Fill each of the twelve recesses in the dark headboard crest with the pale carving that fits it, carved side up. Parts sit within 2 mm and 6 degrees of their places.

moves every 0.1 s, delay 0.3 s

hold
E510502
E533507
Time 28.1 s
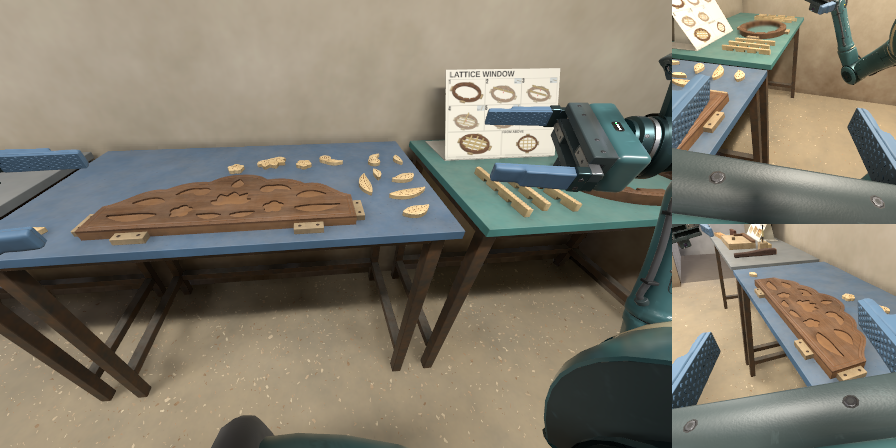C538 R548529332405506530528474592110e599594283 L430534308595507530528520406110e383585239 E482538

E558513
E570516
E559514
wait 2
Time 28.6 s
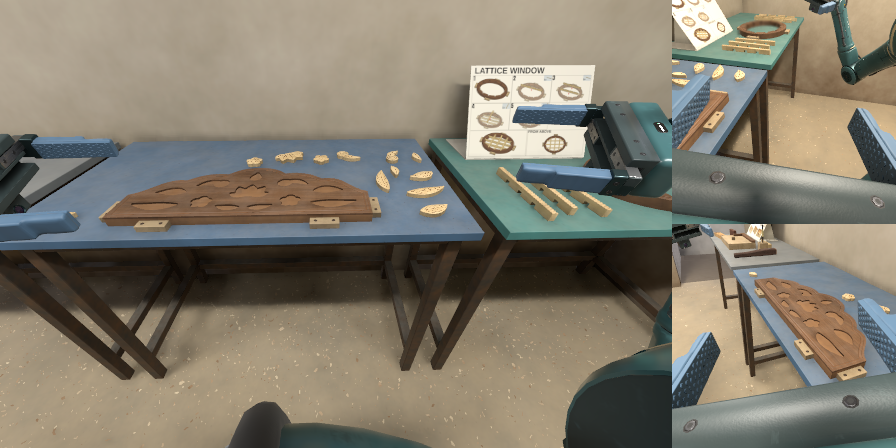C539 R558529327408506540537474589110e604594273 L439534314598507520519520404110e384584251 E488539

hold
hold
hold
hold
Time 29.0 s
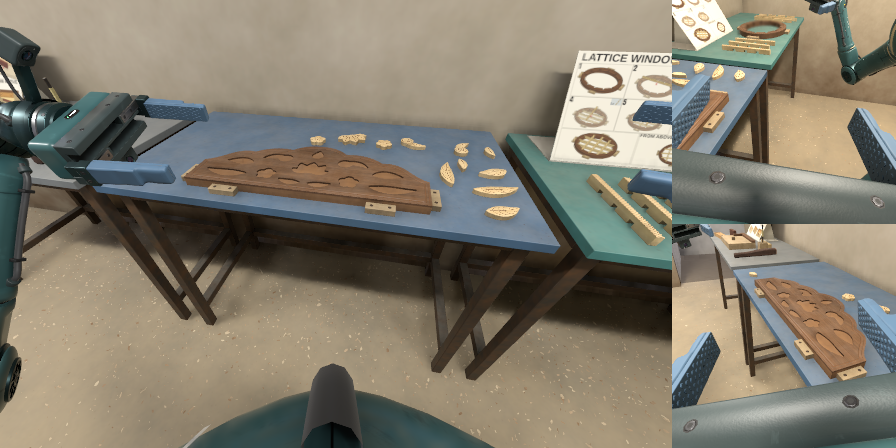C542 R576528313418506557554474580110e611593252 L457533325600507501499519402110e391583274 E500542

R499501501 L502501500500500501460
R494506509497501497500 L511506498499499504460
R488513518493501495500 L522513497497497507460
R482518526490502493500 L533519495496496510463
R478522532488502491500 L539523494496495513500
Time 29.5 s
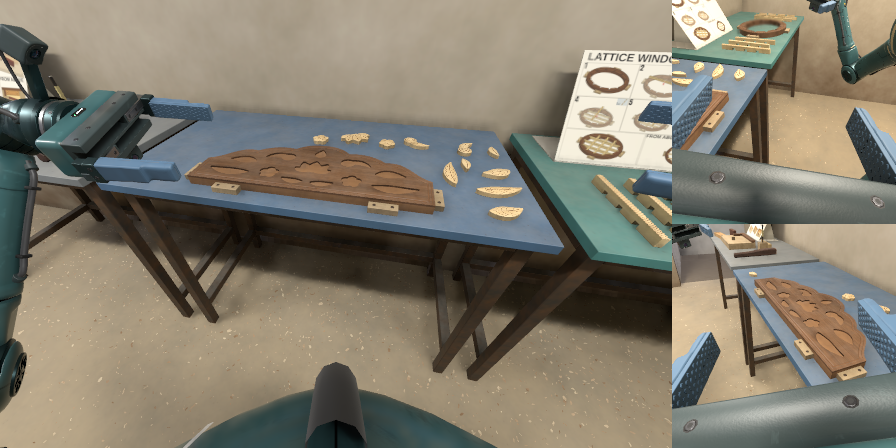C542 R576528313419506558555474580110e611593251 L458533325600508500499519402102e392583274 E500542

R475525536487502489500 L544526493495494515500
R474528538486503489500e514473517 L546528493495494516500
R473529540486504489500e509473525 L548529493495494516500
R473528540485504489500e502474534 L548528493494493516500
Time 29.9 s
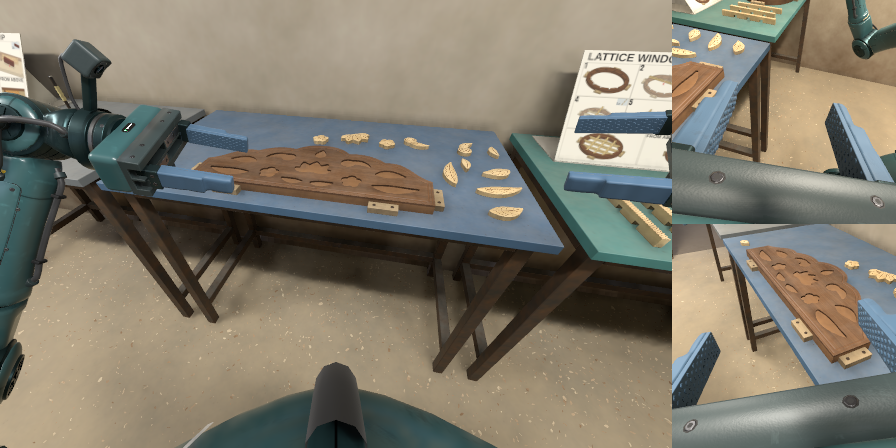C542 R568536325422524557554480582110e615587252 L472541323597524505502514401066e391582275 E500542

R473527539485503489500e493478541 L547528493494493516500e524491529
R474527538486503489500e483484545 L547528492495493517500e532492532
R475526536486503489500 L547528492495494517500
R476524534487503490500 L547527492495494516500
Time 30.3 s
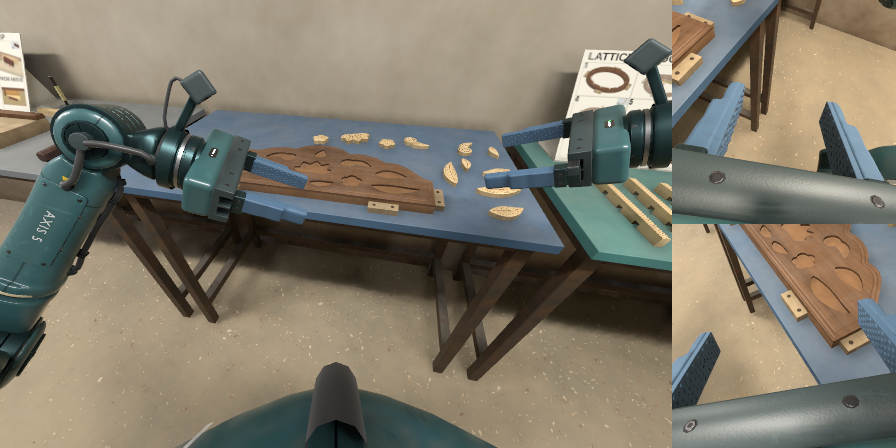C542 R557548341430548553555488583110e619576262 L492553320588546511508507401061e394578282 E500542

R479520529489502491500 L544526493494494515500
R482518525491502492500 L541524493495494514500
R485514520492502493500 L536521493496495513500
R488511516493501495500 L531518494497496511500
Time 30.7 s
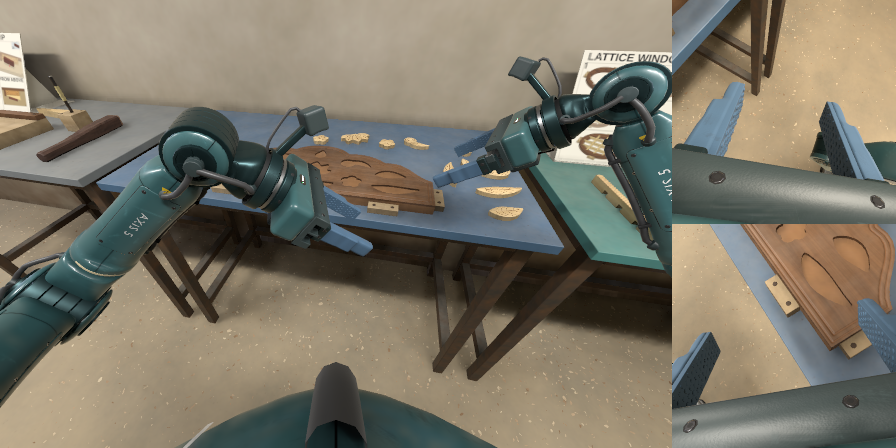C542 R547558356440567544556496583110e611571280 L511564316574565514516503401061e409575295 E500542

R493506510 L525514495497496509500
L520511496497497507500
L511506497
L504502499
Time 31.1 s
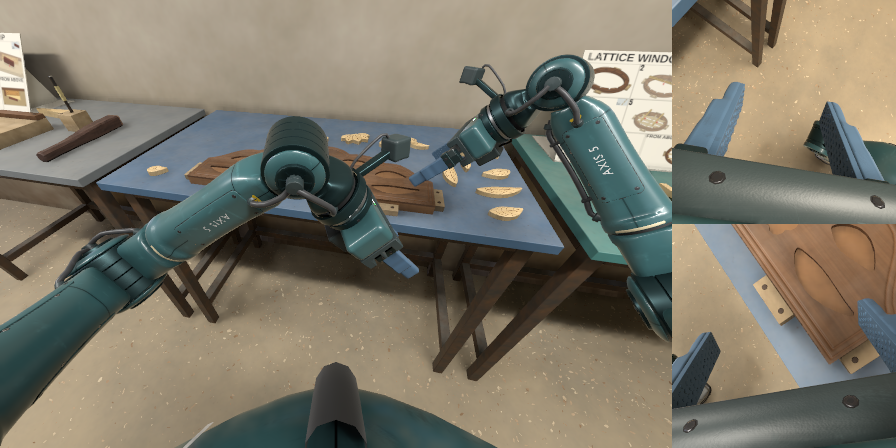C542 R541564363447576537558500582110e602567291 L526573314561578514522501402061e426571303 E500542

L500500500500500500500
hold
hold
B505497498
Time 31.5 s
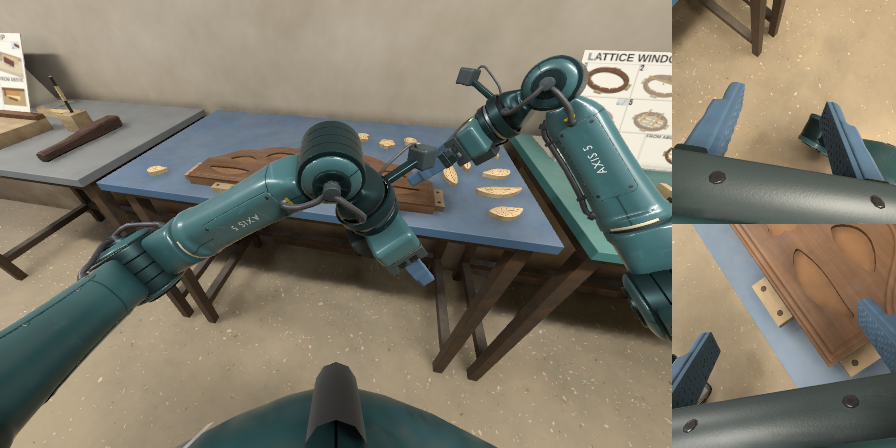C542 R541564364447576537558500582110e601567291 L530575313557581514524500403061e433569305 E500542

B514491494
B525484489
B535478484
B543474480
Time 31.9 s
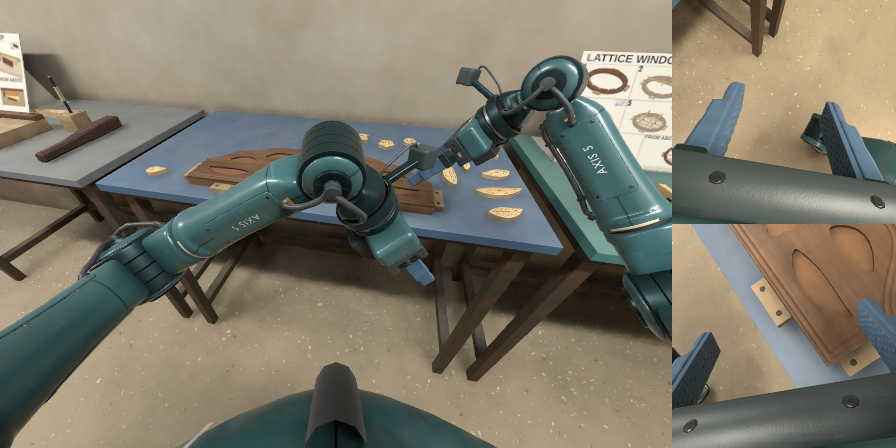C542 R541564364447576537558500582110e601567291 L530575313557581514524500403061e433569305 E500542

B550469477
B554466475
B557464474
B557464474
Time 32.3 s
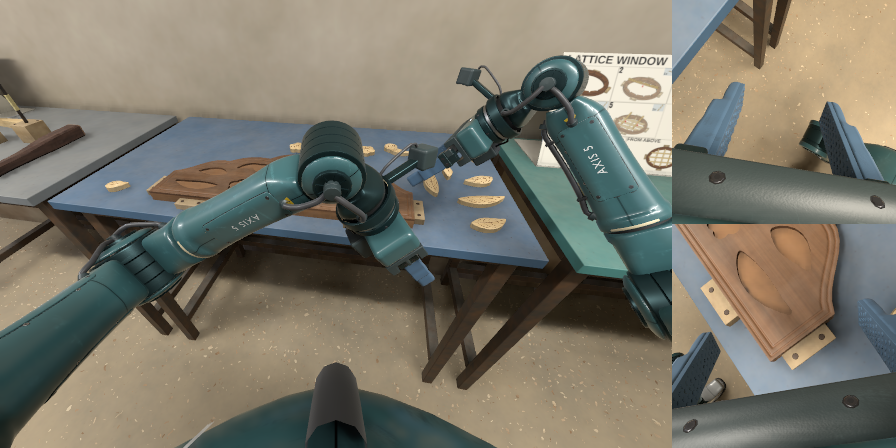C542 R541564364447576537558500582110e599567290 L530575313556581514524500403061e431569302 E500542

B557464475
B553466476
B548469478
B541474481
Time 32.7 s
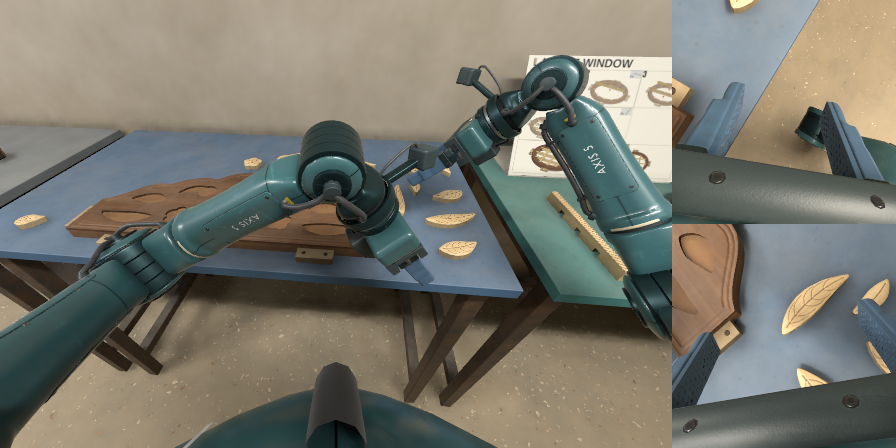C542 R541564364447576537558500582110e599567289 L530575313556581514524500403061e431569302 E500542

B533479485
B524486489
B514492493
hold
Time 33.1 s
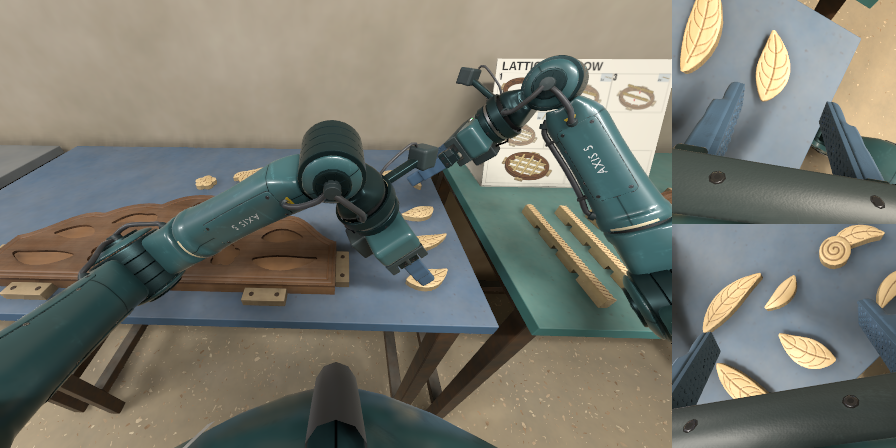C542 R541564364447576537558500582110e599567290 L530575313556581514524500403061e432569303 E500542

hold
hold
hold
hold
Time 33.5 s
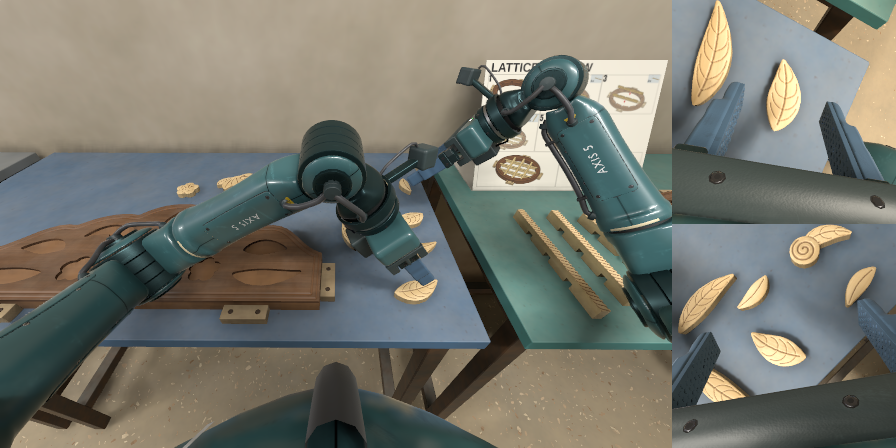C542 R541564364447576537558500582110e601567291 L530575313556581514524500403061e433569305 E500542

hold
hold
Le494487504
Le487474507
L500499500e484466508
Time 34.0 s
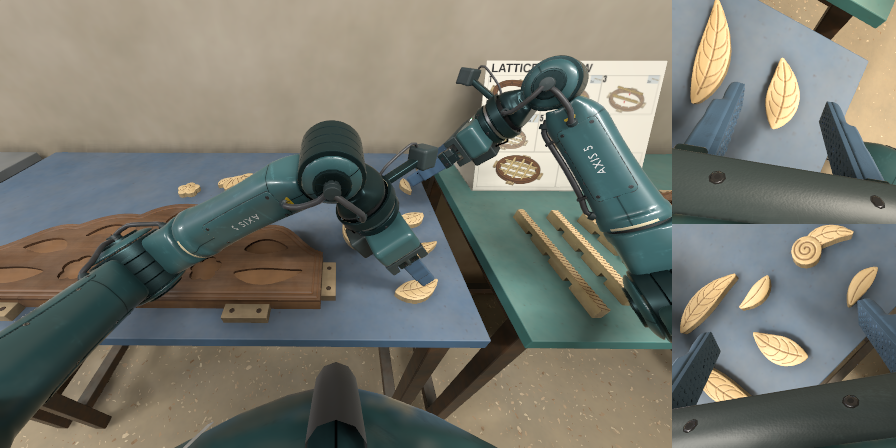C542 R541564364447576537558500582110e601567291 L530575313556581514524500403061e433569305 E500542

Le486465507
Le487465505
L500499500e489463504
Le492471502
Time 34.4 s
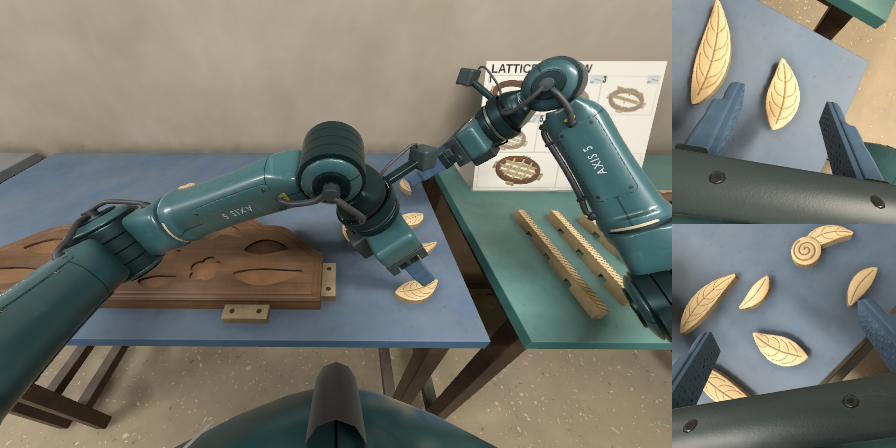C542 R541564364447576537558500582110e601567291 L530575313556581514524500403061e429561308 E500542

hold
hold
hold
hold
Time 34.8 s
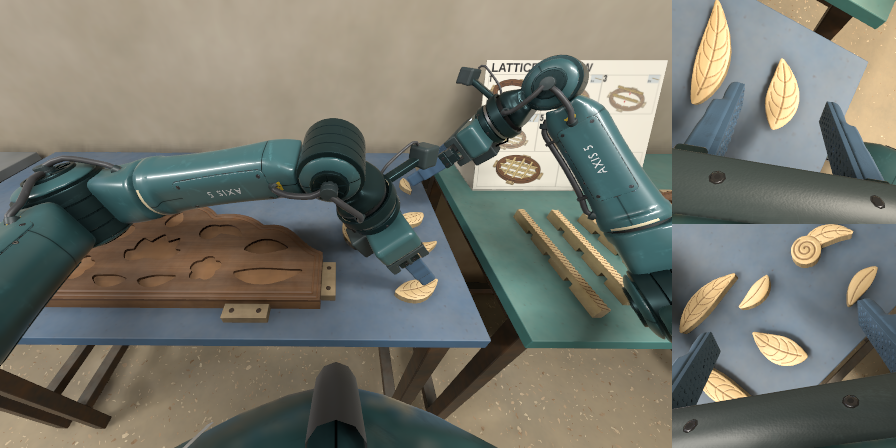C542 R541564364447576537558500582110e601567291 L530575313556582514524500403061e425547309 E500542

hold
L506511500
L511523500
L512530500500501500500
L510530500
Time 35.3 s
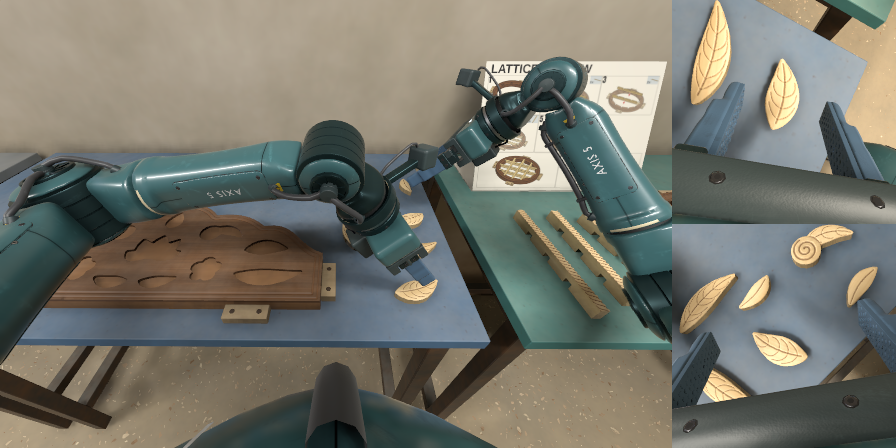C542 R541564364447576537558500582110e601567291 L530576313556582514524500403061e425546309 E500542

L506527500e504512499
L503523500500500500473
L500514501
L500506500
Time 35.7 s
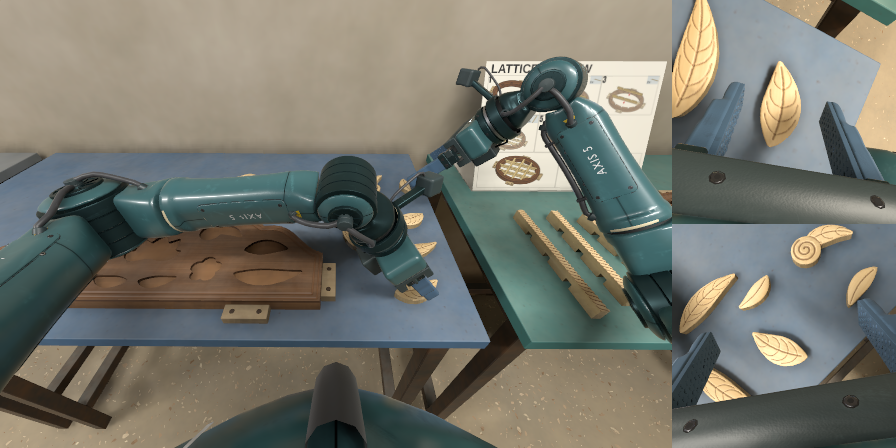C542 R541564364447576537558500582110e601567291 L534586312556582513523500403061e428552309 E500542

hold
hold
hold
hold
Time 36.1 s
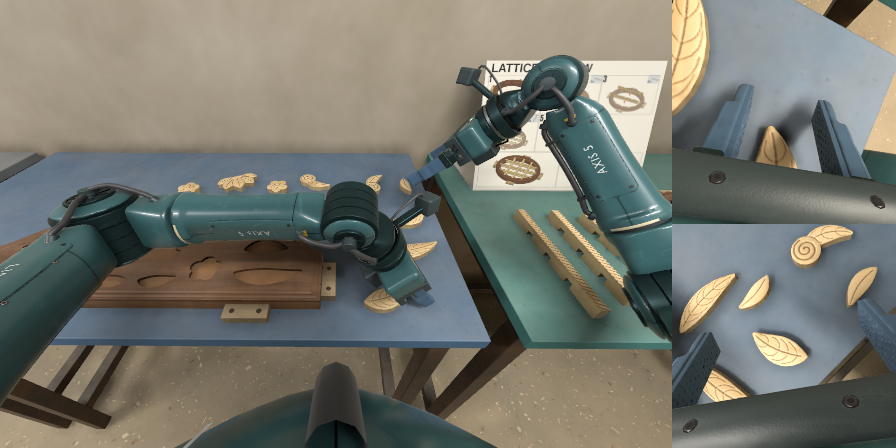C542 R541564364447576537558500582110e601567291 L535592313557581513523500403043e428555309 E500542

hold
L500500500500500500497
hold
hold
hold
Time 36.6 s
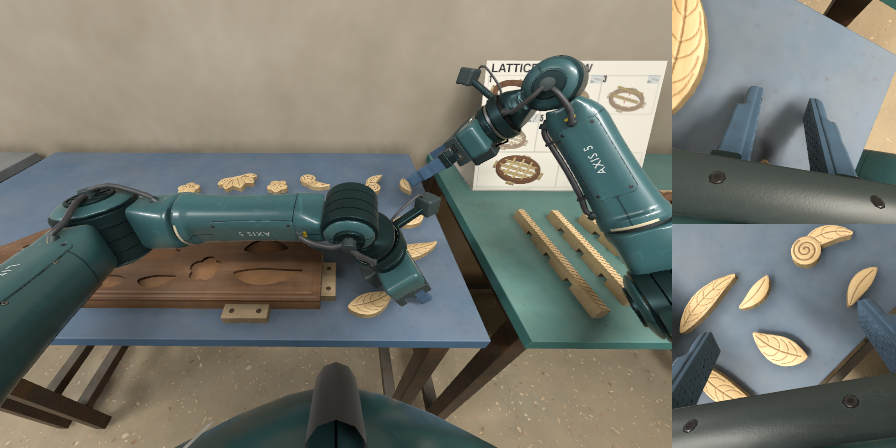C542 R541564364447576537558500582110e601567291 L535592312556581513523500403034e428555309 E500542

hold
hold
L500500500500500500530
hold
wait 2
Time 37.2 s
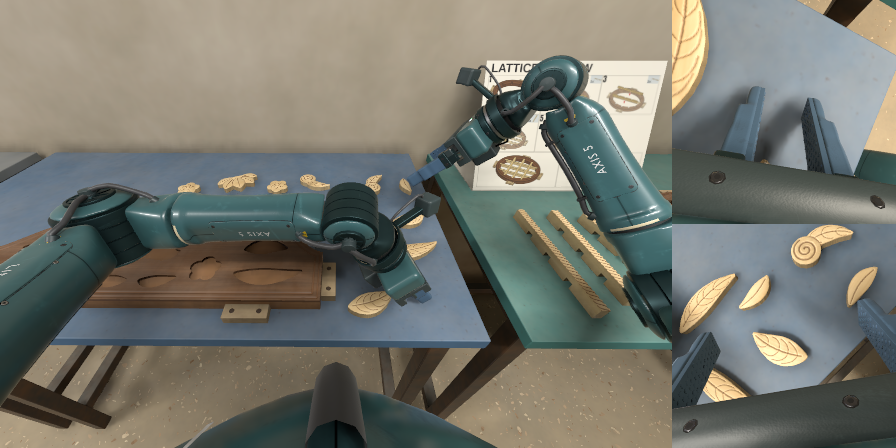C542 R541564364447576537558500582110e601567291 L535592312556581513523500403031e428555309 E500542

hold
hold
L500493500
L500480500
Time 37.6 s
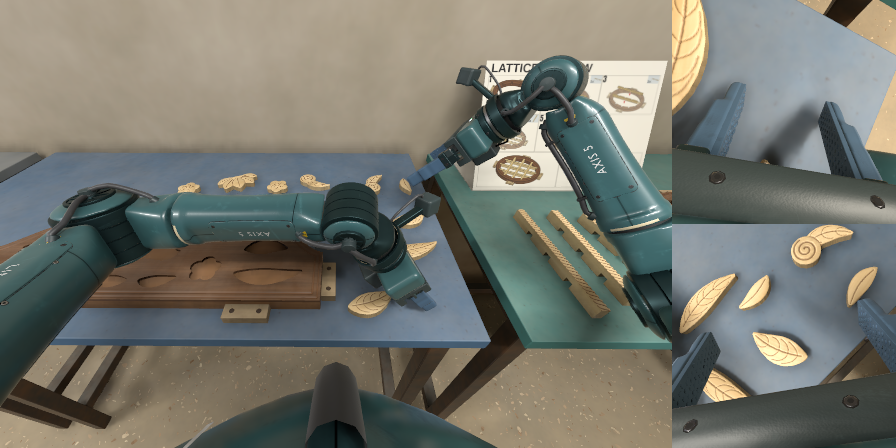C542 R541564364447576537558500582110e601567291 L535592312556581513523500403061e428555309 E500542

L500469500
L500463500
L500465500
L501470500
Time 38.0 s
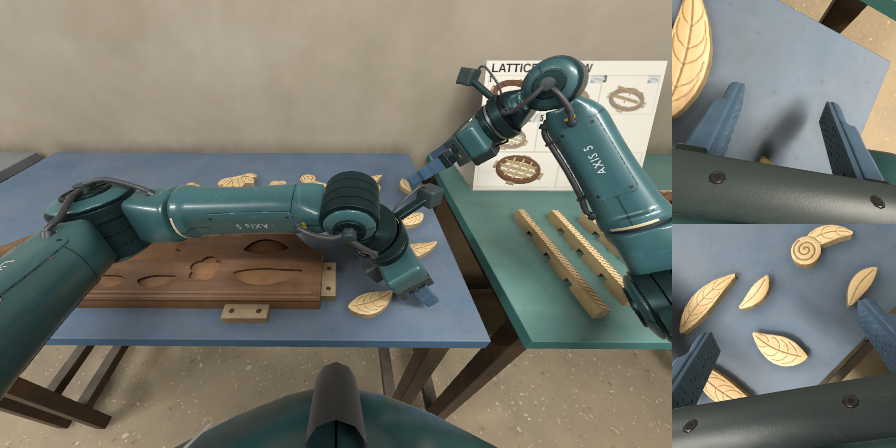C542 R541564364447576537558500582110e601567291 L535587312557581513523500403061e428553309 E500542

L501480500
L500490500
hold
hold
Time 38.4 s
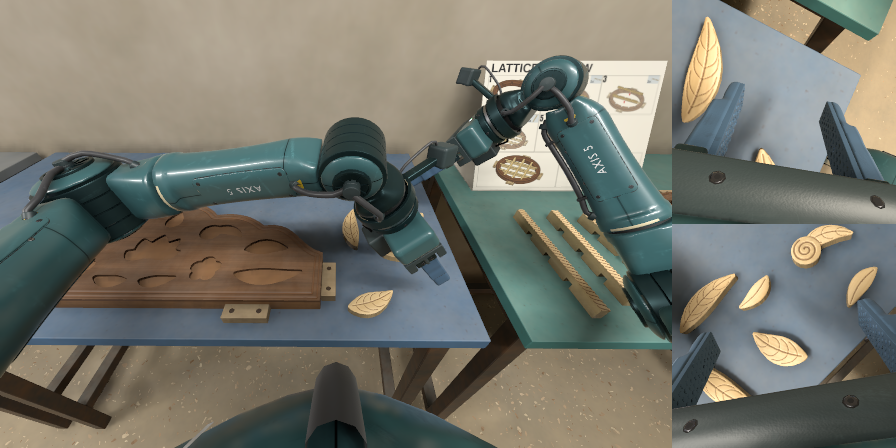C542 R541564364447576537558500582110e601567291 L535574313556582513523500403061e430545310 E500542

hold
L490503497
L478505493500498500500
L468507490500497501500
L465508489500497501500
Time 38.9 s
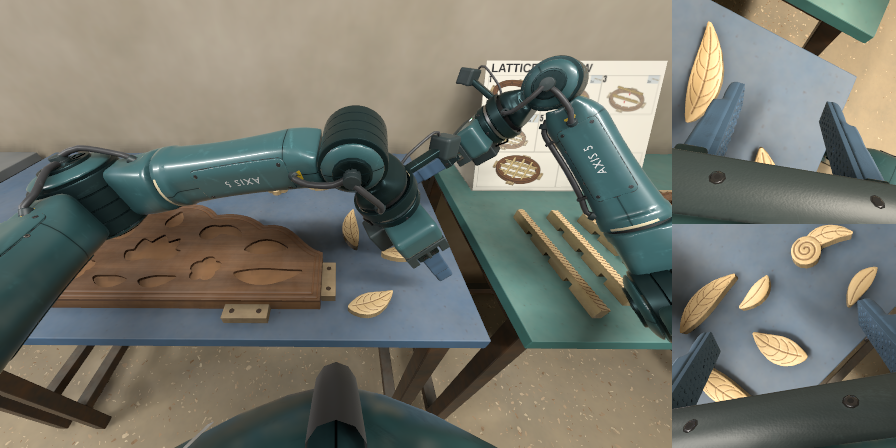C542 R541564364447576537558500582110e601567291 L535572313556582513523500403061e430544310 E500542

L466508489500497501500
L469507490500497501500
L474506492
L480505494499499501500e479499491
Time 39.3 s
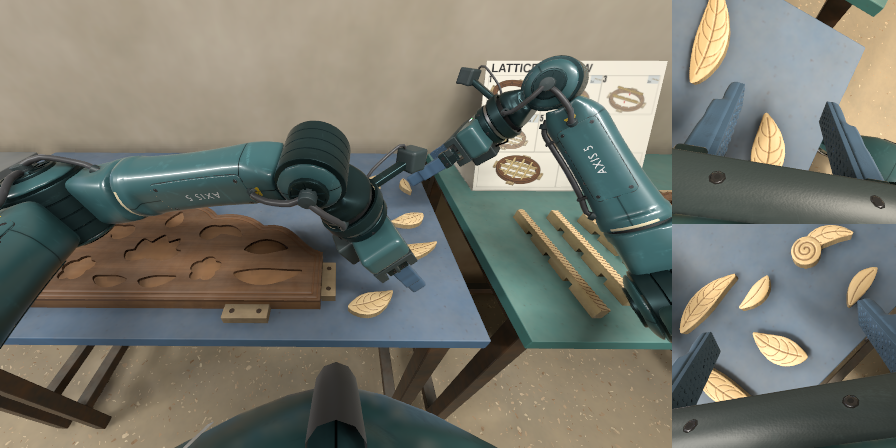C542 R541564364447576537558500582110e601567291 L524575309555582515526500403061e419546308 E500542

L489503497
L496501498
hold
L500500500500499500500
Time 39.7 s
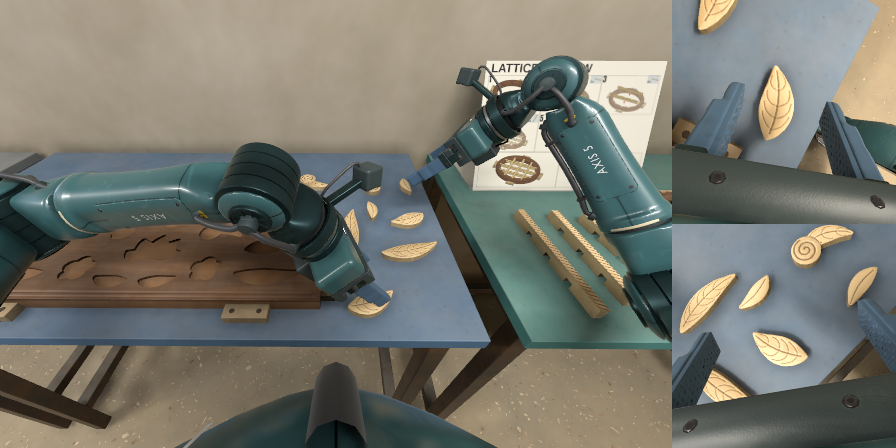C542 R541564364447576537558500582110e601567291 L512578306554582517529500404061e408547303 E500542

hold
hold
L504510502500501500500
L508520503
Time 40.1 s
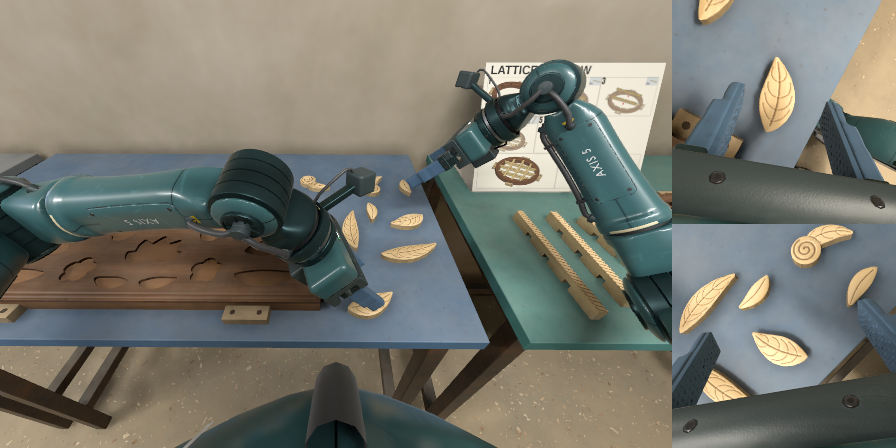C542 R541565364447576537558500582110e601567291 L511579305554582517530500404061e407547303 E500542

L509526503
L507525502500501500500
L504522501
L502519501500500500473
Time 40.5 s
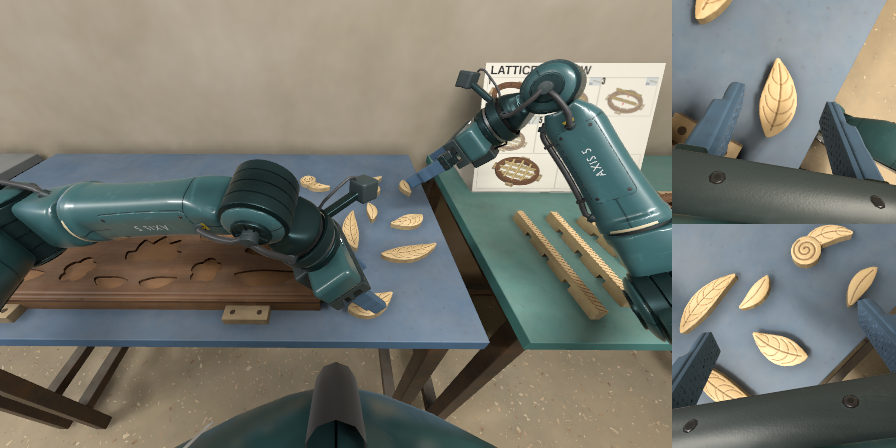C542 R541565364447576537558500582110e601567291 L513583306554582516529500404061e408550303 E500542

L501512500
L500505500
L500501500
hold
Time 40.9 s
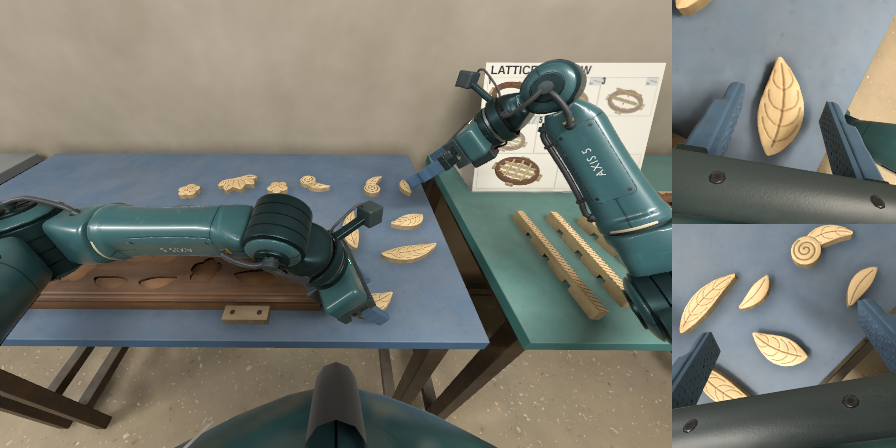C542 R541565364447576537558500582110e601567291 L515592306554582516528500404057e410555303 E500542

hold
L498486501
L496471503500498500496
L487461508501493500500
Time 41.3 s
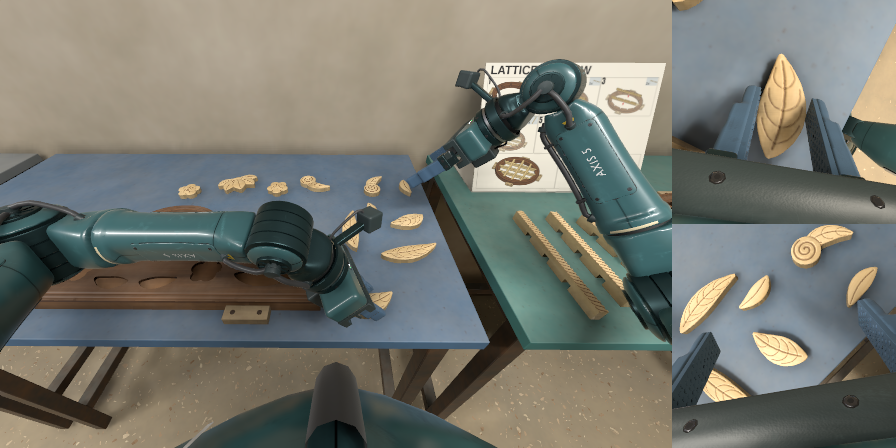C542 R541565364447576537558500582110e601567291 L515593306554582516528500404037e410556303 E500542

L478462513501487500500
L469471518500483499500e478480490
L466481520500481499500
L464489521500480499500
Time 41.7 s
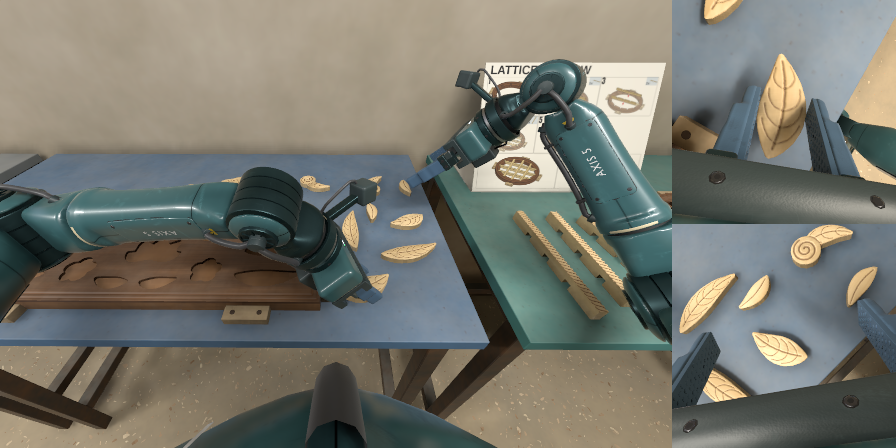C542 R541565364447576537558500582110e601567291 L511582309553582520535500406037e408551303 E500542

L465494521501479500500
L464497521501479500500
L464499520501480500500
L463500519501480500500
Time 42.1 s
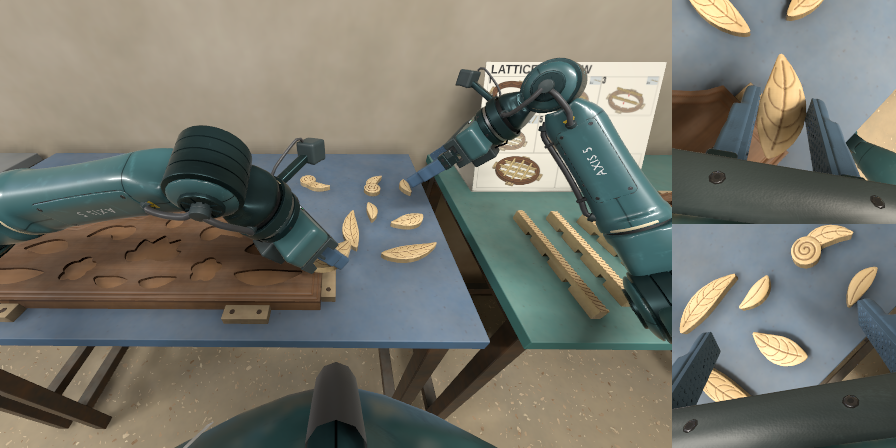C542 R541565364447576537558500582110e601567291 L497574317547581534559499419037e398545298 E500542

L463500519501480500500
L463499518501480500500
L463499517501480500500e485496485
L463499516501479500500e487495486
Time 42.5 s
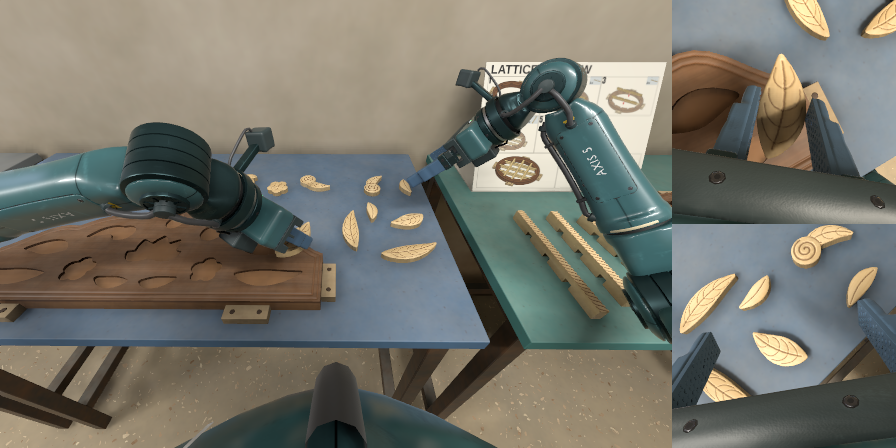C542 R541565364447576537558500582110e601567291 L482573325535581547580500440037e390544291 E500542

L463498516501479500500
L462499515501480500500
L462500514501480500500
L462499513501480500500
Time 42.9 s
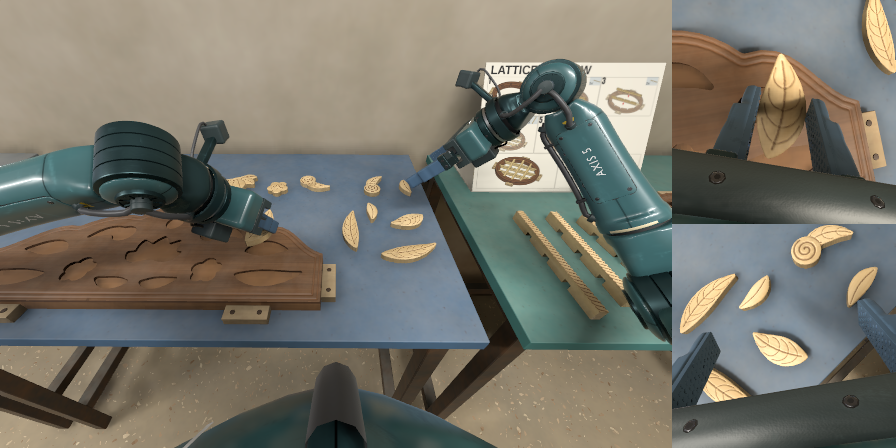C542 R541565364447576537558500582110e601568291 L467573332521580557594500466037e383544285 E500542

L462499512501480500500
L462500511501480501500
L462501510501480501500
L461501509501479501500
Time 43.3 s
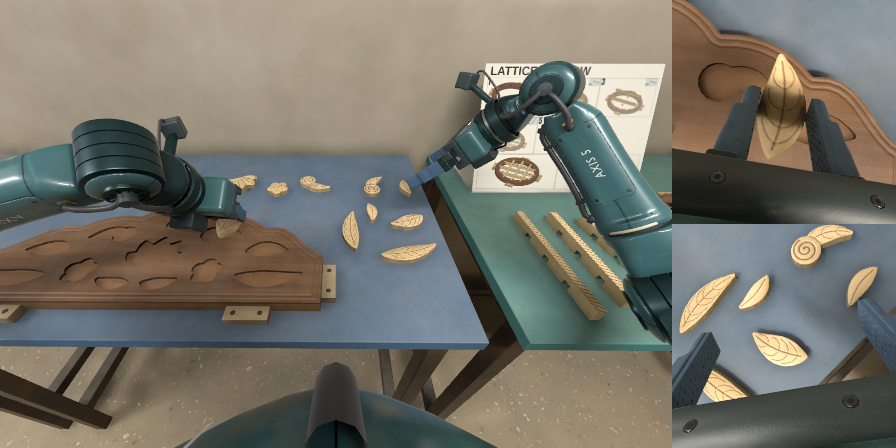C542 R541566364447576537558500582110e601568291 L451573338504579561600500494037e379544280 E500542

L461501507501479500500
L462501507501480500500
L462501506501480501500e495497493
L462502505501480501500
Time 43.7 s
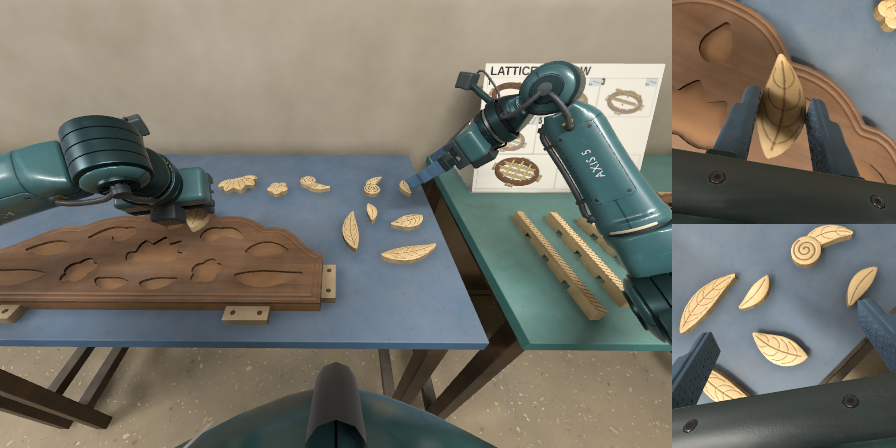C542 R541566364447576537558500582110e601568291 L435573342485578561597500523037e376544276 E500542

L461502504501480501500
L462503503500480501500
L462503503500480501500
L462503502501480501500
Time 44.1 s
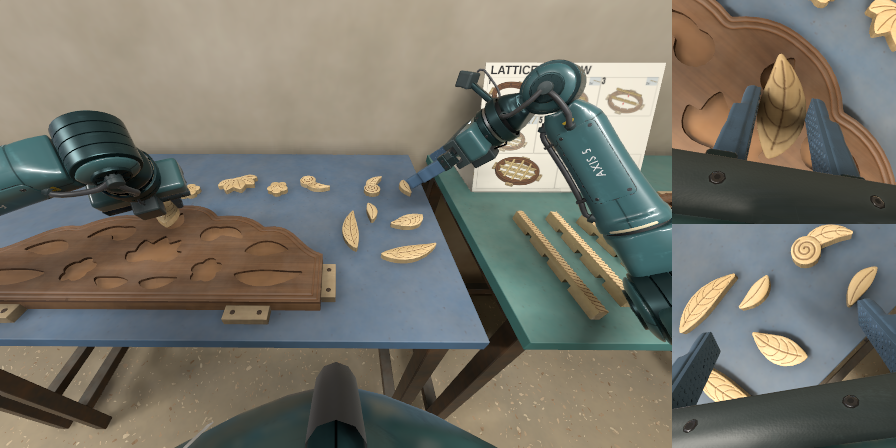C542 R541565364447576537558500582110e601567291 L419574345468577555587500550037e374543273 E500542

L462504501501480501500
L462504500500480501500
L462504500500480501500
L463504499501480501500
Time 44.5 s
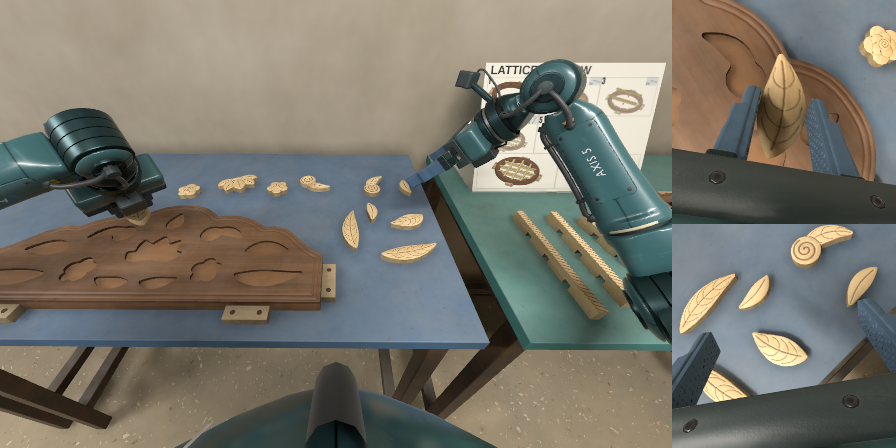C542 R541565364447576537558500582110e601567291 L403575346453576544569500573037e374544271 E500542

L463505498501480501500
L464504498500480501500e501499502
L467504498500482501500e501499502
L472503499500484501500e502498504
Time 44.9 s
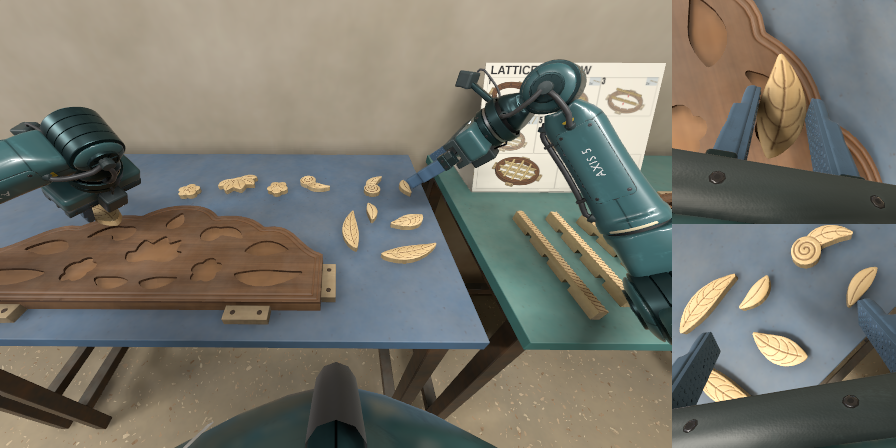C542 R541565364447576537558500582110e601567291 L387577346441576529545500589037e373544270 E500542

L476503499500487501500
L480502499500489501500
L484502498500492501500
L491501499500495501500
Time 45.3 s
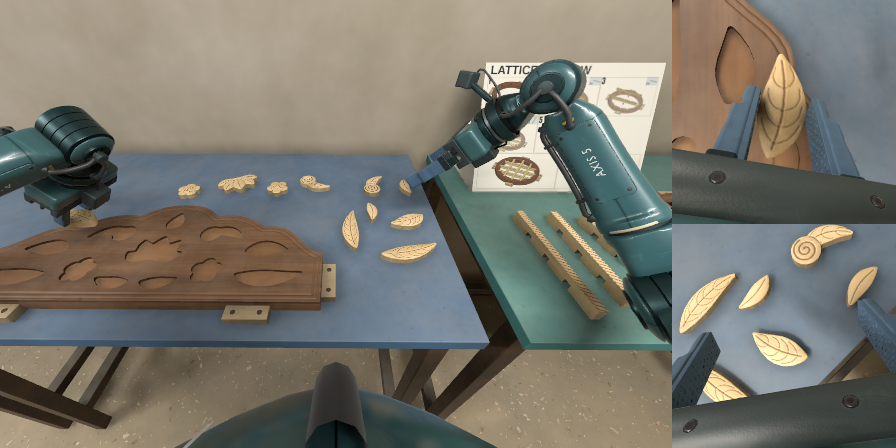C542 R541565364447576537558500582110e601567291 L374579345435575514521501598037e374544271 E500542

hold
hold
hold
L494501493
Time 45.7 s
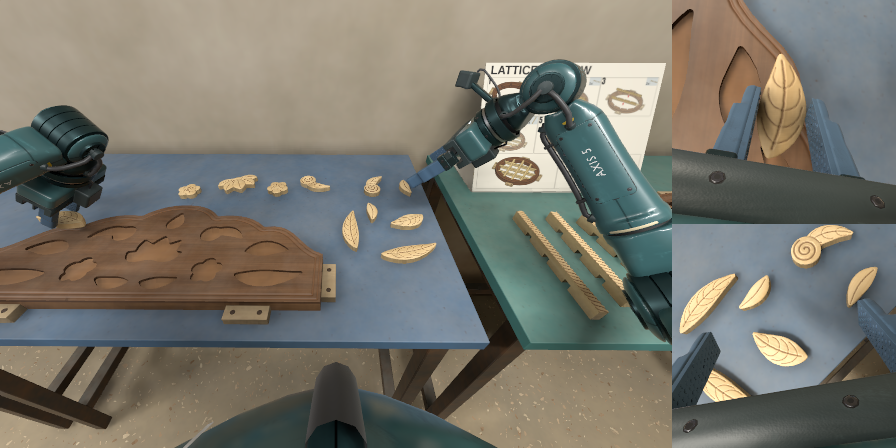C542 R541565364447576537558500582110e601567291 L368579345433574507511501599037e374544272 E500542

L489503485
L485505480500501500500
L486507481
L489511486
L493514491
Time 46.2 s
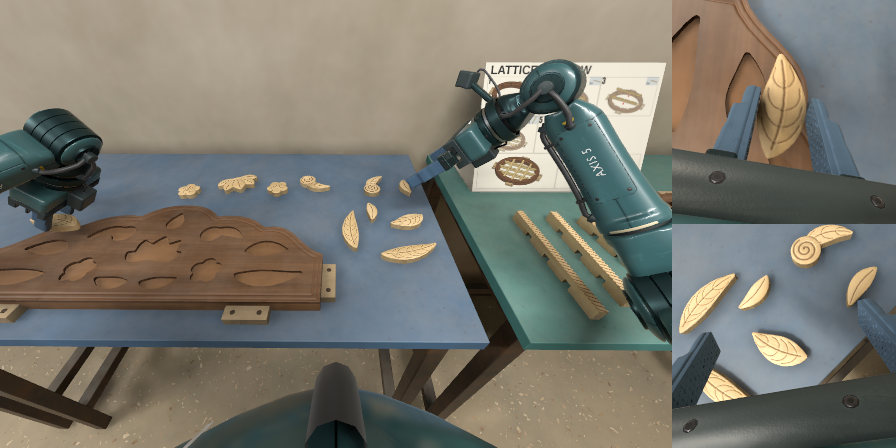C542 R541565364447576537558500582110e601567291 L366580342433574507511501599037e372544269 E500542

L497513496
L499509499
L501505500
L503502499
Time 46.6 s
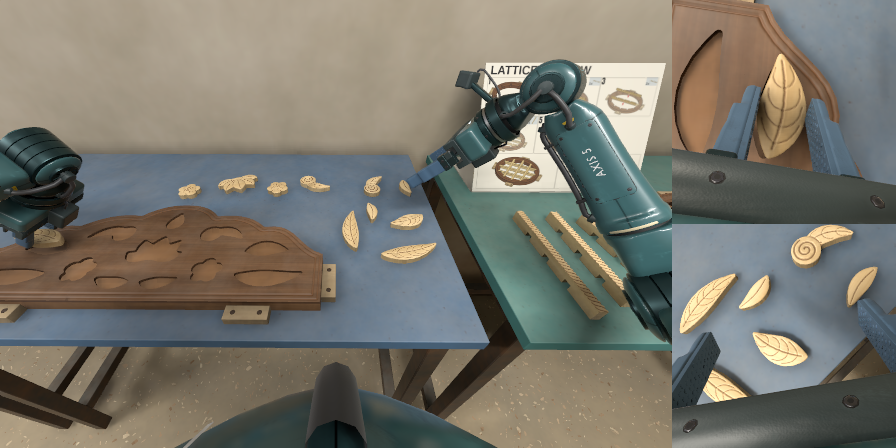C542 R541565364447576537558500582110e601567291 L361584336433574508512501599037e369545261 E500542

L504501499500500498500
L503501500500500496500
L501502500500500495500
L500503500500500493500
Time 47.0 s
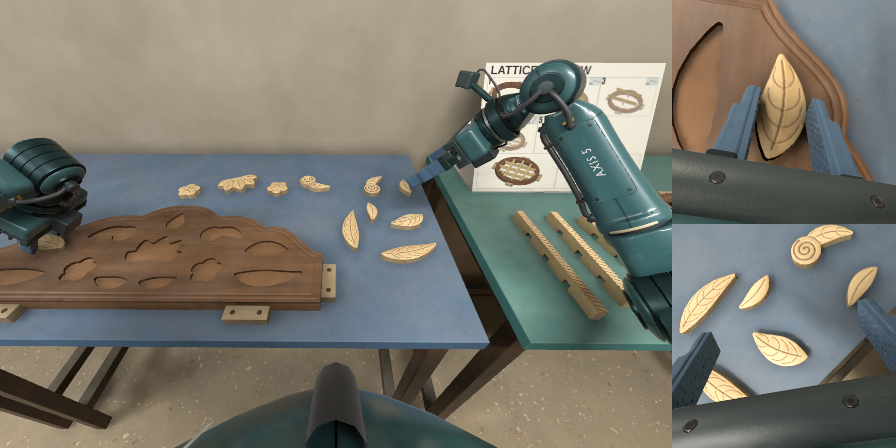C542 R541565364447576537558500582110e601567291 L362587335433574507512501599037e369545261 E500542

L499504500500500492500
L499504500500500493500
L499502500500500496500
hold
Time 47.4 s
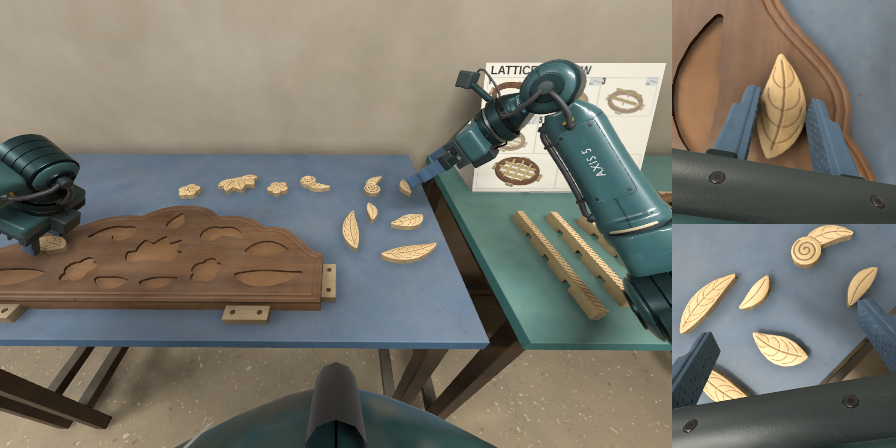C542 R541565364447576537558500582110e601567291 L362587335439579507512500599037e369545260 E500542

hold
R499502495500496500460 L499501500500500500510
R498505490499492499460
R497507485499488499460
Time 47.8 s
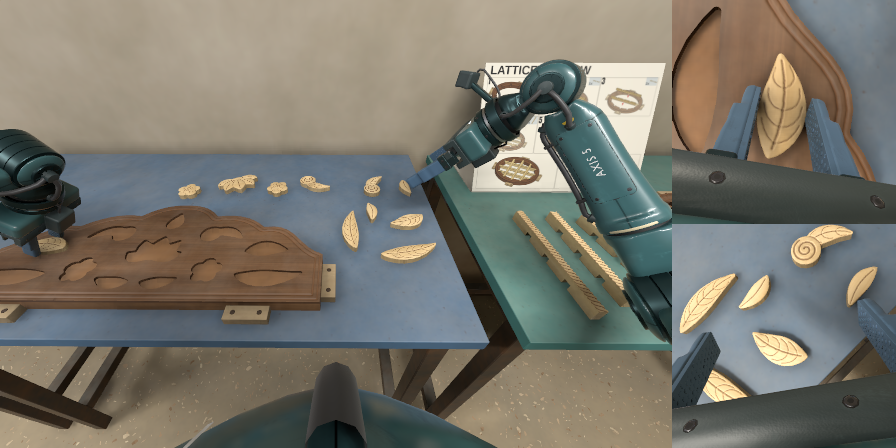C542 R541565364447576537558500582110e601567291 L362588335444583507512499599037e368545259 E500542

R496508482499486498460 L500498501
R496509479499484498500 L501487502500502500500
R496510477499483498500 L503475505500505500529
R497511477499482498500 L507473510500510500500
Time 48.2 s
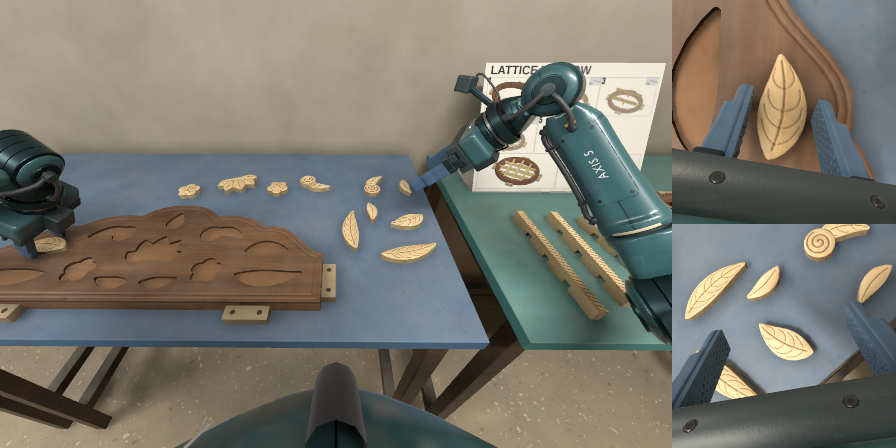C542 R540567360445577531549500587088e602568290 L362589335444583507512499599047e368545259 E500542

R497511477499482498500 L511478515500515500500
R497511477499482498500 L512485518500519501500
R497510477500482498500 L513489519500520501500
R497509479500483498500 L513492519500520500500
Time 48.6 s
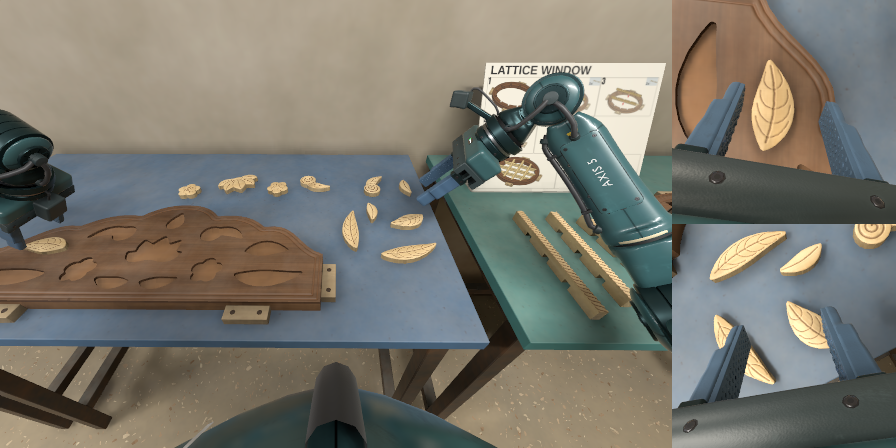C542 R539571351441579517527500596057e603569289 L363581337445583511519499598065e369543260 E500542

R497508481500485498500 L513495519500520500500
R498508483500487499500e506495498 L513497517501519500500
R499507485500488499500e506494498 L512498516501517500500
R500505488500490499500 L511498514501515500500
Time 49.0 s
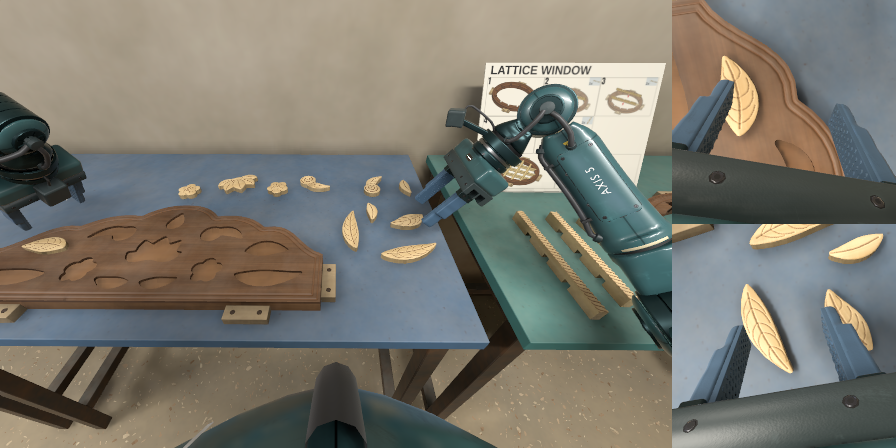C542 R537575342442581502502499600057e604571287 L368576345449582526545500589076e369542261 E500542

R499504490500492499500 L509499513500513500500
R499503494 L508500510500511500500
L506500508500509500500
L504500505
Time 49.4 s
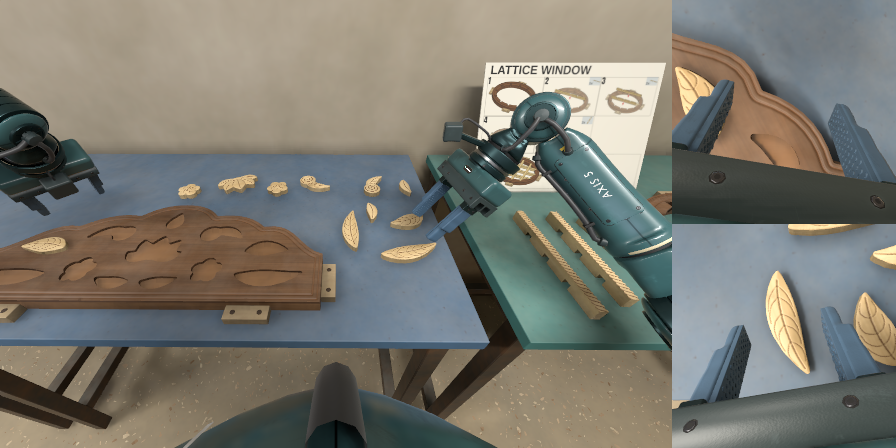C542 R537578336444582492485499599057e605570286 L373574352457582538566500575076e369542261 E500542

hold
hold
hold
hold
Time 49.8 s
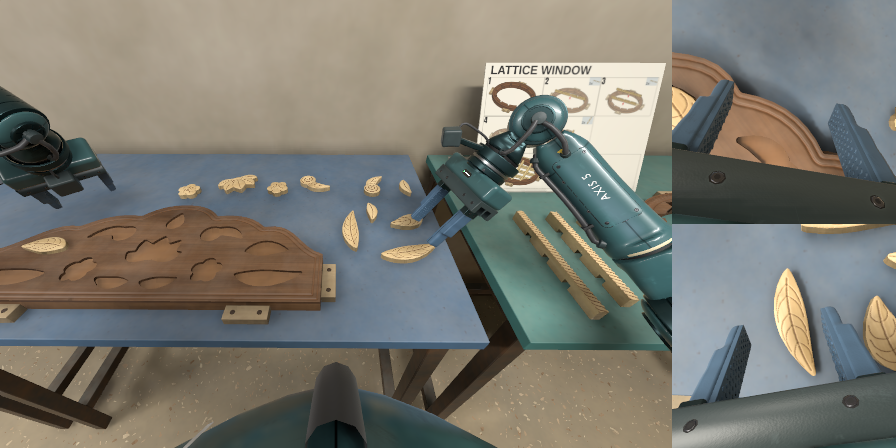C542 R537579334445583490481499598057e605570286 L376574355462582543575500566076e369543262 E500542

hold
L499500499
hold
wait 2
Re504494500
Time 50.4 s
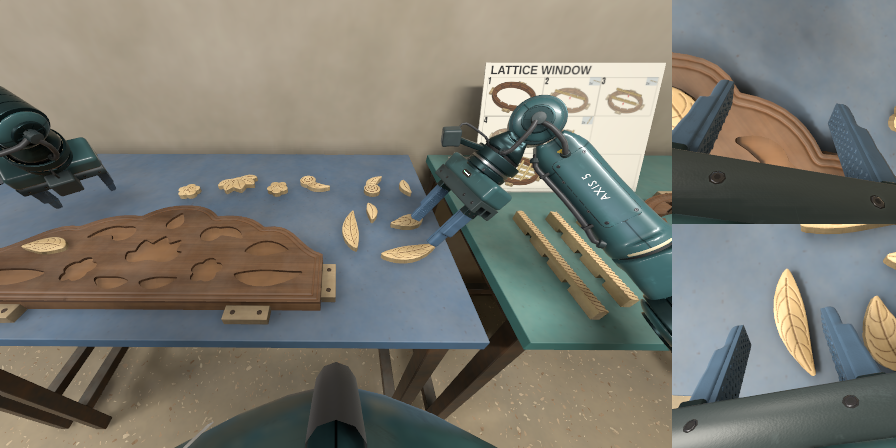C542 R537579334445583490481500598057e605570286 L376574355462582543575500566076e369543262 E500542

Re510484499
Re514477498
Re514475497 Le499496498
Re512476497
R500499500e510475498 L500500500
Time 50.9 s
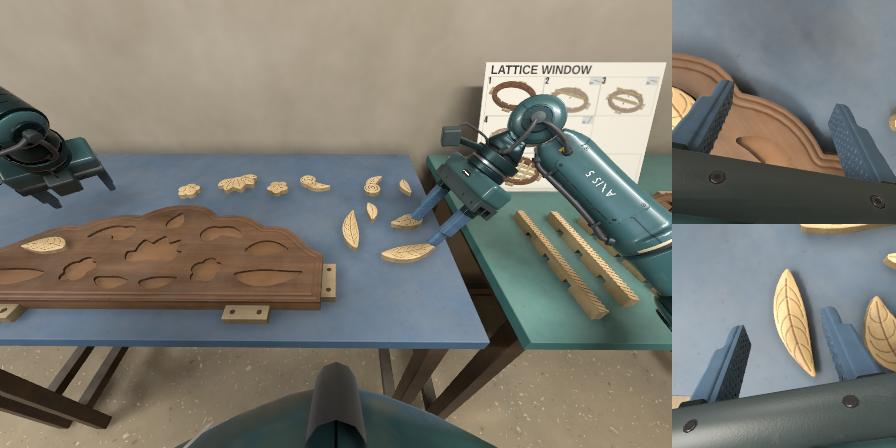C542 R537579334445583490481500598057e607567286 L376574355462582543575500566076e369543262 E500542

Re509475498
Re508475498
Re507475498
Re506476497
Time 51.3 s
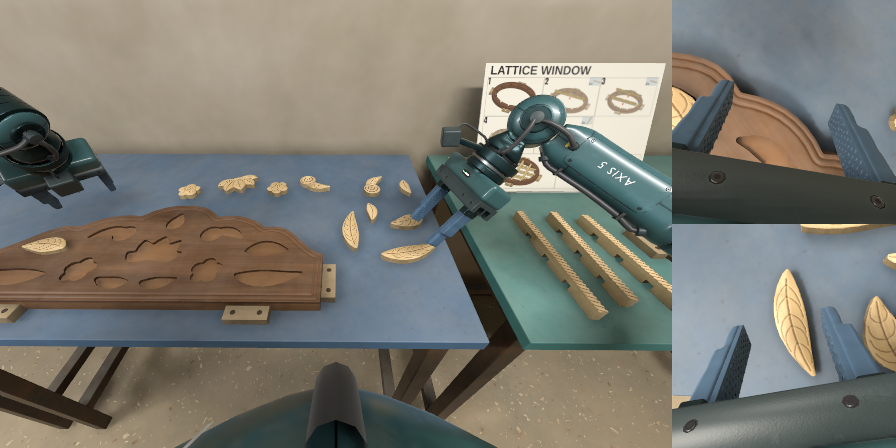C542 R537579334445583490481500598057e612557285 L376574355462582543575500566076e369542262 E500542

hold
hold
R500501500
hold
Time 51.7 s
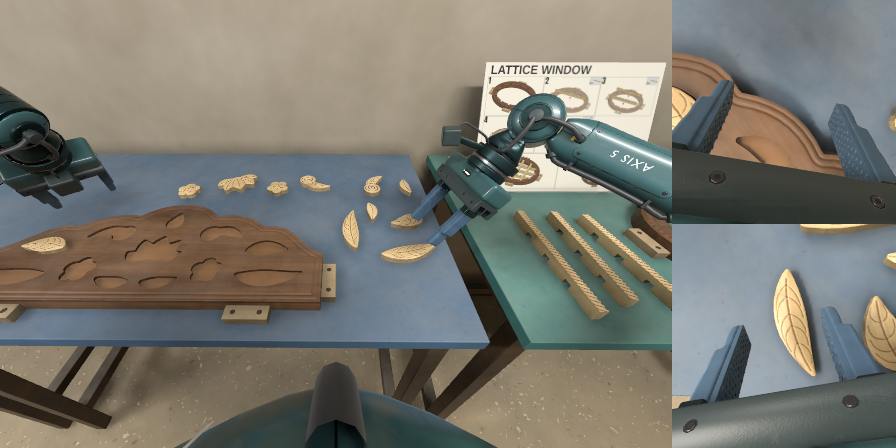C542 R537579334445583490482500598057e616547284 L376575355462582543575500566076e369542262 E500542

hold
R494509500500499500500
R488519499
R487525499500499500500e495507505
R490525499e496506504
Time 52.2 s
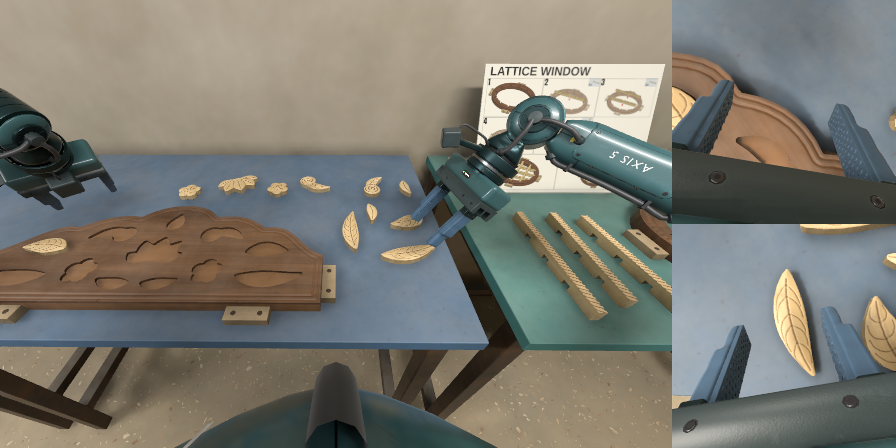C542 R537579334445583490482500598057e616546284 L376575355462582543575500566076e369542262 E500542

R494523500
R497519500500500500472
R499512500
hold
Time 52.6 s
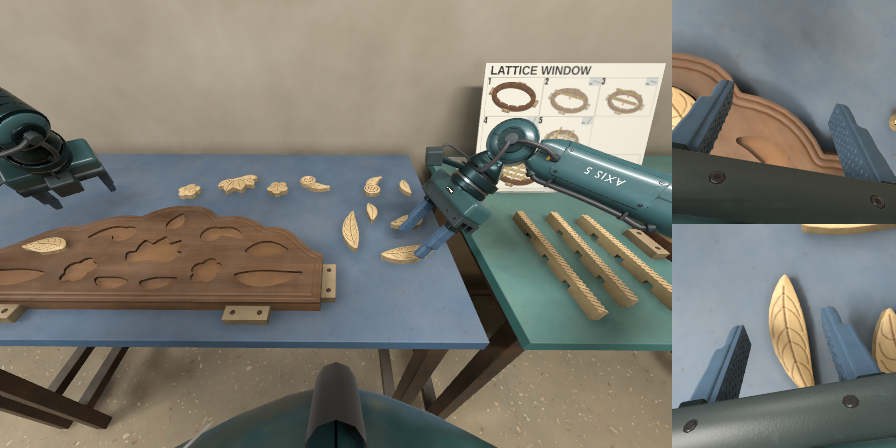C542 R532588334445583489480500598057e614549285 L376574355462582543575500566076e369542262 E500542

R500501500
hold
hold
R499486499 L503501504500505500500
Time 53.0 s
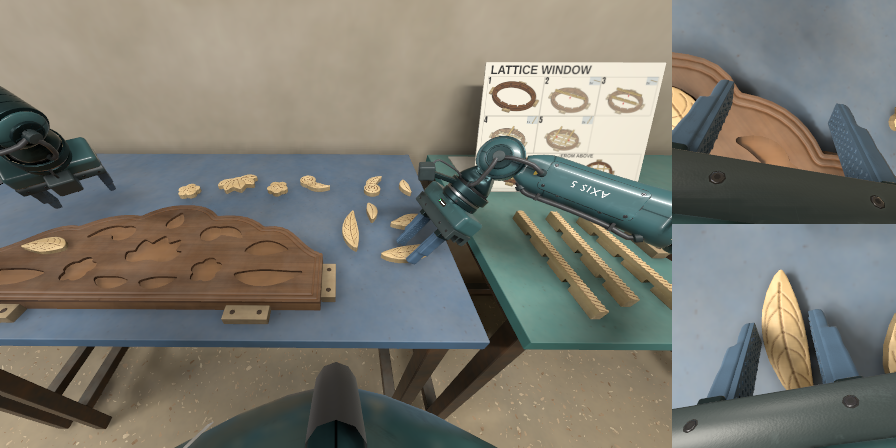C542 R531593334445583489480500598035e613551285 L376574355462582543575500566076e369542262 E500542

R496471498500500500494 L507501508501509500500
R487460494501501499500 L509501511501513500500
R476460489500502499500 L511502513500515500500
R464469483500504498500 L512502515500517500500
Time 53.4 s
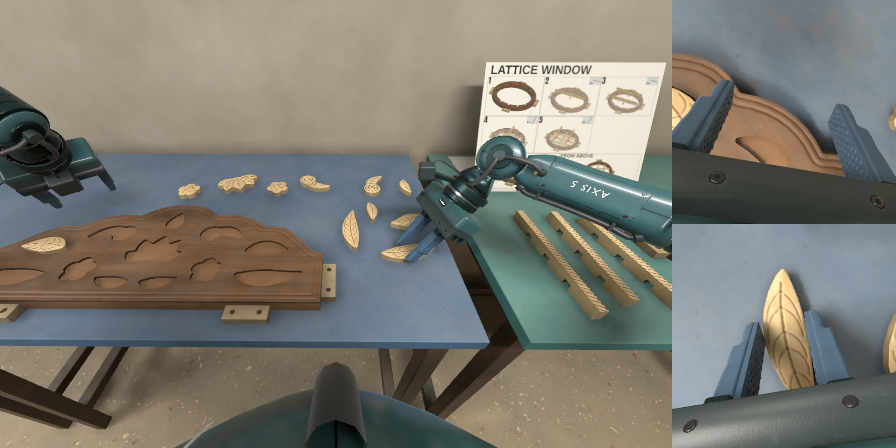C542 R531591334445583489480500598033e613550285 L376574356463582544576500564076e369542262 E500542

R455481479500505498500 L513502517501518500500
R450492476501505498500e478489520 L514502517501519500500
R448498475501505498500e476488521 L514502517501519500500
R448502475501506498500e470491523 L515502516501519500500
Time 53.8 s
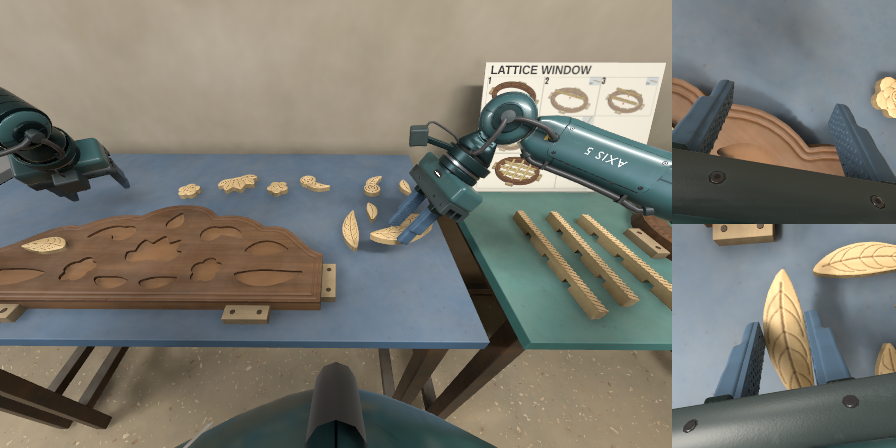C542 R522576329446584491483500599033e611544289 L381575361473582551588500547076e370542263 E500542

R449504476501506498500e466494523 L515502516501519500500
R451506477500505498500e463493522 L514502516501519500500
R454507479500505499500 L514502516500519499500
R460507481500505499500 L515502516500519499500
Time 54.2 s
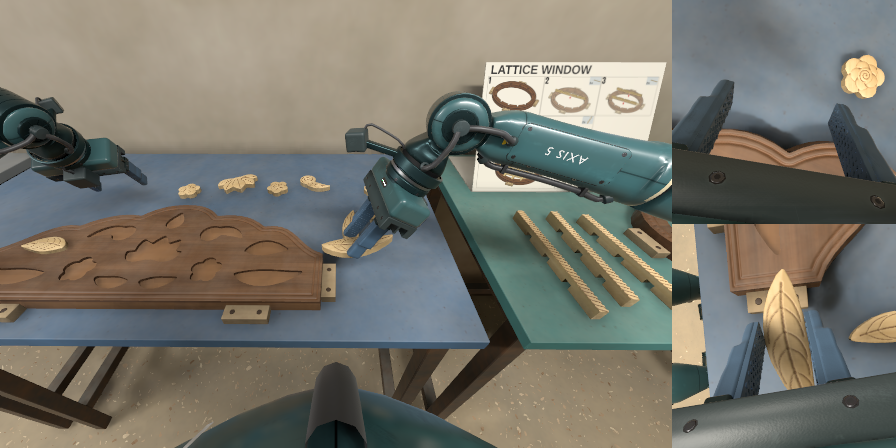C542 R501575319448586496491499600033e600540298 L387576368487581557598500522076e371543265 E500542

R466506483500504499500 L515502515501518500500
R472506486500503499500 L515503515501518500500
R478505490501502499500 L514502515501519500500
R488503495 L513502514501518500500
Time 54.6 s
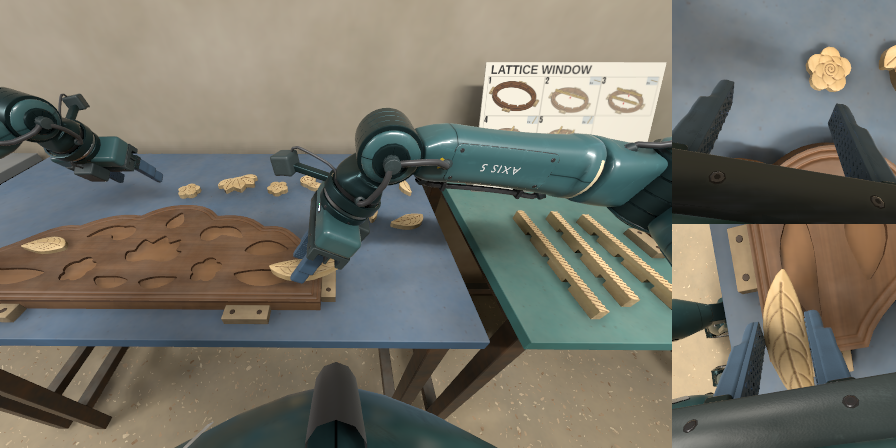C542 R482577310450587499498499600033e584537306 L393577374504581558600499495076e373544270 E500542

R496501498 L512501512501517500500
L512501511500515500500
L510501510500512500500
L508501508501510500500
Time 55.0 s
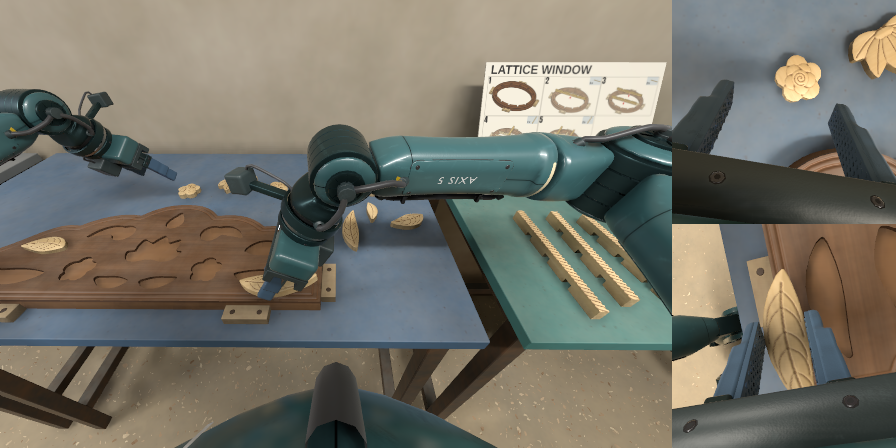C542 R473579305452588502501499600033e575536309 L399578380518581556595500469076e377545276 E500542

L506501506501508500500
L503501503500505500500
hold
hold
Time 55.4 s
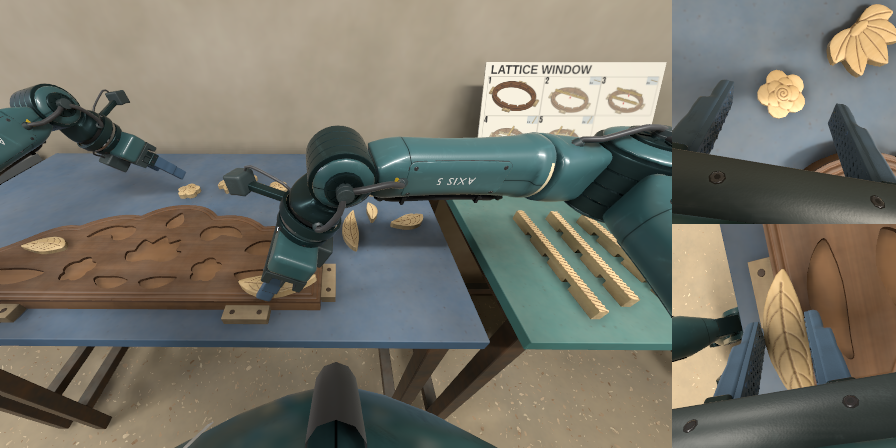C542 R473579305452587502501499600033e574536309 L403578385529581551588500452076e381546282 E500542

hold
R495501508 L500500500
R489502517499500500500
R486504521499499500500
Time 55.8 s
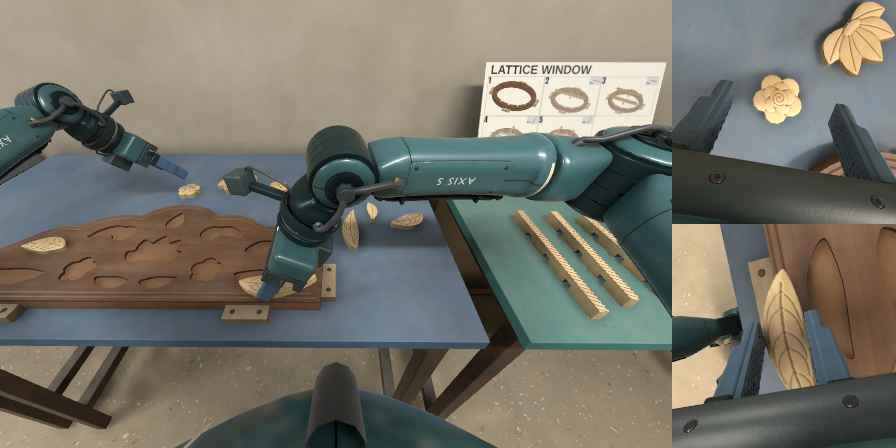C542 R473579305452587502501499600033e575536309 L404579385531581550585500448076e382546283 E500542

R487507520
R490511516
R494514511
R497513505
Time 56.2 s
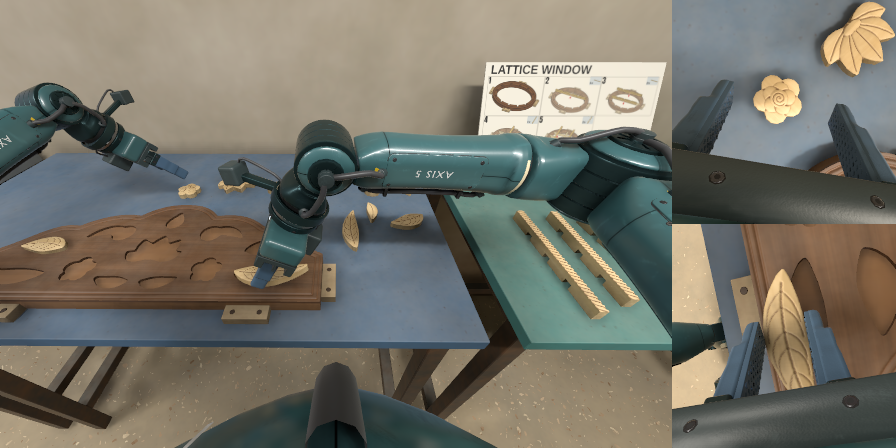C542 R469580312452588500500500600033e571537310 L404579385531581550585500448076e382546283 E500542

R499509501
R498505500
R497502500
R497501501500500501500
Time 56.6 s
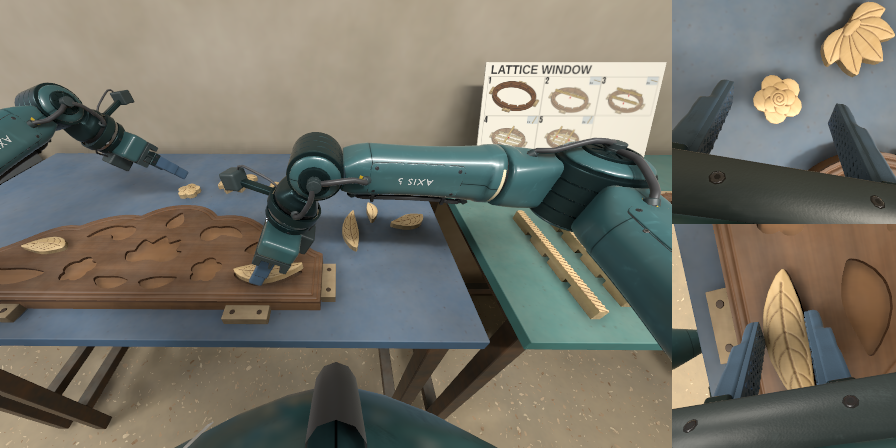C542 R466586315452587501500499600033e568540311 L404579385531581550585500448076e382546283 E500542

R498501501500500502500
R499502501500500504500
R500503500500500505500
R500503500500500505500
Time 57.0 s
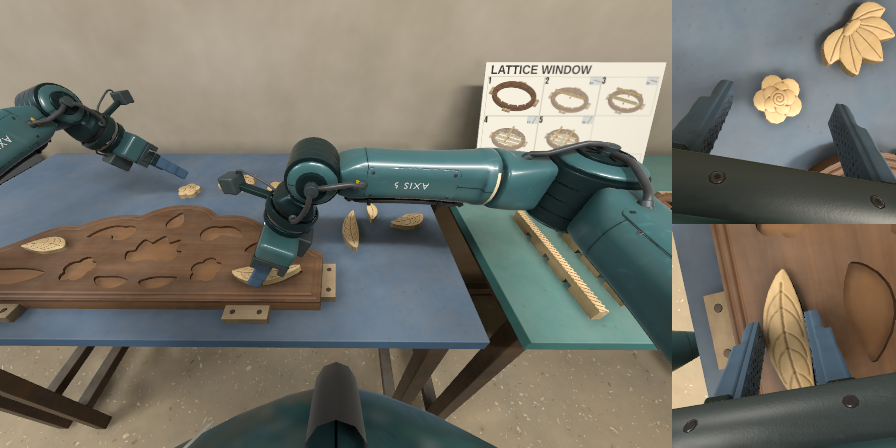C542 R465587316451587501500499600033e567541311 L404579385531581550585500448076e382546283 E500542

R501504500500500505500
hold
hold
hold
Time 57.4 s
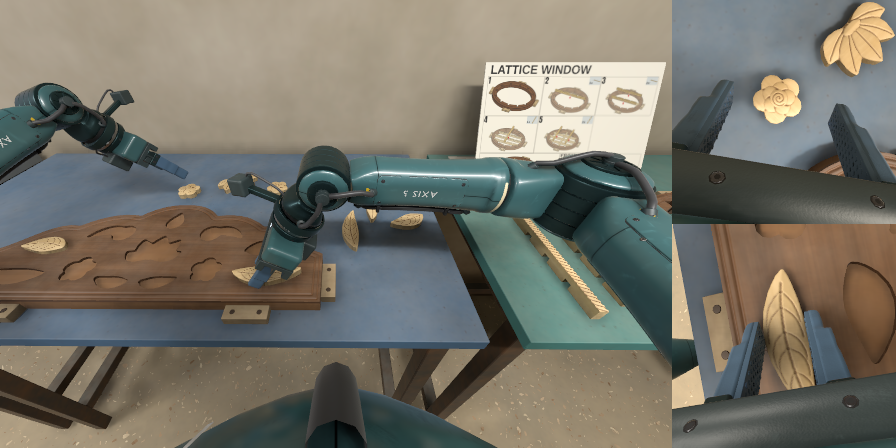C542 R465587316445584501500499600033e570544310 L404579385531581550585500448076e382546283 E500542

R500500500500500500500
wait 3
R500500500500500500510 L502510503
L503520505
L503527505
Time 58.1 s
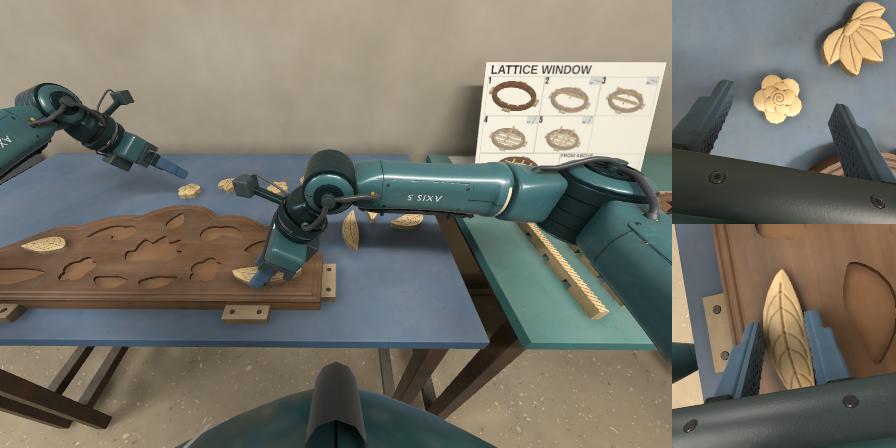C542 R466588316443582501500499600033e572545310 L404579385531581550585500448076e382546283 E500542

R500499500 L502526504500499500500
R500495500 L502524503
R500489499 L501520502500500500472
R500479499500499499500 L500512500
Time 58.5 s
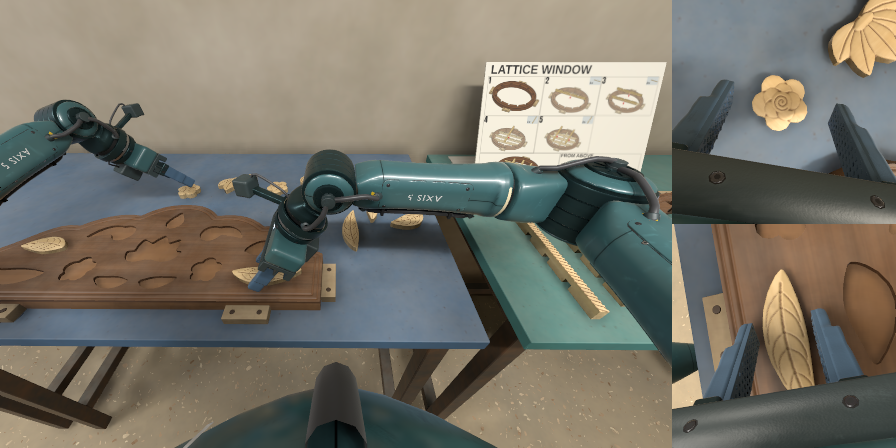C542 R466588316443582501500499600043e572545310 L405587387531581550585500448076e383549284 E500542

R500472499 L500505500
R500472500500500500500
R500479500
R500488501
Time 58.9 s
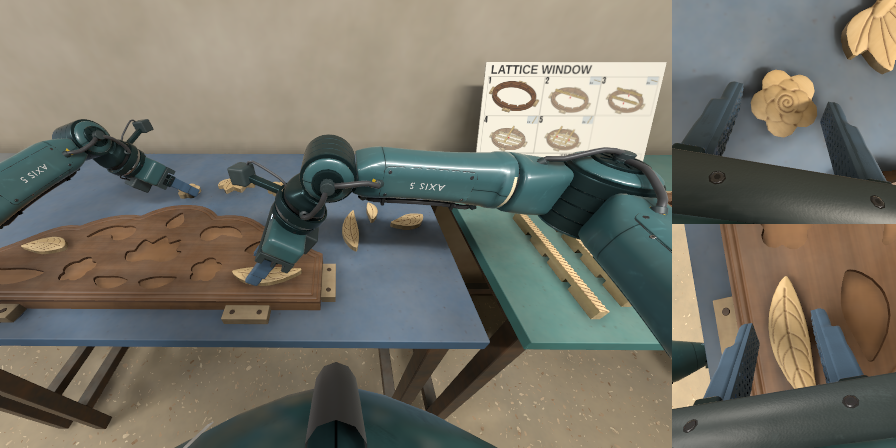C542 R466581315444583500499499600043e571543310 L405594388531581550586499448059e384552284 E500542

hold
R500500500 L500500500500500500495
hold
hold
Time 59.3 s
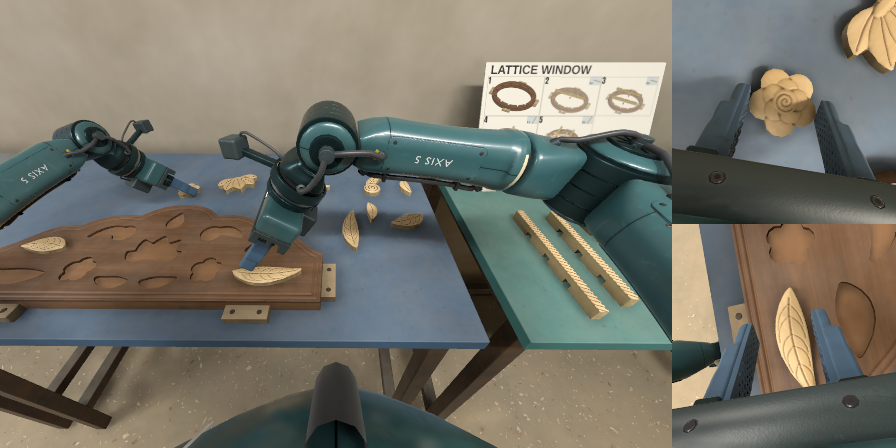C542 R466574316444583500500499600043e571538310 L405594388531581550586500448052e384552284 E500542

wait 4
L501500501
hold
hold
hold
R503500504500504500533 L500487499
R507499509500509500500 L501474497500499500500
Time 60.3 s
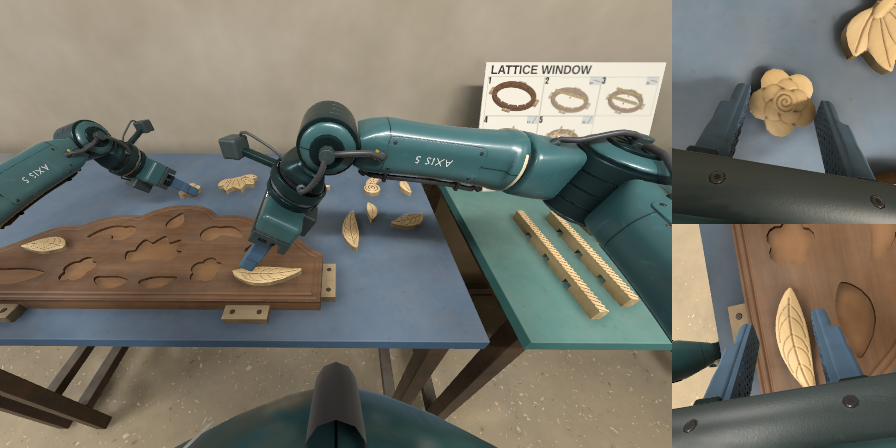C542 R466574316444583500500499600043e571538310 L405594388531581550586500448052e384552285 E500542

R510499513500514500500 L505463491500496501500
R512499516500517500500 L509462483499493501500
R514500518500519500500 L515467473498489501500
R515500519500520500500 L519477464497485501500
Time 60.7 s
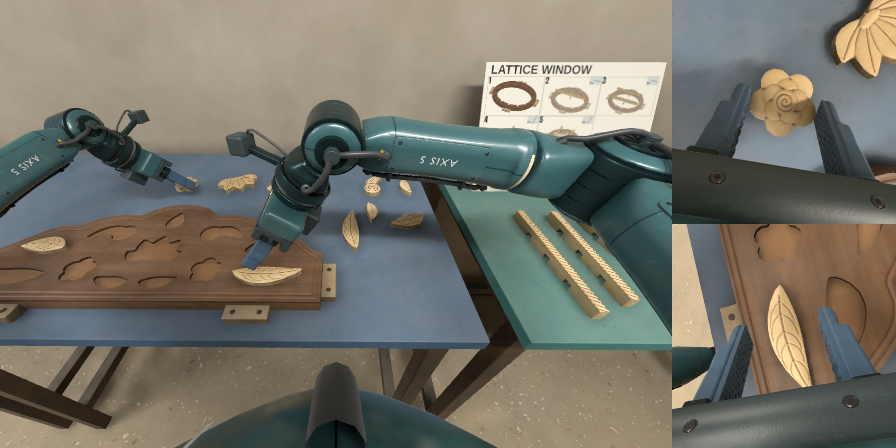C542 R467574318444583505508499600058e572538310 L406587387530581551586500449052e383550284 E500542

R515499518500520500500 L523488458496483501500
R516499519501520500500 L523495456496482501500
R516499519501520500500 L524500455496482500500
R516500519500520500500 L524501455496482500500
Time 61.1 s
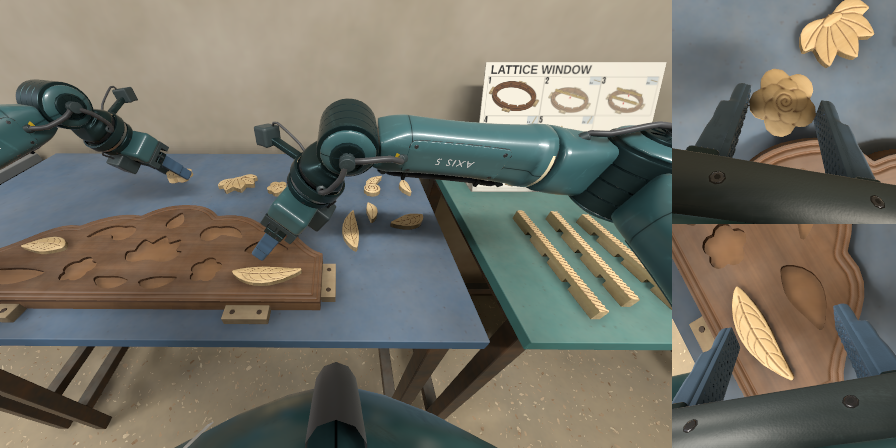C542 R473574325447582520534500594076e576536309 L412575375519582553594501465052e377545277 E500542

R516499519500521500500 L523502455496482500500
R517499519501521501500 L523503456496482500500
R517499518501520500500 L522504458496483500500
R517500518500520500500e501493499 L521504461496485500500
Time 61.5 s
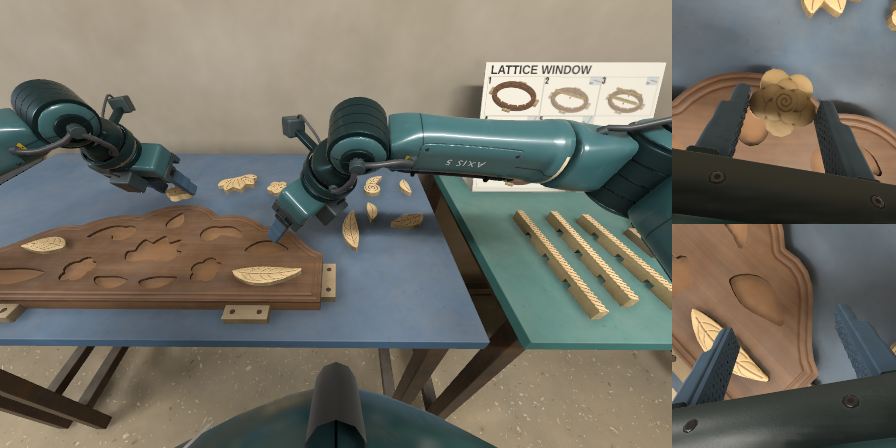C542 R480574333455582534560500580076e579534308 L422574356505585553600500490052e373543270 E500542

R516500518500520500500 L518504466497486500500e504496508
R517500518501520500500 L516504471497488500500
R517500517501520500500 L513504476497490500500
R517500517500521500500 L510503481498493500500
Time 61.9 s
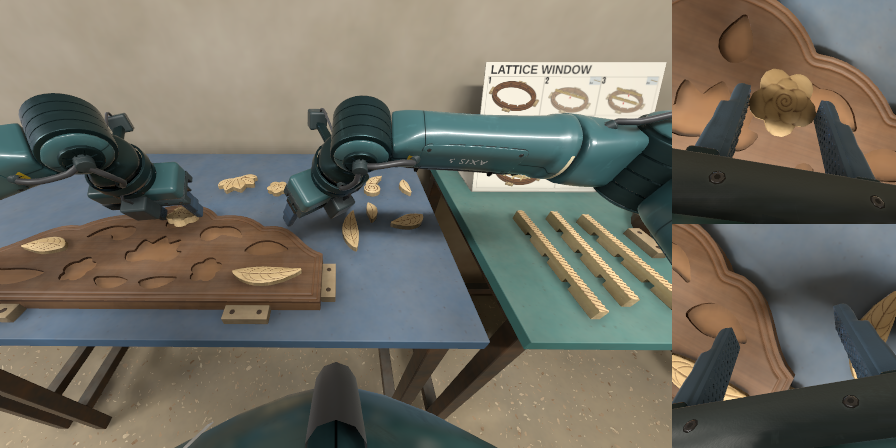C542 R487573341466582546580500559076e580532307 L431575339494587549599499514052e373543269 E500542

R517500517500521500500 L505502489499496500500
R517500517500520500500 L502501496
R518501517500520500500
R518501517501520500500
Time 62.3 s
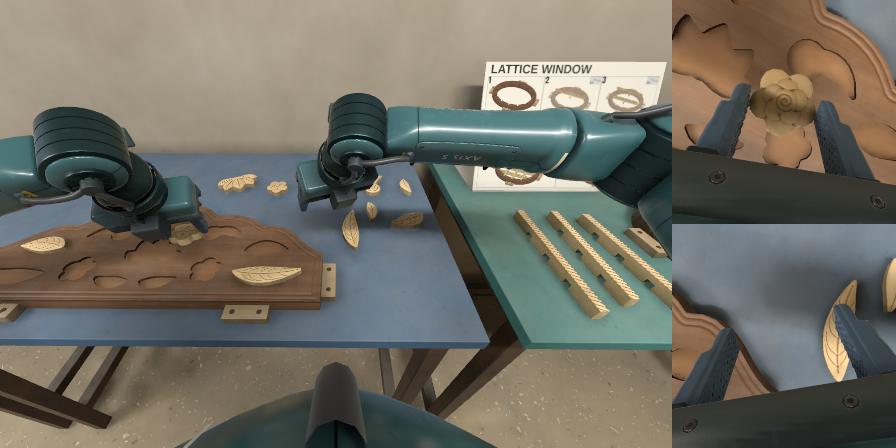C542 R494573348481582554594500533076e579530308 L435576330487588546596500526052e375542273 E500542

R517501516501520500500
R517500516500520500500
R517500516500520500500
R518501515500520499500
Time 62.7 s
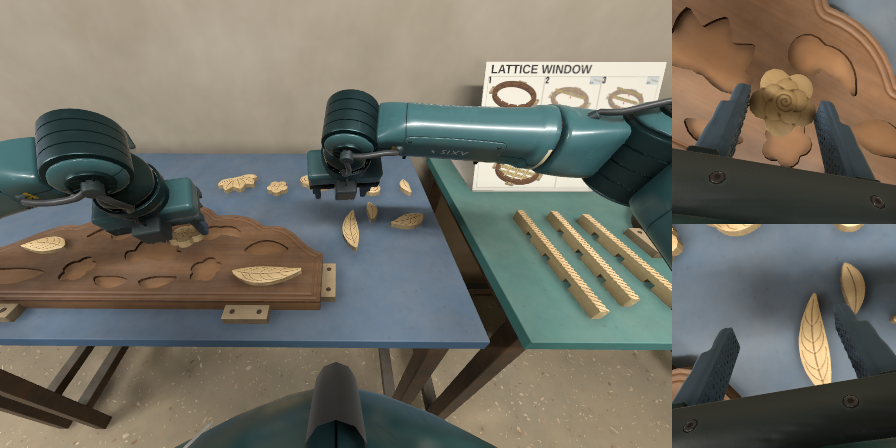C542 R501573355497581558600500505076e577530308 L436576330487588546596500527052e375542273 E500542

R518501515501520499500
R517502515501520500500
R517502515500520500500
R517502514500520500500
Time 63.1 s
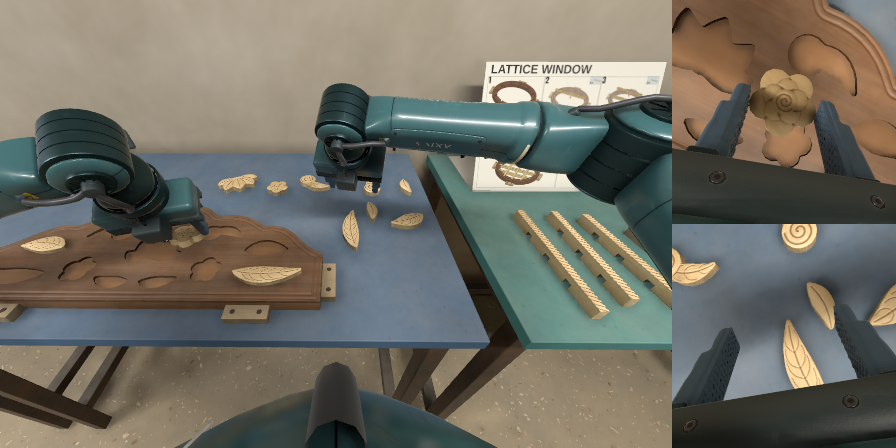C542 R508574362514581556597500476076e573530309 L436576330487588546596500527052e375542273 E500542

R517501514500520500500
R517502514500520499500
R516502513500519499500
R514502512501518500500
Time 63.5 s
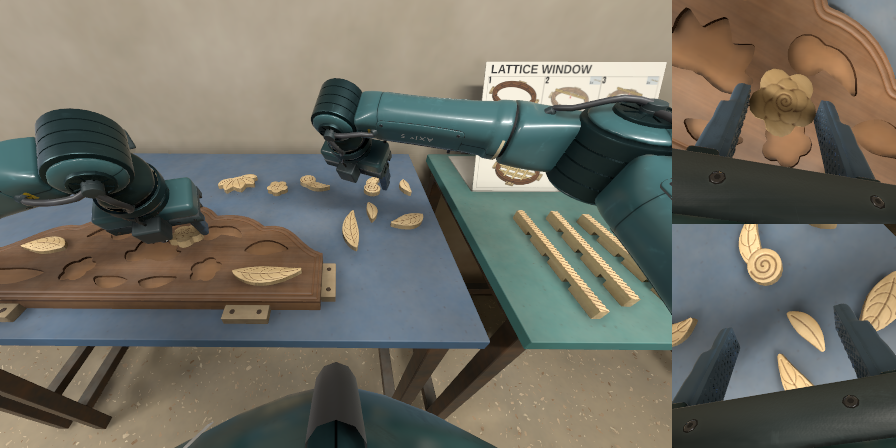C542 R515574368529581550586500449076e568530310 L436576330487588546596500527052e375542273 E500542

R513501511501516500500
R511501509500514500500
R509501507500511500500
R507501505500508500500
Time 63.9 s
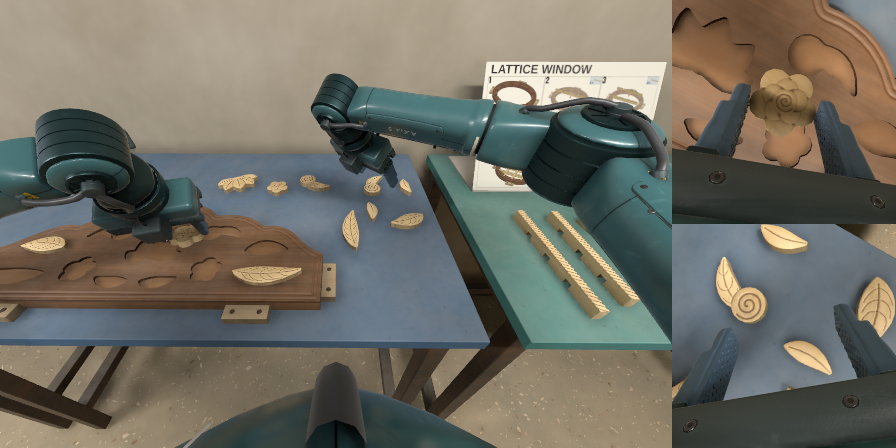C542 R522575374542581541569500428076e563531311 L436576330487588546596500527052e375542273 E500542

R504500503500505499500
R501500501
hold
hold
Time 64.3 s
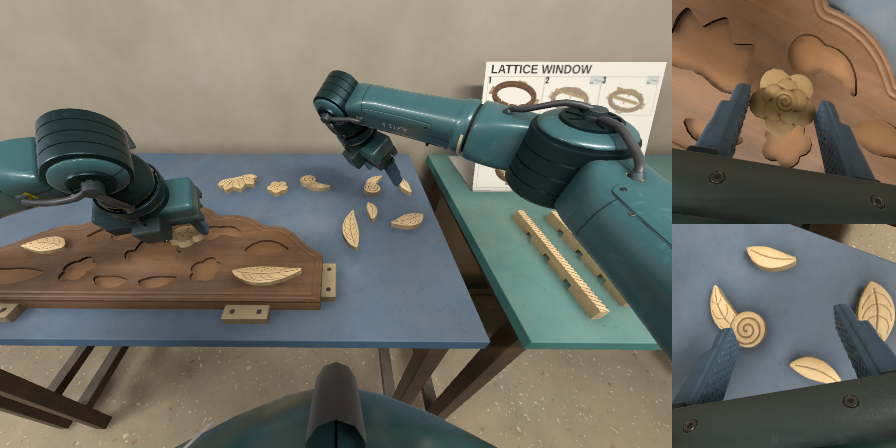C542 R525575377548581534558500418076e558532311 L436576330487588546596500527052e375542273 E500542

B500500501
B503501509
B508504525
B513507543
R499500501500500500500 B517510557
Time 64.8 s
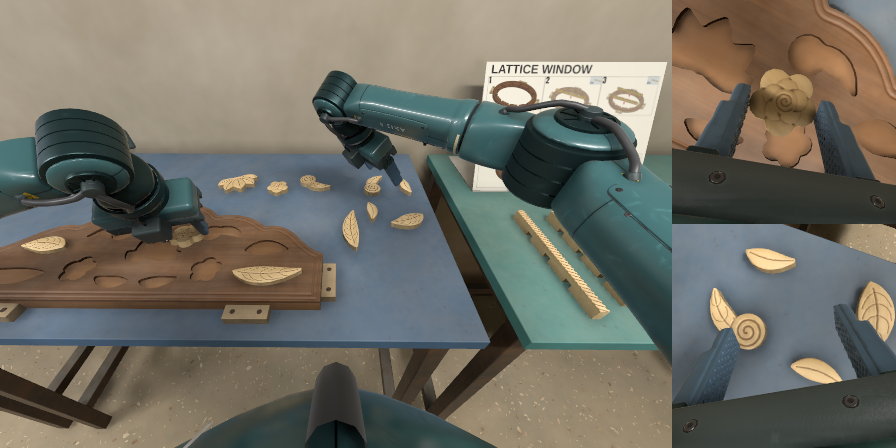C542 R525575377549581533557500418076e557532311 L436576330487588546596500527052e375542273 E500542

R499500500 L500500500 B519512566
B520512570
B519511567
B517510559
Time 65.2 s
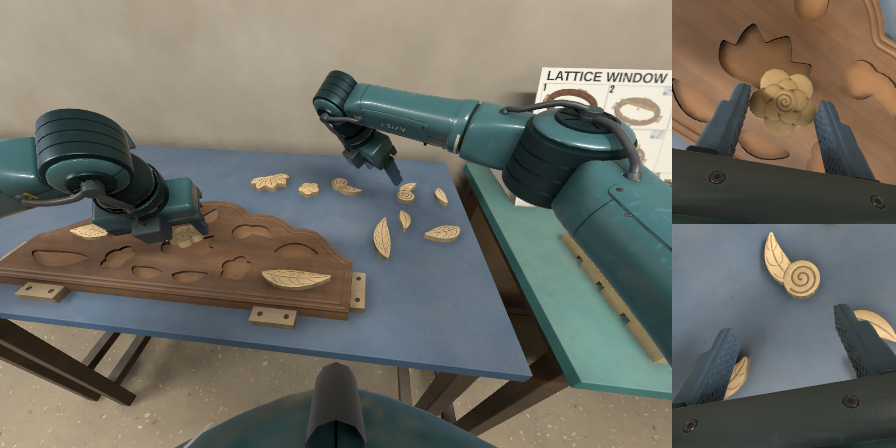C542 R525575377548581534557500418076e560532309 L436576330487588546596500527052e377542275 E500542

B513508545
B508505528
hold
hold
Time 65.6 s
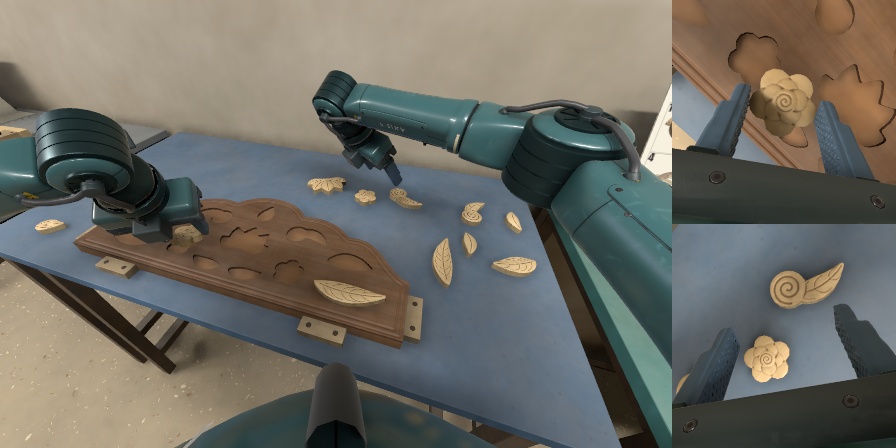C542 R525576377549581533557500418076e559532309 L436576330488588546596500527052e376542275 E500542

hold
hold
hold
L497504507
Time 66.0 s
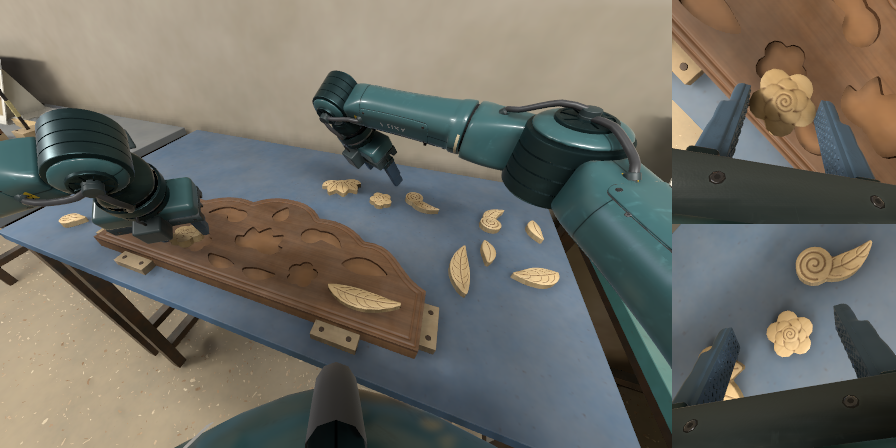C542 R525575377549581534557500418076e557532311 L436576330487588546596500527052e375542273 E500542

L494509514
L493513517
L494515516
L496516512
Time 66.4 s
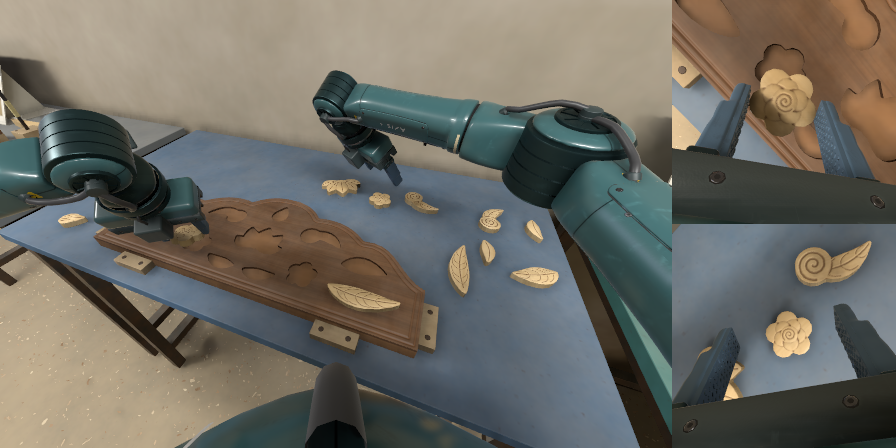C542 R525575377548581534557500418076e557532311 L435577332487588546596500527052e375542273 E500542

L497516507
L499512503
L499508501500500499500
L499504501
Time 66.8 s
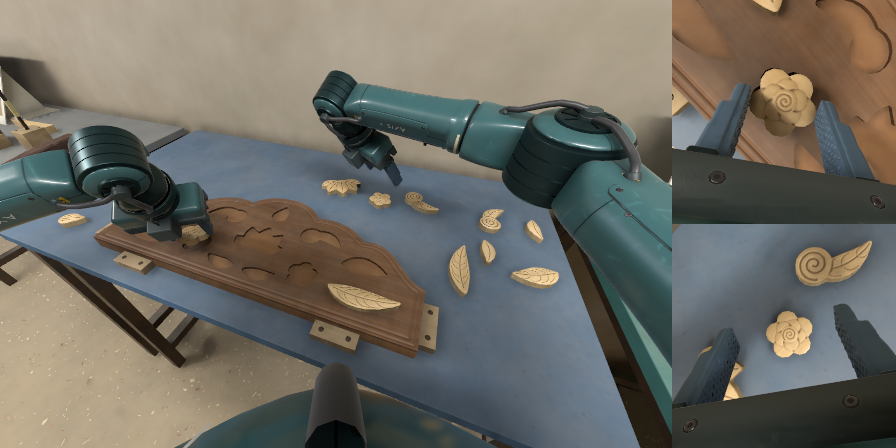C542 R525575377548581534557500418076e557532311 L433584337487588546596500527052e375544274 E500542

L499502502
L500501502502500501500
L500501502503500501500
L500503501505500502500
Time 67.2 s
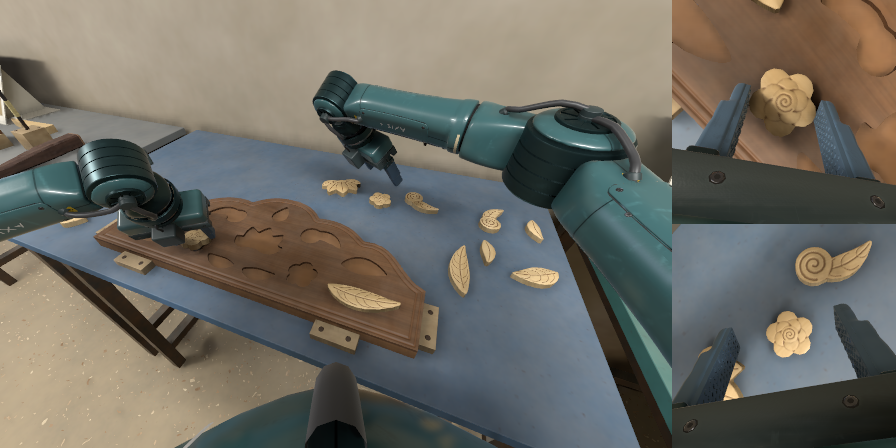C542 R525575377548581534557500418076e557532311 L432587338488588546596499527052e375546273 E500542

L499503501507500502500
L499504500508500502500
L500503499507500502500
L500503499504500501500
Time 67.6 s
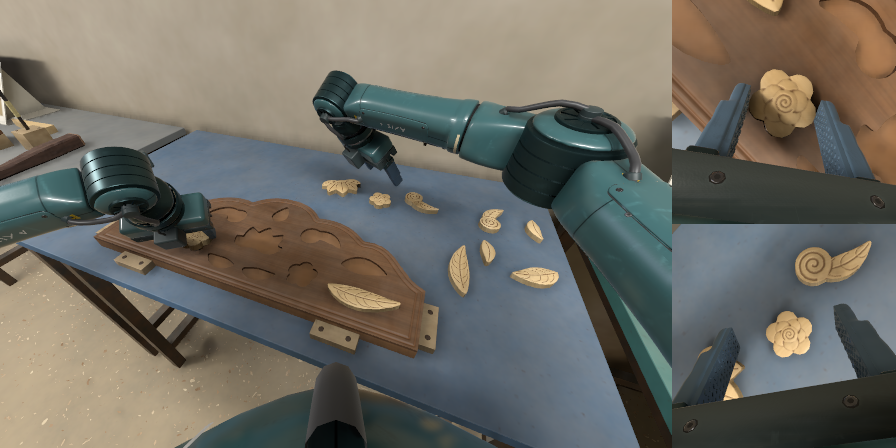C542 R525575377548581534557500418076e557532311 L432587338486585550596500527052e375546273 E500542

hold
hold
L500500500500500500500
hold
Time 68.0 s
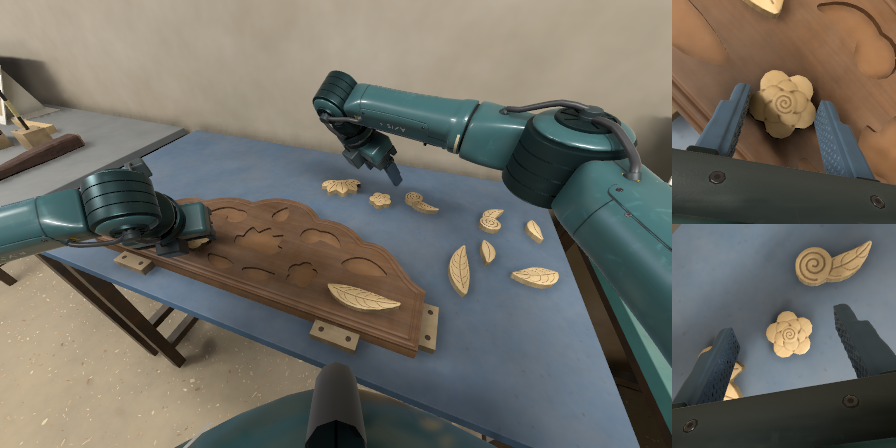C542 R525575377548581534557500418076e557532311 L432588338485580558596499526052e374547271 E500542

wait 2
R502512502 L500500500500500500510
R504524505
R506532506
R504530505500499500500 L500499500
R502527502 L500495500
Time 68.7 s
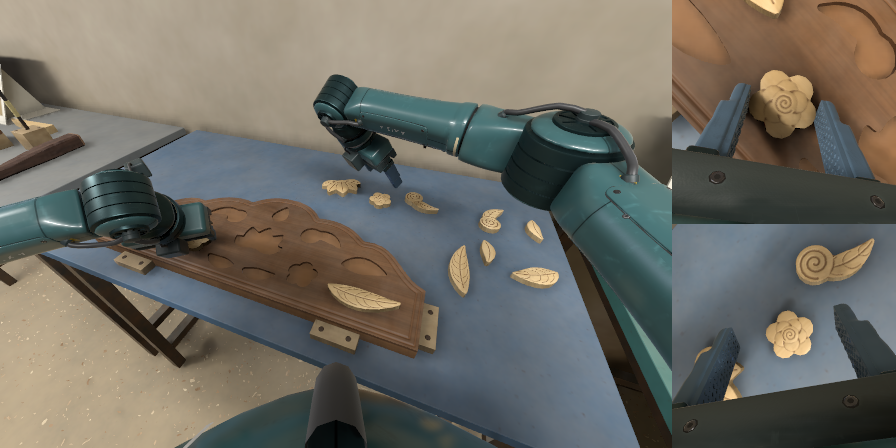C542 R526579378548581534557500418076e557533311 L433588338485580558596499527056e374547271 E500542

R501522501500500500472 L500489500499500500500
R501513501 L501480499
R500506500 L500472499
L500472500
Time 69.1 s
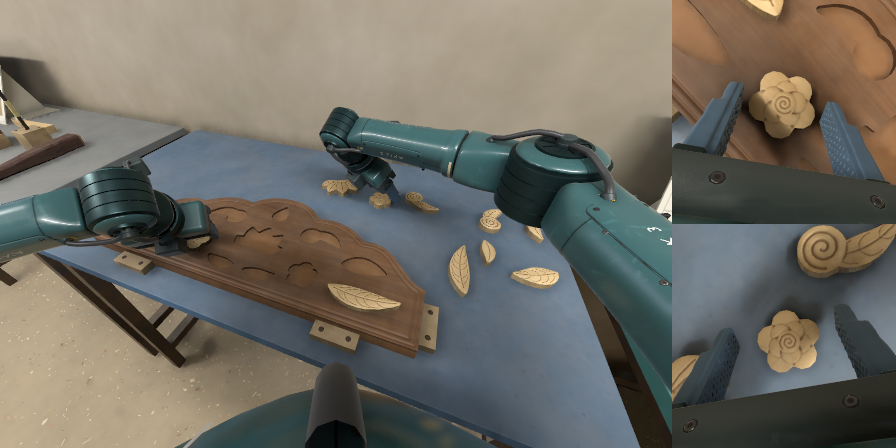C542 R527590379548581534558500418076e558539312 L432587338485580558596499527062e374547271 E500542

L500479500
L500489500
hold
R500500500500500500495
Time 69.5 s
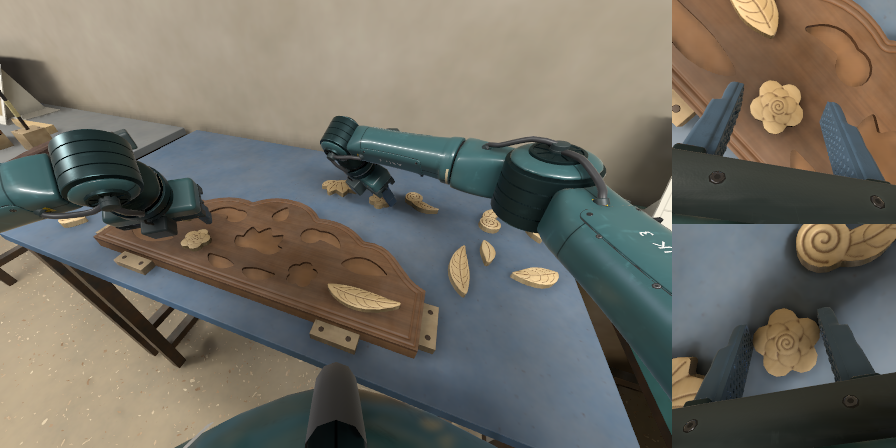C542 R527593379548581534557500418052e557541312 L432576338485581557596499527062e374544272 E500542

hold
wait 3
R499485499500498500500 L490495500
R498471498500495501500 L479490500
R495466495500490501500 L470486500
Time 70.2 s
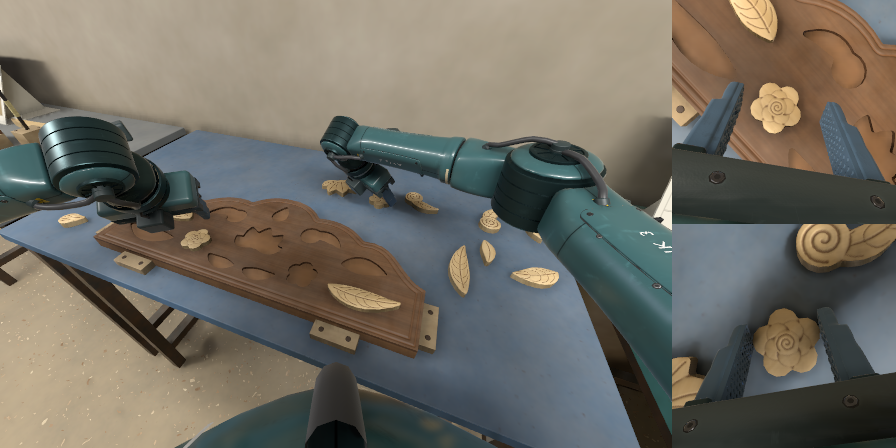C542 R527593379548581534557500418052e557541312 L433575338485581557596499527062e374543272 E500542

R493471493500484500500 L467486500
R491478492499481500500 L467486500
R490484491499480501500 L471487499
R490490490499480501500 L476489500
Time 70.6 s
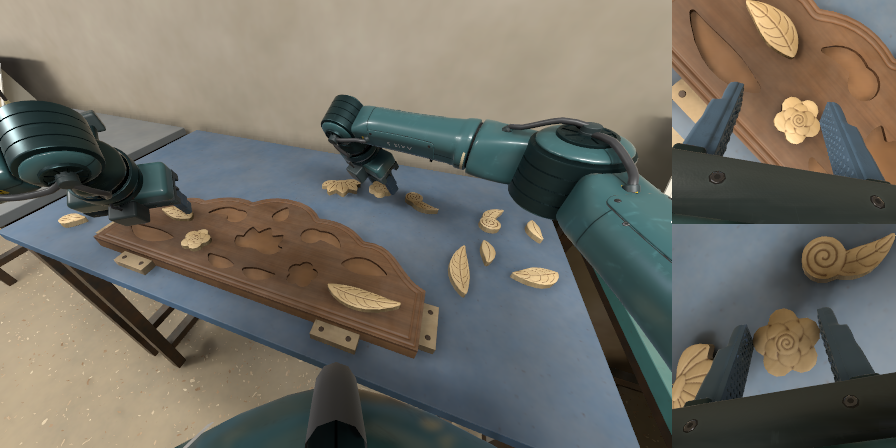C542 R526583378544581538566500424052e561536311 L424571338485581557596499527062e371542266 E500542

R490493490499480501500 L481492500
R490494490499480501500 L489495500
R490495490499480501500 L495498500
R490496490499480500500
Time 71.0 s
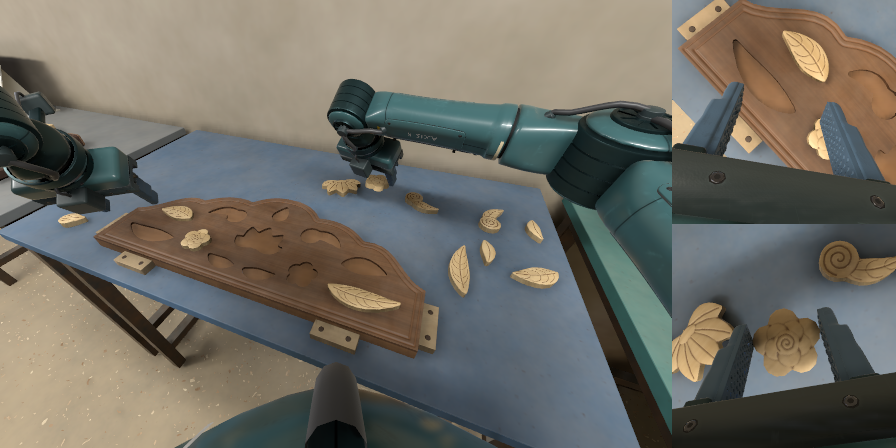C542 R522576374531582549584500446052e569532310 L412566338485581557596499527062e368540257 E500542

R490498490499480500500
R489498489499480500500
R489499489499480501500
R490500489499479501500
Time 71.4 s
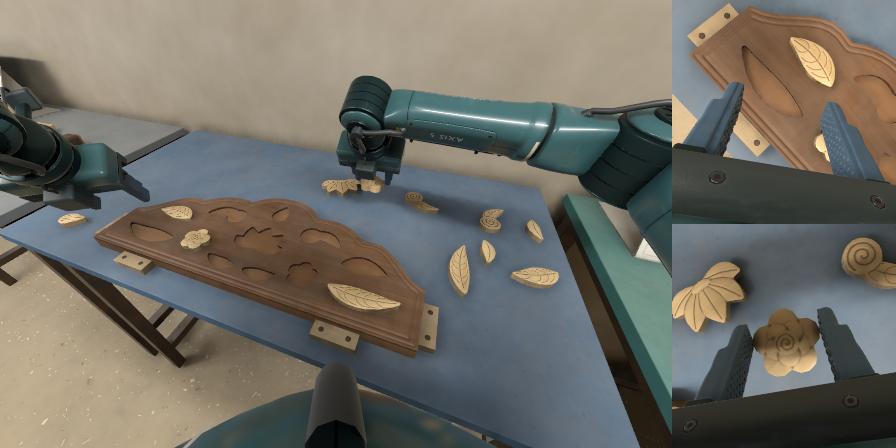C542 R518574369516583554596500473052e577531308 L410565338485581557596500527062e367540255 E500542

R490500489499479500500
R490500488499480500500
R489500488498480500500
R490501488498480500500
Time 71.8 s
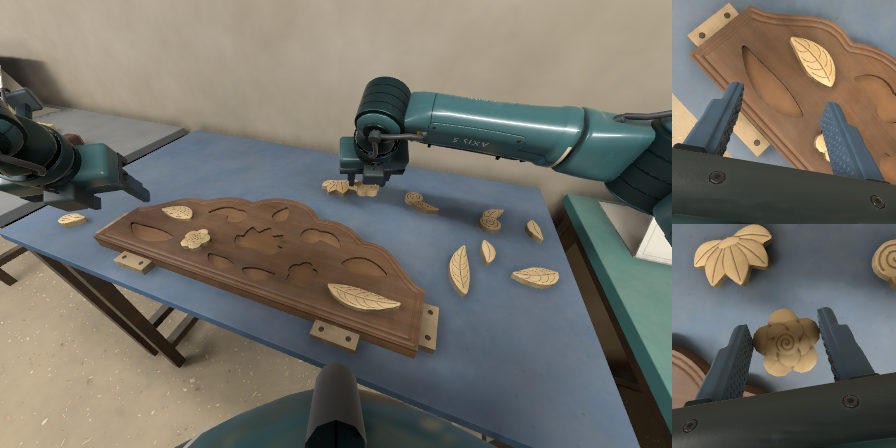C542 R513574365498583555600500502052e583532306 L410565338485581557596500527062e367540255 E500542

R490501487499480500500
R490501487499480500500
R490501487499480500500e508499496
R490501487499479500500e506501497
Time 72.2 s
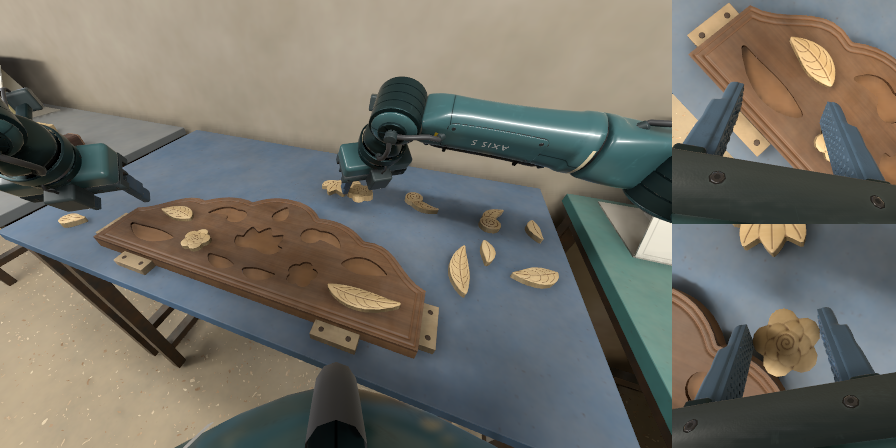C542 R509574359483584551595500531052e588533305 L410565338484581557596500527062e367540255 E500542

R490501487499479500500e506502497
R490502486499480500500e504503498
R490501486499480499500e503505499
R491501486499480499500e503505499
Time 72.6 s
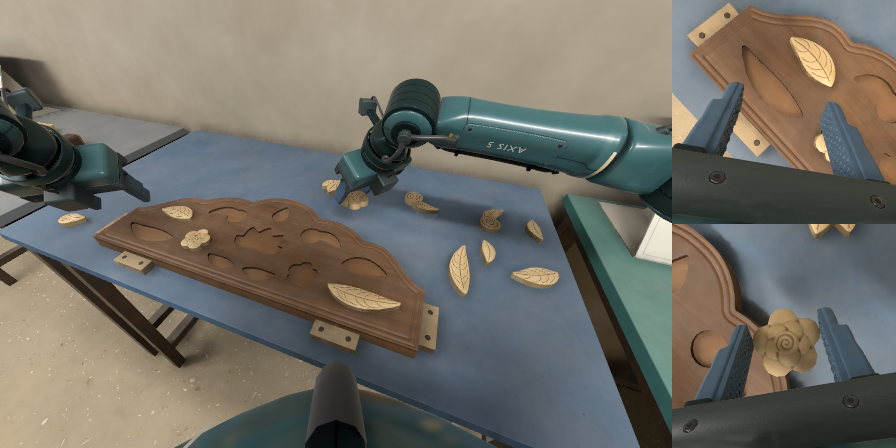C542 R505574354469585543582500557052e591533303 L410565338485581557596500527062e367540255 E500542

R491502486499479499500
R491503486499479499500
R491502486500480500500
R491502486500480500500
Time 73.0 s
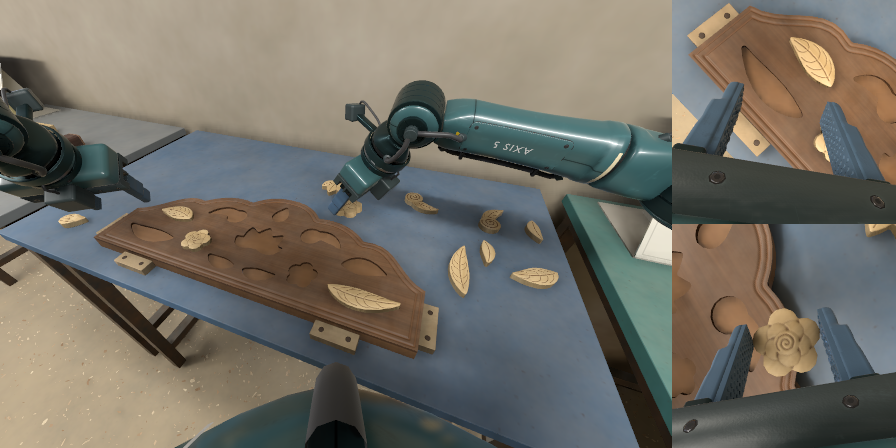C542 R501575348460586532562500578052e593535303 L410565338484581557596500527062e367540255 E500542

R492502486499480499500
R492502486499479499500
R492502485500479499500
R492503485500479499500
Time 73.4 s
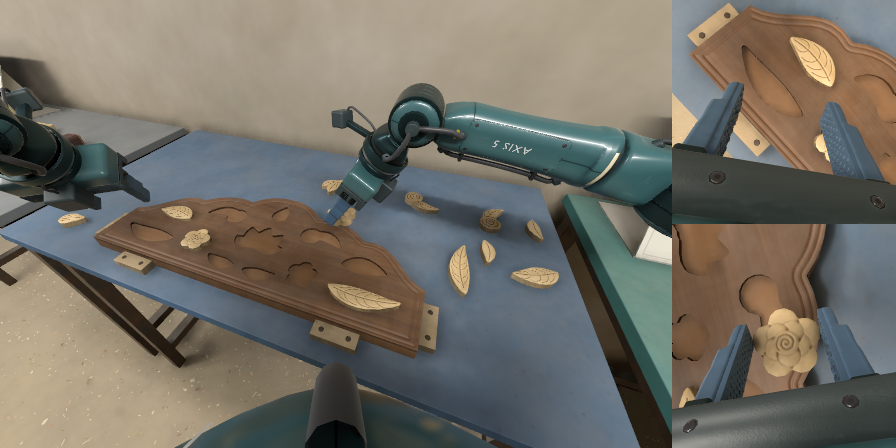C542 R497576342453586519537500593052e592537303 L410565338484581557596500527062e367540255 E500542

R492503485500480499500
R492503486499480499500
R493502486500480499500
R493503486500480499500
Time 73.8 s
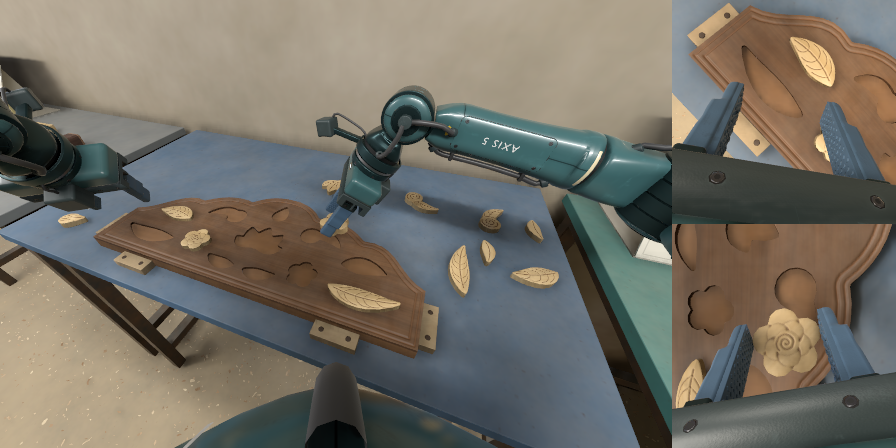C542 R494577336451587504508500600052e590540304 L410565338484581557596500527062e367540255 E500542

R493503486500480500500
R493503486500480500500
R494503487500481499500
R495502489500484499500
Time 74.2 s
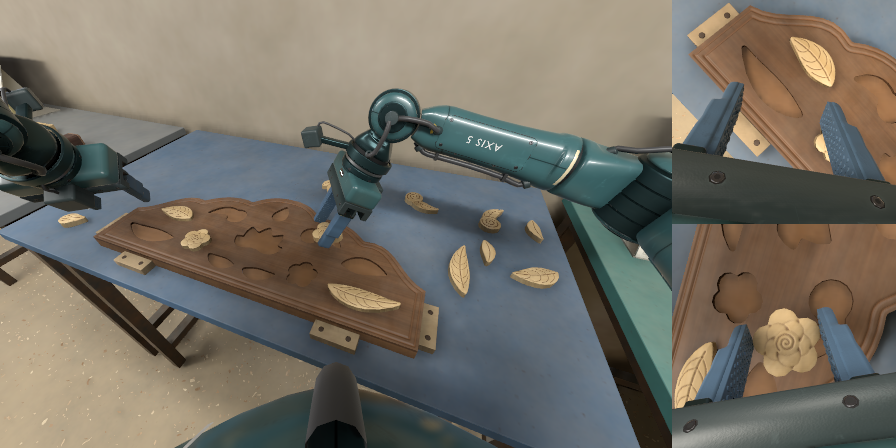C542 R491578330453588490479500598052e586542306 L410565338484581557596500527062e367540255 E500542

R496502490500486499500
R497502492500488500500
R497502493500490500500
R498501496500494500500
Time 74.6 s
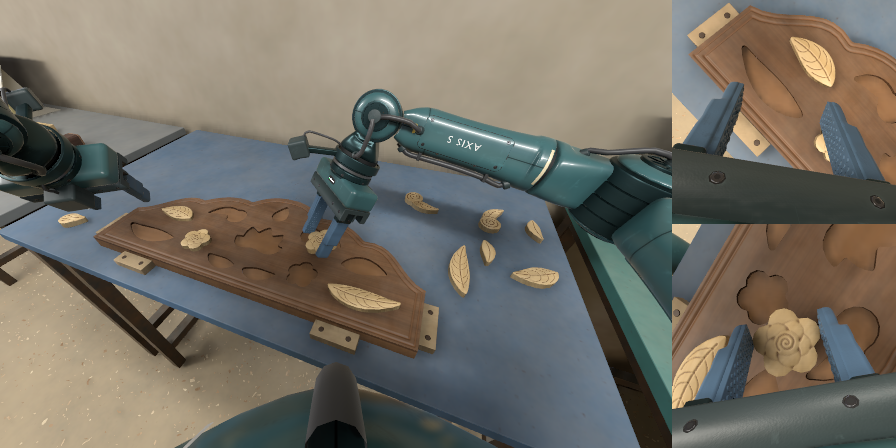C542 R489579325457588479455500589052e581543308 L410565338484581557596500527062e367540255 E500542

hold
hold
R491503492
R483506484
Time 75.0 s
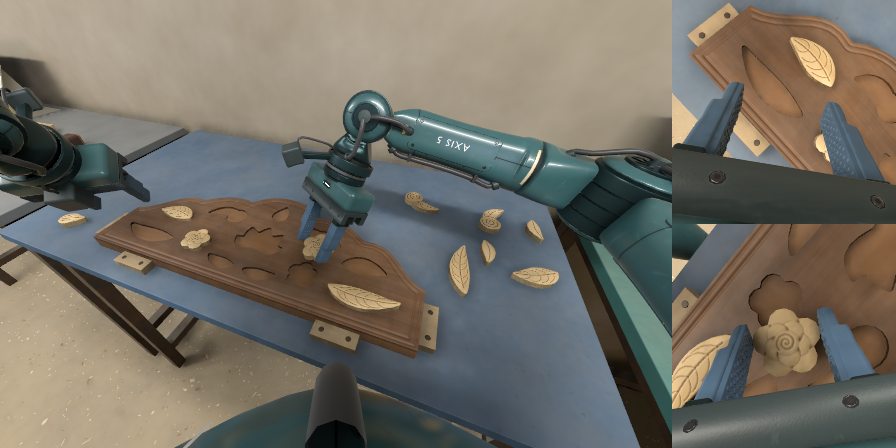C542 R488580323461588474445500583052e578544308 L410565338484581557596500527062e367540255 E500542

R482513483501499500500
R488516488
R494515494
R498509498
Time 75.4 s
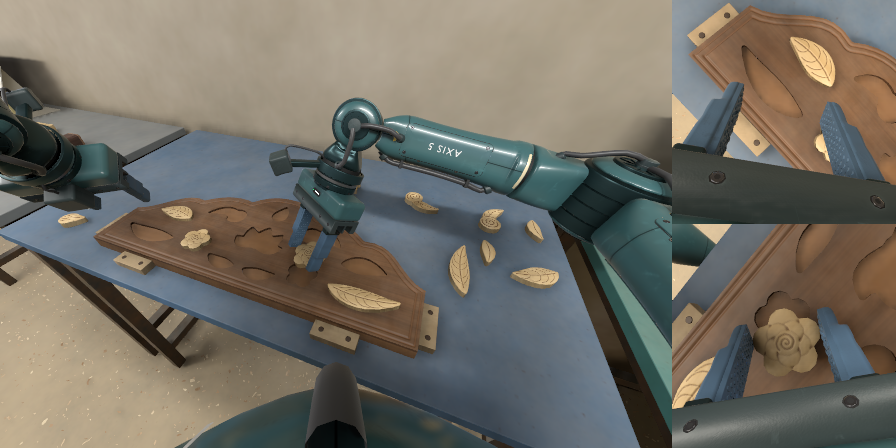C542 R483581319461588474445500583052e576544309 L410565338484581557596500527062e367540255 E500542

R499505499
R499502499
R498501499499500501500
R498500499498500502500
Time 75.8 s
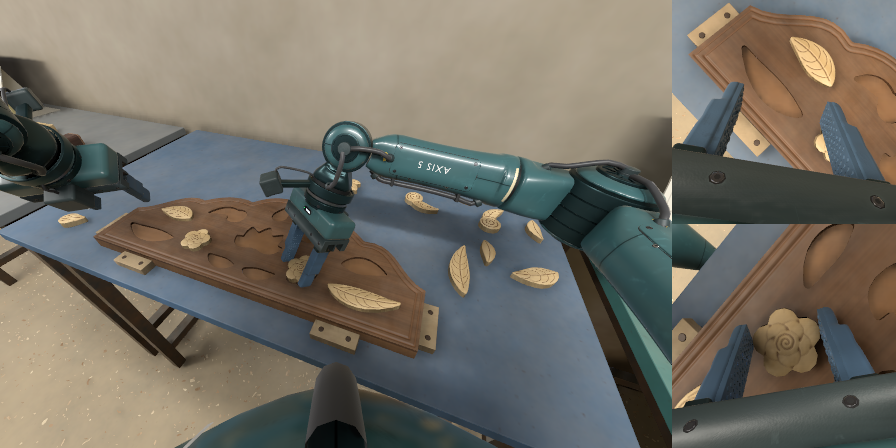C542 R481587316461588474444499583052e574547309 L410565338484581557596500527062e367540255 E500542

R500501500497500504500
R500502500496500506500
R501503501495500507500
R501503501496500506500
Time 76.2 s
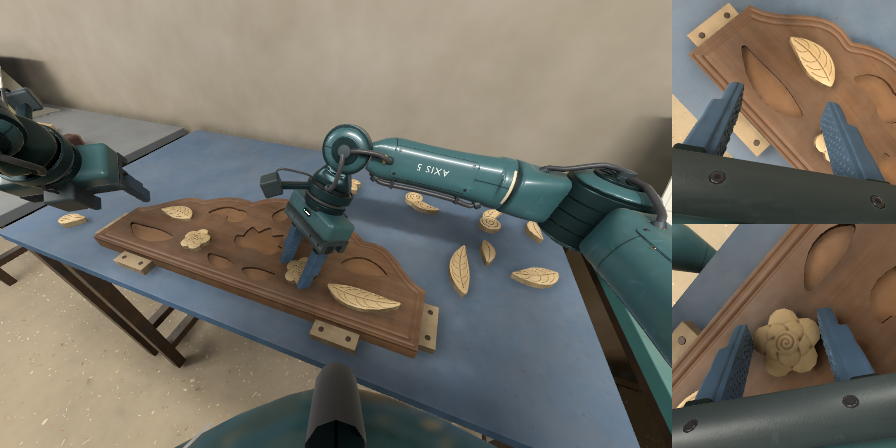C542 R481587316459587473444500583052e574548309 L410565338484581557596500527062e367540255 E500542

R501503501498500504500
hold
hold
R500500500500500500500
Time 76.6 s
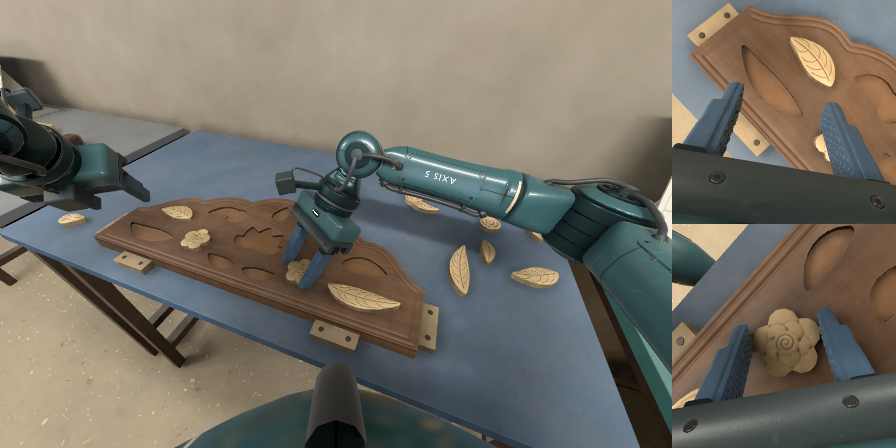C542 R481588316451581468444499583052e577552308 L410565338484581557596500527062e367540255 E500542

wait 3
R500500500500500500510
R500501500
R500501500500500499500
R500501500
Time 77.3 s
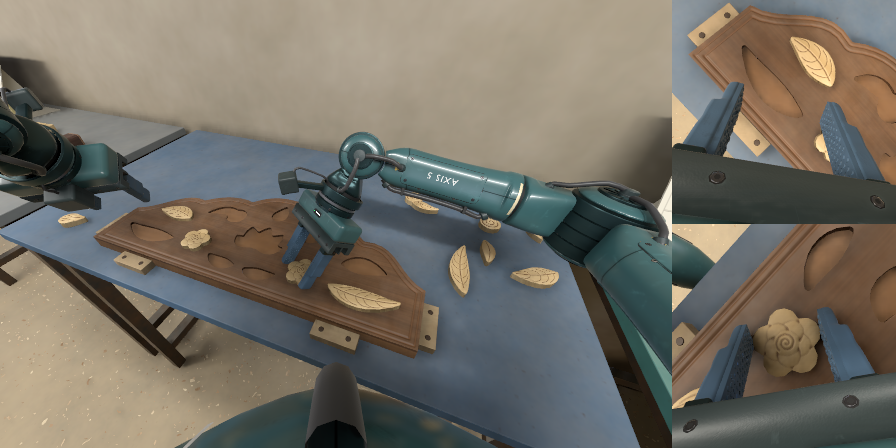C542 R481588316451581468444499583052e578553307 L410565338484581557596500527062e367540255 E500542

L501500501500500500503
L507501506500497500500
R500500500 L514504513499492500500
R501489500 L523506521498488500500
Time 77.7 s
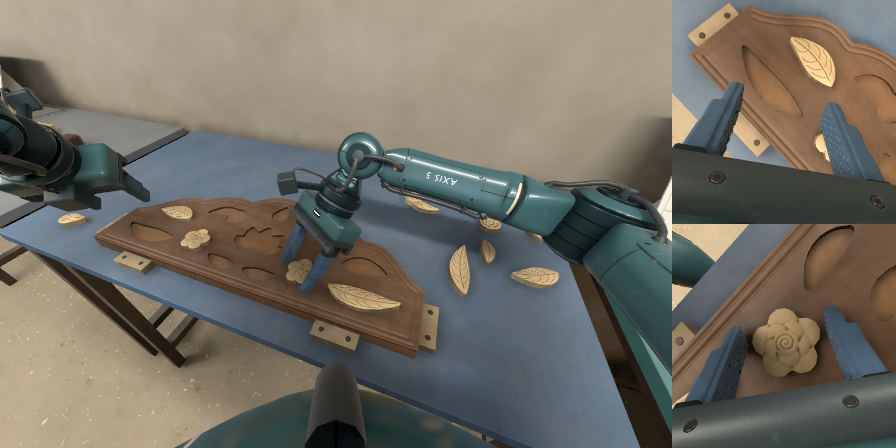C542 R481588316451581468444500583062e578553308 L410565338484581557596500527062e367540255 E500542

R502476501500501500500 L528507526498486500500
R508463503500505500500 L533508529498484499500
R515458505500509500500 L535508531498483499500
R524462508500513500500 L537508532498482499500
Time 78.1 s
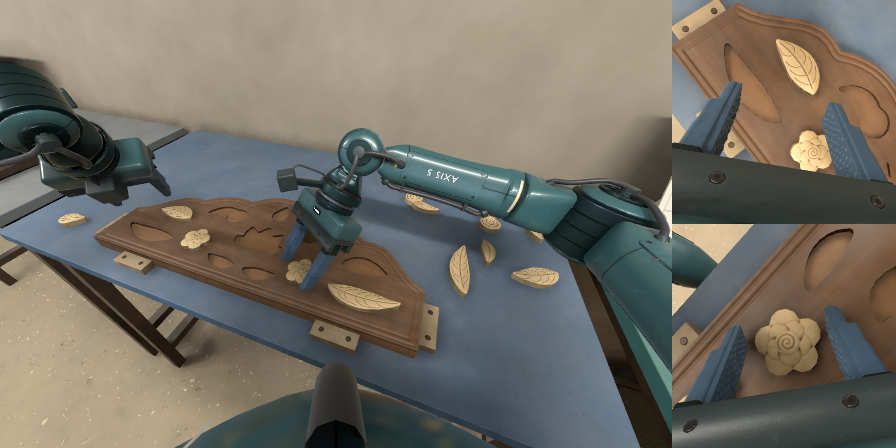C542 R481585316451581468444500583062e578552308 L417566344478582553592500538065e371541266 E500542

R530472509500517500500 L539509533498482499500e547491547
R533482510500519500500e520493491 L539509533498482499500e549480540
R534489511500519500500e536493482 L539508533499482498500e553482536
R534495510500519501500e538492478 L536508531499483498500
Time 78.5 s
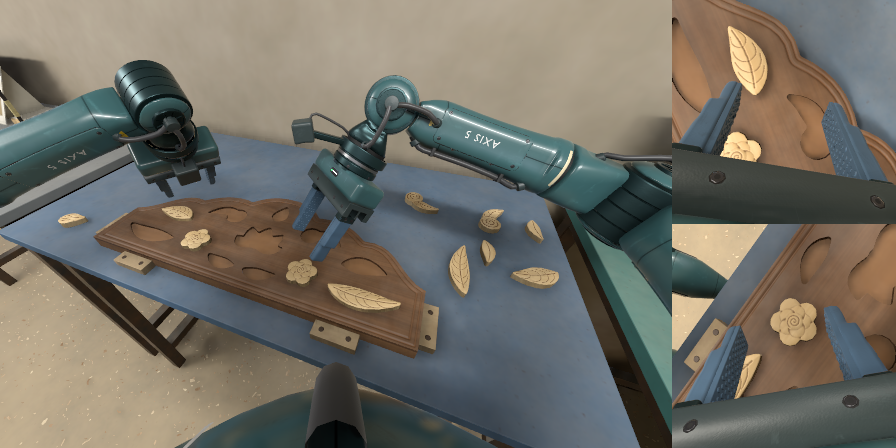C542 R488570319447581475457500590062e584545307 L432570357467584544580500560065e387543289 E500542

R535498511500520501500 L534508528499484498500
R534499511500520500500 L530506525499486498500
R534500511500520499500 L526507522499488498500
R534499511500519500500 L521506518499491499500
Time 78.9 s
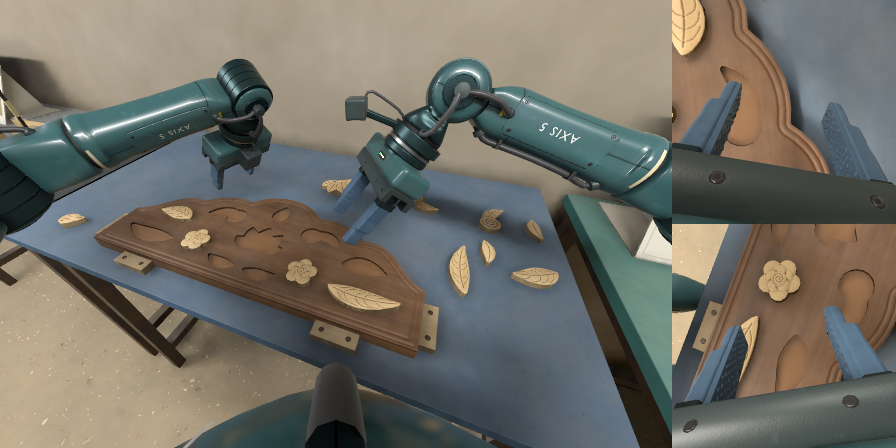C542 R502566323442581491484499599062e599542299 L447574370459585532562500579065e408537304 E500542

R534499511500519500500 L518505515500493499500
R535500511500519500500 L511503510500495499500
R535500510500519500500 L505501504
R534500510500518500500
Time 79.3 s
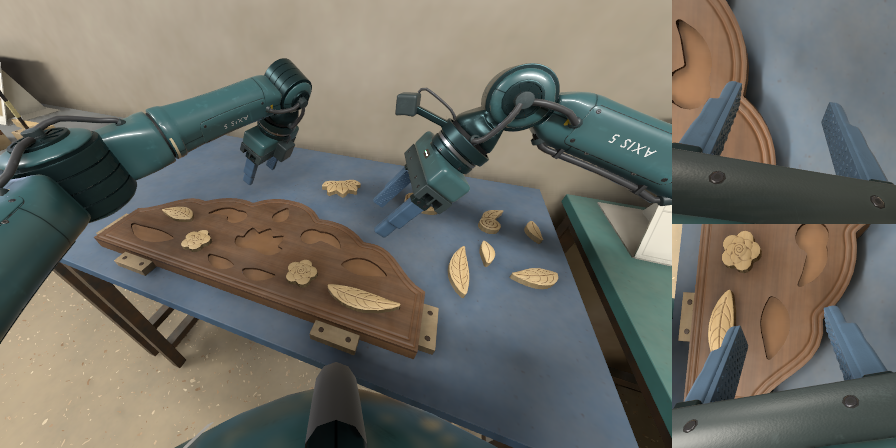C542 R517566328441581507512500599062e611541289 L457576379455586524548501588065e428537310 E500542

R532500509500517499500 L500500500
R528499509499516499500
R524499507500514500500
R520500506500511500500
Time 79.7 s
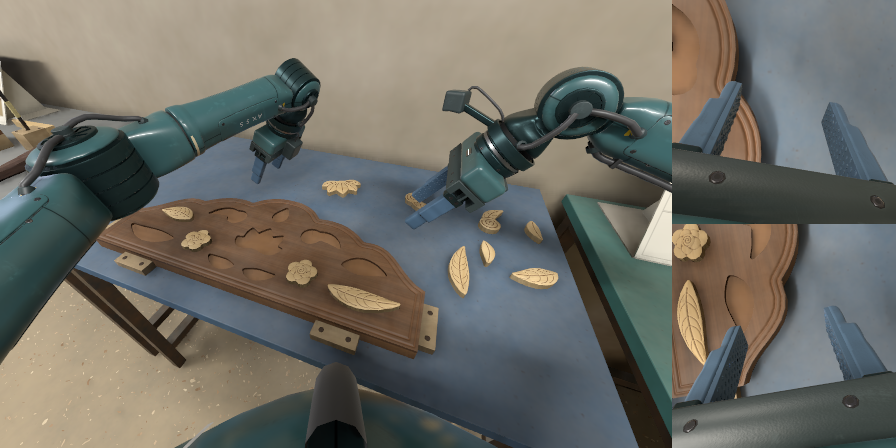C542 R531565332445581523538500593062e620541279 L459576380455587522545500589065e435537311 E500542

R517500505500509500500
R511500503
R504500501500502500500
hold
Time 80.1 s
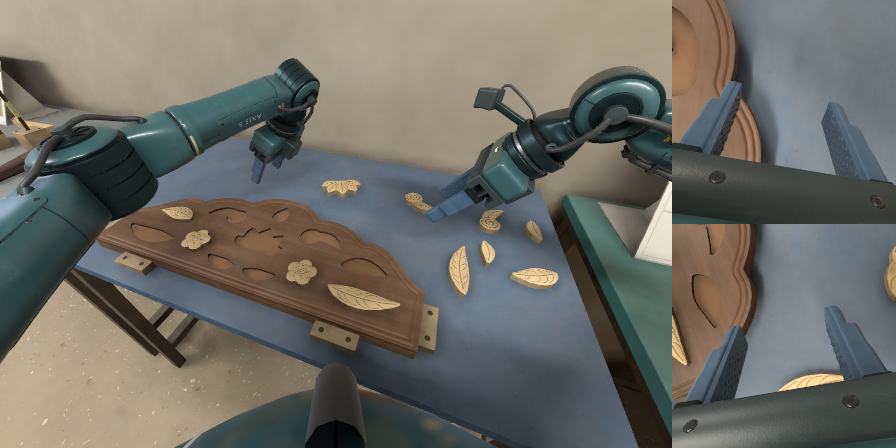C542 R540565335450581532554500584062e624540272 L459576380455587522545500589065e434537311 E500542

hold
hold
hold
B500501495
B500504485
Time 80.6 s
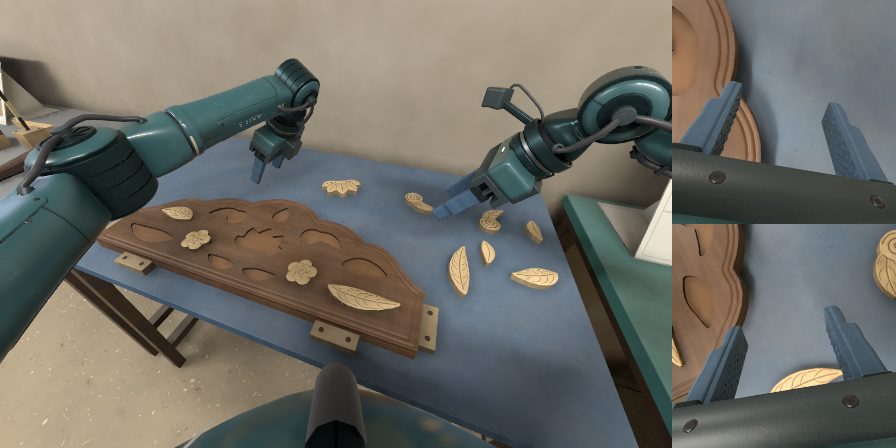C542 R542565335452581534557500582062e625540270 L459576380455587522545500589065e434537311 E500542

B500507472
B501511460
B501513449
B501516439
B501518431
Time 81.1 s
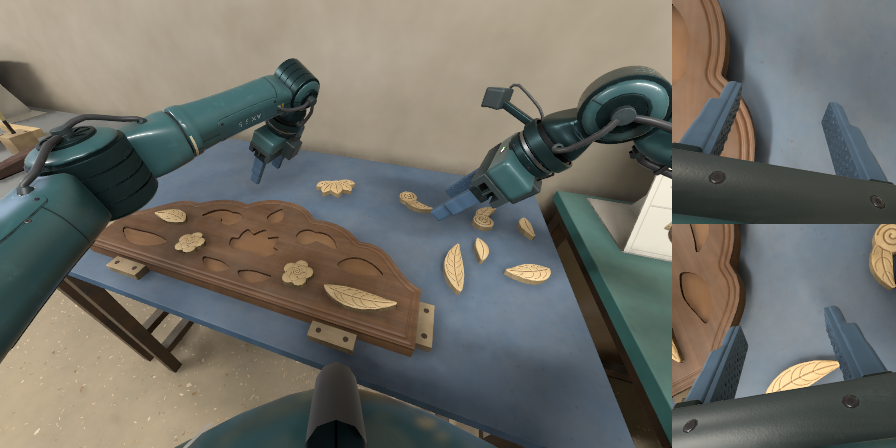C542 R542565335452581533557500582062e625540270 L459577380455587522545500589065e434537311 E500542

B502519425
B502520421
B502520419
B501520420
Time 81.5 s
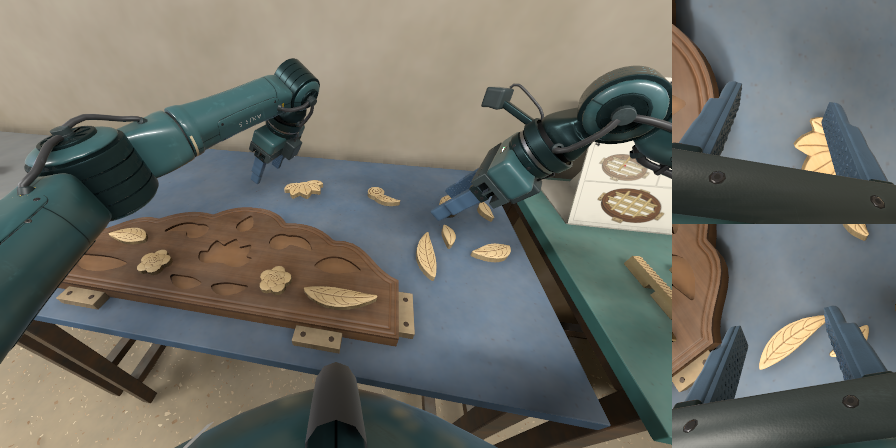C542 R542565335451581534557500582062e625540270 L459576380455587522545500589065e434537311 E500542

B502520423
B502519428
B501517435
B501514444
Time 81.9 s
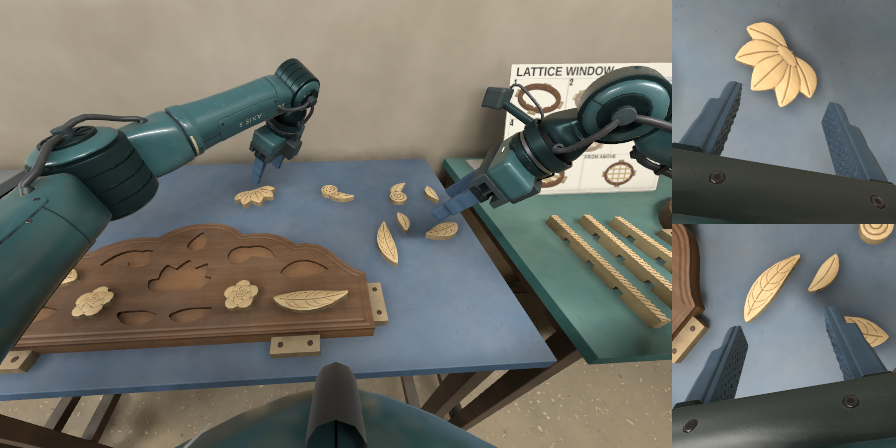C542 R542565335451581534557500582062e625540270 L459576380455587522545500589065e435537311 E500542

B501511454
B501509465
B500506478
B500502491
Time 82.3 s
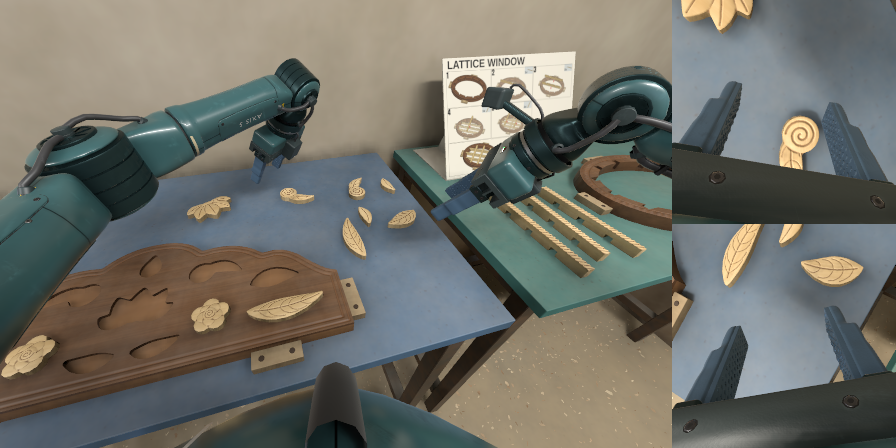C542 R542565335451581534557500582062e625540271 L459576380455587522545500589065e434537311 E500542

hold
hold
hold
hold
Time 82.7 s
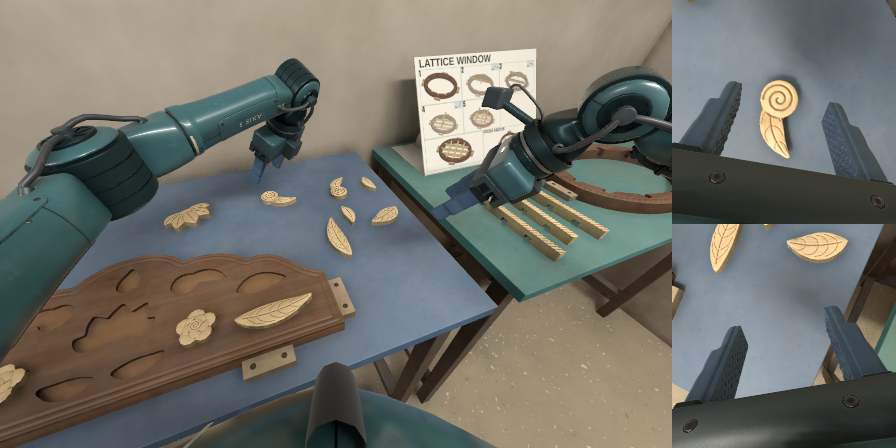C542 R542565335451581534557500582062e625540271 L459576380455587522545500589065e435537311 E500542

L497512502
L494523503
L493530504500499500500
L495529503
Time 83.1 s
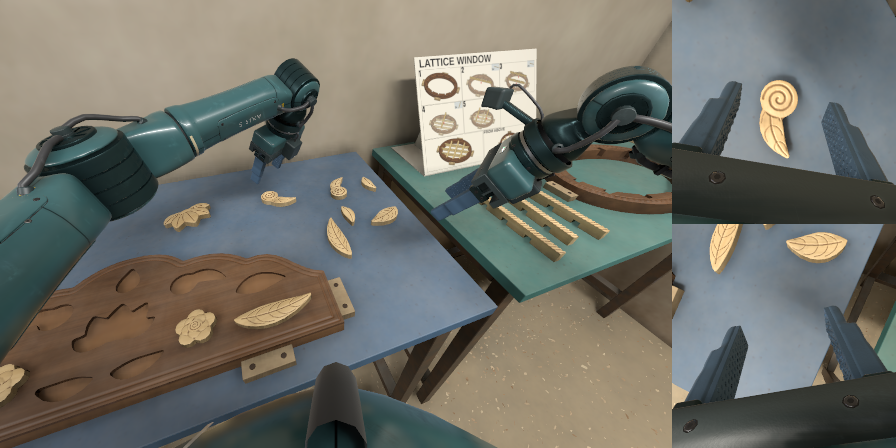C542 R542565335452581534557500582062e625540270 L459576380455587522545500589065e434537311 E500542

L497526502
L498522501500500500472
L499513500
L500506500
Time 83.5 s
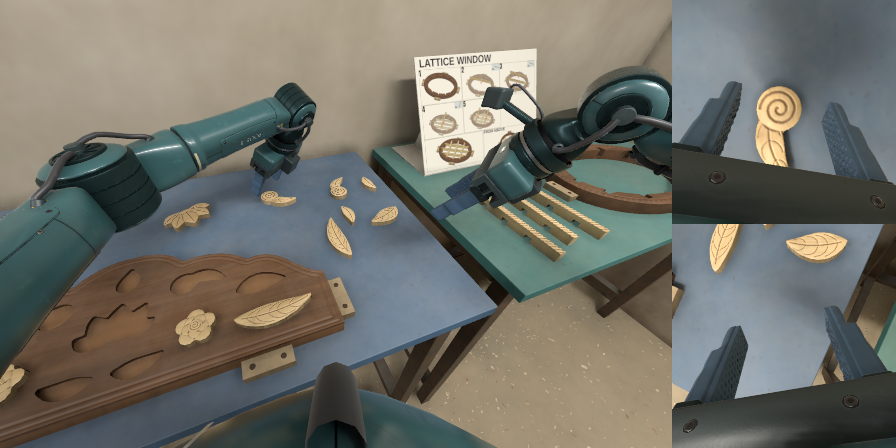C542 R542565335452581534557500582062e625540270 L457587382455587522545500589065e434542311 E500542

hold
hold
hold
hold
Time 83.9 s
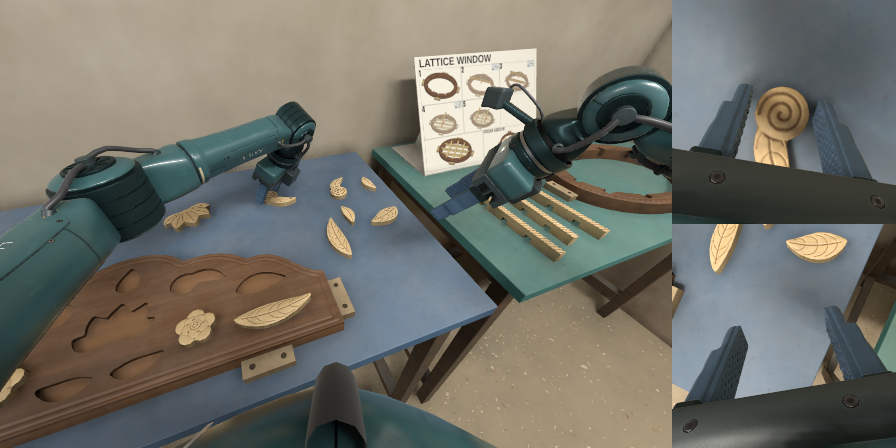C542 R542565335452581534557500582062e625540270 L456593382455587522545500589045e433545311 E500542

L500500500500500500494
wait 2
R498501503500505500500 L499485499500501500500
R497503506500509500500 L497471497500503500500
R495503508500513500500 L492462492500509499500
R494504510500516500500 L487466487500515499500
R493505511500518500500 L482473484500518499500
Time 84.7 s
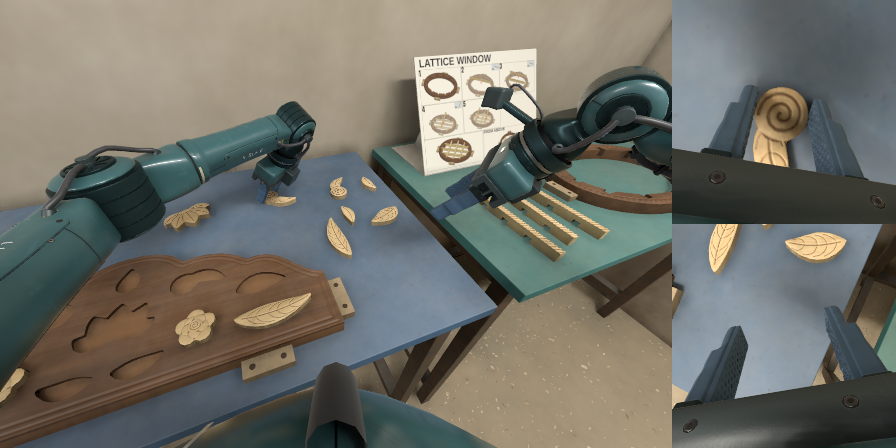C542 R542565336452581535559500581062e625540271 L456592382455587522545500589041e433544311 E500542

R493505512500519500500 L481482482500519499500
R494505512501520499500 L482489482499520499500
R494505511501520499500 L482492482499521499500
R494505511500520500500 L482495481499520499500
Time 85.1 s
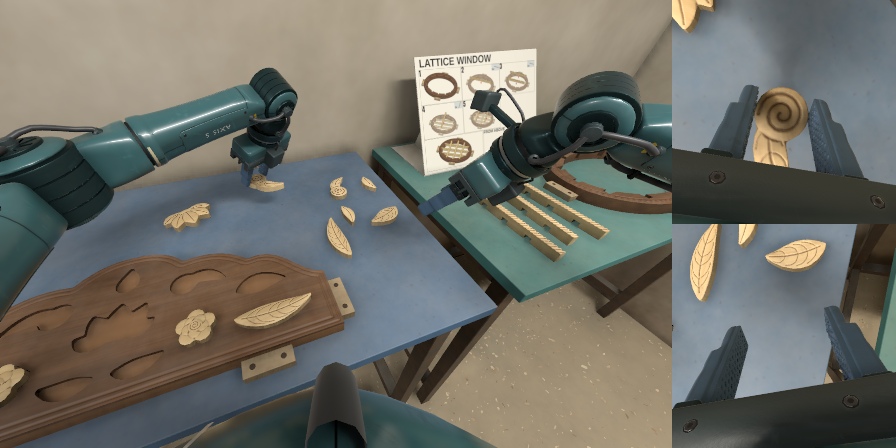C542 R540567340461581544575501566062e622540275 L452578377461587530561499580041e419538308 E500542

R494505511500520500500 L482497481499520499500
R494505511500520500500 L482499481499520499500
R493505511500520500500 L482499481499520499500
R494505511500520500500 L482499481499520499500
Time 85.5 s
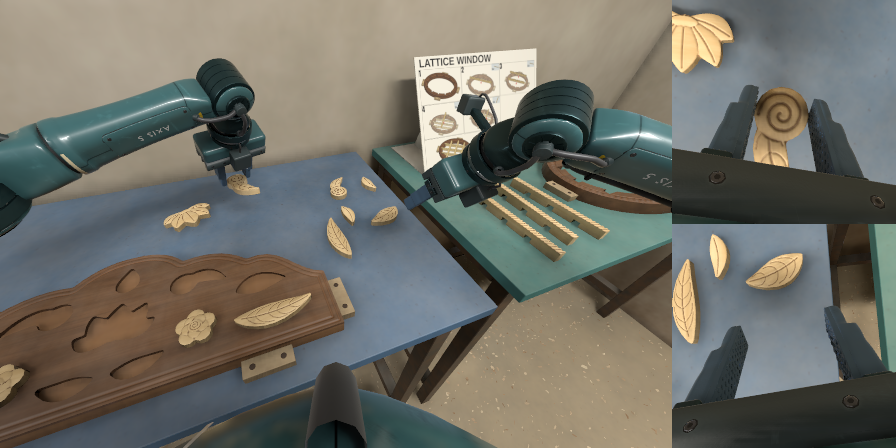C542 R537569344475581553590500543062e617540282 L444574370472588539581499559041e401538300 E500542

R494506510500520500500e478497520 L482499481499520499500
R494505509500519500500e477497519 L482500480499520499500
R494505509500519500500e475498519 L483499480499520500500
R494505510500520500500e474498518 L483500480499521500500
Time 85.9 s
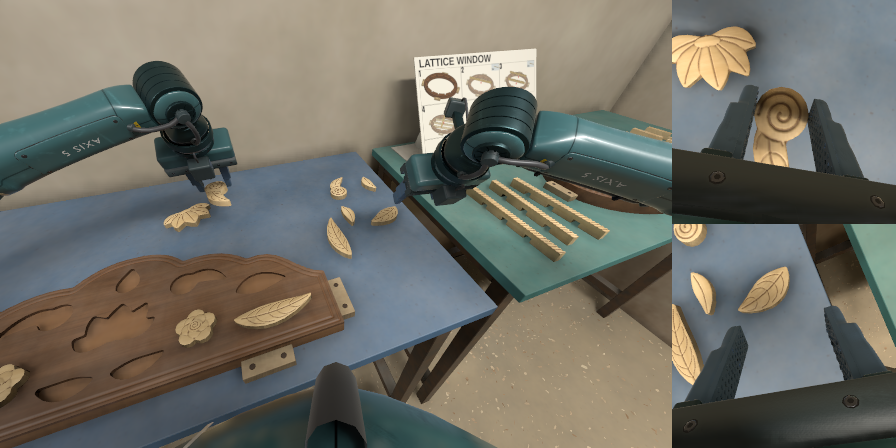C542 R535571349491581558599500516062e609540291 L437574362485589544594499533041e387539289 E500542

R494505509500520500500e474498517 L483500480499521500500
R494505509500519499500e474502516 L482501480499520499500
R493505508500519500500e473503514 L482500480499520499500
R494506508500519500500e473503514 L482501479499520500500
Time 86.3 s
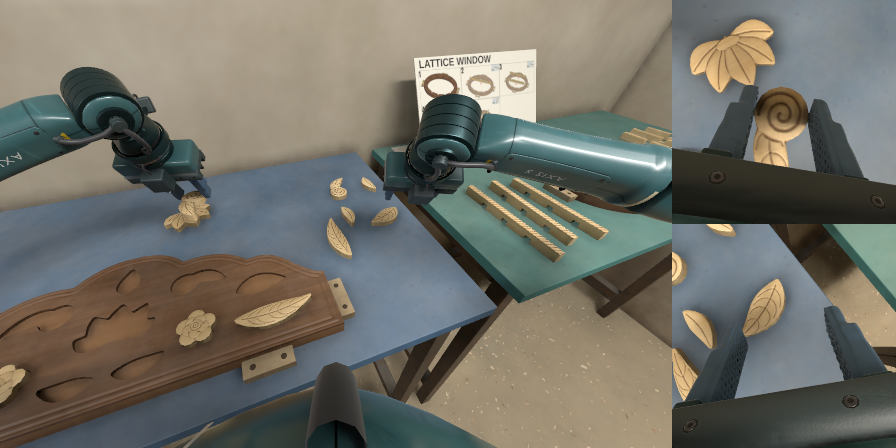C542 R532574353507581558599501487062e599539299 L429573353499589545600499504041e377540276 E500542

R494506508500519500500e473501513 L482502479499521500500
R494505508500519499500e474494511 L483502479498521500500e494500483
R494504507501518500500e474488509 L482502479498520500500e491500474
R494503506501515500500e479486506 L482502478499520500500e493498473
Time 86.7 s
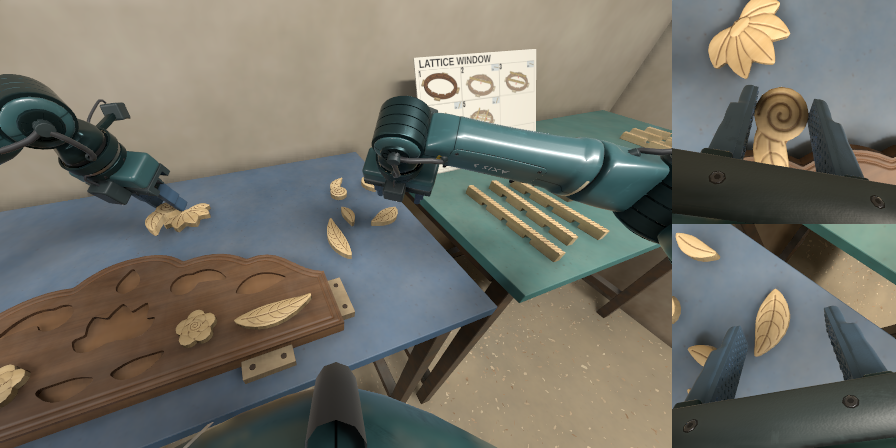C542 R529576357523581554592500461062e588540305 L422574345512590542597499475041e370540263 E500542

R495503505500513500500e480486505 L481502478500521500500
R496503504500511500500e483491504 L482503479500521501500
R497502504500508500500e486493503 L481504479499521501500
R498501502500504500500 L481504478499520501500
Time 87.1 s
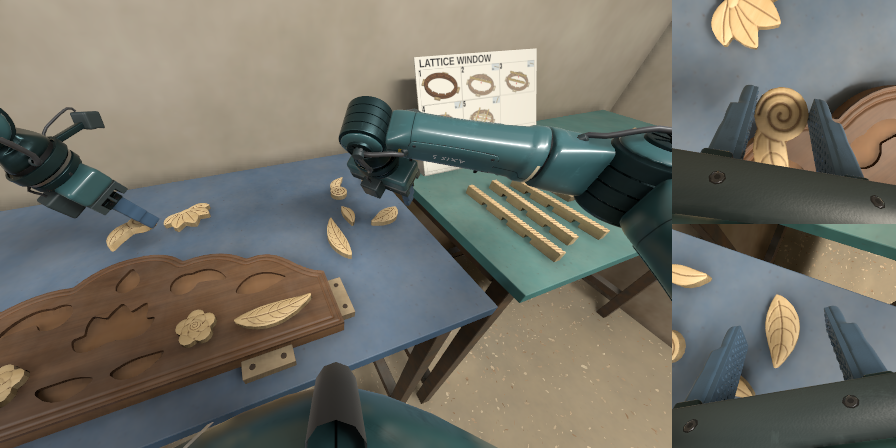C542 R527578360536581546579500439062e578536308 L414575336523591535586498449041e366540251 E500542

L481504478499520501500
L482504478499521501500
R500500500500500500500 L481504479499521501500
L481505479499520501500
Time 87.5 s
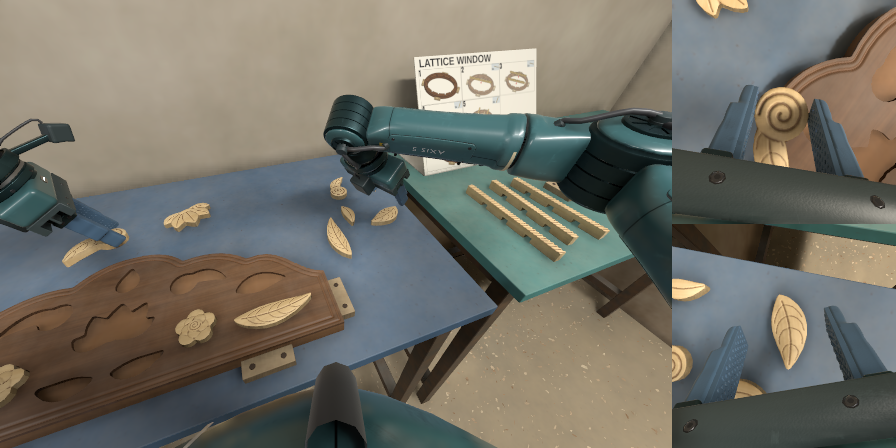C542 R526579362541581542571500429062e572533310 L406576327531591526567498426041e365539242 E500542

L483505480500518501500
L485504483500516501500
L487503485499514500500
L489503488499512500500
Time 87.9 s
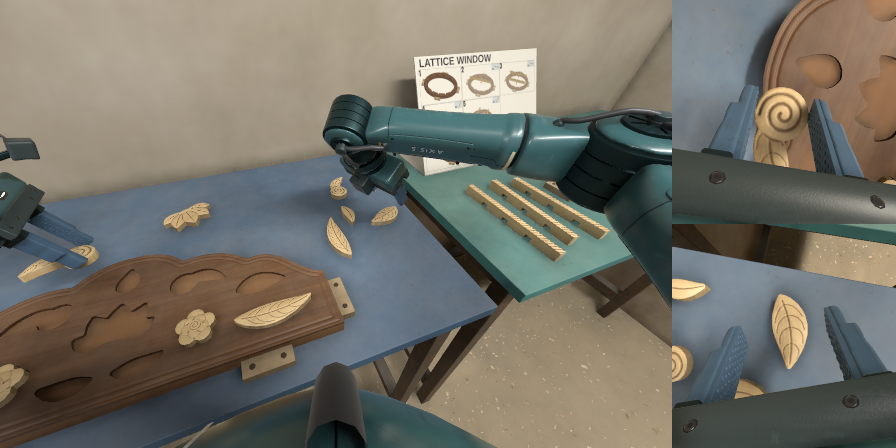C542 R526579362541581541571500429062e572533310 L398578318536592515543498410041e364539236 E500542

L491503491500509501500
L495502495500505501500
hold
hold
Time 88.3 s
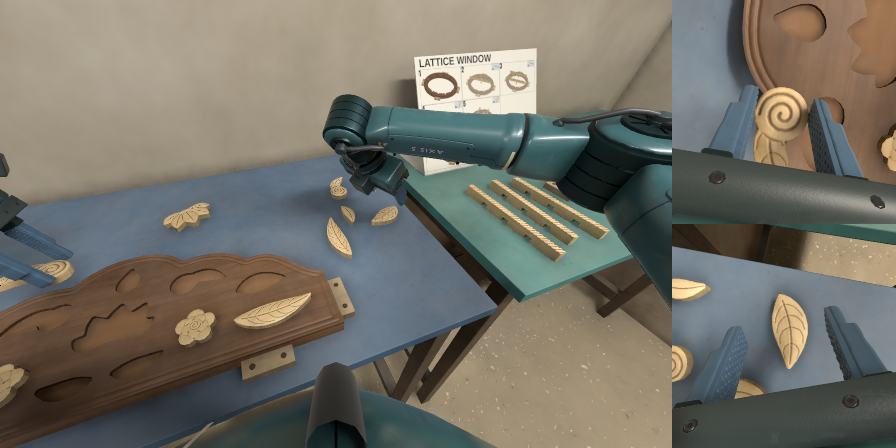C542 R526579362541581541571500429062e572533310 L393580312538592506523497403041e364539233 E500542

L500500500
L501500498
L503502491
L506504482500501500500
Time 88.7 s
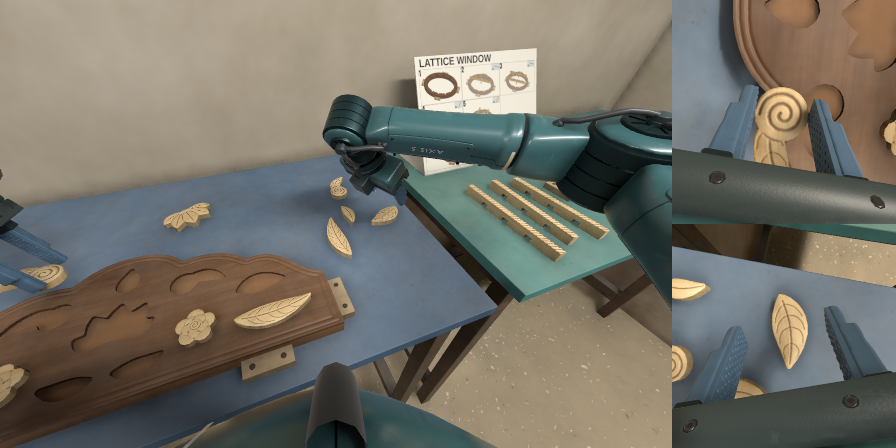C542 R526579362541581541571500429062e572533310 L392580310537593504519497402041e364538233 E500542

L507506477
L508508477500501500500
L506512483
L504515489
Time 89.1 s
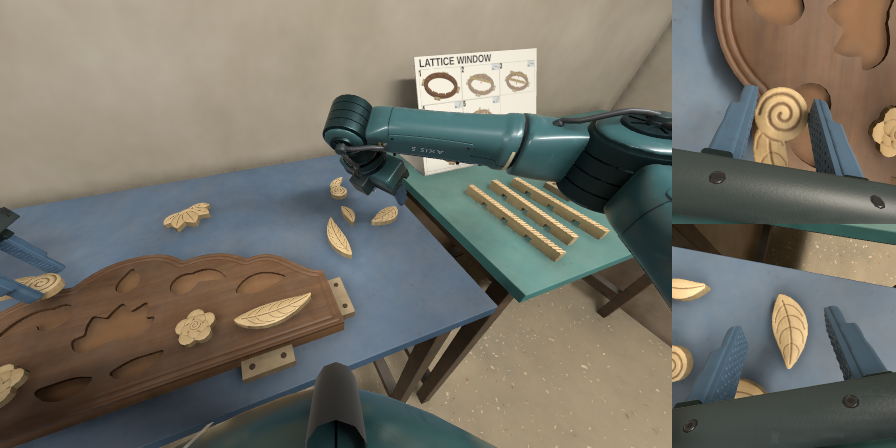C542 R526579362541581541571500429062e572533310 L393581305537593504518497402041e364538229 E500542

L501513495
L500508499
L501504501
L503502502
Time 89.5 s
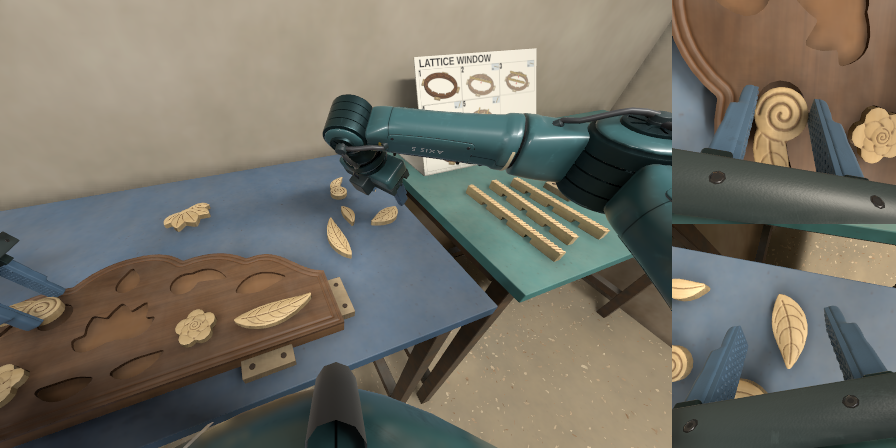C542 R526579362541581541571500429062e572533310 L395587299537593504518497402041e365536222 E500542

L503501502500500499500
L503501501501500497500
L501501500502500495500
L499502500503500493500
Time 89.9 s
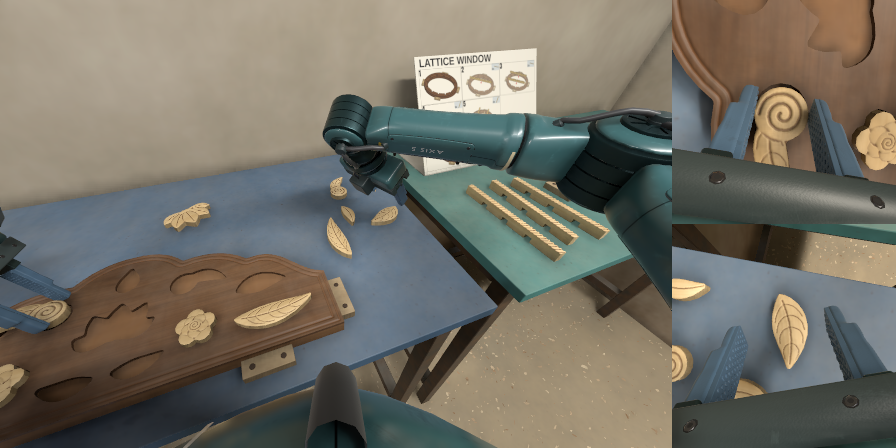C542 R526579362541581541571500429062e572533310 L396588299537593504518497402041e365536222 E500542

L498502500504500493500
L498503500503500493500
L499502500502500496500
hold
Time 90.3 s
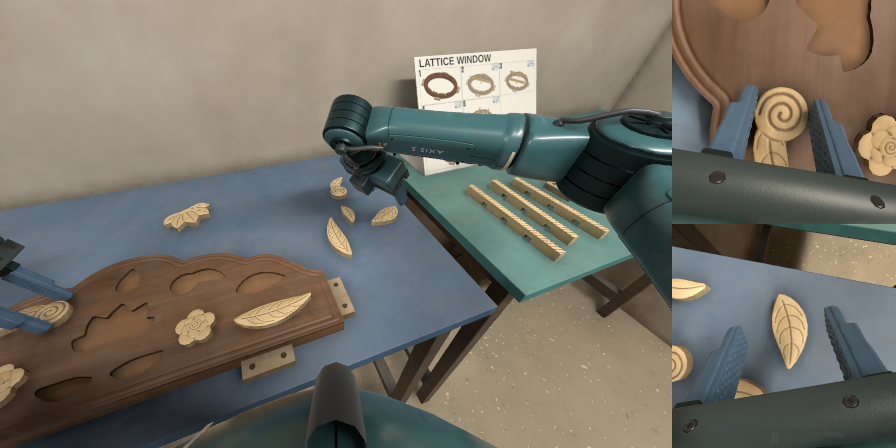C542 R526579362541581542571500429062e572533310 L396589299545589507517499402041e365536221 E500542

L499501500
hold
R501502500 L499501500500500500510
R503510503
R505519506
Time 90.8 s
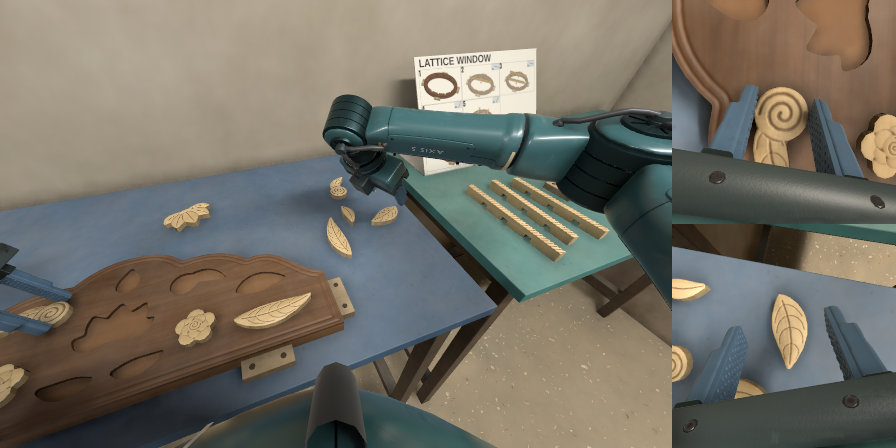C542 R526579362541581542571500429062e572533310 L396589299549587509517500402041e366536219 E500542

R506524506500499500500
R505525505 L500499500
R503523503 L500494500
R502519502500500500471 L500488500
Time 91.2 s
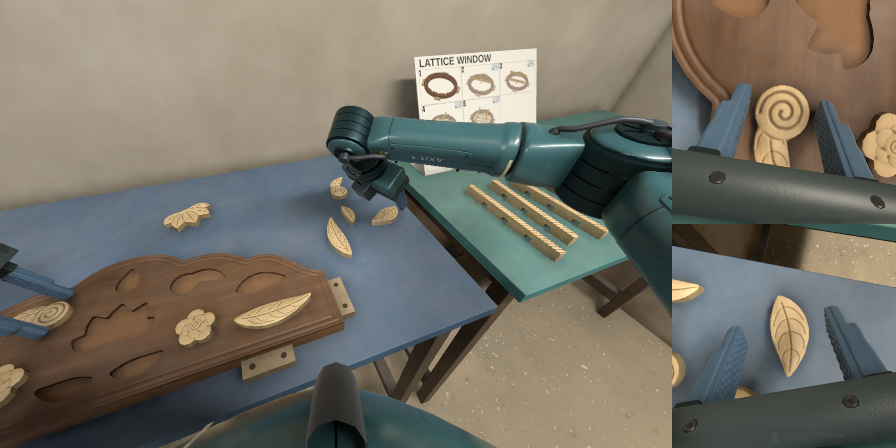C542 R527584363541581541571500429062e573535310 L396589299549587509517500402051e366536218 E500542

R500512500 L500478500e500503500
R500505500 L500471500e499505501
L500472500
R500500500 L501479500
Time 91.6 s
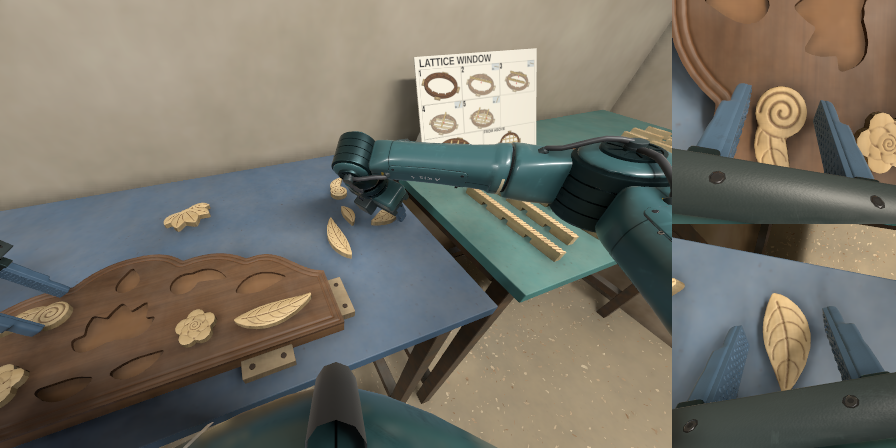C542 R528593364541581542571500430055e574540310 L396586299549587509517500402051e366536218 E500542

L501490499
L500496500
R500501500500500500494
L500500500
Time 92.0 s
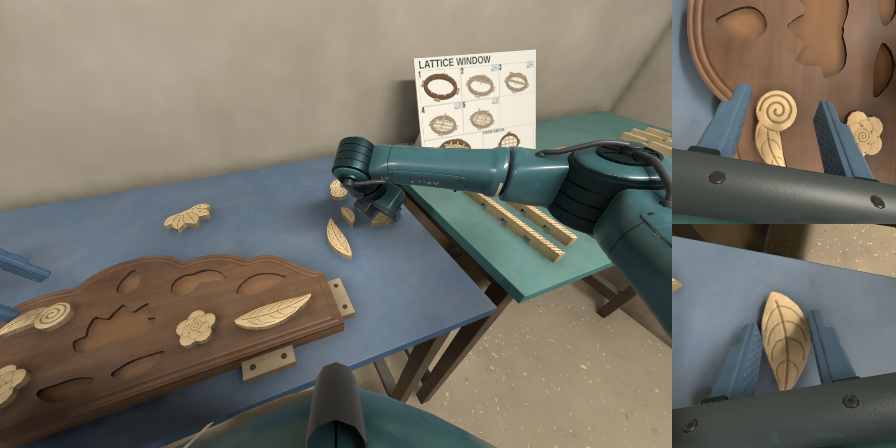C542 R528594364541581542571500430037e573541310 L396576299549587509518501402051e366538219 E500542

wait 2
R499486499500498500500 L502497506500496500500
R497472498500496500500 L504493512500492500500
R493465495500490501500 L507490516500488500500
R489470491499485501500 L508489519500486500500
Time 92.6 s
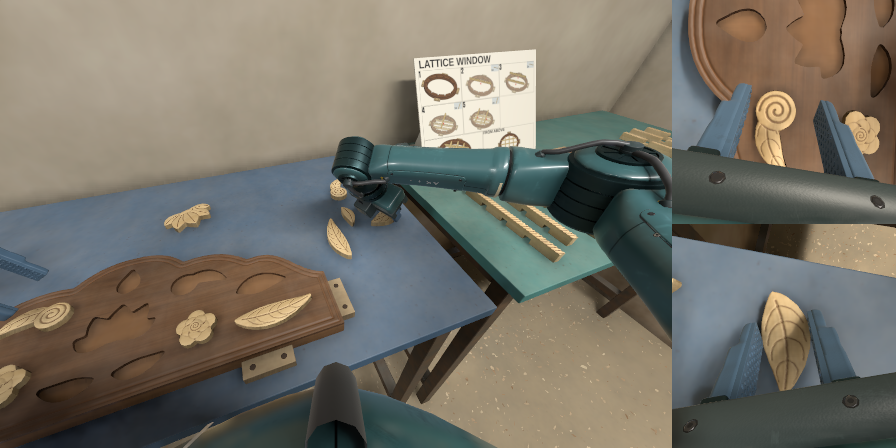C542 R528594364541581542571500430037e573541310 L396576299549587509518500402051e366538219 E500542

R487477489499481501500 L508488520499485500500
R486484489499480500500 L507488521500484500500
R486489489499480500500 L506489519500485500500
R485492488499480501500 L505490517500488500500
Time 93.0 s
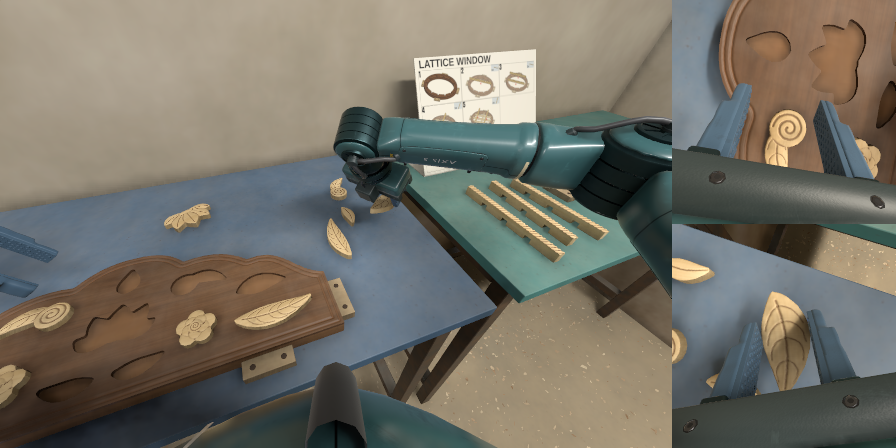C542 R525581361533582548582500443037e576535309 L399572306547587518535500406051e365538222 E500542

R485494487499480501500 L505492513500490500500
R486495488499480501500 L504494510500492500500
R485496488499480500500 L502496505
R485498487499480500500
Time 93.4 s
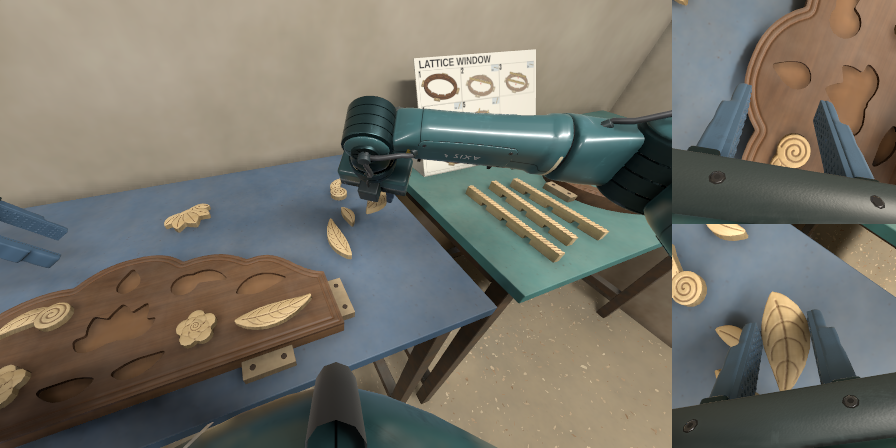C542 R519576356517582554595500469037e581532307 L401567314543587526552500415051e364538227 E500542

R485499486499480500500 L500500501
R486500486499479500500
R486500487498479500500
R485500487498480500500
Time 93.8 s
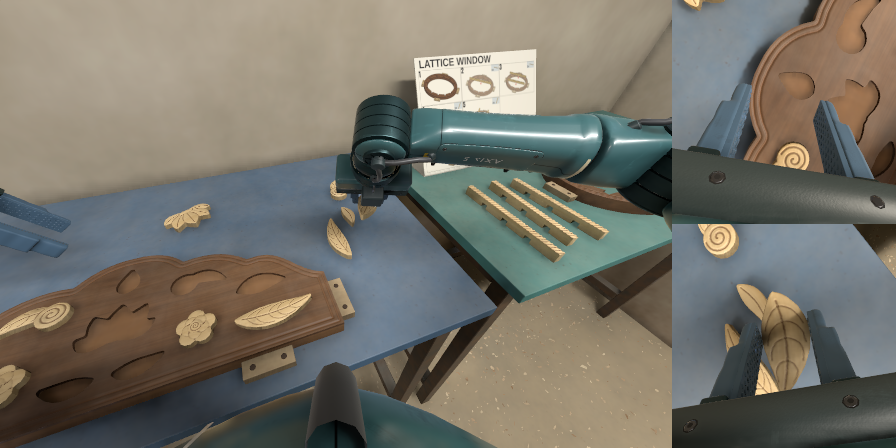C542 R513575351501583556600500497037e585531306 L402566316541587528557500418051e364538229 E500542

R485500486499480500500
R485500485499480500500
R486501485499480500500e506500497
R486501485499480500500
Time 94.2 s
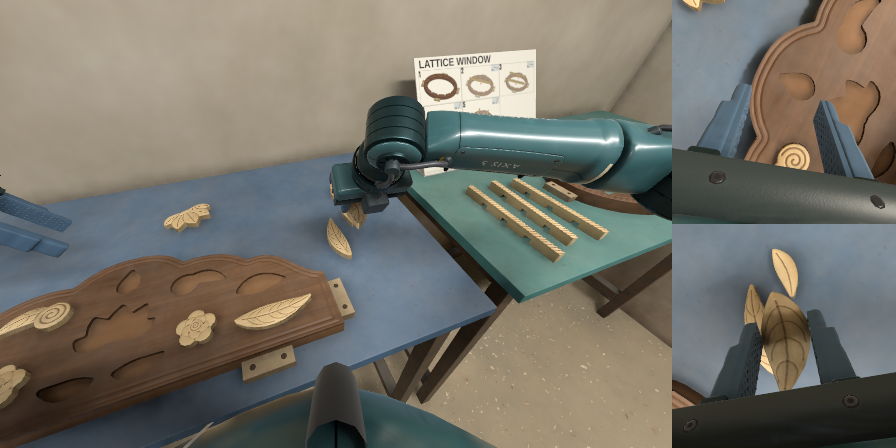C542 R507575345486584552596500527037e588532304 L402566316541587528557500418051e364538229 E500542

R486501485499480500500
R486501485498480500500
R486502485499479500500
R486502485499479500500
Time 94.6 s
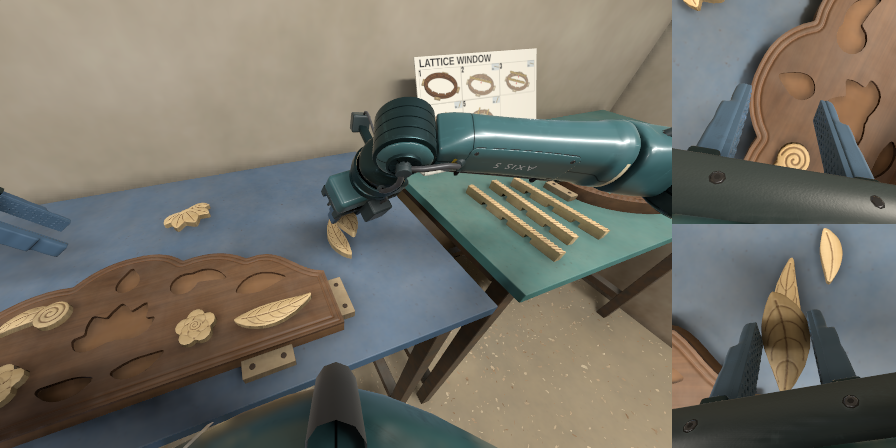C542 R501574339472584545585500553037e591532303 L402566316541587528557500418051e364538229 E500542

R486501484499480499500
R486501484499480499500
R487502484499480499500
R487503484499480500500
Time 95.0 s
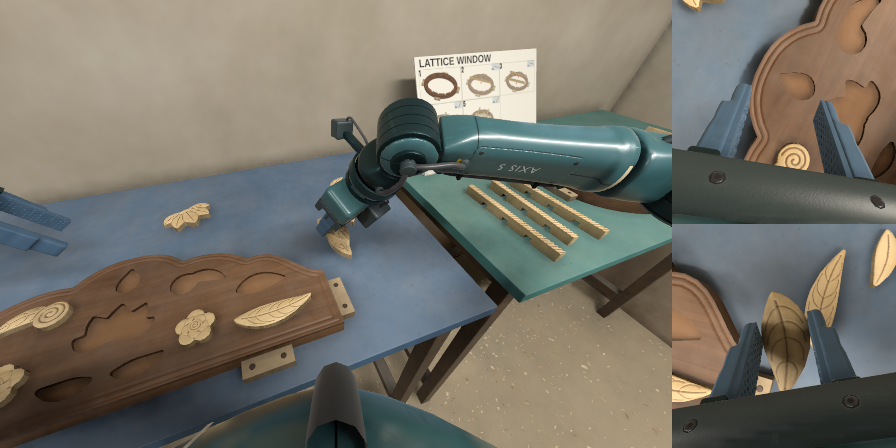C542 R495575332460585534565501576037e591534303 L402565316541587528557500418051e364538229 E500542

R487503484499479500500
R487502484499479499500
R488502484499480499500
R488503484500480499500e491502504
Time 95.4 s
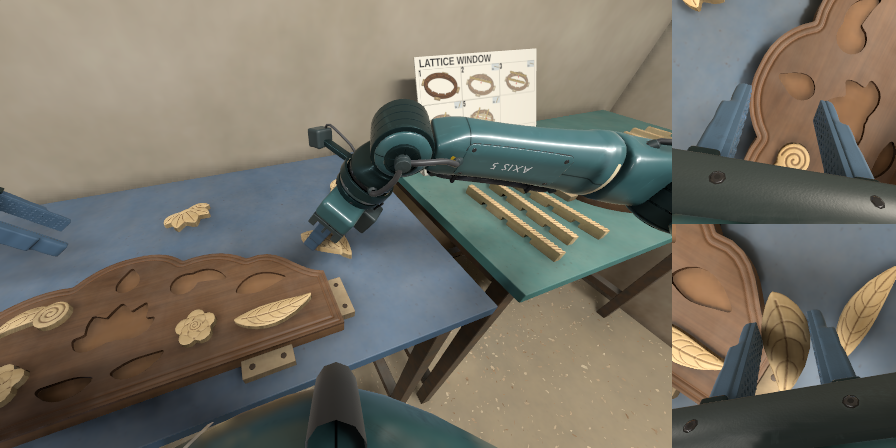C542 R489576325453586520541501591037e590536304 L402566316541587528557500418051e364538229 E500542

R488503484500480499500e491500504
R488503484500479499500e488504505
R489503484500479499500e486506505
R489503484500480499500
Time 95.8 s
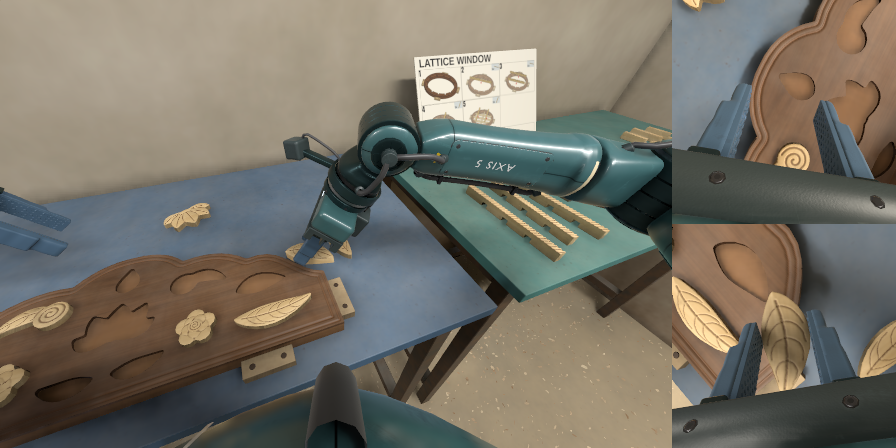C542 R484577319451587506513501599037e586538306 L402566316541587528557500418051e364538229 E500542

R489503485500481499500
R490503486500482500500
R491502487500484500500
R493502489500486499500
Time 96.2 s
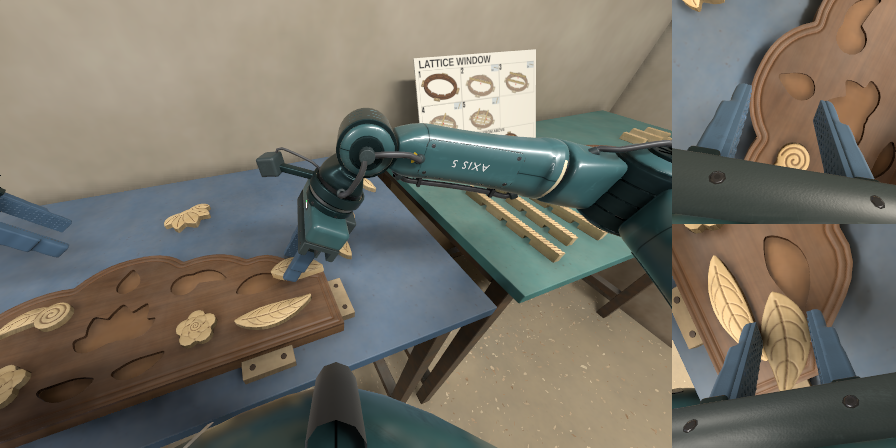C542 R480579312452588492484501599037e581540308 L402566316541587528557500418051e364538229 E500542

R494502490500488499500
R495502492500490499500
R497501495500494500500
hold
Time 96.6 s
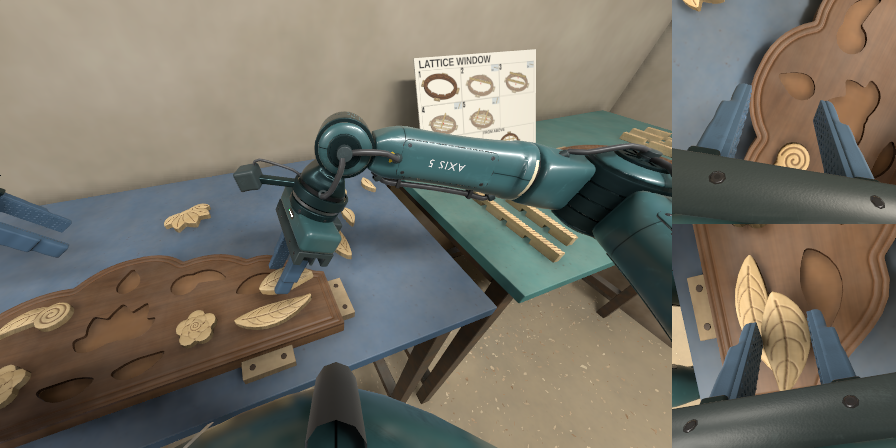C542 R476580307456588482462501593037e575542309 L402566316541587528557500418051e364538229 E500542

hold
hold
R492501507
R483502513
R478503516
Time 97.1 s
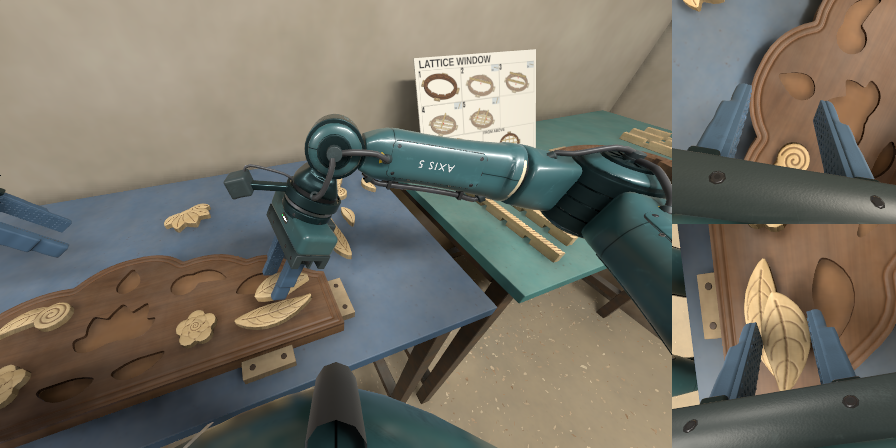C542 R475580305458588478456501590037e572542310 L402566316541587528557500418051e364538229 E500542

R478505515
R483510512500500500500
R489514508
R495513504
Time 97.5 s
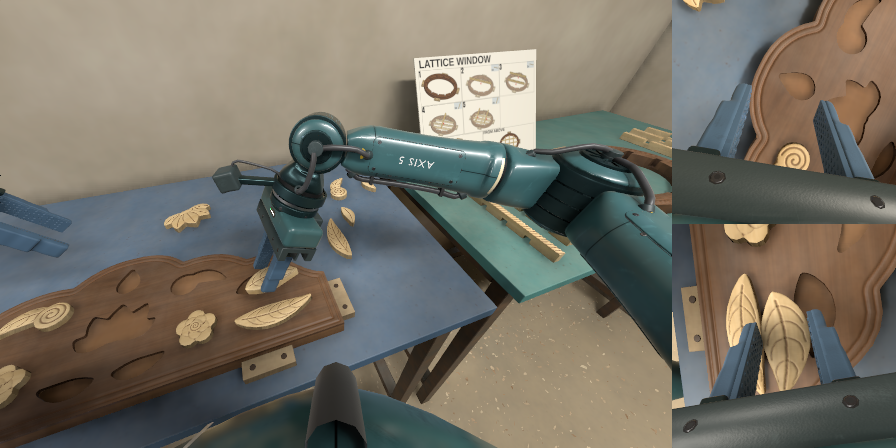C542 R470581310458588478456501590037e566543311 L402566316541587528557500418051e364538229 E500542

R498509501
R499505499
R498502498
R498501498500500501500
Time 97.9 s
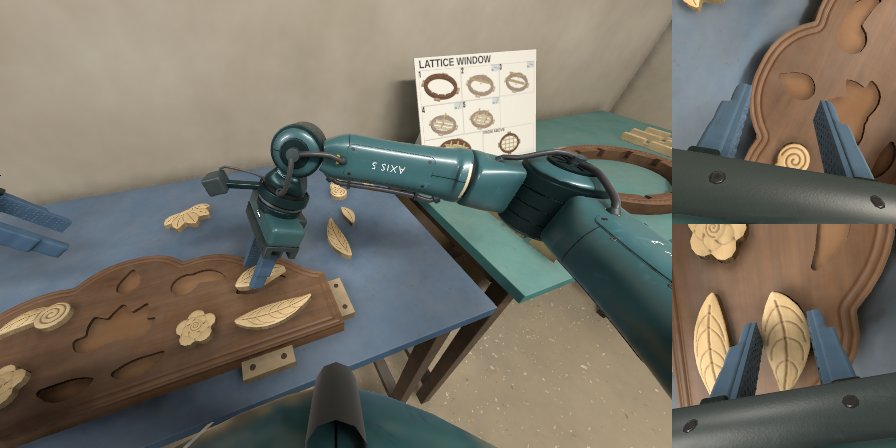C542 R464586313458588478456501590037e561545311 L402566316541587528557500418051e364538229 E500542

R498501498499500503500
R499502499498500505500
R500503500497500507500
R500504500497500507500
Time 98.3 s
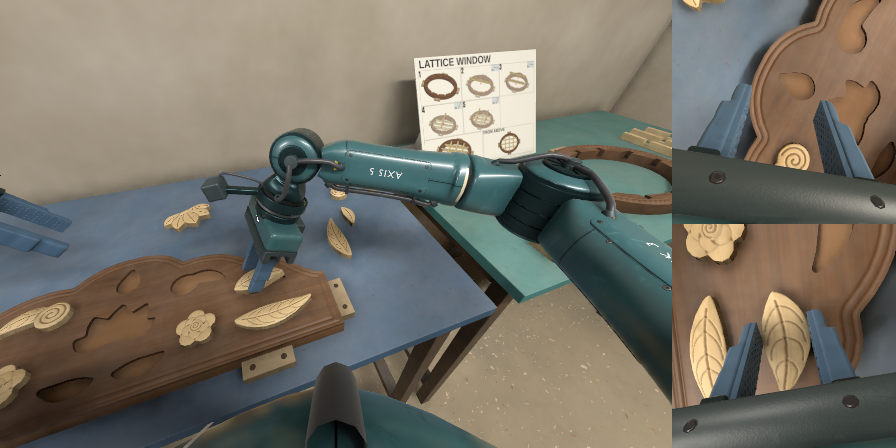C542 R464587313458588478456501590037e561546311 L402566316541587528557500418051e364538229 E500542

R501504500497500507500
hold
hold
hold
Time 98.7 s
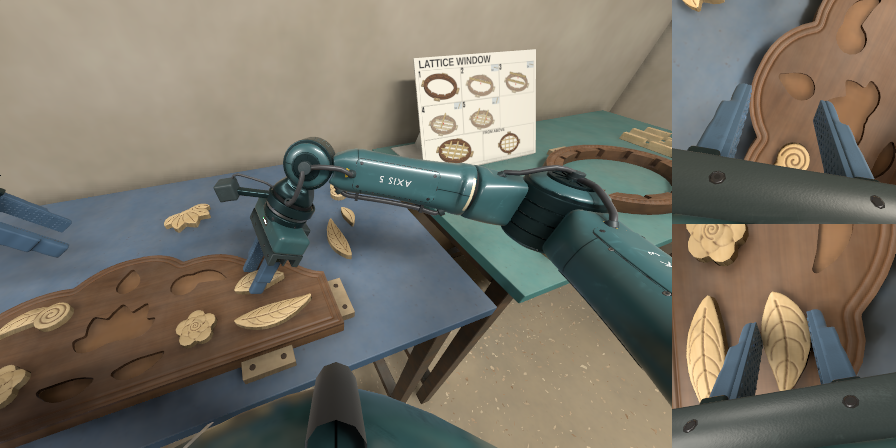C542 R464588313451583475456500590037e564550311 L402566316541587528557500418051e364538229 E500542

R500500500500499500510
hold
hold
hold
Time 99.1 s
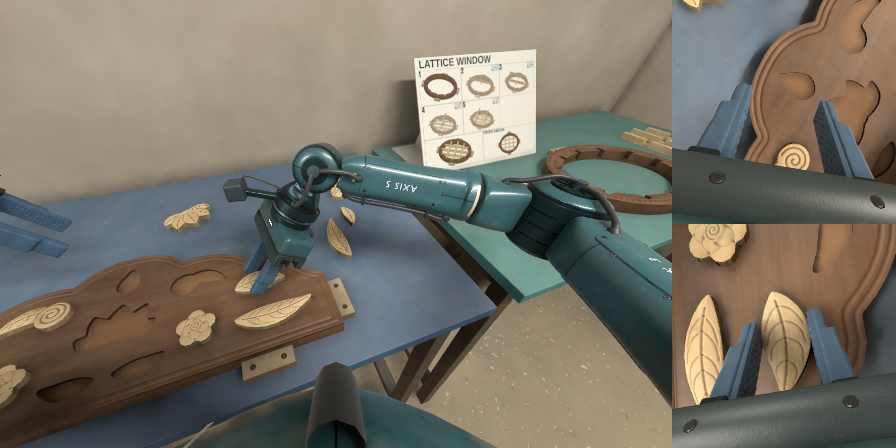C542 R464588313447581474456500590037e566552310 L402566316541587528557500418051e364538229 E500542

L506501504500498500514
L516503511500494500500
R500492500 L527504518500491500500
R501479500500501500500 L534505524501488499500
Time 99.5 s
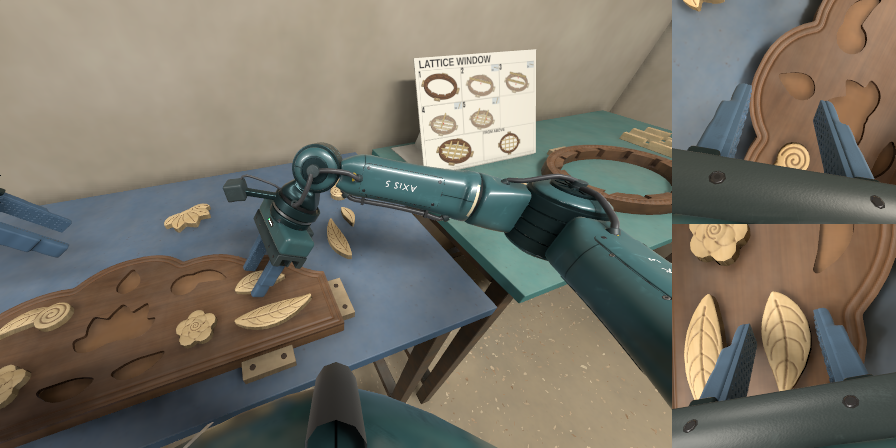C542 R464588313448581474455500589047e566552310 L402566316541587528557500418051e364538229 E500542

R507465500500503500500 L539506528501486499500
R516457501500506500500 L543506531501485499500
R528458503500510500500 L546506532501484500500
R540467503500515500500 L546506532501484499500
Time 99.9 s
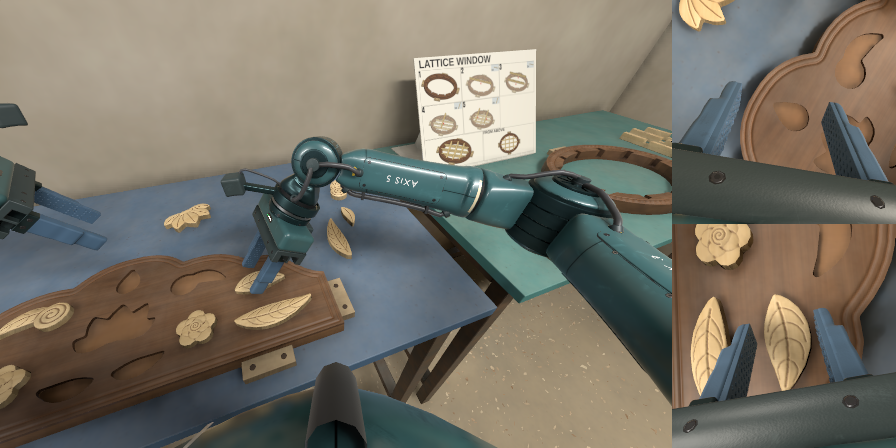C542 R464585313447581474455500589047e566550310 L412567323538586533566500425065e364538236 E500542

R549479503500518500500 L546507532501484499500
R554490503500520500500 L546507532501483499500
R555497504499520500500e556494473 L546506532501483500500e527501556
R555500504499520500500 L545506532501484500500
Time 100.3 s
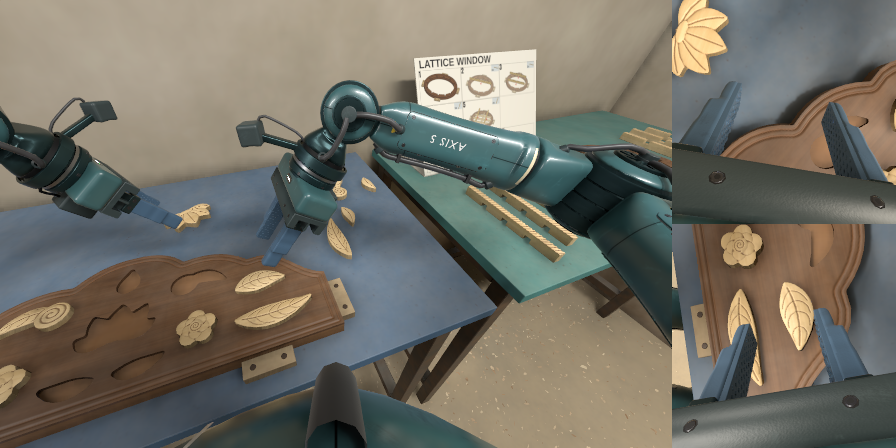C542 R475568314444581482468499595047e577542309 L431570336531585542581500441065e367541255 E500542

R555500504500520499500 L544506533501484499500
R555500504500520499500 L545507532501484499500
R555500503500520500500 L545506531501484500500
R556501503500520500500 L545506531501484500500
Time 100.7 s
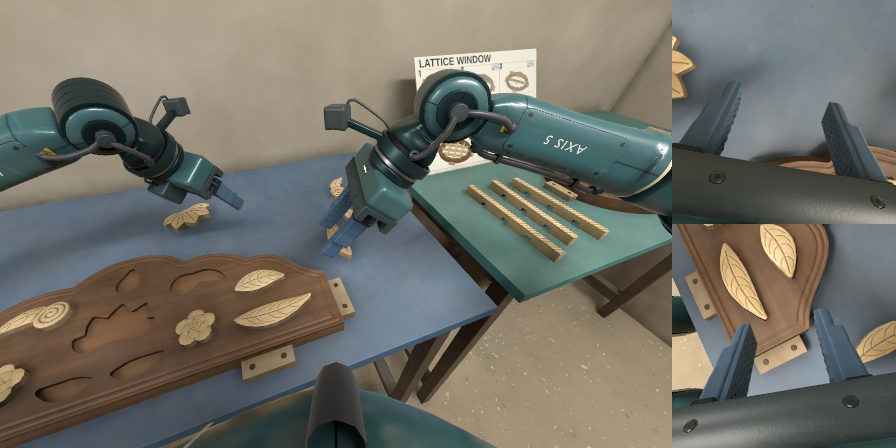C542 R497565315441581498497500600047e600539298 L450572349520585549592501461065e378541278 E500542

R555500503500519499500 L545506531502484500500
R552500503500518499500 L545507531502484500500
R547500502500517500500 L544506531501484500500
R542500502500515500500 L542506529501485500500
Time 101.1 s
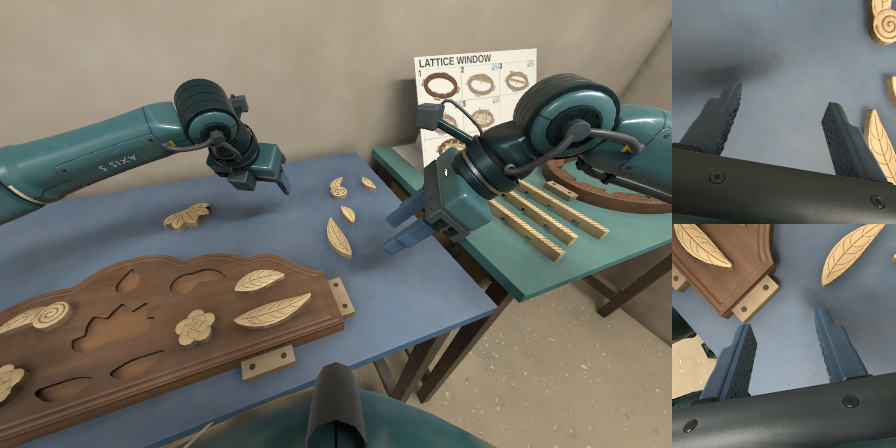C542 R520565317443581515526500597047e619539280 L469575362509584554599500483065e397542298 E500542

R535501502499513500500 L538505526501487500500
R529500502499510499500 L534505523501488500500
R519500501500507499500 L528504519501490500500
R509500500 L523504516501492500500
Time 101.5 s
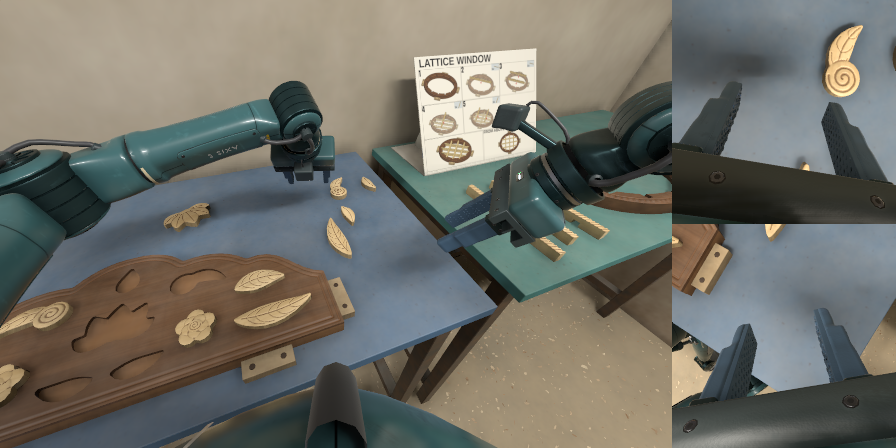C542 R540565318448581529548500587047e629539261 L487577375497583556600501505065e422542309 E500542

R502500500 L515503511501495499500
hold
L501500502500499500500
hold
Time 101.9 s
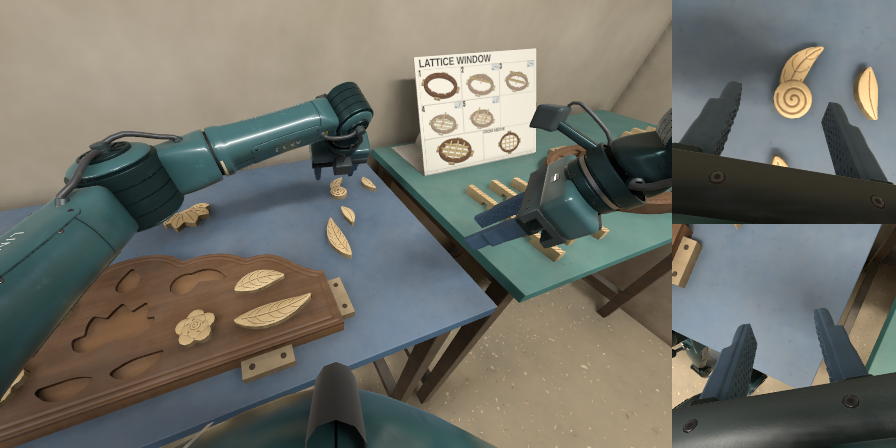C542 R549565318452581534558500582047e631539253 L499579383488582556598501520065e442541311 E500542

L500500500500500500500
L500505502500501500500
L499514506500502500500
L499522507500502500500
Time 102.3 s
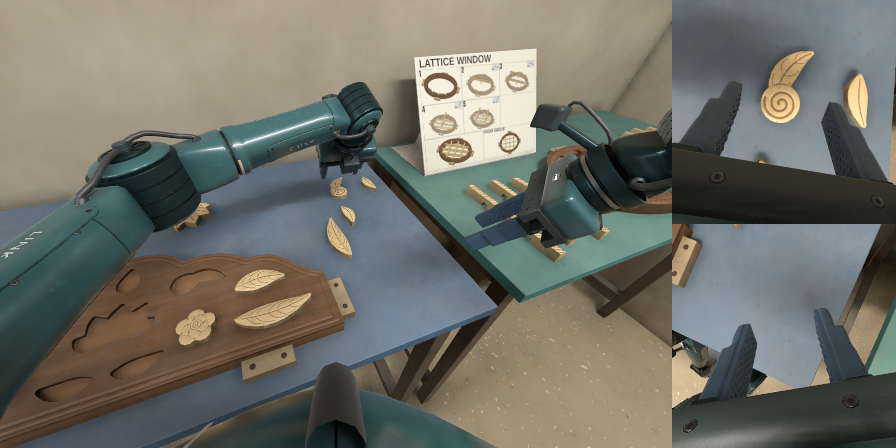C542 R549565318452581534557500582047e631539254 L501579384486582556597500523065e446541311 E500542

L499525507
L500523505500501500500
L500520502
L500515501500501500472
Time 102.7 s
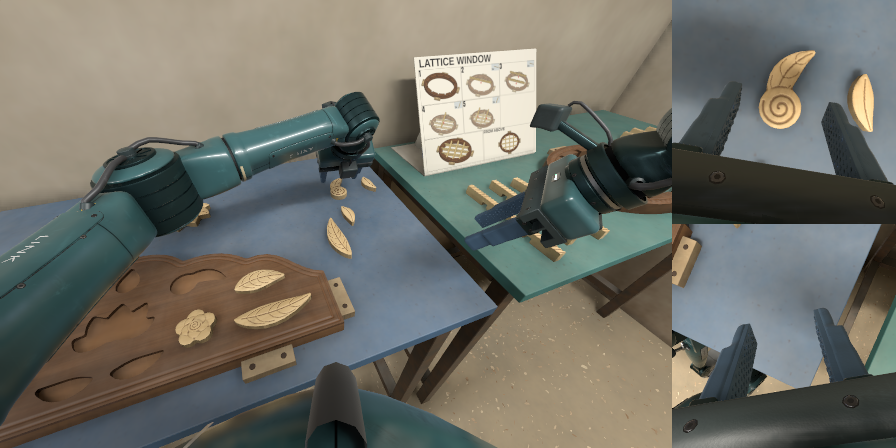C542 R549565318452581534557500582047e631539254 L501584386488582556598500521065e446543311 E500542

L500508500
L500502500
hold
hold
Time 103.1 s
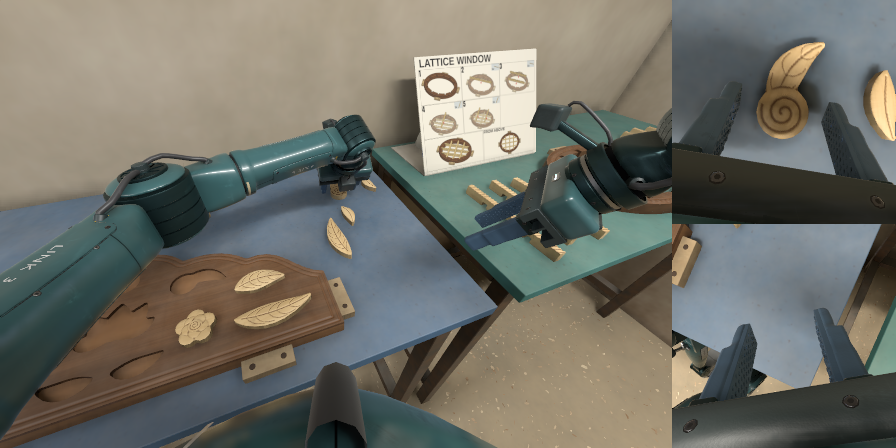C542 R549565318452581534557500582047e631539254 L501592387488582556598501520063e447548311 E500542

hold
hold
L500500500500500500494
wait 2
R496502511500502501500 L499487500
R491504524500505501500 L497473498500501500500
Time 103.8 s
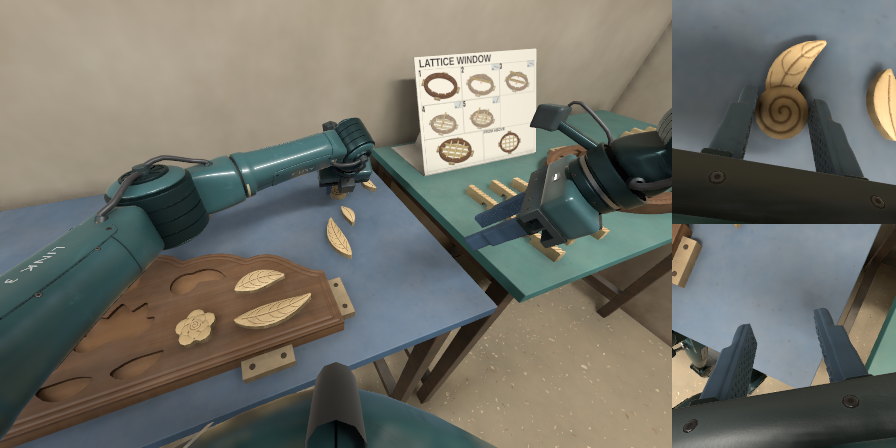C542 R549565318452581534557500582047e631539254 L501593387489582556598500519041e447548311 E500542

R487507535500507501500 L491463492501505499500
R485508540501508501500e487500536 L483463486501509500500
R483508545501509501500e484499538 L473469479502513500500
R483507550502510501500 L467478473502516500500
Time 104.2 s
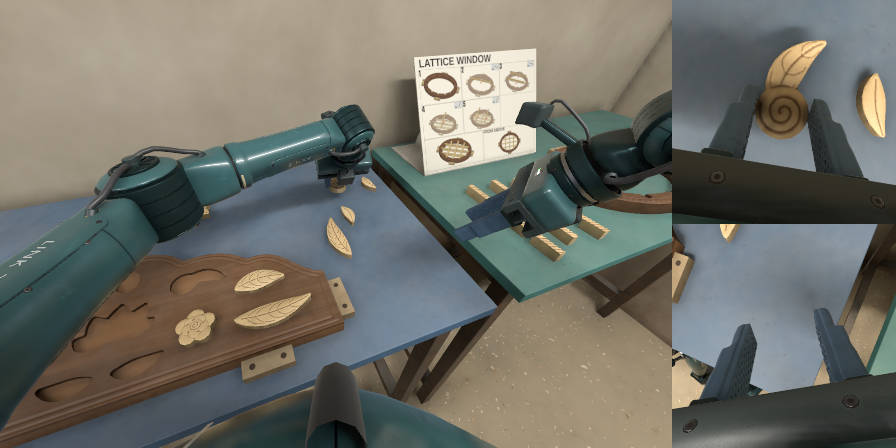C542 R546566325453581536561500579047e630540258 L500586387489582557598500518041e445545311 E500542

R482509551502510500500 L463488469502518499500
R482509551502510500500 L463493468501519499500
R482509551501510501500 L464498468501519499500e440503474
R482509552501510501500 L464499468502519499500e443501469
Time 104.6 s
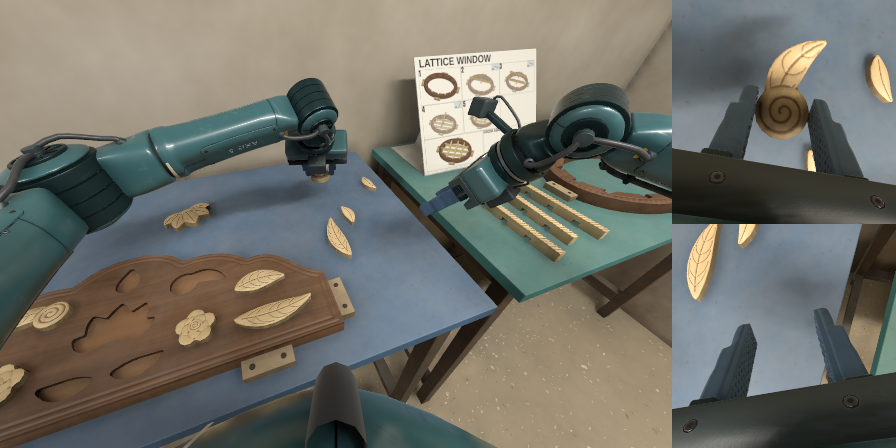C542 R539570344457580542570500571047e623540273 L489574377501580560600500499041e425541310 E500542

R482509551502510501500 L464500468502519499500
R482509551502510501500 L463501467501519499500
R484508548502510501500 L463502467501519499500
R485508544502509501500 L464503467501519499500
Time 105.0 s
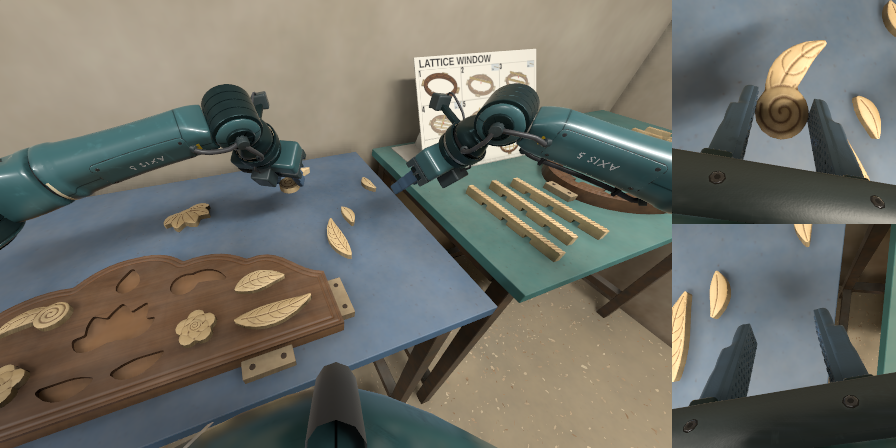C542 R532574365462579549579500561047e611542289 L474573364518578560596499472041e400542299 E500542

R487506538502508500500 L464504467502519499500
R489505533501507500500e470497517 L464504467502519498500
R491504528501506500500 L464505467501519498500
R493503523501505501500 L465506468501519498500
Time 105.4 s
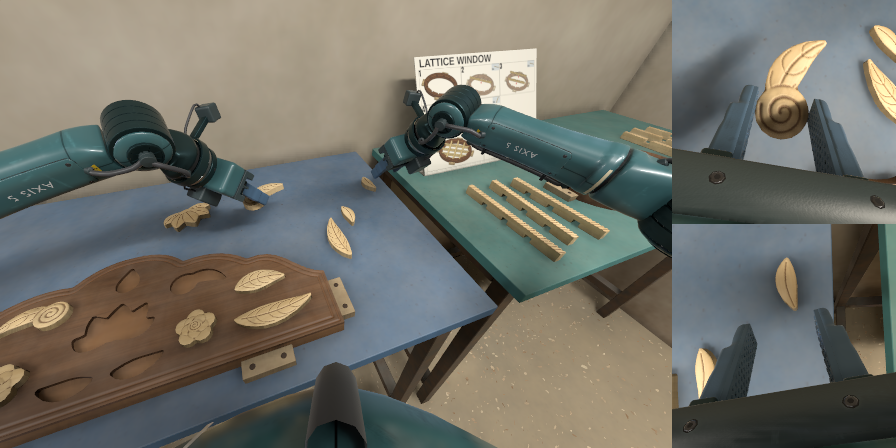C542 R525577384468577555587501550047e597544300 L459574351535577554585499447041e380544281 E500542

R496503513 L467506470501518498500
R499501505501501500500 L469506472501516499500
L473506475501514499500
L477506478501513499500
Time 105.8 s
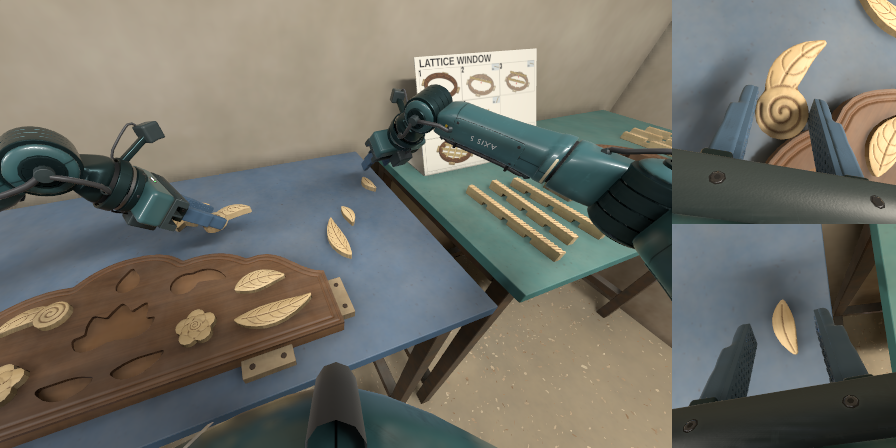C542 R521579395472577558590501543047e586543306 L444576337550575544568498427041e368543258 E500542

L481505482500511499500
L485504486500508499500
L492503492500505500500
hold
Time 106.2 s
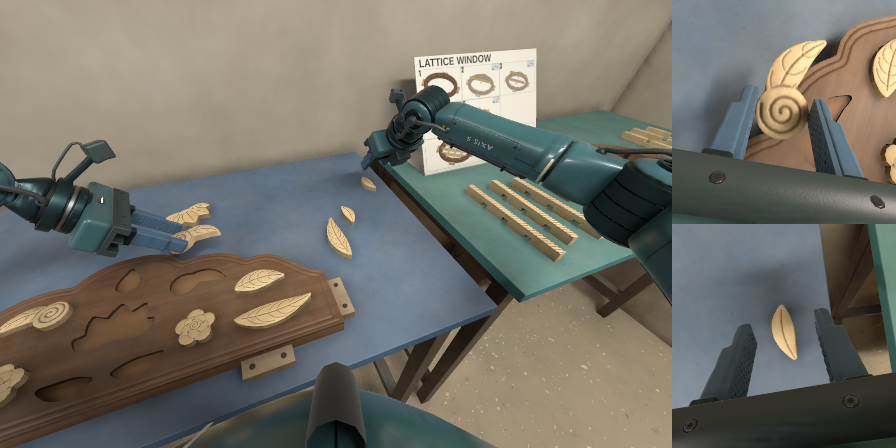C542 R521579395472576558590500543047e585543306 L433579327559573534553498415041e365541243 E500542

hold
hold
L506501492
L512504485500499500500
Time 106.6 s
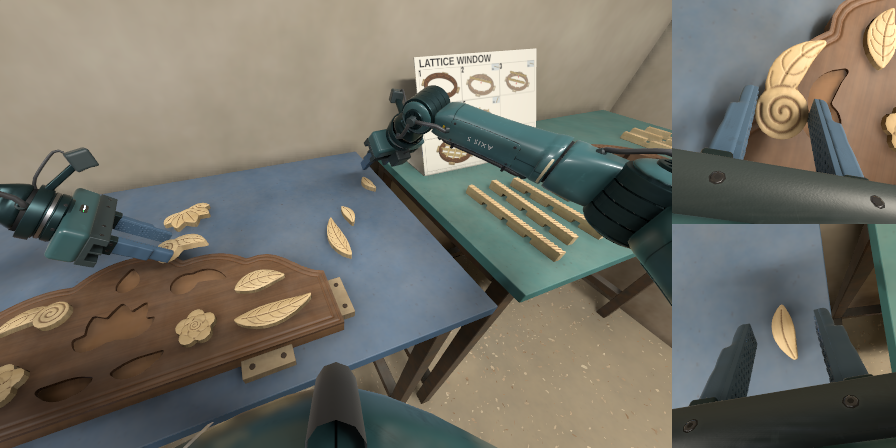C542 R521579395472576558590500543047e585543306 L430580324561573531547497412041e364540239 E500542

L516507480
L516509481500499500500
L513512485
L508515490
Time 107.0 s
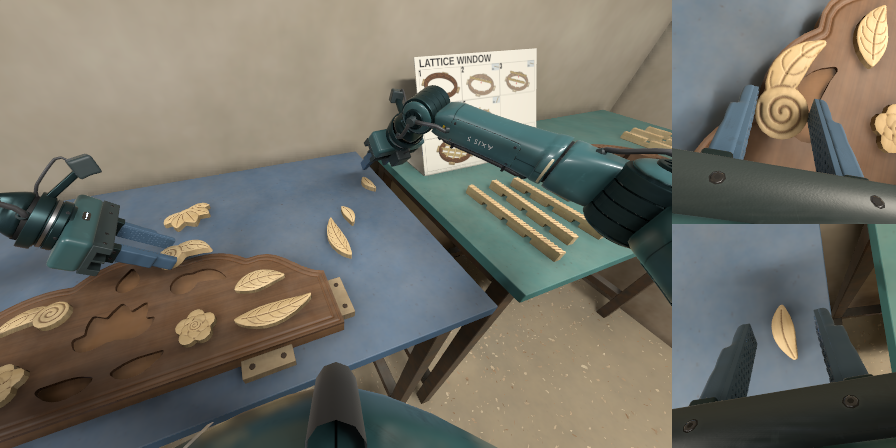C542 R521579395472576558590500543047e585543306 L433581320560573531548497412041e364539237 E500542

L503513496
L500508499
L499504500
L498502499499500501500
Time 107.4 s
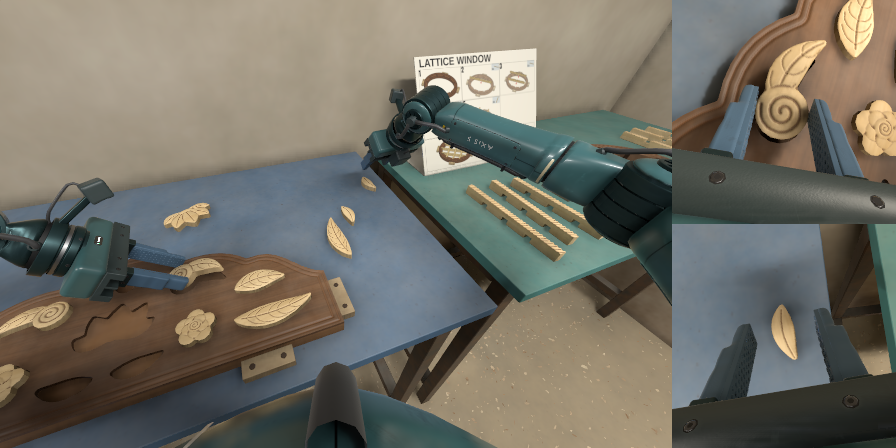C542 R521579395472576558590500543047e585543306 L438586315560573532549498413041e364539234 E500542

L497502499499499502500
R500500500 L497501500499499503500
L498502500499500505500
L499503500498501507500
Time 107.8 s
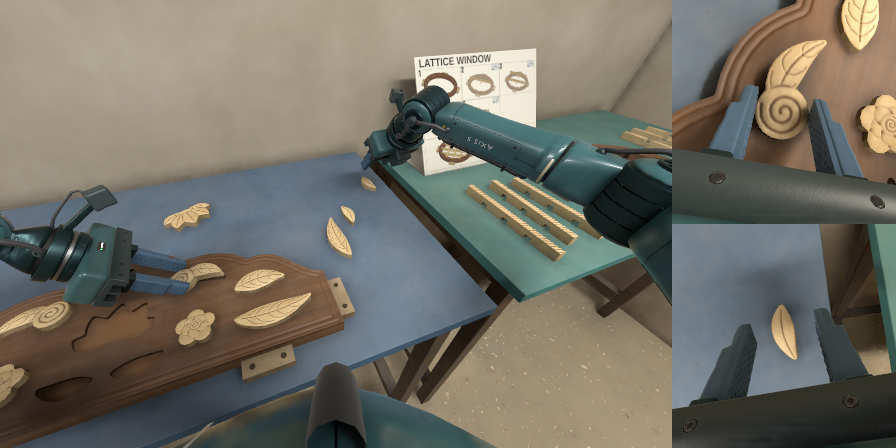C542 R521579395472576558590500543047e585543306 L437588314560574531549497413041e364539234 E500542

L500505500498500508500
L500505500498500508500
L500504500498500505500
hold
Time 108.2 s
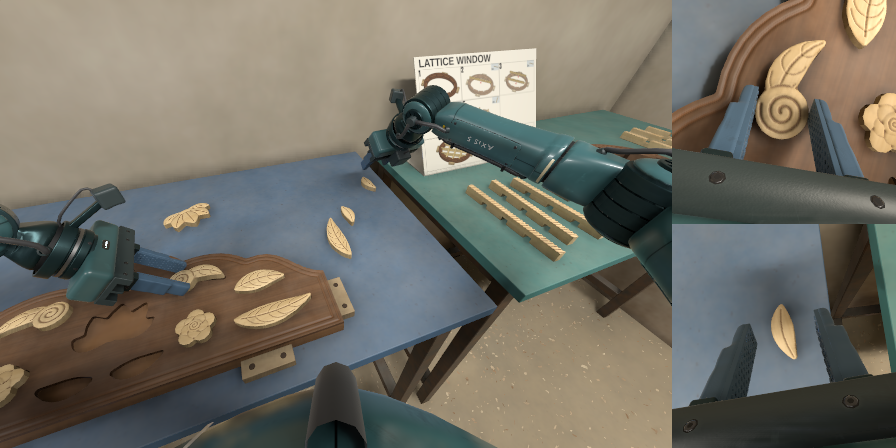C542 R521579395472576558590500543047e585543306 L437588315554579530549499413041e364539236 E500542

hold
L500500500500500500500
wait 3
R496509503500499500500 L500500500500500500510
R492518506500498500500
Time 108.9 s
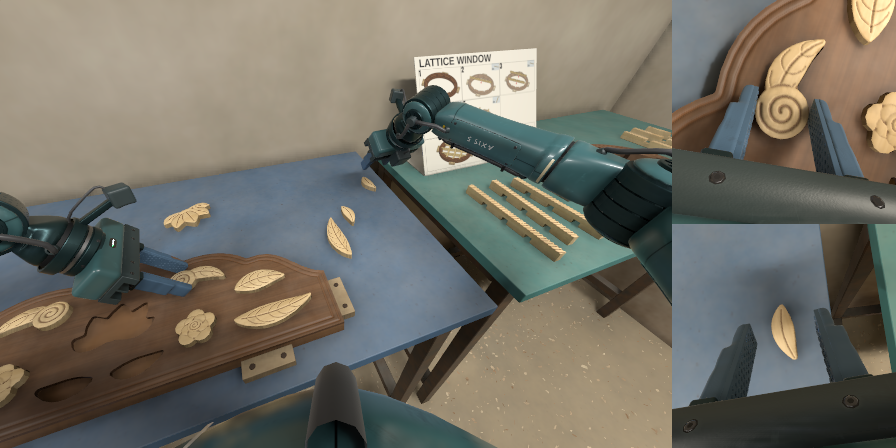C542 R521579395472576558590500543047e585543306 L437589315550582529549501413041e364540238 E500542

R491524506500497500500
R493523505500498500500
R496522503 L500496500
R498518502500499500472 L500490500
R500512501 L500479500
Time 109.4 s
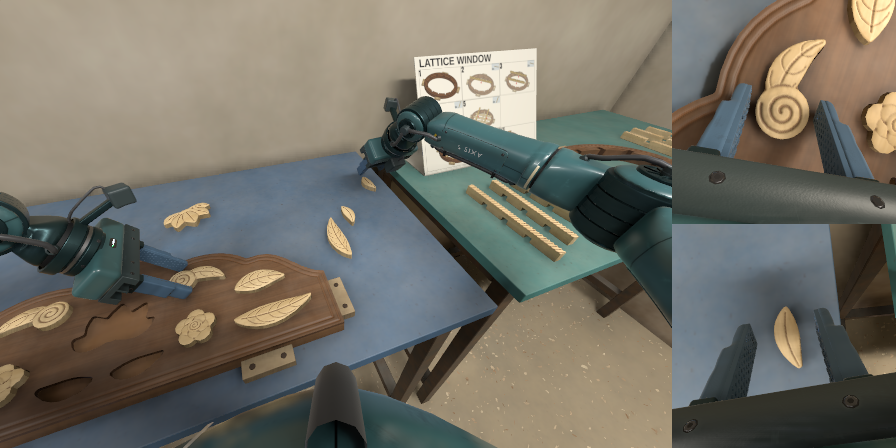C542 R519585397471576558589500545047e582546307 L437589315550582529549501413051e364540238 E500542

R500505500 L500472500
L500473500
L500479500
L500488500
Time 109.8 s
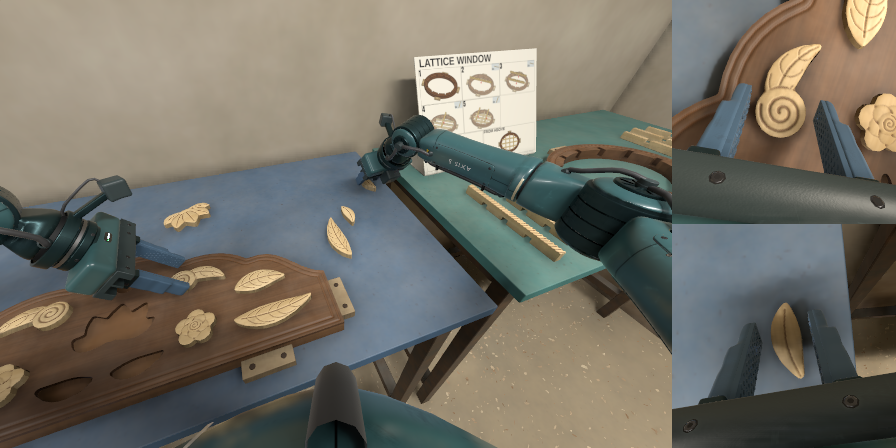C542 R518592398470577557589500546034e580550307 L437584315550582529549501413051e364540238 E500542

R500500500
R500500500500500500494
hold
hold
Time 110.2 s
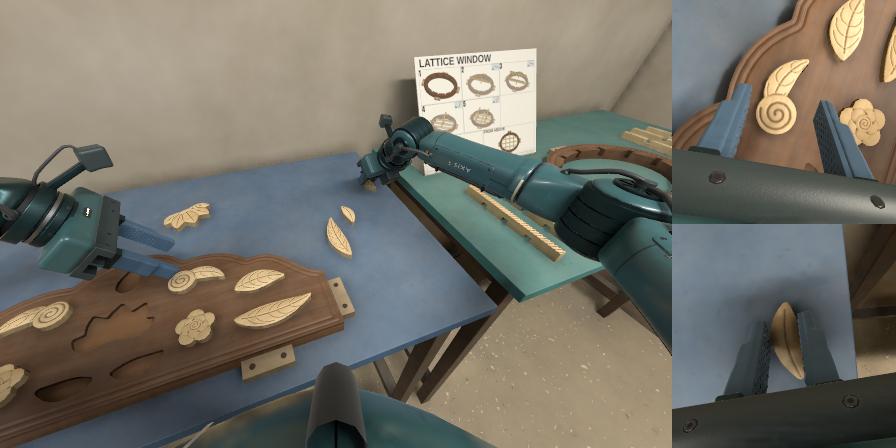C542 R518592398470577557589500546023e580550307 L437575315550582529549501413051e364539239 E500542

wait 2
R499487499 L493498500500496501500
R497473497500499500500 L484496501500492501500
R491462488500495500500 L476494501500488500500
R484464478499491500500 L471494502500486499500
R476471468499487499500 L467494502500484500500
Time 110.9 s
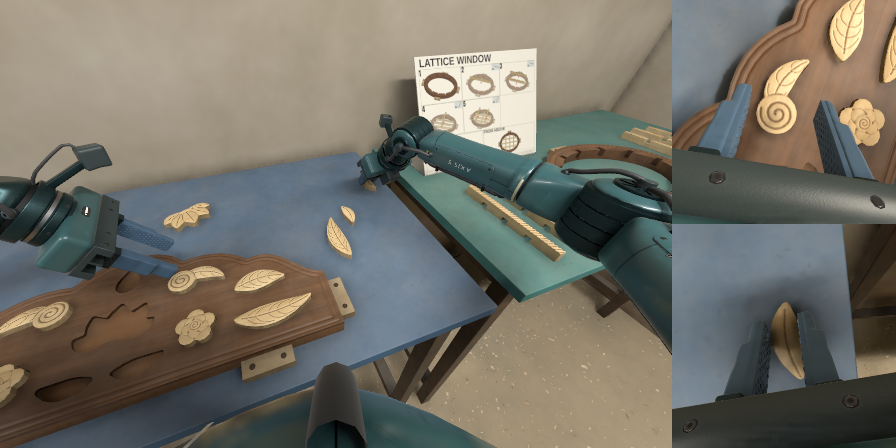C542 R517591398470577557589500546023e580549307 L436575315549582530551501414051e364539238 E500542

R470480460499484499500 L465493501499483500500
R466489455498482499500 L464492501499482500500
R466495454498482499500 L463492502500482500500
R465498454499481499500 L463492502500482500500e503499481
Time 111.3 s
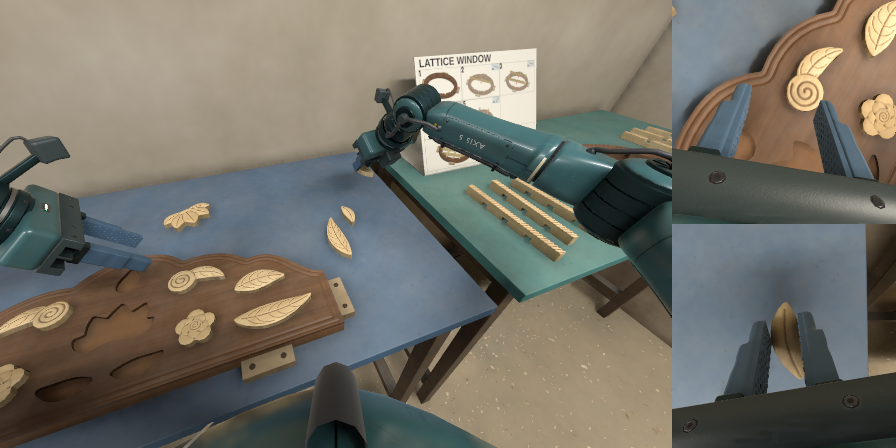C542 R511577389464577553583500556023e583543307 L425573316543582538566501425051e364536229 E500542

R466498454499481499500 L464493501500483500500e503500482
R466498454498481499500 L466493501500484500500e503498485
R466499453498481499500 L468494501500485501500
R466500453499481499500 L472494501500487501500
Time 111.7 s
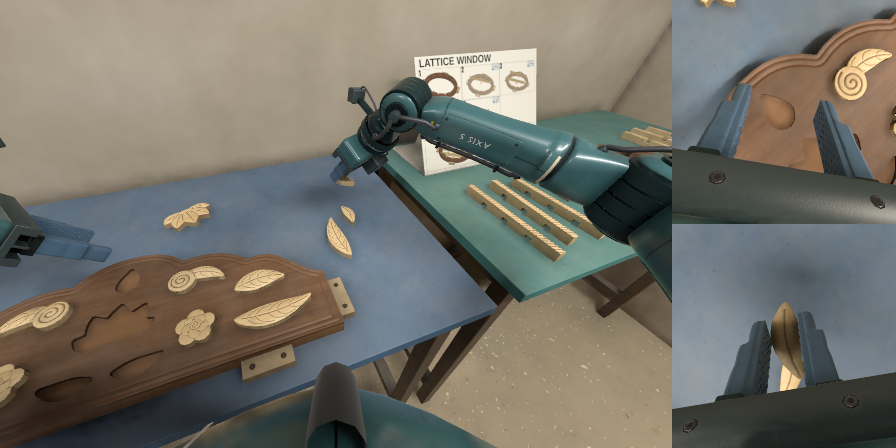C542 R497574370454578541566499575023e585543306 L410570316532582548583500444051e366534220 E500542

R466500453499481498500 L476495501500489500500
R467500453499481498500 L481496501500491500500
R467501453500481499500 L484496501500492500500
R468503453500482499500 L491498500
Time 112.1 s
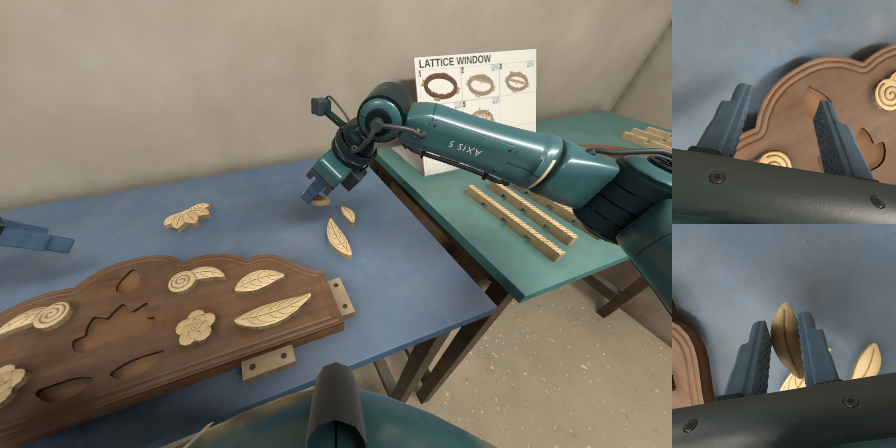C542 R484573351446580526543500590023e581543307 L396567316521582553593500464051e367533214 E500542

R468504454499482498500
R467504454499481498500
R467505454500481499500e471499504
R468506453500482499500 Le500501501
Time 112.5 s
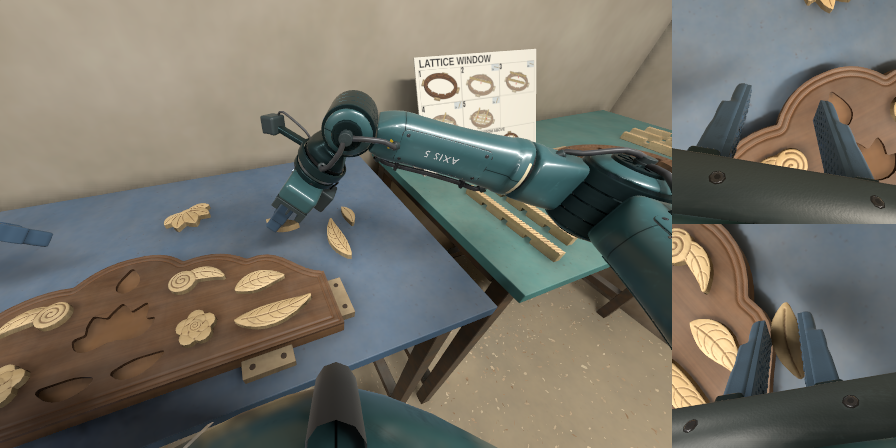C542 R470574331443581511518499598023e574544310 L390565317515582555597500474051e367533213 E500542

R469506454500482499500
R471507457500483498500 L500500500
R473505460500484499500
R477506465500486499500
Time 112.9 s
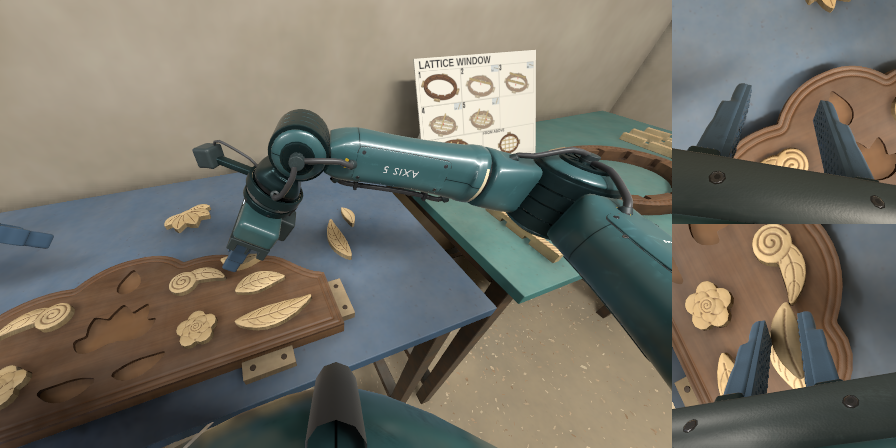C542 R457576312444583496491499600023e561544311 L390566317515582555596500474051e367533213 E500542

R480505470500488499500
R484504476500490499500
R487503481501492500500
R493502489
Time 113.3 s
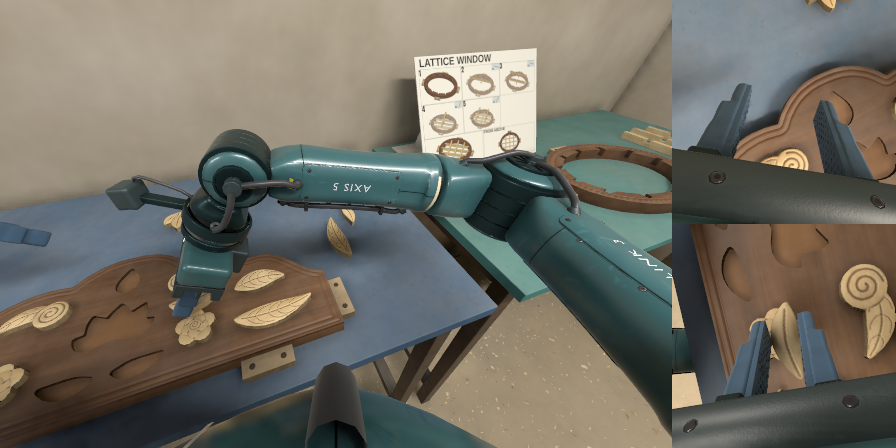C542 R446578295449584483468500595023e548545311 L390565317515582555596500474051e367533213 E500542

R498500496500499500500
R500500500
hold
R498500499
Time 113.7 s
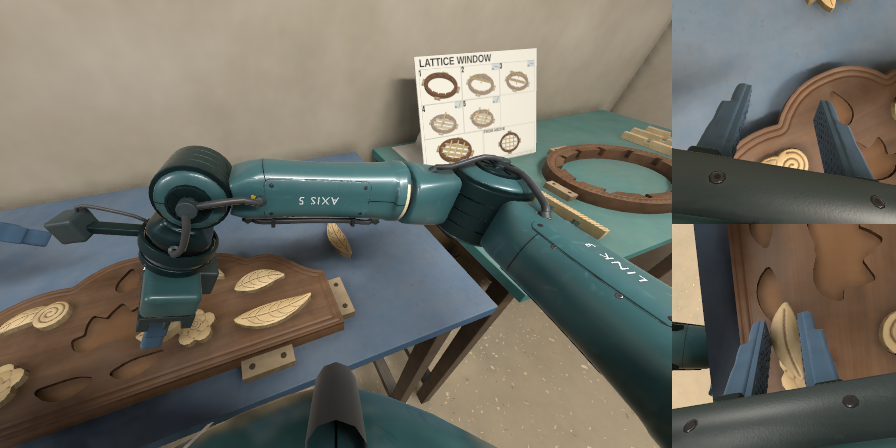C542 R440580287451585478458499591023e540545310 L390565317515582555596500474051e367533213 E500542

R490501491
R482504484500499500500
R480511482
R485516487
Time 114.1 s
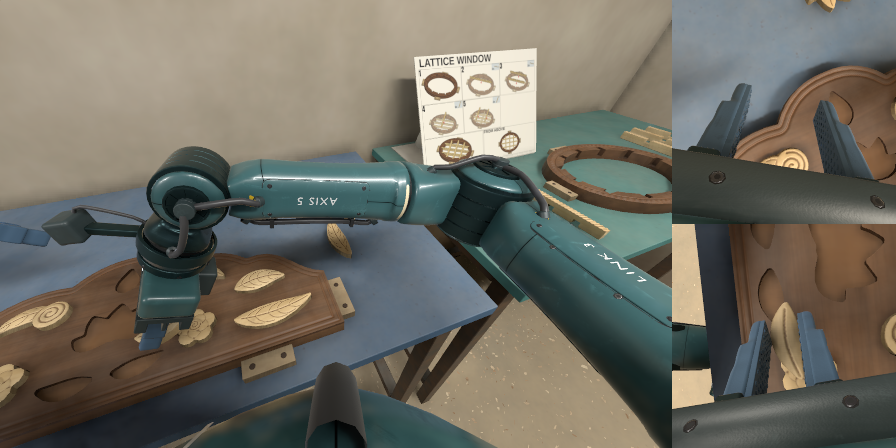C542 R440580286452585478458499591023e540545310 L390565317515582555596500474051e367533213 E500542

R492514493
R497509498
R498505499
R497503499
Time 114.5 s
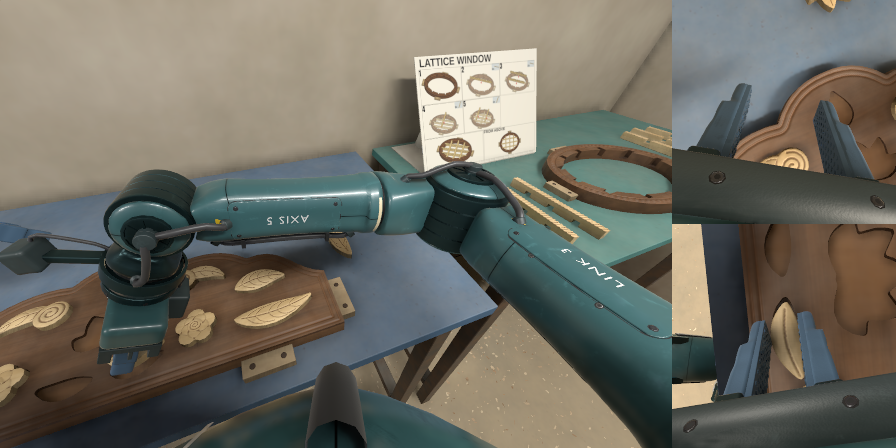C542 R433584280452585478457499590023e533546308 L390565317515582555596500474051e367533213 E500542

R497501500499500501500
R498501500499500503500
R499501500498500505500
R500502500497500506500
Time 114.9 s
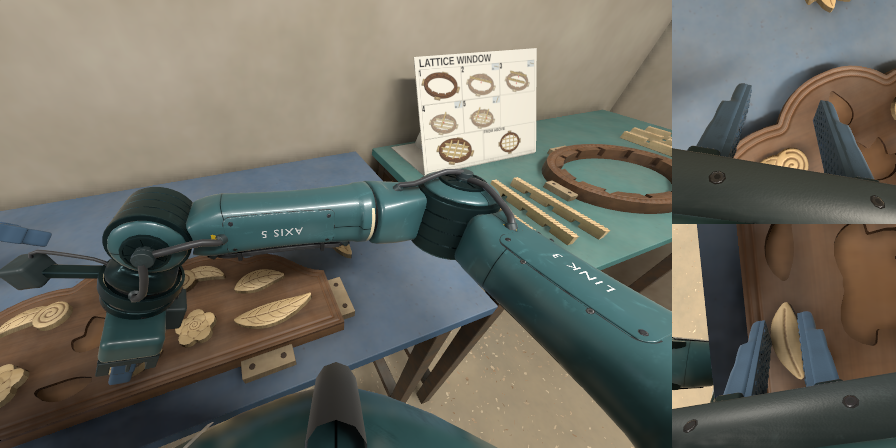C542 R432587279452585478457499590023e531548307 L390565317515582555596500474051e367533213 E500542

R501503500496500507500
R501504501496500507500
hold
hold
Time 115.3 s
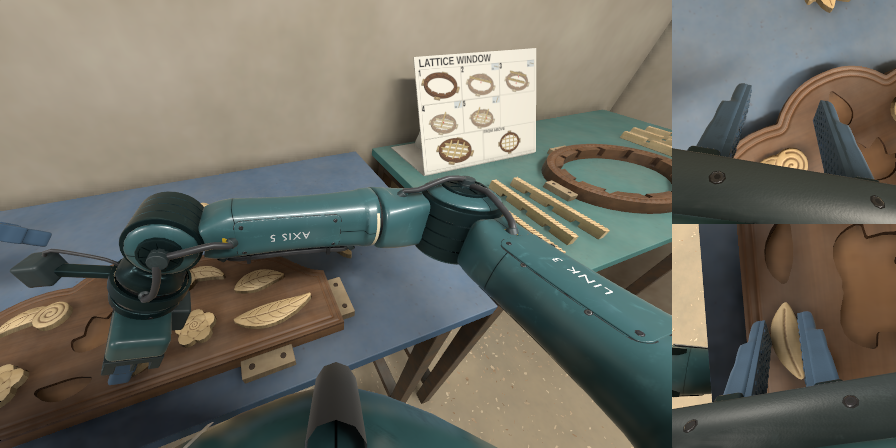C542 R431587280447581475457500590023e534551308 L390565317515582555596500474051e367533213 E500542

hold
R500502500500500500510
hold
R500501500
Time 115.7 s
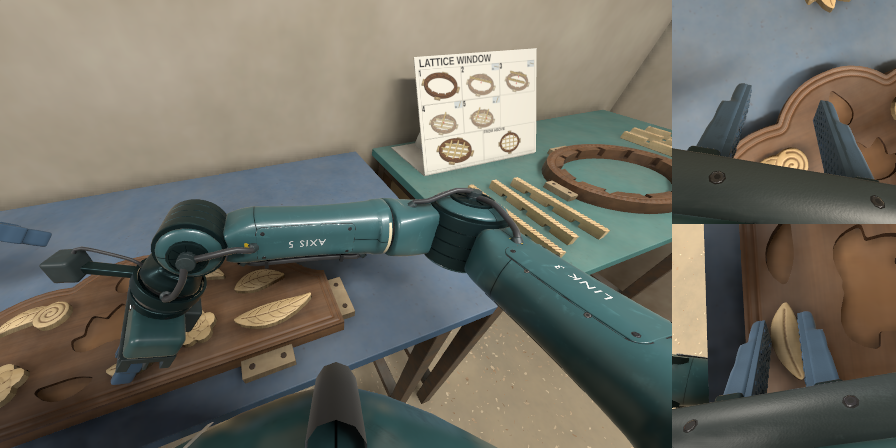C542 R432587280442576472457500590023e537554308 L390565317515582555596500474051e367533213 E500542

hold
hold
R500499500
R501491500
R501478500
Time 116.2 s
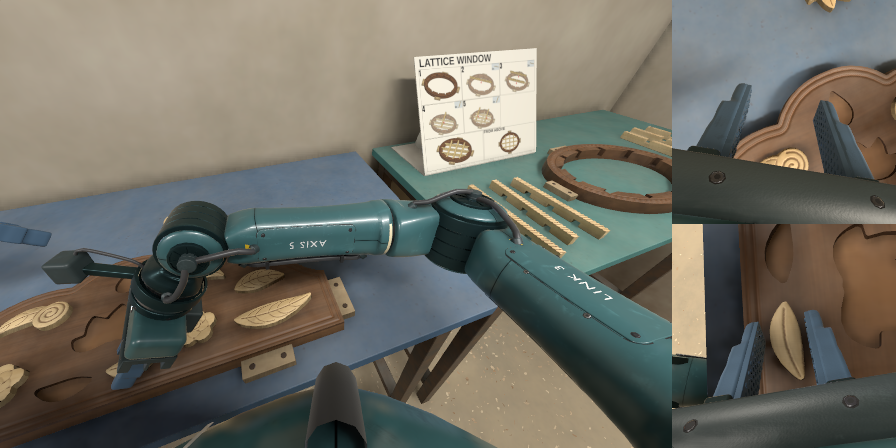C542 R432588280442576472457500590033e537555308 L390565317515582555596500474051e367533213 E500542

R506465503500501500500
R513456506500503500500
R523454510500505500500 L506501503500498500496
R533459514500507500500 L517502507500497500500
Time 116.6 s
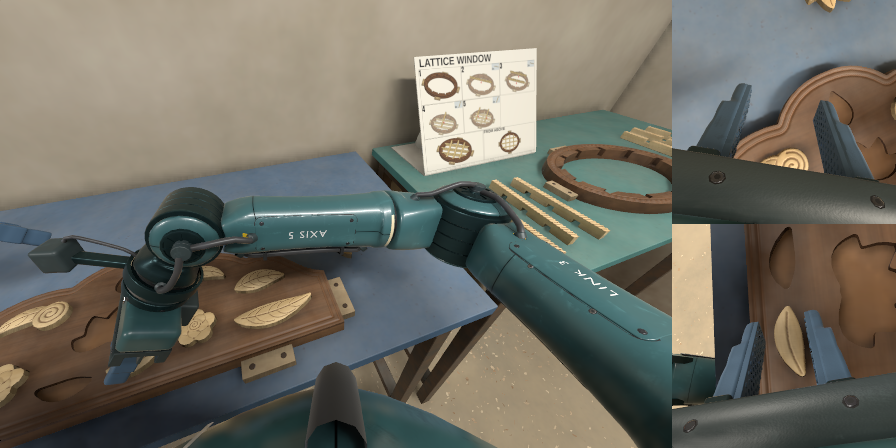C542 R432582280442576472457500590033e537553308 L390565317515582555596500474051e367533213 E500542

R543467518500510500500 L529504512500495500500
R549476521500511500500 L536504515500494500500
R551482522500511500500 L542505517499492500500
R552486522500511500500 L546506518499492501500
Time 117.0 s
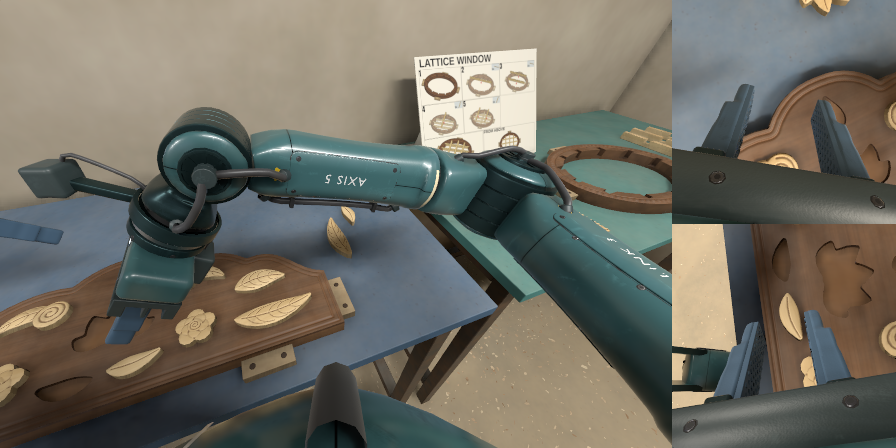C542 R443564285439576477465500594033e545543311 L394566319514582556597500476047e367533215 E500542

R553487521500512499500 L549506520500491501500
R554487521500512499500 L549506520500491500500
R554487521499512500500 L549506520500491499500e513518570
R554487521500511500500 L549506520500491500500
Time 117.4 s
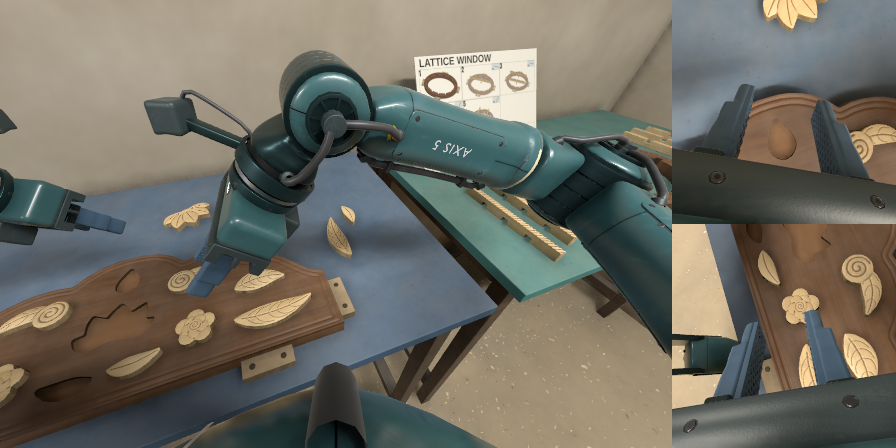C542 R464557293436576488481499598033e567540311 L412568326507582556599501487047e364536232 E500542

R554487520500511499500 L550506520500491500500
R555487519500512499500 L550507520500491500500
R555486518499512500500 L549506520500492500500
R555486518500512500500 L550505520500492500500e545505555
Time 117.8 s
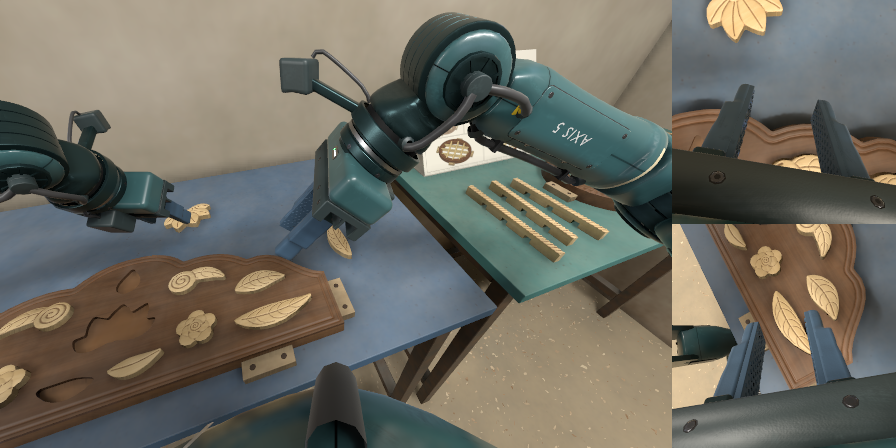C542 R487552302435576499498499600033e589539304 L433571334500582557600500500047e369545261 E500542

R555487518500512500500 L550506520500492500500
R555487517500512499500 L550506519500491500500e549496543
R555487516500512499500 L550506519500491500500e549488537
R555486516500512500500 L550505519500492500500e551480532
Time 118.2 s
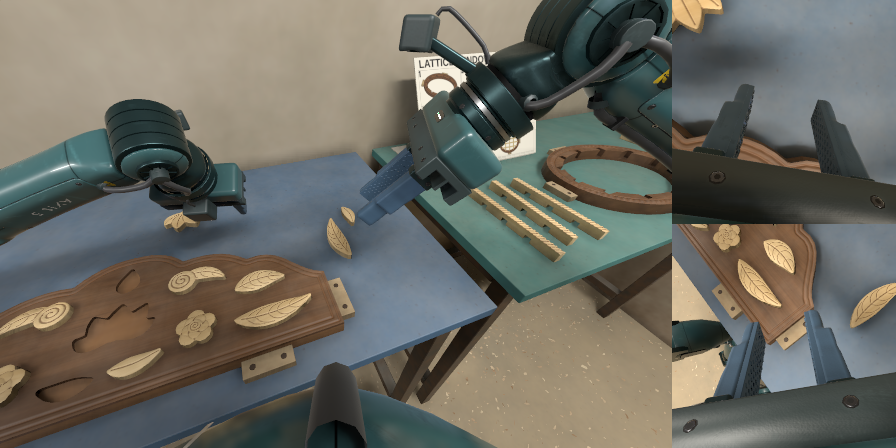C542 R509546310436576510515500599033e608539292 L454573342493582556599500512047e386550287 E500542

R556486515500512500500 L550506519500492500500e553484527
R556486515499512500500e520496465 L550506519500492500500e554487522
R555486514500512500500 L549506519500492499500e553487517
R552487513500511500500 L546505518501492499500
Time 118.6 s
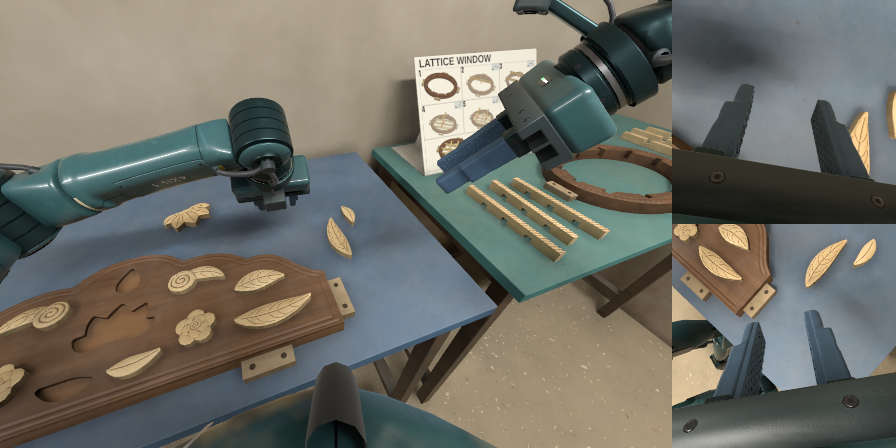C542 R532540317439576521532500595033e621538277 L474575350486582555597501525047e407545303 E500542

R548488511500510499500 L541505516500493500500
R542490511500509499500 L536505514500495500500
R536491509500508500500 L531504512500496499500
R529493507500507500500 L526503510500496499500
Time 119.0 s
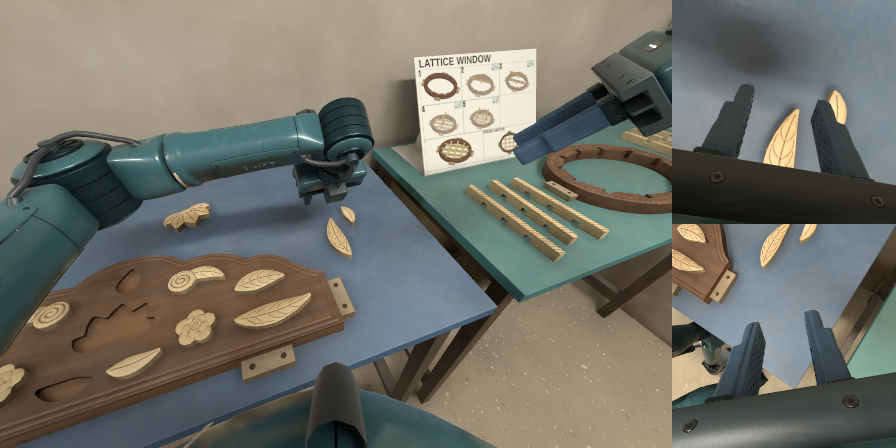C542 R555534323443576531547500588033e628537264 L494578358479582553593500536047e429540311 E500542

R520495505 L518502507
R509498502500502499500 L508501503500499500500
R502499501
R499500500
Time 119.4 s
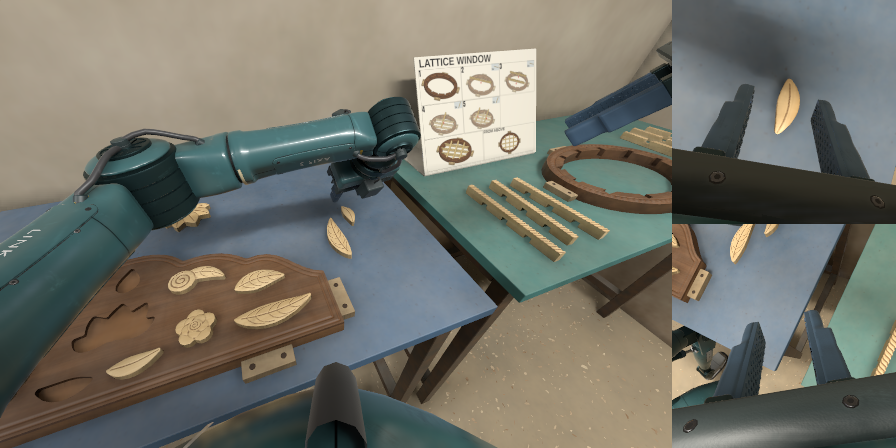C542 R569531326447576536557500582033e630537258 L506579362475582551591501542047e446540311 E500542

hold
hold
L499509504
L498519508500501500500
L497525508
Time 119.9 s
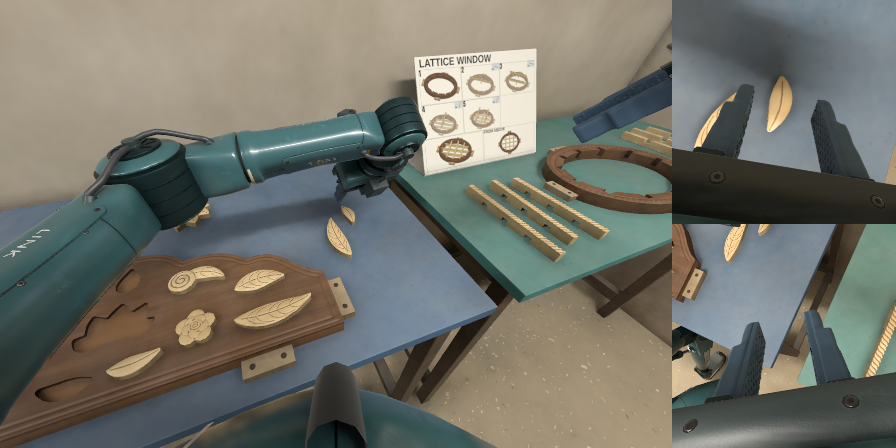C542 R570530326447577537557500582033e630537258 L507579363475582551590500543047e449540311 E500542

L498524506
L499521504
L500518502500500500472
L500511500
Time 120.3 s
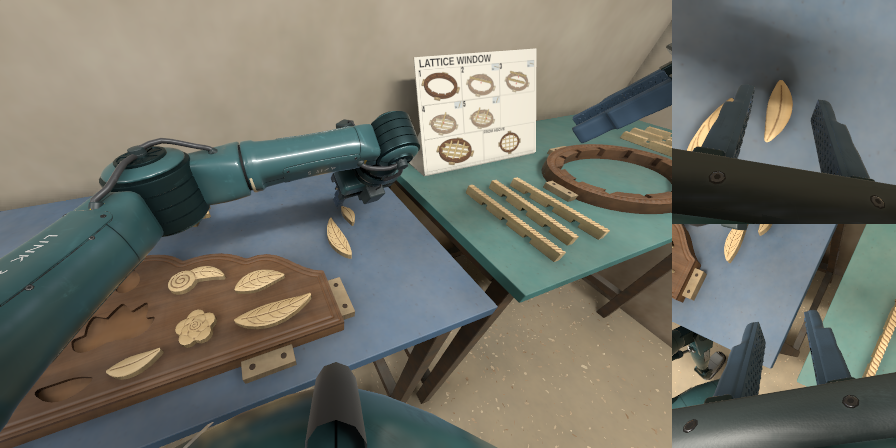C542 R570530326447577537557500582033e630537258 L506585365476582551591501542047e448543311 E500542

L500505500
hold
hold
hold
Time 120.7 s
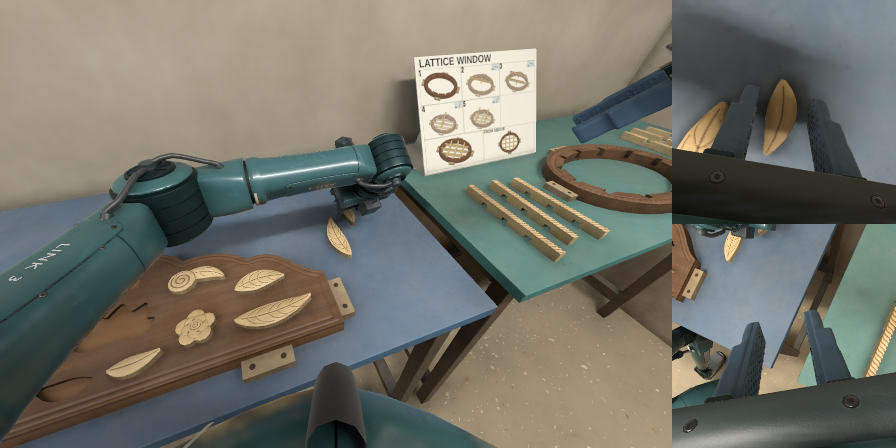C542 R570530326447577537557500582033e630537258 L506593366476582552591501542035e449547311 E500542

hold
L500500500500500500494
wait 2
L500487499500501499500
R500500501500501500540 L500473497500503499500
R498503505500505500540 L500465493500509500500
R496506510500509500540 L500468489499514500500
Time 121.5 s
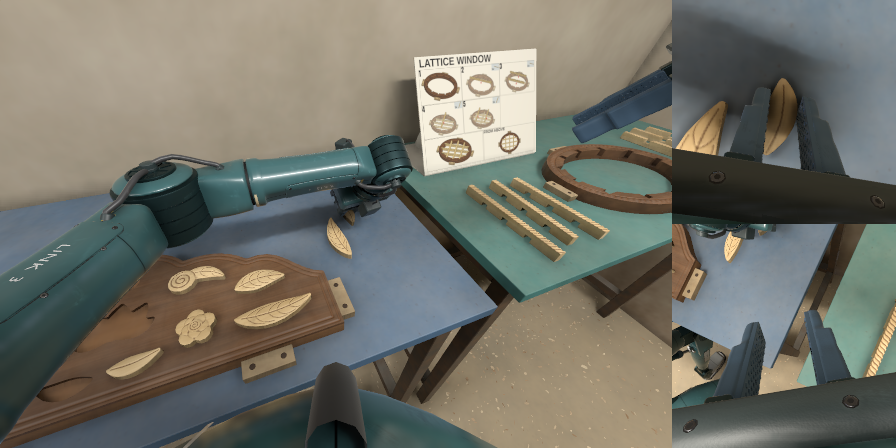C542 R570530326447577537557500582033e630537258 L506593366476582552591501542023e449547311 E500542

R495510514500514500539 L500475486499518500500
R494511517500517500500 L500483484499519499500
R493513519499519499500 L500489483499519500500
R493513520499520499500 L500493483498519500500
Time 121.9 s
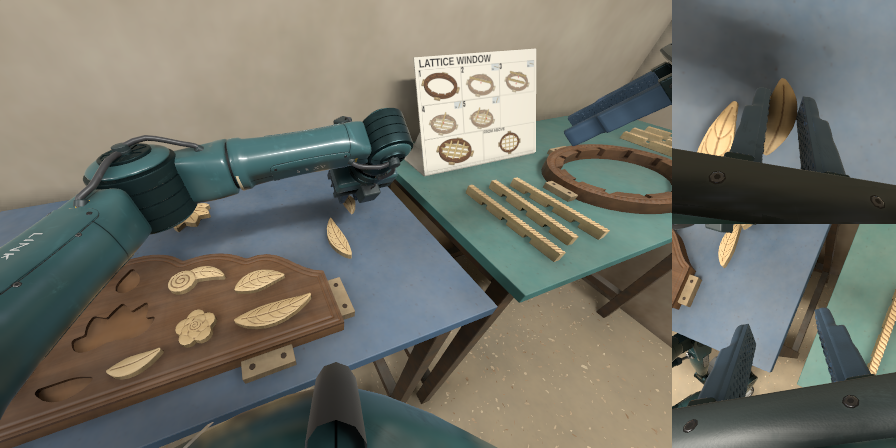C542 R569532329450577540563500578053e630537258 L506581363482582554595500531023e444541311 E500542

R493513520500520499500 L500495484498519500500
R493513519500520500500 L500497483499519500500
R493514520499520500500 L500498483499520500500
R494514520499521499500 L500500483498520500500
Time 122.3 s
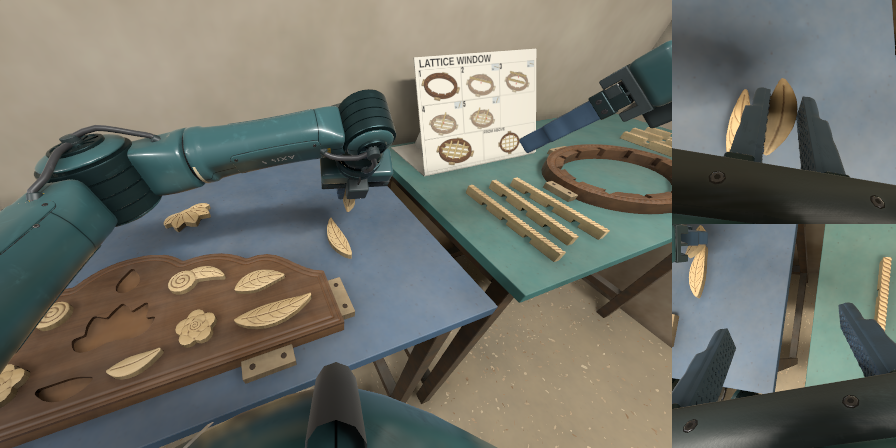C542 R567537336462578551581500559083e629537262 L506575357497583555600501504023e434539311 E500542

R494513519500521499500 L499500483498519500500
R493513518500520500500 L499500482499519500500
R493514518499520500500e486496522 L500500482499519500500
R494514518499520500500e483496524 L500501482499519501500
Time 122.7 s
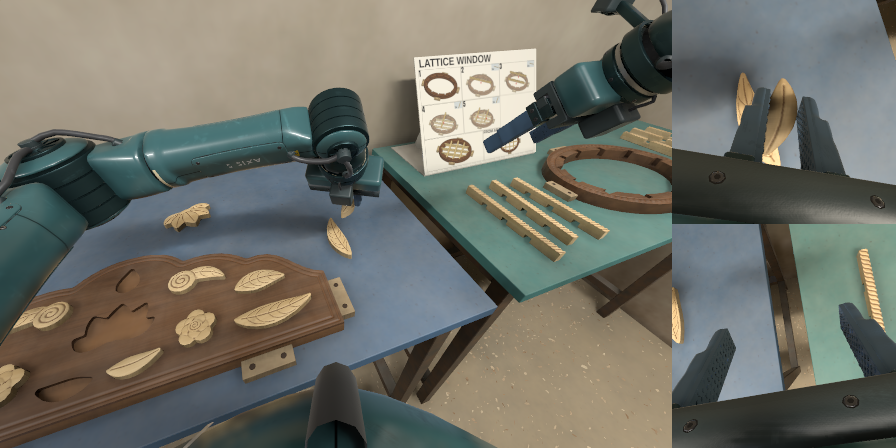C542 R564542344479578559594500534083e625537270 L506575349512584552597501476023e425540310 E500542

R494513518499521499500 L500501482499519501500
R494513518500520500500 L499500482499519500500
R493513518500520500500 L499501482498519500500
R493514517499520500500 L499500481499520501500
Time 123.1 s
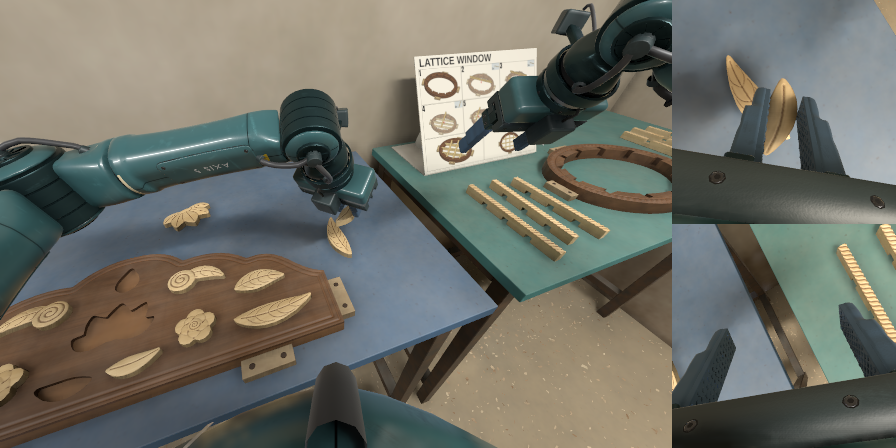C542 R561548352496579561600500506083e619536279 L506575342525585546587501451023e418541308 E500542

R493514516499520500500 L499501481499520501500
R493513516500520500500 L499501481499519501500
R493513516500520500500 L499501481499519501500
R493514516499520500500 L499501481499519501500
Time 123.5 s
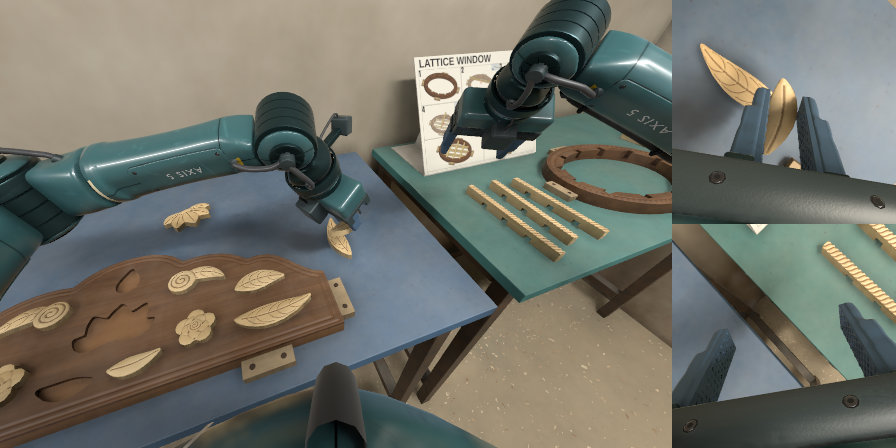C542 R558554359514580559597500477083e610537290 L506575334535586536570501428023e412543306 E500542

R492514516499520500500e472492518 L498501481499519501500
R492513516500520500500e473484515 L498501481500520501500
R492512516500520500500e471484514 L498501481500520501500
R492513515500520501500 L498501481499519501500e496500498
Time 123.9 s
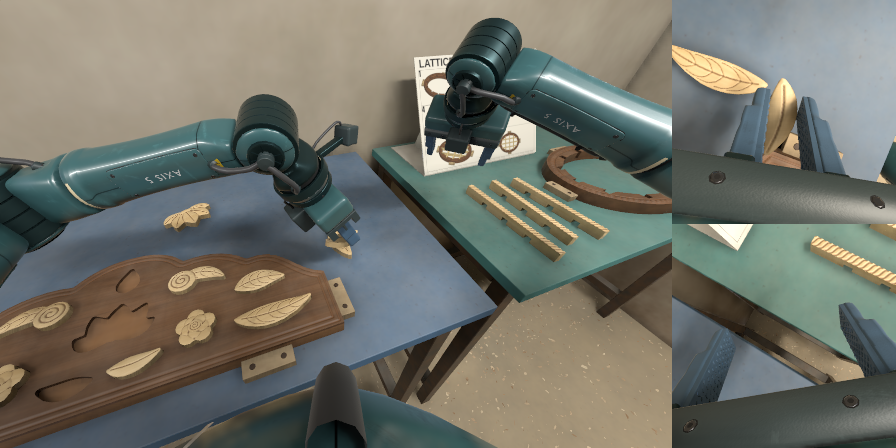C542 R555559366530580552586500450083e599538299 L505575326542587524548501412023e408544304 E500542

R492513515500519501500e469498513 L498501482499518501500
R493512514500518500500e467495512 L497501483500517501500
R493510512500515500500e471496509 L497502485500515501500
R494510510500513500500 L498502487500513501500
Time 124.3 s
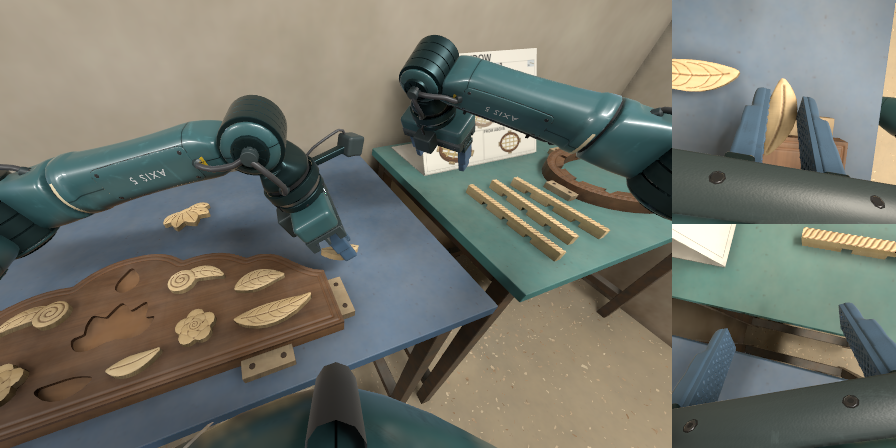C542 R552564373543581540568500427083e587532305 L504575318546588511521501402023e406544303 E500542

R495508508500511501500 L499500490500511501500
R496507507500510501500 L499501491500509500500
L499501495500505500500
R499501502500502500500
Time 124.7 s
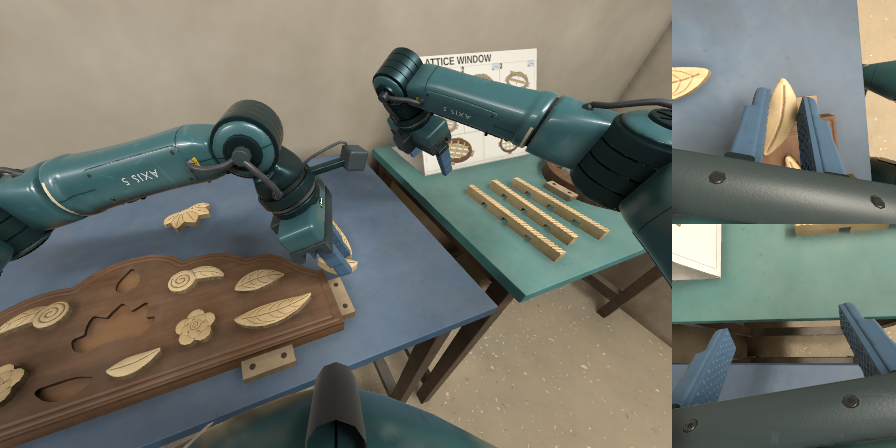C542 R550569378551581529550500413083e574532309 L503576312546589501499501400023e405545302 E500542

hold
R500500500
hold
B500502502
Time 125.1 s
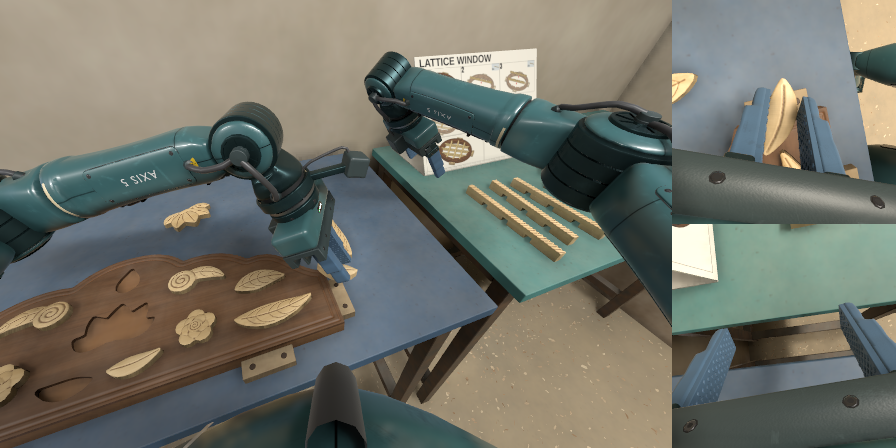C542 R548571380552582524541500409083e569533310 L503577310545589497491501400023e405546302 E500542

B499507505
B498512510
B497517514
B496521517
B495526520
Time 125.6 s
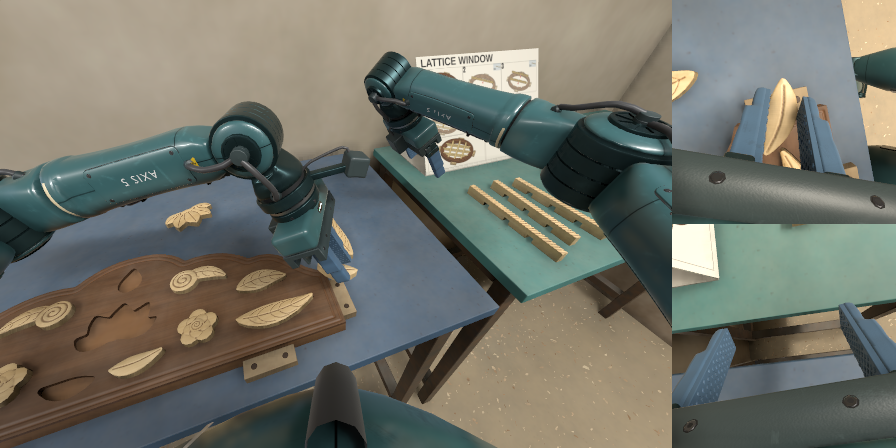C542 R548571380552582524541501409083e568533310 L503577310545589497491501400023e405546302 E500542

B494529524
B493532527
B493535528
B493537529
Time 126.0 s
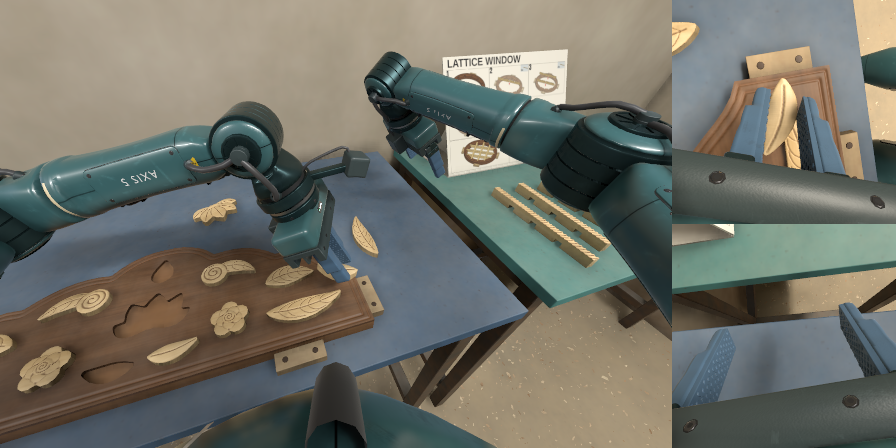C542 R548571380552582524541500409083e568533310 L503577310545589497491501400023e405546302 E500542

B492538531
B492539532
B492539532
B492538531
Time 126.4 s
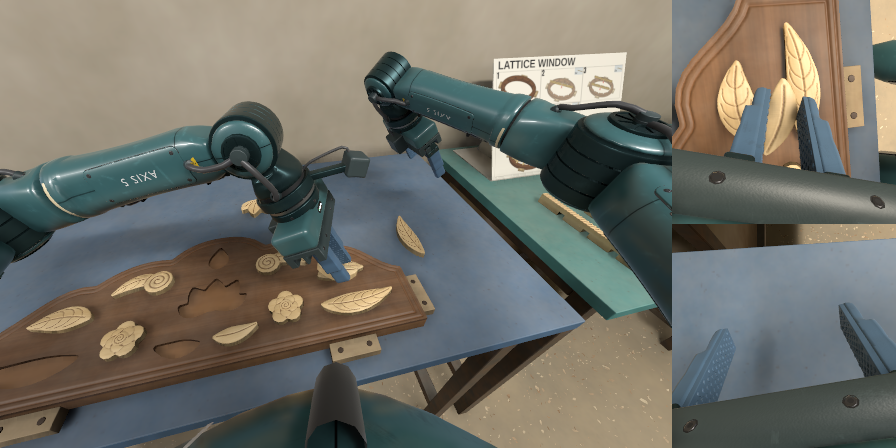C542 R548571380553582524541500409083e569533310 L503577310545589497491501400023e405546302 E500542

B492537530
B493535529
B494533527
B494530524
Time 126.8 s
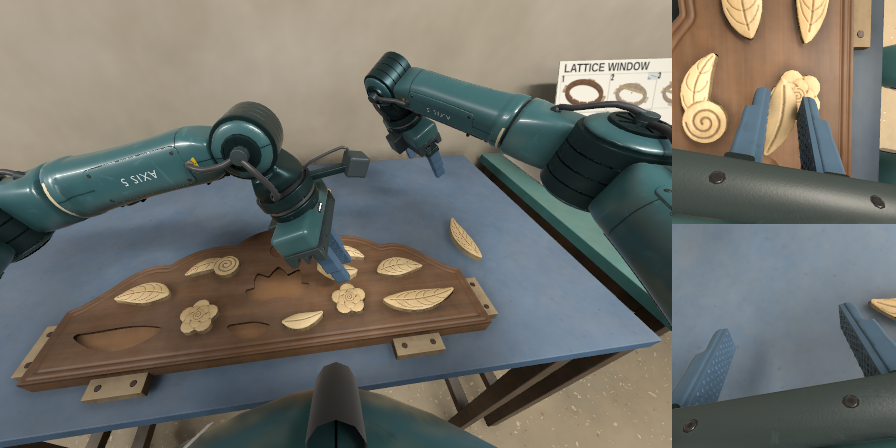C542 R548571380553582524541500409083e569533310 L503577310545589497491501400023e405546302 E500542

B495526521
B496522518
B497517514
B498513510
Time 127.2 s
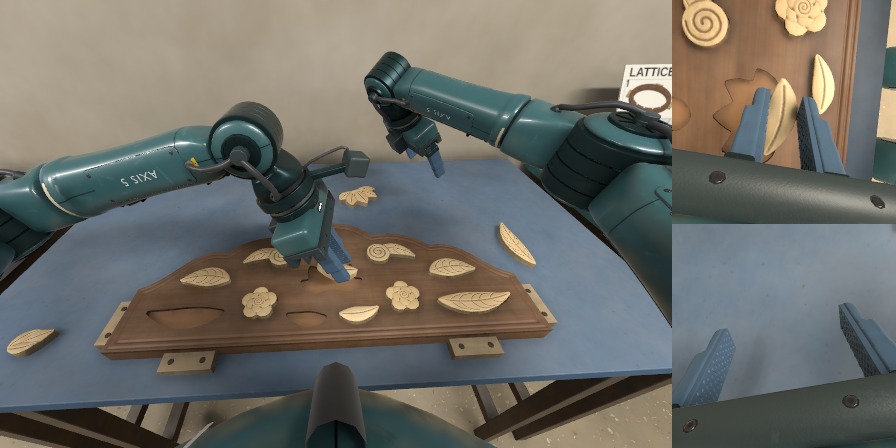C542 R548571380553582524541500409083e569533310 L503577310545589497491501400023e405546302 E500542

B499508506
hold
hold
hold
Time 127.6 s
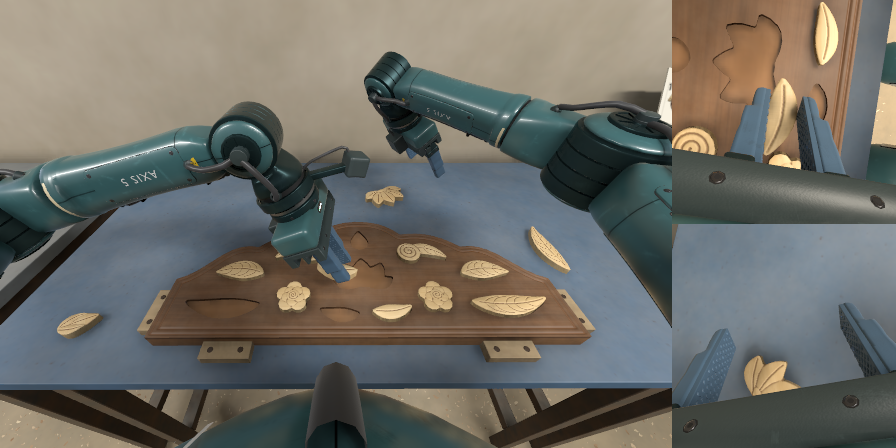C542 R548571380553581524541500409083e569533310 L503577310545589497491501400023e405546302 E500542

hold
hold
L501504491
L503509483
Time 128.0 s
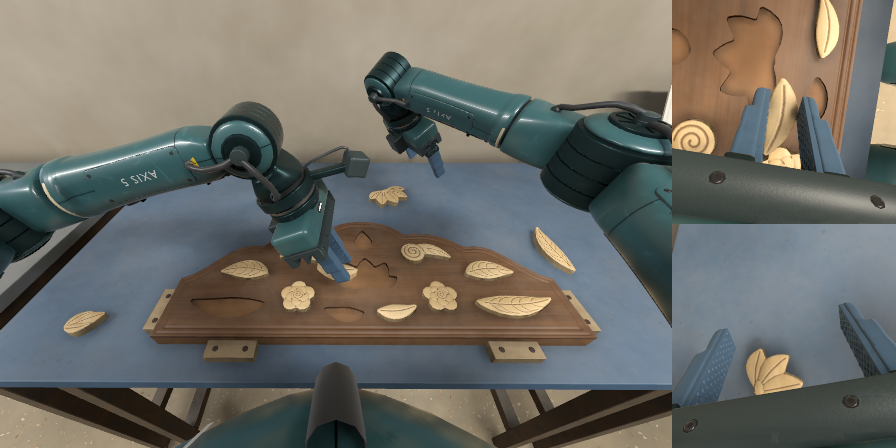C542 R548571380553582524541500409083e569533310 L503577310545589497491501400023e405546302 E500542

L504514478500499500500
L504516480
L503517485
L501517491
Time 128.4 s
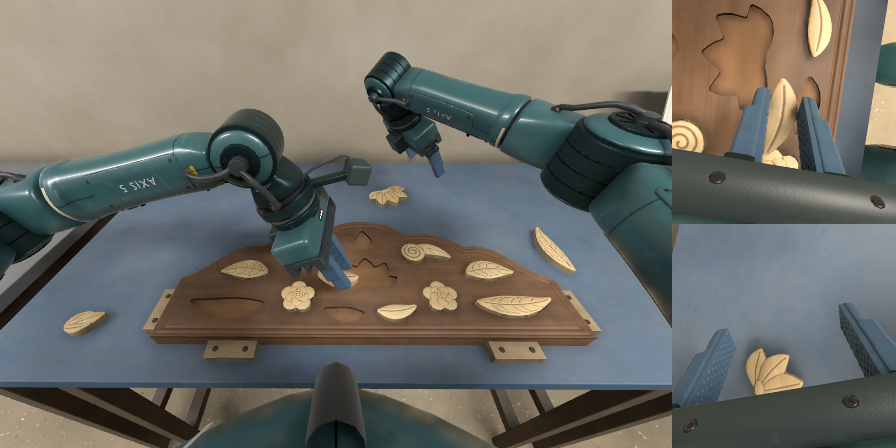C542 R548571380553582524541500409083e569533310 L503578306545589497491502400023e405546302 E500542

L500513496
L500509498
L502505500
L503503500
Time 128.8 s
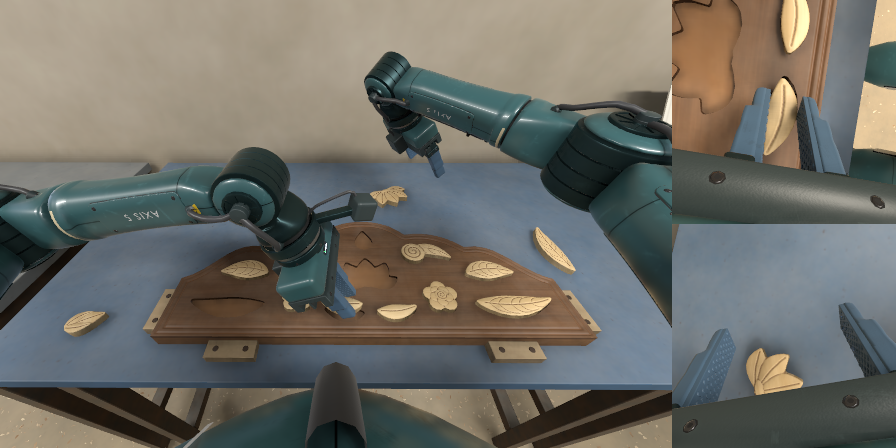C542 R548571380553582524541500409083e569533310 L505585300545589498492502400023e405550302 E500542

L503501501500500499500
L503501500499500497500
L501501501499500494500
L499502501499500493500
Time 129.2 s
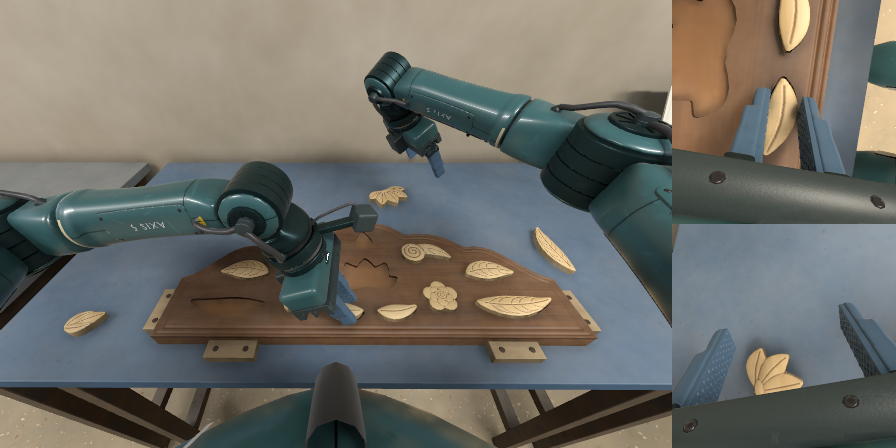C542 R548571380553582524541500409083e569533310 L505588300545589498492501400023e405551302 E500542

L499503501499500492500
L498503501499500493500
L498503501500499496500
hold
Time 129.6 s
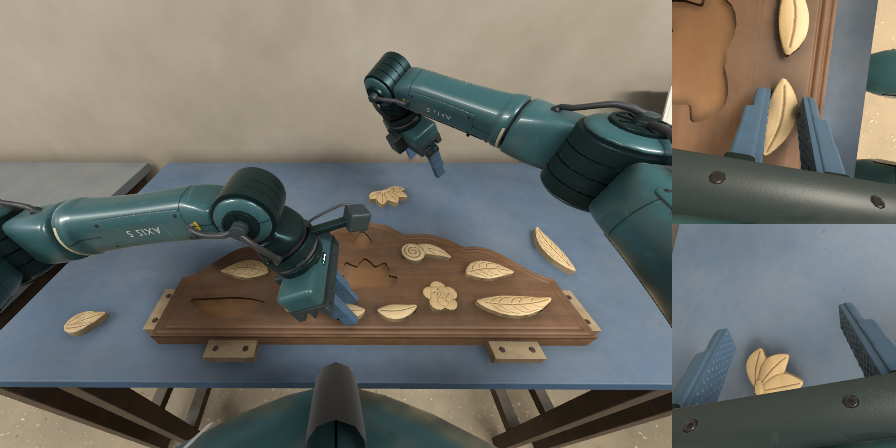C542 R548571380553582524541500409083e569533310 L506588300551586496492501400023e403554300 E500542

hold
L500500500500500500500
hold
hold
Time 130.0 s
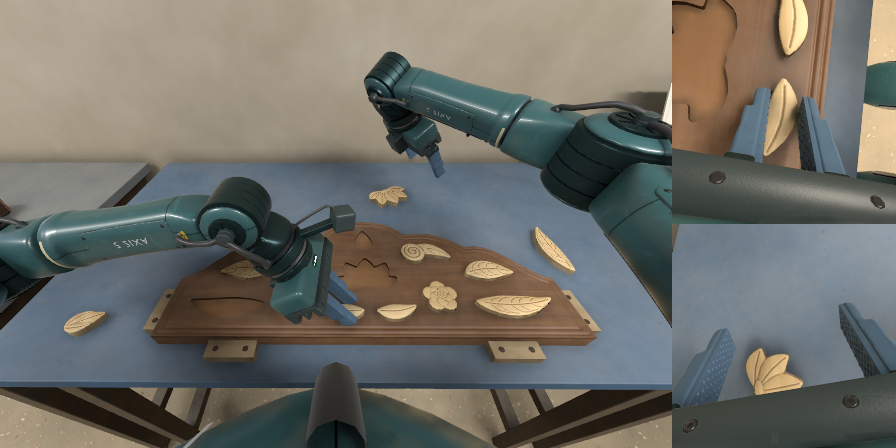C542 R548571380552582524541501409083e569533310 L505588300558582496492501400023e399557297 E500542

hold
R489506500498500503500 L500502501500500501510
R477512499497500507500 L499503501
R468516498496499509500
R468515498496499510500 L499499500
R471515499496500509500 L498488500
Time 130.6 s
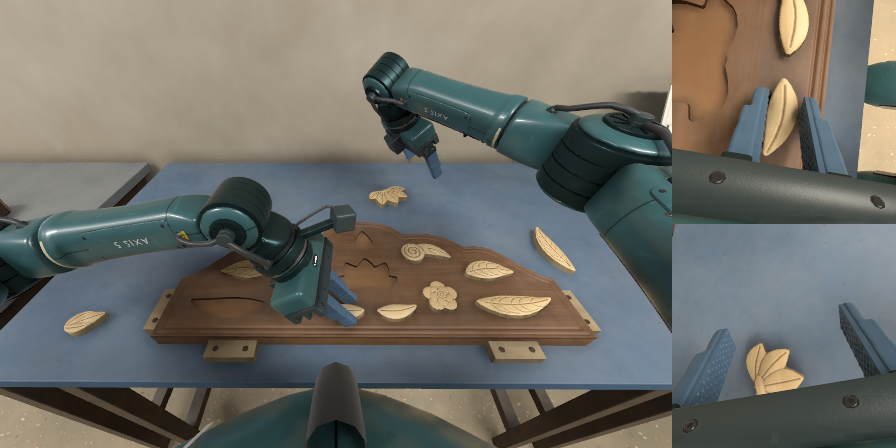C542 R546573380550583523541500409083e568533311 L505589300557582496492501400030e399557297 E500542

R477511500497500507500 L494476501500499500500
R487506499 L482470505500497500500
L469471509500494500524
L458478512500492501500
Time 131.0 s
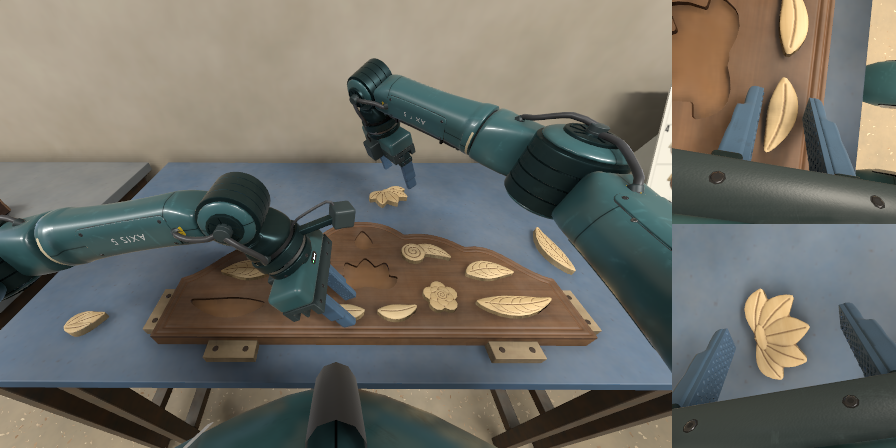C542 R533579379539590518541500409083e560536311 L505586300557582496492501400033e399556297 E500542

L452486512500491501500
L448493512500490500500
L447497511500489500500
L447498509499489501500
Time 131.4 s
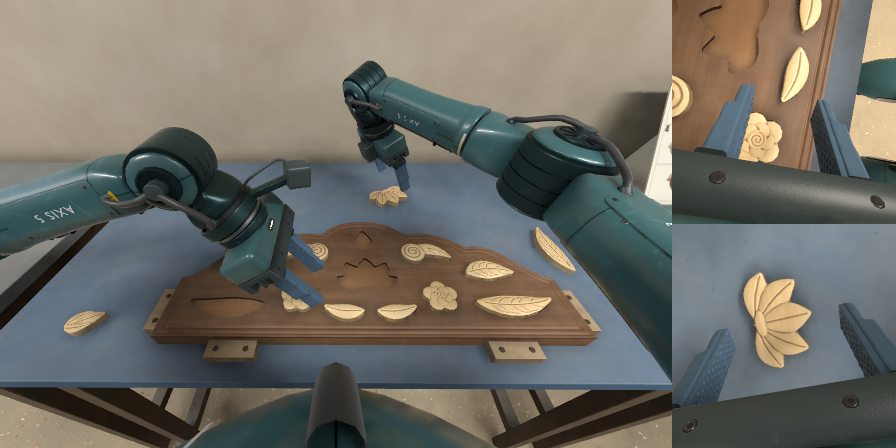C542 R531580379537591518542500409083e558537312 L491575304557582501502501400051e390550291 E500542

L446498508499490501500
L446499506500490501500
L446500504500489500500
L446501500500489501500
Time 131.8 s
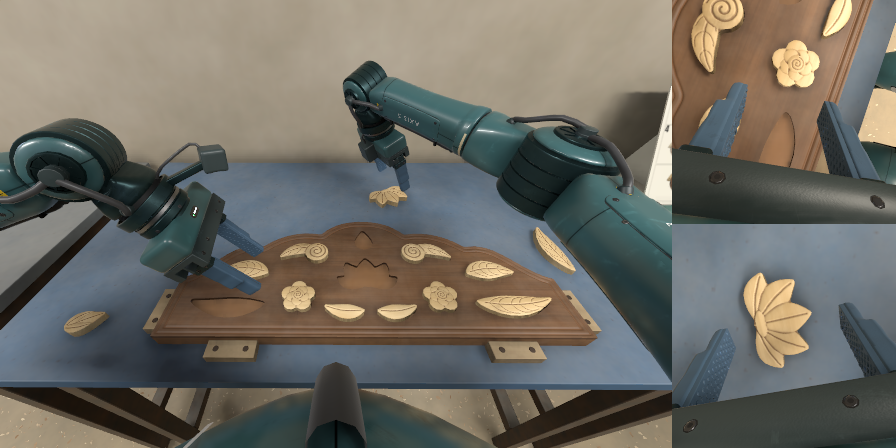C542 R531580379537591518542501409083e558537312 L469573308556583510517500401057e374547272 E500542

L446502498500489501500
L447503494500489501500
L447504492500488500500
L448505489500488500500e504484447
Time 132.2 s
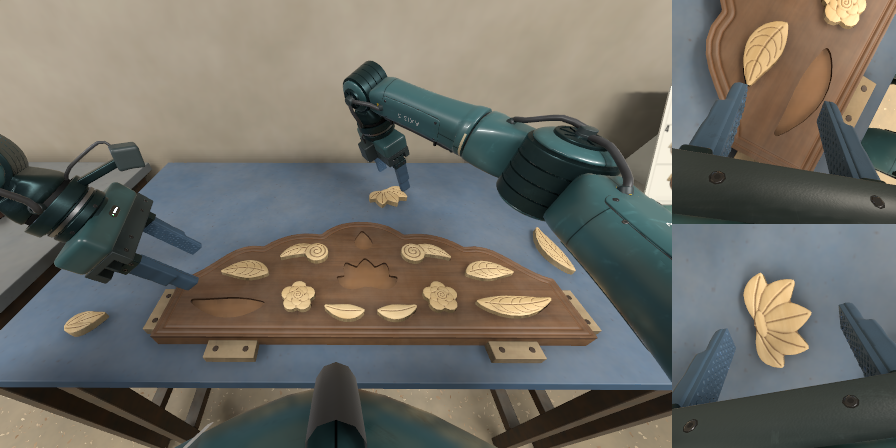C542 R531580379537591518542501409083e558537312 L446574309553583518532500405057e366542249 E500542

L448506487499489501500
L452506486499490501500
L456507486499491501500
L462506487500492500500
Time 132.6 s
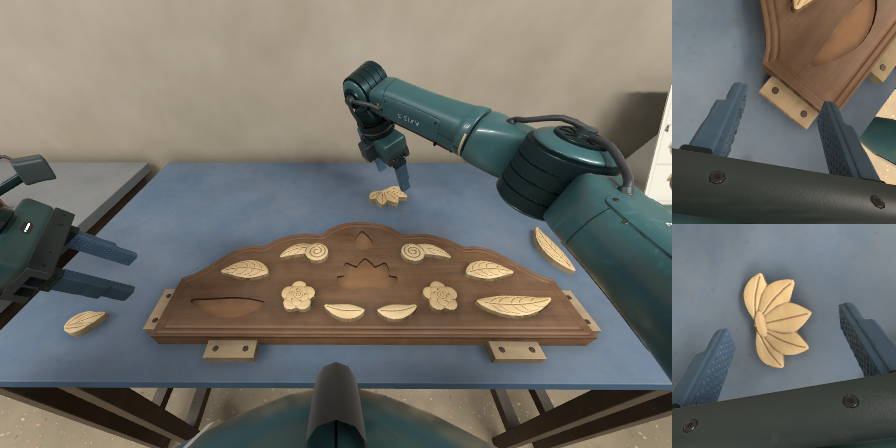C542 R531580379537591518542501409083e558537312 L424576306549583527548500412057e365535225 E500542

L467505489500493500500
L473504491500494501500
L479504492500495501500
L488502495
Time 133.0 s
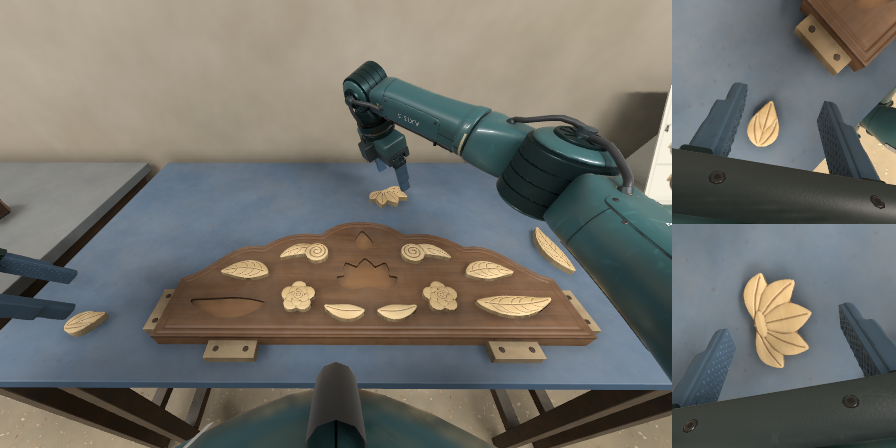C542 R531580379537591518542501409083e558537312 L406578300545583532558500419057e369530209 E500542

hold
hold
hold
hold
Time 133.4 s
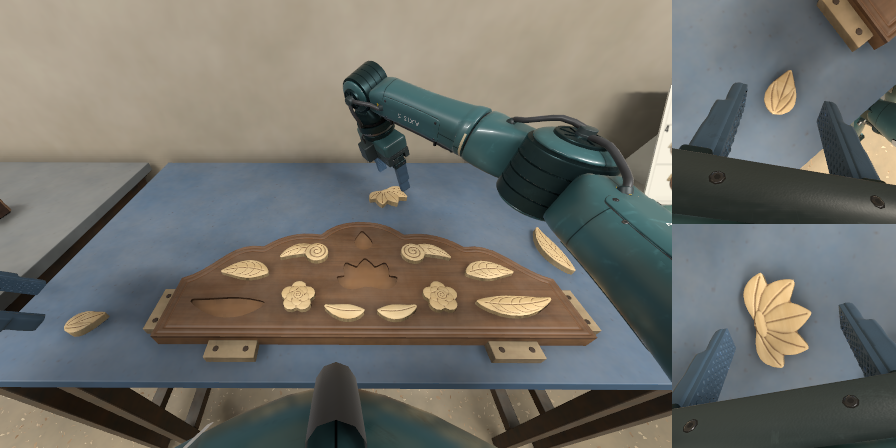C542 R531580379537591518542501409083e558537312 L399579297543583535563500422057e372528203 E500542

R502510503499499500500
R505519506
R505525506500499500500
R504524505
R503522502
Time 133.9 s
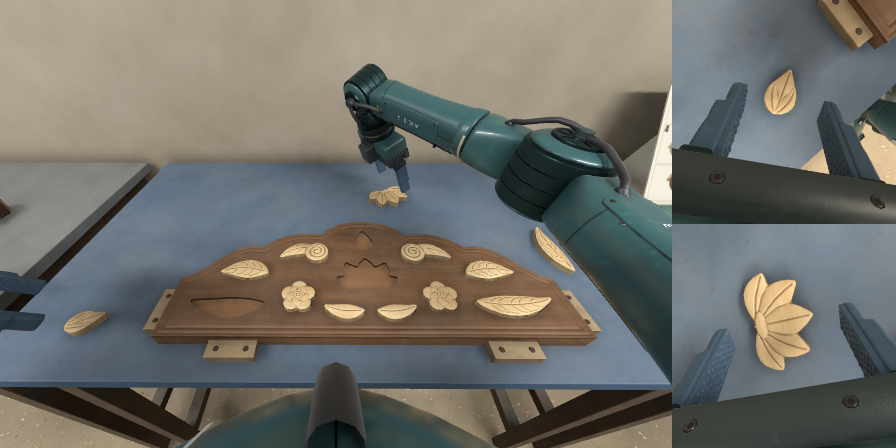C542 R532582380537591517543500410083e558537312 L399579297543584535563500422057e372528203 E500542

R501518501500499500472
R500512501
R500505501
hold
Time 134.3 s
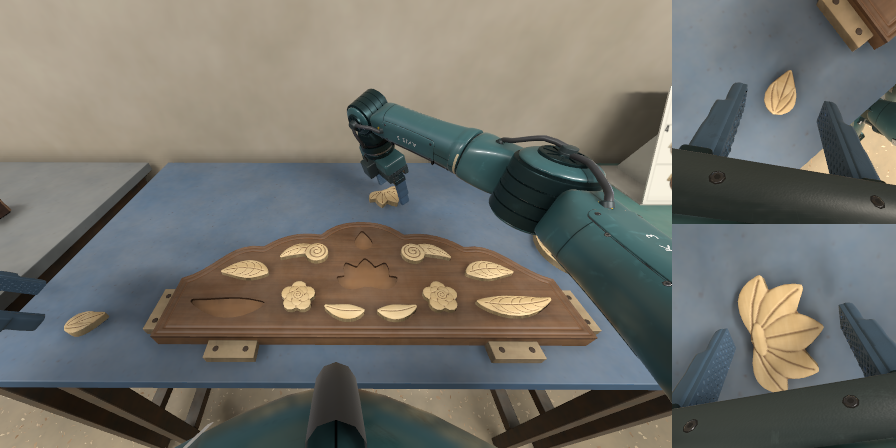C542 R533592382537591518543500410083e558542312 L399579297543584534563500422057e371528203 E500542

hold
hold
hold
R500500500500500500492
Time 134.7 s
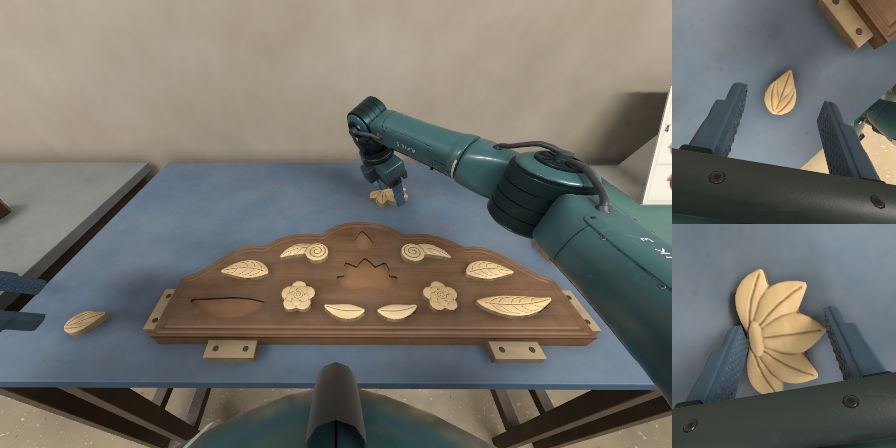C542 R533594382537591518544500410061e558544312 L399579297543584534563500422057e371528203 E500542

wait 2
R500486499500499500500
R499474497500496501500
R497469495500490501500
R496476492499485501500
R496482491499482500500
R496488491500481500500
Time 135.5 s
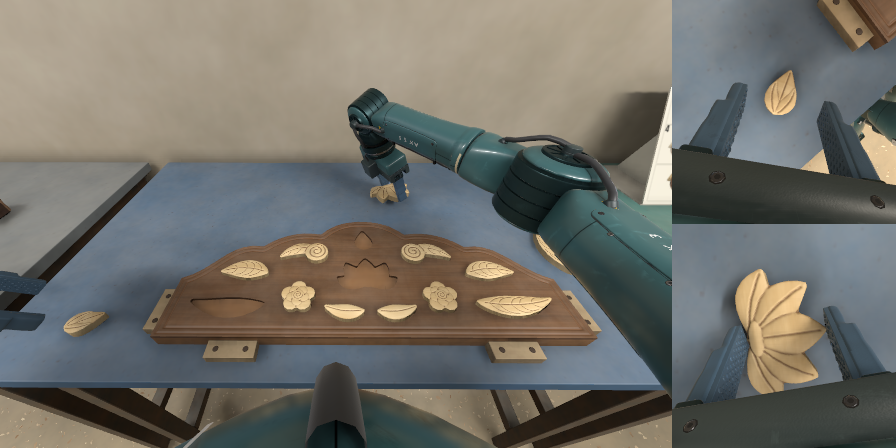C542 R533588381536591519546500411061e559541312 L399579297543584534563500422057e372528203 E500542

R495491491500480501500
R495493490499480501500
R495495489499481501500
R494496490499481501500
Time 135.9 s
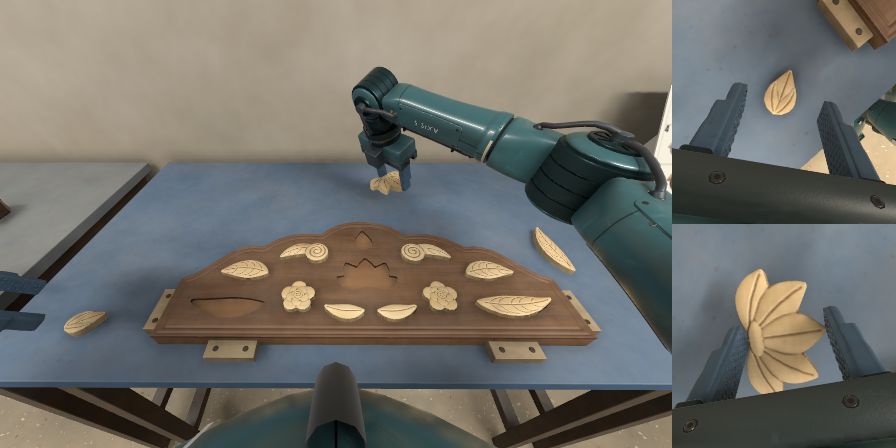C542 R531581378530591527566500425061e568538311 L399579297543584534563500422057e371528203 E500542

R494497490499481501500
R495498490499481500500
R495499489500480500500
R495499489499480500500
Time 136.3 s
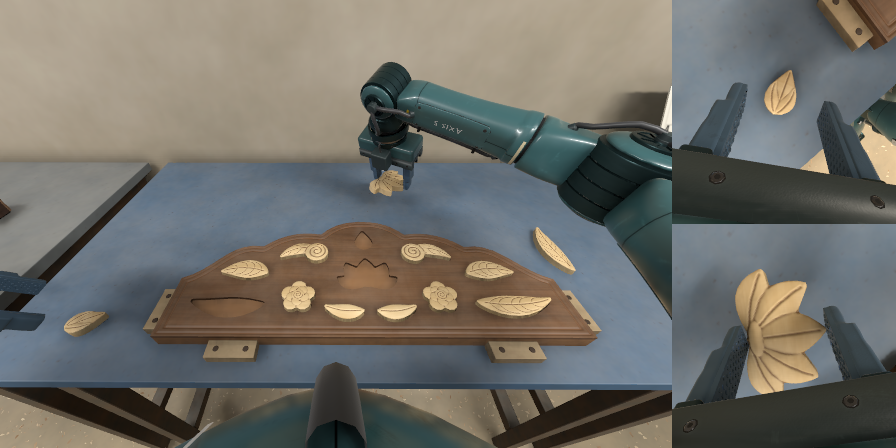C542 R529578373521592533584500446061e576537309 L399579297543584534563500422057e371528203 E500542

R494499489499481501500
R494500489499481501500
R495500489499481500500
R495501489499481500500
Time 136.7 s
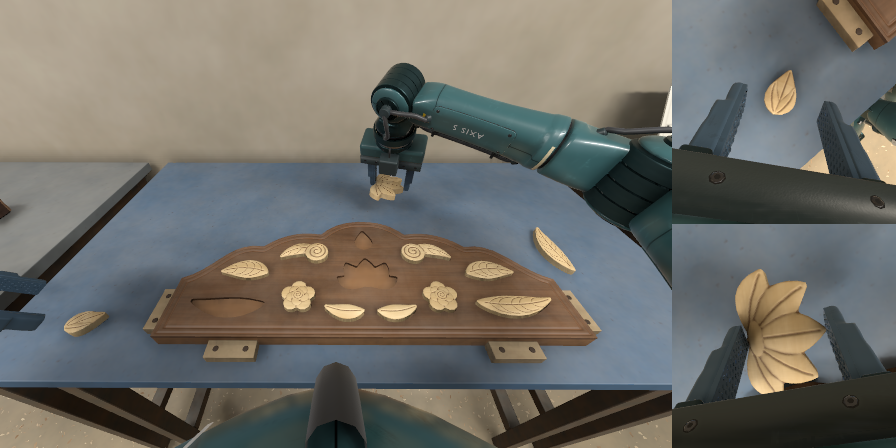C542 R527578369511592537596500472061e583538307 L399579297543584534563500422057e371528203 E500542

R494501489499481500500
R494501488499480500500
R494501488499480501500
R495501488499481500500
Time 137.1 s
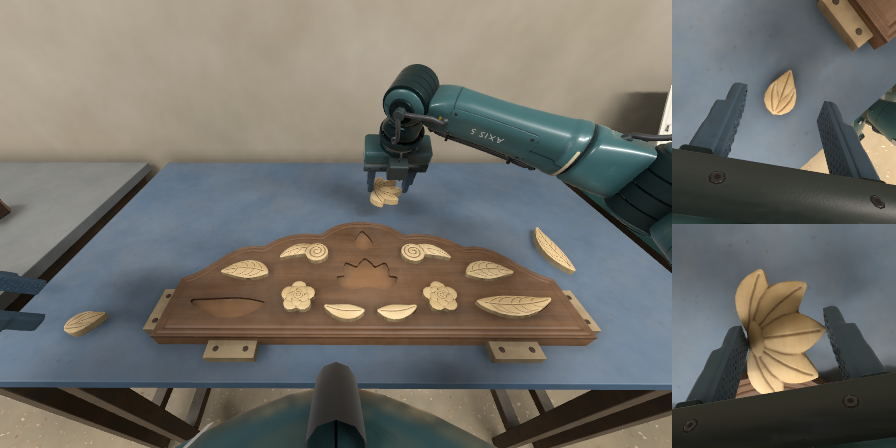C542 R525577364500593537600500499061e588539305 L399579297543584534563500422057e371528203 E500542

R495501488499481500500
R494501488499481500500
R495502488499481500500
R495502488499480500500
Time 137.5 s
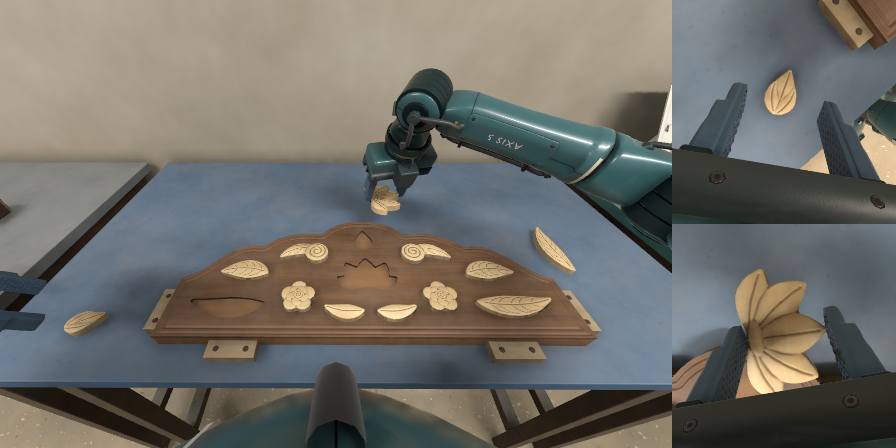C542 R522578359490593535596500527061e592540303 L399579297543584534563500422057e371528203 E500542

R495501487499480500500
R495501487499481500500
R495501487500481500500
R495501487500480500500
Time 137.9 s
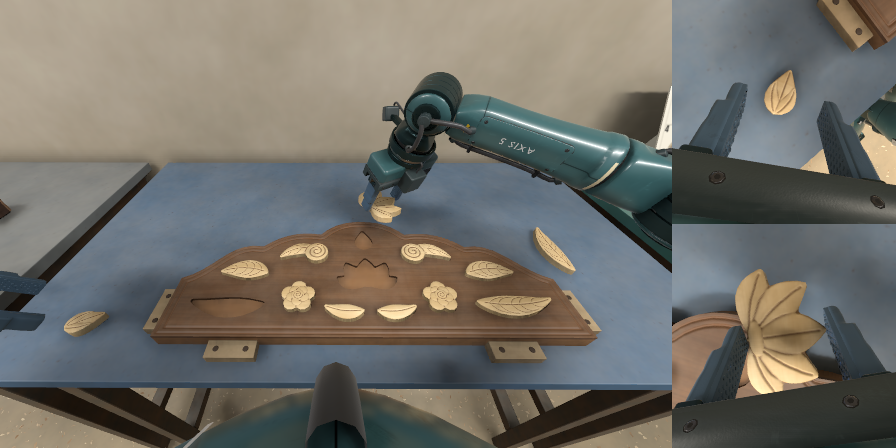C542 R520579354481594530585500553061e595541301 L399579297543584534563500422057e371528203 E500542

R495501487499480500500
R495501488499481499500
R496502487499481499500
R496501487499481500500
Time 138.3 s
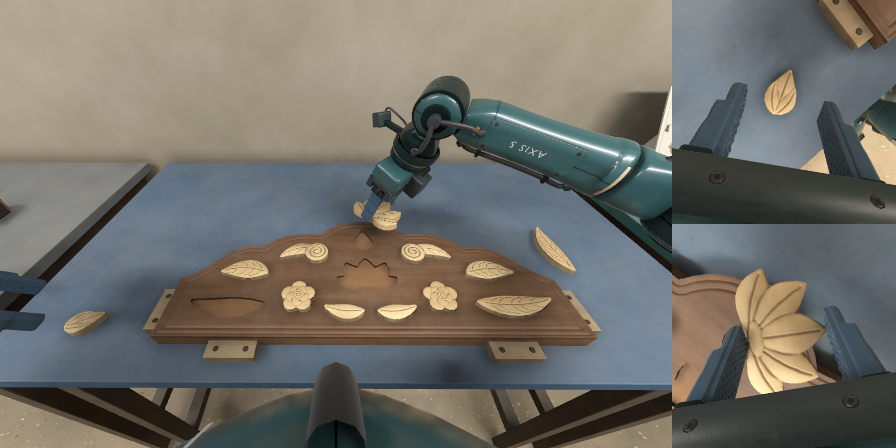C542 R518579349474594523566500575061e597543300 L399579297543584534563500422057e371528203 E500542

R496501487499481500500
R495501487500481500500
R495501487500481499500
R497501488500482499500
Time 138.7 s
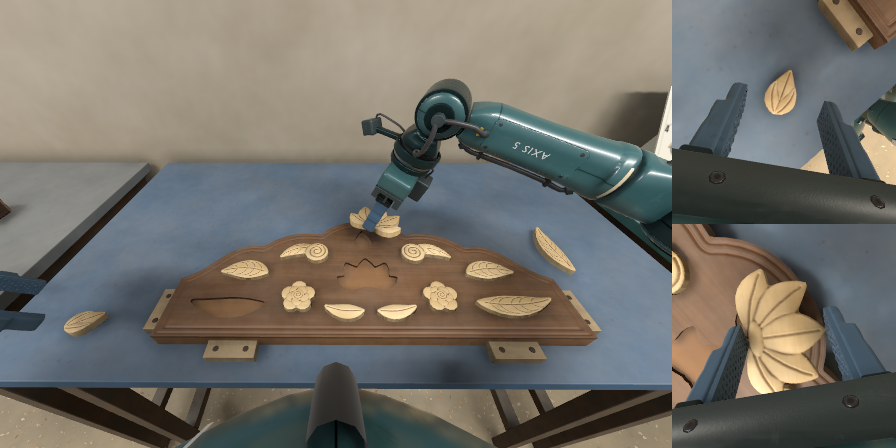C542 R516580343470594514544500590061e597544300 L399579297543584534563500422057e372528203 E500542

R497501490499485500500
R498501491499487500500
R498501492500489500500
R498500494500491500500
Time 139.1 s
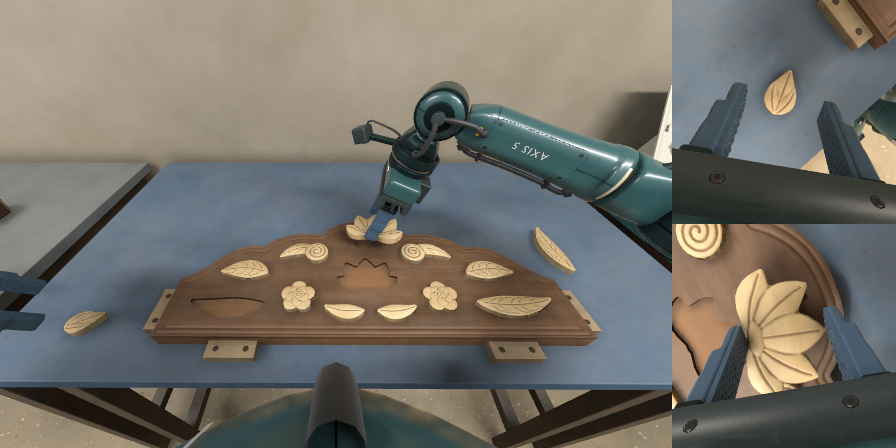C542 R515580338468595506518500598061e597545300 L399579297543584534563500422057e372528203 E500542

R499500497500495500500
hold
hold
R498501488500499500500
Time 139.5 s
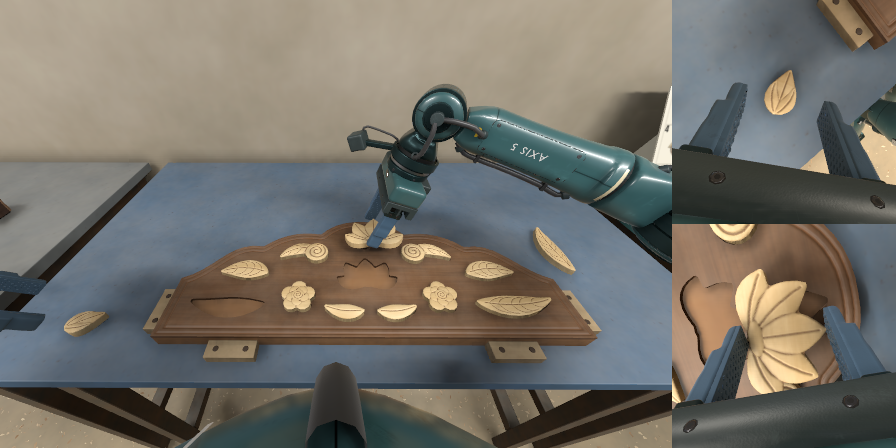C542 R514580335467595500501500600061e596545300 L399579297543584535563500422057e371528203 E500542

R496502476500497499500
R494503470500496499500
R494505470500496500500
R495511476499497500500e505501497
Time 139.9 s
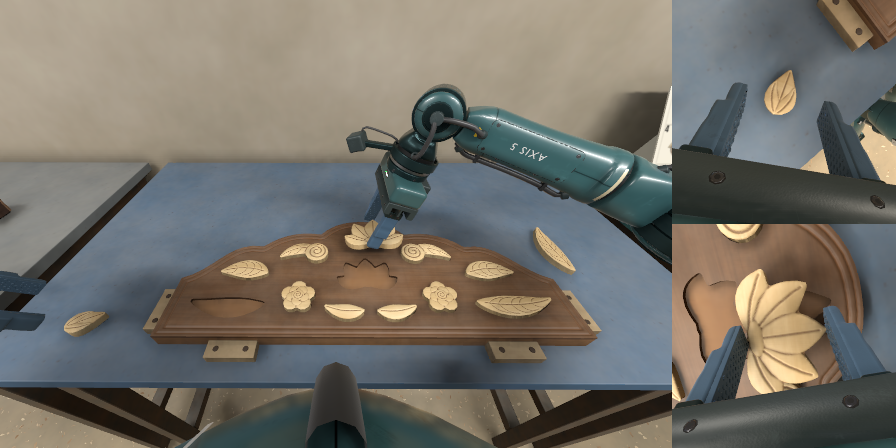C542 R513581333467595500499500600061e597546300 L399579297543584534563500422057e371528203 E500542

R497515484499498500500e505503497
R499514493e502506498
R500510498
R498505500
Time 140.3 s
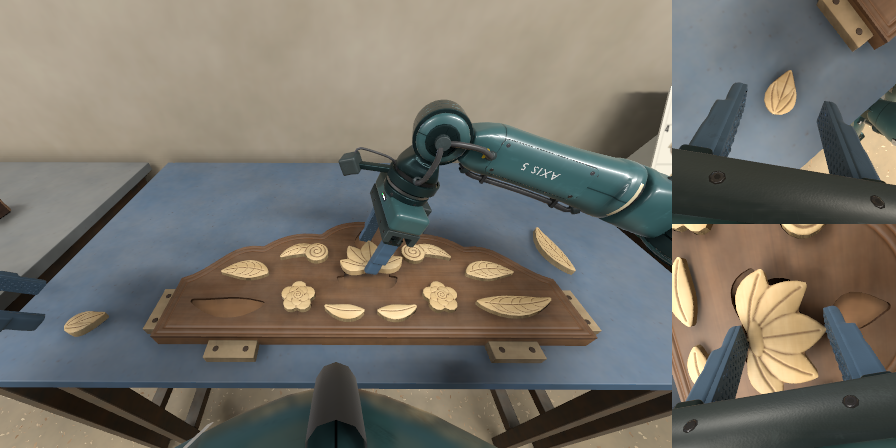C542 R511583321468595498494500600061e598546299 L399579297543584534563500422057e371528203 E500542

R497503500
R496502500500500501500
R497502500500500502500
R499502501500500504500
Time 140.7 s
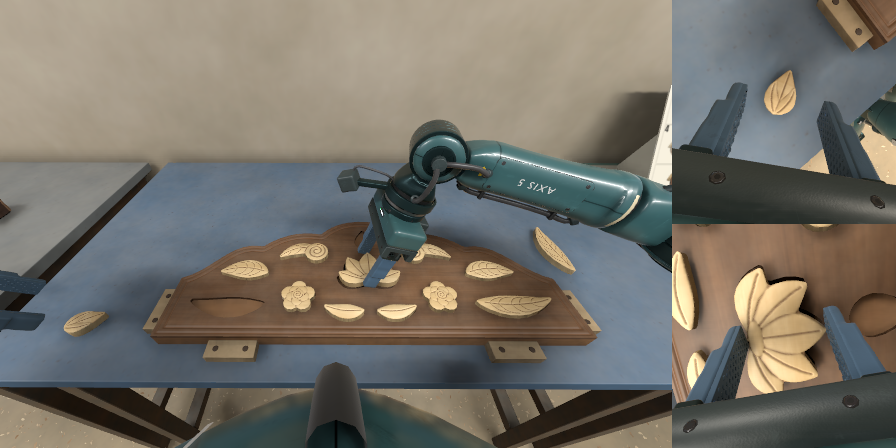C542 R511587319468595497493501600061e599548298 L399579297543584535563500422057e371528203 E500542

R499503501500500505500
R500503501501500506500
R500504501501500505500
R500504501500500503500
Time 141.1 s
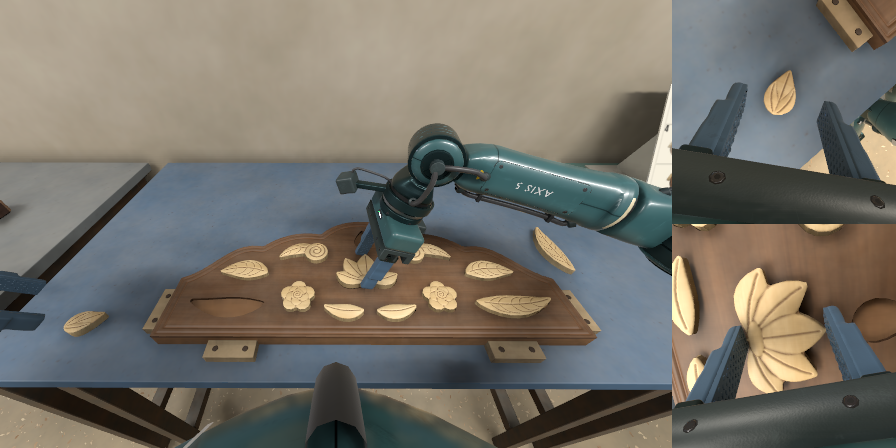C542 R510588319466594497493501600061e599549298 L399579297543584535563500422057e371528203 E500542

hold
hold
hold
R500500500
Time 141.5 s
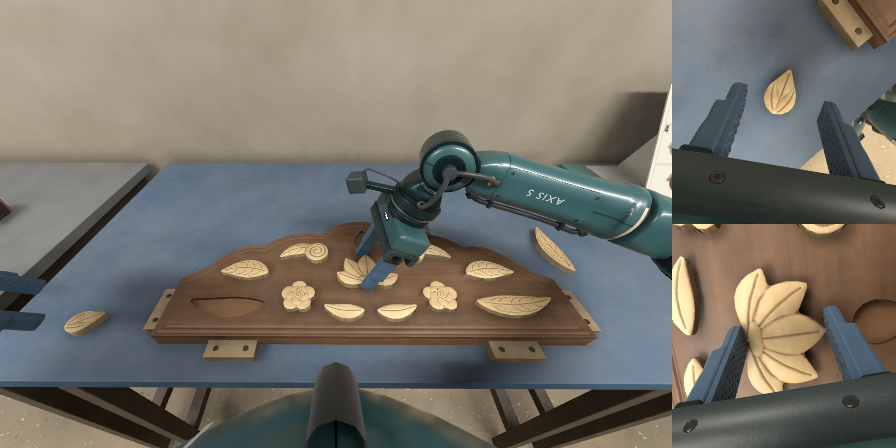C542 R510588319459591497493500600061e602551296 L399579297543584535563500422057e371528203 E500542

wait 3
R500500500500500500510 L504510503500498500500
L507520505500496500500
L509526506499496500500
R500499500 L506526504500497500500
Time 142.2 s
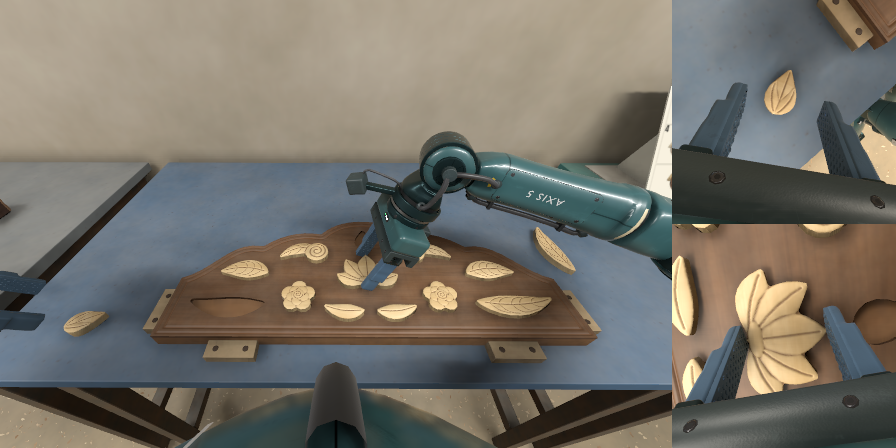C542 R510589319459591497493500600061e602551296 L399579297543584534563500422057e372528203 E500542

R500495500 L504524503
R500489501 L501520501500499500472
R500480501 L500512500
R500473500 L500505500
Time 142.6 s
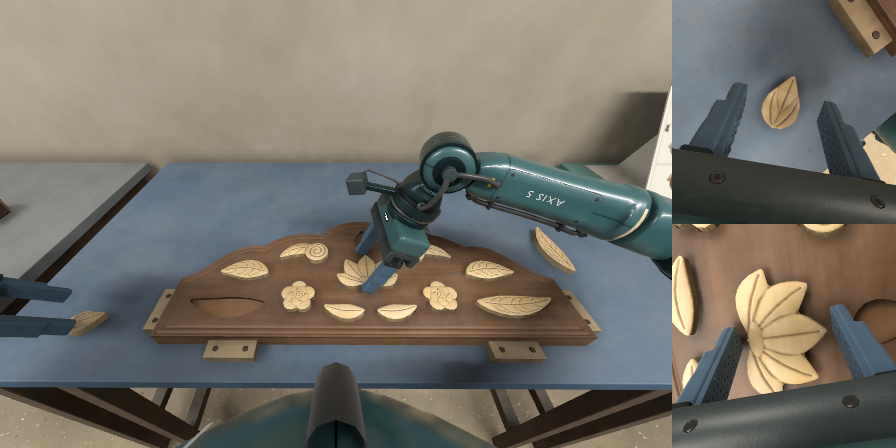C542 R510589319460591497493500600071e602551296 L402589299541584536566500425057e370528206 E500542

R500472499
R500478500
R500488500
hold
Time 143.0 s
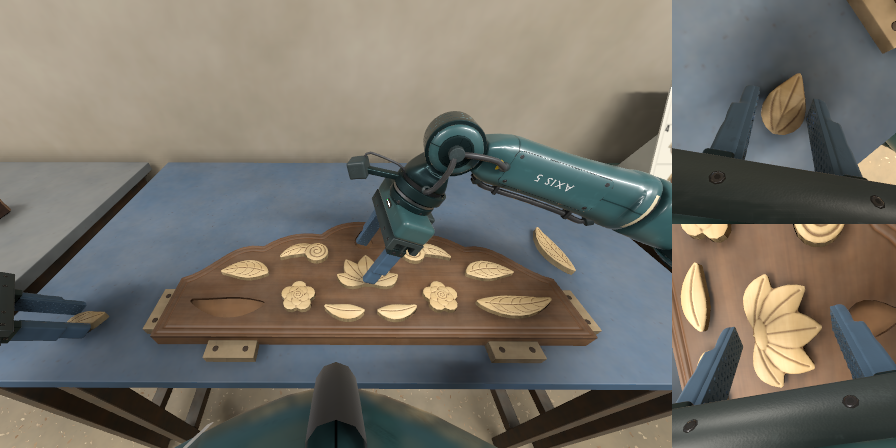C542 R510581319459591497493500600071e601548297 L402594300541584537567500426035e370528207 E500542

L500500500500500500495
hold
hold
hold
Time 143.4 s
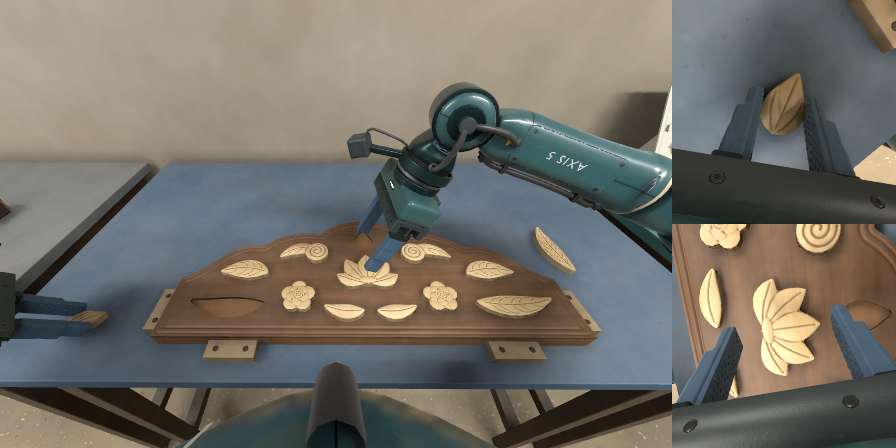C542 R510575319460591497493500600071e601545297 L402594300541584537567500426033e370528207 E500542

hold
R509500502500504501486 L501487501
R518499503500509501500 L503473502500499500500
R527499504500513502500 L511463507500497500500
R531499505500516502500 L520462514499495501500e495505512
R536499506500518502500 L530469523499492501500e490508527
R538498506500519502500 L537478529499489501500e487511541
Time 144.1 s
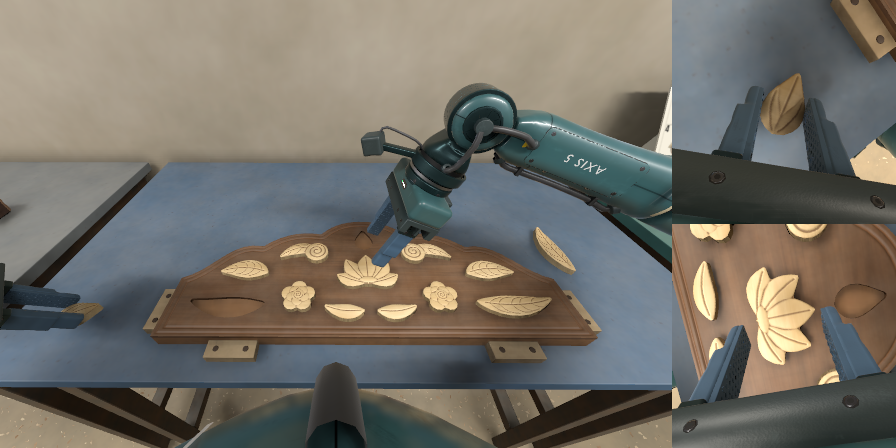C542 R515575320458591501501500600057e604545295 L403587300540584537568500426033e370527206 E500542

R539499506501519502500 L542488530499487501500e487517553
R539499507501519502500 L544494531499487501500
R540499507501519502500 L545497530499486501500
R540499507501519502500 L546499528499486501500
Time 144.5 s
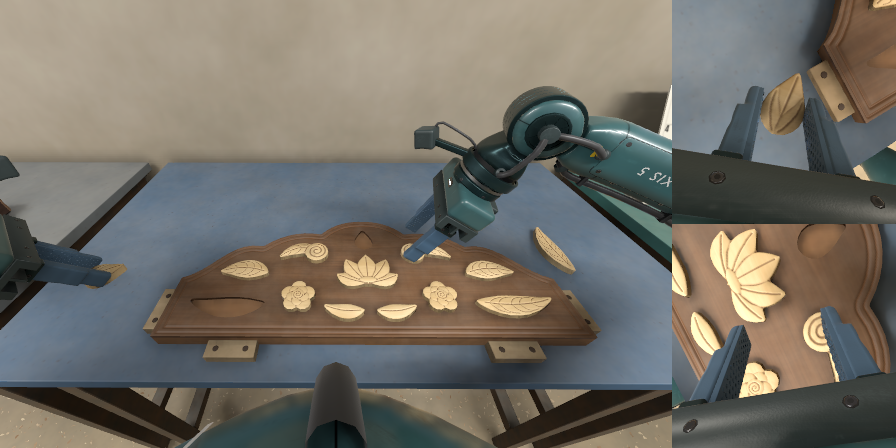C542 R530574322457589512527500596057e616545283 L416575310534585541576500435033e367530216 E500542

R540500506501520501500 L547499526499486501500
R540500506501520501500 L547499525499486501500
R541501506501519501500 L549500522499485501500
R541502506502519502500 L551501518499485501500e542511572
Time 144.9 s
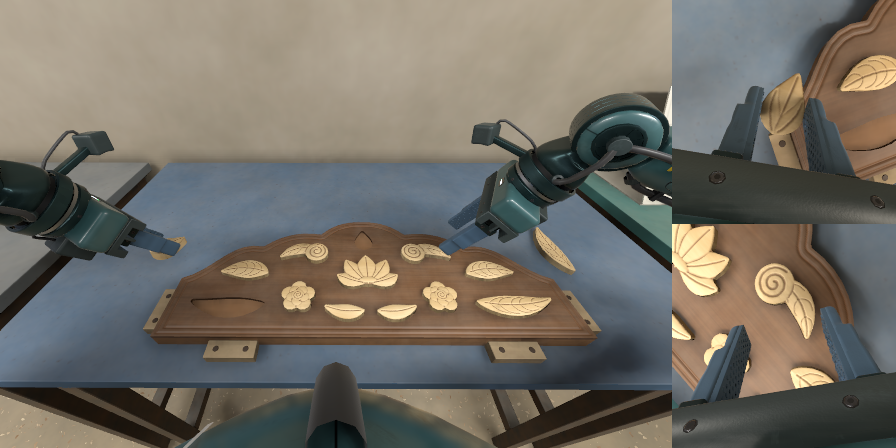C542 R546574325459588525552500585057e625544269 L435574322524586545587501451033e365542245 E500542

R541502506502519502500 L552502515498485500500
R541503506502519501500 L552502511498485500500
R542503507502520501500 L553504508498485500500
R541504506502520501500 L554505504499486501500e557487544
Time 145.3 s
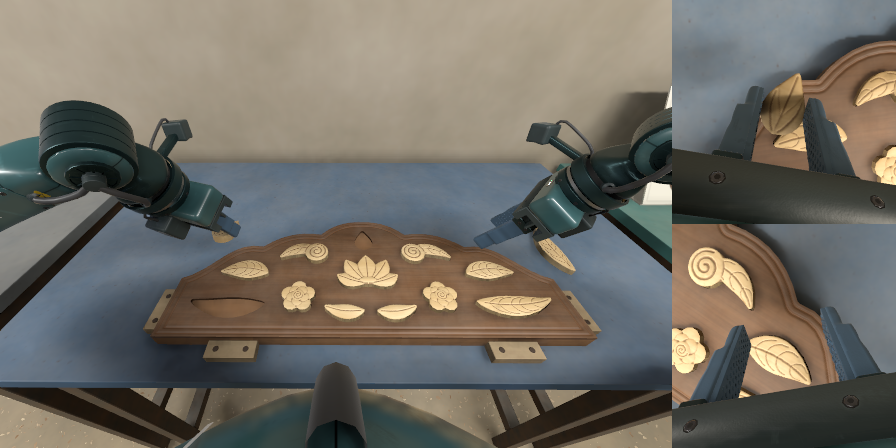C542 R563575328466586537574500567057e631542255 L456574331513587548595502470033e378551277 E500542

R541504505502519501500 L554505500499486501500e553472536
R541504505502519500500 L553505498498486500500e554465529
R540504505502519500500 L551506496498486499500e555468522
R536506505502517500500e500498486 L547508495498487500500e552472516
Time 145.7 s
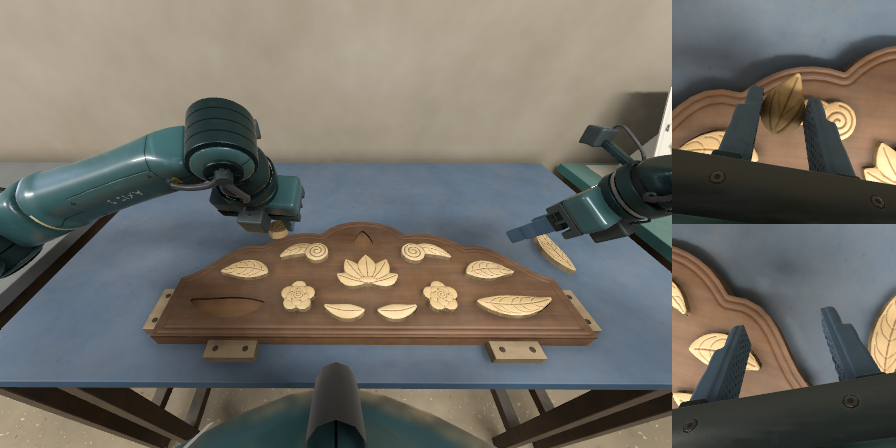C542 R580575331476585548590500544057e633540243 L478575334502588547600502491033e401549299 E500542

R532505504502515500500 L541507495499489500500e547478510
R528505503502513500500 L534506495499491500500e540489506
R523503503501511500500 L528504495499493499500e533491503
R518503502501508500500 L522504496499494499500e525489501
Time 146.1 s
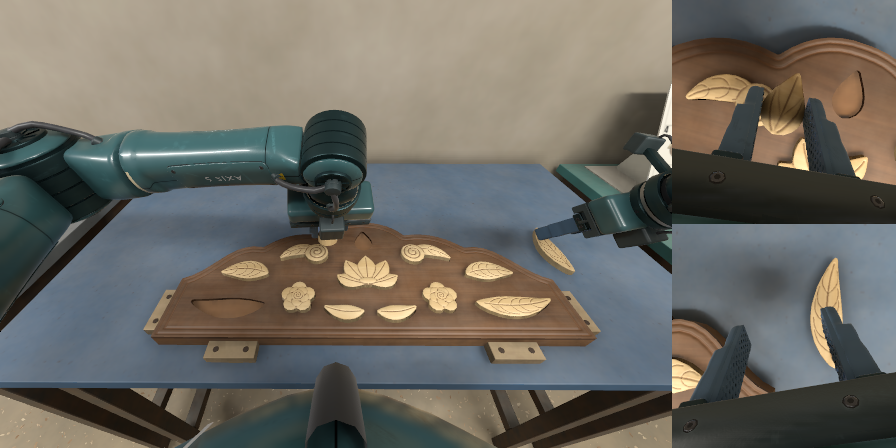C542 R596578333489583555598500520057e634538236 L498578332493589545599503510033e424536309 E500542

R510501501500505500500 L513501498e515489499
R503500500500502500500 Le504497500
R499500500 L500500500
hold
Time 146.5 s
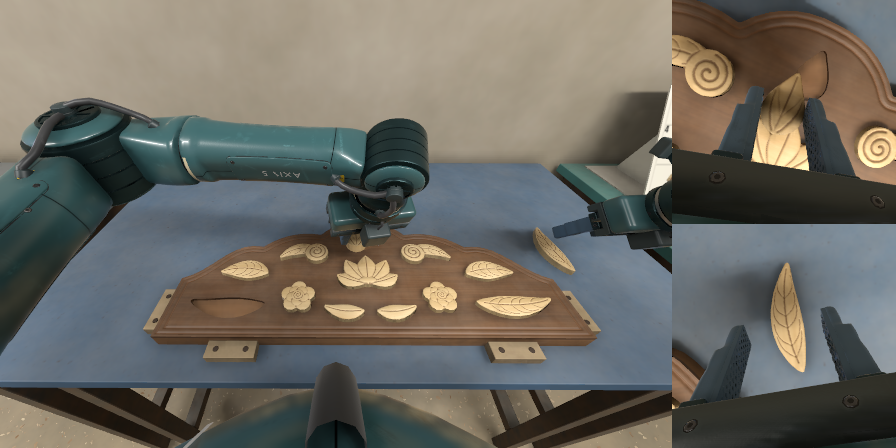C542 R605580334497582557600500506057e634538233 L509581330489590543598502520033e438531311 E500542

L501501502
L505502511
L508506521500501500500
L508512521500502500500
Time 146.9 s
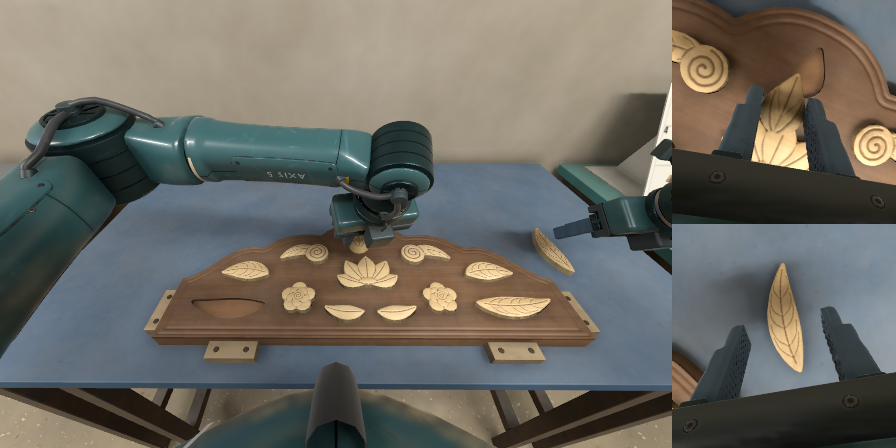C542 R605580334497582557600500505057e634538233 L509581330489590543598502520033e439531311 E500542

L506516516
L504514508
L501510503
L500505501
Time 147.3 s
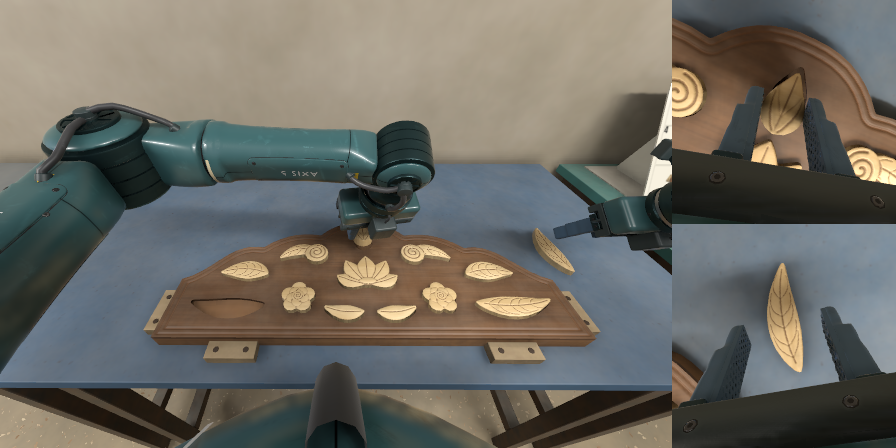C542 R605580334497582557600500505057e634538232 L512584337490590543598502519033e442532311 E500542

L500502502
L500501502501500500500
L500501502503500500500
L500502501505500500500
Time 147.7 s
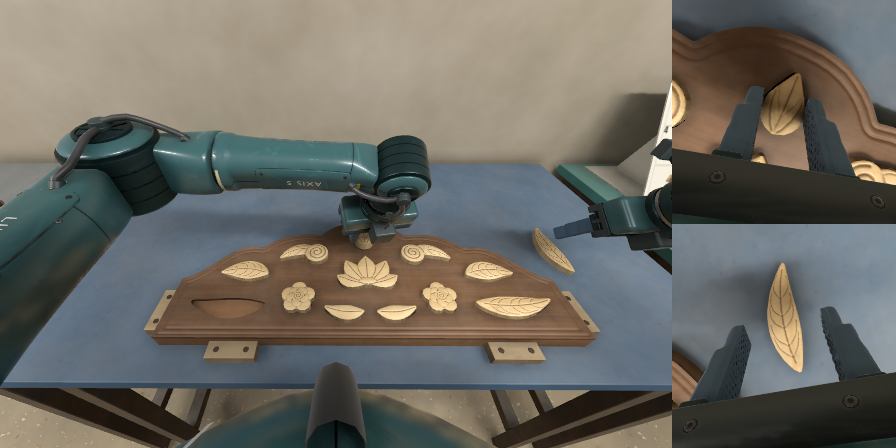C542 R605580334497582557600500505057e634538233 L513588339490590543598502518033e443535311 E500542

L500502501506500500500
L500503500507500499500
L500504500507500499500
hold
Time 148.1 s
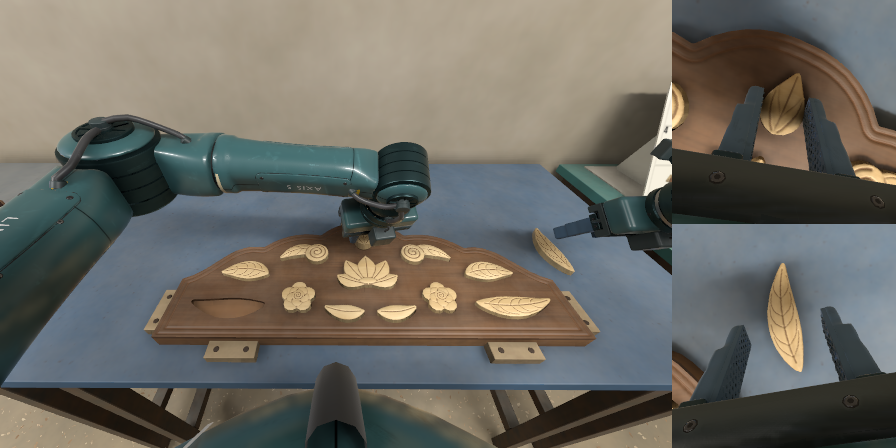C542 R605580334497582557600500505057e634538233 L513588339490587547598502519033e443535311 E500542

L500502500
hold
hold
L500500500
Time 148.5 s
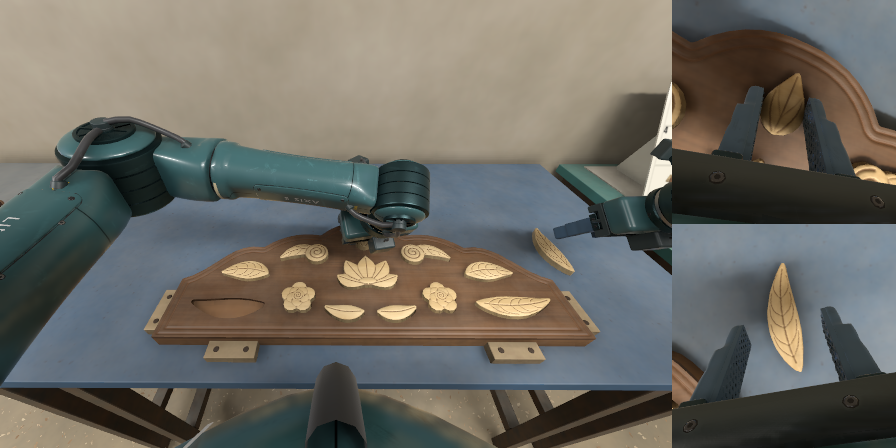C542 R605580334497582557600500505057e634538233 L513589339490584554598499519033e443535311 E500542

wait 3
R498509504 L500500500500500500510
R496518509500499500500
R496524510
R497524507500499500500
R499522504 L500495500
R499519502500500500472 L500489500
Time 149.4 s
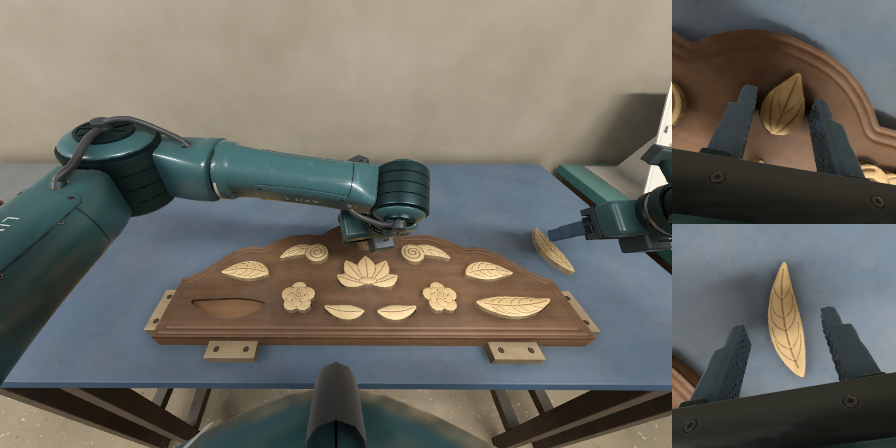C542 R604583336497582557600500506057e634538235 L513589339490584554598499519043e442535311 E500542

R499512500 L500479500
R500505500 L500472500
L500472500
L500478500
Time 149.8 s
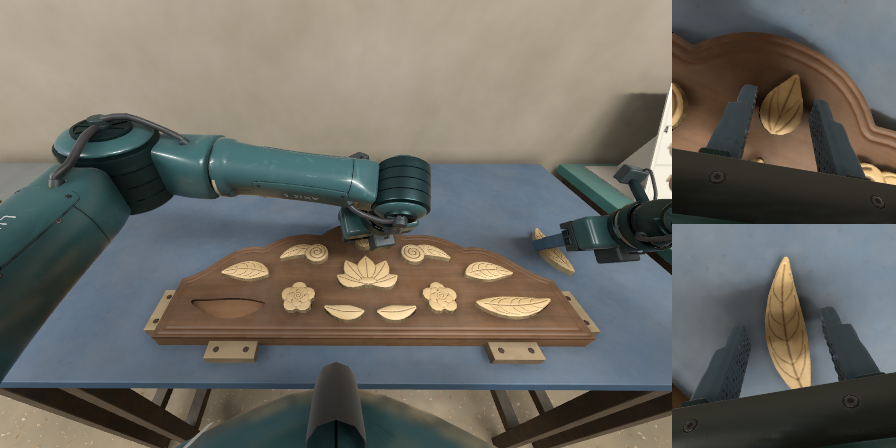C542 R603593338496582557600500507052e634540237 L513587339490584554598499519043e442534311 E500542

L500488500
R500500500500500500494
hold
hold
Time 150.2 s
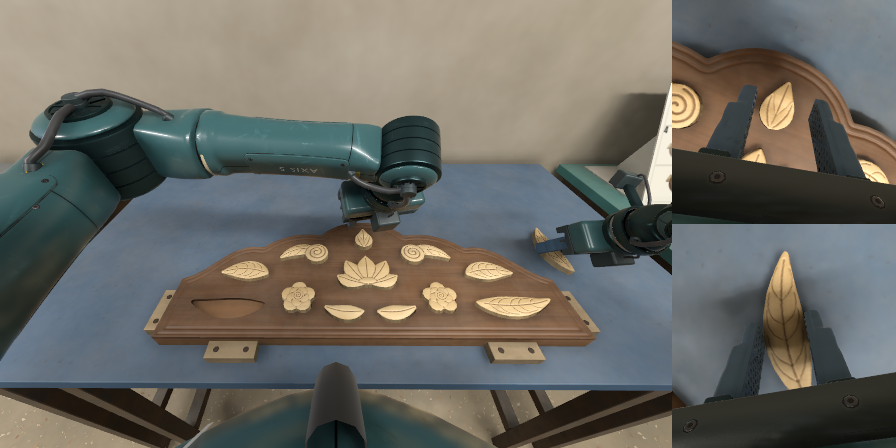C542 R603594338496582557600500506033e634540238 L513577339490584554598499519043e442529311 E500542

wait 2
R498485500500499500500 L488499501500502500500
R495471499501498500500 L474498501500503500500
R483461497501495500500 L462496501500504500500
R470462496500491500500 L457496500500505500500
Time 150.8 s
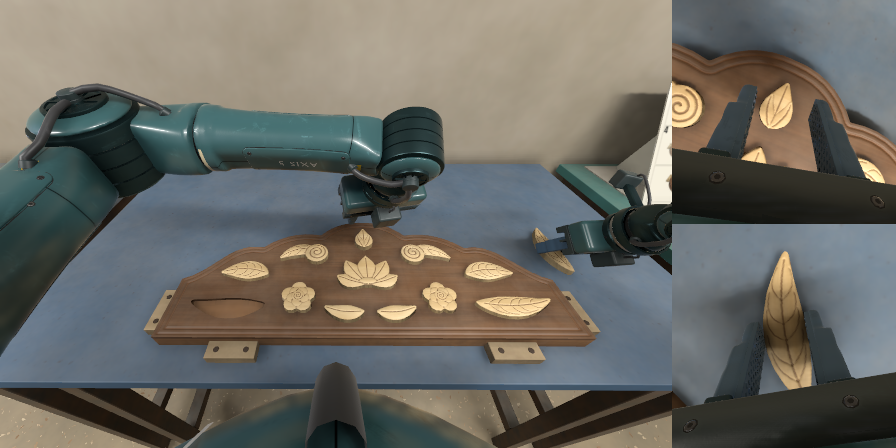C542 R603594338496583556600500507033e634540237 L513575339490584554598499518043e442528311 E500542

R456470495500487500500 L452496500500505500500
R446481494501484500500 L448496499500506500500
R441490493501483501500 L447496498500506500500e441499477
R440495492501482501500 L446496497500506500500
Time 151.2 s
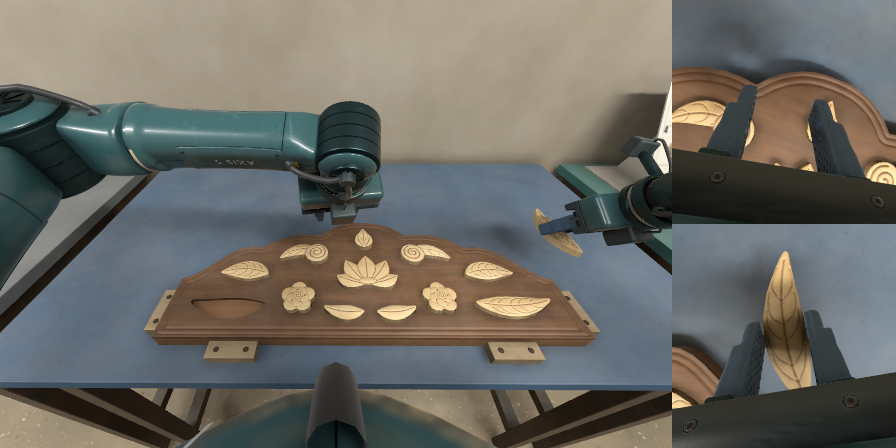C542 R595578336491582557599500516033e634539238 L497574339494584554599499512043e427528309 E500542

R440498492501482501500 L446496496500506501500
R440499492501482500500e493507533 L447496494500506501500
R440499492501482500500e490505537 L447496492500506500500
R439498491501482501500 L447496491500506500500
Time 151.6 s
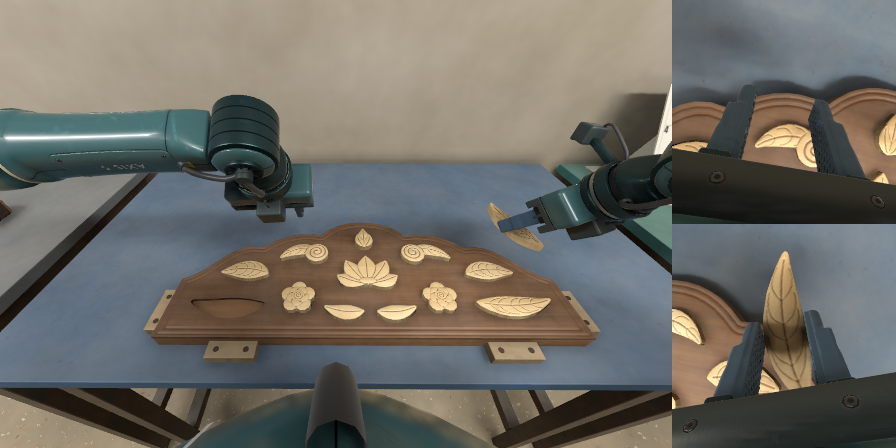C542 R570574333477581554592500540033e633541246 L474572338499584555600499503043e403528300 E500542

R440498491501482501500 L447496489500506500500
R440499491501482501500 L448496488500506500500
R440500491501482501500 L448496486500506500500
R440501491500482501500 L449496485500505500500
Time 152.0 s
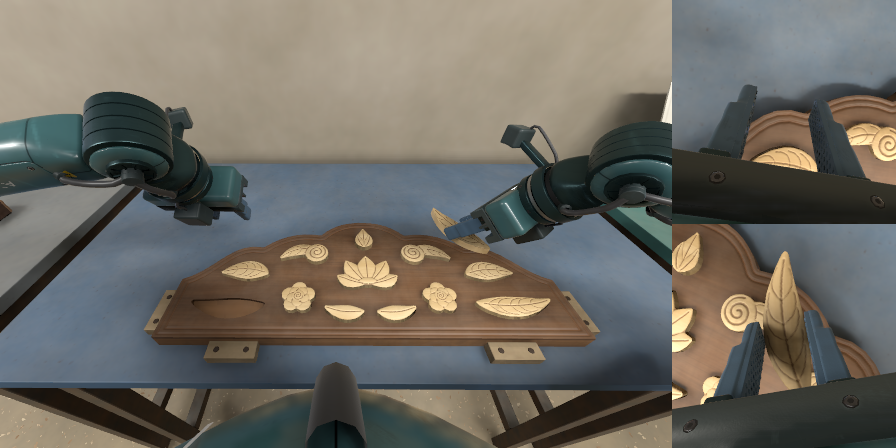C542 R545574329463580547579500562033e629544262 L452571335503584555600500494043e382531282 E500542

R441502491500482501500e467506542 L449495484500505500500
R441503490501482502500e466505538 L450496483500506500500
R441504490501482502500e462506536 L452496483500506500500
R441505490501482501500e457507535 L456497483500505500500
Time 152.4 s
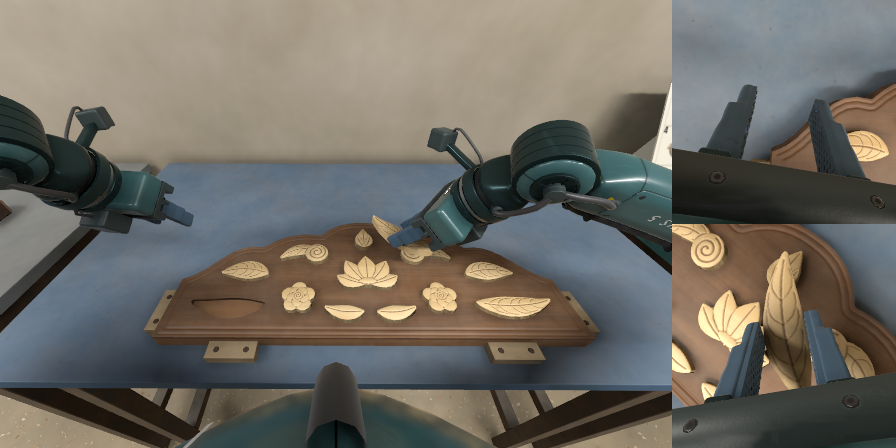C542 R521574325452580537560500580033e618549280 L431569329508583554599499486043e368536258 E500542

R441506490500482501500e454505532 L461496485500505500500
R442506489500482502500 L466497486500504501500
R445507490500483502500 L473497489500503501500
R448507490500484502500 L479498491500502500500
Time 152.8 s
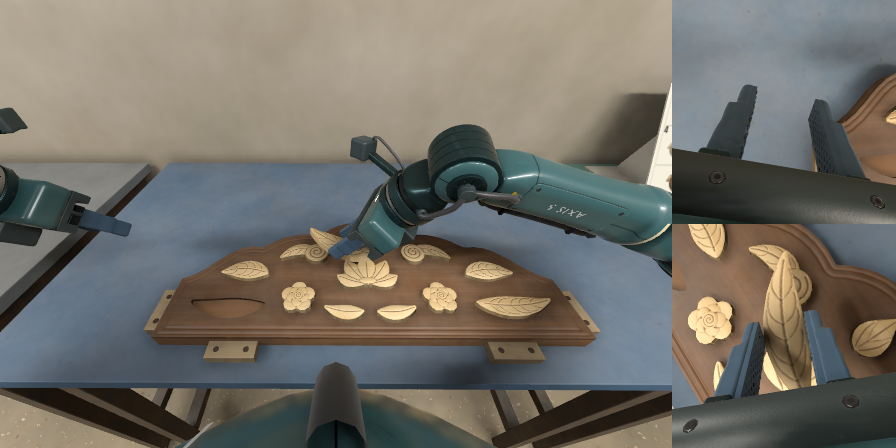C542 R496576321443579524537499593033e602551296 L411567322512583554598499478043e364539234 E500542

R455506492500486501500 L487499495500502500500
R462505493501488501500
R469504494501491501500
R475503495500493501500
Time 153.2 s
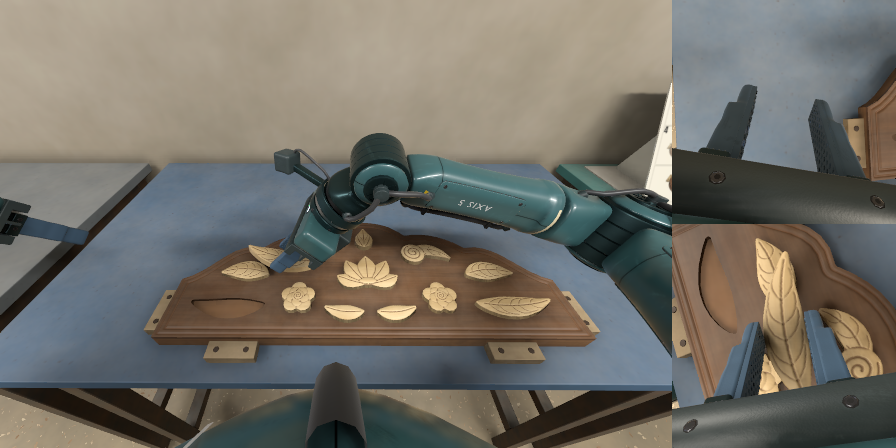C542 R474579316437577509514500599033e583553306 L401566318514583553597500474043e365541222 E500542

R486501497
R496500499500498500500
hold
R501500501
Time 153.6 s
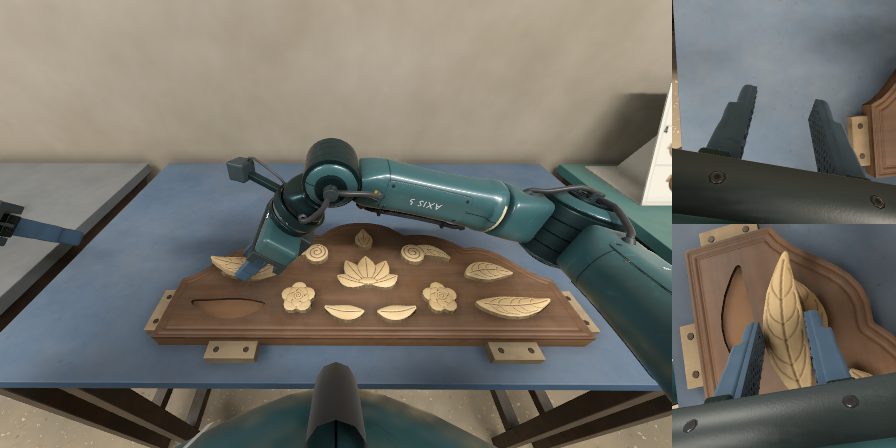C542 R461580314436577501502499600033e571555309 L400566318514584553596500474043e365542221 E500542

R499500499
R495501491
R491501482500499500500
R488502476
R488504475500499500500
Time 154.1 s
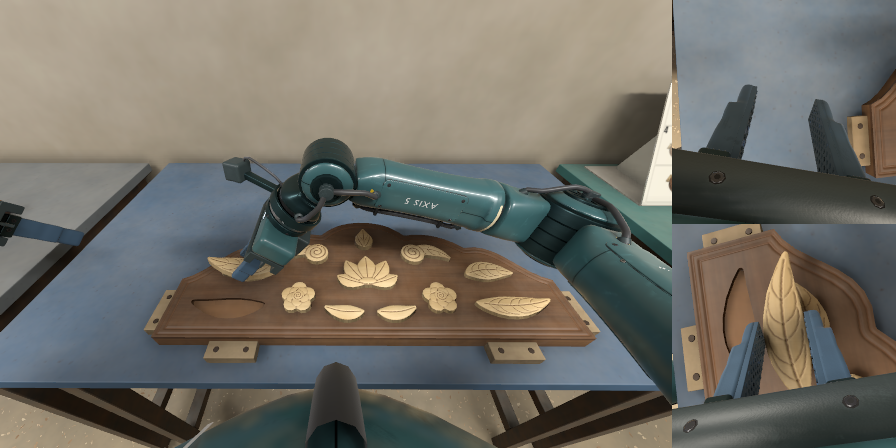C542 R461580314436577501501499600033e569555309 L400566318514584553596500474043e365541221 E500542

R491509480500499500500
R494514487
R497513494
R499509498
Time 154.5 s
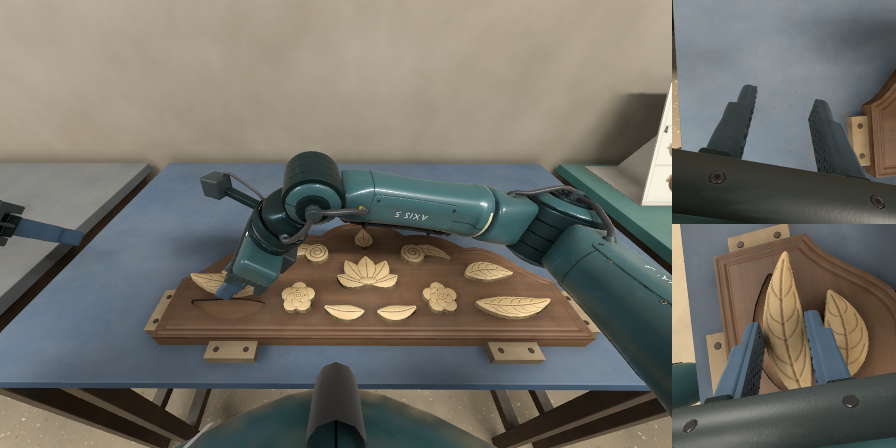C542 R457581305436577500499499600033e565555310 L400566318514584553596500474043e365541221 E500542

R502505500
R503503501
R503502501500499499500
R503502501500499498500
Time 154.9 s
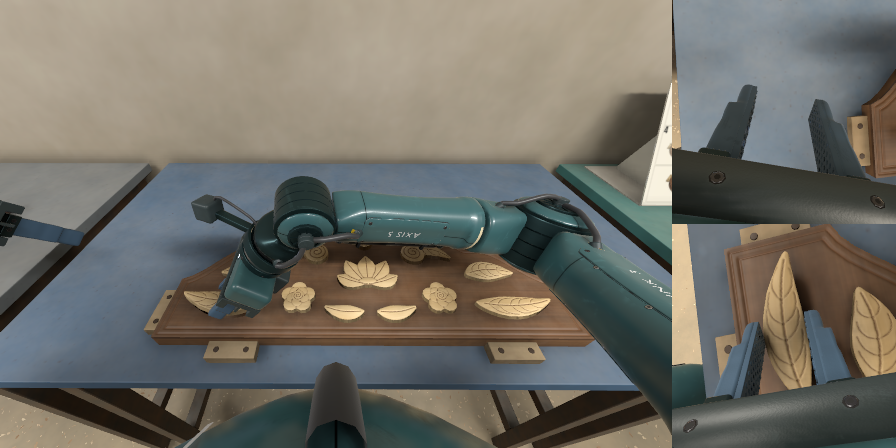C542 R455586302436577500499500600033e564558309 L400566318514584553596500474043e365541221 E500542

R502502501500500496500
R501503501500501495500
R500503501500500494500
R500504501500500495500
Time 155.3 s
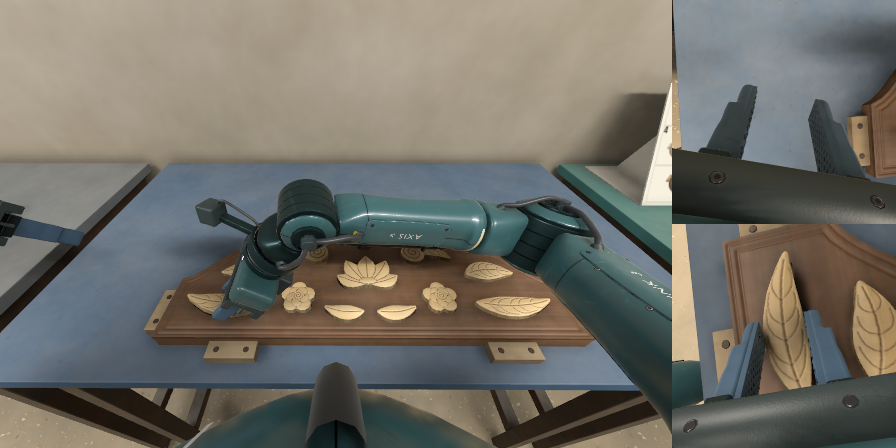C542 R456587302437577499498500600033e565558309 L400566318514584553596500474043e365541221 E500542

R500503501500500497500
hold
hold
R500500501500500499510
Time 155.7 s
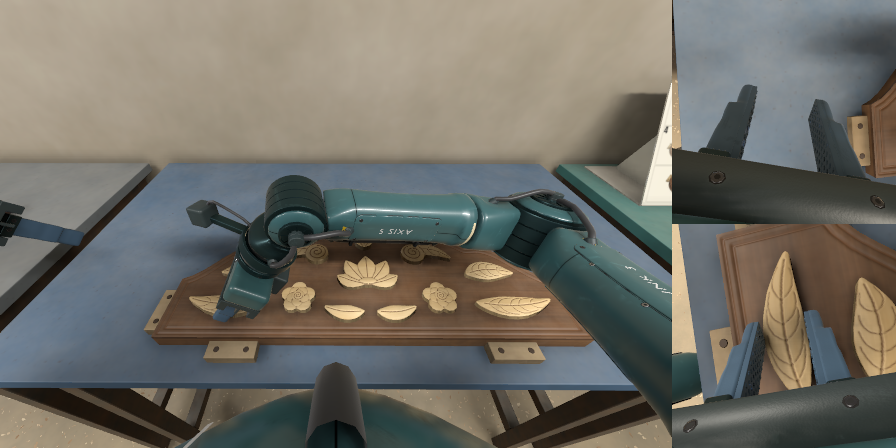C542 R456588302442582499498500600033e561556310 L400566318514584553596500474043e365541221 E500542

hold
R500500500
hold
hold
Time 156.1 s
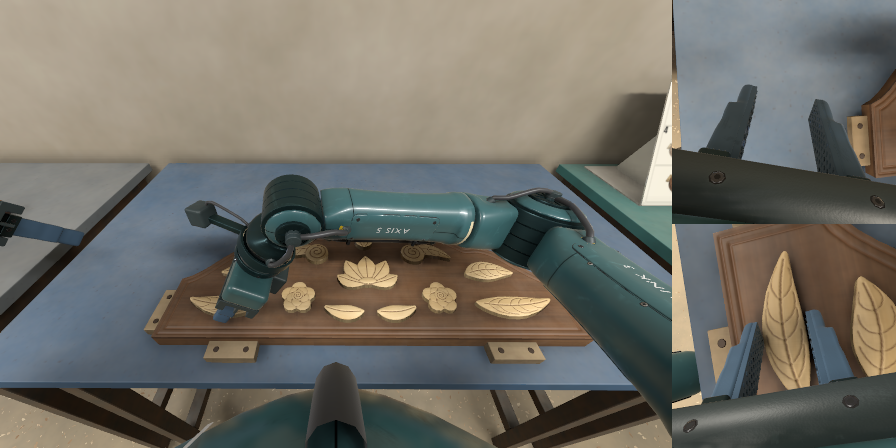C542 R456589302443582499499500600040e561556310 L400566318514584553596500474043e365541221 E500542

hold
R500494500
R500485500
R500475500
R500468500
R500464499500500500520
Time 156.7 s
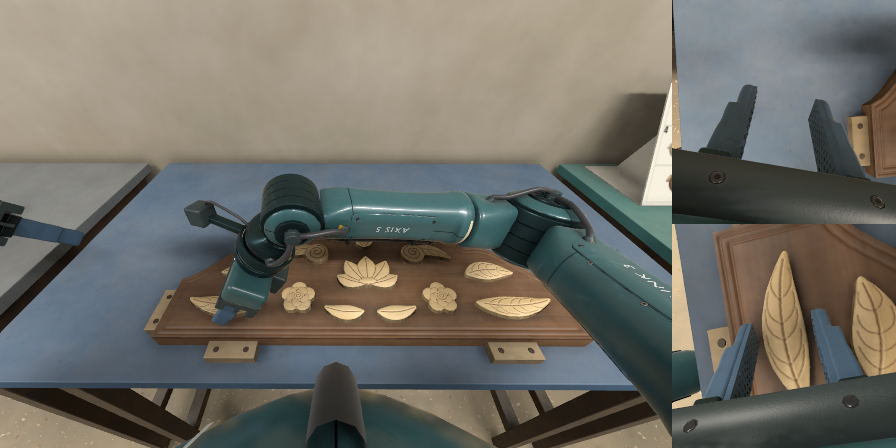C542 R456588302444583499498500600043e561555310 L400566318514584553596500474043e365541221 E500542

R500463500
R500465500
R500469500
R499474500
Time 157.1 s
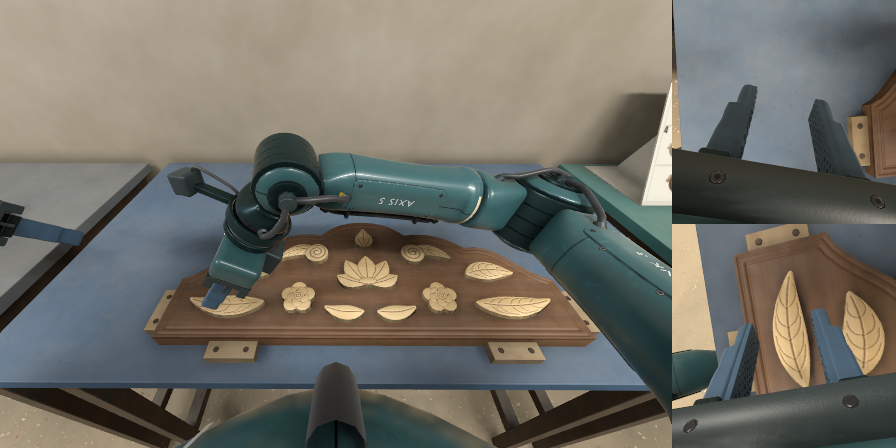C542 R456576302444583499498500600043e560549311 L400566318514584553596500474043e365541221 E500542

R499478500
R500484500
hold
hold
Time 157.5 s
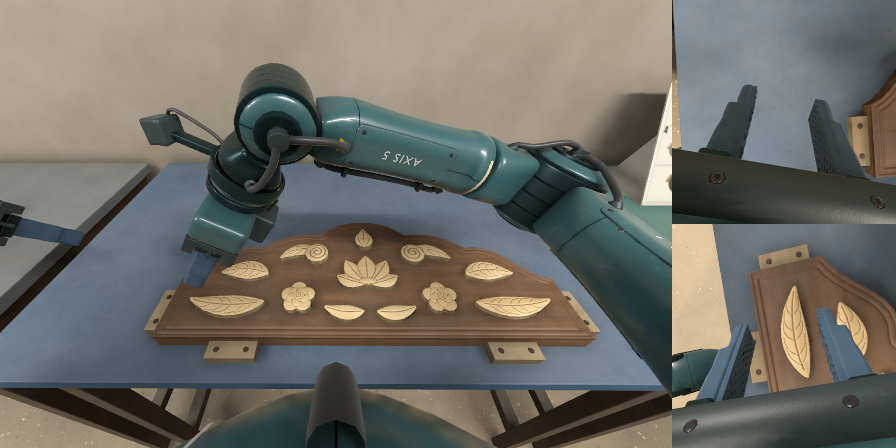C542 R456563302444583499498500600055e558541312 L400566318514584553596500474043e365541221 E500542

hold
hold
hold
hold
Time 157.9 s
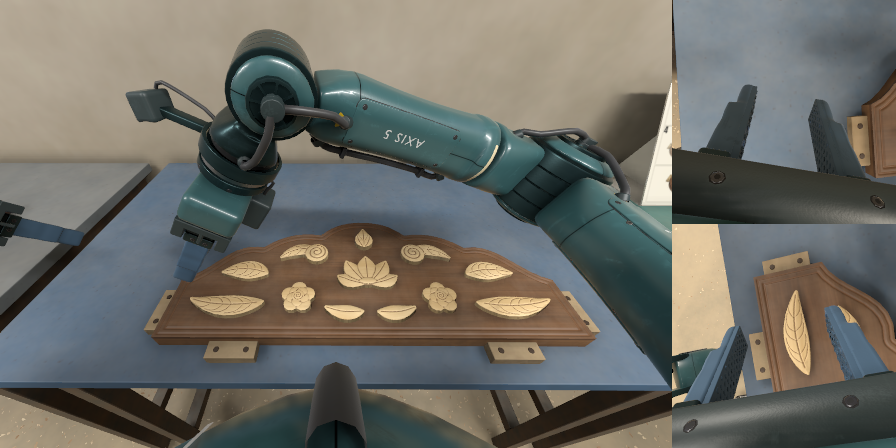C542 R456559302444583499499500600063e557539312 L400566318514584553596500474043e365541221 E500542

hold
hold
hold
hold
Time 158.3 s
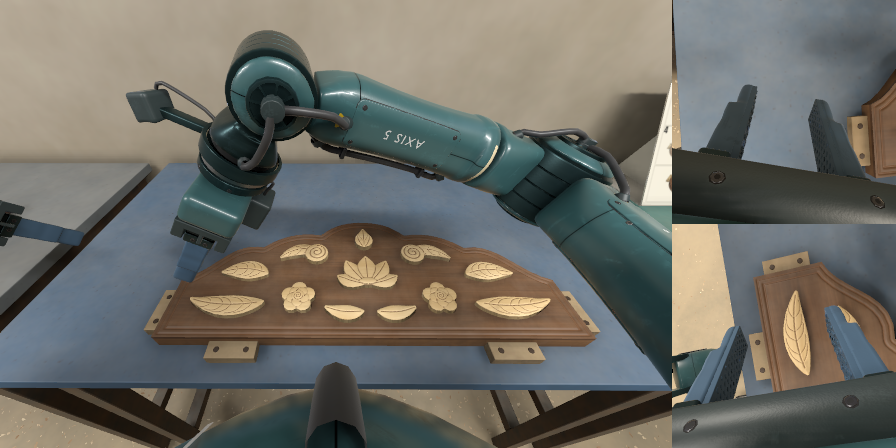C542 R456559302444583499498500600063e557539312 L400566318514584553596500474043e365541221 E500542

hold
hold
hold
hold
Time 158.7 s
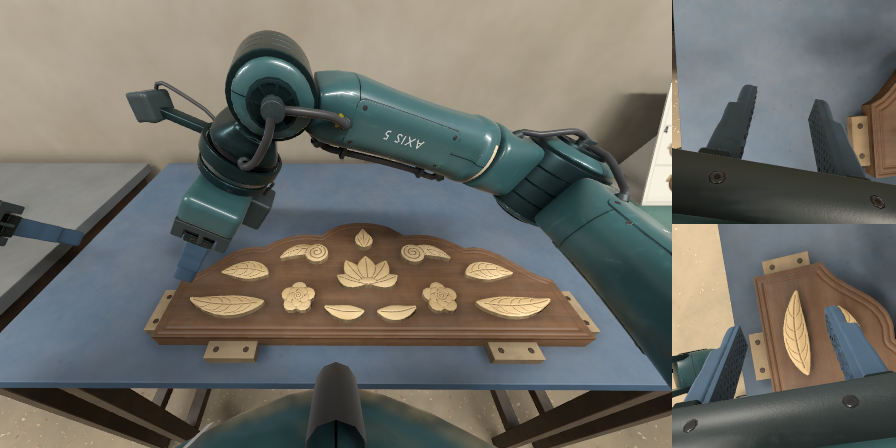C542 R456559302444583499499500600063e557539312 L400566318514584553596500474043e365541221 E500542

done
